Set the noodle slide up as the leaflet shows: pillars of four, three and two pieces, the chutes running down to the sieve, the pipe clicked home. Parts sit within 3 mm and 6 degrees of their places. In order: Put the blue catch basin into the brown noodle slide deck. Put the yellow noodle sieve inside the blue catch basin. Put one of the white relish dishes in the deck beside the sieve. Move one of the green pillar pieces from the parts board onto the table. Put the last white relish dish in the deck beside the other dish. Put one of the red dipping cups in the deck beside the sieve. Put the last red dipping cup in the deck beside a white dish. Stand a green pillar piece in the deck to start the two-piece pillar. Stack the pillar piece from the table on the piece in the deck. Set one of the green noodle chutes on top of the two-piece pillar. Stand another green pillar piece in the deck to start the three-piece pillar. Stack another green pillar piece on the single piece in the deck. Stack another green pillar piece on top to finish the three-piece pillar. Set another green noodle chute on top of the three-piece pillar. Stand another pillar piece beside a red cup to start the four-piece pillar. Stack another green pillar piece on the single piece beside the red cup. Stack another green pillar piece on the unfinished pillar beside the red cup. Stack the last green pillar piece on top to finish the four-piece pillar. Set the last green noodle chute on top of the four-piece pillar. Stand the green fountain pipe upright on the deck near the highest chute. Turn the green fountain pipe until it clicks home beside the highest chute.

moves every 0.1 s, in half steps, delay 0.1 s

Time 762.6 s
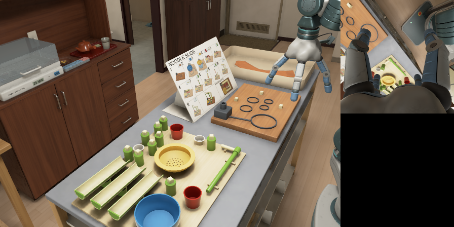C533 R600613473500600500457500410161t500407658i593500658m500593658r407500658e646575424

hold
R500494500
R500480500e500482500
R500464500e500464500
R500454500e500456500
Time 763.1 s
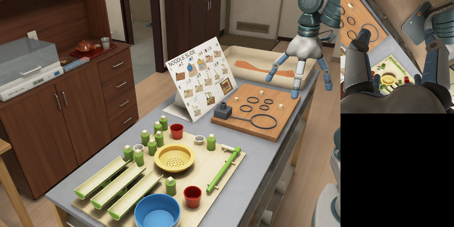C533 R600610473500600500457500410161t500407658i593500658m500593658r407500658e645573424

R500452500e497458501
R500458500e500458500
R500472500e503462497
hold
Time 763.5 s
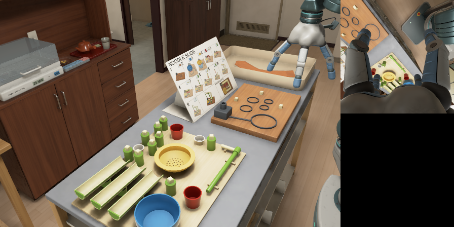C533 R600601473500600500457500410161t500407658i593500658m500593658r407500658e645564424

hold
hold
hold
hold
B498500501
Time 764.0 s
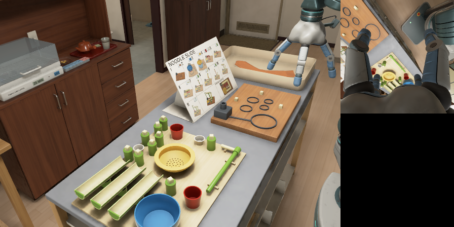C533 R600600473500600500457500410161t500407658i593500658m500593658r407500658e646561423

B488500507
B473500517
B459499526
R503498497 B452499530
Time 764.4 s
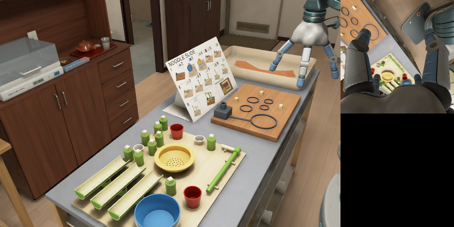C533 R603600470500600500459500409161t500407658i593500658m500593658r407500658e650561421

B454499529
B462499524
B476499515
R497500501 B492500506
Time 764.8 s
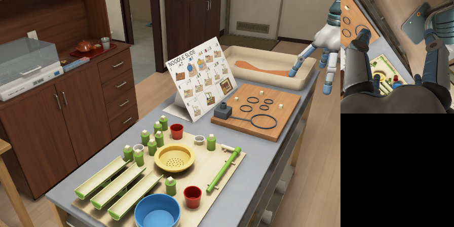C533 R614600458500600500468500405161t500407658i593500658m500593658r407500658e665561414

B504500511
B511500526
B516500544
B521501556
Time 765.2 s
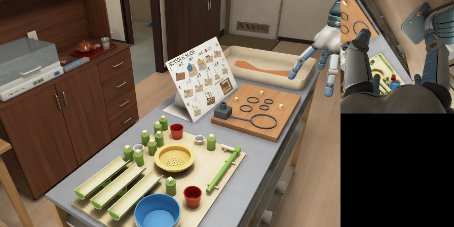C533 R611600456500600500472500404161t500407658i593500658m500593658r407500658e663561414

B524501565
R496500498 B525501568
B525501567
B523501563
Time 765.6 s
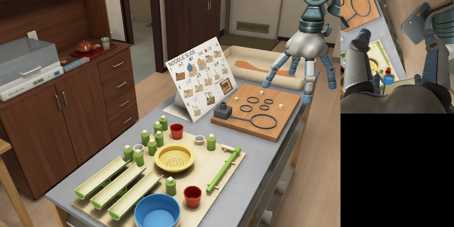C533 R587600446500600500490500400161t500407658i593500658m500593658r407500658e646561415

B520501554
B516501541
R502500501 B510500524
B504500508
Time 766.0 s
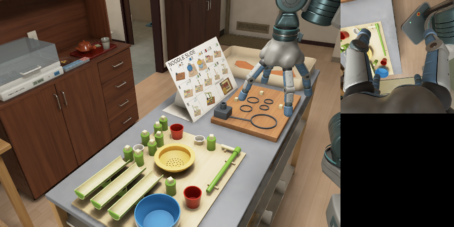C533 R567600433500600500507500400161t500407658i593500658m500593658r407500658e631561413

R505500502
hold
hold
hold
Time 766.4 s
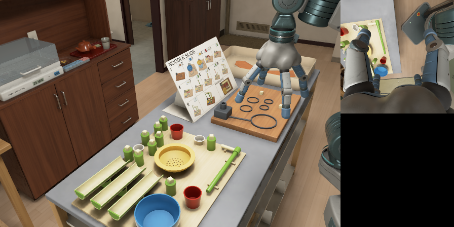C533 R566600432500600500509500400161t500407658i593500658m500593658r407500658e630561412

hold
B500500499
B502500493
B506500481
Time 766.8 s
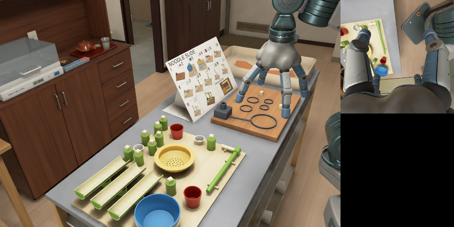C533 R566600433500600500508500400161t500407658i593500658m500593658r407500658e630561413

B510500468
R499500502 B513499457
B516499447
B519499439
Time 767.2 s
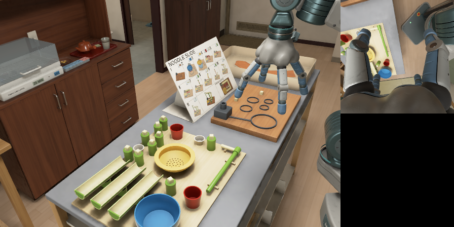C533 R567600439500600500499500400161t500407658i593500658m500593658r407500658e629561414

B521499433
B522499428
R502500501 B522498426
B522498426
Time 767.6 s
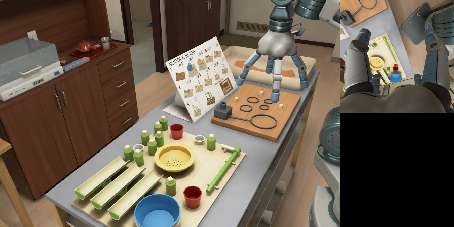C533 R572600454500600500479500402161t500407658i593500658m500593658r407500658e628561416

B522498429
B521499434
B519499440
R500500500 B516499447
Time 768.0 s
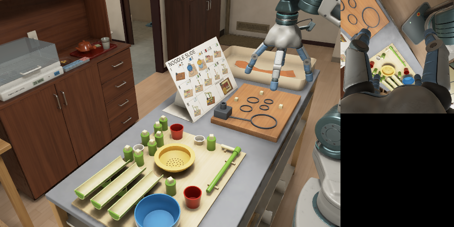C533 R581600469500600500458500409161t500407658i593500658m500593658r407500658e627561420

B513499456
B510499468
B506500481
R498500499 B503500493
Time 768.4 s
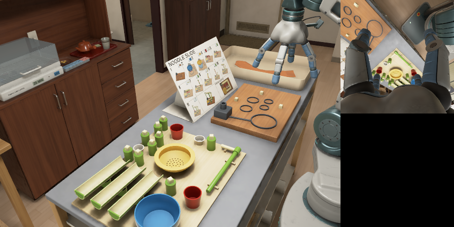C533 R589600477500600500446500416161t500407658i593500658m500593658r407500658e627561422

hold
R498500499
hold
hold
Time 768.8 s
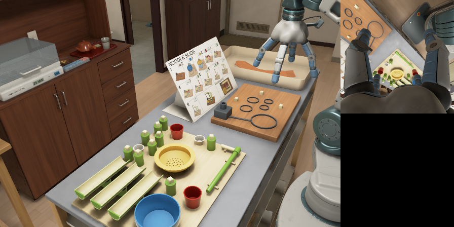C533 R589600478500600500445500417161t500407658i593500658m500593658r407500658e626561422

R487482494500502500500
R471468487500506500500t500504500i496500500m500496500r504500500
R441484475500508500500t500508503i487500504m500487504r513500504
R416510467500512500500t500503500i497500500m500497500r503500500
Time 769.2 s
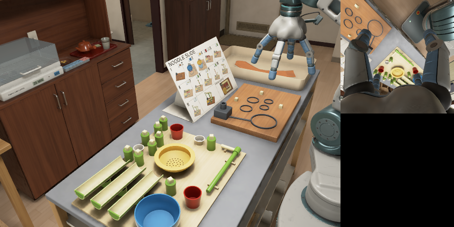C533 R584596476500600500442500418161t500409658i591500658m500591658r409500658e625561423

R406528460500514500500t500509503i485500504m500485504r515500504
R406538460500514500500t500498499i504500499m500504499r496500499
R406542460499514502500t500507501i488500502m500488502r512500502
R406542460499516502500t500495498i508500497m500508497r492500497
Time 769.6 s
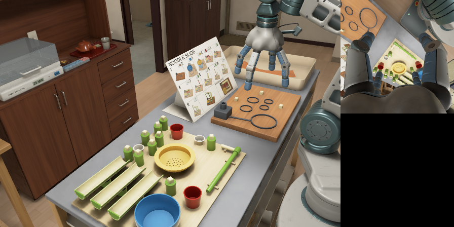C533 R565602467501600501434501425150t500414659i583500660m500583660r417500660e620562426

R407544458499518502500
R408544456499518502500t500494498
R409544454499518502500
R410544451499518502500
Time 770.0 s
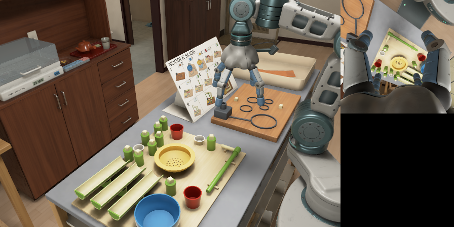C533 R545612458500600501425501434159t500411658i588500658m500588658r412500658e611561430

R413546445499518502500
R415544442499518502500
R419544437500518500500
R422544434500518500500
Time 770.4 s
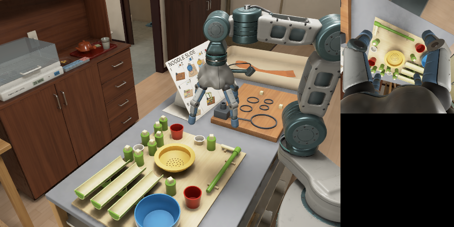C533 R526621446501600500416500446160t500410658i589500658m500589658r411500658e598561432

R426544431501518503500
R429544428499520502500
R433544426499518502500
R434544424499518502500
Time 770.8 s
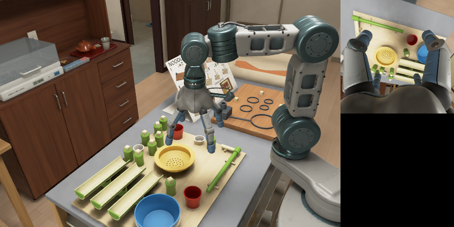C533 R510631431501600500409501458160t500410658i589500658m500589658r411500658e584560430

R437544421499518502500e431506482
R438544419499516502500e430508479
R438544419499516502500
R437544421499516502500
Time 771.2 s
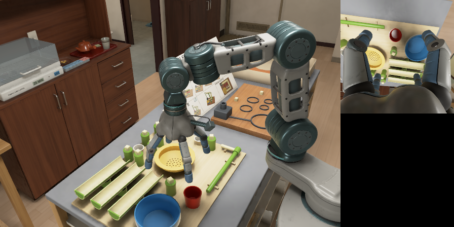C533 R497640414501600501404501470160t500410658i589500658m500589658r411500658e568561426

R442548425499514502500
R449552433499512502500
R460554449499510502500
R472554465499508502500
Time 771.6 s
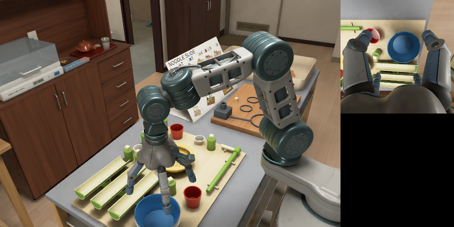C533 R485651399501600501402501481160t500410658i589500658m500589658r411500658e553565417

R484546482
R494536495499502502500
R498520499
hold
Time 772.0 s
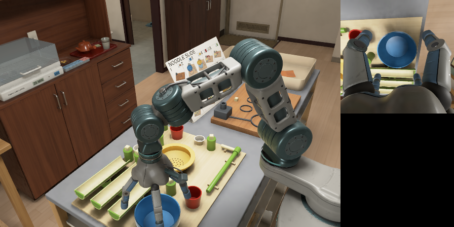C533 R482660395500600501401500484160t500410658i589500658m500589658r411500658e546567413

hold
R501516503
R500536504t500505500i496500500m500496500r504500500
R498552504
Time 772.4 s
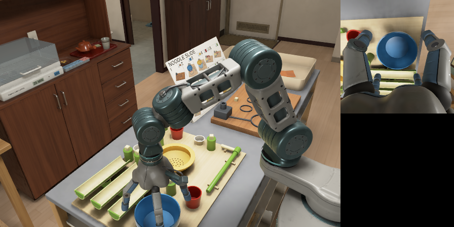C533 R482662395500600500401500484160t500411658i589500658m500589658r411500658e545568413

R499558502t500505500i496500500m500496500r504500500
R499548502t500504500i496500500m500496500r504500500
R502536501t500504500
R502520501t500504499i497500499m500497499r503500499
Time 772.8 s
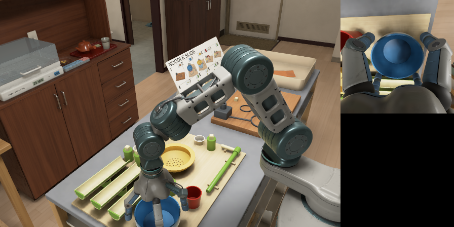C533 R481673396500600500401500484147t500418658i583500658m500583658r417500658e541570412

Rt500504499i497500499m500497499r503500499
Rt500505500i496500500m500496500r504500500
Rt500506500i495500500m500495500r505500500
Rt500506500i495500500m500495500r505500500
Rt500506500i495500500m500495500r505500500
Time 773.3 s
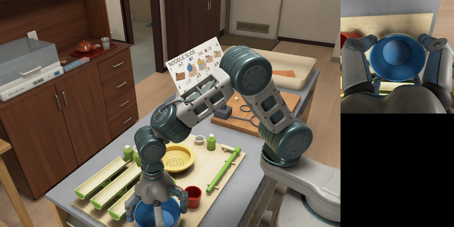C533 R482675396500600500401500484135t500425657i578500658m500578658r422500658e540571412

Rt500501500i495500500m500501500r505500500
Ri500500501r505500500
Rt500504501i497500501m500495501r503500501
Rt500510501i488500501m500486502r510500501
R500496500t500515501i479500501m500479502r518500501
R501478503t500516500i477500500m500477501r521500500
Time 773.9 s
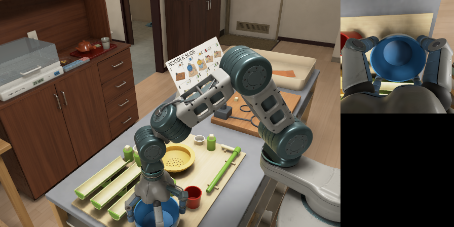C533 R482675396500600500401500484130t500428657i574500658m500577658r427500658e540571412

R504458506
R516436518
R531424534500502500500
R549430553
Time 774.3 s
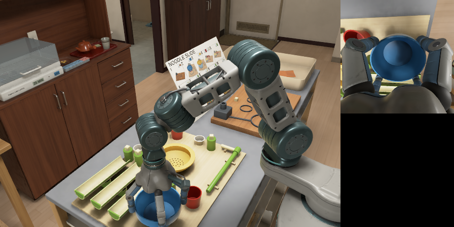C533 R484665398500600500401500484129t500429657i574500658m500576658r427500658e545568414

R562446566498502499500
R567462574
R572474579501502498500
R574482580501504498500
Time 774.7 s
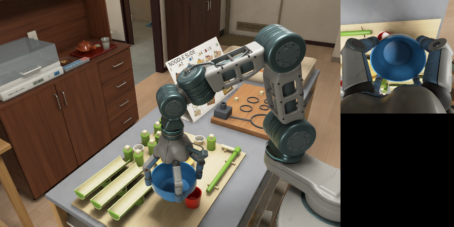C533 R497654413499600499401499486129t500429657i574500658m500576658r427500658e562563423

R573488581
R575494582501502498500
R575500582501504498500
R573502581
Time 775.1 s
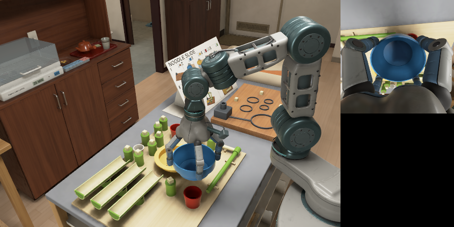C533 R513652430499600500401499488129t500429657i574500658m500576658r428500658e579560430

R573502581501504498500
R573502581e561500516
R574504580
R575504582501504498500
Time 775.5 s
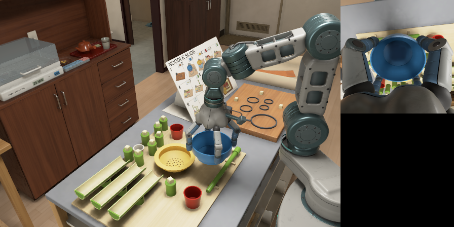C533 R529653448500600500401500490129t500429657i574500658m500576658r428500658e593560434

R573502581
R574502580500504500500
R574504580
R573504581503504499500
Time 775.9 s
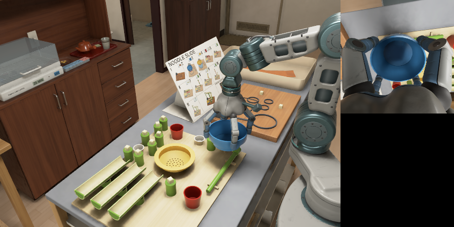C533 R545653465499600499400499492129t500429657i574500658m500576658r428500658e603560434

R573502581503504499500
R573502581
R573504581501504498500
R573504581
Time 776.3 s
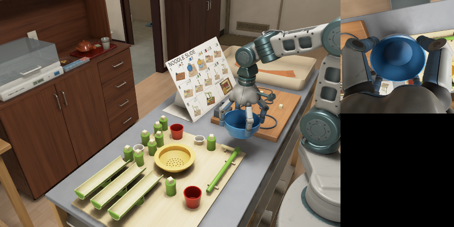C533 R561654483499600500400499494129t500429657i574500658m500576658r428500658e608560436

R573504581500504500500m501478501
R574502580m501478501
R574504580503502499500i478499500m501478501
R570508578503502499500i478499500m501478501r520499500
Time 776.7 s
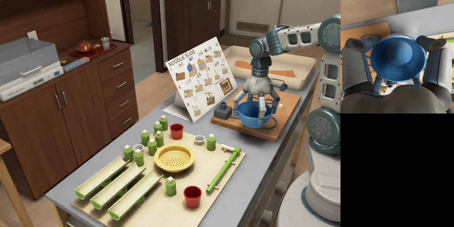C533 R577655501499600499400499496129t500429657i574500658m500576658r428500658e610561442

R564514573503504499500i478499501m501478501r520499501e513514548
R553524562i478499501m502478501r520499501
R543532546i478499501m502478501r520499501
R523536528i478499501m502478501r521499501
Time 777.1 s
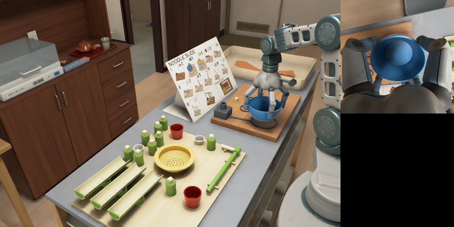C533 R591659515500600500400500498129t500429657i574500658m500576658r427500658e612564452

R509536513i478499501m502478501r521499501
R503526503i478499501m502478501r520499501
R500516500500502500500i478499500m502478501r520499500
Ri478499500m502478501r520499500
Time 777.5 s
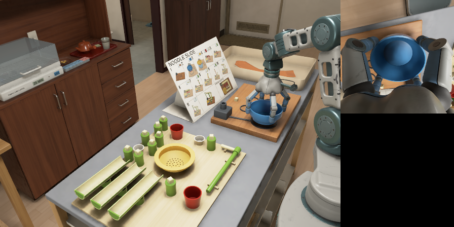C533 R593666518500600500400500498129t500429657i574500658m500576658r427500658e612566458

R498502499i478499500m502478501r520499500
Ri478499501m502478501r520499501
Ri478499501m502478501r520499501
R500500500i478499501m502478501r520499501
R500506500i478499501m502478501r520499500
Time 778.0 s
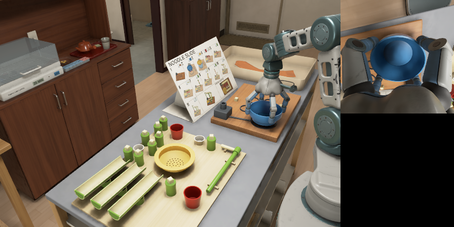C533 R593667518500600500400500499129t500429657i574500658m500576658r427500658e612566458

R500514500i478499501m502478501r520499500
R499518502500498500500i478499501m502478501r520499500
R499518502i478499501m502478501r520499501
R500510500i478499501m502478501r520499501
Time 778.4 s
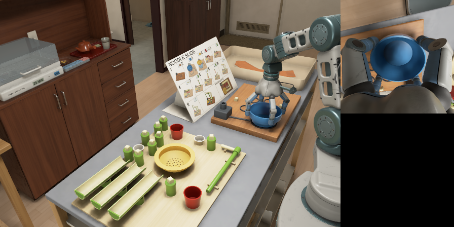C533 R593669518500600500400500498129t500429657i574500658m500576658r428500658e611567459

Ri478499501m502478501r520499501
Ri478499500m502478501r520499500
Ri478499500m502478501r520499500
Rt500511501i483499501m502483501r515499501
Rt500504501i495500501m501494501r505500501
R500500500t500499500i501500500m500501500r499500500
Rt500497500i503500500m500503500r497500500
R500498500t500495500i505500500m500505500r495500500
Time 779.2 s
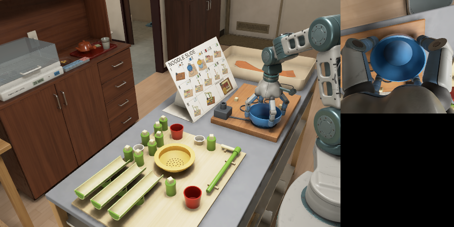C533 R593670518500600500400500498132t500427657i576500658m500578657r426500658e611567460

Rt500487500i511500500m500510500r489500500
R500494500t500491500i507500500m500506500r492500500
R500484500i503500500m500501500
R498470499m500497500
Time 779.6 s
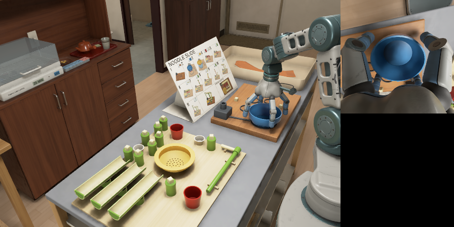C533 R593669518500600500400500498151t500416657i585500658m500586657r416500658e611567460

R488454492i499500500
R473444483t500494500i506500500m500506500r494500500
R446450469500502500500t500491500i510500500m500510500r490500500
R424466455i508500500r492500500
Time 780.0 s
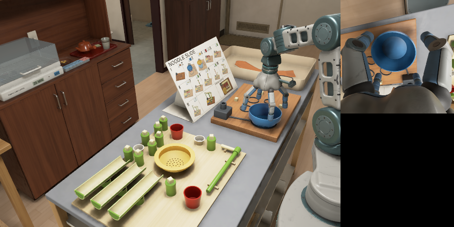C533 R589659516500600500400500498156t500412657i587500658m500587658r413500658e611564455

R410482446
R407490444t500499500
R407494444
R407496444
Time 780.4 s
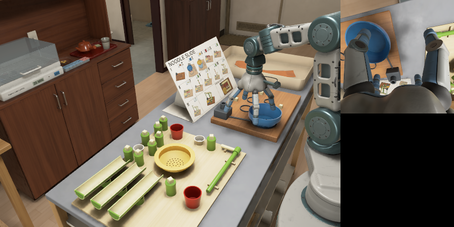C533 R570655504500600501400500499161t500407657i593500658m500594657r406500658e606562448

R406496442500502500500
R407494443
R407494444
R406496446e459504499
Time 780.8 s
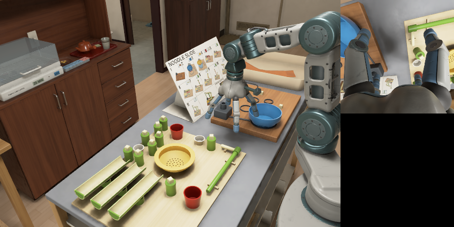C533 R549654492500600501400500500161t500406657i593500658m500594657r406500658e597562445

R407496444497500501500
R409496444
R405496444499500502500
R405496444
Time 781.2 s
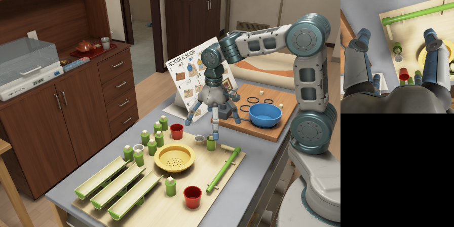C533 R529653480500600500400500500161t500406657i593500658m500594657r406500658e587562444

R407494444500502500500
R408496445
R410504446
R418510449
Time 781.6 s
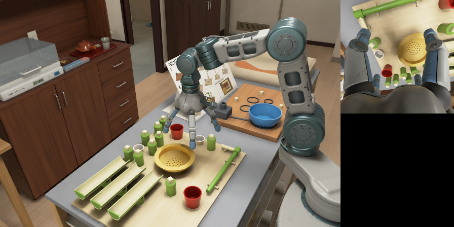C533 R509653468501600500400501502161t500406657i593500658m500594657r406500658e573564442

R433522459
R451534471
R473536486
R490530493
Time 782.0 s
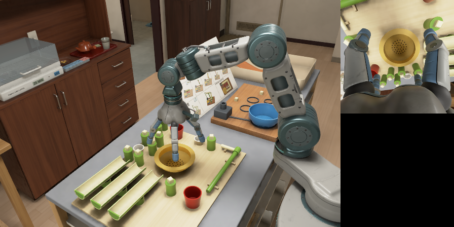C533 R496658460501600500400501501161t500406657i593500658m500594657r406500658e560567440

R499518497
hold
hold
hold
R499516502499502502500
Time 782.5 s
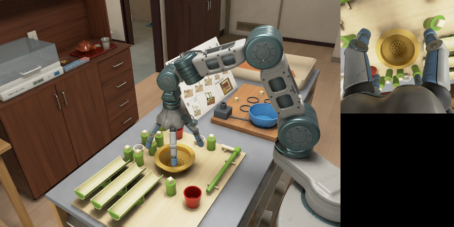C533 R495661460500600500400500501161t500406657i593500658m500594657r406500658e558568440

R497534501
R500548500
R500552500t500506500i495500500m500495500r505500500
R500544500
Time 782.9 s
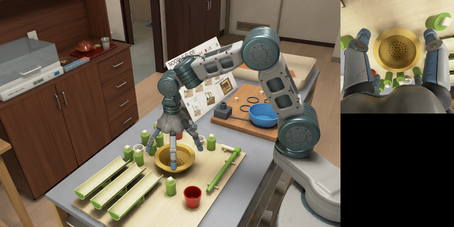C533 R495668460500600500400500502161t500406657i593500658m500594657r406500658e556569441

R500532500t500505500i496500500m500495500
R500518500t500505500i496500500m500496500r504500500
Rt500505500i496500500m500495500r504500500
Rt500505500i496500500m500496500r504500500
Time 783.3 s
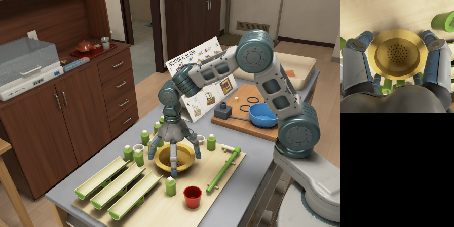C533 R495675460500600500400500502154t500414658i588500658m500587658r412500658e553571442

Rt500505500i496500500m500496500r503500500
Rt500505500i496500500m500496500r503500500
Rt500499500i496500500m500501500r503500500
Ri501500500r503500499
Rt500504501i497500501m500495501r502500500
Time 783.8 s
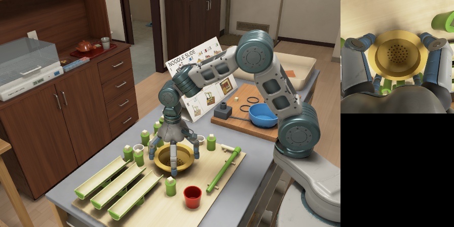C533 R495675460500600500400500502146t500419657i583500658m500584657r417500658e553571442

Rt500511501i488500502m500486502r510500502
Rt500515502i479500503m500479503r518500504
R500496500t500515502i478500503m500477503r521500504
R502480501r520500503
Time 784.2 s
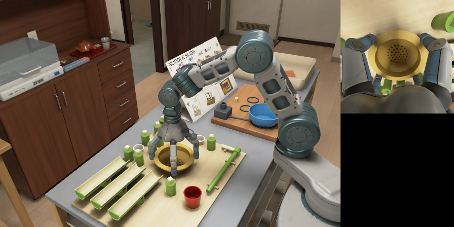C533 R495675460500600500400500502142t500421658i581500658m500582658r419500658e553571442

R507460503
R523442513
R541432525500502500500
R562436537500504500500
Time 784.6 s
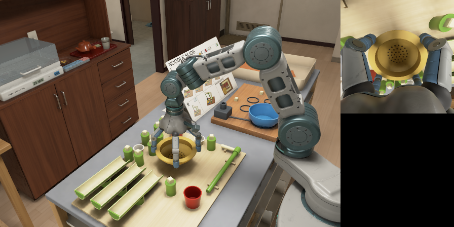C533 R498666462499600500400499502142t500421658i581500658m500582658r420500659e558569441

R576448545e576482511
R584462551501502498500
R588470553501504498500
R588478553
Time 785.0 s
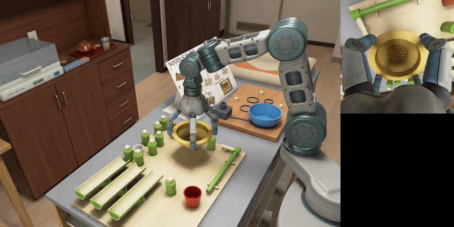C533 R515655472499600500400499505142t500421658i581500658m500582658r420500659e574564443

R590484554499504497500
R592486555500506500500
R590488554500504500500
R590488554501504498500
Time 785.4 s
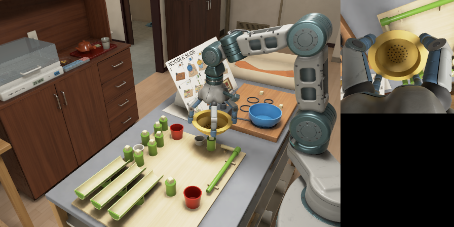C533 R534652483499600500400499508142t500421658i581500658m500582658r420500659e588562443

R589490556499504497500
R592488555499504497500
R592488555500504500500
R590488554500506500500
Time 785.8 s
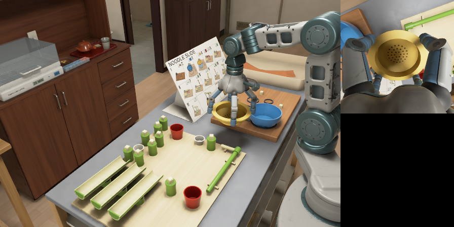C533 R554649495500600500401500510142t500421658i581500658m500582658r420500659e598561444

R590488554
R590490554501504498500i479501503m499477503r519501502
R590490554e535504516
R586494552501504498500
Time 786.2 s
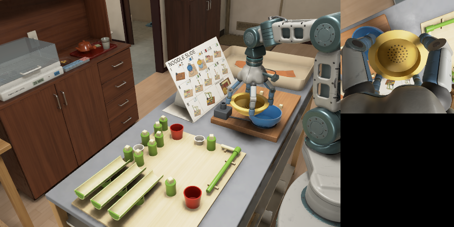C533 R574647507500600500401500513142t500421658i581500658m500582658r420500659e606561446

R581502548
R566514539502504501500
R550524531i479501503m499477503r519501503
R531532519i479501503m499477503r518501503
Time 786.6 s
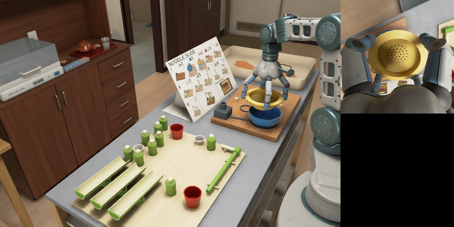C533 R590648516499600500401499516142t500421658i581500658m500582658r420500658e612563450

R514534508i479501503m499477503r518501503
R504526502i479501502m499477503r519501502
R500514500i479501503m499477503r519501502
R500506500i479501503m498477503r519501502
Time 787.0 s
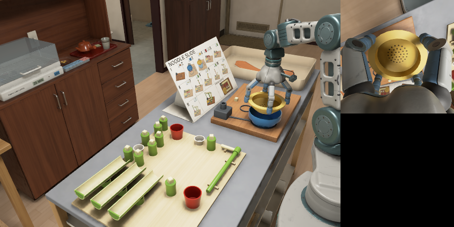C533 R593655518499600500401499516142t500421658i581500658m500582658r420500658e613564453

Ri479501502m498477503r518501502
Rt500515502i479501503m498477503r518501503
Ri479501503m498477503r518501503
R498502499i479501503m498477503r518501503
R500508500i479501502m498477503r519501502
R500516500i479501502m498477503r518501502
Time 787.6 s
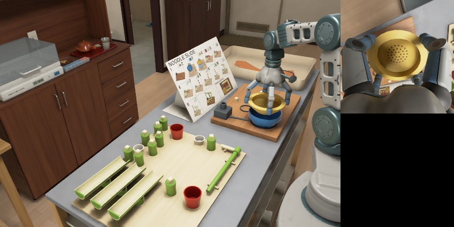C533 R593655518499600500401499516142t500421658i581500658m500582658r419500659e613564454

R500522500i479501503m498476503r518501502
R500524500i479502503m498476503r518502502
R500528500i479502503m498476503r518502503
R500534500i479502503m498477503r518502503
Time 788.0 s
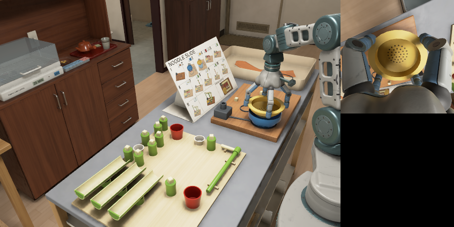C533 R593660518500600500401500516142t500421658i581500658m500582658r420500658e612565455

R500534500i479502503m498477503r518502503
R501526498501500498500i479502503m498476503r518502502
R501514498i479502503m498476503r518502502
Ri479502503m497476503r518502502
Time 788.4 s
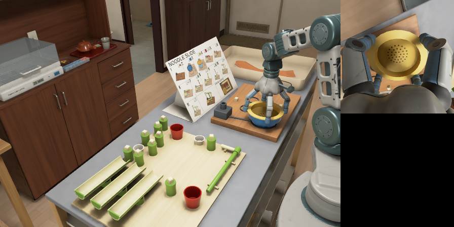C533 R593667518500600500401500516142t500421658i581500658m500582658r419500658e611566458

Ri479502502m497476503r518502502
Ri479502502m497476503r518502502
Rt500511501i484501502m498482503r513501502
R500500500t500504501i495500501m499494501r505500501
Rt500499500i501500500m500501500r499500500
R500498500t500497500i503500500m500503500r497500500
Rt500495500i505500500m500505500r495500500
R499496502t500488500i510500500m500509500r489500500
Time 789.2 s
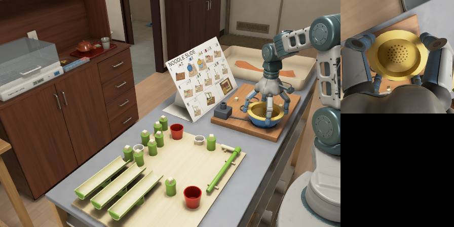C533 R593667518500600500401500516147t500419657i583500657m500585657r417500658e611566458

R499494502t500491500i506500500m500505500r493500500
R500482500t500496500
R498470499
R487456494498500499500
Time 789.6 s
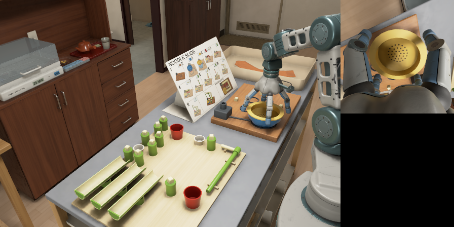C533 R593665518500600501401500516161t500408657i591500658m500591657r409500658e611565457

R470448489497498501500t500506500i494500500m500494500r505500499
R440456477497496501500t500512500i488500500m500488500r511500499
R416474468496494498500t500512500i489500500m500488500r511500500
R400492464496494498500t500511500i489500500m500489500r511500500
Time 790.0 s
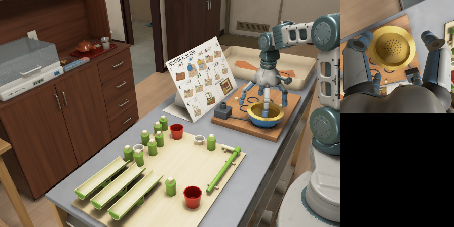C533 R586655515500600500401500514151t500416658i585500658m500585658r414500658e609564453

R397500465496494498500t500511500i489500500m500489500r511500500
R400504464495492498500t500511500i489500500m500489500r511500500
R398506463495492498500t500511500i489500500m500489500r511500500e451508511
R396506464496492498500t500511500i489500500m500489500r511500500
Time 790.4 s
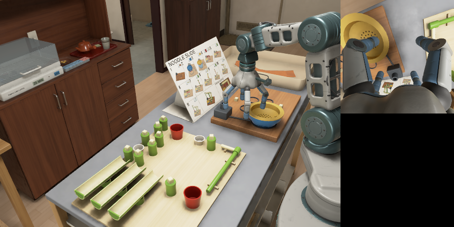C533 R564654508502600497400502509122t500431658i571500658m500571658r428500658e599564453

R400506464496492498500t500511500i489500500m500489500r511500500
R398508463497492497500t500511500i489500500m500489500r511500500
R398508463498492495500t500512500i489500500m500489500r511500500
R402512464501494494500t500512500i488500500m500488500r512500500
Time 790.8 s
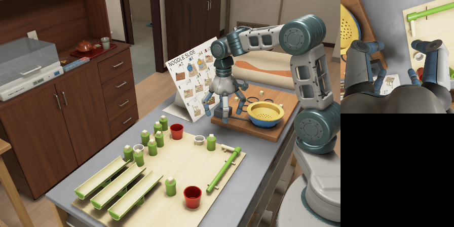C533 R542656500505600494400505504094t500445658i558500658m500558658r441500658e586566455

R409520468502494496500t500512500i488500500m500488500r512500500
R428532474501494498500t500506500i487500500m500487500r512500500
R451540482501496498500t500505500i494500500m500494500r506500500
R474538490i495500500m500495500r506500500
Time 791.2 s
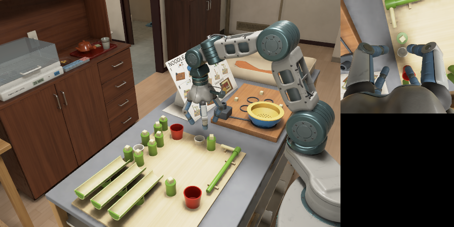C533 R523660493509599495400509499066t500459658i544500658m500544658r455500658e571570455

R489530495t500504499i495500499m500496499r505500499
R499518497t500501500i498500500m500498500r503500500
Rm500499500
R500500500t500499500i501500500
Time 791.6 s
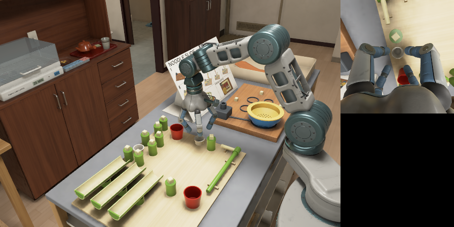C533 R520667491509599495400509498057t500462657i538500658m500539657r461500657e566572456

hold
R500502500
R503516499
R503534499
R503546499
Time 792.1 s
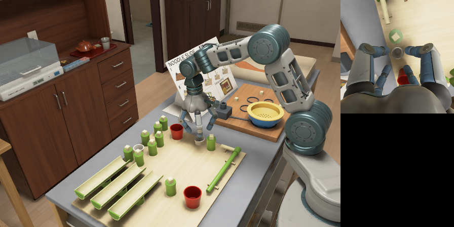C533 R520668491509599495400509498058t500461657i539500658m500539658r461500658e566572456

R501552498t500505500i494500500m500495500r506500500
R500544500
R500532500t500505500i494500500m500495500r506500500
R500518500t500505500i494500500m500495500r506500500
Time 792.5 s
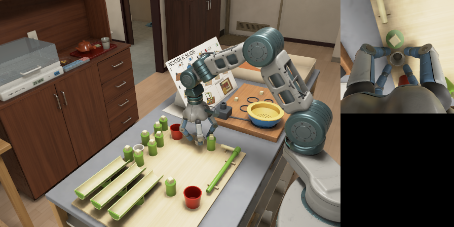C533 R520678491509599495400509498051t500465657i535500658m500535658r465500658e563575458

Rt500505500i494500500m500495500r506500500
Rt500505500i494500500m500495500r506500500
Rt500505500i494500500m500495500r506500500
Rt500505500i499500500m500495500r501500500
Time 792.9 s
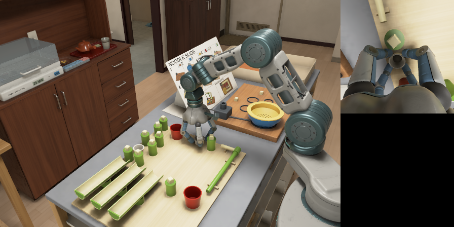C533 R520681491509599495400509498040t500471657i529500658m500530658r471500658e562576459

Rt500501500i498500499m500499500r503500499
Rt500504498i491500496m500493497r509500496
Rt500508496i485500494m500488494r515500494
R500498500t500511495i482500492m500484492r518500492
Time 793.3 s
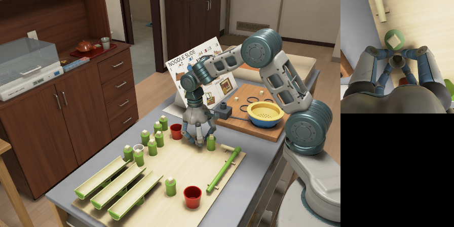C533 R520681491509599495400509498036t500473658i527500658m500527658r473500658e562576459

R502480501500502500500t500510496i483500493m500485494
R508460506500506500500m500485494
R527444519500512500500
R545438531500518500500
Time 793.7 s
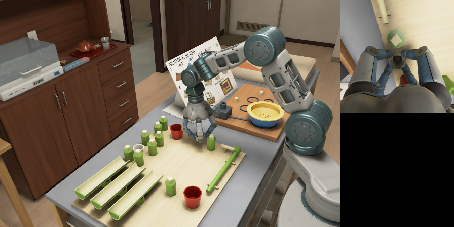C533 R521675492509599495400509501034t500474657i527500657m500527657r473500658e564574458

R563444544499524502500
R575454552499526502500
R582464557497528501500e560494518
R584472558497530501500
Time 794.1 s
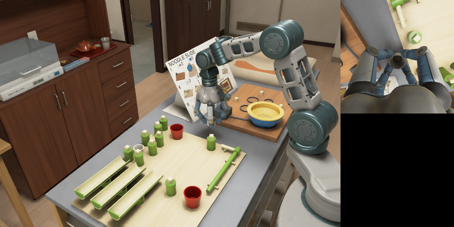C533 R536664502507600493402508519034t500474657i527500657m500527657r473500658e576570458

R587476559497532501500
R585476558500532500500
R585478560500532500500
R585480558500534500500
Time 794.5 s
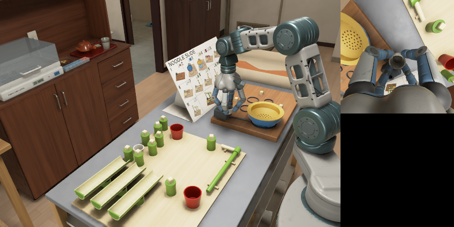C533 R554658514504600491409507541034t500474657i527500657m500527657r473500658e587569463

R585480558501534498500
R585482558499532497500
R585486560499532497500
R586492561501532498500
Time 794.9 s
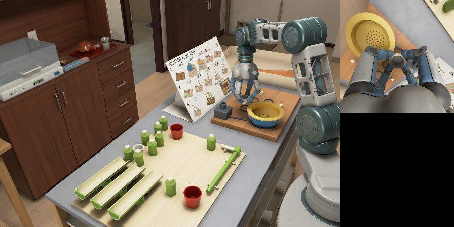C533 R573654527502599490422508563034t500474657i527500657m500527657r473500658e595570468

R587502559501530498500
R584512558501528498500
R576530554501526498500
R567544546501524498500
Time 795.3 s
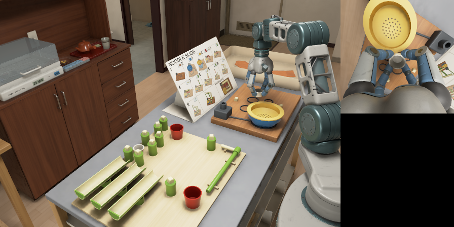C533 R591655540501599489438509578034t500474657i527500657m500527657r473500658e602575476

R547552532503520499500
R527556519503514499500
R512550508501510498500
R505540504501506498500
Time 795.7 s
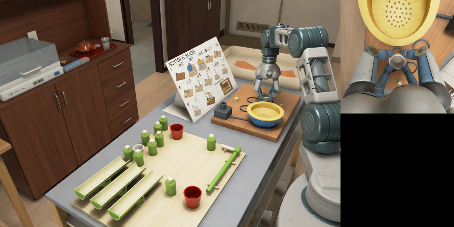C533 R600667546500599489449509586034t500474657i527500657m500527657r473500658e606582483

R499526502
R498514499
R498506499e507502499
hold
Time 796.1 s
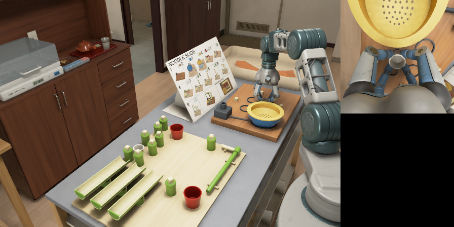C533 R600672546500599489451509587034t500474657i527500657m500527657r473500658e606584485

R503500499500502500500
R500500500
hold
R500500500
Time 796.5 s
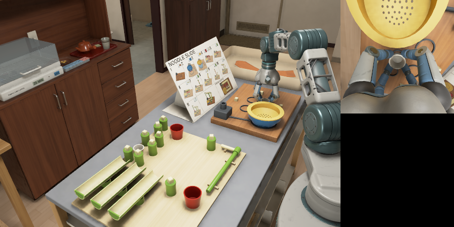C533 R600672546500599489452509587034t500474657i527500657m500527657r473500658e607584485

R501508498
R501516498
R501520498
R500520500
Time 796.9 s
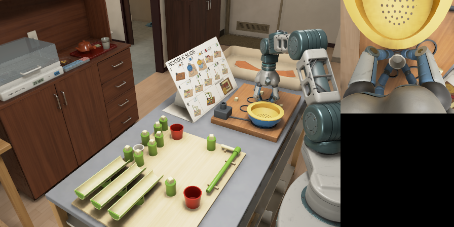C533 R601674546500599489452509587034t500474657i527500657m500527657r473500658e607584485

R500512500
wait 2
R500500500t500507497i488500495m500488495r513500495
Rt500502499i496500498m500496498r504500498
R500498500t500499500i501500500m500501500r499500500
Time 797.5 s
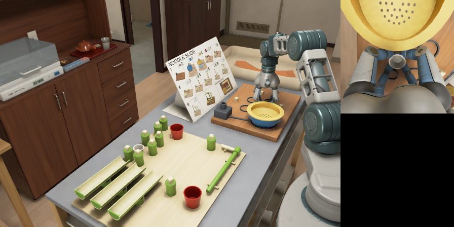C533 R601676546500599490452509587034t500474657i527500657m500527657r473500658e607585486

R500496500t500497500i503500500m500503500r497500500
Rt500495500i505500500m500505500r495500500
R500494500500498500500t500492500i508500500m500508500r492500500
R500482500t500494500i506500500m500506500r494500500
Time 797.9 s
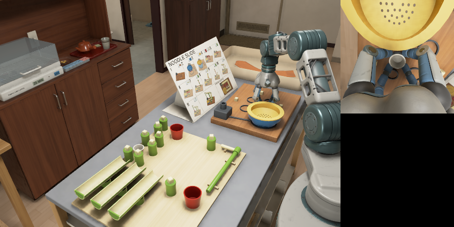C533 R601676546500599489452509587043t500469657i531500658m500531657r469500658e607585486

R498466499
R491446496i501500500m500501500
R481432489500498500500t500505500i495500500m500495500r506500500
R459426479500496500500t500510500m500490500
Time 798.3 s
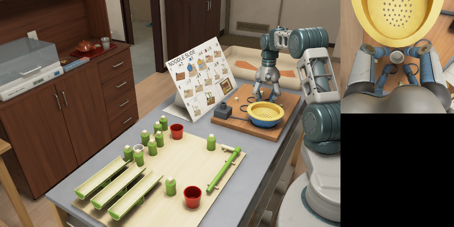C533 R600667546500599490451509587052t500464657i536500658m500536657r464500658e607582484

R438430467501496498500t500504500i495500500m500495500r506500500
R421444460501496498500t500504500i495500500m500495500r506500500
R412458456501494498500t500500501i499500500m500499500r502500499
R407470453500494500500t500504499i495500498m500494498r506500498
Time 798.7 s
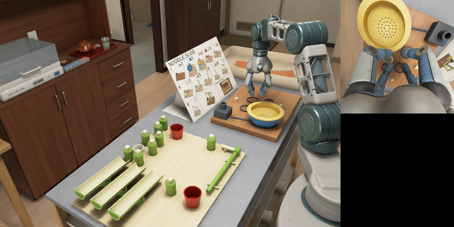C533 R586653538501600491448508585037t500472657i529500658m500528657r472500658e601575476

R406480451500494500500t500502500i497500500m500498500r502500500
R404488450501494498500t500503498i494500498m500495498r506500498
R404492450503494499500t500500501i499500501m500501501r499500501
R403496452502494501500
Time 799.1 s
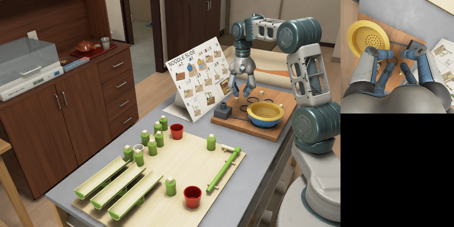C533 R565649528503600492444508583030t500475656i525500656m500524656r476500656e591571468

R406498451502494501500t500499501e463496479
R403500452502494501500
R404500450502494501500
R404502450502492501500
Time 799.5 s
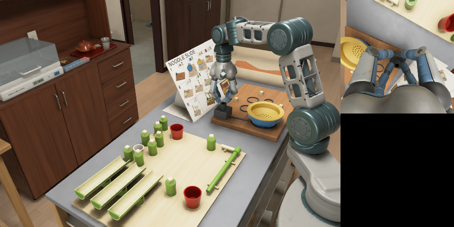C533 R544649517503600495441506580033t500474658i526500658m500526657r474500658e583569463

R406502451502492501500
R405502453502494501500
R403500452504494502500
R404500450504494502500
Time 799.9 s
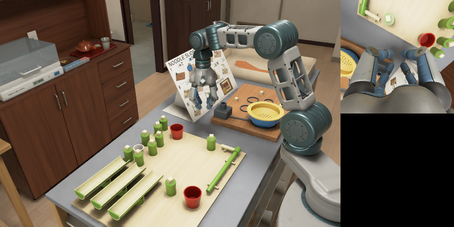C533 R524649507503600496437505577033t500474658i526500658m500526657r474500658e572570459

R404500450501494503500
R404502450501494503500
R405502453503492503500
R406502451
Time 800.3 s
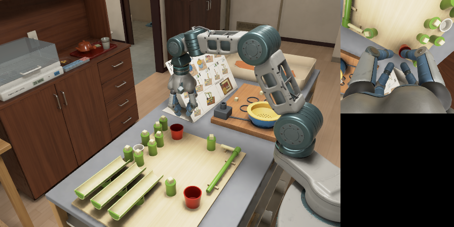C533 R503649496502600498433503574033t500474658i526500658m500526657r474500658e559572455

R406502451502494501500
R403502452502494501500
R404500450501494503500
R406500451501494503500
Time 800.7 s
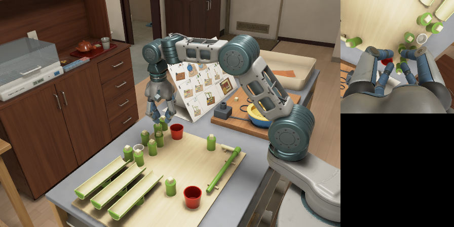C533 R482650486502600499430502571033t500474658i526500658m500526657r474500658e545577451

R405502453501494503500
R407504453501496503500
R413504454502496501500
R425504462502496501500e433570478
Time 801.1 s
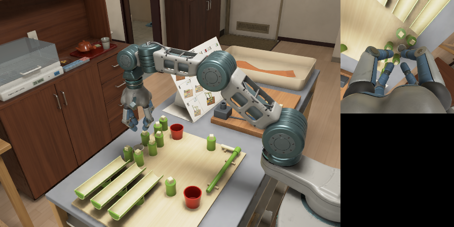C533 R462650476501600500427501569033t500474658i526500658m500526657r474500658e529586446

R440510468e443574490
R464518483e466552493
R481522494e486524496
R495516498499498502500e497506501
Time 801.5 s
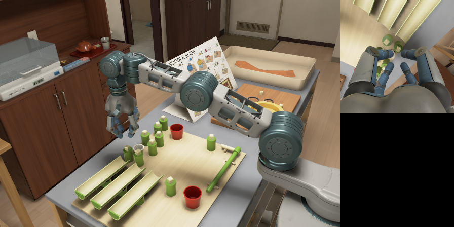C533 R451653470501600500426500568033t500474658i526500658m500526657r474500658e516600443

hold
hold
hold
R498500499500500500500
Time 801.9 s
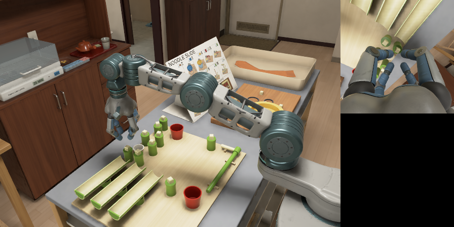C533 R450654470500600500426500567033t500474658i526500658m500526657r474500658e516601443

hold
R500504500500492500500
R500514500500476500500
R500532500500468500500t500505500i494500500m500495500r505500500e507514519
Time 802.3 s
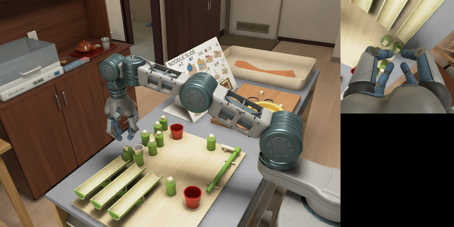C533 R450655470500600500423500563033t500474658i526500658m500526657r474500658e516601443

R501552498500470500500e509540533
R502562501500480500500t500505500i494500500m500495500r506500500e508552530
R502560501t500505500i494500500m500495500r506500500e507546519
R501542498t500505500i494500500m500495500r505500500e507530508
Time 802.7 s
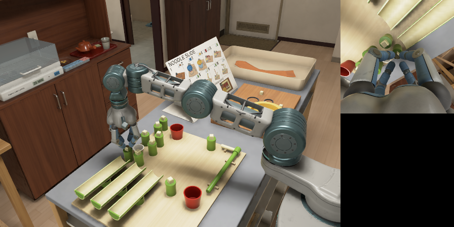C533 R450666470501600501412500548023t500479658i520500658m500521657r480500658e517610448

R501520498t500505500i494500500m500495500r506500500
Rt500505500i494500500m500495500r506500500
Rt500501500i499500500m500495500r500500499
Rt500503498i494500497m500495498r506500497
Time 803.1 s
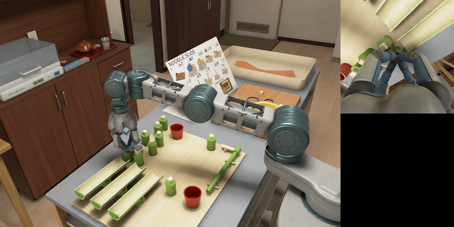C533 R450669469500600500412500548013t500484658i515500659m500516658r483500659e518614449

Rt500508495i487500492m500489493r514500492
Rt500512493i481500489m500483489r520500489
R502490501t500512494i481500489m500482490r520500489
R502468501m500483490
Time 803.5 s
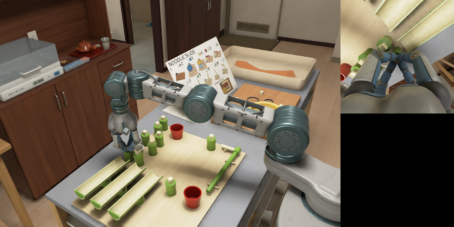C533 R450669469500600500412500548011t500485657i514500657m500515657r484500657e518614449

R509442504500502500500r519500490
R518420508500504500500
R539414520500506500500
R562422528500506500500
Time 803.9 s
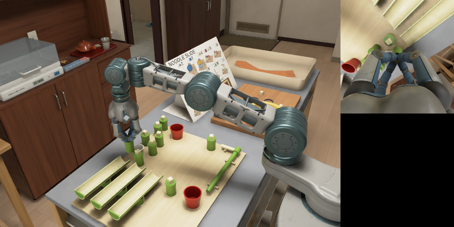C533 R453656471500600500413500550011t500485657i514500657m500515657r485500657e519603447

R581440539500506500500
R593462542500508500500
R599482543498508499500
R603496544498508499500
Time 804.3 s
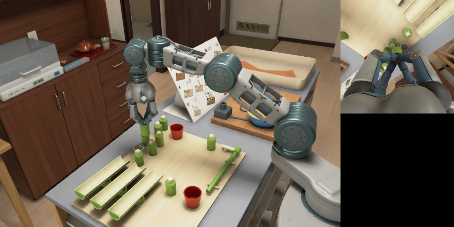C533 R470645479500600501416499555011t500485657i514500657m500515657r485500657e535591453

R602506546498508499500
R602514546498508499500
R603520544498506499500
R603520544498506499500
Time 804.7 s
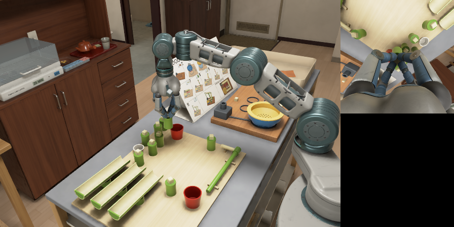C533 R492646489499600501420499559011t500485657i514500657m500515657r485500657e555590461

R602520546498508499500
R600522545498508499500
R597522544498508499500
R593524542498506499500
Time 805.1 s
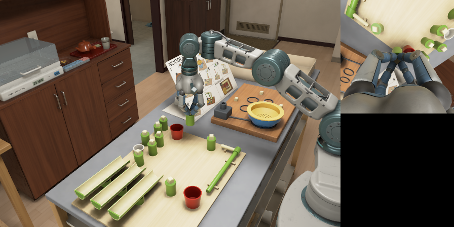C533 R514650499499600501423499564011t500485657i514500657m500515657r485500657e573594465

R582532537498504499500e557530519
R566540530499504497500
R544544520499504497500
R525542509
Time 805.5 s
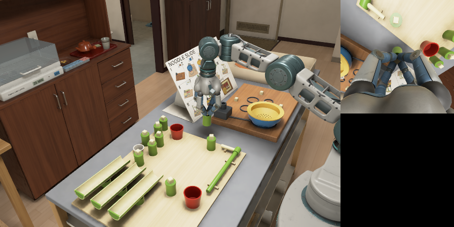C533 R530657506500600500425500566011t500485657i514500657m500515657r485500657e586600468

R509534504500502500500
R502522501
R500512500
hold
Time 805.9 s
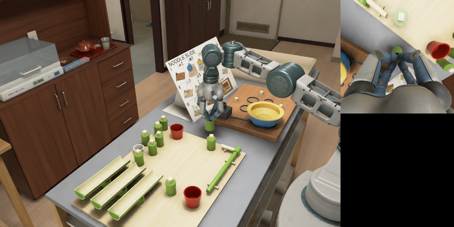C533 R532663507500600500426500567011t500485657i514500657m500515657r485500657e588607469

hold
R500500500
hold
R500502500
R500506500
R501510498
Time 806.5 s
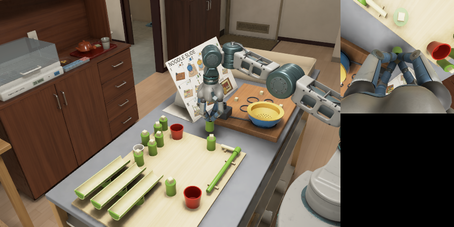C533 R532664507500600500426500567011t500485657i514500657m500515657r485500657e588608469

R503510499
R502510501
R500510500
R500514500
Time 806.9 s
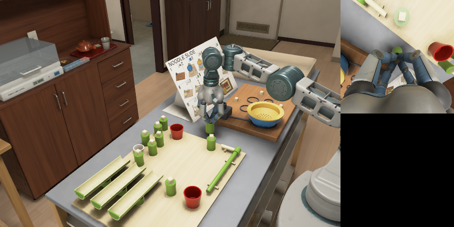C533 R532666507500600500426500567011t500485657i514500657m500515657r485500657e588610469

R500518500
R500520500
R500522500
R500518500
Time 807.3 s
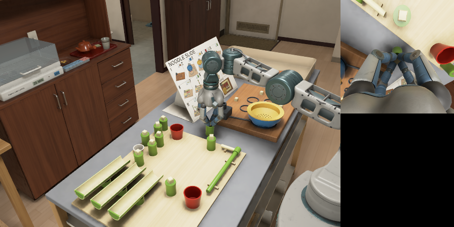C533 R532670507500600500426500567011t500485657i514500657m500515657r485500657e588614469

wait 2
R500500500t500508496i486500492m500487493r514500492
Rt500503499i495500498m500496498r505500498
R500498500t500499500i501500500m500501500r499500500
R500496500t500497500i503500500m500503500r497500500
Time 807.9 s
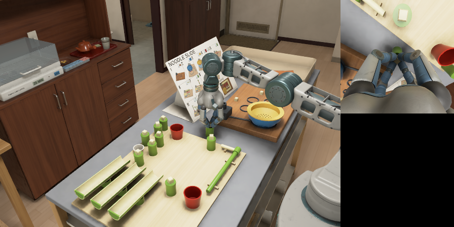C533 R532672507500600500426500567012t500485657i515500658m500516657r484500658e588616469

R500484500t500495500i505500500m500505500r495500500
R500468500t500492500i509500500m500507500r493500500
R500454500t500495500i507500500m500505500r495500500
R500446500i504500500
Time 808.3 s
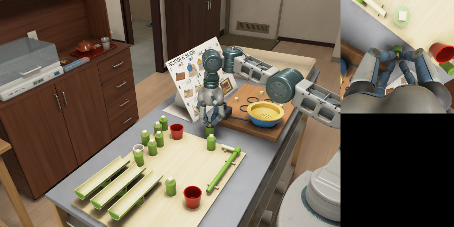C533 R533667507500600500426500567025t500478657i522500658m500522657r478500658e588612469

R500448500
R500456500
R498474499
hold
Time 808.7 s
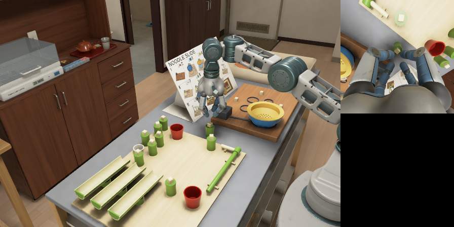C533 R532657507500600500426500567027t500477657i524500658m500523657r476500658e588602468

hold
R502500501
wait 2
R500498504497502501500
R501498512496504500500
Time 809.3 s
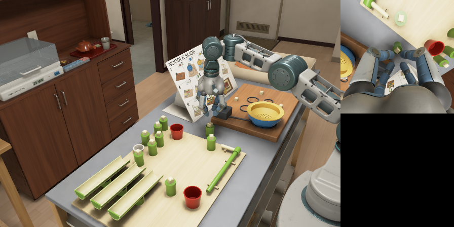C533 R533656507500600500426500567027t500477657i524500658m500523657r476500658e588601468

R503496517496504498500
R504496520495506498500
R505494522492508499500
R507496523492510499500e492460512
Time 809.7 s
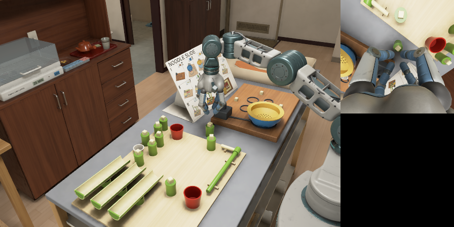C533 R533656510501600497428503570027t500477657i524500658m500523657r476500658e588596471

R510496522492510499500e494460508
R514494517493510497500e490458507
R515496516493512497500e490458502
R516500507493514497500e488456497
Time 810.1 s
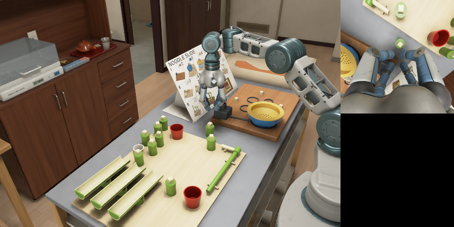C533 R536655514502599490434509574027t500477657i524500658m500523657r476500658e586587473

R513500501495512498500e483454488
R496498498499502502500e474458480
R477498496504494506500e465460471
R470498493508490506500e461464465
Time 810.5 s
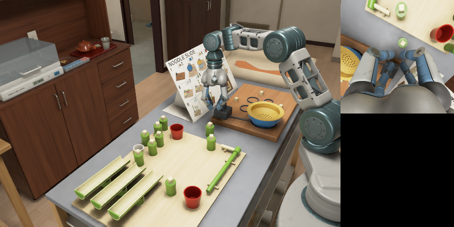C533 R538655515501599485439512578027t500477657i524500658m500523657r476500658e582577471

R475498491509488504500e462468459
R484500486510488502500e466472454
R489502482511490500500e470474449
R494502480512490499500e474478451
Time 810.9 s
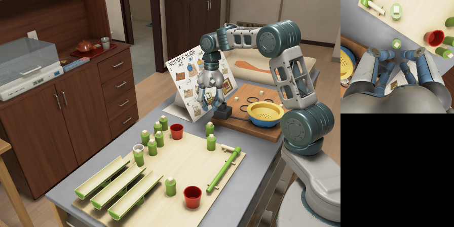C533 R532655513498600490432505574028t500477657i524500658m500523657r476500658e575571463

R498502479510490498500e478482453
R502504481508492497500e481486459
R504504482508494497500e487488466
R504502486e492492474
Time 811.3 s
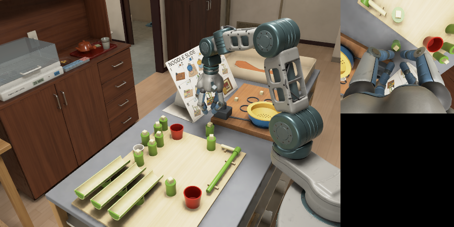C533 R532656509498600497428501569028t500477657i524500658m500523657r476500658e570567454

R501500492503498497500e493496486
Re496498494
hold
hold
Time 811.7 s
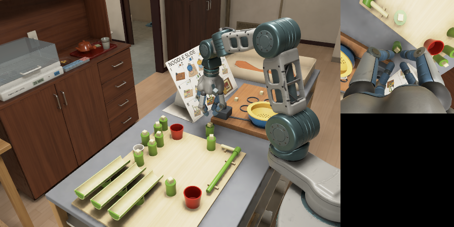C533 R532656507500600500426500567028t500477657i524500658m500523657r476500658e569565450

R489480495
R474462488500502500500t500494500i506500500m500506500r494500500
R445464477500506500500t500484500i515500500m500516500r485500500
R417480469501508503500t500486500
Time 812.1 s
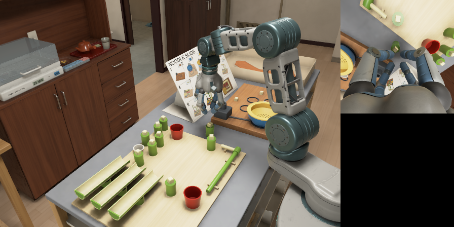C533 R530652506500600500426500568030t500475657i525500658m500524657r475500658e568565449

R400498464501508503500
R397508462501508503500
R397512462503508503500m500501500
R397512462503510503500
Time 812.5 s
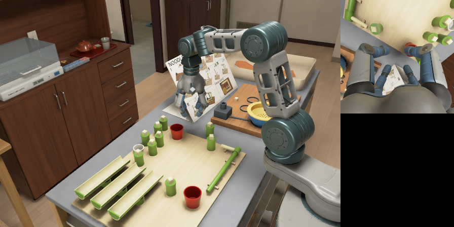C533 R510651498499600501431498572058t500462657i538500658m500539657r462500658e558567446

R397512460503510503500
R398514463505510504500
R398514463505510504500
R399514461505508502500
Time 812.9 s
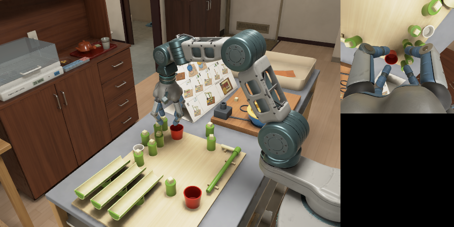C533 R488653490497600503437495577059t500461657i539500658m500539657r461500658e544572444

R401520462508508501500
R408528465508508501500
R428536474505506502500
R449542481
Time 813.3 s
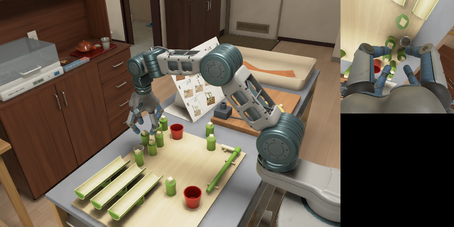C533 R466658482497600508442492581059t500461657i539500658m500539657r461500658e529581440

R473540492502502501500
R488532497
R496518498
hold
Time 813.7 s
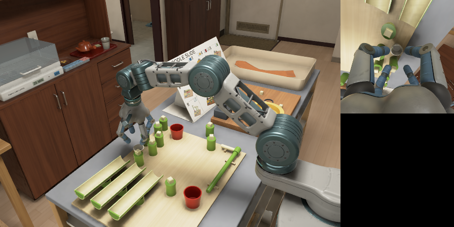C533 R459666480497600509444491582059t500461657i539500658m500539657r461500658e522587439

hold
hold
R502518501
R502536501501500503500
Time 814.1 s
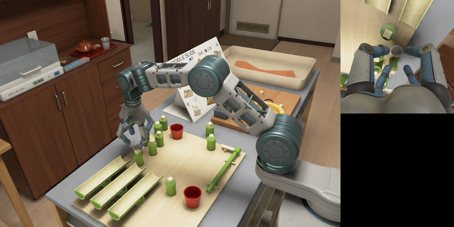C533 R459667480496600509444490582059t500461657i539500658m500539657r461500658e522587439

R499548502
R500550500t500505500i494500500m500495500r506500500
R500544500
R500532500t500505500i494500500m500495500r506500500
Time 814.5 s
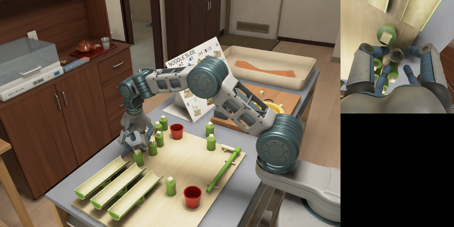C533 R459676480496599510444490582056t500463657i537500658m500538657r463500658e521588440

R502518501t500505500i494500500m500495500r506500500
Rt500505500i494500500m500495500r506500500
R500500500t500505500i494500500m500495500r506500500
Rt500505500i494500500m500495500r506500500
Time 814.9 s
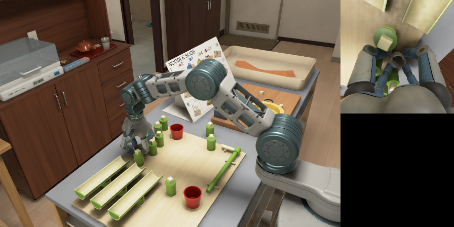C533 R459681480495599510444489582043t500470657i530500658m500531657r470500658e521590441

Rt500505500i499500499m500495500r501500499
Rt500501499i496500498m500498499r504500498
Rt500504498i489500496m500492497r511500496
Rt500508496i484500493m500486494r516500493
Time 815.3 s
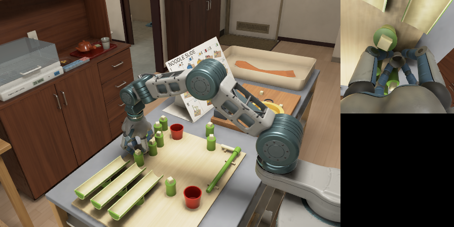C533 R459681480495599510444489582037t500473658i528500658m500529658r472500658e521590441

R500496500t500509496i483500493m500485493r517500493
R502480501m500486494
R504458502500502500500
R508432506498504499500
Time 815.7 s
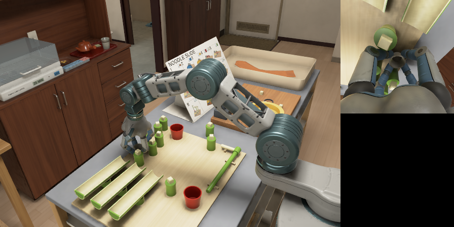C533 R459679480495599510444489582034t500474657i526500657m500527657r474500657e521589441

R516416509497504501500
R532410517497504503500
R546410525495506502500
R561420534495506502500
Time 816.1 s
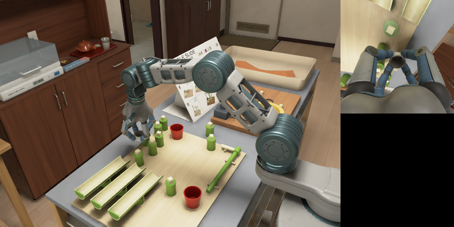C533 R463662482494599509446490583034t500474656i526500657m500527657r474500657e527582440

R572434539496506500500
R583448544497506501500
R588462549497506501500
R590474549498506499500
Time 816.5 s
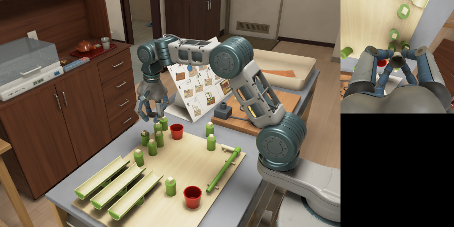C533 R478648490493600506450491586034t500474656i526500657m500527657r474500657e540574443

R592482548498506499500
R594488549500508500500
R596494550501508498500
R593500551501508498500
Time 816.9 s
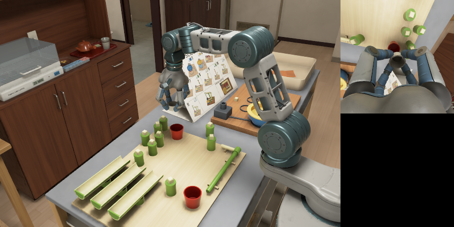C533 R498643500493600506454491589034t500474656i526500657m500527657r474500657e552569445

R591506550501508498500
R594508549501508498500
R594510549501508498500
R594514549501508498500
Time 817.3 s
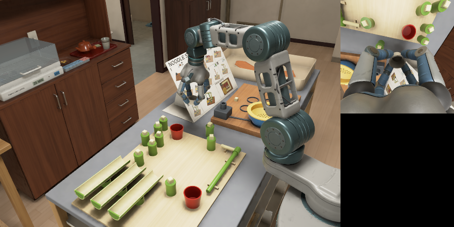C533 R518644511494600508460491591034t500474656i526500657m500527657r474500657e562566448

R593516551501508498500
R591516550501506498500
R592518548501506498500
R592518548501508498500
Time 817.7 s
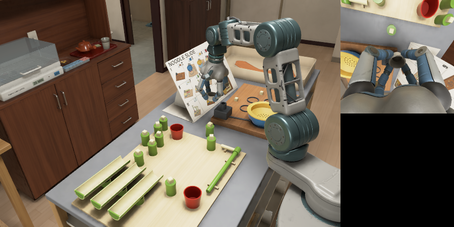C533 R538647522495600508464491593034t500474656i526500657m500527657r474500657e571566453

R592518548501508498500
R594518549501508498500
R592516548503508499500
R591516550503508499500
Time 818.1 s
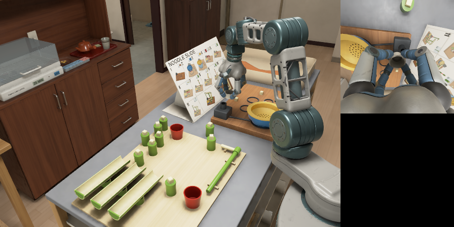C533 R558651532496600509470491595034t500474656i526500657m500527657r474500657e579567460

R591516550501506498500
R594518549501506498500
R594518549501506498500
R592518548501506498500
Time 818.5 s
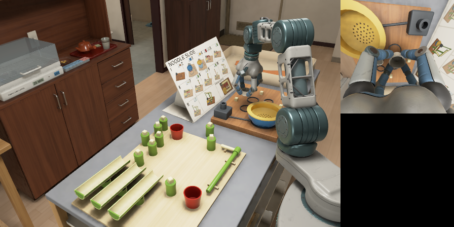C533 R578655543498600509474490596034t500474656i526500657m500527657r474500657e587571468

R590520549501506498500
R587524546503506499500
R580528541503506499500
R564536533
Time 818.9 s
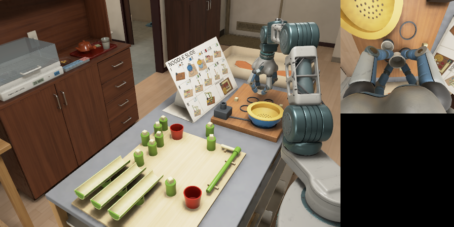C533 R598660554499600510478490597034t500474656i526500657m500527657r474500657e597577478

R548540526501504498500
R528540515
R512536508
R502526501
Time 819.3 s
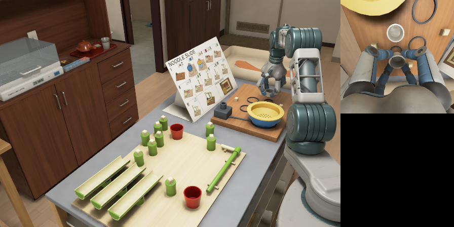C533 R609668559500600510481490598034t500474656i526500657m500527657r474500657e603583484

R500516500
hold
hold
hold
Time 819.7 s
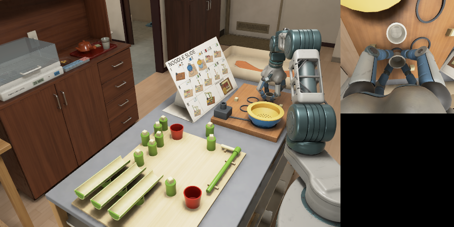C533 R610672559500599510481490598034t500474656i526500657m500527657r474500657e603584485

hold
R498506499
R498512499
R498514499
R500514500
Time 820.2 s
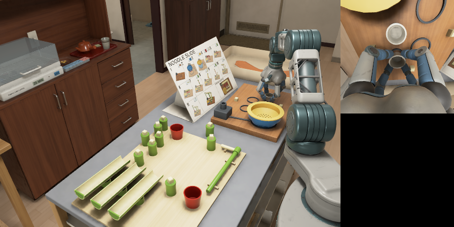C533 R609673559500599510481490598034t500474656i526500657m500527657r474500657e603584485

R500514500
R500512500
R500508500
hold
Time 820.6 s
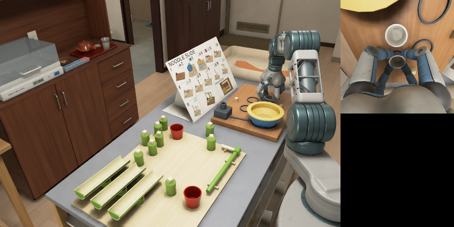C533 R609676559500599510481490598034t500474656i526500657m500527657r474500657e603585486

hold
R500500500t500504499i492499497m500493497r508499497
Rt500500501i499500500m500499500r499500500
R500498500t500498500i502500500m500502500r498500500
Rt500496500i504500500m500504500r496500500
R500496500t500492500i509500500m500507500r492500500
R500494500t500493500m500507500
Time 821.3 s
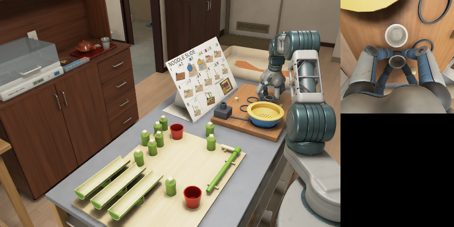C533 R609676559500599510481490598039t500471657i529500658m500530657r471500658e603585486

R500482500i505500500m500504500
R496466498
R486448492500496500500
R468436483500490500500t500494500i506500499m500506500r494500499
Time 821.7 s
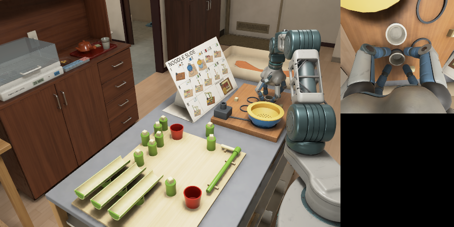C533 R609672559500599510481490598052t500465657i536500658m500535657r464500658e602584485

R443440472498486499500t500489500i511500499m500511500r490500499
R419452461498484499500i509500500r491500500
R407466453497482501500
R405476453497482501500
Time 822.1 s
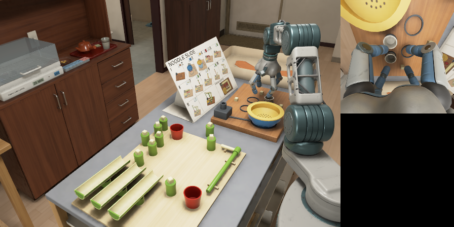C533 R598660554500599510472490595070t500455657i544500657m500544657r456500657e596576478

R405484453496480500500i501500500
R401488451496480498500
R401490451496480498500
R401490451496478500500
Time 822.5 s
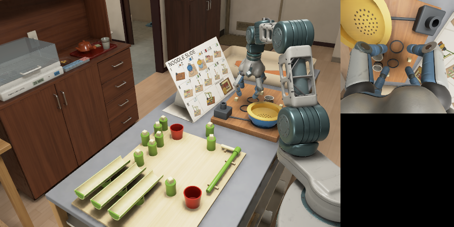C533 R577656543498600508458492591074t500454657i546500658m500546657r454500658e586571469

R403490452494476499500
R403490452496476498500
R401488451496478498500
R402488449496478498500
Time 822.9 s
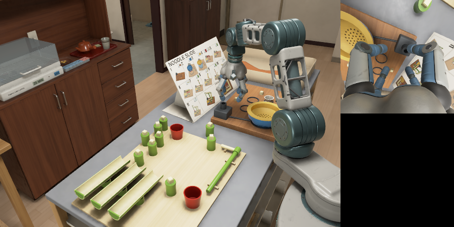C533 R556654533498600505443495582074t500454657i546500657m500546657r454500658e577569463

R403490452496478498500
R403490452496478500500
R403490452496478500500
R403490452496480498500
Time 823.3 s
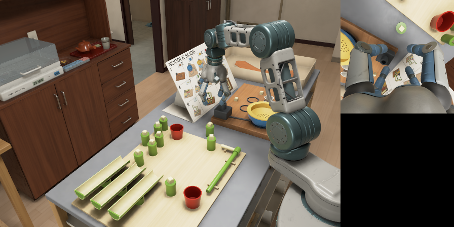C533 R534651522499600502430497572074t500454657i546500657m500546657r454500658e567569458

R401492451498480499500
R401496451498480499500
R407506453498482499500
R414520457498484499500
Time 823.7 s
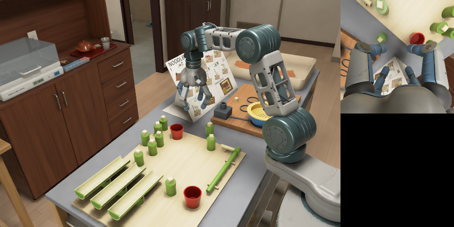C533 R513650511500600500420499560074t500454657i546500657m500546657r454500658e557571455

R433534468500488500500
R455542478500490500500
R477540487
R491534496501496503500
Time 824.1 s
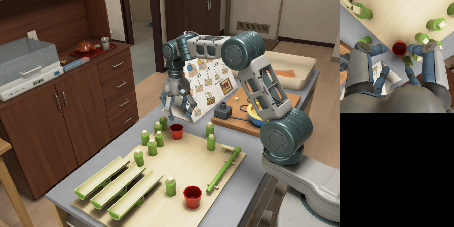C533 R499656504501600500415501552074t500454657i546500657m500546657r454500658e547575454

R498518499
hold
hold
R502518501
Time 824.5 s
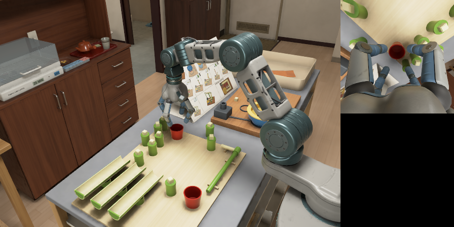C533 R497661503500600500414500551074t500454657i546500657m500546657r454500658e546576454

R502536501
R500548500
R500550500t500504500i495500500m500495500r505500500
R500544500
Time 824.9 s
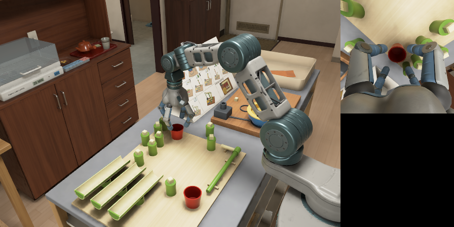C533 R497667503500600500414500551074t500454657i546500657m500546657r454500658e545577456

R500534500t500504500i495500500m500495500r505500500
R500518500500500500500t500504500i495500500m500495500r505500500
Rt500504500i495500500m500495500r505500500
Rt500504500i495500500m500495500r505500500
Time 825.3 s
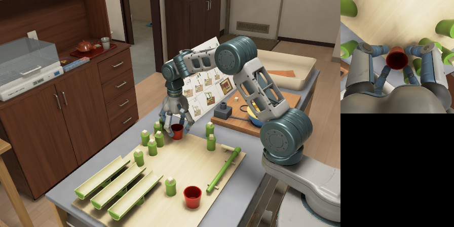C533 R497675503500600500414500551063t500459657i540500657m500541657r460500658e544580457

Rt500504500i495500500m500496500r505500500
Rt500504500i495500500m500496500r505500500
Rt500504500i500500499m500496500r500500499
Rt500500501i498500499m500499500r503500499
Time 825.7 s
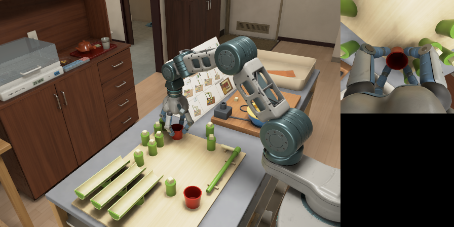C533 R497675503500600500414500551053t500464657i537500658m500535658r464500658e544580457

Rt500503499i491500497m500493498r509500497
R500496500t500508497i485500495m500488495r515500495
R504478502t500510496i483500494m500485494r517500494
R511458505500498500500
R532442517m500486495
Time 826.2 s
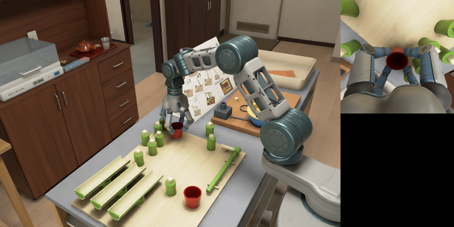C533 R498672504500600500414500551050t500465657i535500657m500534657r465500657e544579457

R553434528500498500500i484500495
R574442540500496500500
R585454545498494499500
R592464548498494499500
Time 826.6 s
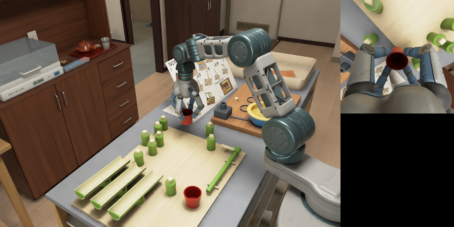C533 R510659510500600500412499548050t500465657i535500657m500534657r465500657e553574456

R596470550500494500500
R597474548500494500500
R596474550
R595476552501496498500
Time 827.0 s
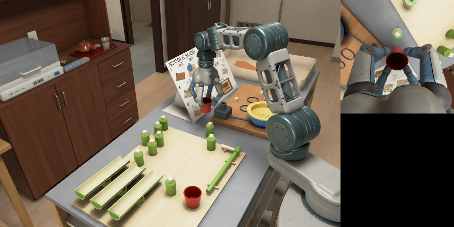C533 R531653521499600500410500544050t500465657i535500657m500534657r465500657e565571460

R596478550501494498500
R596482550500494500500
R598486551498494499500
R598494551498494499500
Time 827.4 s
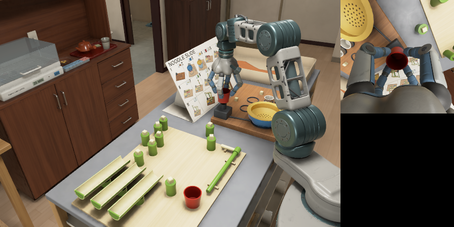C533 R552648532500600500409500541050t500465657i535500657m500534657r465500657e575570464

R596506550500494500500
R590524548
R580538543503496499500
R557552530
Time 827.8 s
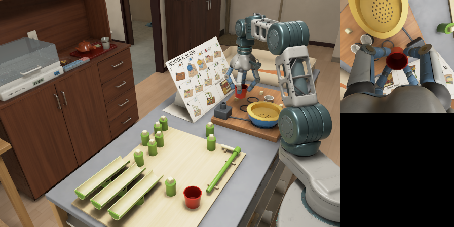C533 R572651542500600499407500537050t500465657i535500657m500534657r465500657e585573472

R536558518500498500500
R518554508500498500500
R507544503
R500528500
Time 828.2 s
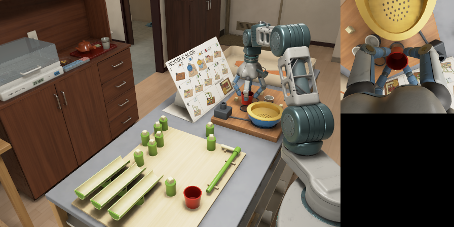C533 R579663546500600499406500535050t500465657i535500657m500534657r465500657e589577478

R498518499
R500508500
hold
hold
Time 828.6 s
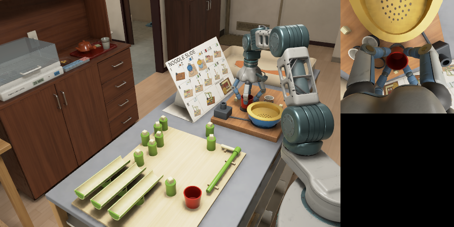C533 R579666546500600500406500535050t500465657i535500657m500534657r465500657e589578479

hold
R500508500
R501516498
R501520498
R500520500
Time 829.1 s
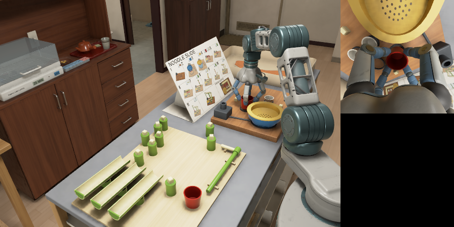C533 R579668546500600500406500535050t500465657i535500657m500534657r465500657e589578479

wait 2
R500502500
hold
Rt500507498i488500496m500489496r512500496
Rt500502499i496500499m500496499r504500499
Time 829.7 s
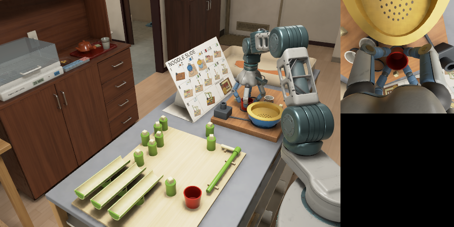C533 R579670546500600500406500535051t500464657i536500657m500534657r465500657e589579480

R500500500t500499500i501500500m500501500r499500500
R500498500t500497500i503500500m500503500r497500500
R500496500t500495500i505500500m500505500r495500500
R500484500t500493500i507500500m500508500r493500500
R499468497t500496500i505500500m500506500
R492452488500498500500r497500500
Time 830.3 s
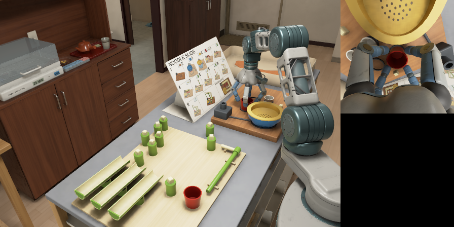C533 R579668546500600500406500535064t500458657i542500657m500541657r459500657e589578479

R484446473500496500500t500497500i504500500m500504500r496500500
R470452445500494500500e495462447
R458466419500494500500e491456432
R451480405498494499500m500502500
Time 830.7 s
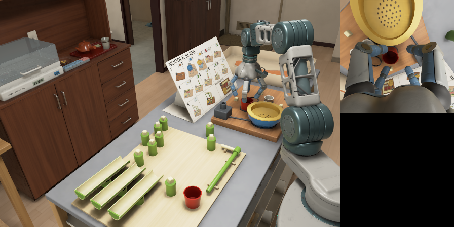C533 R575658537500600500405499532072t500455657i545500657m500545657r455500657e588572471

R447490404498492499500
R449496404498492499500
R450498403498492499500
R448498402498492499500
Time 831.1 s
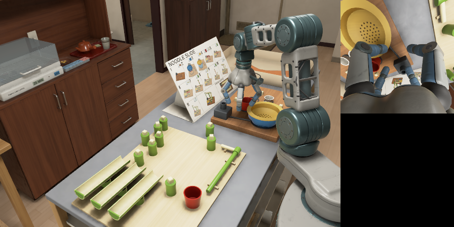C533 R564656517500600501404500527073t500454657i546500657m500546657r454500657e585564455

R447496404497490501500
R449496404497490501500
R450496403498490499500
R447496404498490499500
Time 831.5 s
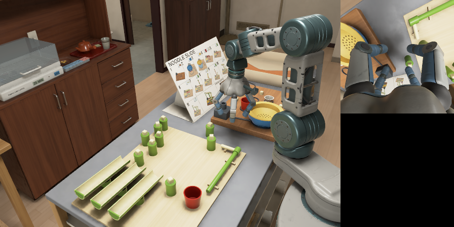C533 R553655496500600501402500520073t500454657i546500657m500547657r454500657e583561439

R447496404498490499500
R449498404498490499500
R449498404497490501500
R449496404497492501500
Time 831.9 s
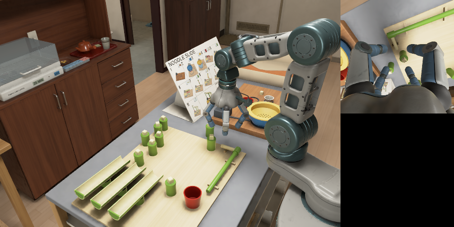C533 R541654475500600501401500513073t500454657i546500657m500547657r454500657e583560425

R449496404498492499500
R449496404498490499500
R449496404497490501500
R449496404499490502500
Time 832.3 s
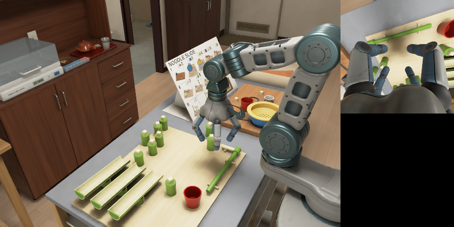C533 R530654454500600500400500507073t500454657i546500657m500547657r454500657e584561416

R449498404500492500500
R449498404498492499500
R449498404497492501500
R450504407499492502500
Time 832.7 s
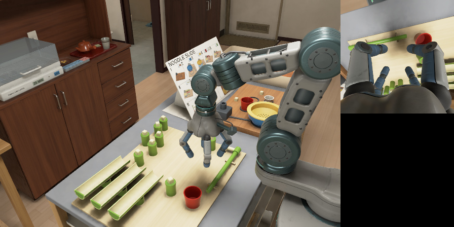C533 R519653433501600500400501500073t500454657i546500657m500547657r454500657e582562410

R454512413500492500500
R463524431498494499500
R474534451497496501500
R486536474
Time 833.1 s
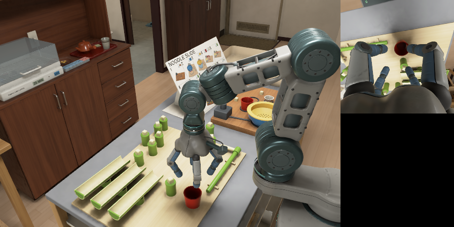C533 R510657416501600500400501496073t500454657i546500657m500547657r454500657e575561407

R494530489499498502500
R499518497
R502506501
hold
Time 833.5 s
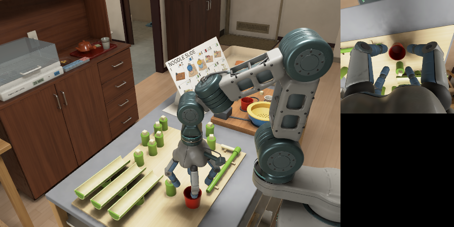C533 R509662414500600500400500495073t500454657i546500657m500547657r454500657e570560406

hold
R501516503
R499534502
R499546502
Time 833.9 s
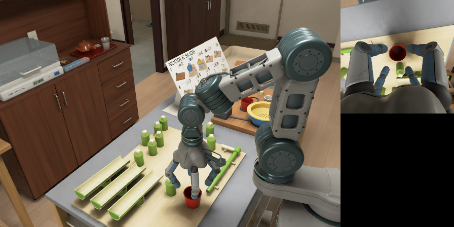C533 R509665414500600500400500495074t500454657i546500657m500547657r454500657e570560406

R502550501t500504500i495500500m500496500r505500500
R502544501
R500534500i495500500m500496500r505500500
R500518500t500504500i495500500m500496500r505500500
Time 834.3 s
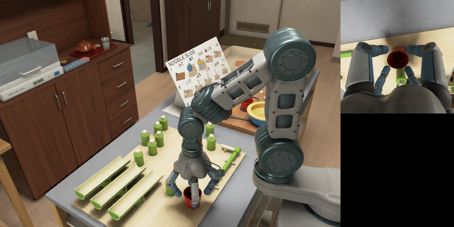C533 R509674414500600500400500495067t500458657i542500657m500543657r458500657e562560407

Ri495500500m500496500r505500500
Rt500503500i495500500m500496500r505500500
Rt500503500i495500500m500496500r505500500
Rt500503500i495500500m500496500r505500500
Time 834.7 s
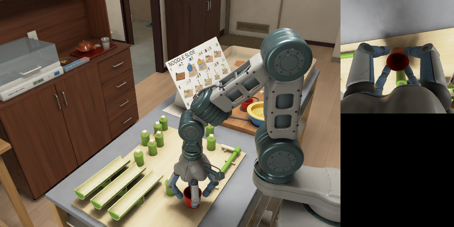C533 R509676414500600500400500495059t500461657i537500657m500539657r464500657e560561408

Rt500503501i500500501m500496501r501500500
R500500500t500503501i501500500m500496501r499500500
Rt500504501m500501500
R500498500t500501500i496500499m500497499r504500499
R501480503t500505498i489500497m500490497r510500497
R505460509t500508496i484500495m500483494r516500495
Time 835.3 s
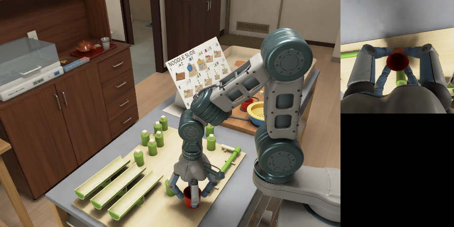C533 R509675414500600500400500495053t500465658i536500658m500537658r465500658e560561408

R517446530t500510496i483500494m500482494r516500494
R529444553
R539454575
R546466587
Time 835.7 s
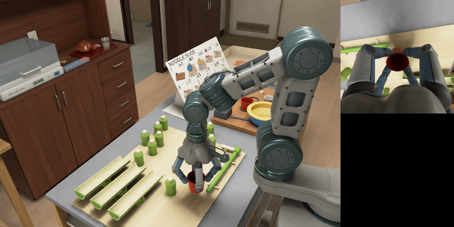C533 R513664422499600500400499494050t500467657i534500657m500535657r466500657e572560409

R551478591
R552486594
R552490594
R550490593
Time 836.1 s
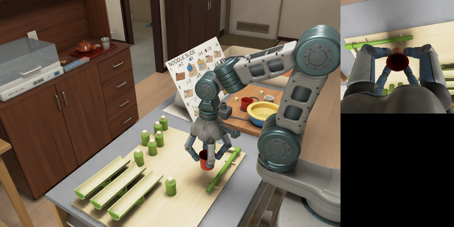C533 R524660442499600499400499494050t500467657i534500657m500535657r466500657e581561413

R550490593
R550492593501498498500
R552492594
R552490594
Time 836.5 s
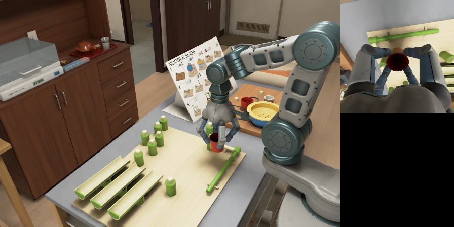C533 R535658462500600499400500493050t500467657i534500657m500535657r466500657e584561419

R552490594
R550492593
R550492593
R551490591
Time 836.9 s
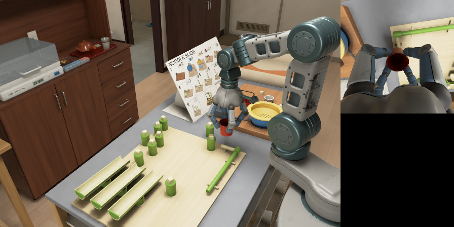C533 R546656483500600499400500493050t500467657i534500657m500535657r466500657e585560429

R553490592
R552492594
R550492593502500501500
R550490593
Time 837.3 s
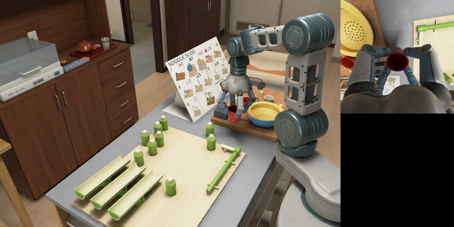C533 R558654503500600499400500493050t500467657i534500657m500535657r466500657e586561441

R550490593
R550492593
R550492593
R552492594
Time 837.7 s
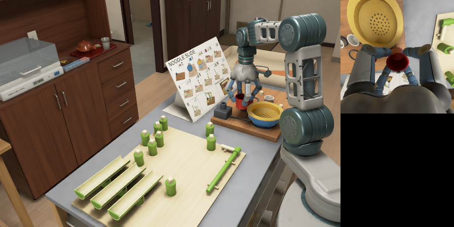C533 R569652523500600499400500493050t500467657i534500657m500535657r466500657e588564456

R552494594
R550496593t500508497i484501494m500483494r515501495
R550502593503498499500i484501494r515501495
R551510591i484501494r515501495
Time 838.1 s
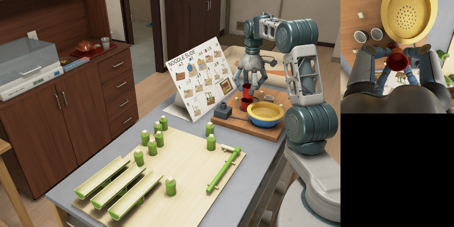C533 R580650543500600499400500493050t500467657i534500657m500535657r466500657e591572472

R546522587502500501500i484501494r515501495
R541534578i484501494r515501495
R531546558i484501494r515501495
R519552540i484502494r515502495
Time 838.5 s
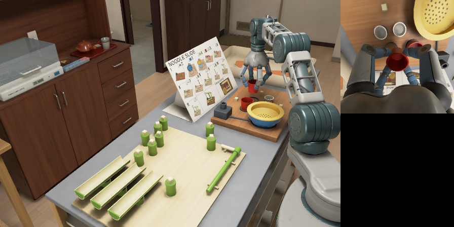C533 R590656561500600499400500492050t500467657i534500657m500535657r466500657e595587488

R508546521i484502494r515502495
R502538510i484502494r515502495
R501526503i484502494r515502495
R500516500i484502494r515502494
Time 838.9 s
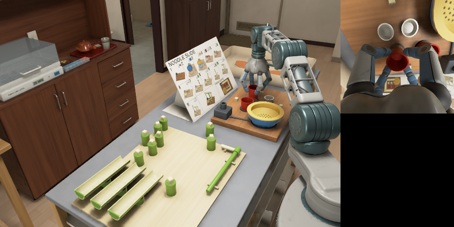C533 R592666565500600499400500492050t500467657i534500657m500535657r466500657e597596493

Ri484502494r515502494
Ri484502494r515502495
Ri484502494r515502495
Ri484502494r515502495
R500502500i484502494r515502495
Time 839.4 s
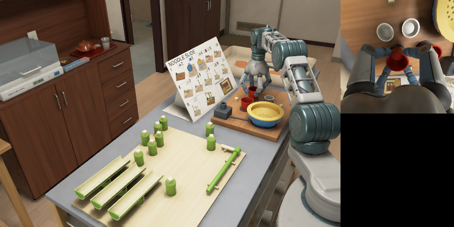C533 R592667565500600500400500492050t500467657i534500657m500535657r466500657e597595493

R500508500i484502494r515502495
R499516502i484502494r515502495
R497520501i484502494r515502495
R498520499i484502494r515502495
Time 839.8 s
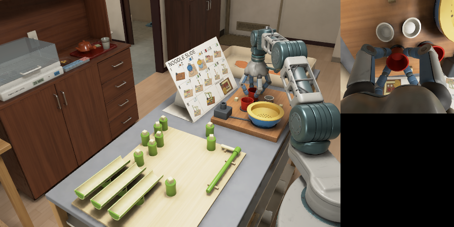C533 R592669565500600500400500493050t500467657i534500657m500535657r466500657e597596494

R501512498i484502494r515502495
Ri484502494r515502495
Ri484502494r515502495
Ri484502494r515502495
Rt500506498i488502496m500487496r512502496
R500502500t500502500i496501499m500496499r504501499
R500500500t500499500i501500500m500501500r499500500
Rt500497500i503500500m500503500r497500500
R500496500t500495500i505500500m500505500r495500500
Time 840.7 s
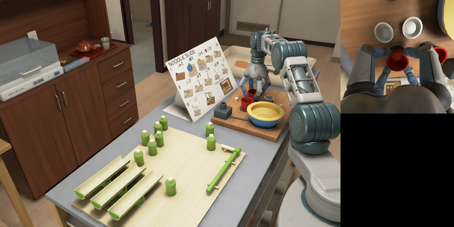C533 R592671565500600500400500493052t500466657i535500657m500536658r465500657e597596494

R500484500t500492500i508500500m500507500r492500500
R498470499t500494500i506500500m500505500r494500500
R492454490
R481444474500498500500t500504501i495500500m500494500r505500500
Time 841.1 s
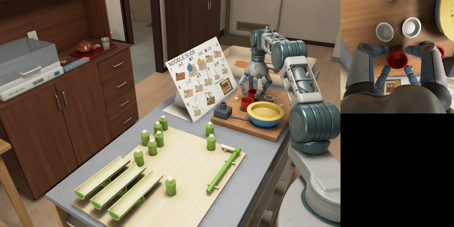C533 R592668565500600500400500493066t500458657i542500658m500543658r458500657e597596493

R464450449i495500500m500494500r505500500
R447464428t500505500i495500500m500494500r505500500
R439476415i497500499m500496499r503500499
R438486413498498499500t500506498i491500498m500491498r508500498
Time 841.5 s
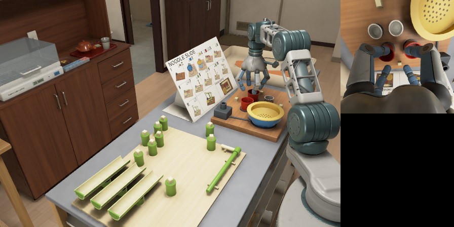C533 R585658555500600500400500492057t500462658i538500657m500537658r462500657e593582484

R438492413t500502499i497500499m500496499r503500499
R437494412t500505499i492500498m500492498r507500498
R435494411498498499500t500498501i503500501m500504501r497500501
R437494412t500498501
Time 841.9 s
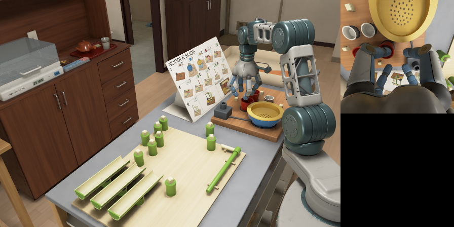C533 R571656536500600501400500491046t500466656i532500656m500531656r467500656e587571468

R437494412r496500502
R437494412497498501500
R437494412
R437494412498498499500
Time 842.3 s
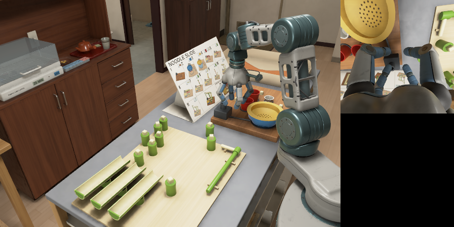C533 R557655517500600501401500490052t500464657i535500657m500535657r464500657e582564454

R437494412
R437494412498498499500
R438494413
R438494413497498501500
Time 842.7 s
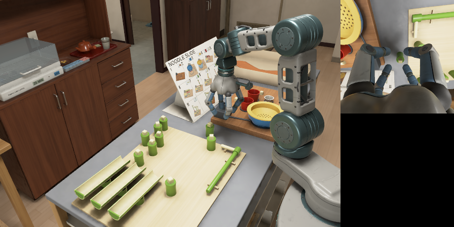C533 R543653498501600500401501489052t500464657i536500657m500535657r464500658e579562441

R437494412499498502500
R437494412
R437494412498498499500
R436494414498496499500
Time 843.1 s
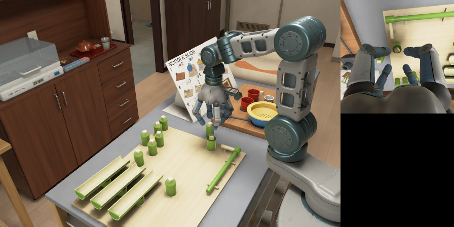C533 R530652479500600501401500488052t500464657i536500657m500535657r464500658e577561431

R436494414
R438494413
R437494412
R437494412
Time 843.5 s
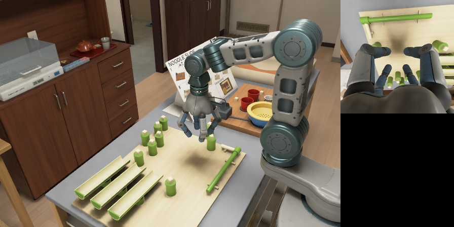C533 R516651460500600500401501486052t500464657i536500657m500535657r464500658e573560423

R437494412499498502500
R438496413
R439502417500498500500
R443510422498498499500
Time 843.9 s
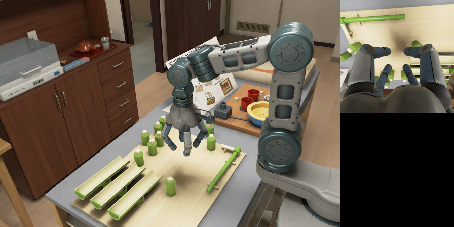C533 R502650441500600500401500485052t500464657i536500657m500535657r464500658e566560418

R454522437
R468532455499498502500
R482536477
R493532490
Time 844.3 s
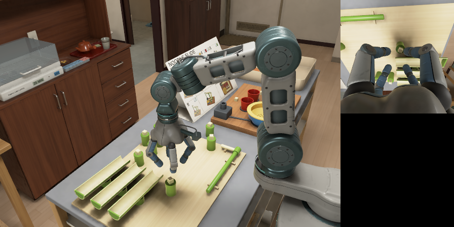C533 R492654427501600500401501484052t500464657i536500657m500535657r464500658e557561414

R499518497
hold
hold
hold
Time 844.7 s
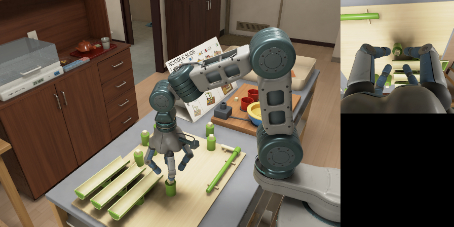C533 R491658426500600500401500484052t500464657i536500657m500535657r464500658e555562414

R502518501
R502538501t500505500i496500500m500495500r505500500
R500554500
R500558500t500505500i496500500m500495500r505500500
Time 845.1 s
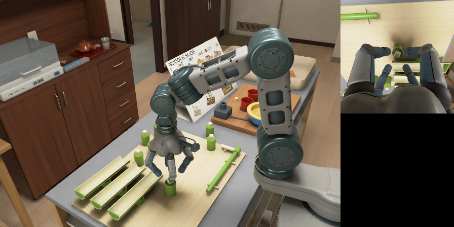C533 R491662426500600500401500484050t500465657i535500657m500535657r465500658e553562414

R500550500t500505500i496500500m500495500r505500500
R500538500t500505500i496500500m500495500r505500500
R500520500t500505500i496500500m500495500r505500500
Rt500505500i496500500m500495500r505500500
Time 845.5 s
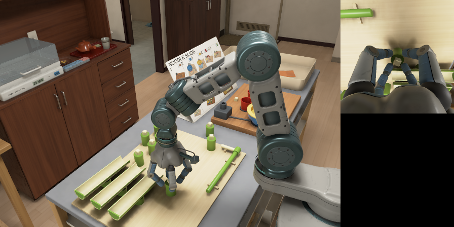C533 R491673426500600500401500484037t500473657i530500657m500528657r471500658e547564415

Rt500499500i496500500m500501500r505500500
Rt500499500i496500501m500501500r501500500
Rt500504499i498500499m500495498r504500498
Rt500509497i491500496m500487496r512500495
R502498501t500510496i487500494m500485494r515500493
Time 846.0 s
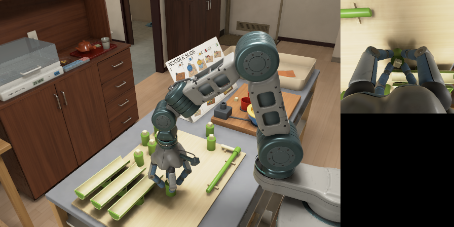C533 R491674426500600500401500484033t500475658i526500658m500526658r475500658e547564415

R505482504500502500500
R511462509500504500500
R529452528500508500500m500486494r513500494
R551452547500512500500
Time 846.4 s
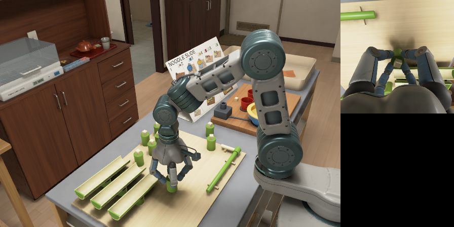C533 R493669427500600500401500486031t500476657i526500657m500526658r476500657e550563415

R566462563500514500500t500510496i486500493m500484493r515500493
R573474571500516500500t500511495i484500492m500482492r517500492
R577484572501518498500t500512495i483500492m500481491r518500492
R579486573499518497500r518500491
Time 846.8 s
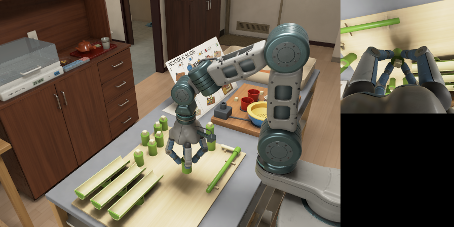C533 R507661441499600500400499497031t500476657i525500657m500525657r476500657e565561418

R579486573498518499500
R578486575500518500500t500510496i486500494m500483493r516500493
R579486573501520498500t500508497i489500495m500486494r513500495
R577486572501520498500
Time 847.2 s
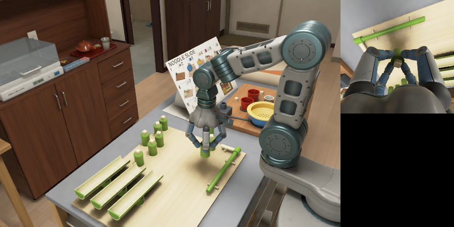C533 R525658457499600500401499511031t500476657i525500657m500525657r476500657e577560420

R577486572501522498500t500509496i488500495m501485493r514500494
R579486573501522498500t500510496i487500494m501484493r515500493
R579486573501522498500i486500494m501483493r516500493
R576486574500522500500
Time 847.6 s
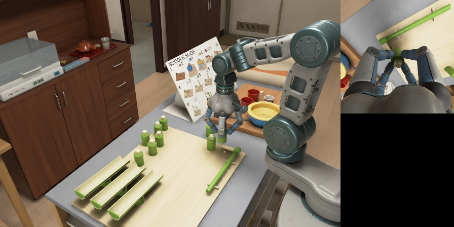C533 R542655472500600500404500527031t500476657i526500657m500525657r476500658e584561422

R576486574500522500500
R577486572501522498500m501483492
R577488572501522498500
R577488572500522500500
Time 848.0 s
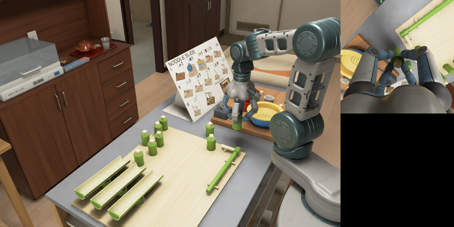C533 R558652488500600500409500542031t500476657i526500657m500525657r476500658e588560428

R578486575500522500500t500511495i485500493m501482491r516500492
R579486573501522498500
R577486572501522498500
R577486572503520499500t500512495i484500493m501480491r518500492
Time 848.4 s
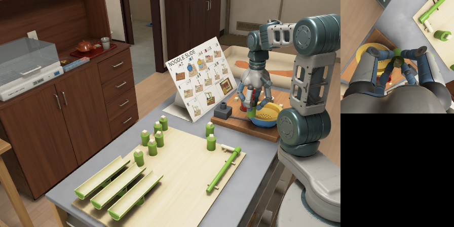C533 R575649504500600499418500557030t500476657i526500657m500525657r476500657e591560437

R579486573502520501500m501480491
R579488573502520501500m501480491
R577490572501520498500m501480491
R576492574501520498500
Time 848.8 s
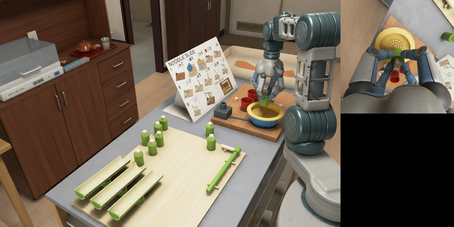C533 R593647520499600499427500568030t500476657i526500657m500525657r476500657e596562449

R576496574503518499500m501480491
R577504572502518501500m501480491
R574518569502516501500m501480491
R567530561501514498500m501480491
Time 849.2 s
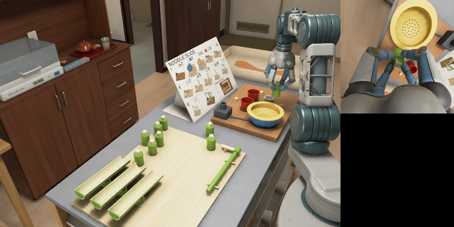C533 R609646536499600499437500578030t500476657i526500657m500525657r476500657e603567464

R549542546503512499500m501480490
R532550532503508499500m502480490
R517546516503506499500m502480490
R506538507m502480490
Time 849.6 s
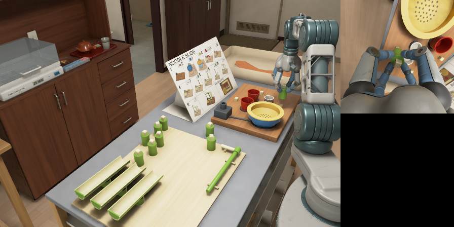C533 R619656545500600499443501582030t500476657i526500657m500525657r476500657e609574475

R500526500500502500500m502480490
R498516499500502500500m502480490
R500508500m502480490
Rm502480490
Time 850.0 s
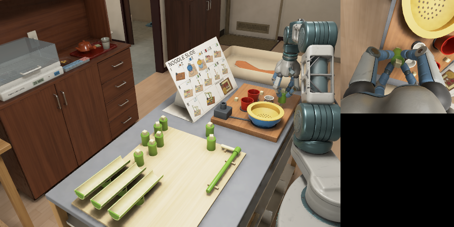C533 R620661545500600499445500583030t500476657i526500657m500525657r476500657e610576477

Rm502480490
Rm502480490
R498500499m502480490
R498506499m502480490
R500512500m502480490
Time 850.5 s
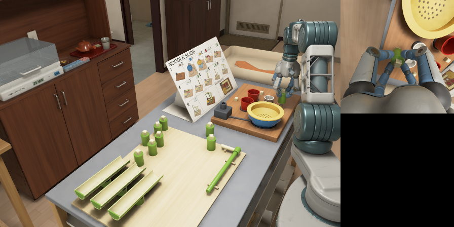C533 R620661545500600500445500583030t500476657i526500657m500525657r476500657e610576477

R500516500m502480490
R500518500502500501500m502480490
R500520500m502480490
R498522499m502480490
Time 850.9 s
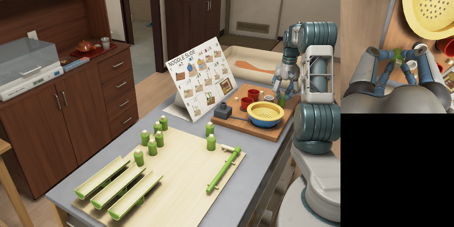C533 R620665545499600500445500583030t500476657i526500657m500525657r476500657e610576478

R498522499m502480490
R500518500m502480490
R500510500m502480490
Rm502480490
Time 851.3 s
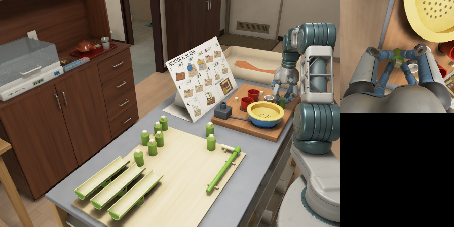C533 R620669545499600500445500583030t500476657i526500657m500525657r476500657e610577479

Rm502480490
Rm503480490
Rt500509496i488500496m502485493r514500494
R500500500t500503499i496500499m501495498r505500498
R500498500t500499500i501500500m500501500r499500500
Rt500497500i503500500m500503500r497500500
R499496502t500495500i505500500m500505500r495500500
R500484500t500492500i508500500m500507500r491500500
R498472499t500494500i504500500m500505500r493500500
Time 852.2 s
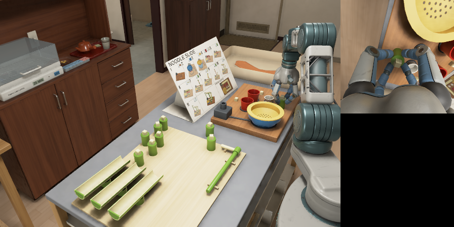C533 R619669545499600500445499583037t500472657i529500657m500529657r473500658e610577479

R496458498i502500500r496500500
R487448494
R459448484
R431456469t500498500i503500500m500502500r498500500
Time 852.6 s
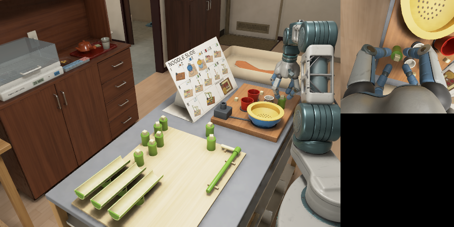C533 R618660545499600501445499583048t500467657i533500657m500533657r466500658e609575476

R413472460
R407488458t500498500i502500500m500502500
R404496459
R403498458e460484467
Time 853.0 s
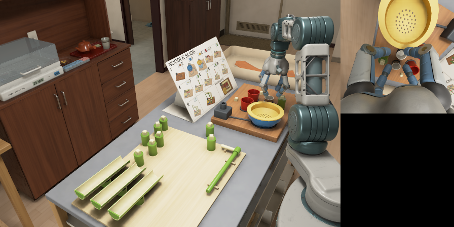C533 R601654537500600501445499583052t500465657i536500657m500535658r465500658e600569467

R403498456e461486469
R405500457e459490470
R403500456498502499500e458492472
R403498458
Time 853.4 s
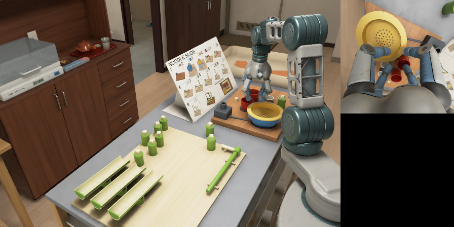C533 R580654528500600501445499583053t500464657i536500657m500536658r464500658e590566460

R403498456
R403500456
R403500456
R403500458
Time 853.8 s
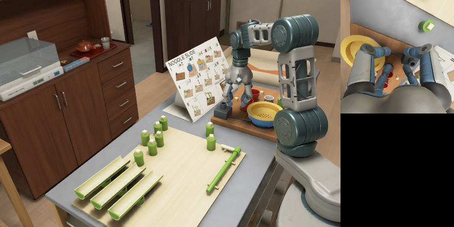C533 R559654518500600500446500584053t500464657i536500657m500536658r464500658e581565454

R408506461
R415516464
R433526469
R453534479
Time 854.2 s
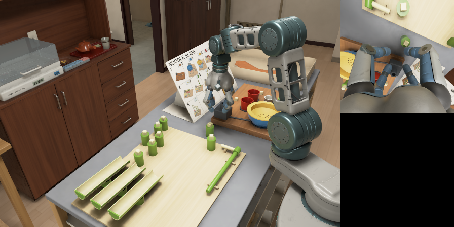C533 R539655510500600500446500584053t500464657i536500657m500536658r464500658e572565451

R474536488
R489530495
R498518499
hold
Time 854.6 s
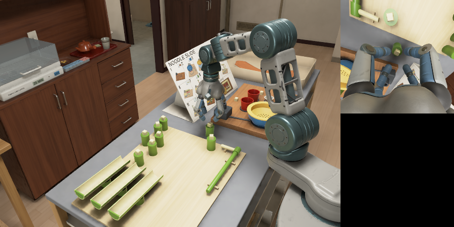C533 R532662507500600500446500584053t500464657i536500657m500536658r464500658e567566452

hold
hold
R503518499
R503538497500502500500t500505500i495500500m500495500r506500500
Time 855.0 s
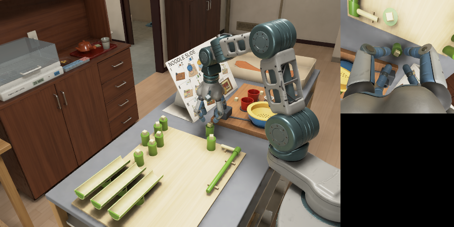C533 R532663507500600500446500584053t500464657i536500657m500536658r464500658e567567452

R501554498
R500558500t500505500i495500500m500495500r506500500
R500550500t500505500i495500500m500495500r506500500
R501536498t500505500i495500500m500495500r506500500
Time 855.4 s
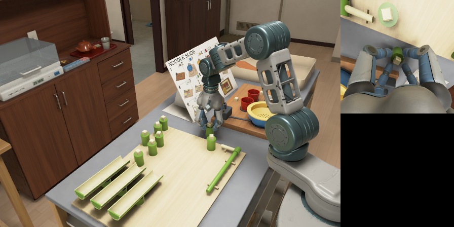C533 R533675507500600500446501584042t500470657i531500657m500531658r470500658e565569456

R500518500t500505500i495500500m500495500r506500500
R500506500t500505500i495500500m500495500r506500500
Rt500499500i499500500m500495500r501500499
Rt500502499i495500498m500496498r505500498
Rt500507497i488500495m500489495r512500494
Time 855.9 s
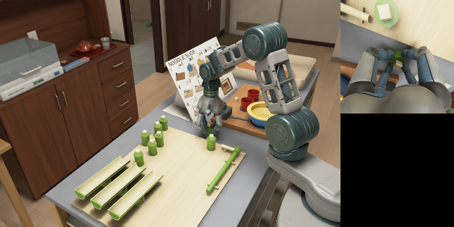C533 R533678507500600500446500584033t500474658i527500658m500526658r475500658e563570458

Rt500512495i482500492m500484492r519500491
R500498500t500512494i481500491m500482491r520500490
R502480501t500511495r519500491
R507456503500498500500m500483492
R527436512
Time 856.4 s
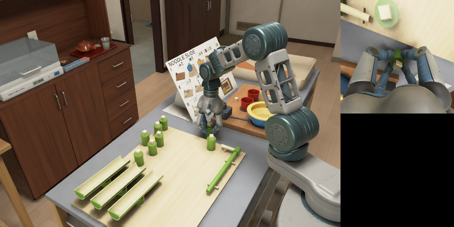C533 R533677506500600500446500584030t500476657i525500657m500524657r477500657e564570457

R547426521500498500500
R566430530500496500500
R580440536500496500500
R588452542500496500500
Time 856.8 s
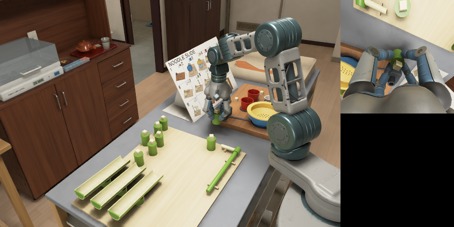C533 R542662511500600500444500583030t500476657i525500657m500524657r477500657e572566453

R595462543498496499500
R597470544498496499500
R598474545500494500500
R598476545500494500500
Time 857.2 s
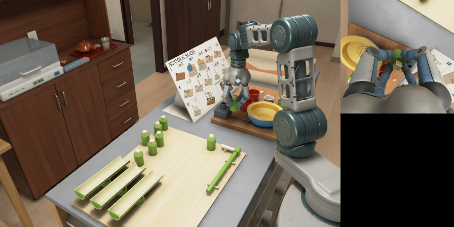C533 R562654520500600500442500581030t500476657i525500657m500524657r477500657e583565455

R598476545500496500500
R598478545501496498500
R598478545501496498500
R598478545500496500500
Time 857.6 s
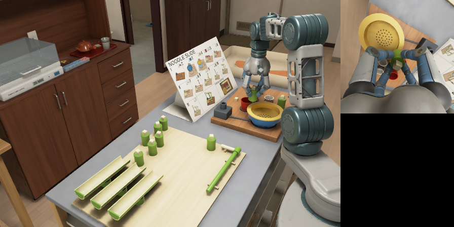C533 R584648529499600500439500579030t500476657i525500657m500524657r477500657e592566460

R598478545500496500500
R597482544500496500500
R589488540501496498500
R578504535
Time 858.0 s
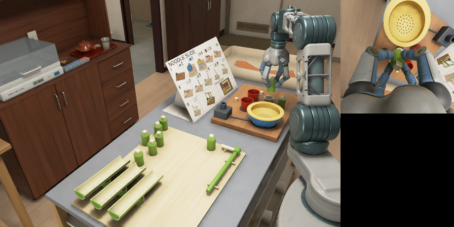C533 R605644539499600500436500577030t500476657i525500657m500524657r477500657e603569468

R562518528500498500500
R540528518500498500500
R520532509
R505526502
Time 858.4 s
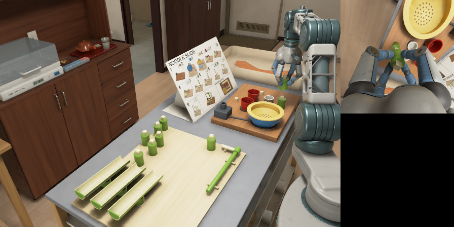C533 R619647545499600499434500576030t500476657i525500657m500524657r477500657e610573474

R500518500
hold
hold
hold
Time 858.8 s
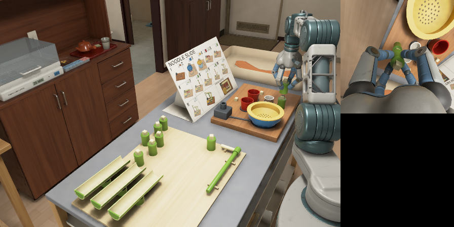C533 R619651545500600499434500575030t500476657i525500657m500524657r477500657e610574475

R500500500
hold
R500506500500498500500
R500512500
R498516499502498501500
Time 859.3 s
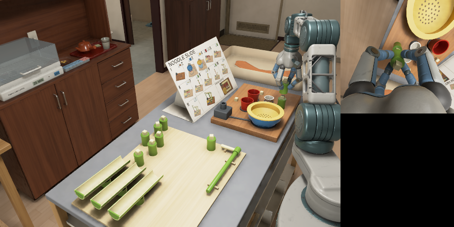C533 R619651545500600500434500575030t500476657i525500657m500524657r477500657e610574475

R498518499
R501520498
R500522500
R500522500
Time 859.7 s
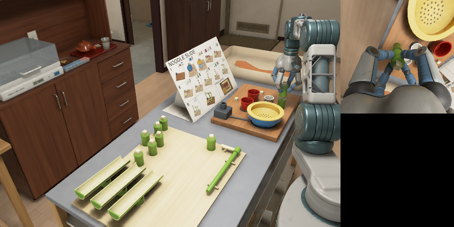C533 R619655545499600500433499575030t500476657i525500657m500524657r477500657e610574475

R500518500
hold
Ri481499491r518499492
Ri481499491r518499492
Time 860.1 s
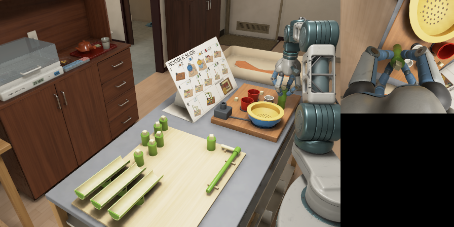C533 R619659545499600500433499575030t500476657i525500657m500524657r477500657e610575476

Ri481499491r518499492
Rt500508497i486499494m500487494r514499494
Rt500503499i495500498m500495498r505500498
Rt500499500i501500500m500501500r499500500
R500498500t500497500i503500500m500503500r497500500
R500496500t500495500i505500500m500505500r495500500
R500484500t500492500i507500500m500508500r491500500
R498470499t500495500i505500500m500506500r493500500
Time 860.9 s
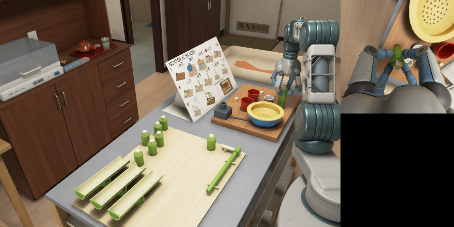C533 R619658545499600500433499575039t500471657i530500657m500529657r472500658e610575476

R497456497500498500500
R490444493501496498500m500501500
R466442478500494500500
R439446461500490500500t500493501i506500500m500506500r494500500
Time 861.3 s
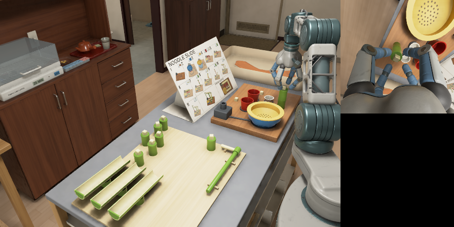C533 R618648544500600501432499573048t500467657i534500657m500534657r466500658e609573473

R421464447498488499500t500481501i518500500m500518500r482500500
R413482441498488499500i517500500m500517500r483500500
R411496440500488500500m500512500
R411502440500486500500
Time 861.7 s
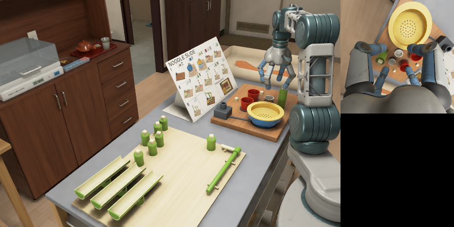C533 R601642533500600501426499567080t500450658i549500658m500549658r451500658e601566462

R410506437500484500500
R410506437497484501500e476488452
R411506440499484502500
R413506441499486502500
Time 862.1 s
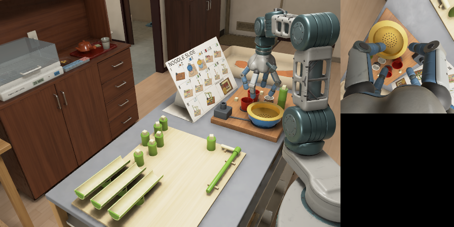C533 R581643519500600502419499558085t500448658i552500658m500552658r448500658e594562450

R409506439500484500500
R409506439500484500500
R411506440499482502500
R411506440499482502500
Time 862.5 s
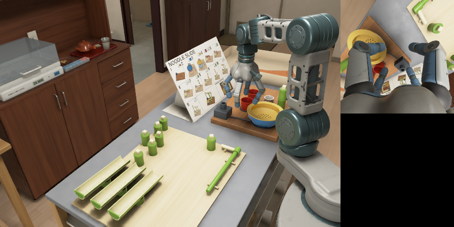C533 R561644506499600502412498548085t500448658i552500658m500552658r448500658e588561441

R411506440500482500500
R411506440500482500500
R411506440499482502500
R411506440499482502500
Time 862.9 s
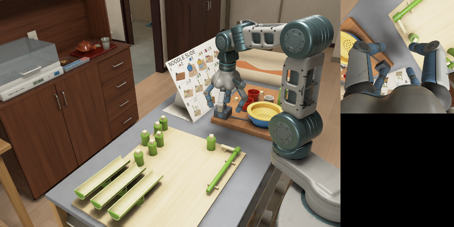C533 R542646493499600502407498536085t500448658i552500658m500552658r448500658e582561435

R409506439499482502500
R409506439501484503500
R411506440501484503500
R412506438499482502500
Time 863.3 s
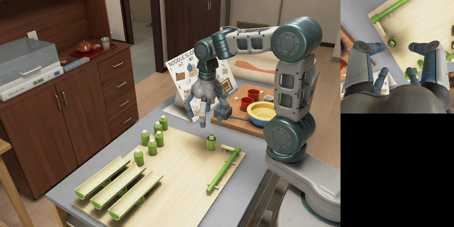C533 R522647480498600503403497524085t500448658i552500658m500552658r448500658e575561432

R411506440499482502500
R411506440501482503500
R411506440501482503500
R411508440499484502500
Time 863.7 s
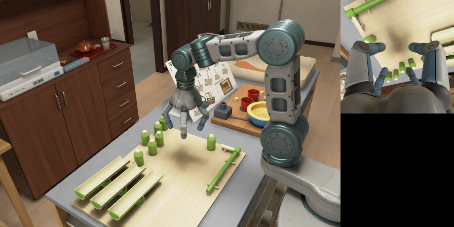C533 R503649467497600502401496510085t500448658i552500658m500552658r448500658e565562430

R411508440499484502500
R411506440500484500500
R411506440502486501500
R411508440501486503500
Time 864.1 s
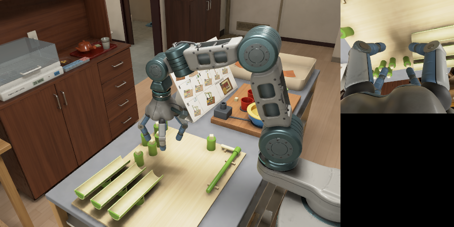C533 R484650454497600502400497499085t500448658i552500658m500552658r448500658e552564427

R412508438499486502500
R412508438499486502500
R415514442501488503500
R423520447501488503500
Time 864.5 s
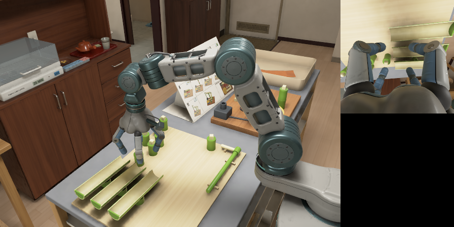C533 R464652441496600501401496489085t500448658i552500658m500552658r448500658e537570423

R438530459499490502500
R456540471499494502500
R476538485501496503500
R492530494
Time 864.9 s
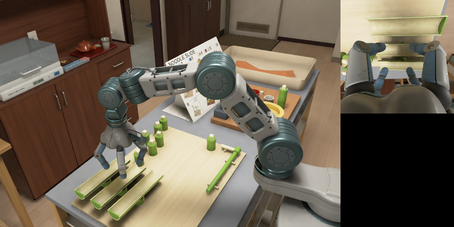C533 R452659433496600501402496483085t500448658i552500658m500552658r448500658e524577419

R498518499499498502500
hold
hold
hold
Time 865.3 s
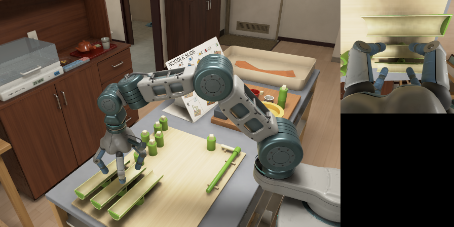C533 R451662432495600501402495481085t500448658i552500658m500552658r448500658e523578419

R494510489496500498500
R486522478494500499500
R485538480494498499500
R492548488
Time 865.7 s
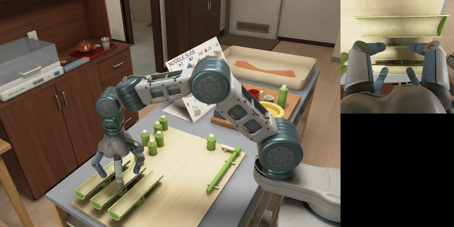C533 R449665429496600498402495481085t500448658i552500658m500552658r448500658e521580419

R497544497497500501500
R499534497
R500518500
R500504500500500500500
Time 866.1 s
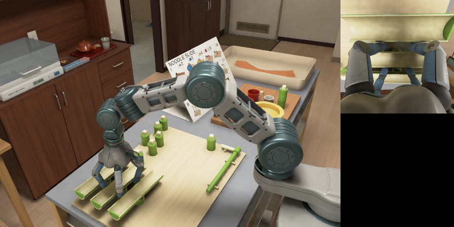C533 R449674428496600497402495481085t500448658i552500658m500552658r448500658e518583420

hold
Rt500506500i495500500m500495500r505500500
R500500500
Rt500506500i495500500m500495500r505500500
Rt500506500i495500500m500495500r506500500
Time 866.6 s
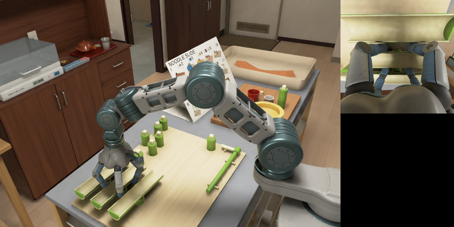C533 R449674428496600497402495481076t500453658i548500658m500548658r452500658e518583420

Rt500506500i495500500m500495500r506500500
Rt500500499i499500500m500495500r501500500
Rt500505499i494500499m500494499r506500499
Rt500511497i486500496m500486496r515500496
Rt500516495i478500493m500479493r523500493
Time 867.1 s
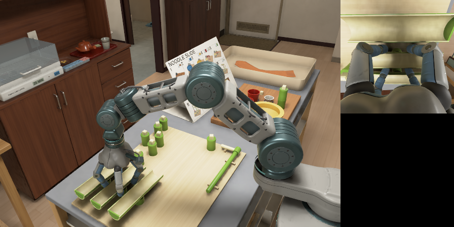C533 R449674428496600497402495481069t500456658i545500658m500544658r454500658e518583420

Rt500516495i478500493m500478493r524500492
Rr523500493
Rr522500493
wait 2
R500486500
R502472501
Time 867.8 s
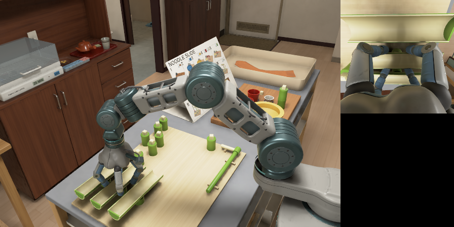C533 R449674428496600497402495481066t500458657i543500657m500543657r456500657e518583420

R505456502
R515444507501500498500
R536436517503500499500
R561436525503500499500
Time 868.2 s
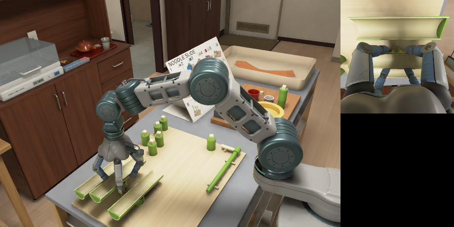C533 R450666429496600497402496481066t500458657i543500657m500543657r456500657e521580419

R578444531503500497500
R585454536
R587460535502500496500
R591460537502500495500
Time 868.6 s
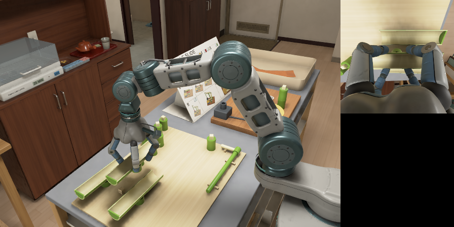C533 R465654435496600499402496481066t500458657i543500657m500543657r456500657e536570421

R591462537
R590462539500500496500
R590462539
R589462536
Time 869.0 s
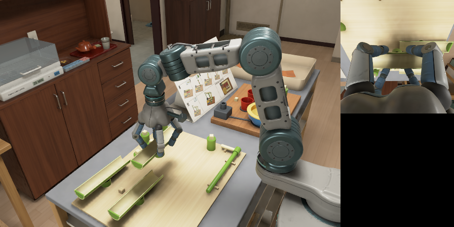C533 R485645443498600500402498481066t500458657i543500657m500543657r456500657e553563422

R585464534499500497500
R579468534
R570472530
R557480524499500497500
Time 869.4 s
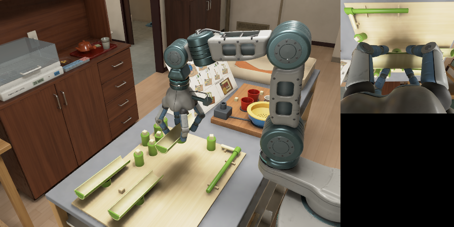C533 R503638450499600500402499481066t500458657i543500657m500543657r456500657e569561423

R543494517
R529506513
R515508507
hold
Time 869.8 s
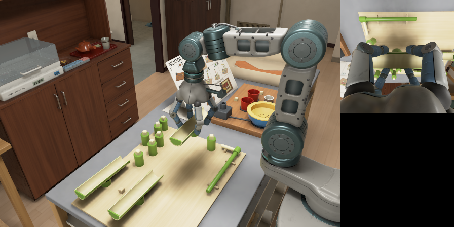C533 R513636455499600500402499481066t500458657i543500657m500543657r456500657e577560422

R500500500501500498500
hold
hold
B500500501
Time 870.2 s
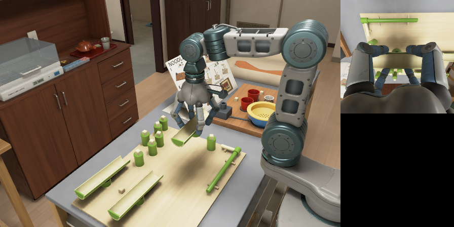C533 R514636455500600500402500481066t500458657i543500657m500543657r456500657e577560422

B498500507
B493500520
R499498497 B488500535
B483499548
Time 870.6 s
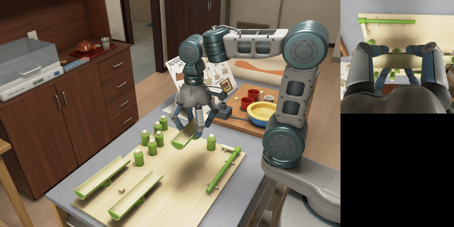C533 R513636450500600500403500477066t500458657i543500657m500543657r456500657e577560421

B480499558
B477499564
R501500498 B475498569
B474498573
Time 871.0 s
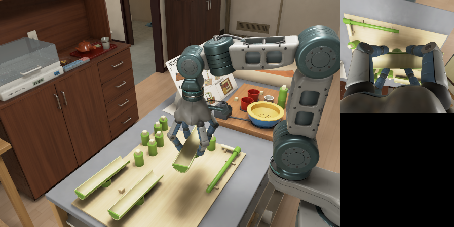C533 R511636425500600500408500460066t500458657i543500657m500543657r456500657e579560409

B475498571
Rt500514496i479499494m499479493r522499493 B476498567
Ri479499494m499479493r522499493 B478499561
Ri479499494m499479493r522499493 B481499552
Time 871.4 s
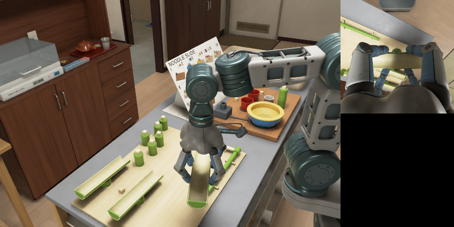C533 R514636395500600500419500441066t500458657i543500657m500543657r456500657e585560395

Ri479499494m499479494r522499493 B485499542
Ri479499494m499479494r522499493 B489499530
R499500502i479499494m499479494r522499493 B494500515
R498500504i479499493m499479493r522499493 B497500500
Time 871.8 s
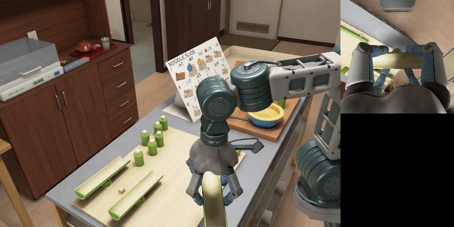C533 R519636380500600500427500432066t500458657i543500657m500543657r456500657e590560387

Ri479498493m499479493r522498493 B495500486
Ri479498494m499479494r522498493 B490500471
R503496503i479498494m499479494r522498493 B485500458
Ri479498494m499479494r522498493 B480501446
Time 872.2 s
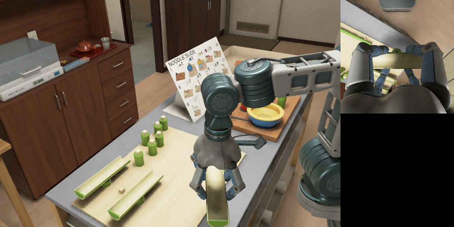C533 R523636387500600500423500436066t500458657i543500657m500543657r456500657e593560388

R501500503i479498493m499479493r522498493 B476501437
Ri479498493m499479493r522498493 B474501431
Ri479498494m499479494r522498493 B472502428
Ri480498494m499479494r522498493 B472502426
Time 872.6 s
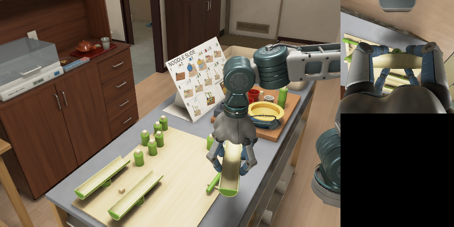C533 R538636410500600500412500452066t500458657i543500657m500543657r456500657e606560397

R502498501i479498494m499479494r522498493 B473502429
Ri479498494m499479493r522498493 B475501435
Ri479498494m499479493r522498493 B477501443
Ri479498493m499479493r522498493 B481501453
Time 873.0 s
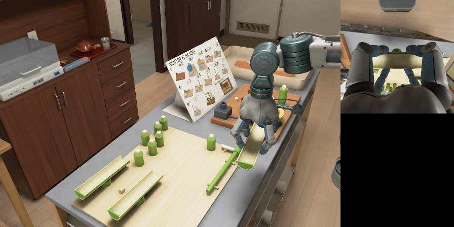C533 R559636430500600500404500471066t500458657i543500657m500543657r456500657e623560403

Ri479498494m499479494r522498494 B487501465
R498500499i479498494m499479494r522498493 B492500480
R496502498i479498494m499479494r522498493 B497500493
R497500497i479498493m499479493r522498493 B502500493
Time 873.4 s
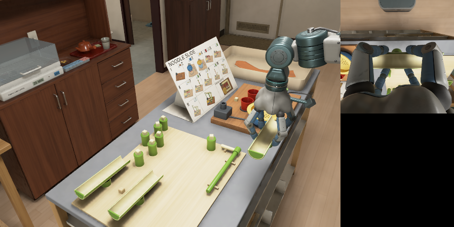C533 R569636437500600500402500481066t500458657i543500657m500543657r456500657e632560404

Ri479498493m499479493r522498493 B507500482
R499500502i479498493m499479493r522498493 B510500468
R501500503i479498494m499479493r522498493 B513500456
Ri479498494m498479493r522498493 B516499447
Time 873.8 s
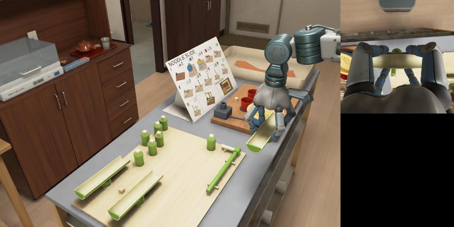C533 R571636446500600500401500487066t500458657i543500657m500543657r456500657e632560408

R501500503i479498494m498479494r522498493 B519499438
Ri479498494m498479494r522498494 B521499433
Ri479498493m498479493r522498493 B522499428
Ri479497493m498479493r522497493 B523499425
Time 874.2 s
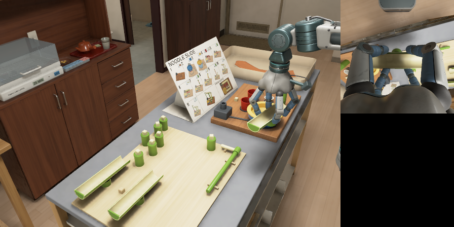C533 R582636469500600500400500507066t500458657i543500657m500543657r456500657e634560420

Ri479497494m498479493r522497493 B523498424
Ri479497494m498479493r522497493 B523498426
Ri479497494m498479494r522497494 B521499431
Ri479497493m498479493r522497493 B519499437
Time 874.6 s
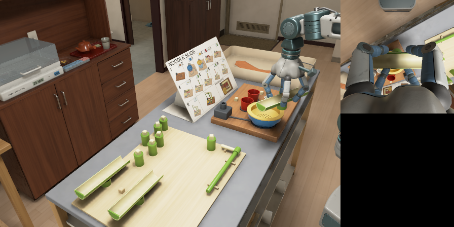C533 R600636494500600500405500530066t500458657i543500657m500542657r456500657e640560434

Ri479497493m498479493r522497493 B517499443
Ri479497494m498479494r522497493 B515499452
Ri479497494m498479493r522497493 B512499463
Ri479497494m498479493r522497493 B508500475
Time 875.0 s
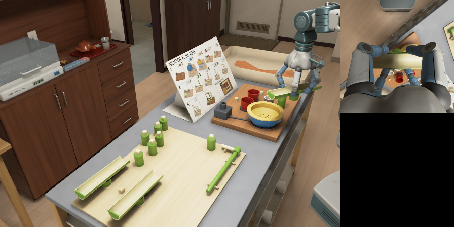C533 R616636509500600500411500545066t500458657i543500657m500542657r456500657e646560444

Ri479497494m498479494r522497493 B504500487
R496498498i479497494m498479494r522497493
Ri479497494m498480494r522497493
Ri479497494m498479494r522497493
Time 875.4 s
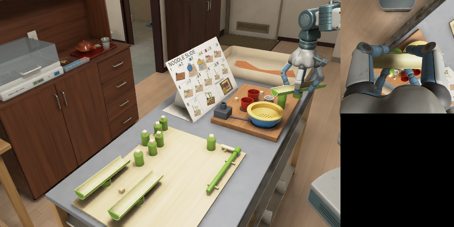C533 R620636512500600500412500548066t500458657i543500657m500543657r456500657e648560446

Ri479497494m498479494r522497493
Ri479497494m498479494r522497493
Ri479497494m498479494r522497493
Ri480497494m498480494r522497493
Ri480497494m498480494r522497493
Ri480497494m498480494r522497493
Ri480497494m498480494r522497493
Ri480497494m498480494r522497493 B500500501
Ri480497494m498480494r522497493 B502500506
Ri480497494m498480494r522497493 B505500517
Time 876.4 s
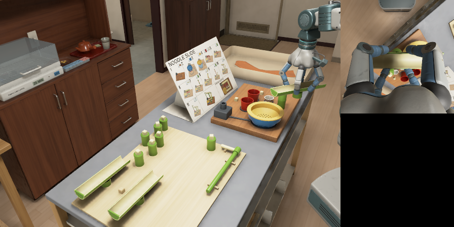C533 R620636512500600500412500548066t500458657i543500657m500543657r456500657e647560446

Ri480497494m498480494r522497493 B509500530
R498500499i480497494m498480494r522497493 B512500542
Ri480497494m498480494r522497493 B515501552
R498500499i480497494m498480494r522497493 B517501561
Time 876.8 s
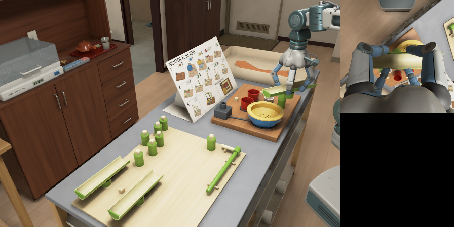C533 R609636512500600500409500541066t500458657i543500657m500543657r456500657e642560449

R496500500i480497494m498480494r522497493 B519501567
Ri480497494m498480494r522497493 B521501571
Ri480497494m498480494r523497493 B522502575
Ri480497494m498480494r523497493 B522502577
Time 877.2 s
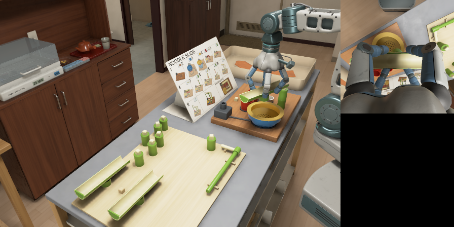C533 R582636508500600500402500522066t500458657i543500657m500543657r456500657e627560453

Ri480497494m498480494r523497493 B522502574
Ri480497494m498480494r523497493 B521502570
Ri480497494m498480494r523497493 B519501565
Ri480497494m498480494r523497493 B517501558
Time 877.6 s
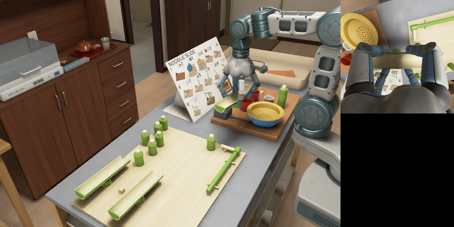C533 R554636497500600500400500499066t500458657i543500657m500543657r456500657e610560454

Ri480497494m498480494r523497493 B515501550
Rt500513497i480497494m498480494r523497493 B512501541
R502498501i480497494m498480494r523497493 B509501529
R504498502t500514497i480497494m498480494r523497493 B505501517
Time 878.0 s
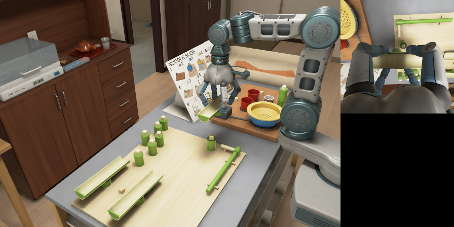C533 R536636485500600500402500483066t500458657i543500657m500543657r456500657e599560452

R503500503t500514496i480496494m498480494r523497493
Ri480496494m498480494r523496493
Ri480496494m498480494r523496493
Ri480496494m498480494r523496493
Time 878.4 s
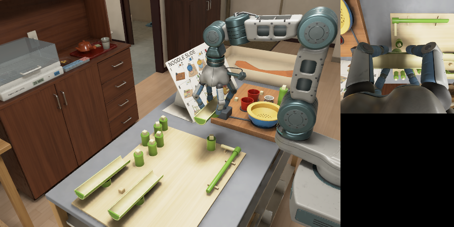C533 R533636483500600500402500480066t500458657i543500657m500543657r456500657e596560452

Ri480496494m498480494r523496493
Ri480496494m498480494r523496493
Ri480496494m498480494r523496493
Ri480496494m498480494r523496493
Ri480496494m498480494r523496493
Ri480496494m498480494r523496493
Ri480496494m498480494r523496493 B500500500
R505486504500510500500i480496494m498480494r523496493
R514466508500522500500i480496494m498480494r523496493
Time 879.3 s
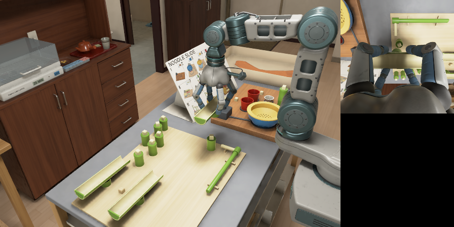C533 R533636484500600500402500481066t500458657i543500657m500543657r456500657e597560452

R527460519500530500500i480496494m498480494r523496493
R537468525500534500500i480496494m498480494r523496493
R541480530500538500500i480496494m498480494r523496493
R542486532500538500500i480496494m498480494r523496493
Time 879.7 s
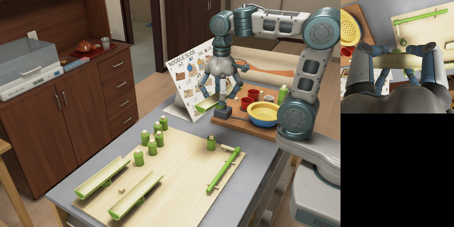C533 R539629488500600500400500504066t500458657i543500657m500543657r456500657e600561450

R543492531500538500500i480496494m498480494r523496493
R540496529500538500500i480496494m498480494r523496493
R538498528500536500500i480496494m498480494r523496493
R538498528501536498500i480496494m498481494r523496493
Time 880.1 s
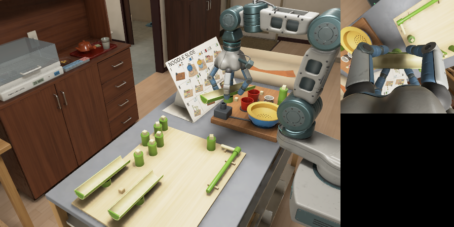C533 R548627494499600500405499532066t500458657i543500657m500543657r456500657e604561449

R539498526501538498500i480496494m498481494r523496493
R537498525500538500500i480496494m498481494r523496492
R535498525500536500500i480496494m498481494r523496492
R534498526500536500500i480496494m498481494r523496493
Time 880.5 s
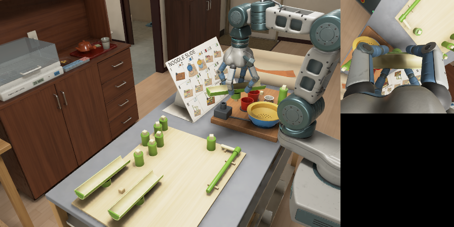C533 R556627500500600500418500557066t500458657i543500657m500543657r457500657e606561448

R534500526500538500500i480496494m498481494r522496493
R535500525500538500500i480496494m498481494r522496493
R533498524500536500500i480496494m498481494r522496493
R533498524503536499500i480496494m498481494r523496493
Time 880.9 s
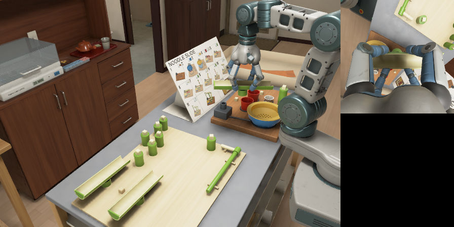C533 R564627506499600500437500578066t500458657i543500657m500543657r457500657e607561447

R533498524503536499500i480496494m498481494r523496493
R533498524500538500500i480496494m498481494r522496493
R533500524500538500500i480496494m498481494r522496493
R533500524500538500500i480496494m498481494r522496493
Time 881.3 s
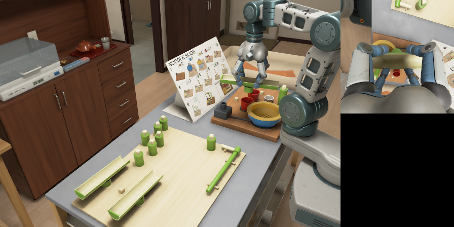C533 R571627511499600501461499592066t500458657i543500657m500543657r457500657e607561447

R532498521500536500500i480496494m498481494r523496493
R531498523502536501500i480496494m498481494r523496493
R531500523502538501500i480496494m498481494r522496493
R533498524500538500500i480496494m498481494r522496493
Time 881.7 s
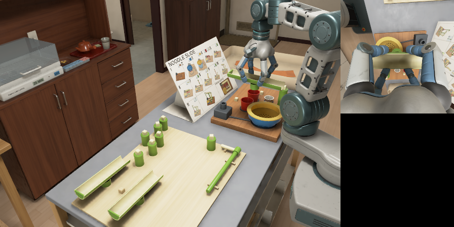C533 R578627516499600501489499599066t500458657i543500657m500543657r457500657e606561448

R533498524500536500500i480496494m498481494r522496493
R533500524502536501500i480496494m498481494r523496493
R533500524502538501500i480496494m498481494r523496493
R531498523501538498500i480496494m498481494r522496493
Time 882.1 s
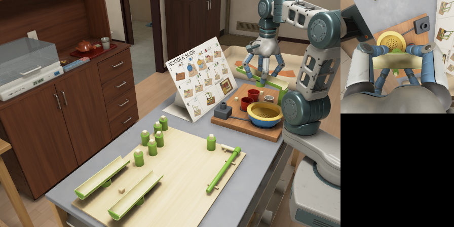C533 R585626521499600502517498599066t500458657i543500657m500543657r457500657e606561450

R532498526501536498500i480496494m498481494r522496493
R533498524503536499500i480496494m498481494r522496493
R535498525502538501500i480496494m498481494r523496493
R535500525500538500500i480496494m498481494r523496493
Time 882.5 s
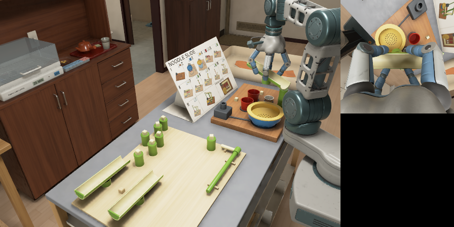C533 R592626526500600503544498590066t500458657i543500657m500543657r457500657e606561453

R535500525501536498500i480495494m498481494r522496493
R534498526503536499500i480495494m498481494r522495493
R537498525503538499500i480495494m498481494r522495493
R538500528503538499500i480495494m498481494r523495493
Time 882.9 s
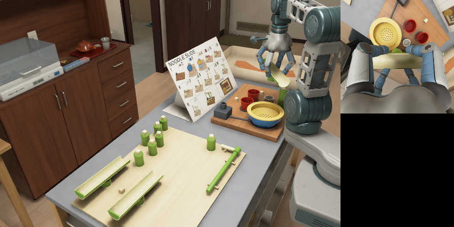C533 R600626532501600503567497574066t500458657i543500657m500543657r457500657e606560458

R538502528501538498500i480495494m498481494r523495493
R540502529501536498500i480495494m498481494r522495493
R541504530503536499500i480495494m498481494r522495493
R541508530503538499500i480495494m498481494r522495493
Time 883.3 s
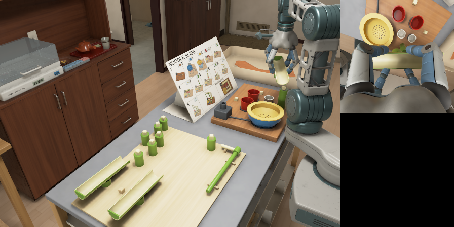C533 R609626538503600503585496553066t500458657i543500657m500543657r457500657e606560463

R541516530503536499500i480495494m498481494r523495493
R540526529503536499500i480495494m498481494r523495493
R530532520502530501500i480495494m498481494r522495493
R517534512502522501500i480495494m498481494r522495493
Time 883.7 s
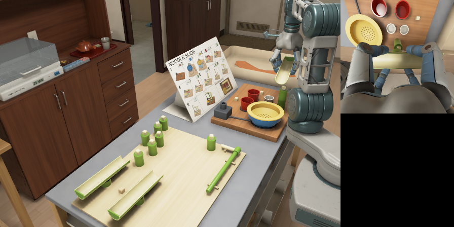C533 R617631544504600503596495527066t500458657i543500657m500543657r457500657e608561470

R506528505501514498500i480495494m498481494r522495493
R500520500i480495494m498482494r522495493
R498510499i480495494m498482494r522495493
Ri480495494m498482495r522495493
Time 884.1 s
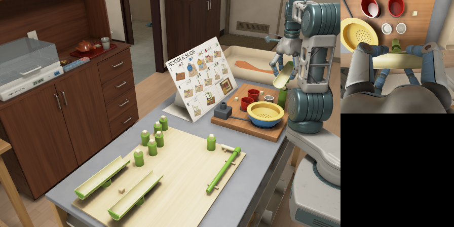C533 R619636545505600503598495519066t500458657i543500657m500543657r457500657e608561472

Ri480495494m498482495r522495493
Ri480495494m498482495r522495493
Ri480495494m498482495r522495493
R501504498i480495494m498482495r522495493
R503508499i480495494m498482495r522495493
R502510501i480495494m498482495r522495493
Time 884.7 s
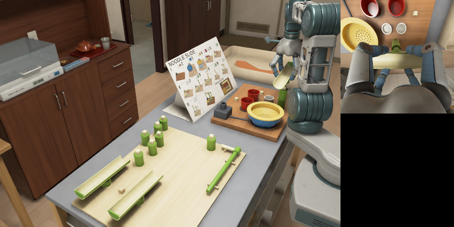C533 R619637545505600503598495519066t500458657i543500657m500543657r457500657e608561472

R500510500499500502500i480495494m498482495r522495493
R501510498i480495494m498482495r522495493
R503510499i480495494m498482495r522495493
R500514500i480495494m498482495r522495493
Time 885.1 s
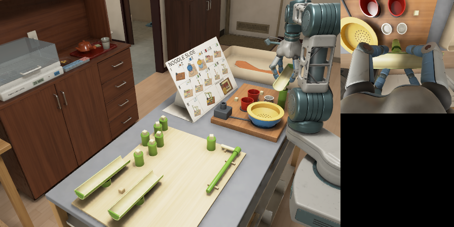C533 R619639545504600503598496519066t500458657i543500657m500543657r457500657e609561473

R500520500i480495494m498482495r522495493
R500522500i480495494m498482495r522495493
R500522500i480495494m498482495r522495493
R498516499i480495494m498482495r522495493
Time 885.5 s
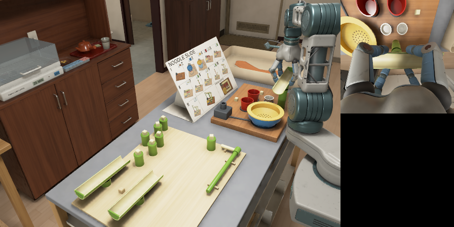C533 R619644545504600503598496519066t500458657i543500657m500543657r457500657e609562474

Ri480495494m498482495r522495493
Ri480495494m498482495r523495493
Ri480495494m498482495r522495493
Rt500512497i482497495m498484496r520497494
Rt500505499i492498498m499493498r509498498
Rt500499500i501500500m500501500r499500500
R500498500t500498500i503500500m500502500r498500500
R500496500t500496500i504500500m500504500r496500500
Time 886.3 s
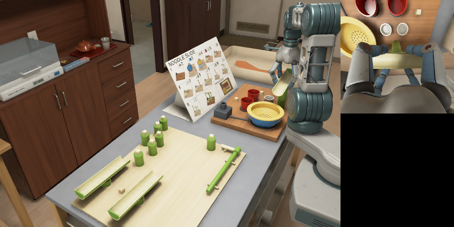C533 R619645545504600503598496519068t500457657i544500657m500544657r455500657e608562474

R500488500t500492500i508500500m500508500r493500500
R501474498t500491500i508500500m500509500r492500500
R492460494500494500500t500495500i505500500m500506500r495500500
R477450483500488500500t500502500i498500500m500498500r502500500
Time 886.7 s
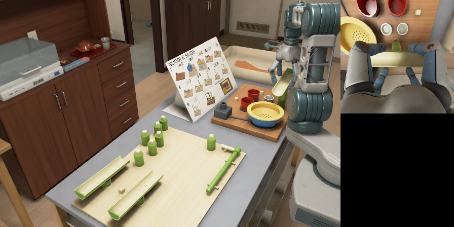C533 R619642545504600503598496519083t500449657i551500657m500551657r449500657e608562473

R452460465499482502500t500512500i489500500m500489500r512500500
R431480449499476502500t500512500i488500500
R419500441498472504500t500512500i489500500m500489500r512500500
R415510440498470504500t500505500i496500500m500495500r505500500
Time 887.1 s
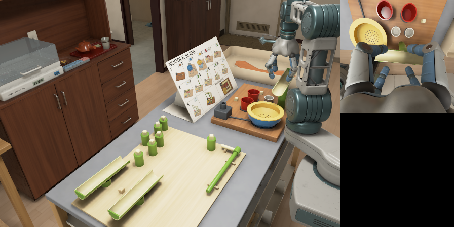C533 R610634538503600504595496532069t500457657i544500657m500545657r456500657e605561464

R416514438497468503500t500504500i496500500m500496500r505500500
R414516437497464503500i496500500m500496500
R415516440497464503500t500501500i499500500m500500501r500500501
R417516441497464501500t500505499i495500499m500495499r506500499
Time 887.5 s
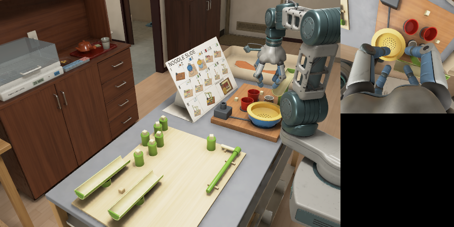C533 R591637525500600503584499554056t500464657i538500657m500538657r463500657e601560453

R419516441497464501500t500501500i499500500m500499500r501500500e498502471
R419516441497464501500t500499500m500498500r501500500
R421514442498464499500
R417514441500464500500
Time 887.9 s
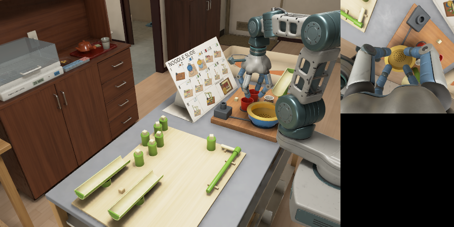C533 R573641512499600501566500575052t500465657i536500657m500536657r465500657e600561446

R415516440499464502500
R417516441497464501500
R417516441498466499500
R415518440500468500500
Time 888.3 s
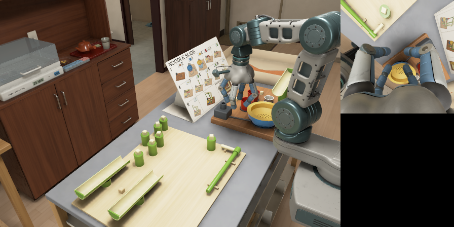C533 R555644499500600500544500590053t500464657i536500657m500536657r464500657e597561443

R419522441499470502500
R426528445499472502500
R438536457499476502500
R455542469500482500500
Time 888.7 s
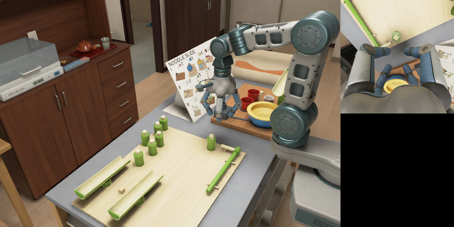C533 R538649486500600500522500598053t500464657i536500657m500536657r464500657e590560442

R475540482500488500500
R490534493499494502500
R499520497
hold
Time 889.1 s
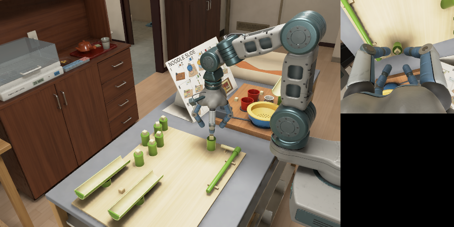C533 R531657482500600500512500599053t500464657i536500657m500536657r464500657e584561445

R500500500
hold
R500502500500498500500
R500514500
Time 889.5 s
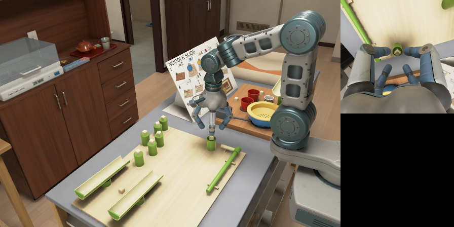C533 R531658482500600500512500599053t500464657i536500657m500536657r464500657e584561445

R499532502t500502500i499500500m500498500r502500500
R499548502t500505500i496500500m500496500r505500500
R502558501m500496500r505500500
R502552501t500505500i496500500m500496500r505500500
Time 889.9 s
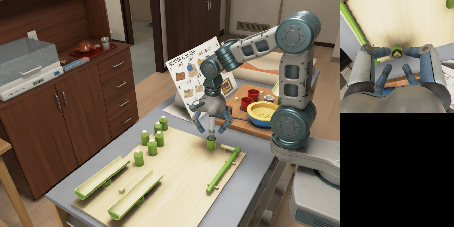C533 R531665482500600500512500599049t500466657i535500657m500534657r466500657e581561447

R500542500t500505500i496500500m500496500r505500500
R500524500t500505500m500496500r505500500
R500510500t500505500i496500500m500496500r505500500
Rt500505500m500496500r505500500
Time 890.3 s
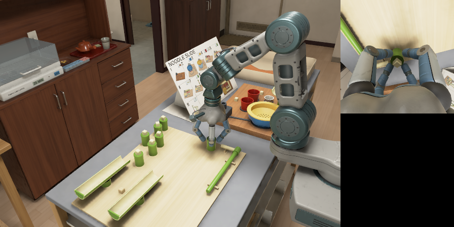C533 R531674482500600500512500599038t500473657i530500657m500529657r472500658e576562450

Rt500505500i496500500m500496500r505500500
Rt500499500i496500501m500501500r500500499
Rt500502499i499500500m500498499r503500499
R500500500t500507497i493500497m500491496r510500496
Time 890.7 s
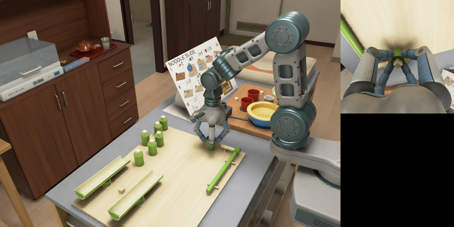C533 R531674482500600500512500599034t500475658i527500658m500528658r475500658e576562450

R502484501500498500500t500510495i488500494m500485494r515500493
R505464504500496500500t500509496r514500494
R515444520500490500500m500487495
R530432540500486500500t500509497i488500495m500486495r515500494
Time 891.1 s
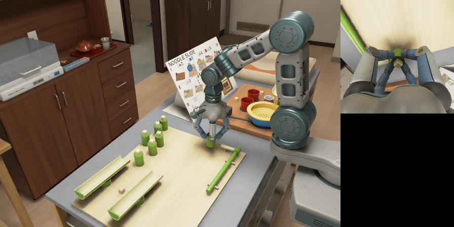C533 R532669483500600500509500600031t500477657i526500657m500526657r477500657e578561449

R545438560500482500500t500510496i486500494m500484493r516500493
R558452575501478498500t500512495i484500492m500482492r518500491
R563466584499476497500
R566478587498474499500
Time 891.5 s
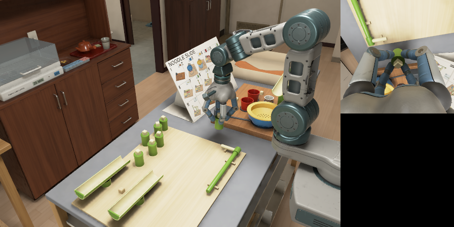C533 R542657496500600500494500600030t500477657i526500657m500526657r477500657e588560450

R567486590500474500500
R567492590501474498500
R568494588501472498500
R568496588500472500500
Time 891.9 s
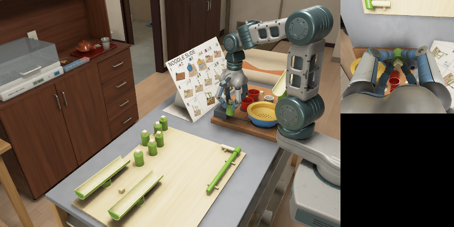C533 R557654515500600499474501597030t500477657i526500656m500526657r477500657e593561459

R570496589500472500500
R568496588500470500500
R566496587503470499500
R568496588503472499500
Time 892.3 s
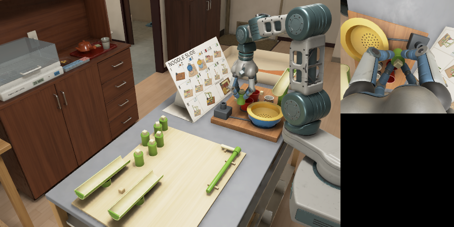C533 R572653534500600499454501589030t500477657i526500656m500526657r477500657e598562472

R568496588500472500500
R567496590500472500500
R567496590502474501500
R566496587503476499500
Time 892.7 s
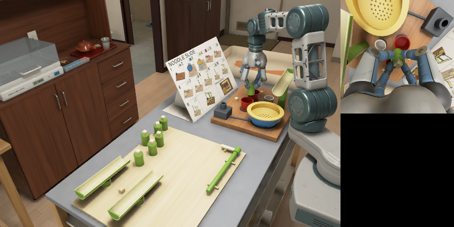C533 R586652554500600499436501577030t500477657i526500656m500526657r477500657e603565486

R565500584503476499500
R563504584502478501500
R555514573502482501500
R546526558503486499500
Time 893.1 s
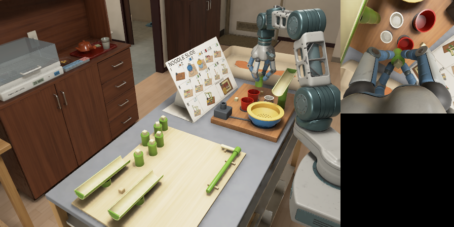C533 R600652572500600499424500565030t500477657i526500656m500526657r477500657e610572501

R528534539503490499500
R513536519502494501500
R506530507500496500500t500511495i485500493r517500492
R502520501t500509496i486500494m500484493r515500493
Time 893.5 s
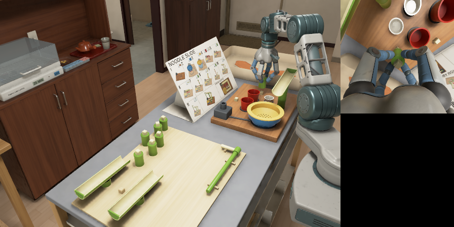C533 R606660579500600499419500559030t500477657i526500656m500526657r477500657e613578509

R500510500t500508497i489500496m500487495r513500495
R498504499
hold
hold
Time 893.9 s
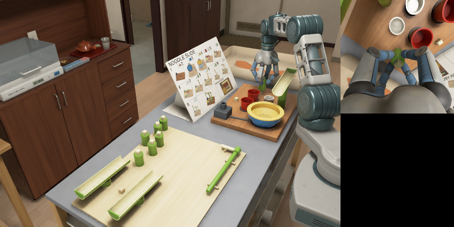C533 R606662579500600499419500559031t500477657i526500657m500526657r477500658e613579510

R500504500503500499500
R503508499
R502508501
R502510501
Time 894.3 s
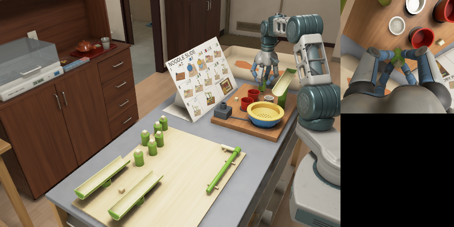C533 R606663579500600500419500559031t500477657i526500657m500526657r477500658e613579510

R500510500
R501512498
R500516500
R500520500
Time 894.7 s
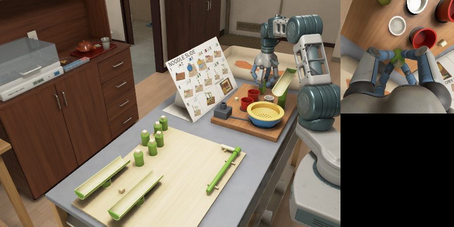C533 R606665579500600500419500559031t500477657i526500657m500526657r477500658e613579510

R500520500
R500518500
R500512500
hold
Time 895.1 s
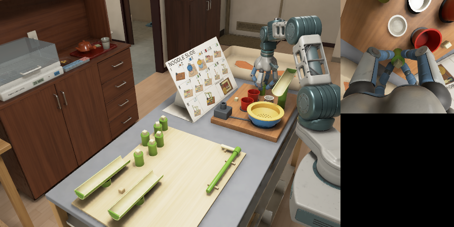C533 R606669579500600500419500559031t500477657i526500657m500526657r477500658e613581511

Ri487501495m500486494r514501494
Rt500510496i486501494m500484493r516501493
Rt500508497i488500495m500487495r513500495
Rt500503499i496500498m500496498r504500498
R500500500t500499500i501500500m500501500r499500500
Rt500497500i503500500m500503500r497500500
R500496500t500495500i505500500m500505500r495500500
R500484500t500490500i509500500m500508500r490500499
R498470499t500493500i505500500m500505500r492500499
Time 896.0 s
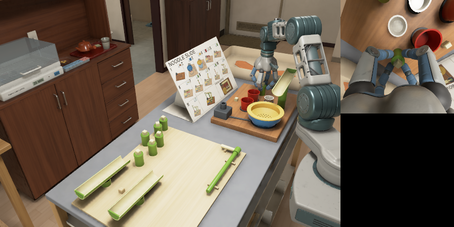C533 R606669579500600500419500559037t500473657i529500657m500529657r473500658e613581511

R494454495i501500500m500502500r496500500
R485444489
R461448469500498500500
R435458449500496500500t500498500i502500500m500502500r498500500
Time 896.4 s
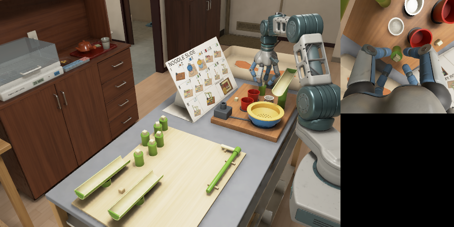C533 R605660578500600501419500559049t500466657i534500657m500534657r466500657e612578508

R418474434498496499500
R413488430498496499500t500498500r498500500
R413496430497494501500
R413496430499494502500
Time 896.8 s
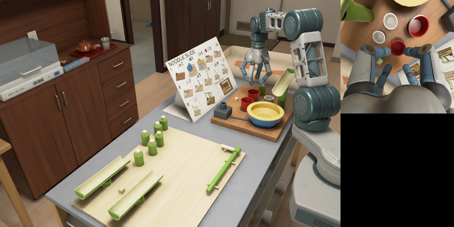C533 R589654566500600501417500556053t500464657i535500657m500536657r465500658e605571497

R415498431500496500500
R413498430498496499500e472486461
R413498430498494499500e473490463
R415498431497494501500
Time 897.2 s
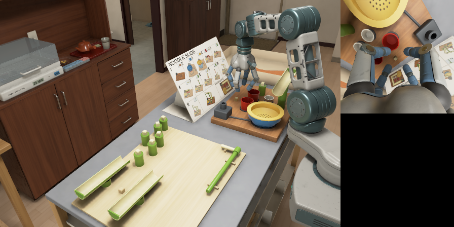C533 R570654550500600501415500553053t500464657i536500657m500536657r464500658e598567487

R413498430499494502500
R413496430500494500500
R415498431498494499500
R412498432497494501500
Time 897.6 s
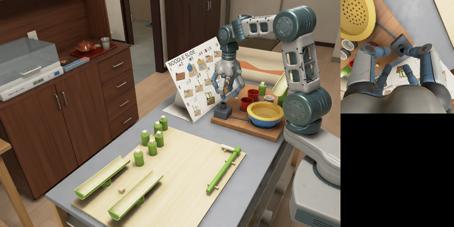C533 R551653535500600501413500550053t500464657i536500657m500536657r464500658e590565479

R412498432499494502500
R413496430500494500500
R413498430500494500500
R415498431500494500500
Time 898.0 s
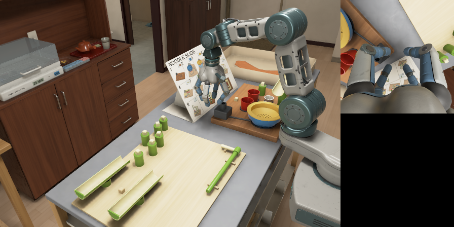C533 R532653520500600500411500546053t500464657i536500657m500536657r464500658e582565473

R415498431500494500500
R413498430499494502500
R413498430499494502500
R415498431500494500500
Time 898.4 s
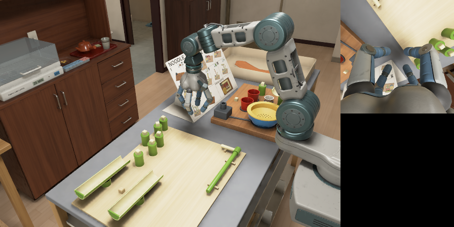C533 R514652505500600500409500542053t500464657i536500657m500536657r464500658e571567467

R413498430500494500500
R413498430499494502500
R415498431499494502500
R415498431500494500500
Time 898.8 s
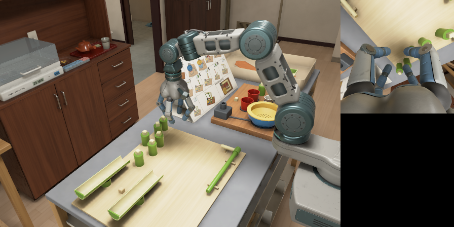C533 R495652490501600500408501538053t500464657i536500657m500536657r464500658e559571462

R413500430500494500500
R413502430
R418506434501496503500
R422512439
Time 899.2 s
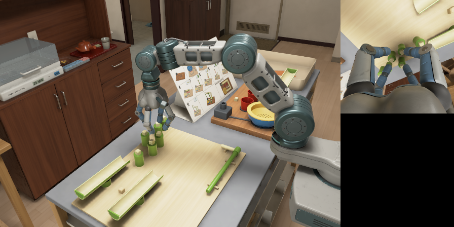C533 R476651475501600500406501535053t500464657i536500657m500536657r464500658e544579455

R435524449499496502500
R453536463
R475538482
R490532493
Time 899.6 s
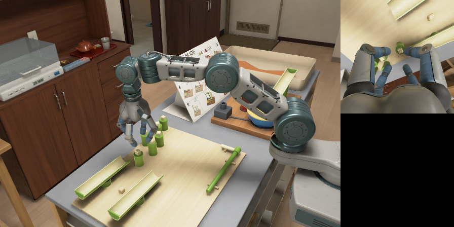C533 R462656464501600500405501532053t500464657i536500657m500536657r464500658e532590449

R497518497
hold
hold
hold
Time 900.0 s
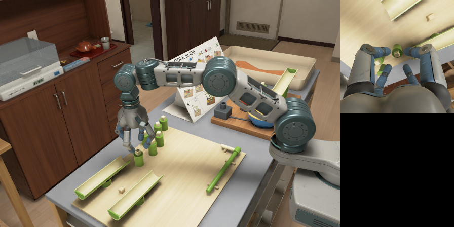C533 R461661463500600500405500532053t500464657i536500657m500536657r464500658e531592449

R501518503500498500500
R501538503t500505500i496500500m500495500r505500500
R500554500
R500558500t500505500m500495500r505500500
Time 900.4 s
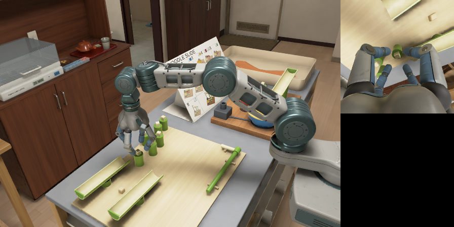C533 R461665463500600500405500531051t500465657i535500657m500535657r465500658e531592449

R500550500t500505500i496500501m500495500r505500500
R502536501t500505500m500495500r505500500
R502518501t500505500i496500500m500495500r505500500
R500506500t500505500i494500500m500495500r505500500
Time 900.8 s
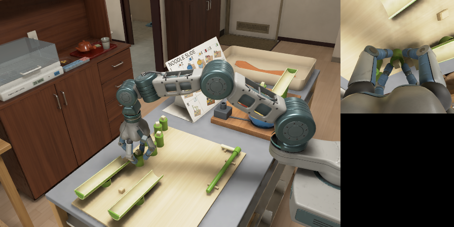C533 R461675463500600500405501531038t500472657i530500658m500529657r472500658e530595450

Rt500502500i494500500m500495500r505500500
Rt500499500i495500500m500500499r500500499
Rt500504498i496500497m500494497r506500497
Rt500510496i489500494m500487494r513500494
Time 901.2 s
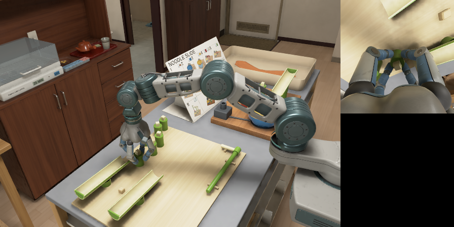C533 R461676463500600500405500531034t500474658i526500658m500527658r474500658e530595450

R500496500t500510496i488500494m500486494r515500494
R501478503
R505456504
R516434514
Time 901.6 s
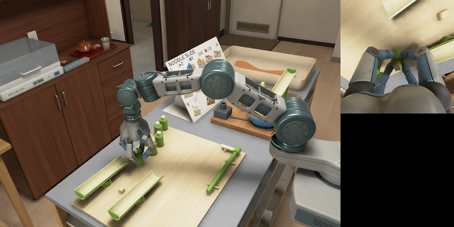C533 R461673463500600500405500531031t500476657i525500657m500526657r475500657e530594450

R529420524
R546418539500498500500t500509496i487500495m500486494r514500494
R562426548t500510496i485500494m500484493r516500493
R573440557t500512495i484500493m500482492r518500492
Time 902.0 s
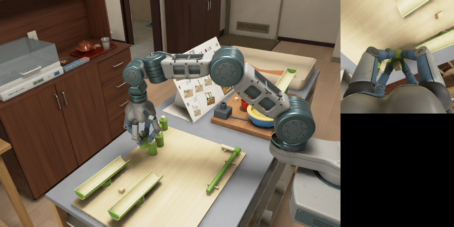C533 R468657469499600500405499531031t500476657i525500657m500526657r475500657e537585452

R578454561501498498500i483500492m500481492r519500491
R580466565
R582472566499498497500
R585478569499498497500
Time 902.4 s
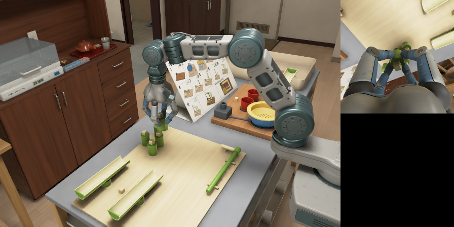C533 R485647483499600500404499529031t500476657i525500657m500525657r475500657e551574457

R585482569
R585488569500498500500
R585490569500496500500
R585494569
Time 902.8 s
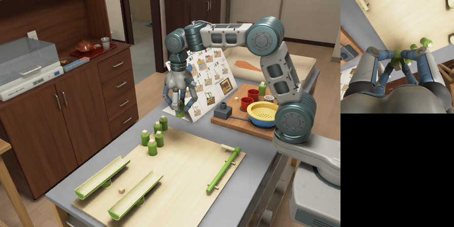C533 R504644497499600500404499528031t500476657i525500657m500525657r476500657e565568463

R585496569
R585496569501498498500
R585496569
R586496567e549494529
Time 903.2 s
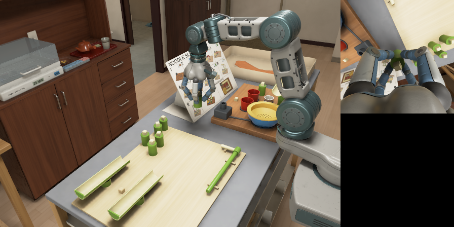C533 R522643512499600500403499526031t500476657i525500657m500525657r476500657e577565468

R586496567498498499500
R587496570
R585498569501498498500
R583498568501498498500
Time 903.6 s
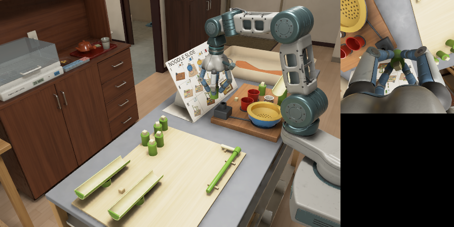C533 R541642527500600499403500525031t500476657i525500657m500525657r475500657e587564474

R585496569
R587496570500498500500
R585496569
R584498567501498498500
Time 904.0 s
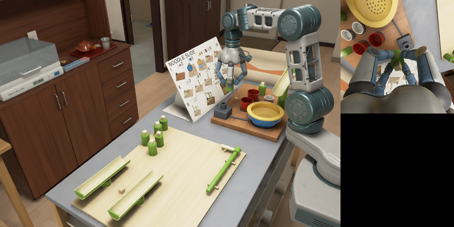C533 R560642542500600499403500523031t500476657i525500657m500525657r476500657e595565481

R585498569501498498500
R585498569
R585498569500498500500
R585496569
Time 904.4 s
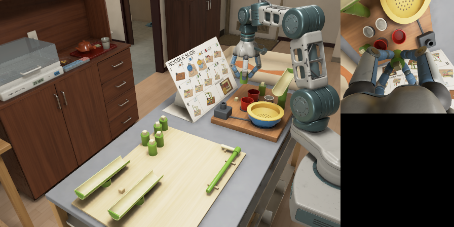C533 R578641557500600499402501522031t500476657i525500657m500525657r476500657e602567489

R584498567502498501500m499481491
R582502566
R578508561
R564520553
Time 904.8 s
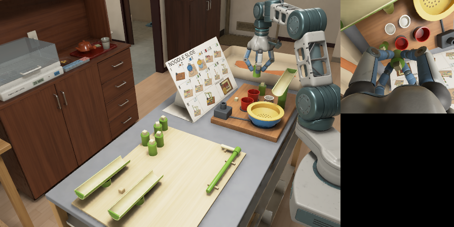C533 R596641571500600499402500520030t500476657i525500657m500525657r476500657e609571500

R550530540m499481491
R530534525501498498500m499481491
R515534511m499481491
R503528503m499481491
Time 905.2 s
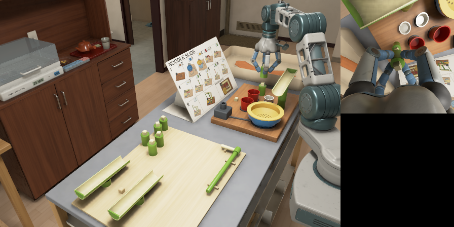C533 R606648579500600499402501519030t500476657i525500657m500525657r476500657e614577508

R500516500m499481491
R500508500m499481491
Rm499481491
Rm498481491
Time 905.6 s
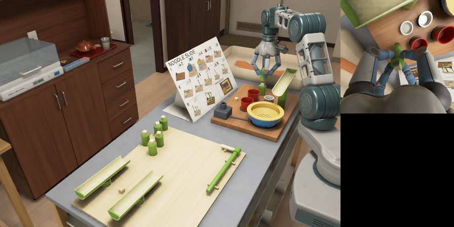C533 R606651579501600499402501519030t500476657i525500657m500525657r476500657e614578509

Rm498481491
Rm498481491
R498506499502500501500m498481491
R498512499502498501500m498481491
R500516500m498481491
R500516500m498481491
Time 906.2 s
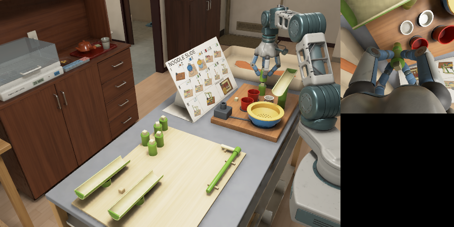C533 R606652579500600500402500519030t500476657i525500657m500525657r476500657e614577508

R500520500m498481491
R501522498m498481491
R500522500m498481491
R500518500m498481491
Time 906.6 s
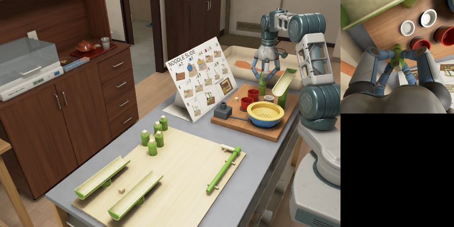C533 R606657579500600500402500518030t500476657i525500657m500525657r476500657e614578509

R500510500m498481491
Rm498481491
Rm498481491
Rm498481491
Rt500509497i487500495m498486494r514500494
Rt500503499i496500498m499495498r505500498
R500500500t500499500i501500500m500501500r499500500
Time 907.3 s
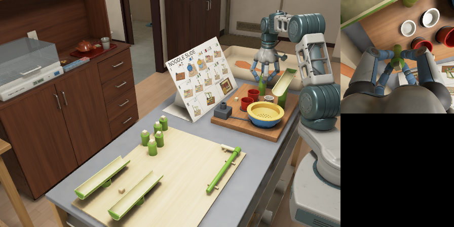C533 R606659579500600500402500518032t500475657i526500657m500526657r475500657e614578509

R500498500t500497500i503500500m500503500r497500500
R500496500t500495500i505500500m500505500r495500500
R500486500t500492500i508500500m500507500r492500500
R498472499t500494500i505500500m500505500r494500500
R497458497500498500500
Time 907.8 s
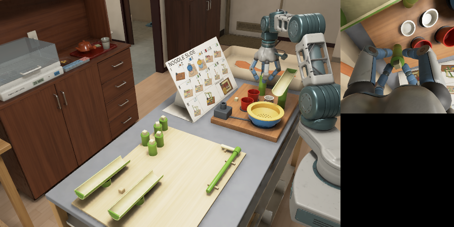C533 R606657579500600500402500518045t500468657i532500657m500532657r468500658e614578509

R489448491r499500500
R467450472500496500500
R441460451500494500500t500498500i503500500m500502500r498500500
R425478438500492500500
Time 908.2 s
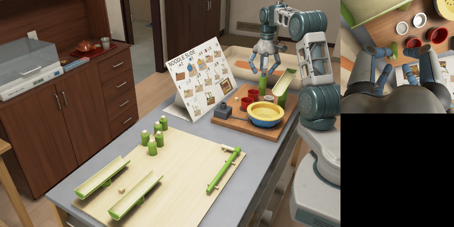C533 R601647575500600501401500516048t500466657i533500657m500534657r466500658e613575505

R422492434498492499500t500498500m500502500r498500500
R421502431498490499500
R419504431497490501500
R419504431497490501500
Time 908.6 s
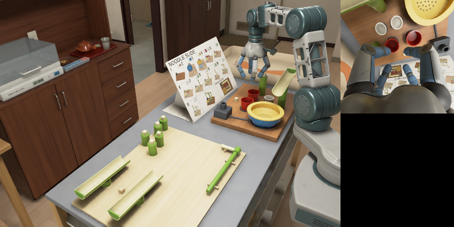C533 R584645561500600501400500509053t500464657i536500657m500536658r464500658e606568494

R420504433500490500500
R417506436500490500500
R414506439500490500500
R412506443498488499500
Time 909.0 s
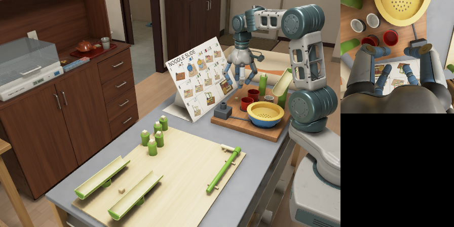C533 R566647547500600501400500502053t500464657i536500657m500536658r464500658e599565485

R410504446497488501500
R408504452499488502500
R405504457500490500500
R402506460500490500500
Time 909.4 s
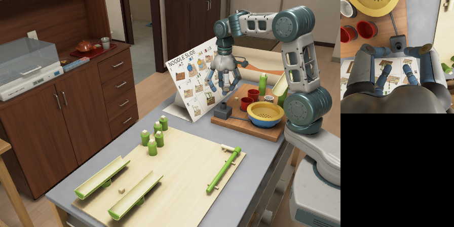C533 R547648535500600500400500494053t500464657i536500657m500536658r464500658e591565480

R400506464500488500500
R399506470500488500500
R398506473499490502500
R397506475499490502500
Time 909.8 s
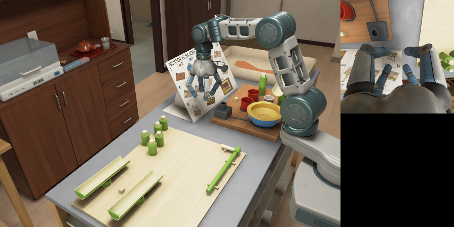C533 R525649528501600500401501485053t500464657i536500657m500536658r464500658e578569480

R398506478499490502500
R398506478502490501500
R400508479502490501500
R402514478499492502500
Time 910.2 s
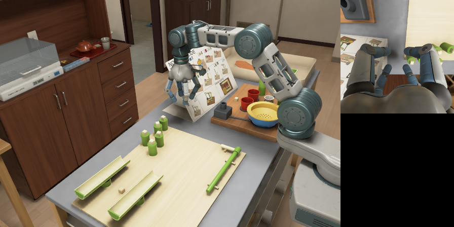C533 R502650523501600500402501478053t500464657i536500657m500536658r464500658e562577481

R412522482499494502500
R431532488502494501500
R451538491
R473536497501498503500
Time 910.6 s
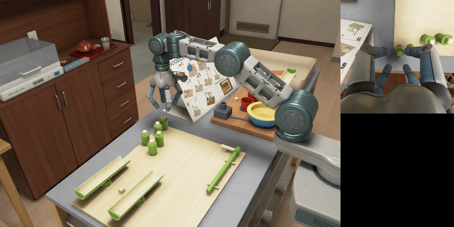C533 R485655519501600500404501473053t500464657i536500657m500536658r464500658e546592481

R488530501501498503500
R497516503
R500506500
hold
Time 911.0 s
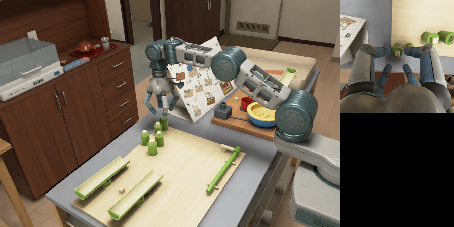C533 R483661519500600500404500472053t500464657i536500657m500536658r464500658e544596481

hold
R500518500
R501538498t500505500i495500500m500495500r505500500
R501554498
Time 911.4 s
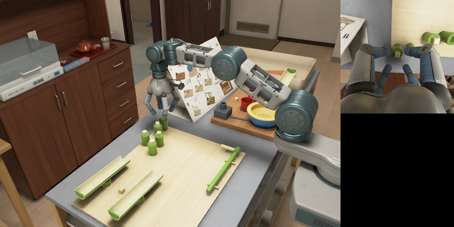C533 R483663519500600500404500472053t500464657i536500657m500536658r464500658e544596481

R500558500t500505500i495500500m500495500r505500500
R500552500t500505500i495500500m500495500r505500500
R500538500t500505500i495500500m500495500r505500500
R500518500t500505500i495500500m500495500r505500500
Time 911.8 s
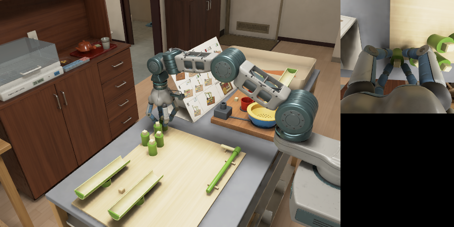C533 R483675519500600500404500472039t500471657i530500657m500529658r471500658e543597482

R502506501t500505500i495500500m500495500r505500500
Rt500505500i495500500m500495500r505500500
Rt500502499i497500499m500496499r503500499
Rt500506497i491500496m500489495r510500495
Rt500511494i484500492m500483491r517500491
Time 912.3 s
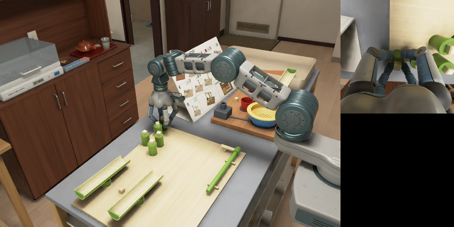C533 R483676519500600500404500472032t500475658i526500658m500526658r474500658e543598482

R500496500t500512494i482500491m500481491r519500491
R504480500r518500492
R513460499
R538446499
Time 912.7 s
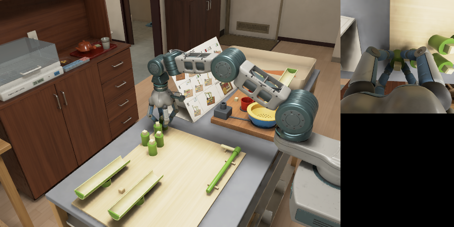C533 R483675519500600500404500472030t500476657i524500657m500525657r476500657e544597482

R564444498500498500500
R586450499
R598458501
R603466505499498497500e584442499
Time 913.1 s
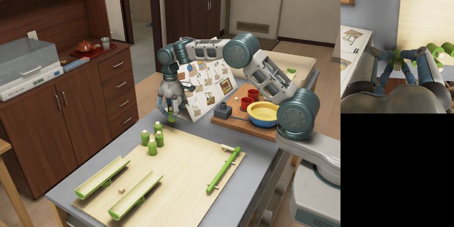C533 R496664519499600501404500472030t500476657i524500657m500525657r476500657e555583480

R603470514
R602470527498498499500
R599470534
R595470543
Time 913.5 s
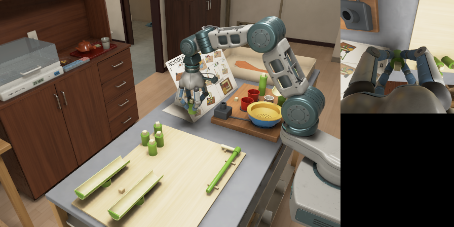C533 R518657522499600501404500471030t500476657i524500657m500525657r476500657e573571480

R594470549499498497500
R591470552
R590470554498498499500
R589472556
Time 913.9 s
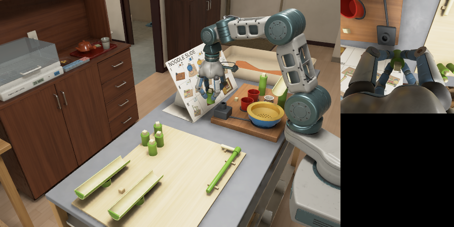C533 R538650532500600501405500469030t500476657i524500657m500525657r476500657e586567481

R587472559
R585472558501498498500
R585472560
R584472562500498500500
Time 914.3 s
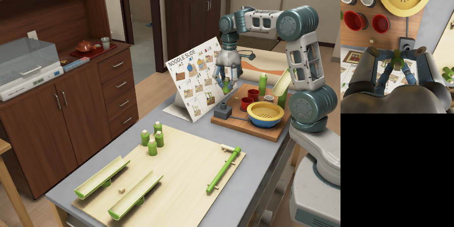C533 R557644544500600500405500468030t500476657i524500657m500525657r476500657e596566485

R584472562
R585472560
R585472560501498498500
R585472560
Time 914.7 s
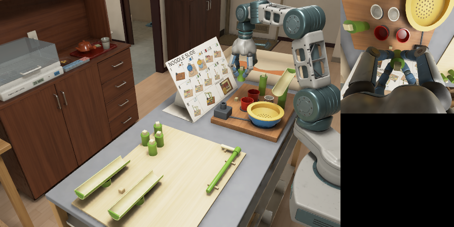C533 R575638557500600500406500467030t500476657i524500657m500525657r476500657e604568492

R582474561
R581478559500500500500
R577486557
R566500548500498500500e517528541
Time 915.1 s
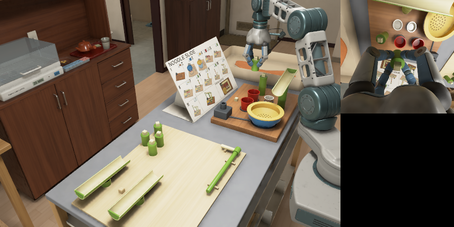C533 R594632570500600500406500466030t500476657i524500657m500525657r476500657e611572501

R553516539e506524531
R530528525e503514517
R515532511e509502504
R506526501e510496498
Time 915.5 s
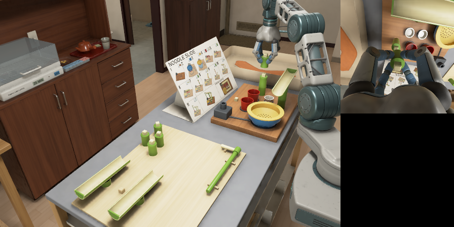C533 R605635579500600499406500465030t500476657i524500657m500525657r476500657e613577508

R500516500
R497508501
hold
hold
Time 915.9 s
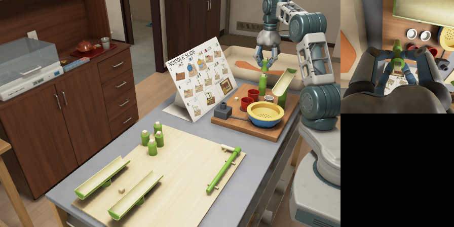C533 R606639580500600500406500465030t500476657i524500657m500525657r476500657e615577508

hold
R501506498t500510496m500481491
R501512498
R500516500
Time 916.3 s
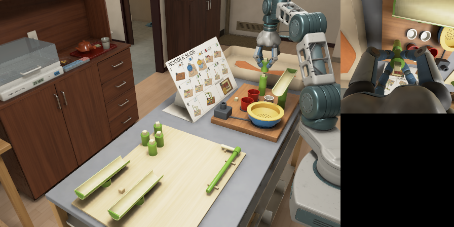C533 R606640579500600500406500465030t500476657i524500657m500525657r476500657e615577508

R500518500500498500500
R500520500
R500522500
R500520500
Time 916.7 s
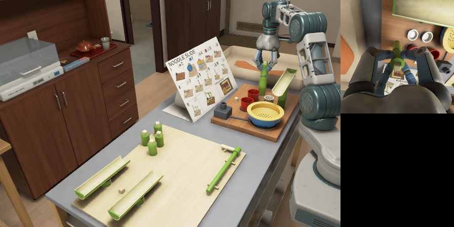C533 R606644579500600500407500464030t500476657i524500657m500525657r476500657e615577508

R500518500
hold
hold
hold
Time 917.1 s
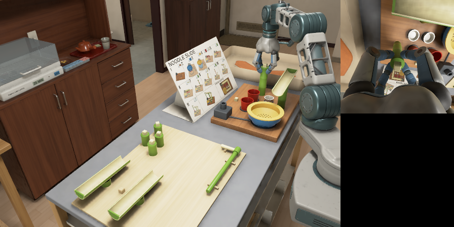C533 R606647579500600500407500464030t500476657i524500657m500525657r476500657e615577508

Rt500508497i487500494m500486493r513500494
Rt500503499i496500498m500495498r505500498
R500498500t500499500i501500500m500501500r499500500
R500494500t500497500i503500500m500503500r497500500
R500484500t500495500i505500500m500505500r495500500
R498470499t500492500i508500500m500508500r492500500
R495454496t500494500i506500500m500506500r494500500
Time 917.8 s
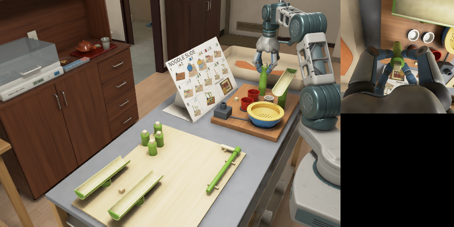C533 R606645579500600500407500464037t500472657i528500657m500528657r472500657e615577508

R487442490i503500500m500503500
R463444470500502500500
R437454450t500494500i506500500m500506500r494500500
R419472437502502501500t500482500i518500500m500518500r482500500
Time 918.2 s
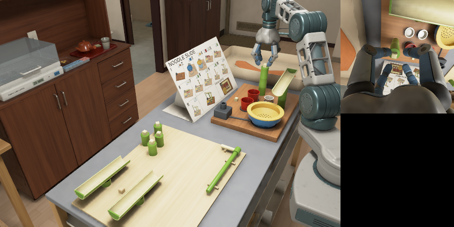C533 R602634577500600500406500465048t500466657i533500657m500534658r466500657e613575505

R414492433502502501500t500482500i519500500m500518500r482500500
R415504431502502501500r487500500
R413510430502502501500i506500500
R411512429502502501500
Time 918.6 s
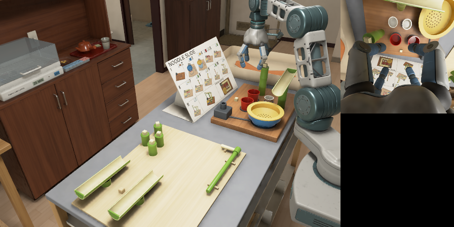C533 R585631563500600502406500467084t500448657i551500657m500551658r449500658e606568492

R412512432502502501500m500501500
R412512432501502503500
R412512432501502503500
R415512431503502503500
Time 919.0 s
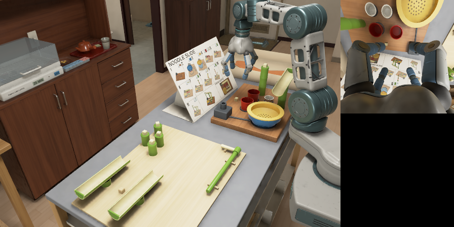C533 R565634548499600504405500468087t500447657i553500657m500553658r447500658e599564481

R415514431503502503500
R414512433502502505500
R412512432500502504500
R412512432500502504500
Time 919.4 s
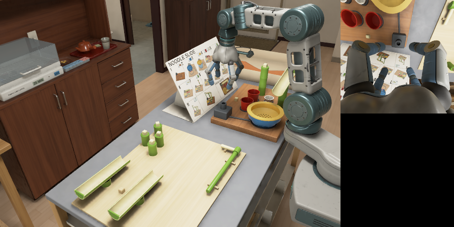C533 R547637533496600506405498470087t500447657i553500657m500553658r447500658e594563473

R412514432502502505500
R415514431502502505500
R415512431500502504500
R415512431499502506500
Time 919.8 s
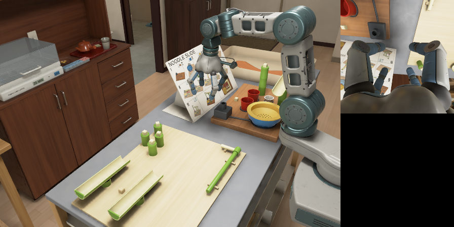C533 R528640518493600507404496472087t500447657i553500657m500553658r447500658e586563467

R412514432501502507500
R414514433499502506500
R414512433499502506500
R414512433499502506500
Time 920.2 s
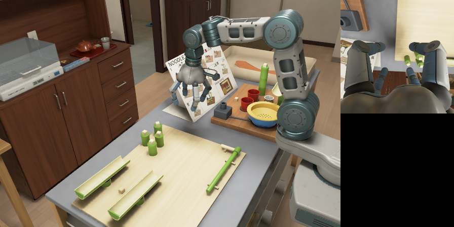C533 R509643503490599507404492474087t500447657i553500657m500553658r447500658e576564463

R413512430499502506500
R413514430499502506500
R414514433498502505500
R414512433498502505500
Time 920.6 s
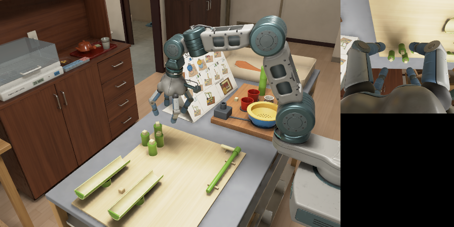C533 R490646488486599507404488476087t500447657i553500657m500553658r447500658e565567458

R414514433498502505500
R414514433497502507500
R414514433495502506500
R414512433495500506500
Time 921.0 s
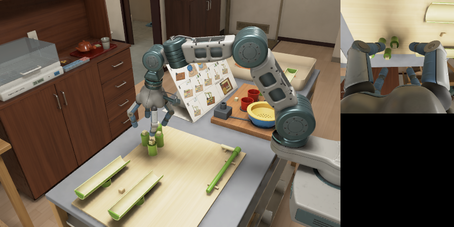C533 R471649473483598505404485478087t500447657i553500657m500553658r447500658e551573453

R414514433496500505500
R416520433494502504500
R422528440494502504500
R437536454
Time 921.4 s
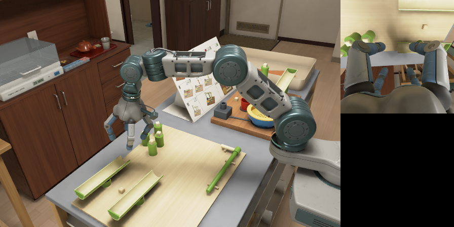C533 R452652459481598501404482480087t500447657i553500657m500553658r447500658e536585447

R456542467498500504500
R475540482
R490532493
R498518499
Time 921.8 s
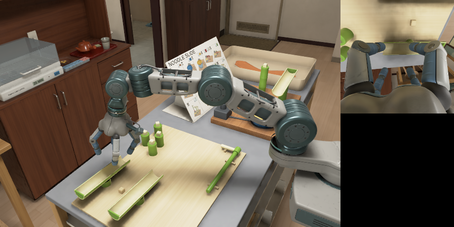C533 R442660451480598500404480480087t500447657i553500657m500553658r447500658e527596443

hold
hold
hold
R499526502498500499500
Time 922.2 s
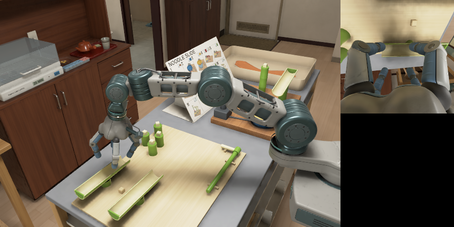C533 R442663451479598500404480480087t500447657i553500657m500553658r447500658e527596443

R499554502
R499562502
R500550500
R502528501
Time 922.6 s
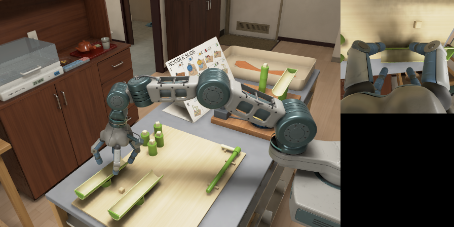C533 R442672451480598499404480481087t500447657i553500657m500553658r447500658e526599444

hold
hold
Rt500505500i495500500m500495500r505500500
hold
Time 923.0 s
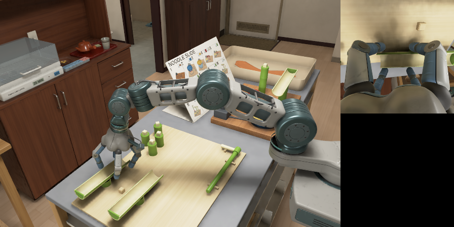C533 R442675451480598499404480481087t500447657i553500657m500553658r447500658e526600444

Rt500505500i495500500m500495500r505500500
R500500500t500505500i495500500m500495500r505500500
Rt500505500i495500500m500495500r505500500
Rt500505500i495500500m500499500r505500500
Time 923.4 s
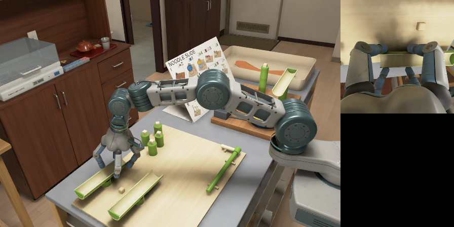C533 R442675451480598499404480481074t500454657i547500658m500547658r453500658e526600444

Rt500501500i498500500m500498500r502500500
Rt500505499i490500498m500489498r510500498
Rt500511497i482500495m500480495r519500495
Rt500515496i478500493m500476493r523500493
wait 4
R500486500
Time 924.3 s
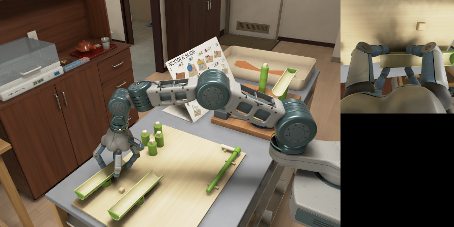C533 R442675451480598499404480481069t500457657i543500657m500544657r457500657e526600444

R502468501
R510450507499504502500
R522438514500508500500
R547438532500512500500
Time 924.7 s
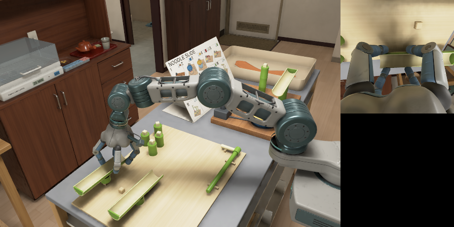C533 R443669451479598499404479482069t500457657i543500657m500544657r457500657e527597444

R569448547501514498500
R585460558503518499500
R589472560503520499500
R591476561501520498500e575446529
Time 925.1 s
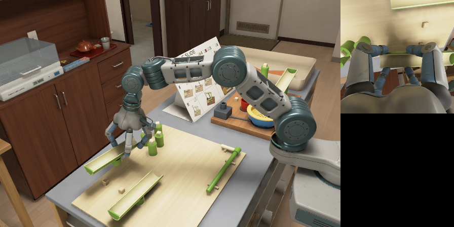C533 R456658461479598503402479492069t500457657i543500657m500544657r457500657e539581448

R591478561501520498500e575456529
R592478564499522497500
R591478561499522497500
R590478563498522499500
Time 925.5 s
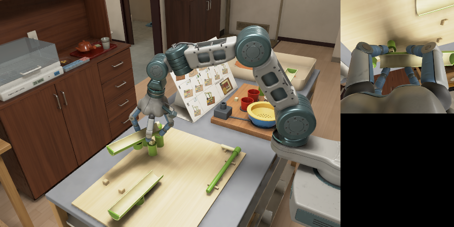C533 R476654474480598506402479507069t500457657i543500657m500544657r457500657e556570453

R590478563498524499500
R590478563498526499500
R591478561498526499500
R591478561498524499500
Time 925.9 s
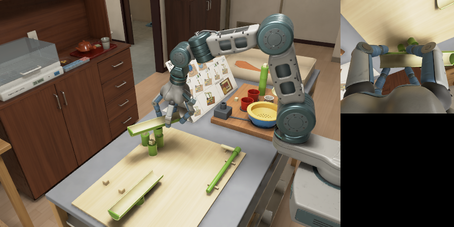C533 R495649487481598509405479524069t500457657i543500657m500544657r457500657e572564457

R590478563498524499500
R590478563499526497500
R589478560501526498500
R589478560500526500500
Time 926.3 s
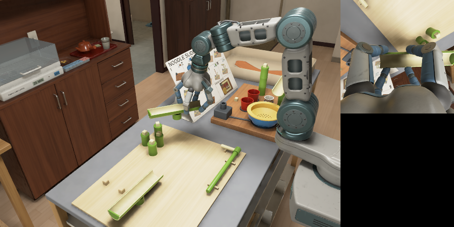C533 R515644501483598512412479542069t500457657i543500657m500544657r457500657e586561458

R591478561498526499500
R590478563498526499500
R588478562500526500500
R589478560500526500500
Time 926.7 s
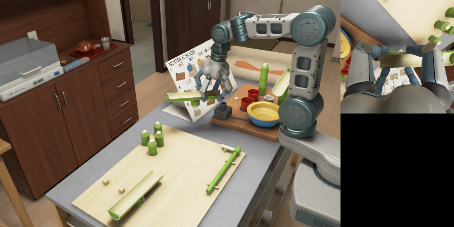C533 R535640514485598514421480558069t500457657i543500657m500544657r457500657e597561458

R591478561500526500500
R590478563500526500500
R590478563501526498500
R588480562501526498500
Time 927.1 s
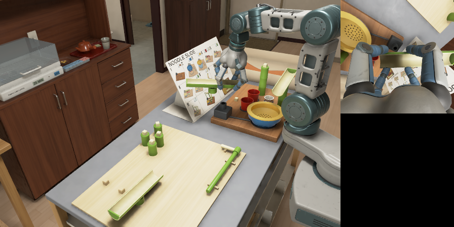C533 R554635527487598517434479573069t500457657i543500657m500544657r457500657e605561459

R588480562500524500500
R591478561500524500500
R591478561501524498500
R589478560501522498500
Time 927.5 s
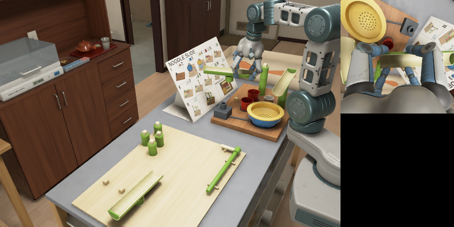C533 R574630541491598519449479583069t500457657i543500657m500544657r457500657e609561463

R588478562500522500500
R590480563500522500500
R590480563502520501500
R587480559503518499500
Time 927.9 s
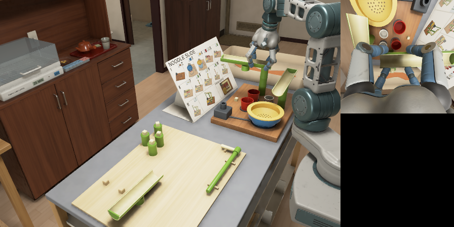C533 R594626554495598519463480591069t500457657i543500657m500544657r457500657e613561471

R584480556501518498500
R572484550500514500500
R560490542502512501500
R546502530503508499500
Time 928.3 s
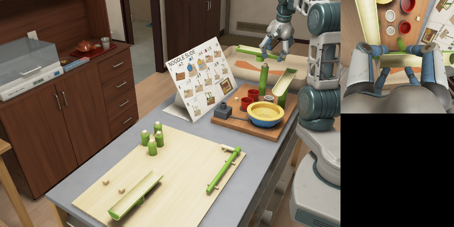C533 R611622566497598520475480595069t500457657i543500657m500544657r457500657e618563482

R527514519503506499500
R511518509
R504516502
R501508498500500500500
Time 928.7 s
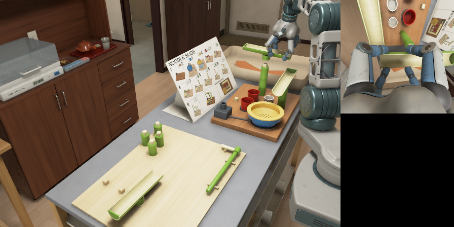C533 R618624571499598521479479596069t500457657i543500657m500544657r457500657e620564485

hold
hold
R500504500
R500508500
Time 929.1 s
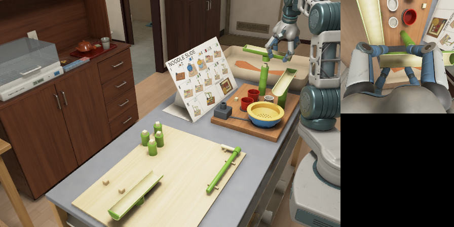C533 R618625571499598521479480596069t500457657i543500657m500544657r457500657e620564485

R500510500
R501510498502498501500
R501510498
R501512498
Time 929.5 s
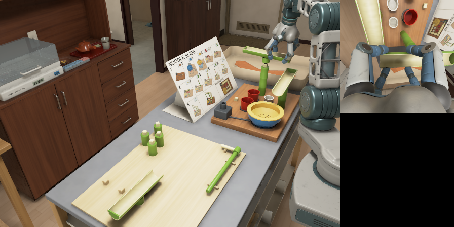C533 R618627571498598521479479595069t500457657i543500657m500544657r457500657e620564485

R500516500
R500520500
R500522500
R500522500
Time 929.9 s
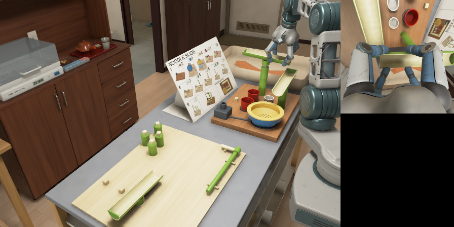C533 R619631571498598521479479595069t500457657i543500657m500544657r457500657e620564485

hold
hold
hold
R500502500
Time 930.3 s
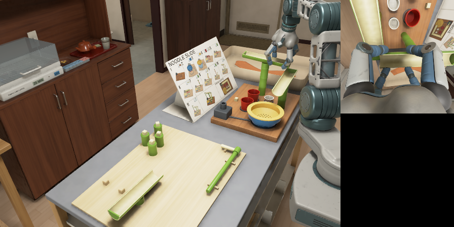C533 R619633571498598521479479595069t500457657i543500657m500544657r457500657e620564485

hold
Rt500510498i484501496m501483496r516501496
R500500500t500503499i495500499m500494499r505500499
R500498500t500499500i501500500m500501500r499500500
Rt500497500i503500500m500503500r497500500
R500494500t500495500i505500500m500505500r495500500
R498482499t500491500i509500500m500508500r490500500
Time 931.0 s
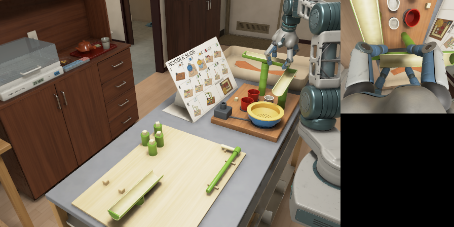C533 R619633571498598521479479595073t500455657i545500657m500546658r455500658e620564485

R496470498i508500500m500508500r492500500
R485458493i504500500m500504500r495500500
R469452486497498501500t500506501i493500500m500493500r507500500
R440466473497496501500t500512501i488500500m500488500r512500500
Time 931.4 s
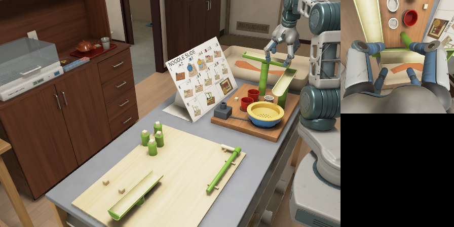C533 R617627570498598522479479595089t500446657i553500657m500554658r447500658e619563484

R417488465497494501500t500512500i488500500m500488500r512500500
R404504459497492501500t500511500i489500500m500488500r512500500
R403514456497492503500t500504499i494500499m500493499r507500499e474494475
R405520457495494502500t500504500i496500500m500496500r504500500e476496480
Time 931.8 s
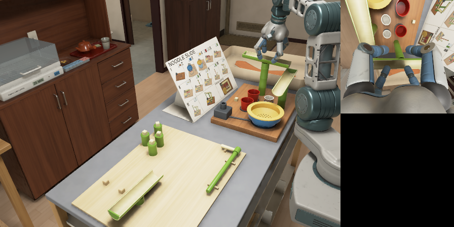C533 R601623563496598520475480595062t500460658i541500657m500541658r459500658e614562479

R405520457495494502500t500505499i494500498m500493498r507500498
R403520458495492502500t500510497i486500496m500486495r514500495
R405518457494490499500t500502499i496500499m500495499r504500499
R407518458494490499500t500497501i504500502m500504502r495500502
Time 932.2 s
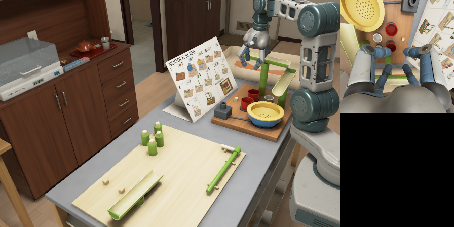C533 R580628554494599516470483594046t500467656i532500656m500532656r469500656e607562475

R404520459494492499500t500495502
R403520458494492499500
R403518456494490499500
R405520457494490499500
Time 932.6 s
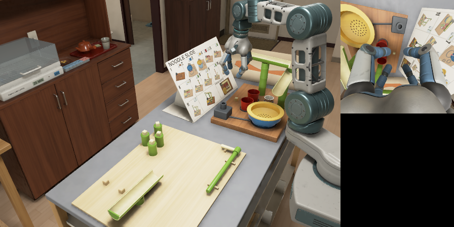C533 R560632545494599511464488592051t500465657i535500657m500535657r465500657e598562475

R405520457496492500500
R404518459496492500500
R404518459495490498500
R404520459495490498500
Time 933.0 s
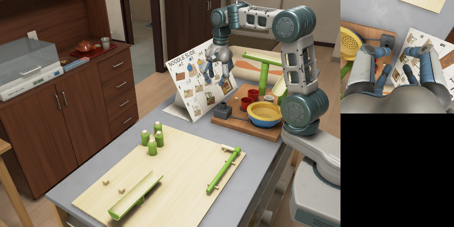C533 R539636535495600507458492590052t500464657i536500657m500535658r464500658e588564475

R403520456496492498500
R403520456496492498500
R405520457496492498500
R404520459496492498500
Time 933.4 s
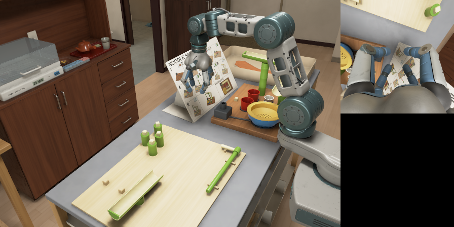C533 R518640526497600503452496588052t500464657i536500657m500535658r464500658e574569476

R404520459498492499500
R405520457499492497500
R405522457499492497500
R411528460500494500500
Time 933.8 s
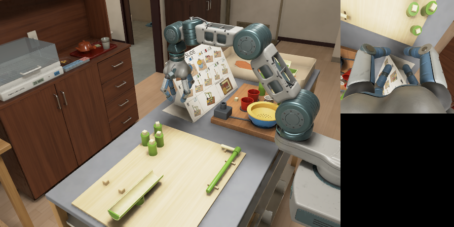C533 R498644517499600500447499585052t500464657i536500657m500535658r464500658e558578476

R419534466500496500500
R437540474500496500500
R455544482499496502500
R476540489
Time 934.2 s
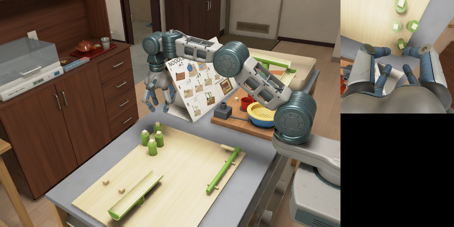C533 R480652509501600500443501582052t500464657i536500657m500535658r464500658e543591474

R491532496
R498516499502498501500
R501504503
hold
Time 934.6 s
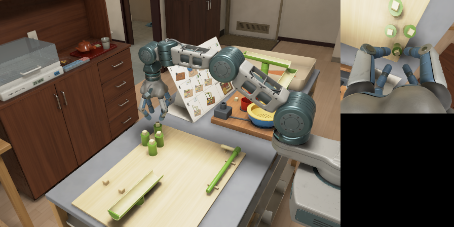C533 R477659508500600500442500582052t500464657i536500657m500535658r464500658e541593474

R500500500
R500504500
R500518500500506500500
R501536503500510500500t500505500i495500500m500495500r505500500
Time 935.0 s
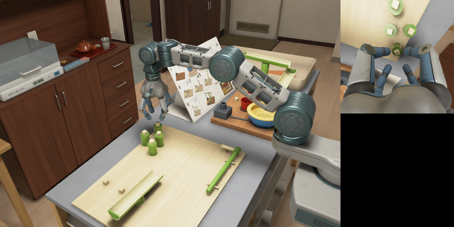C533 R477659508500600500442500582052t500464657i536500657m500535658r464500658e541593474

R501552503
R502558501500504500500t500505500i495500500m500495500r505500500
R500552500t500505500i495500500m500495500r505500500
R500538500499500502500t500505500i495500500m500495500r505500500
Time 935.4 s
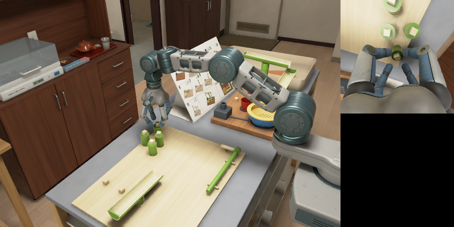C533 R477669508500600500446500584043t500469657i531500657m500531658r469500658e540595474

R500520500t500505500i495500500m500495500r505500500
Rt500505500i495500500m500495500r505500500
Rt500499500i499500500m500499500r505500500
Rt500502499i496500498m500496498r504500498
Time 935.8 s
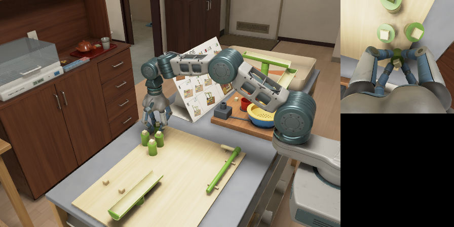C533 R477674508500600500446500584033t500474658i527500658m500526658r474500658e540595475

Rt500507497i489500495m500488495r510500495
Rt500510496i486500494m500486494r513500494
R500496500
R502480501500498500500r512500495
R506460505500496500500t500508497
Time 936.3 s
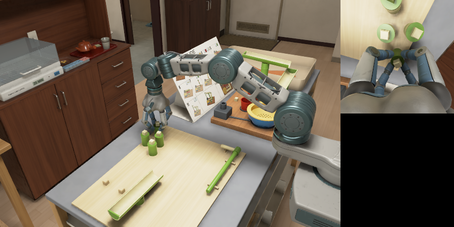C533 R477674508500600500446500584031t500475657i526500657m500525657r475500657e540595475

R522442514500492500500
R541434525500488500500
R562438537500484500500
R574450545501482498500i486500494m500486493r513500494
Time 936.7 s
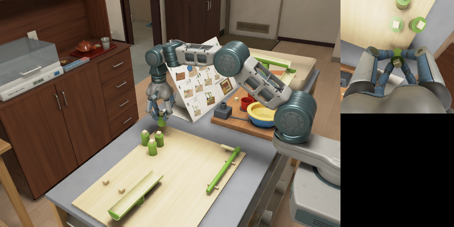C533 R484661512499600500440500580031t500475657i526500657m500525657r475500657e545590476

R582464552501482498500t500510496i484500493m500484493r515500493
R585474554498480499500t500511495i482500492m500482492r516500492
R590480554498480499500t500512495r517500492
R590486554501480498500e563474526
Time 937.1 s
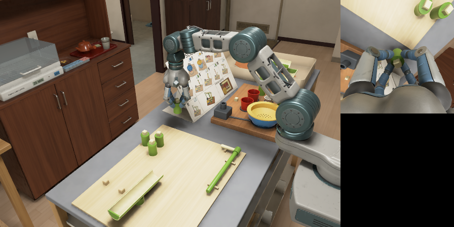C533 R502654523499600500429500571031t500475657i525500657m500525657r476500657e558580480

R588490553501478498500
R589490556498478499500
R589492556498478499500
R590492554501478498500
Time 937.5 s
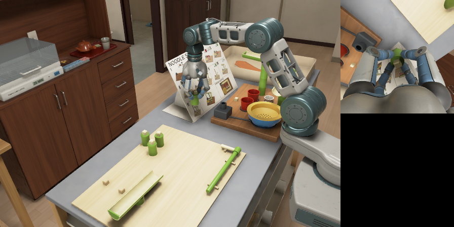C533 R521652535499600500419500558030t500476657i525500657m500525657r476500657e571575485

R590492554501478498500
R587492555500478500500
R587492555500478500500
R589492556500478500500
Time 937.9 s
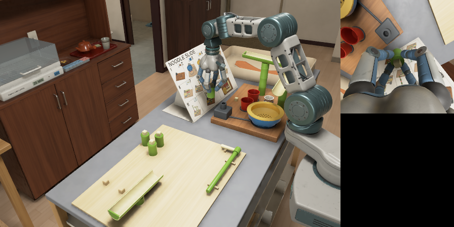C533 R540650547499600500410499543030t500476657i525500657m500525657r476500657e583572490

R590494554501480498500
R587498555501482498500
R582508551500484500500
R576520545498486499500
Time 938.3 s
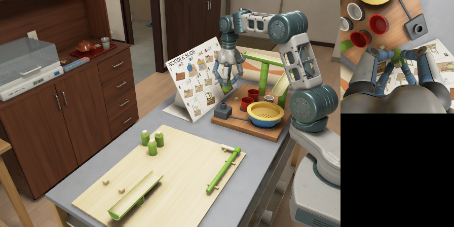C533 R559649558500600500404500529030t500476657i525500657m500525657r476500657e592572495

R560532536501488498500
R540540527501490498500
R523540513500494500500t500511495i481500491m501482491
R510536507500496500500t500509496i484500493m501484493r514500494
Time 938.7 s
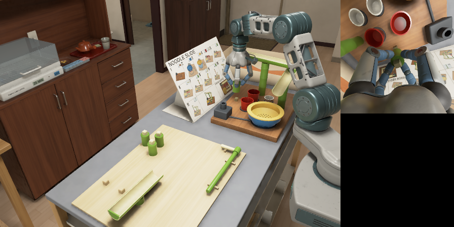C533 R571657565500600500402500521030t500476657i525500657m500525657r476500657e598575501

R504526502t500508497i487500494m501487494r511500495
R498516499m501487494
Rm501487494
Rt500508497m501487495
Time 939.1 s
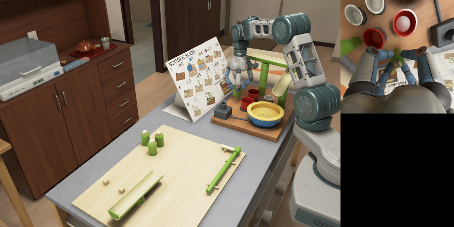C533 R572662566500600500402500520031t500475657i525500657m500525657r476500657e599576503

Rm501487495
Rm501487495
R500500500m501487494
R500506500502500501500m501487494
R502514501m501487495
R502516501m501487495
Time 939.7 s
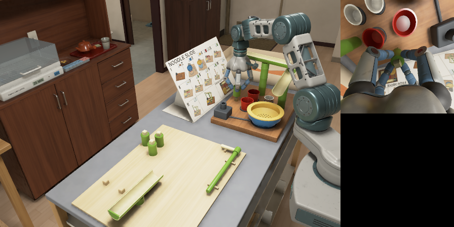C533 R572662566500600500402500520031t500475657i525500657m500525657r476500657e598576503

R500516500m502487495
R499520497m502487495
R501522498m502487494
R500522500m502487494
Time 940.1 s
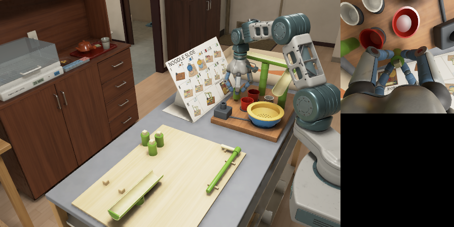C533 R572666566500600500402500520031t500475657i525500657m500525657r475500657e598576503

R500518500m502487494
R500510500m502487495
Rm502487495
Rt500509496i485500493m502485493r513500494
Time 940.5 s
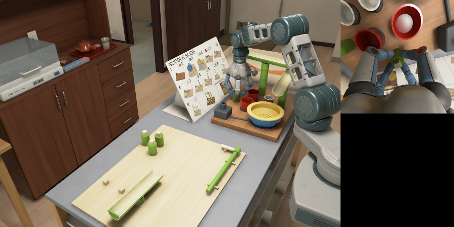C533 R572670566500600500402500520031t500475657i525500657m500525657r475500657e598577504

Rt500510496i484500493m502483493r515500494
Rt500508497i487500495m501487494r512500495
R500500500t500503499i496500498m500495498r504500498
Rt500499500i501500500m500501500r499500500
R500498500t500497500i503500500m500503500r497500500
R500496500t500495500i505500500m500505500r495500500
R500486500t500492500i507500500m500508500r493500500
R498472499t500494500i505500500m500506500
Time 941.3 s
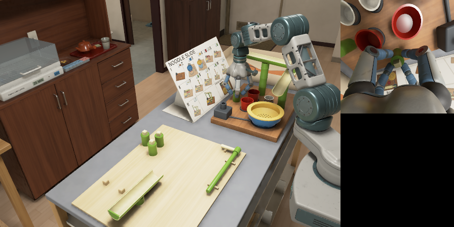C533 R572669566500600500402500520038t500472657i529500657m500528657r472500657e598577504

R497456497500498500500t500497500m500503500
R489446491500496500500
R467448472500494500500
R441456451500490500500t500498500i503500500m500502500r497500500
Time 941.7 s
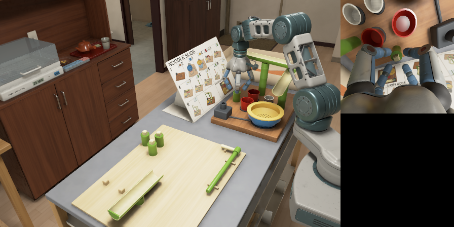C533 R571661565500600501402500518049t500466657i533500657m500534658r467500657e598575501

R424472439500486500500
R420484435498486499500i502500500
R419494432498486499500
R417496432500484500500
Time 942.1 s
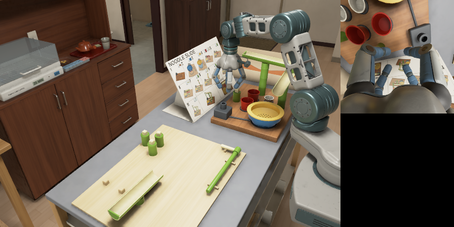C533 R556654553500600501400500510052t500464657i536500657m500535658r464500657e593571493

R417496432500482500500
R417496432498482499500
R419498432498484499500
R419498432499482502500
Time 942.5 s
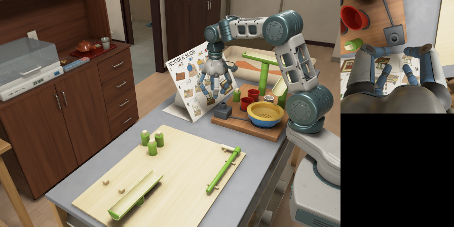C533 R538653538500600501400500497052t500464657i536500657m500536658r464500657e584570486

R419496432499482502500
R416496433500482500500
R416498433500482500500
R417498432500482500500
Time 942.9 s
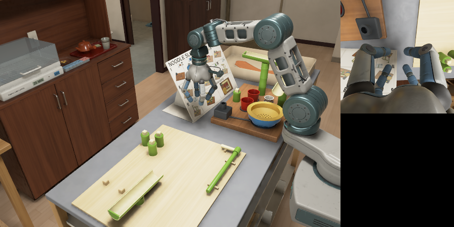C533 R520652524500600500401500484052t500464657i536500657m500536658r464500657e575571480

R419496432500482500500
R417498432500484500500
R419498432500484500500
R418498434499484502500
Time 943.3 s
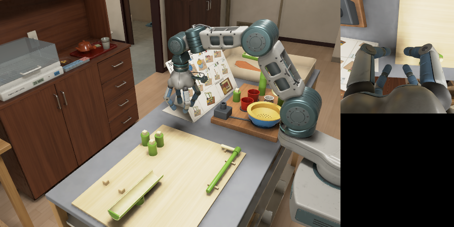C533 R502652509501600500404501471052t500464657i536500657m500536658r464500657e563574474

R421504436499486502500
R428514441500488500500
R443526452500490500500
R458534466499492502500
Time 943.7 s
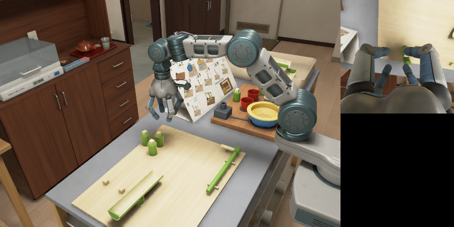C533 R485653495501600500408501461052t500464657i536500657m500536658r464500657e551580468

R478534481
R490530493499498502500e496512505
R498518499e501508507
Re503502503
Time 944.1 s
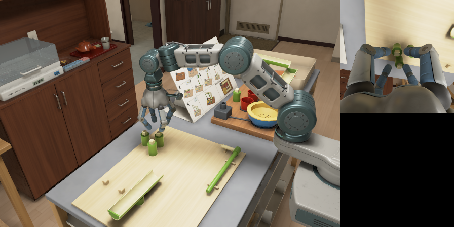C533 R479660490501600500409500457052t500464657i536500657m500536658r464500657e546584467

hold
hold
R502518501
R502540501t500504500i495500500m500495500r505500500
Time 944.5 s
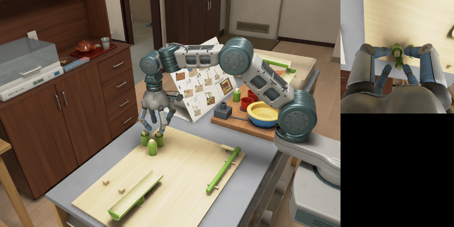C533 R479661490500600500409500458052t500464657i536500657m500536658r464500657e546584467

R500554500
R499558502502498501500t500504500m500495500r505500500
R502550501t500504500i495500500m500495500r505500500
R500536500t500504500m500495500r505500500
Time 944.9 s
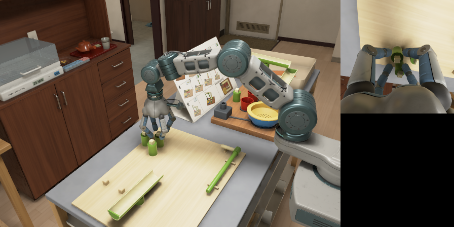C533 R479671491500600500410500457044t500468657i532500657m500531658r468500657e545587468

R500520500t500504500i495500500m500495500r505500500
Rt500504500i495500500m500495500r505500500
Rt500504500i495500500m500495500r505500500
Rt500501500i499500500m500498500r501500500
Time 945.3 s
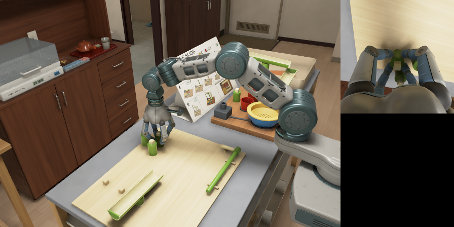C533 R479676491500600500410500457034t500473657i527500658m500526658r474500658e544588468

Rt500504498i492500497m500492496r508500497
Rt500509496i485500493m500485493r514500493
R500496500t500512495i481500491m500481491r518500491
R504480502500502500500t500511495
R510462507
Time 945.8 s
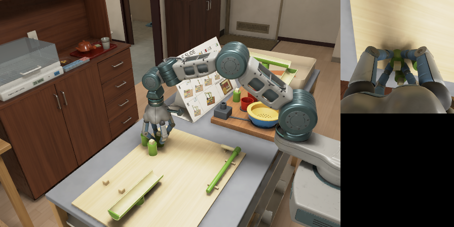C533 R479676491500600500410500457031t500475657i525500657m500524657r476500657e544588468

R530452525
R551450543500502500500
R568460557498504499500
R577470563498504499500
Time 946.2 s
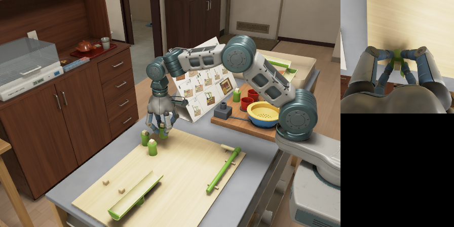C533 R485667496500600501409500458030t500475657i525500657m500524657r476500657e550582470

R580478565500504500500
R580480565501504498500
R580482565501504498500
R580482567500504500500
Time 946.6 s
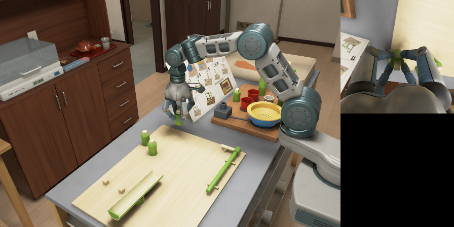C533 R502661509500600500408500461030t500475657i525500657m500524657r476500657e563575476

R581482568498504499500
R581482568499506497500
R580484565501506498500
R580482565500504500500e553492528
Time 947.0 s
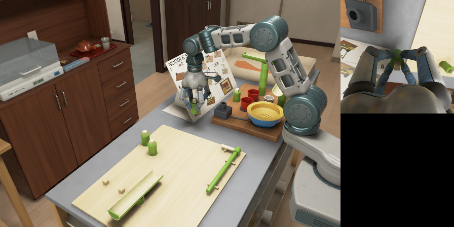C533 R520658524500600500407500464030t500475657i525500657m500524657r476500657e575572482

R580480565500504500500
R581482568500506500500
R580482567
R580482567501504498500
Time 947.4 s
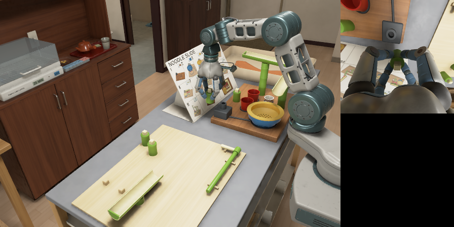C533 R537654538499600500406500467030t500475657i525500657m500524657r476500657e586570487

R580482567501504498500
R579484564500504500500
R578484561500504500500
R572484559500504500500
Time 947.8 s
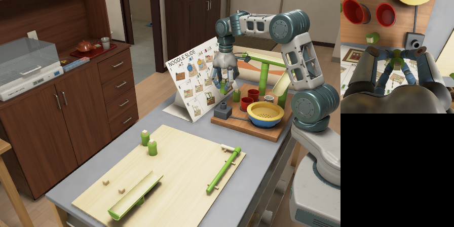C533 R555650552500600500405500470030t500475657i525500657m500524657r476500657e594571493

R562488552
R553494544501502498500
R535506529
R521518516500502500500
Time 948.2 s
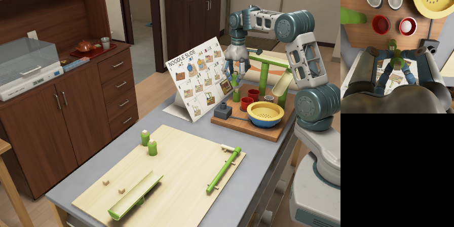C533 R569647564500600500404500472030t500475657i525500657m500524657r476500657e599573499

R507520508
R501514503
R498508499
hold
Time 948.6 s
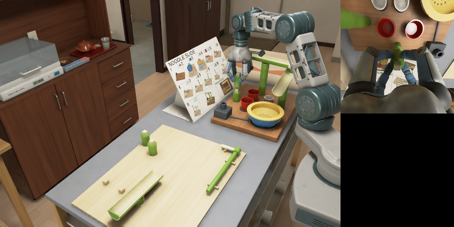C533 R571651566500600500404500473030t500475657i525500657m500524657r476500657e600574501

hold
R500498500
R500500500
R500506500
R503512499
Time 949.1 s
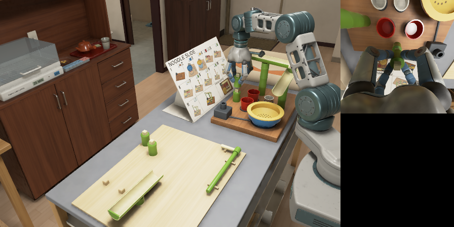C533 R571651566500600500404500472030t500475657i525500657m500524657r476500657e600574501

R503516499
R500516500502498501500
R500520500
R500522500
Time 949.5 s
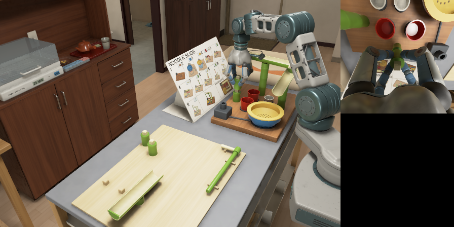C533 R572655566500600500404500472030t500475657i525500657m500524657r476500657e601574501

R501522498
R500516500
R500510500
hold
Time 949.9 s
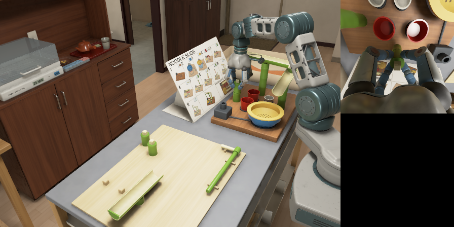C533 R572659566500600501404500472030t500475657i525500657m500524657r476500657e600575502

hold
R500500500t500507497i486500493m501486493r513500494
R500498500t500502499i495500498m500495498r504500498
Rt500499500i501500500m500501500r499500500
R500494500t500497500i503500500m500503500r497500500
R500484500t500495500i505500500m500505500r495500500
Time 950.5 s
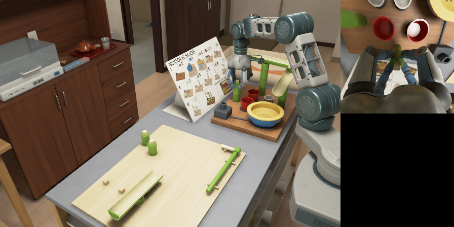C533 R572659566500600501404500472033t500474657i526500657m500525658r475500657e600575502

R500472500t500493500i507500500m500509500r492500500
R497458497500502500500t500496500i505500500m500507500r494500500
R490446493m500504500
R466442478500504500500t500500501
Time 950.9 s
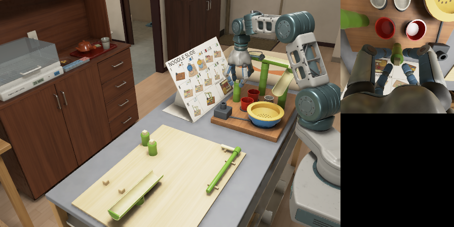C533 R571653566499600501404500472047t500467657i532500657m500533658r468500657e601574501

R441448460500504500500t500497501i503500500m500503500r497500500
R423466447500506500500
R416484442500506500500m500502500
R413498441502508501500
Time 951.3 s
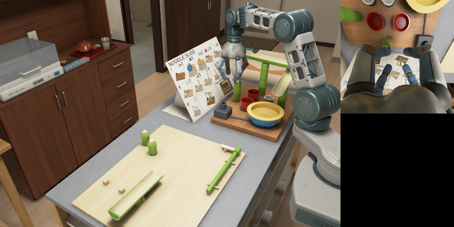C533 R560643558499600501403500476052t500465658i535500657m500536658r465500657e596571495

R412504438502508501500
R412508438501508503500
R413510441501508503500
R413508441501508503500e463504479
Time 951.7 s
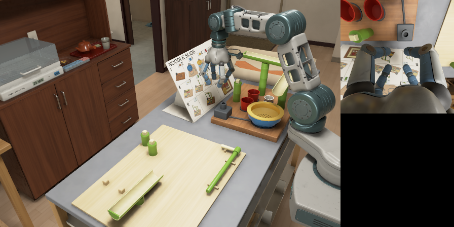C533 R541643545499600503402499482053t500464658i536500657m500536658r464500657e587570488

R412508438501508503500
R414508439501508503500
R411510440500508504500
R411510440500508504500
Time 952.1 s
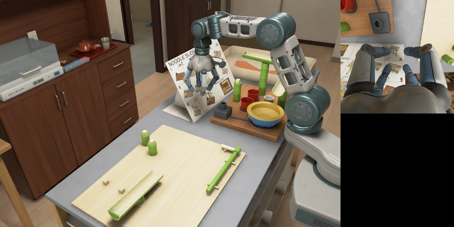C533 R522645532497600504401498488053t500464658i536500657m500536658r464500657e578571483

R415508442500508504500
R414508439500508504500
R414510439501508503500
R413508441503508503500
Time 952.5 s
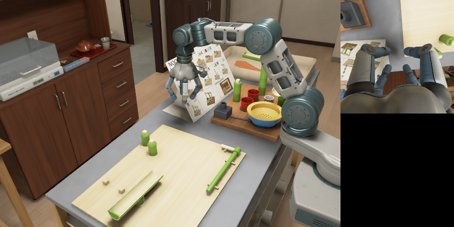C533 R503647519495600504400495494053t500464658i536500657m500536658r464500657e567574478

R413508441503508503500
R414508439501508503500
R413512441502508501500
R416518444504506502500
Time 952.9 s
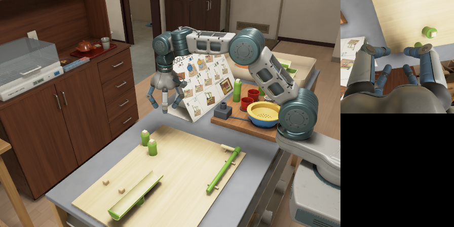C533 R484649506494600505400494500053t500464658i536500657m500536658r464500657e553580471

R424524446503504503500
R442532458501504503500
R458540472502504501500
R476540485
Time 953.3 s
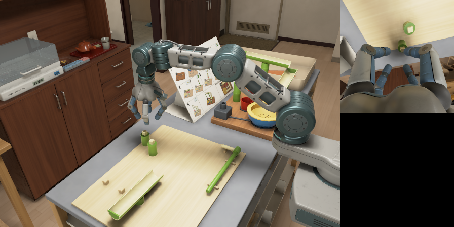C533 R468654495493600507400493504053t500464658i536500657m500536658r464500657e539589464

R490532493501502503500
R500516500
hold
hold
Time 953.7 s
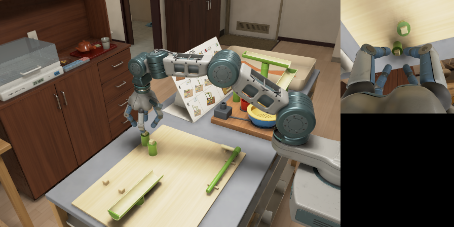C533 R465661493493599508400492506053t500464658i536500657m500536658r464500657e537592463

R500518500
R501538503t500506500i495500500m500495500r505500500
R499554502
R500558500t500506500i495500500m500495500r505500500
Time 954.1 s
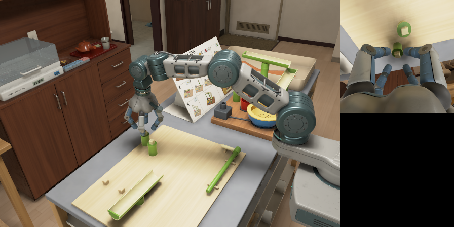C533 R465665493493599508400492506051t500465658i535500657m500535658r465500657e537593464

R501550498t500506500i495500500m500495500r505500500
R500538500t500506500i495500500m500495500r505500500
R500520500500500500500t500506500i495500500m500495500r505500500
Rt500506500i495500500m500495500r505500500
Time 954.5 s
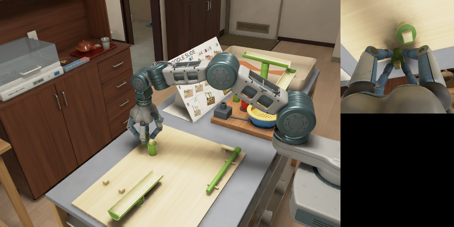C533 R465676493493599508400492506036t500474658i528500657m500529658r471500657e536595465

R502500501t500501499i495500500m500499499r505500500
Rt500504498i497500499m500496498r503500499
Rt500508496i490500496m500488495r509500496
Rt500512495i484500492m500481492r516500492
R500496500t500513494i482500491m500480491r518500491
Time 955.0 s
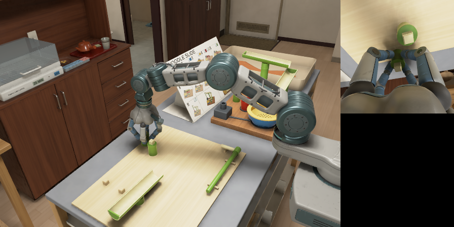C533 R465676493493599508400492506032t500477658i525500658m500527658r475500658e536595465

R503480503
R510462507
R532448521
R554444536498498499500
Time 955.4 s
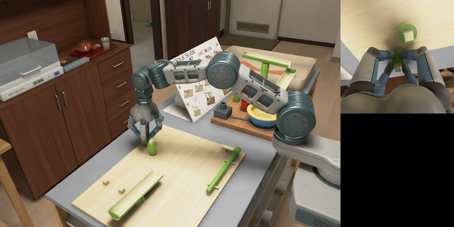C533 R466672494493599508400492506030t500478657i525500657m500526657r476500657e537593465

R570450549e561454534
R578462555
R585470558498498499500
R586472557
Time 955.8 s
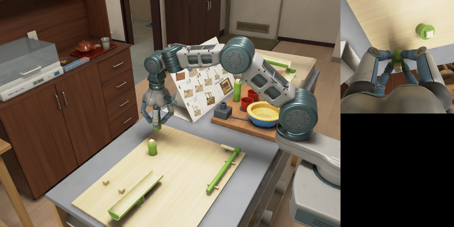C533 R480662504493599507400492505030t500478657i525500657m500526657r476500657e550583471

R585472558
R585474558498500499500
R585474558
R585474558
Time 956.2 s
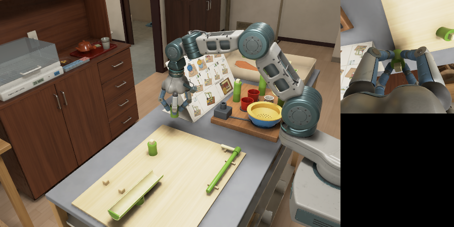C533 R499656516492599506400492504030t500478657i525500657m500526657r476500657e564575477

R585472558501498498500
R585474558
R586474557
R586474557502500496500
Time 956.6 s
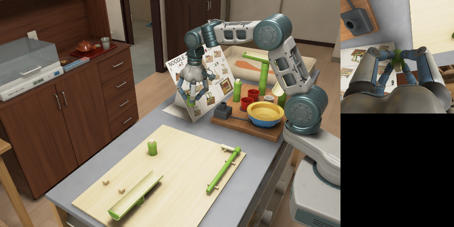C533 R517651529492599507400492503030t500478657i525500657m500526657r476500657e578570481

R584472558502498496500
R584474558
R585474558
R585474558500500500500
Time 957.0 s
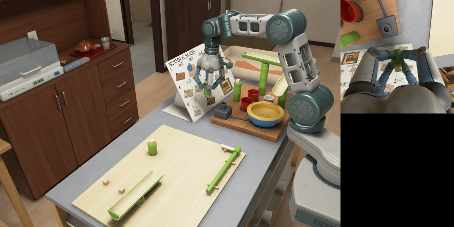C533 R536645541494600507400494502030t500478657i525500657m500526657r476500657e588568484

R585474558
R585474558
R583474555499498502500
R577476553
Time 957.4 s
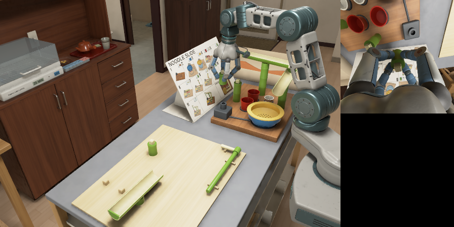C533 R554639554494600507400493502030t500478657i525500657m500526657r476500657e598568489

R567482546
R555488538
R539502526
R523516517
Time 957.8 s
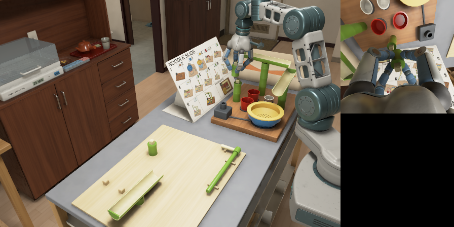C533 R569635563493599507400493501030t500478657i525500657m500526657r476500657e605569494

R509520509
R504514502503500499500
hold
hold
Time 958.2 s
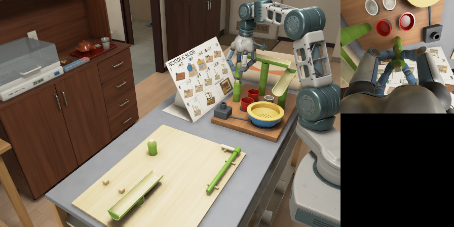C533 R572639566493599507400493501030t500478657i525500657m500526657r476500657e606569495

hold
hold
R498508499
R500514500t500512495i482501491r517501492
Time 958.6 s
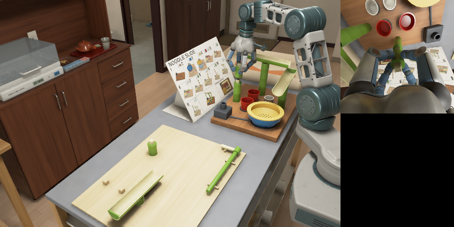C533 R573639566493599508400493501030t500478657i525500657m500526657r476500657e606569495

R500518500499500502500
R500516500
R500518500
R500522500e505502504
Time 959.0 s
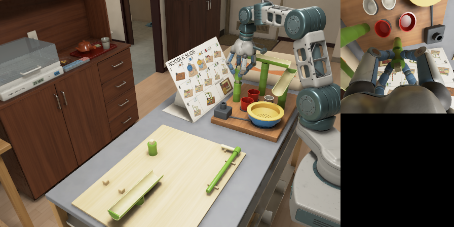C533 R572643566492599508400492501030t500477657i525500657m500526657r476500657e606569495

R501522498e505504504
R502518501e503502503
R498510499
hold
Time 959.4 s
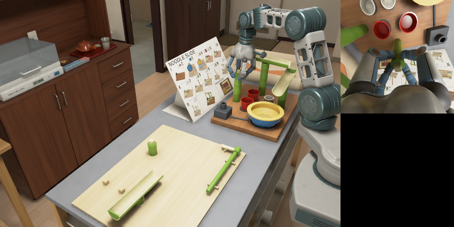C533 R572647566492599508400492501030t500478657i524500657m500526657r476500657e606570496

hold
Rt500509497i486501494m501485494r513501494
R500500500t500503499i495500498m500495498r504500498
R500498500t500499500i501500500m500501500r499500500
R500496500t500497500i503500500m500503500r497500500
R500484500t500495500i505500500m500505500r495500500
R500470500t500490500i509500500m500509500r491500500
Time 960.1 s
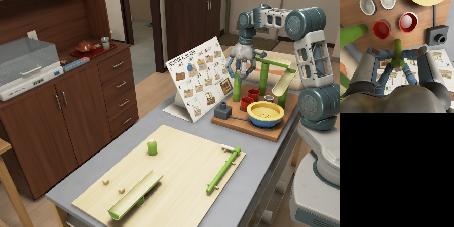C533 R572647566492599508400492501034t500475658i527500657m500528658r473500657e607570496

R497456497t500492500i506500500m500505500r494500500
R489450491m500501500
R466456469499500497500t500499500m500499500
R441468447t500498500i502500500m500501500r498500500
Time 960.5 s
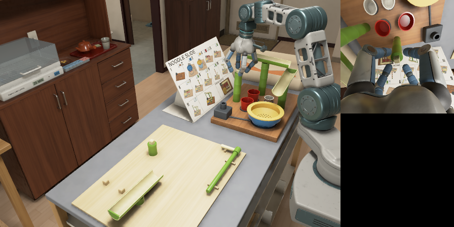C533 R571638565492599508400492501050t500466658i534500657m500535658r466500657e606569494

R420486433499500497500m500502500
R418504428497500497500i502500500
R418514428
R420514429499500497500
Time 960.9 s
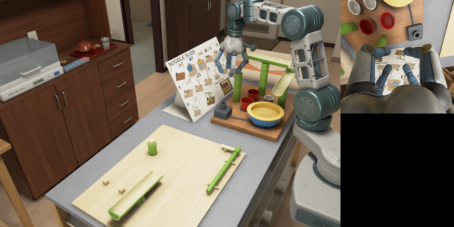C533 R557635552494600507400494501052t500464658i535500657m500536658r465500657e599566487

R420514429499500497500
R418516428496500498500
R418518428496498498500
R420516429496498498500
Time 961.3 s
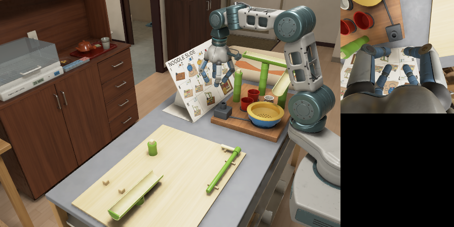C533 R539638536496600506400496501053t500464658i536500657m500536658r464500657e591566480

R418514428
R418516428496500498500
R418516428
R420516429498498499500
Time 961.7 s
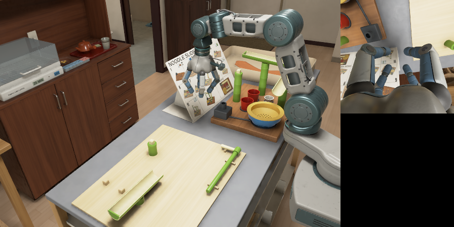C533 R522641521497600503400497501053t500464658i536500657m500536658r464500657e581567476

R420516429498498499500
R420516429
R418516430498500499500e444524483
R418516428496500498500
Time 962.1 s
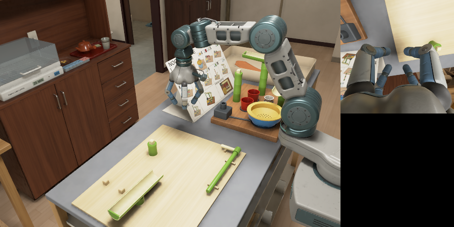C533 R504645505499600502400499500053t500464658i536500657m500536658r464500657e568570471

R420516429
R420518429
R423522432500498500500
R431530438
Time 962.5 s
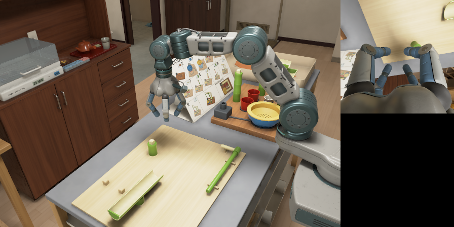C533 R486648489500600500400500500053t500464658i536500657m500536658r464500657e554576466

R443538450
R461542465
R479540484
R492532494
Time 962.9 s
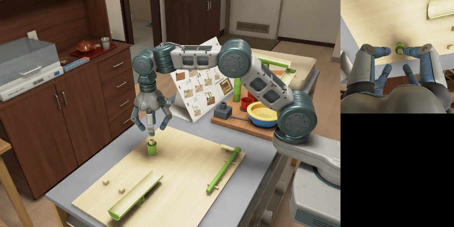C533 R474656478501600500400501500053t500464658i536500657m500536658r464500657e543584460

R497518497
hold
hold
hold
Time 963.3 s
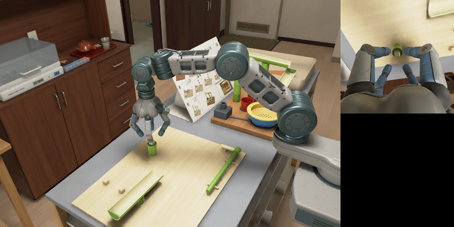C533 R473661478500600500400500500053t500464658i536500657m500536658r464500657e542585460

R500518500
R500538500t500506500i495500500m500494500r505500500
R500554500
R500558500t500506500i495500500
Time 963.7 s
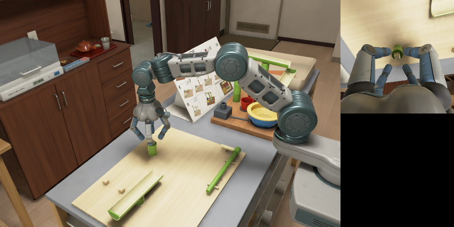C533 R473666478500600500400500500047t500467658i534500657m500533658r467500657e542586460

R500550500t500506500i495500500m500494500r505500500
R502538501t500506500i495500500m500495500
R502520501t500506500i495500500m500494500r505500500
Rt500506500i495500500m500497500r505500500
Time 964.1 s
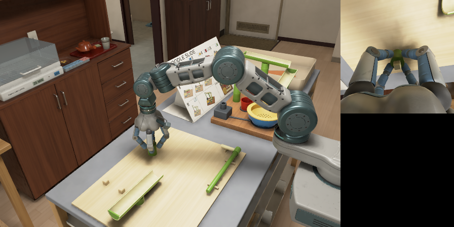C533 R473676477500600500400500499034t500475658i528500657m500527658r472500657e540589461

Rt500500499i495500500m500500499r505500500
Rt500503499i499500500m500497499r501500500
Rt500507497i493500497m500489496r507500497
Rt500512495i486500493m500482493r514500493
R500498500t500514494i481500491m500479491r519500491
R503480503t500514494
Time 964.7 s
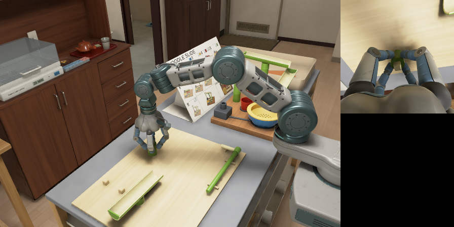C533 R473676478500600500400500500030t500477658i524500657m500526658r475500657e540589461

R509458509i483500492r517500492
R530444527
R550440545
R566444558
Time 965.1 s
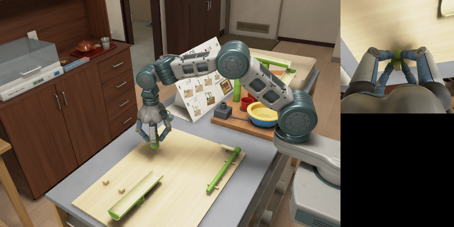C533 R477667481500600501400500500030t500477658i524500657m500526658r475500657e543585462

R574452564
R577460568
R578464570
R578464570
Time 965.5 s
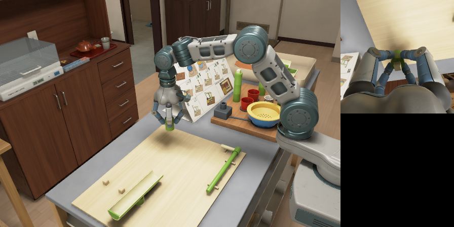C533 R493657495499600500400499499030t500477658i524500657m500526658r475500657e557576468

R578464570
R578464570
R578464570
R578464570
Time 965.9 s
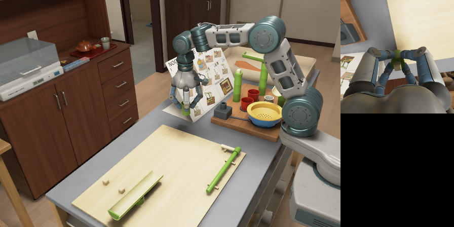C533 R510649511499600500400499499030t500477658i524500657m500526658r475500657e570571474

R578464570e552494530
R578464570e548496530
R578464570
R576464570
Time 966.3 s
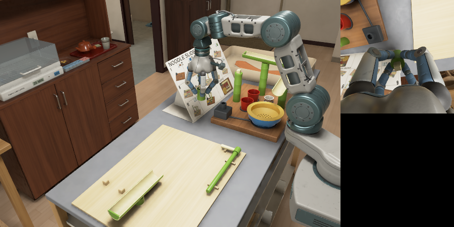C533 R527642526500600500400500499030t500477658i524500657m500526658r475500657e581568480

R578464570
R580464571
R578464570498500499500
R576464570
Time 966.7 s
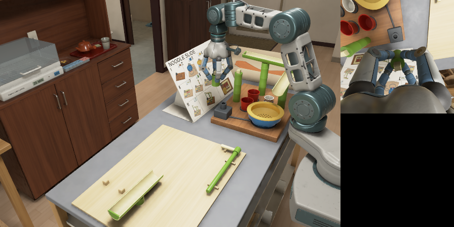C533 R544634541500600500400500499030t500477658i524500657m500526658r475500657e590568485

R578466570
R575466567
R572468563
R562472557e520520542
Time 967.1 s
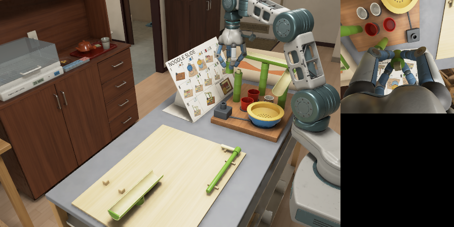C533 R561626556500600500400500499030t500477658i524500657m500526658r475500657e596570493

R552478550e521522540
R540496538e515516529
R523512521e511508514
R509518509
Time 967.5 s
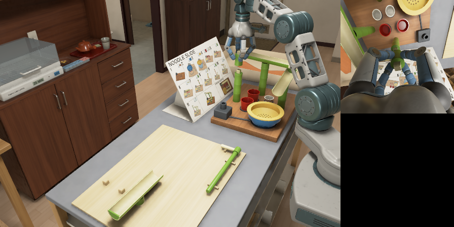C533 R571624565500600499400500499030t500477658i524500657m500526658r475500657e599574501

R503514503
R500508500
hold
hold
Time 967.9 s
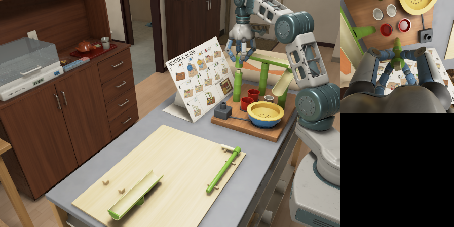C533 R572626566500600499400500499030t500477658i524500657m500526658r475500657e600575502

hold
R500506500
R500512500
R501516498
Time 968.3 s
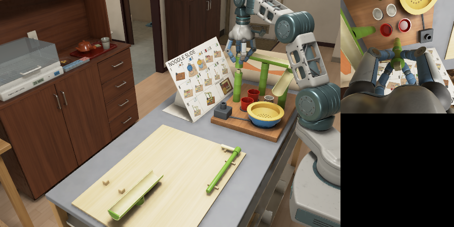C533 R572627566500600499400500499030t500477658i524500657m500526658r475500657e600574501

R500516500
R500520500
R500522500
R500520500e494496493
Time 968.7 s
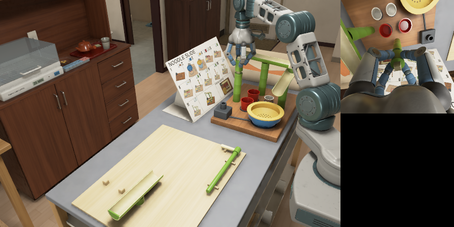C533 R572631566500600499400500499030t500477658i524500657m500526658r475500657e601574501

R500516500e491496491
R498510499
hold
hold
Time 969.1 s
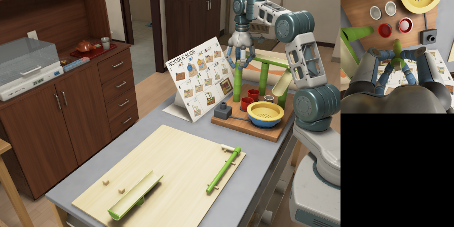C533 R572634566500600500400500499030t500477658i524500657m500526658r475500657e600573500

hold
Rt500509496i486500494m500485494r513500494
R500498500t500503499i495500498m500495498r505500498
Rt500499500i501500500m500501500r499500500
R500496500t500497500i503500500m500503500r497500500
R500484500t500495500i505500500m500505500r495500500
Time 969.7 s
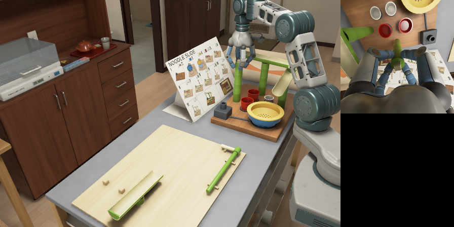C533 R572634566500600499400500499033t500475658i526500658m500527658r474500657e600573500

R498470499t500490500i509500500m500508500r491500500
R497456497t500492500i506500500m500505500r494500500
R494448489t500496500r497500500
R474448464500498500500
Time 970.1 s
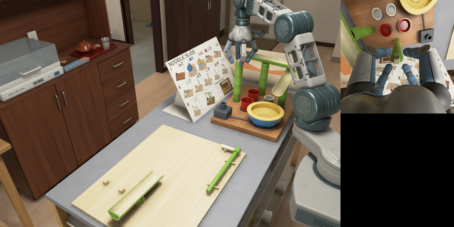C533 R572626565500600500400500499049t500466658i533500658m500534658r466500657e599574500

R456456438t500495500i506500500m500505500r495500500
R443474422500498500500t500483499i517500500m500517499r483500500
R439494415500498500500t500483499i517500500m500517499r483500500e480470434
R438510413498496499500t500489500e483474435
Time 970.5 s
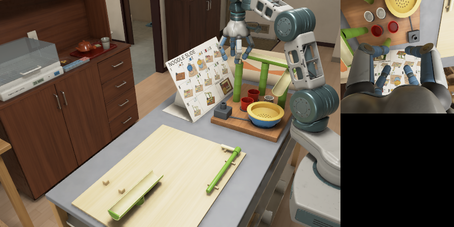C533 R562619552500600500400500498070t500455658i543500658m500544658r457500658e596569492

R437516412e483478440
R438516413500498500500m500502500e478482437
R438516415500498500500i501500500e478486442
R436518414500496500500
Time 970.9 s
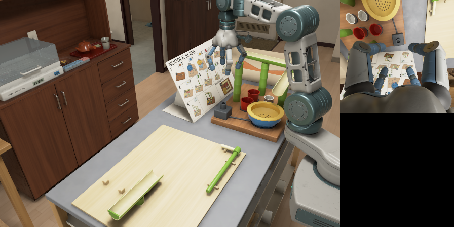C533 R548622533500600500400500496085t500448658i551500658m500552657r449500657e593564478

R439518415498496499500
R440518414498496499500
R438518413
R438518413500496500500
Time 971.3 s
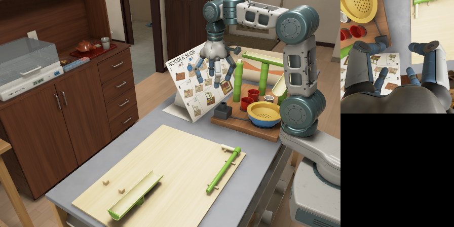C533 R535627514500600500400500493085t500448658i551500658m500552657r448500657e589562468

R439518415
R438518415499496502500
R438520415
R438518415498496499500
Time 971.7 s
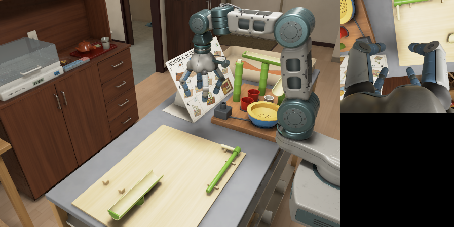C533 R521631496500600500400500491085t500448658i551500658m500552657r448500657e584562460

R438518413
R438520413500496500500
R439520415
R439518415499496502500
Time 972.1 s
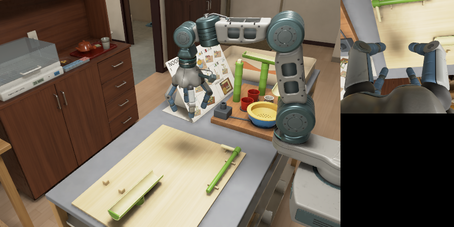C533 R508635477501600500401501489085t500448658i551500658m500552657r448500657e576563454

R438518415499496502500
R438518413499496502500
R438520413
R439520415500496500500
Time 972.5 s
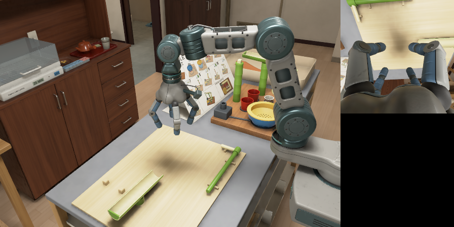C533 R495639458501600500401501486085t500448658i551500658m500552657r448500657e566565447

R439518415
R438518415499496502500
R438520415
R439520415499498502500
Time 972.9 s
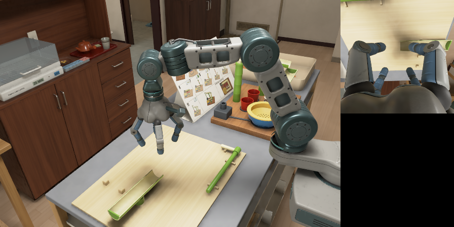C533 R481643440501600500401501484085t500448658i551500658m500552657r448500657e554569439

R440520414499498502500
R438520413499496502500
R439520415
R441526421
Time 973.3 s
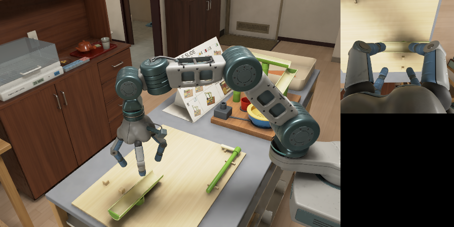C533 R468647421501600500402501482085t500448658i551500658m500552657r448500657e541577429

R447534428501498503500
R458540442
R471544458499498502500
R485540480
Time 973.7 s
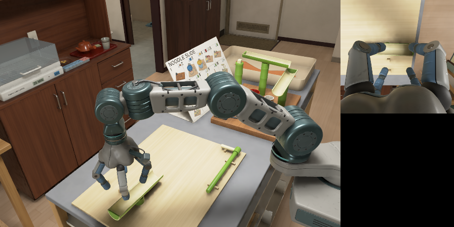C533 R458655407501600500402501481085t500448658i551500658m500552657r448500657e529590418

R494532495
R498516499
hold
hold
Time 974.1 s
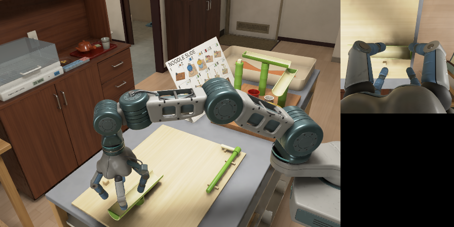C533 R456661405500600500402500480085t500448658i551500658m500552657r448500657e527594417

hold
R500500500
R500514500
R499540502
R499556502
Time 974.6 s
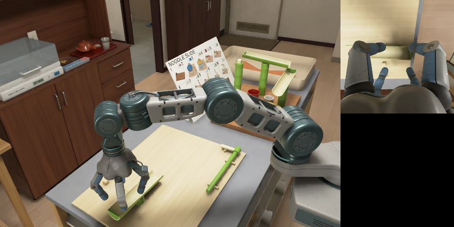C533 R456663405500600500402500480085t500448658i551500658m500552657r448500657e527594417

R500556500
R500540500
R500518500
R500504500
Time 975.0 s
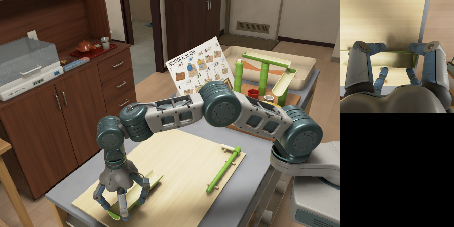C533 R456673405500600500402500481085t500448658i551500658m500552657r448500657e526596417

hold
Rt500505500i495500500m500495500r505500500
hold
Rt500505500i495500500m500495500r505500500
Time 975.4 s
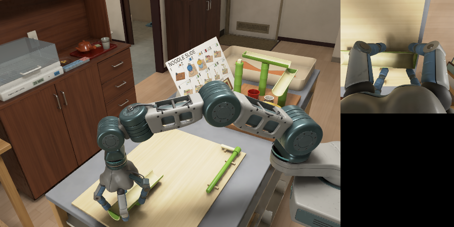C533 R456673405500600500402500480080t500451658i549500658m500550657r450500658e526596417

Rt500506500i495500500m500495500r505500500
Rt500501500i495500500m500495500r505500500
Ri494500500m500499500r500500499
Rt500503499i498500499m500499499r502500499
Rt500509498i491500498m500491498r510500498
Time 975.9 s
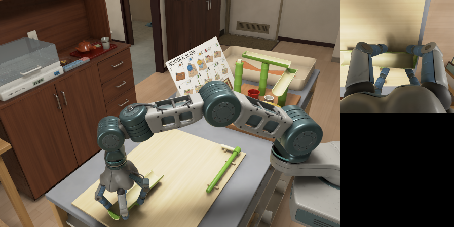C533 R456673405500600500402500481073t500454658i544500658m500546657r453500657e526596417

Rt500514496i483500495m500482495r520500495
Rt500516495i478500493m500477493r524500493
Rt500515496m500478494
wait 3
R500486500
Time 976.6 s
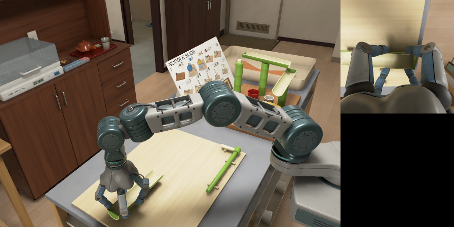C533 R456673405500600499402500481068t500457657i541500657m500543657r456500657e526596417

R502468501
R506450507
R513438519
R530436544
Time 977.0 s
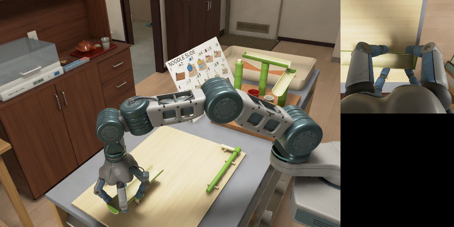C533 R457666406500600500402500480068t500457657i541500657m500543657r456500657e527594417

R547442565
R558452581
R562460585
R562466585
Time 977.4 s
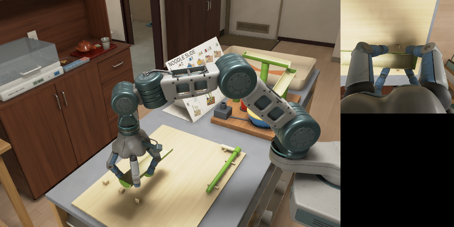C533 R467654421499600499402499481068t500457657i541500657m500543657r456500657e537581426

R562468587
R563468588
R564468586501498498500m499479494
R562468585m499479494
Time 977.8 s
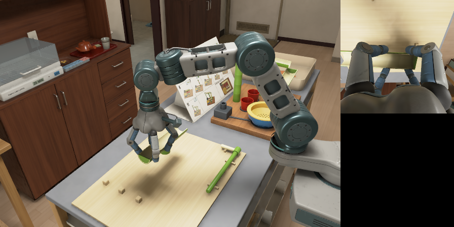C533 R480647439499600499402499480068t500457657i541500657m500543657r456500657e550571437

R562468587m499479494
R562468587m498479494
R563468588m498479494
R562468585m498479494
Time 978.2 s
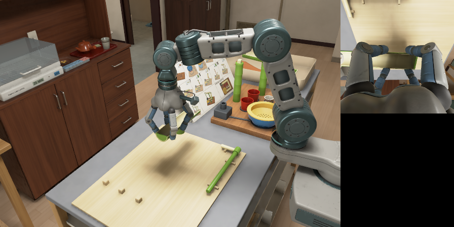C533 R494640458499600499402499479068t500457657i541500657m500543657r456500657e563565446

R562468585m498479494
R562468585m498479494
R562468587m498479494
R562468587501500498500m498479494
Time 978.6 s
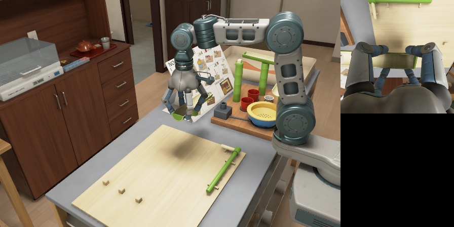C533 R508633476499600500402499479068t500457657i541500657m500543657r456500657e575563452

R562468585m498479494
R562470585m498479494
R562470585m498479494
R560470586m498479494
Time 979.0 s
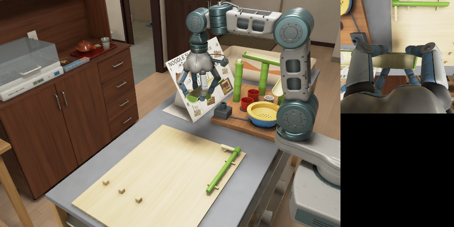C533 R521627495500600500402500479068t500457657i541500657m500543657r456500657e583562458

R560468586m498479494
R562468585m498479494
R562470585m498479494
R562470585m498479494
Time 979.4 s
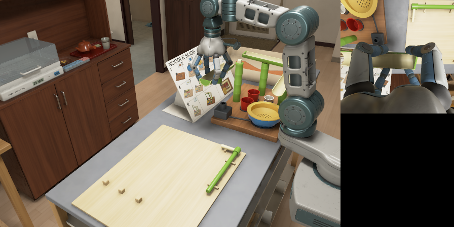C533 R535620514500600500402500479068t500457657i541500657m500543657r456500657e588562465

R561468585m497479494
R562466587500498500500m497479494
R562468587m497479494
R561472585m497479494
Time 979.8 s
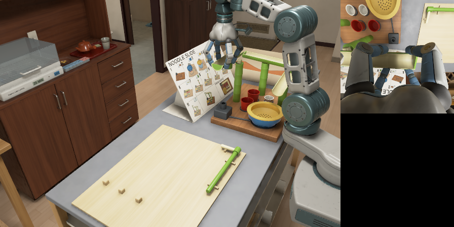C533 R548613532500600499402500478068t500457657i541500657m500543657r456500657e590564475

R557474578m497479494
R550476569m497479494
R543484559m497479494
R531500543m497479494
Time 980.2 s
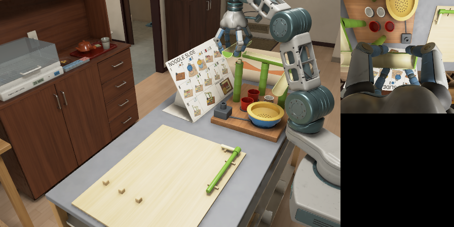C533 R560607548500600499402500478068t500457657i541500657m500543657r456500657e592568488

R518514528m497479494
R508516512t500513497m497479494
R503514503m497479494
Rm497479494
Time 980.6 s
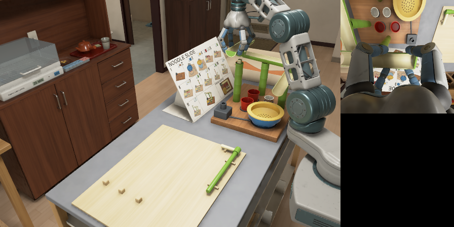C533 R564610553500600500402500478068t500457657i541500657m500543657r456500657e593571494

Rm497479494
R498500499m497479494
Rm497479494
Rm497479494
R500506500m496479494r523500493
R500514500m496479494
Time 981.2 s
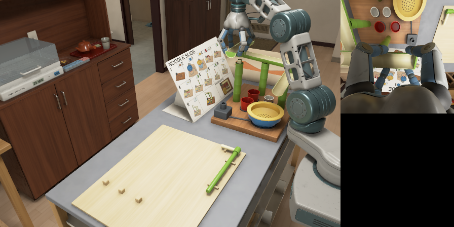C533 R563611553500600500402500478068t500457657i541500657m500543657r456500657e593570493

R500516500m496479494
R500516500m496479494
R500520500m496479494
R500524500m496479494
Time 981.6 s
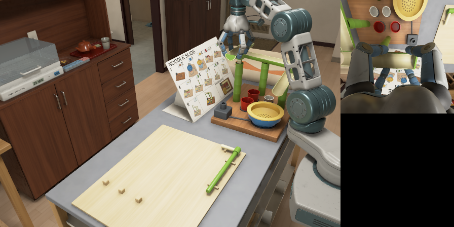C533 R563614553500600500402500478068t500457657i541500657m500543657r456500657e594570492

R500522500m496479494
R500518500m496479494
R500510500m496479494
Rm496479494
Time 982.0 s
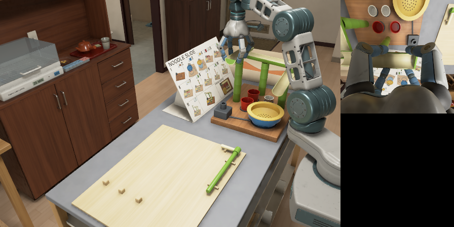C533 R563619554500600500402500478068t500457657i541500657m500543657r456500657e595569491

Rm496479493
R500502500500502500500m496479493
Rm496479493
Rm496479494
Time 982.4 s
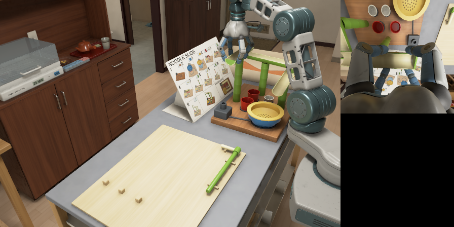C533 R563619553500600500402500479067t500457657i541500657m500543657r456500657e595569490

Rt500510498i485500496m497484496r517500496
R500500500t500503500i495500499m499495499r506500499
Rt500499500i501500500m500501500r499500500
R500498500t500497500i503500500m500503500r497500500
R500496500t500495500i505500500m500505500r495500500
R500484500t500493500i509500500m500507500r493500500
R501468498t500494500i508500500r493500500
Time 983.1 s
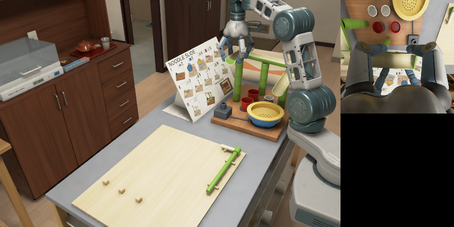C533 R564619553500600500402500479075t500453657i545500657m500546657r453500657e595569490

R498452490t500497500i505500500r497500500
R493444477t500506500i493500500m500494500r506500500
R487456446t500512500i488500500m500489500r512500500
R481476417t500512500i488500500m500489500r512500500
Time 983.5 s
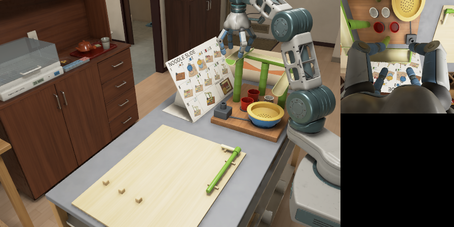C533 R563609551500600500402500479083t500449657i551500657m500550657r449500657e594569491

R477500402t500512500i488500500m500489500r512500500
R477518402t500510500i490500500m500489500r511500500
R479532405t500503499i494500499m500495499r505500499e528480425
R480536408t500503500i497500500m500497500r503500500
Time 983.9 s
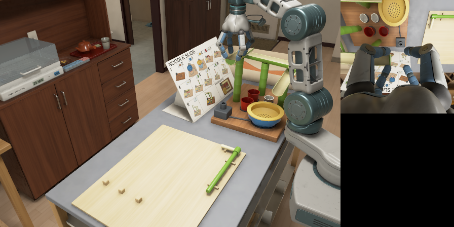C533 R558608532500600501402500479052t500465657i535500657m500536657r463500657e597562474

R483536417t500503499i495500499m500496499r505500499
R483534426t500509497i488500495m500488496r512500496e522496457
R482532428t500501500i498500500m500499500r502500500e530498472
R485532427t500504499i493500498m500493498r507500498e531500475
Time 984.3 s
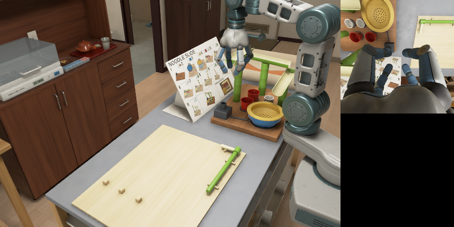C533 R554616513500600500402500479041t500470656i528500656m500530656r470500656e603560461

R484536425t500497502i503500502m500503502r497500502
R479538416t500497502i506500502m500504502r495500502
R480540409
R480542408498502499500r497500501
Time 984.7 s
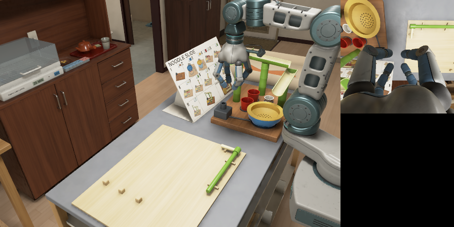C533 R550624497500600500402500479040t500470657i528500656m500529656r471500656e608561454

R478542409
R478542409
R480544408499500502500
R480544408
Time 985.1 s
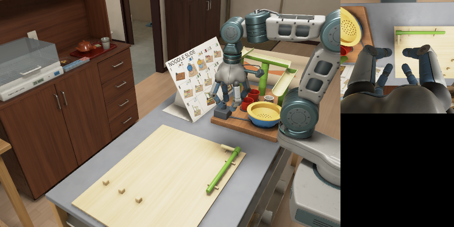C533 R545634477501600500402501480044t500468658i532500657m500531657r468500657e611562448

R478544409
R479548416
R483552426
R488554444
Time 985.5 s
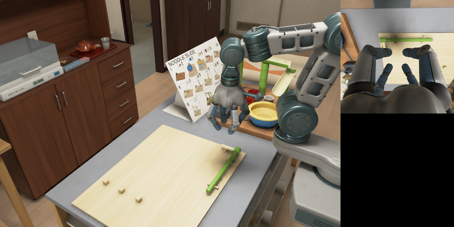C533 R541644457500600501402500480044t500468658i532500657m500532657r468500657e610563445

R491552461
R495542478
R499532493
R501518498
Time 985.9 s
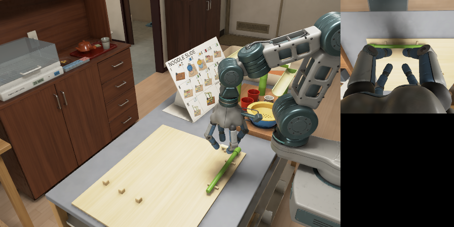C533 R539655448500600500402500480044t500468658i532500657m500532657r468500657e605562444

hold
R500500500
hold
R499502502
R500516500
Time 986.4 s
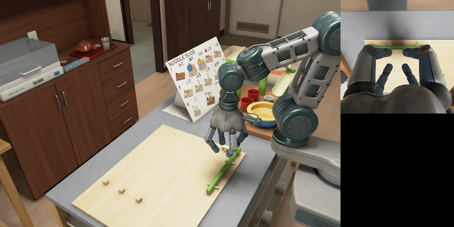C533 R539657448500600500402500480044t500468658i532500657m500532657r468500657e604562444

R500536500
R500554500
R500566500e454492525
R500570500e447494540
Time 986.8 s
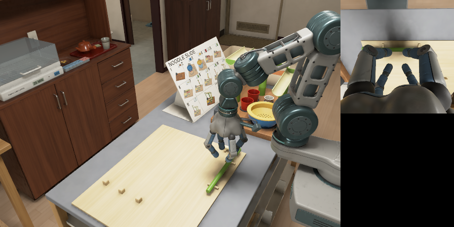C533 R539664448500600500402500480044t500468658i532500657m500532657r468500657e600561444

R504566502t500505499i496500500m500496500r504500500e446498533
R503554499e455502517
R501538498t500505500i496500500m500496500r504500500e465504508
R500520500t500504500i496500500m500496500r504500500e482504505
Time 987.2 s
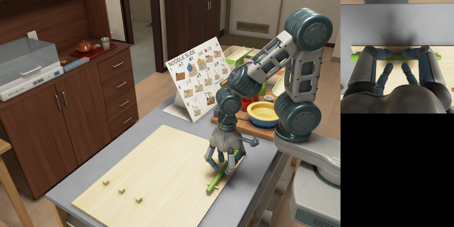C533 R539678448501600500402501480038t500472657i529500657m500529657r471500657e588561450

Rt500504500i496500500m500496500r504500500e495502506
R500500500t500505500i496500500m500496500r504500500
Rt500504500i496500500m500496500r504500500
Rt500499500i496500500m500496500r505500500
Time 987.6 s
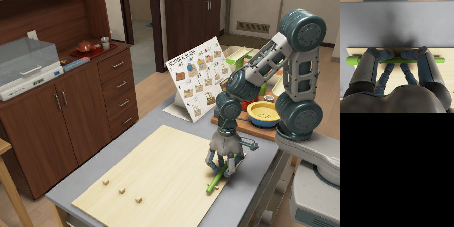C533 R539681447500600500402500480029t500477657i525500657m500525657r475500657e585561451

Rt500499500i496500500m500501500r499500500
Rt500503498i497500498m500496498r504500498
Rt500512495i486500493m500485493r515500493
Rt500518491i475500486m500474486r526500486
R500490500t500519490i472500483m500471483r529500483e513502510
R500476500t500518491i473500484m500473484e526500516
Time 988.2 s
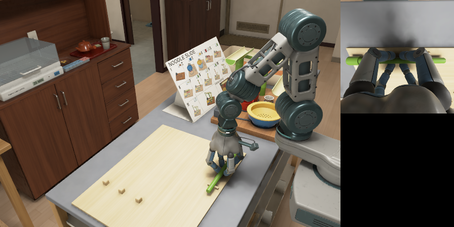C533 R539681447500600500402500480022t500480656i520500656m500521656r479500657e585561451

R500458504500502500500i474500485e537498519
R499444508e545496522
R496432523e550498525
R494424541
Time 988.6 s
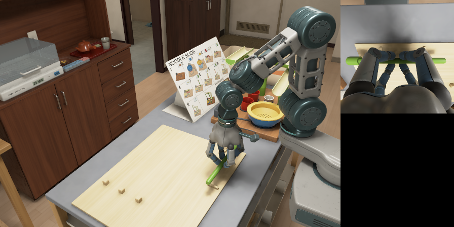C533 R539671449500600500402500481022t500480656i520500656m500521656r479500656e593561455

R490422555
R488424565
R488428571
R489432574
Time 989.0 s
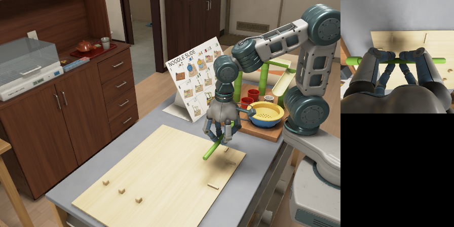C533 R537654461500600500402500481021t500480656i520500656m500521656r479500656e603560459

R488436569
R488440565
R490448557
R491458549
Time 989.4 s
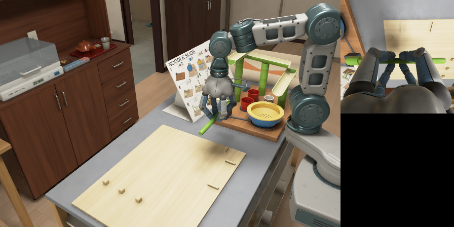C533 R534640476500600500402500481021t500480656i520500656m500521656r479500656e604560461

R493476539
R496494529
R497502516
hold
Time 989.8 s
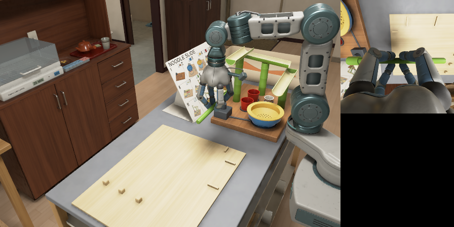C533 R533636483500600500402500481021t500480656i520500656m500521656r479500656e602561462

hold
hold
B497500500
B486500499
B474500499
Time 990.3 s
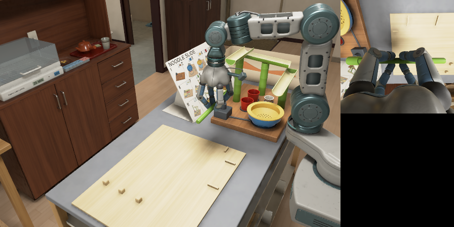C533 R533636483500600500402500481021t500480656i520500656m500521656r479500656e602561462

B469500498
B476500499
hold
hold
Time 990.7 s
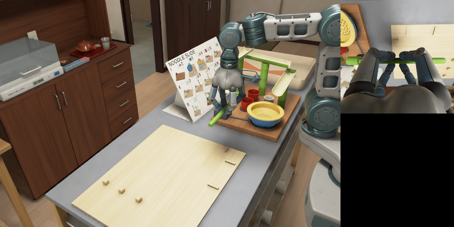C533 R544636477500600500402500481021t500480656i520500656m500521656r479500656e611561456

hold
hold
hold
hold
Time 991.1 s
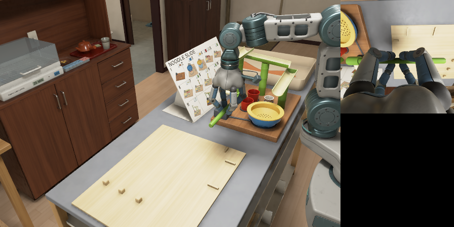C533 R544636477500600500402500481021t500480656i520500656m500521656r479500656e612561456

hold
hold
R497478507501494503500
R492458518504486506500
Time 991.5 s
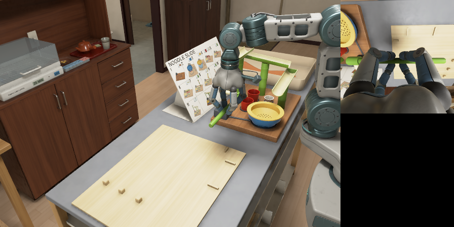C533 R544636477500600500402500481021t500480656i520500656m500521656r479500656e612561456

R487456534512480512500i475501486m501473484r528501484
R480466544516478518500
R479478547519478522500
R481486546522480523500
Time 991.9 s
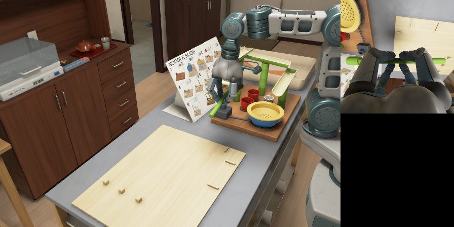C533 R540628484491599506405493468021t500480656i520500656m500521656r479500657e614561456

R484492541525482522500
R484494539528484521500
R485496537528484521500
R489498534528484521500
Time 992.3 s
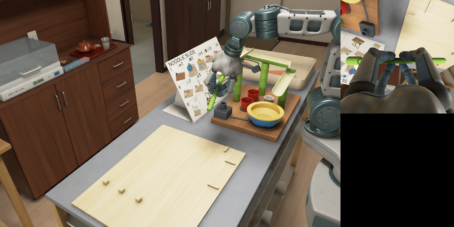C533 R536626494473594521413485454021t500480656i520500656m500521656r479500657e620560455

R493498534528484519500
R495496535531486519500
R500498535532488517500
R502498534532488517500
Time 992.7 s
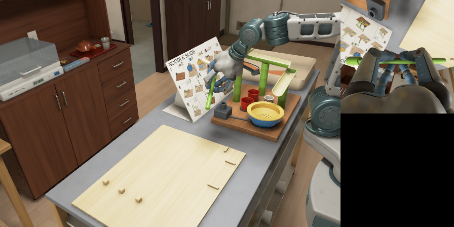C533 R534625502457583536421485441021t500480656i520500656m500521656r479500657e628561454

R507498534533490515500
R510498531536492512500
R509498528538494508500
R512498527537496506500t500517491i475501486m501473484r528501483
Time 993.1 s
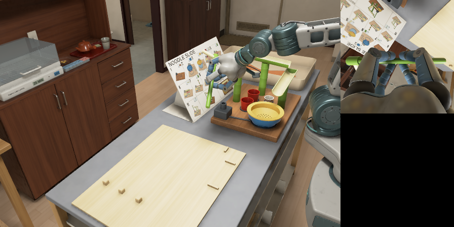C533 R535624510446567551427493432021t500480656i520500656m500521656r479500656e634562453

R514500526536498503500
R517500525538500499500e491498511
R516500523537502497500e480496515
R519500522537504497500e468494512
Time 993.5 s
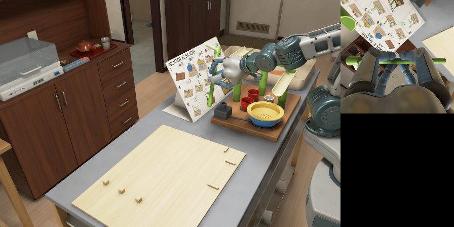C533 R537623516444550566429511431021t500480656i520500656m500521656r479500656e634562454

R519500522536506494500e455492512
R519500522536508492500e440494510
R520500524537508491500i475501486m501473484r528501483e430500504
R518500523535508490500i475501486m501473484r528501483e426506495
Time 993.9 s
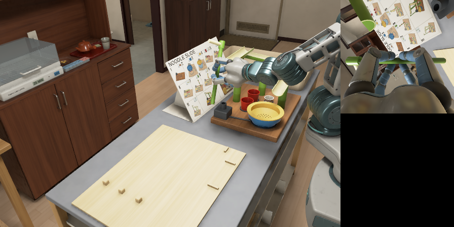C533 R542623521448533579427531439021t500480656i520500656m500521656r479500656e626560457

R520502524534510489500i475501486m501473484r528501483e421514490
R520506524533512486500i475501486m501473484r528501483e415526490
R522510525533512484500i475501486m501473484r528501483e412534491
R522516525532512484500i475501486m501473484r528501483
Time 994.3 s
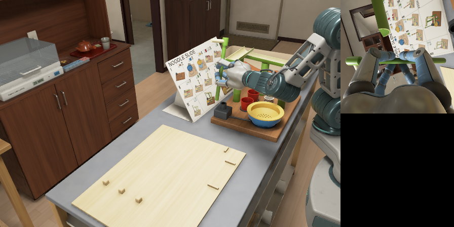C533 R546623527456516588428552454021t500480656i520500656m500521656r479500656e610563455

R514524522524510485500i475501486m501473483r528501483
R511532518520510485500i475501486m501473483r528501483
R512532512516508490500i475501486m501473484r528501483e541584497
R514526504510504493500i475501486m501473484r528501483e547564493
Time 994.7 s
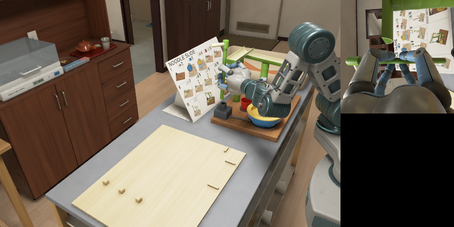C533 R549627532464503593432568471021t500480656i520500656m500521656r479500656e596574454

R503516497i475501486m501473484r528501483e520532494
R493514497i475501486m501473484r528501483
R499508502i475501486m501473484r528501483
Ri475501486m501473484r528501483
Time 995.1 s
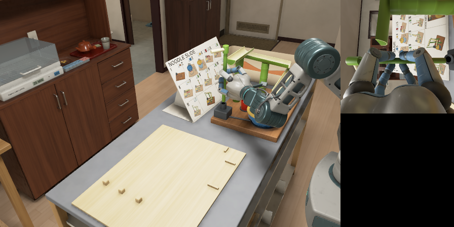C533 R550632532466500594434571476021t500480656i520500656m500521656r479500656e601583453

R500500500i475501486m502473484r528501483
Ri475502486m502473484r528501483
Ri476502486m502473484r528501483
Ri476502486m502473484r528501483
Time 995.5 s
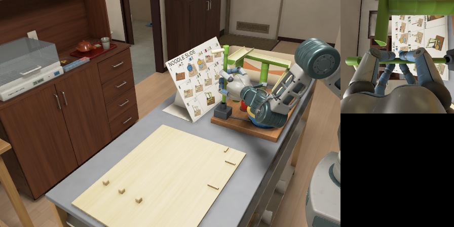C533 R551632532466500594434571475021t500480656i520500656m500521656r479500656e601583453

Ri476502486m502473484r528501483
R501504503502500501500i476502486m502473484r528502483
R500508504i476502486m502473484r528502483
R498510504i476502486m502473484r528502483e500516500
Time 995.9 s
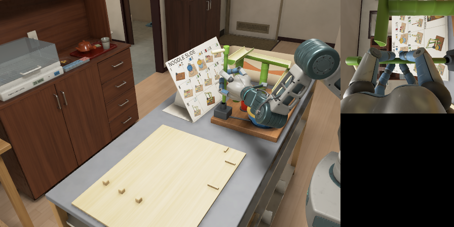C533 R551632532466500594434571476021t500480656i520500656m500521656r479500656e601583453

R500510500i476502486m502473484r528502483
R501510498i476502486m502473484r528502483
R498514499i476502486m502473484r528502483
Ri476502486m502473484r528502483
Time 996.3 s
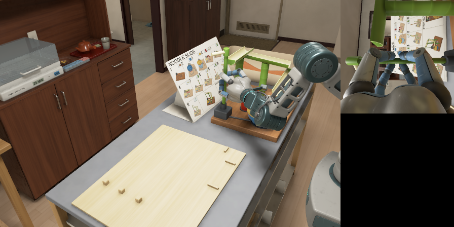C533 R551635533466500594434571476021t500480656i520500656m500521656r479500656e600586453

Ri476502486m502473484r528502483
Ri476502486m502473484r528502483
Ri476502486m502473484r528502483
R500502500i476502486m502473484r528502483
R500508500i476502486m502473484r528502483e505512498
R500516500i476502486m502473484r528502483
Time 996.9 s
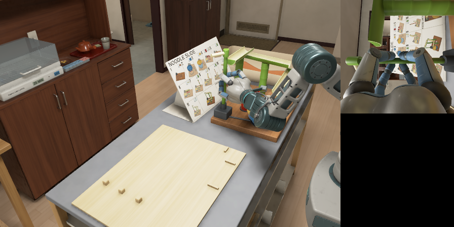C533 R551636533466500594434571476021t500480656i520500656m500521656r479500656e600587453

R502518501i476502486m502473484r528502483
R500518500i476502486m502473484r528502483
R500514500i476502486m502473484r528502483
R501508498t500512494i483501491m502480490r520501489e503512497
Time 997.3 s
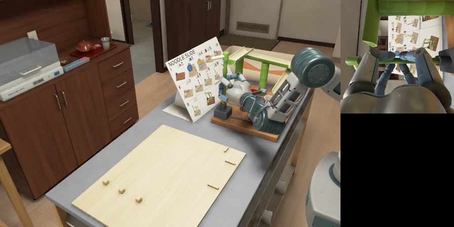C533 R551639533466500594434571476021t500480656i520500656m500521656r479500656e599590453

Rt500504499i495500498m500494498r506500498
R501502498t500499500i501500500m500501500r499500500
R499502497t500497500i503500500m500503500r497500500
R502500496497498501500t500495499i505500499m500505499r495500499
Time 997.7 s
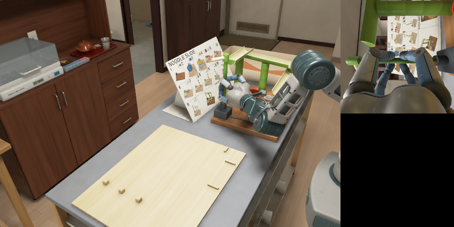C533 R551640532466499594433571476024t500479657i521500657m500522657r478500657e599592453

R505496489484492502500t500490500i510500500m500510500r491500500
R508492482472486503500t500490501i511500501m500510500r491500500
R510488478467484505500t500495501i506500501m500505501r495500501
R511486481466484507500
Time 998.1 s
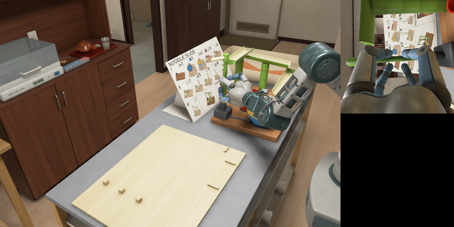C533 R552640530461509591434567465043t500469657i530500657m500531657r469500657e606584452

R511484481464482506500
R511482481463484503500
R509480480464484501500
R508476482462484501500
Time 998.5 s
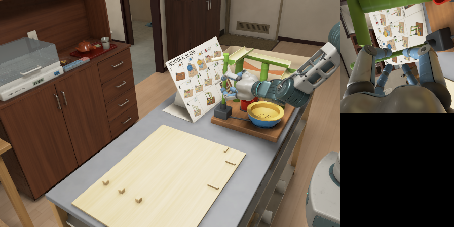C533 R554637525449529581437552442045t500468657i533500657m500532657r468500658e626569454

R508472482463486499500
R507468484463488494500
R505466485462488492500
R506462487463490490500
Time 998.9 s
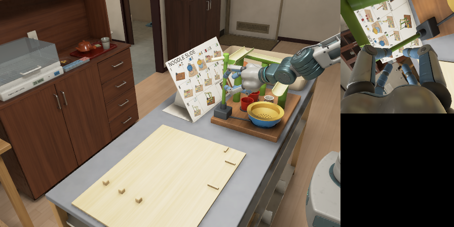C533 R555632521442549566444535425045t500468657i533500657m500532657r468500658e646561455

R505456489465492486500
R502454490466492482500
R500452496468494479500
R500448500469498477500
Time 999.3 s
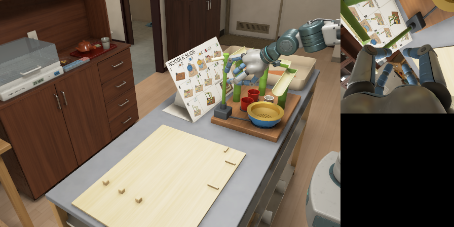C533 R556624517444569546452519414045t500468657i532500657m500532657r468500658e653560454

R498446505470500473500
R494446508474500471500
R491446516475500467500
R491450520479502469500
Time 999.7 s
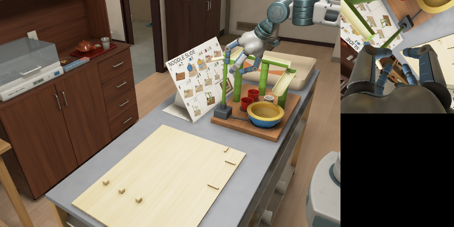C533 R557612517458586529456509411045t500468657i532500657m500532657r468500658e644561459

R490466522485504476500
R491480520490504482500
R492486518491502485500
R490486517492502488500e430500510
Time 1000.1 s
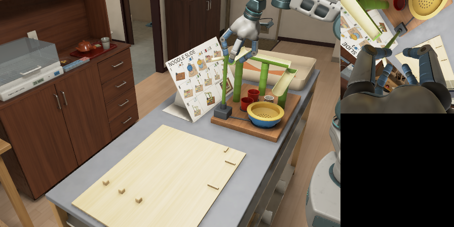C533 R556604521475595519457507410045t500468657i532500657m500532657r468500658e628563468

R489488519492502488500e425494497
R481490527490502484500e404502509
R478494545486502478500
R479500552486502478500
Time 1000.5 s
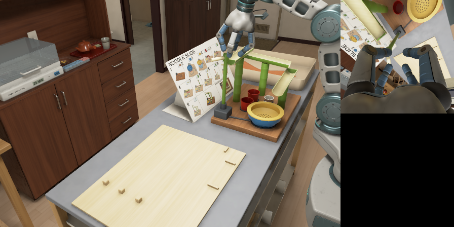C533 R554600525484598512458504410045t500468657i532500657m500532657r468500658e612564471

R486508546490502484500
R492508527494502493500
hold
hold
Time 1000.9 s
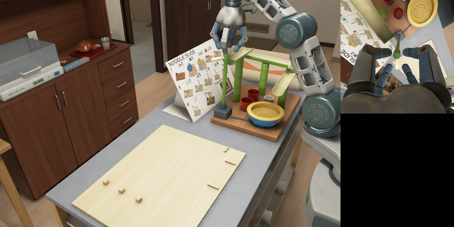C533 R551600533494600504458502409045t500468657i532500657m500532657r468500658e595572483

hold
R497516503496502494500
R496532505492502490500t500504500i496500500m500495500r505500500
R495538506493500490500
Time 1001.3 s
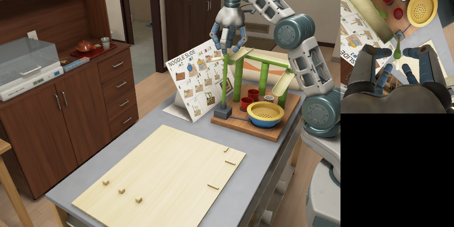C533 R551601533496600503457501410045t500468657i532500657m500532657r468500658e593573484

R499532502497500497500t500504500i496500500m500495500r505500500
R503516499t500504500i496500500m500495500r505500500
Rt500504500i496500500m500495500r505500500
Rt500504500i496500500m500495500r505500500
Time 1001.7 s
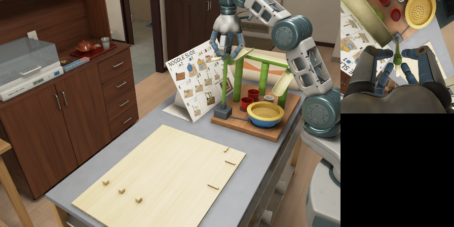C533 R551608534500600500457500410034t500473657i528500657m500526657r473500658e593574485

R498500499500504500500t500504500i496500500m500495500r505500500
R500500500500526500500t500504500i496500500m500495500r505500500
R500500500500550500500t500504500i496500500m500495500r505500500
R500500500500568500500t500502500i496500500m500499500r506500500
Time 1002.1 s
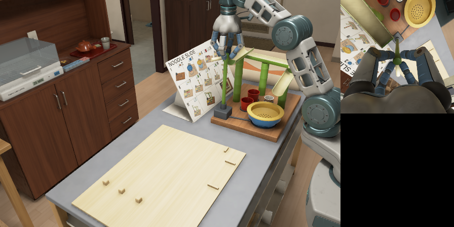C533 R550608534500600500450500414023t500479657i523500657m500521657r479500658e593574485

R500500500500578500500t500499500i496500500m500500499r500500499
R500500500500584500500t500501500i499500500m500497499r503500499
R500500500500590500500t500504498i496500498m500492497r508500496
R500500500500594500500t500508497i492500496m500488495r513500494
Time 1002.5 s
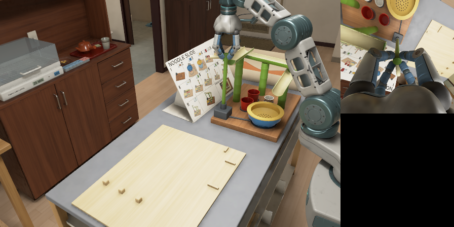C533 R550608534500600500411500453023t500479658i520500658m500520658r480500658e592573483

R500500500500598500500t500509496i489500494m500487494r515500493
R500500500500598500500
R500500500500598500500
R500500500498596499500
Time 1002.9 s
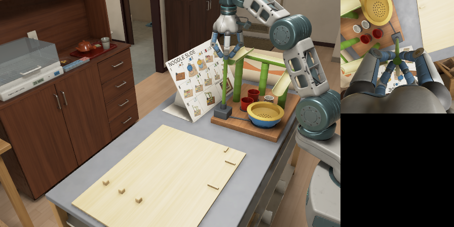C533 R550608534500600500403500524019t500481657i520500657m500519657r482500658e590572481

R500500500498592499500
R500500500500588500500
R500500500500582500500
R500500500500572500500
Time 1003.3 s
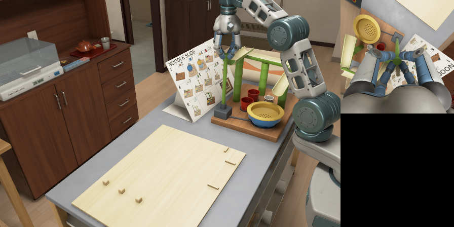C533 R550608534500600500441500580019t500481657i520500657m500518657r482500658e588572480

R500500500500560500500
R500500500500536500500
hold
hold
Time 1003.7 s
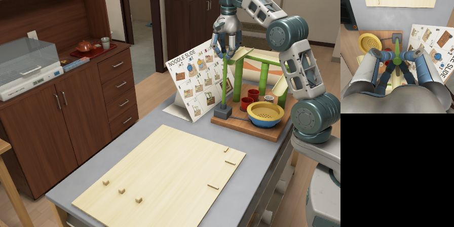C533 R550608534500600500480500598019t500481657i520500657m500518657r482500658e587572479

hold
R500500500500504500500t500510495i486500493m500484492r517500491
R500502500500508500500t500517491i475500486m500474485r528500484
R500506500t500523486i467500478m500466477r536500475
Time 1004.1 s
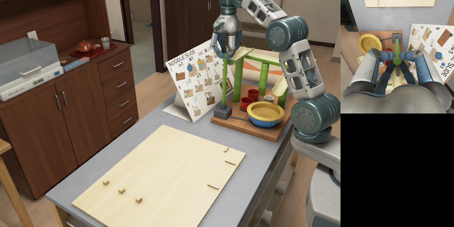C533 R550608534500600500482500598019t500481657i520500657m500518657r482500658e587572479

R500510500m500466477
R500514500
R497520501t500522487
R497524501
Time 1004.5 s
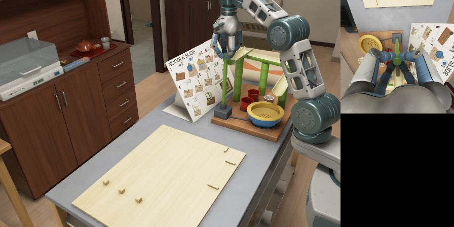C533 R551608534499600501484499599017t500482656i519500656m500517657r483500657e587572478

R497526503m500466476
R497526503
hold
R497520503
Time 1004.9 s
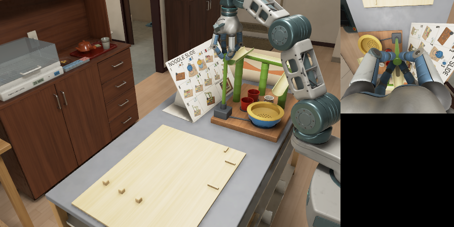C533 R551609534499600501484498599017t500482656i519500656m500517657r483500657e587571478

R497512503
R497506503
R497500501
R499494502
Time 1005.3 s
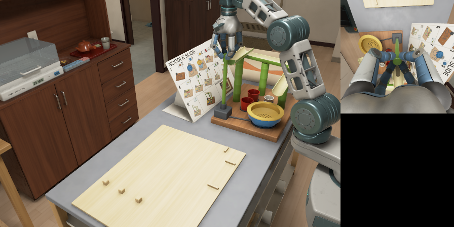C533 R550609534500600500484500599017t500481656i519500656m500517657r483500657e587572478

R499492502
hold
hold
R499496502
R499500502t500517491i475500485m500473484r528500483
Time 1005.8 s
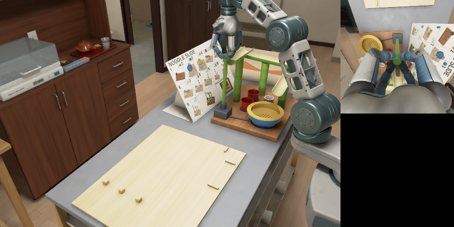C533 R550608534500600500484500599017t500481656i519500656m500517657r483500657e587572479

Rt500506497i491500495m500490495r510500495
Rt500499500i501500500m500501500r499500500
Rt500497500i503500500m500503500r497500500
Rt500496500i505500500m500505500r496500500
Rt500488500i512500500m500514500r486500499
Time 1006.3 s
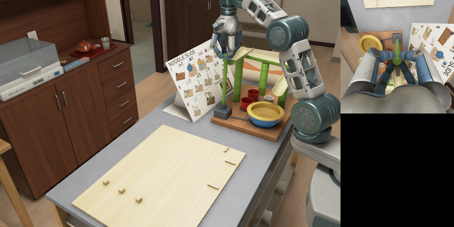C533 R550608534500600500484500599022t500479657i521500657m500519657r480500658e587572479

Rt500488500i510500500r485500499
Rt500494501i506500501m500508500r490500500
Ri502500501r498500500
R500498500
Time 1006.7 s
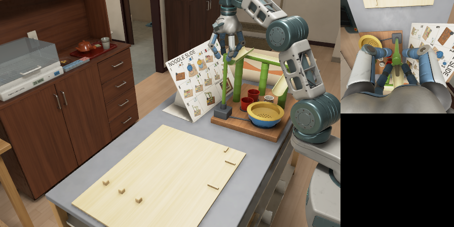C533 R550608534500600500484500599046t500467657i531500657m500532657r467500657e587572479

R500494500t500493500i508500500m500507500r494500500
R501480498504498502500t500481500i519500500m500519500r482500500
R502466495508496506500t500471500i530500500m500529500r471500500
R514452480510496507500t500466500i536500500m500536500r465500500
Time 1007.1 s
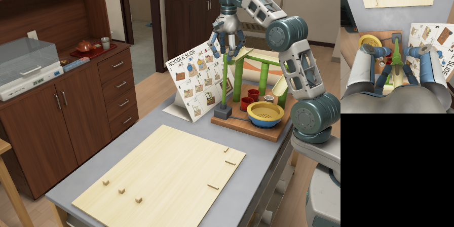C533 R550607534499600501483499599061t500459658i539500658m500539657r460500657e587572479

R525448463508496506500t500468500i538500500m500538500r462500500
R541464444502498501500t500471500i533500499m500534499r466500499
R552486429496500498500r478500499
R557496423495500496500t500490499m500510499
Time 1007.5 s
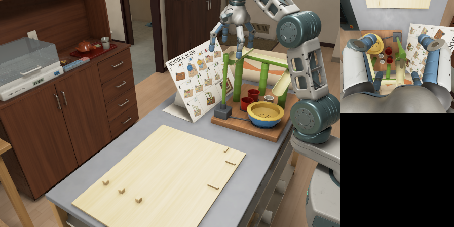C533 R555597527495600506481493598148t500417659i583500659m500583658r417500658e593566469

R558498421494500495500t500496499
R554500425494500495500i501500500e546488437
R549502435494500495500e542494446
R541500448494500495500
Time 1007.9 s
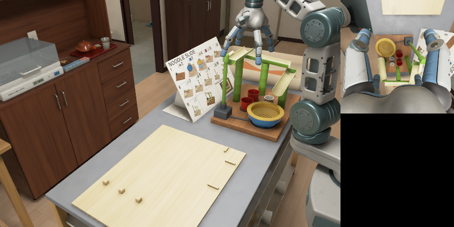C533 R567597510498600503481497598161t500407658i593500657m500594657r406500657e604561452

R528500462
R514500480
hold
R500500500
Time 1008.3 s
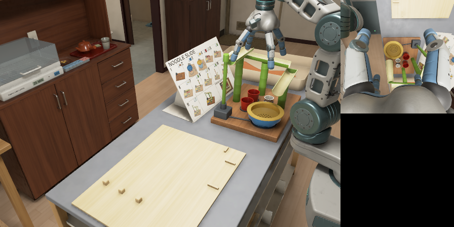C533 R574597501499600501481499598161t500407657i593500657m500594657r406500657e609561445

hold
hold
hold
hold
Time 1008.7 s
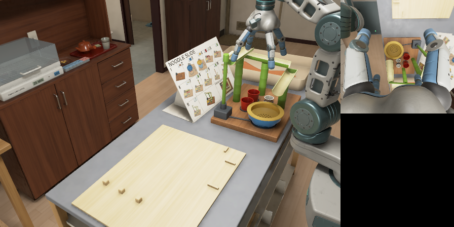C533 R574597501500600500481500598161t500407657i594500657m500594657r406500657e609561445

hold
hold
hold
hold
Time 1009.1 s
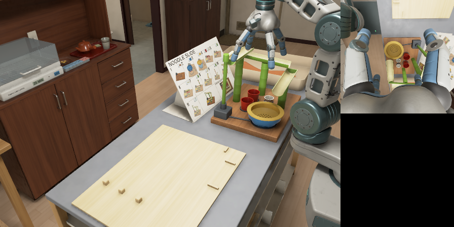C533 R574597501500600500481500598161t500407657i594500657m500594657r406500657e609561445

hold
hold
hold
hold
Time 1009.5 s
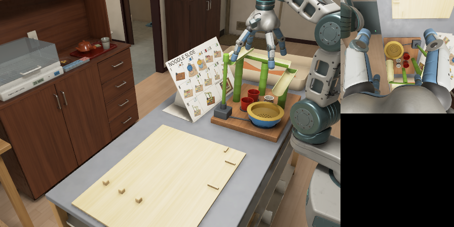C533 R574597501500600500481500598161t500407657i594500657m500594657r406500657e609561445

done
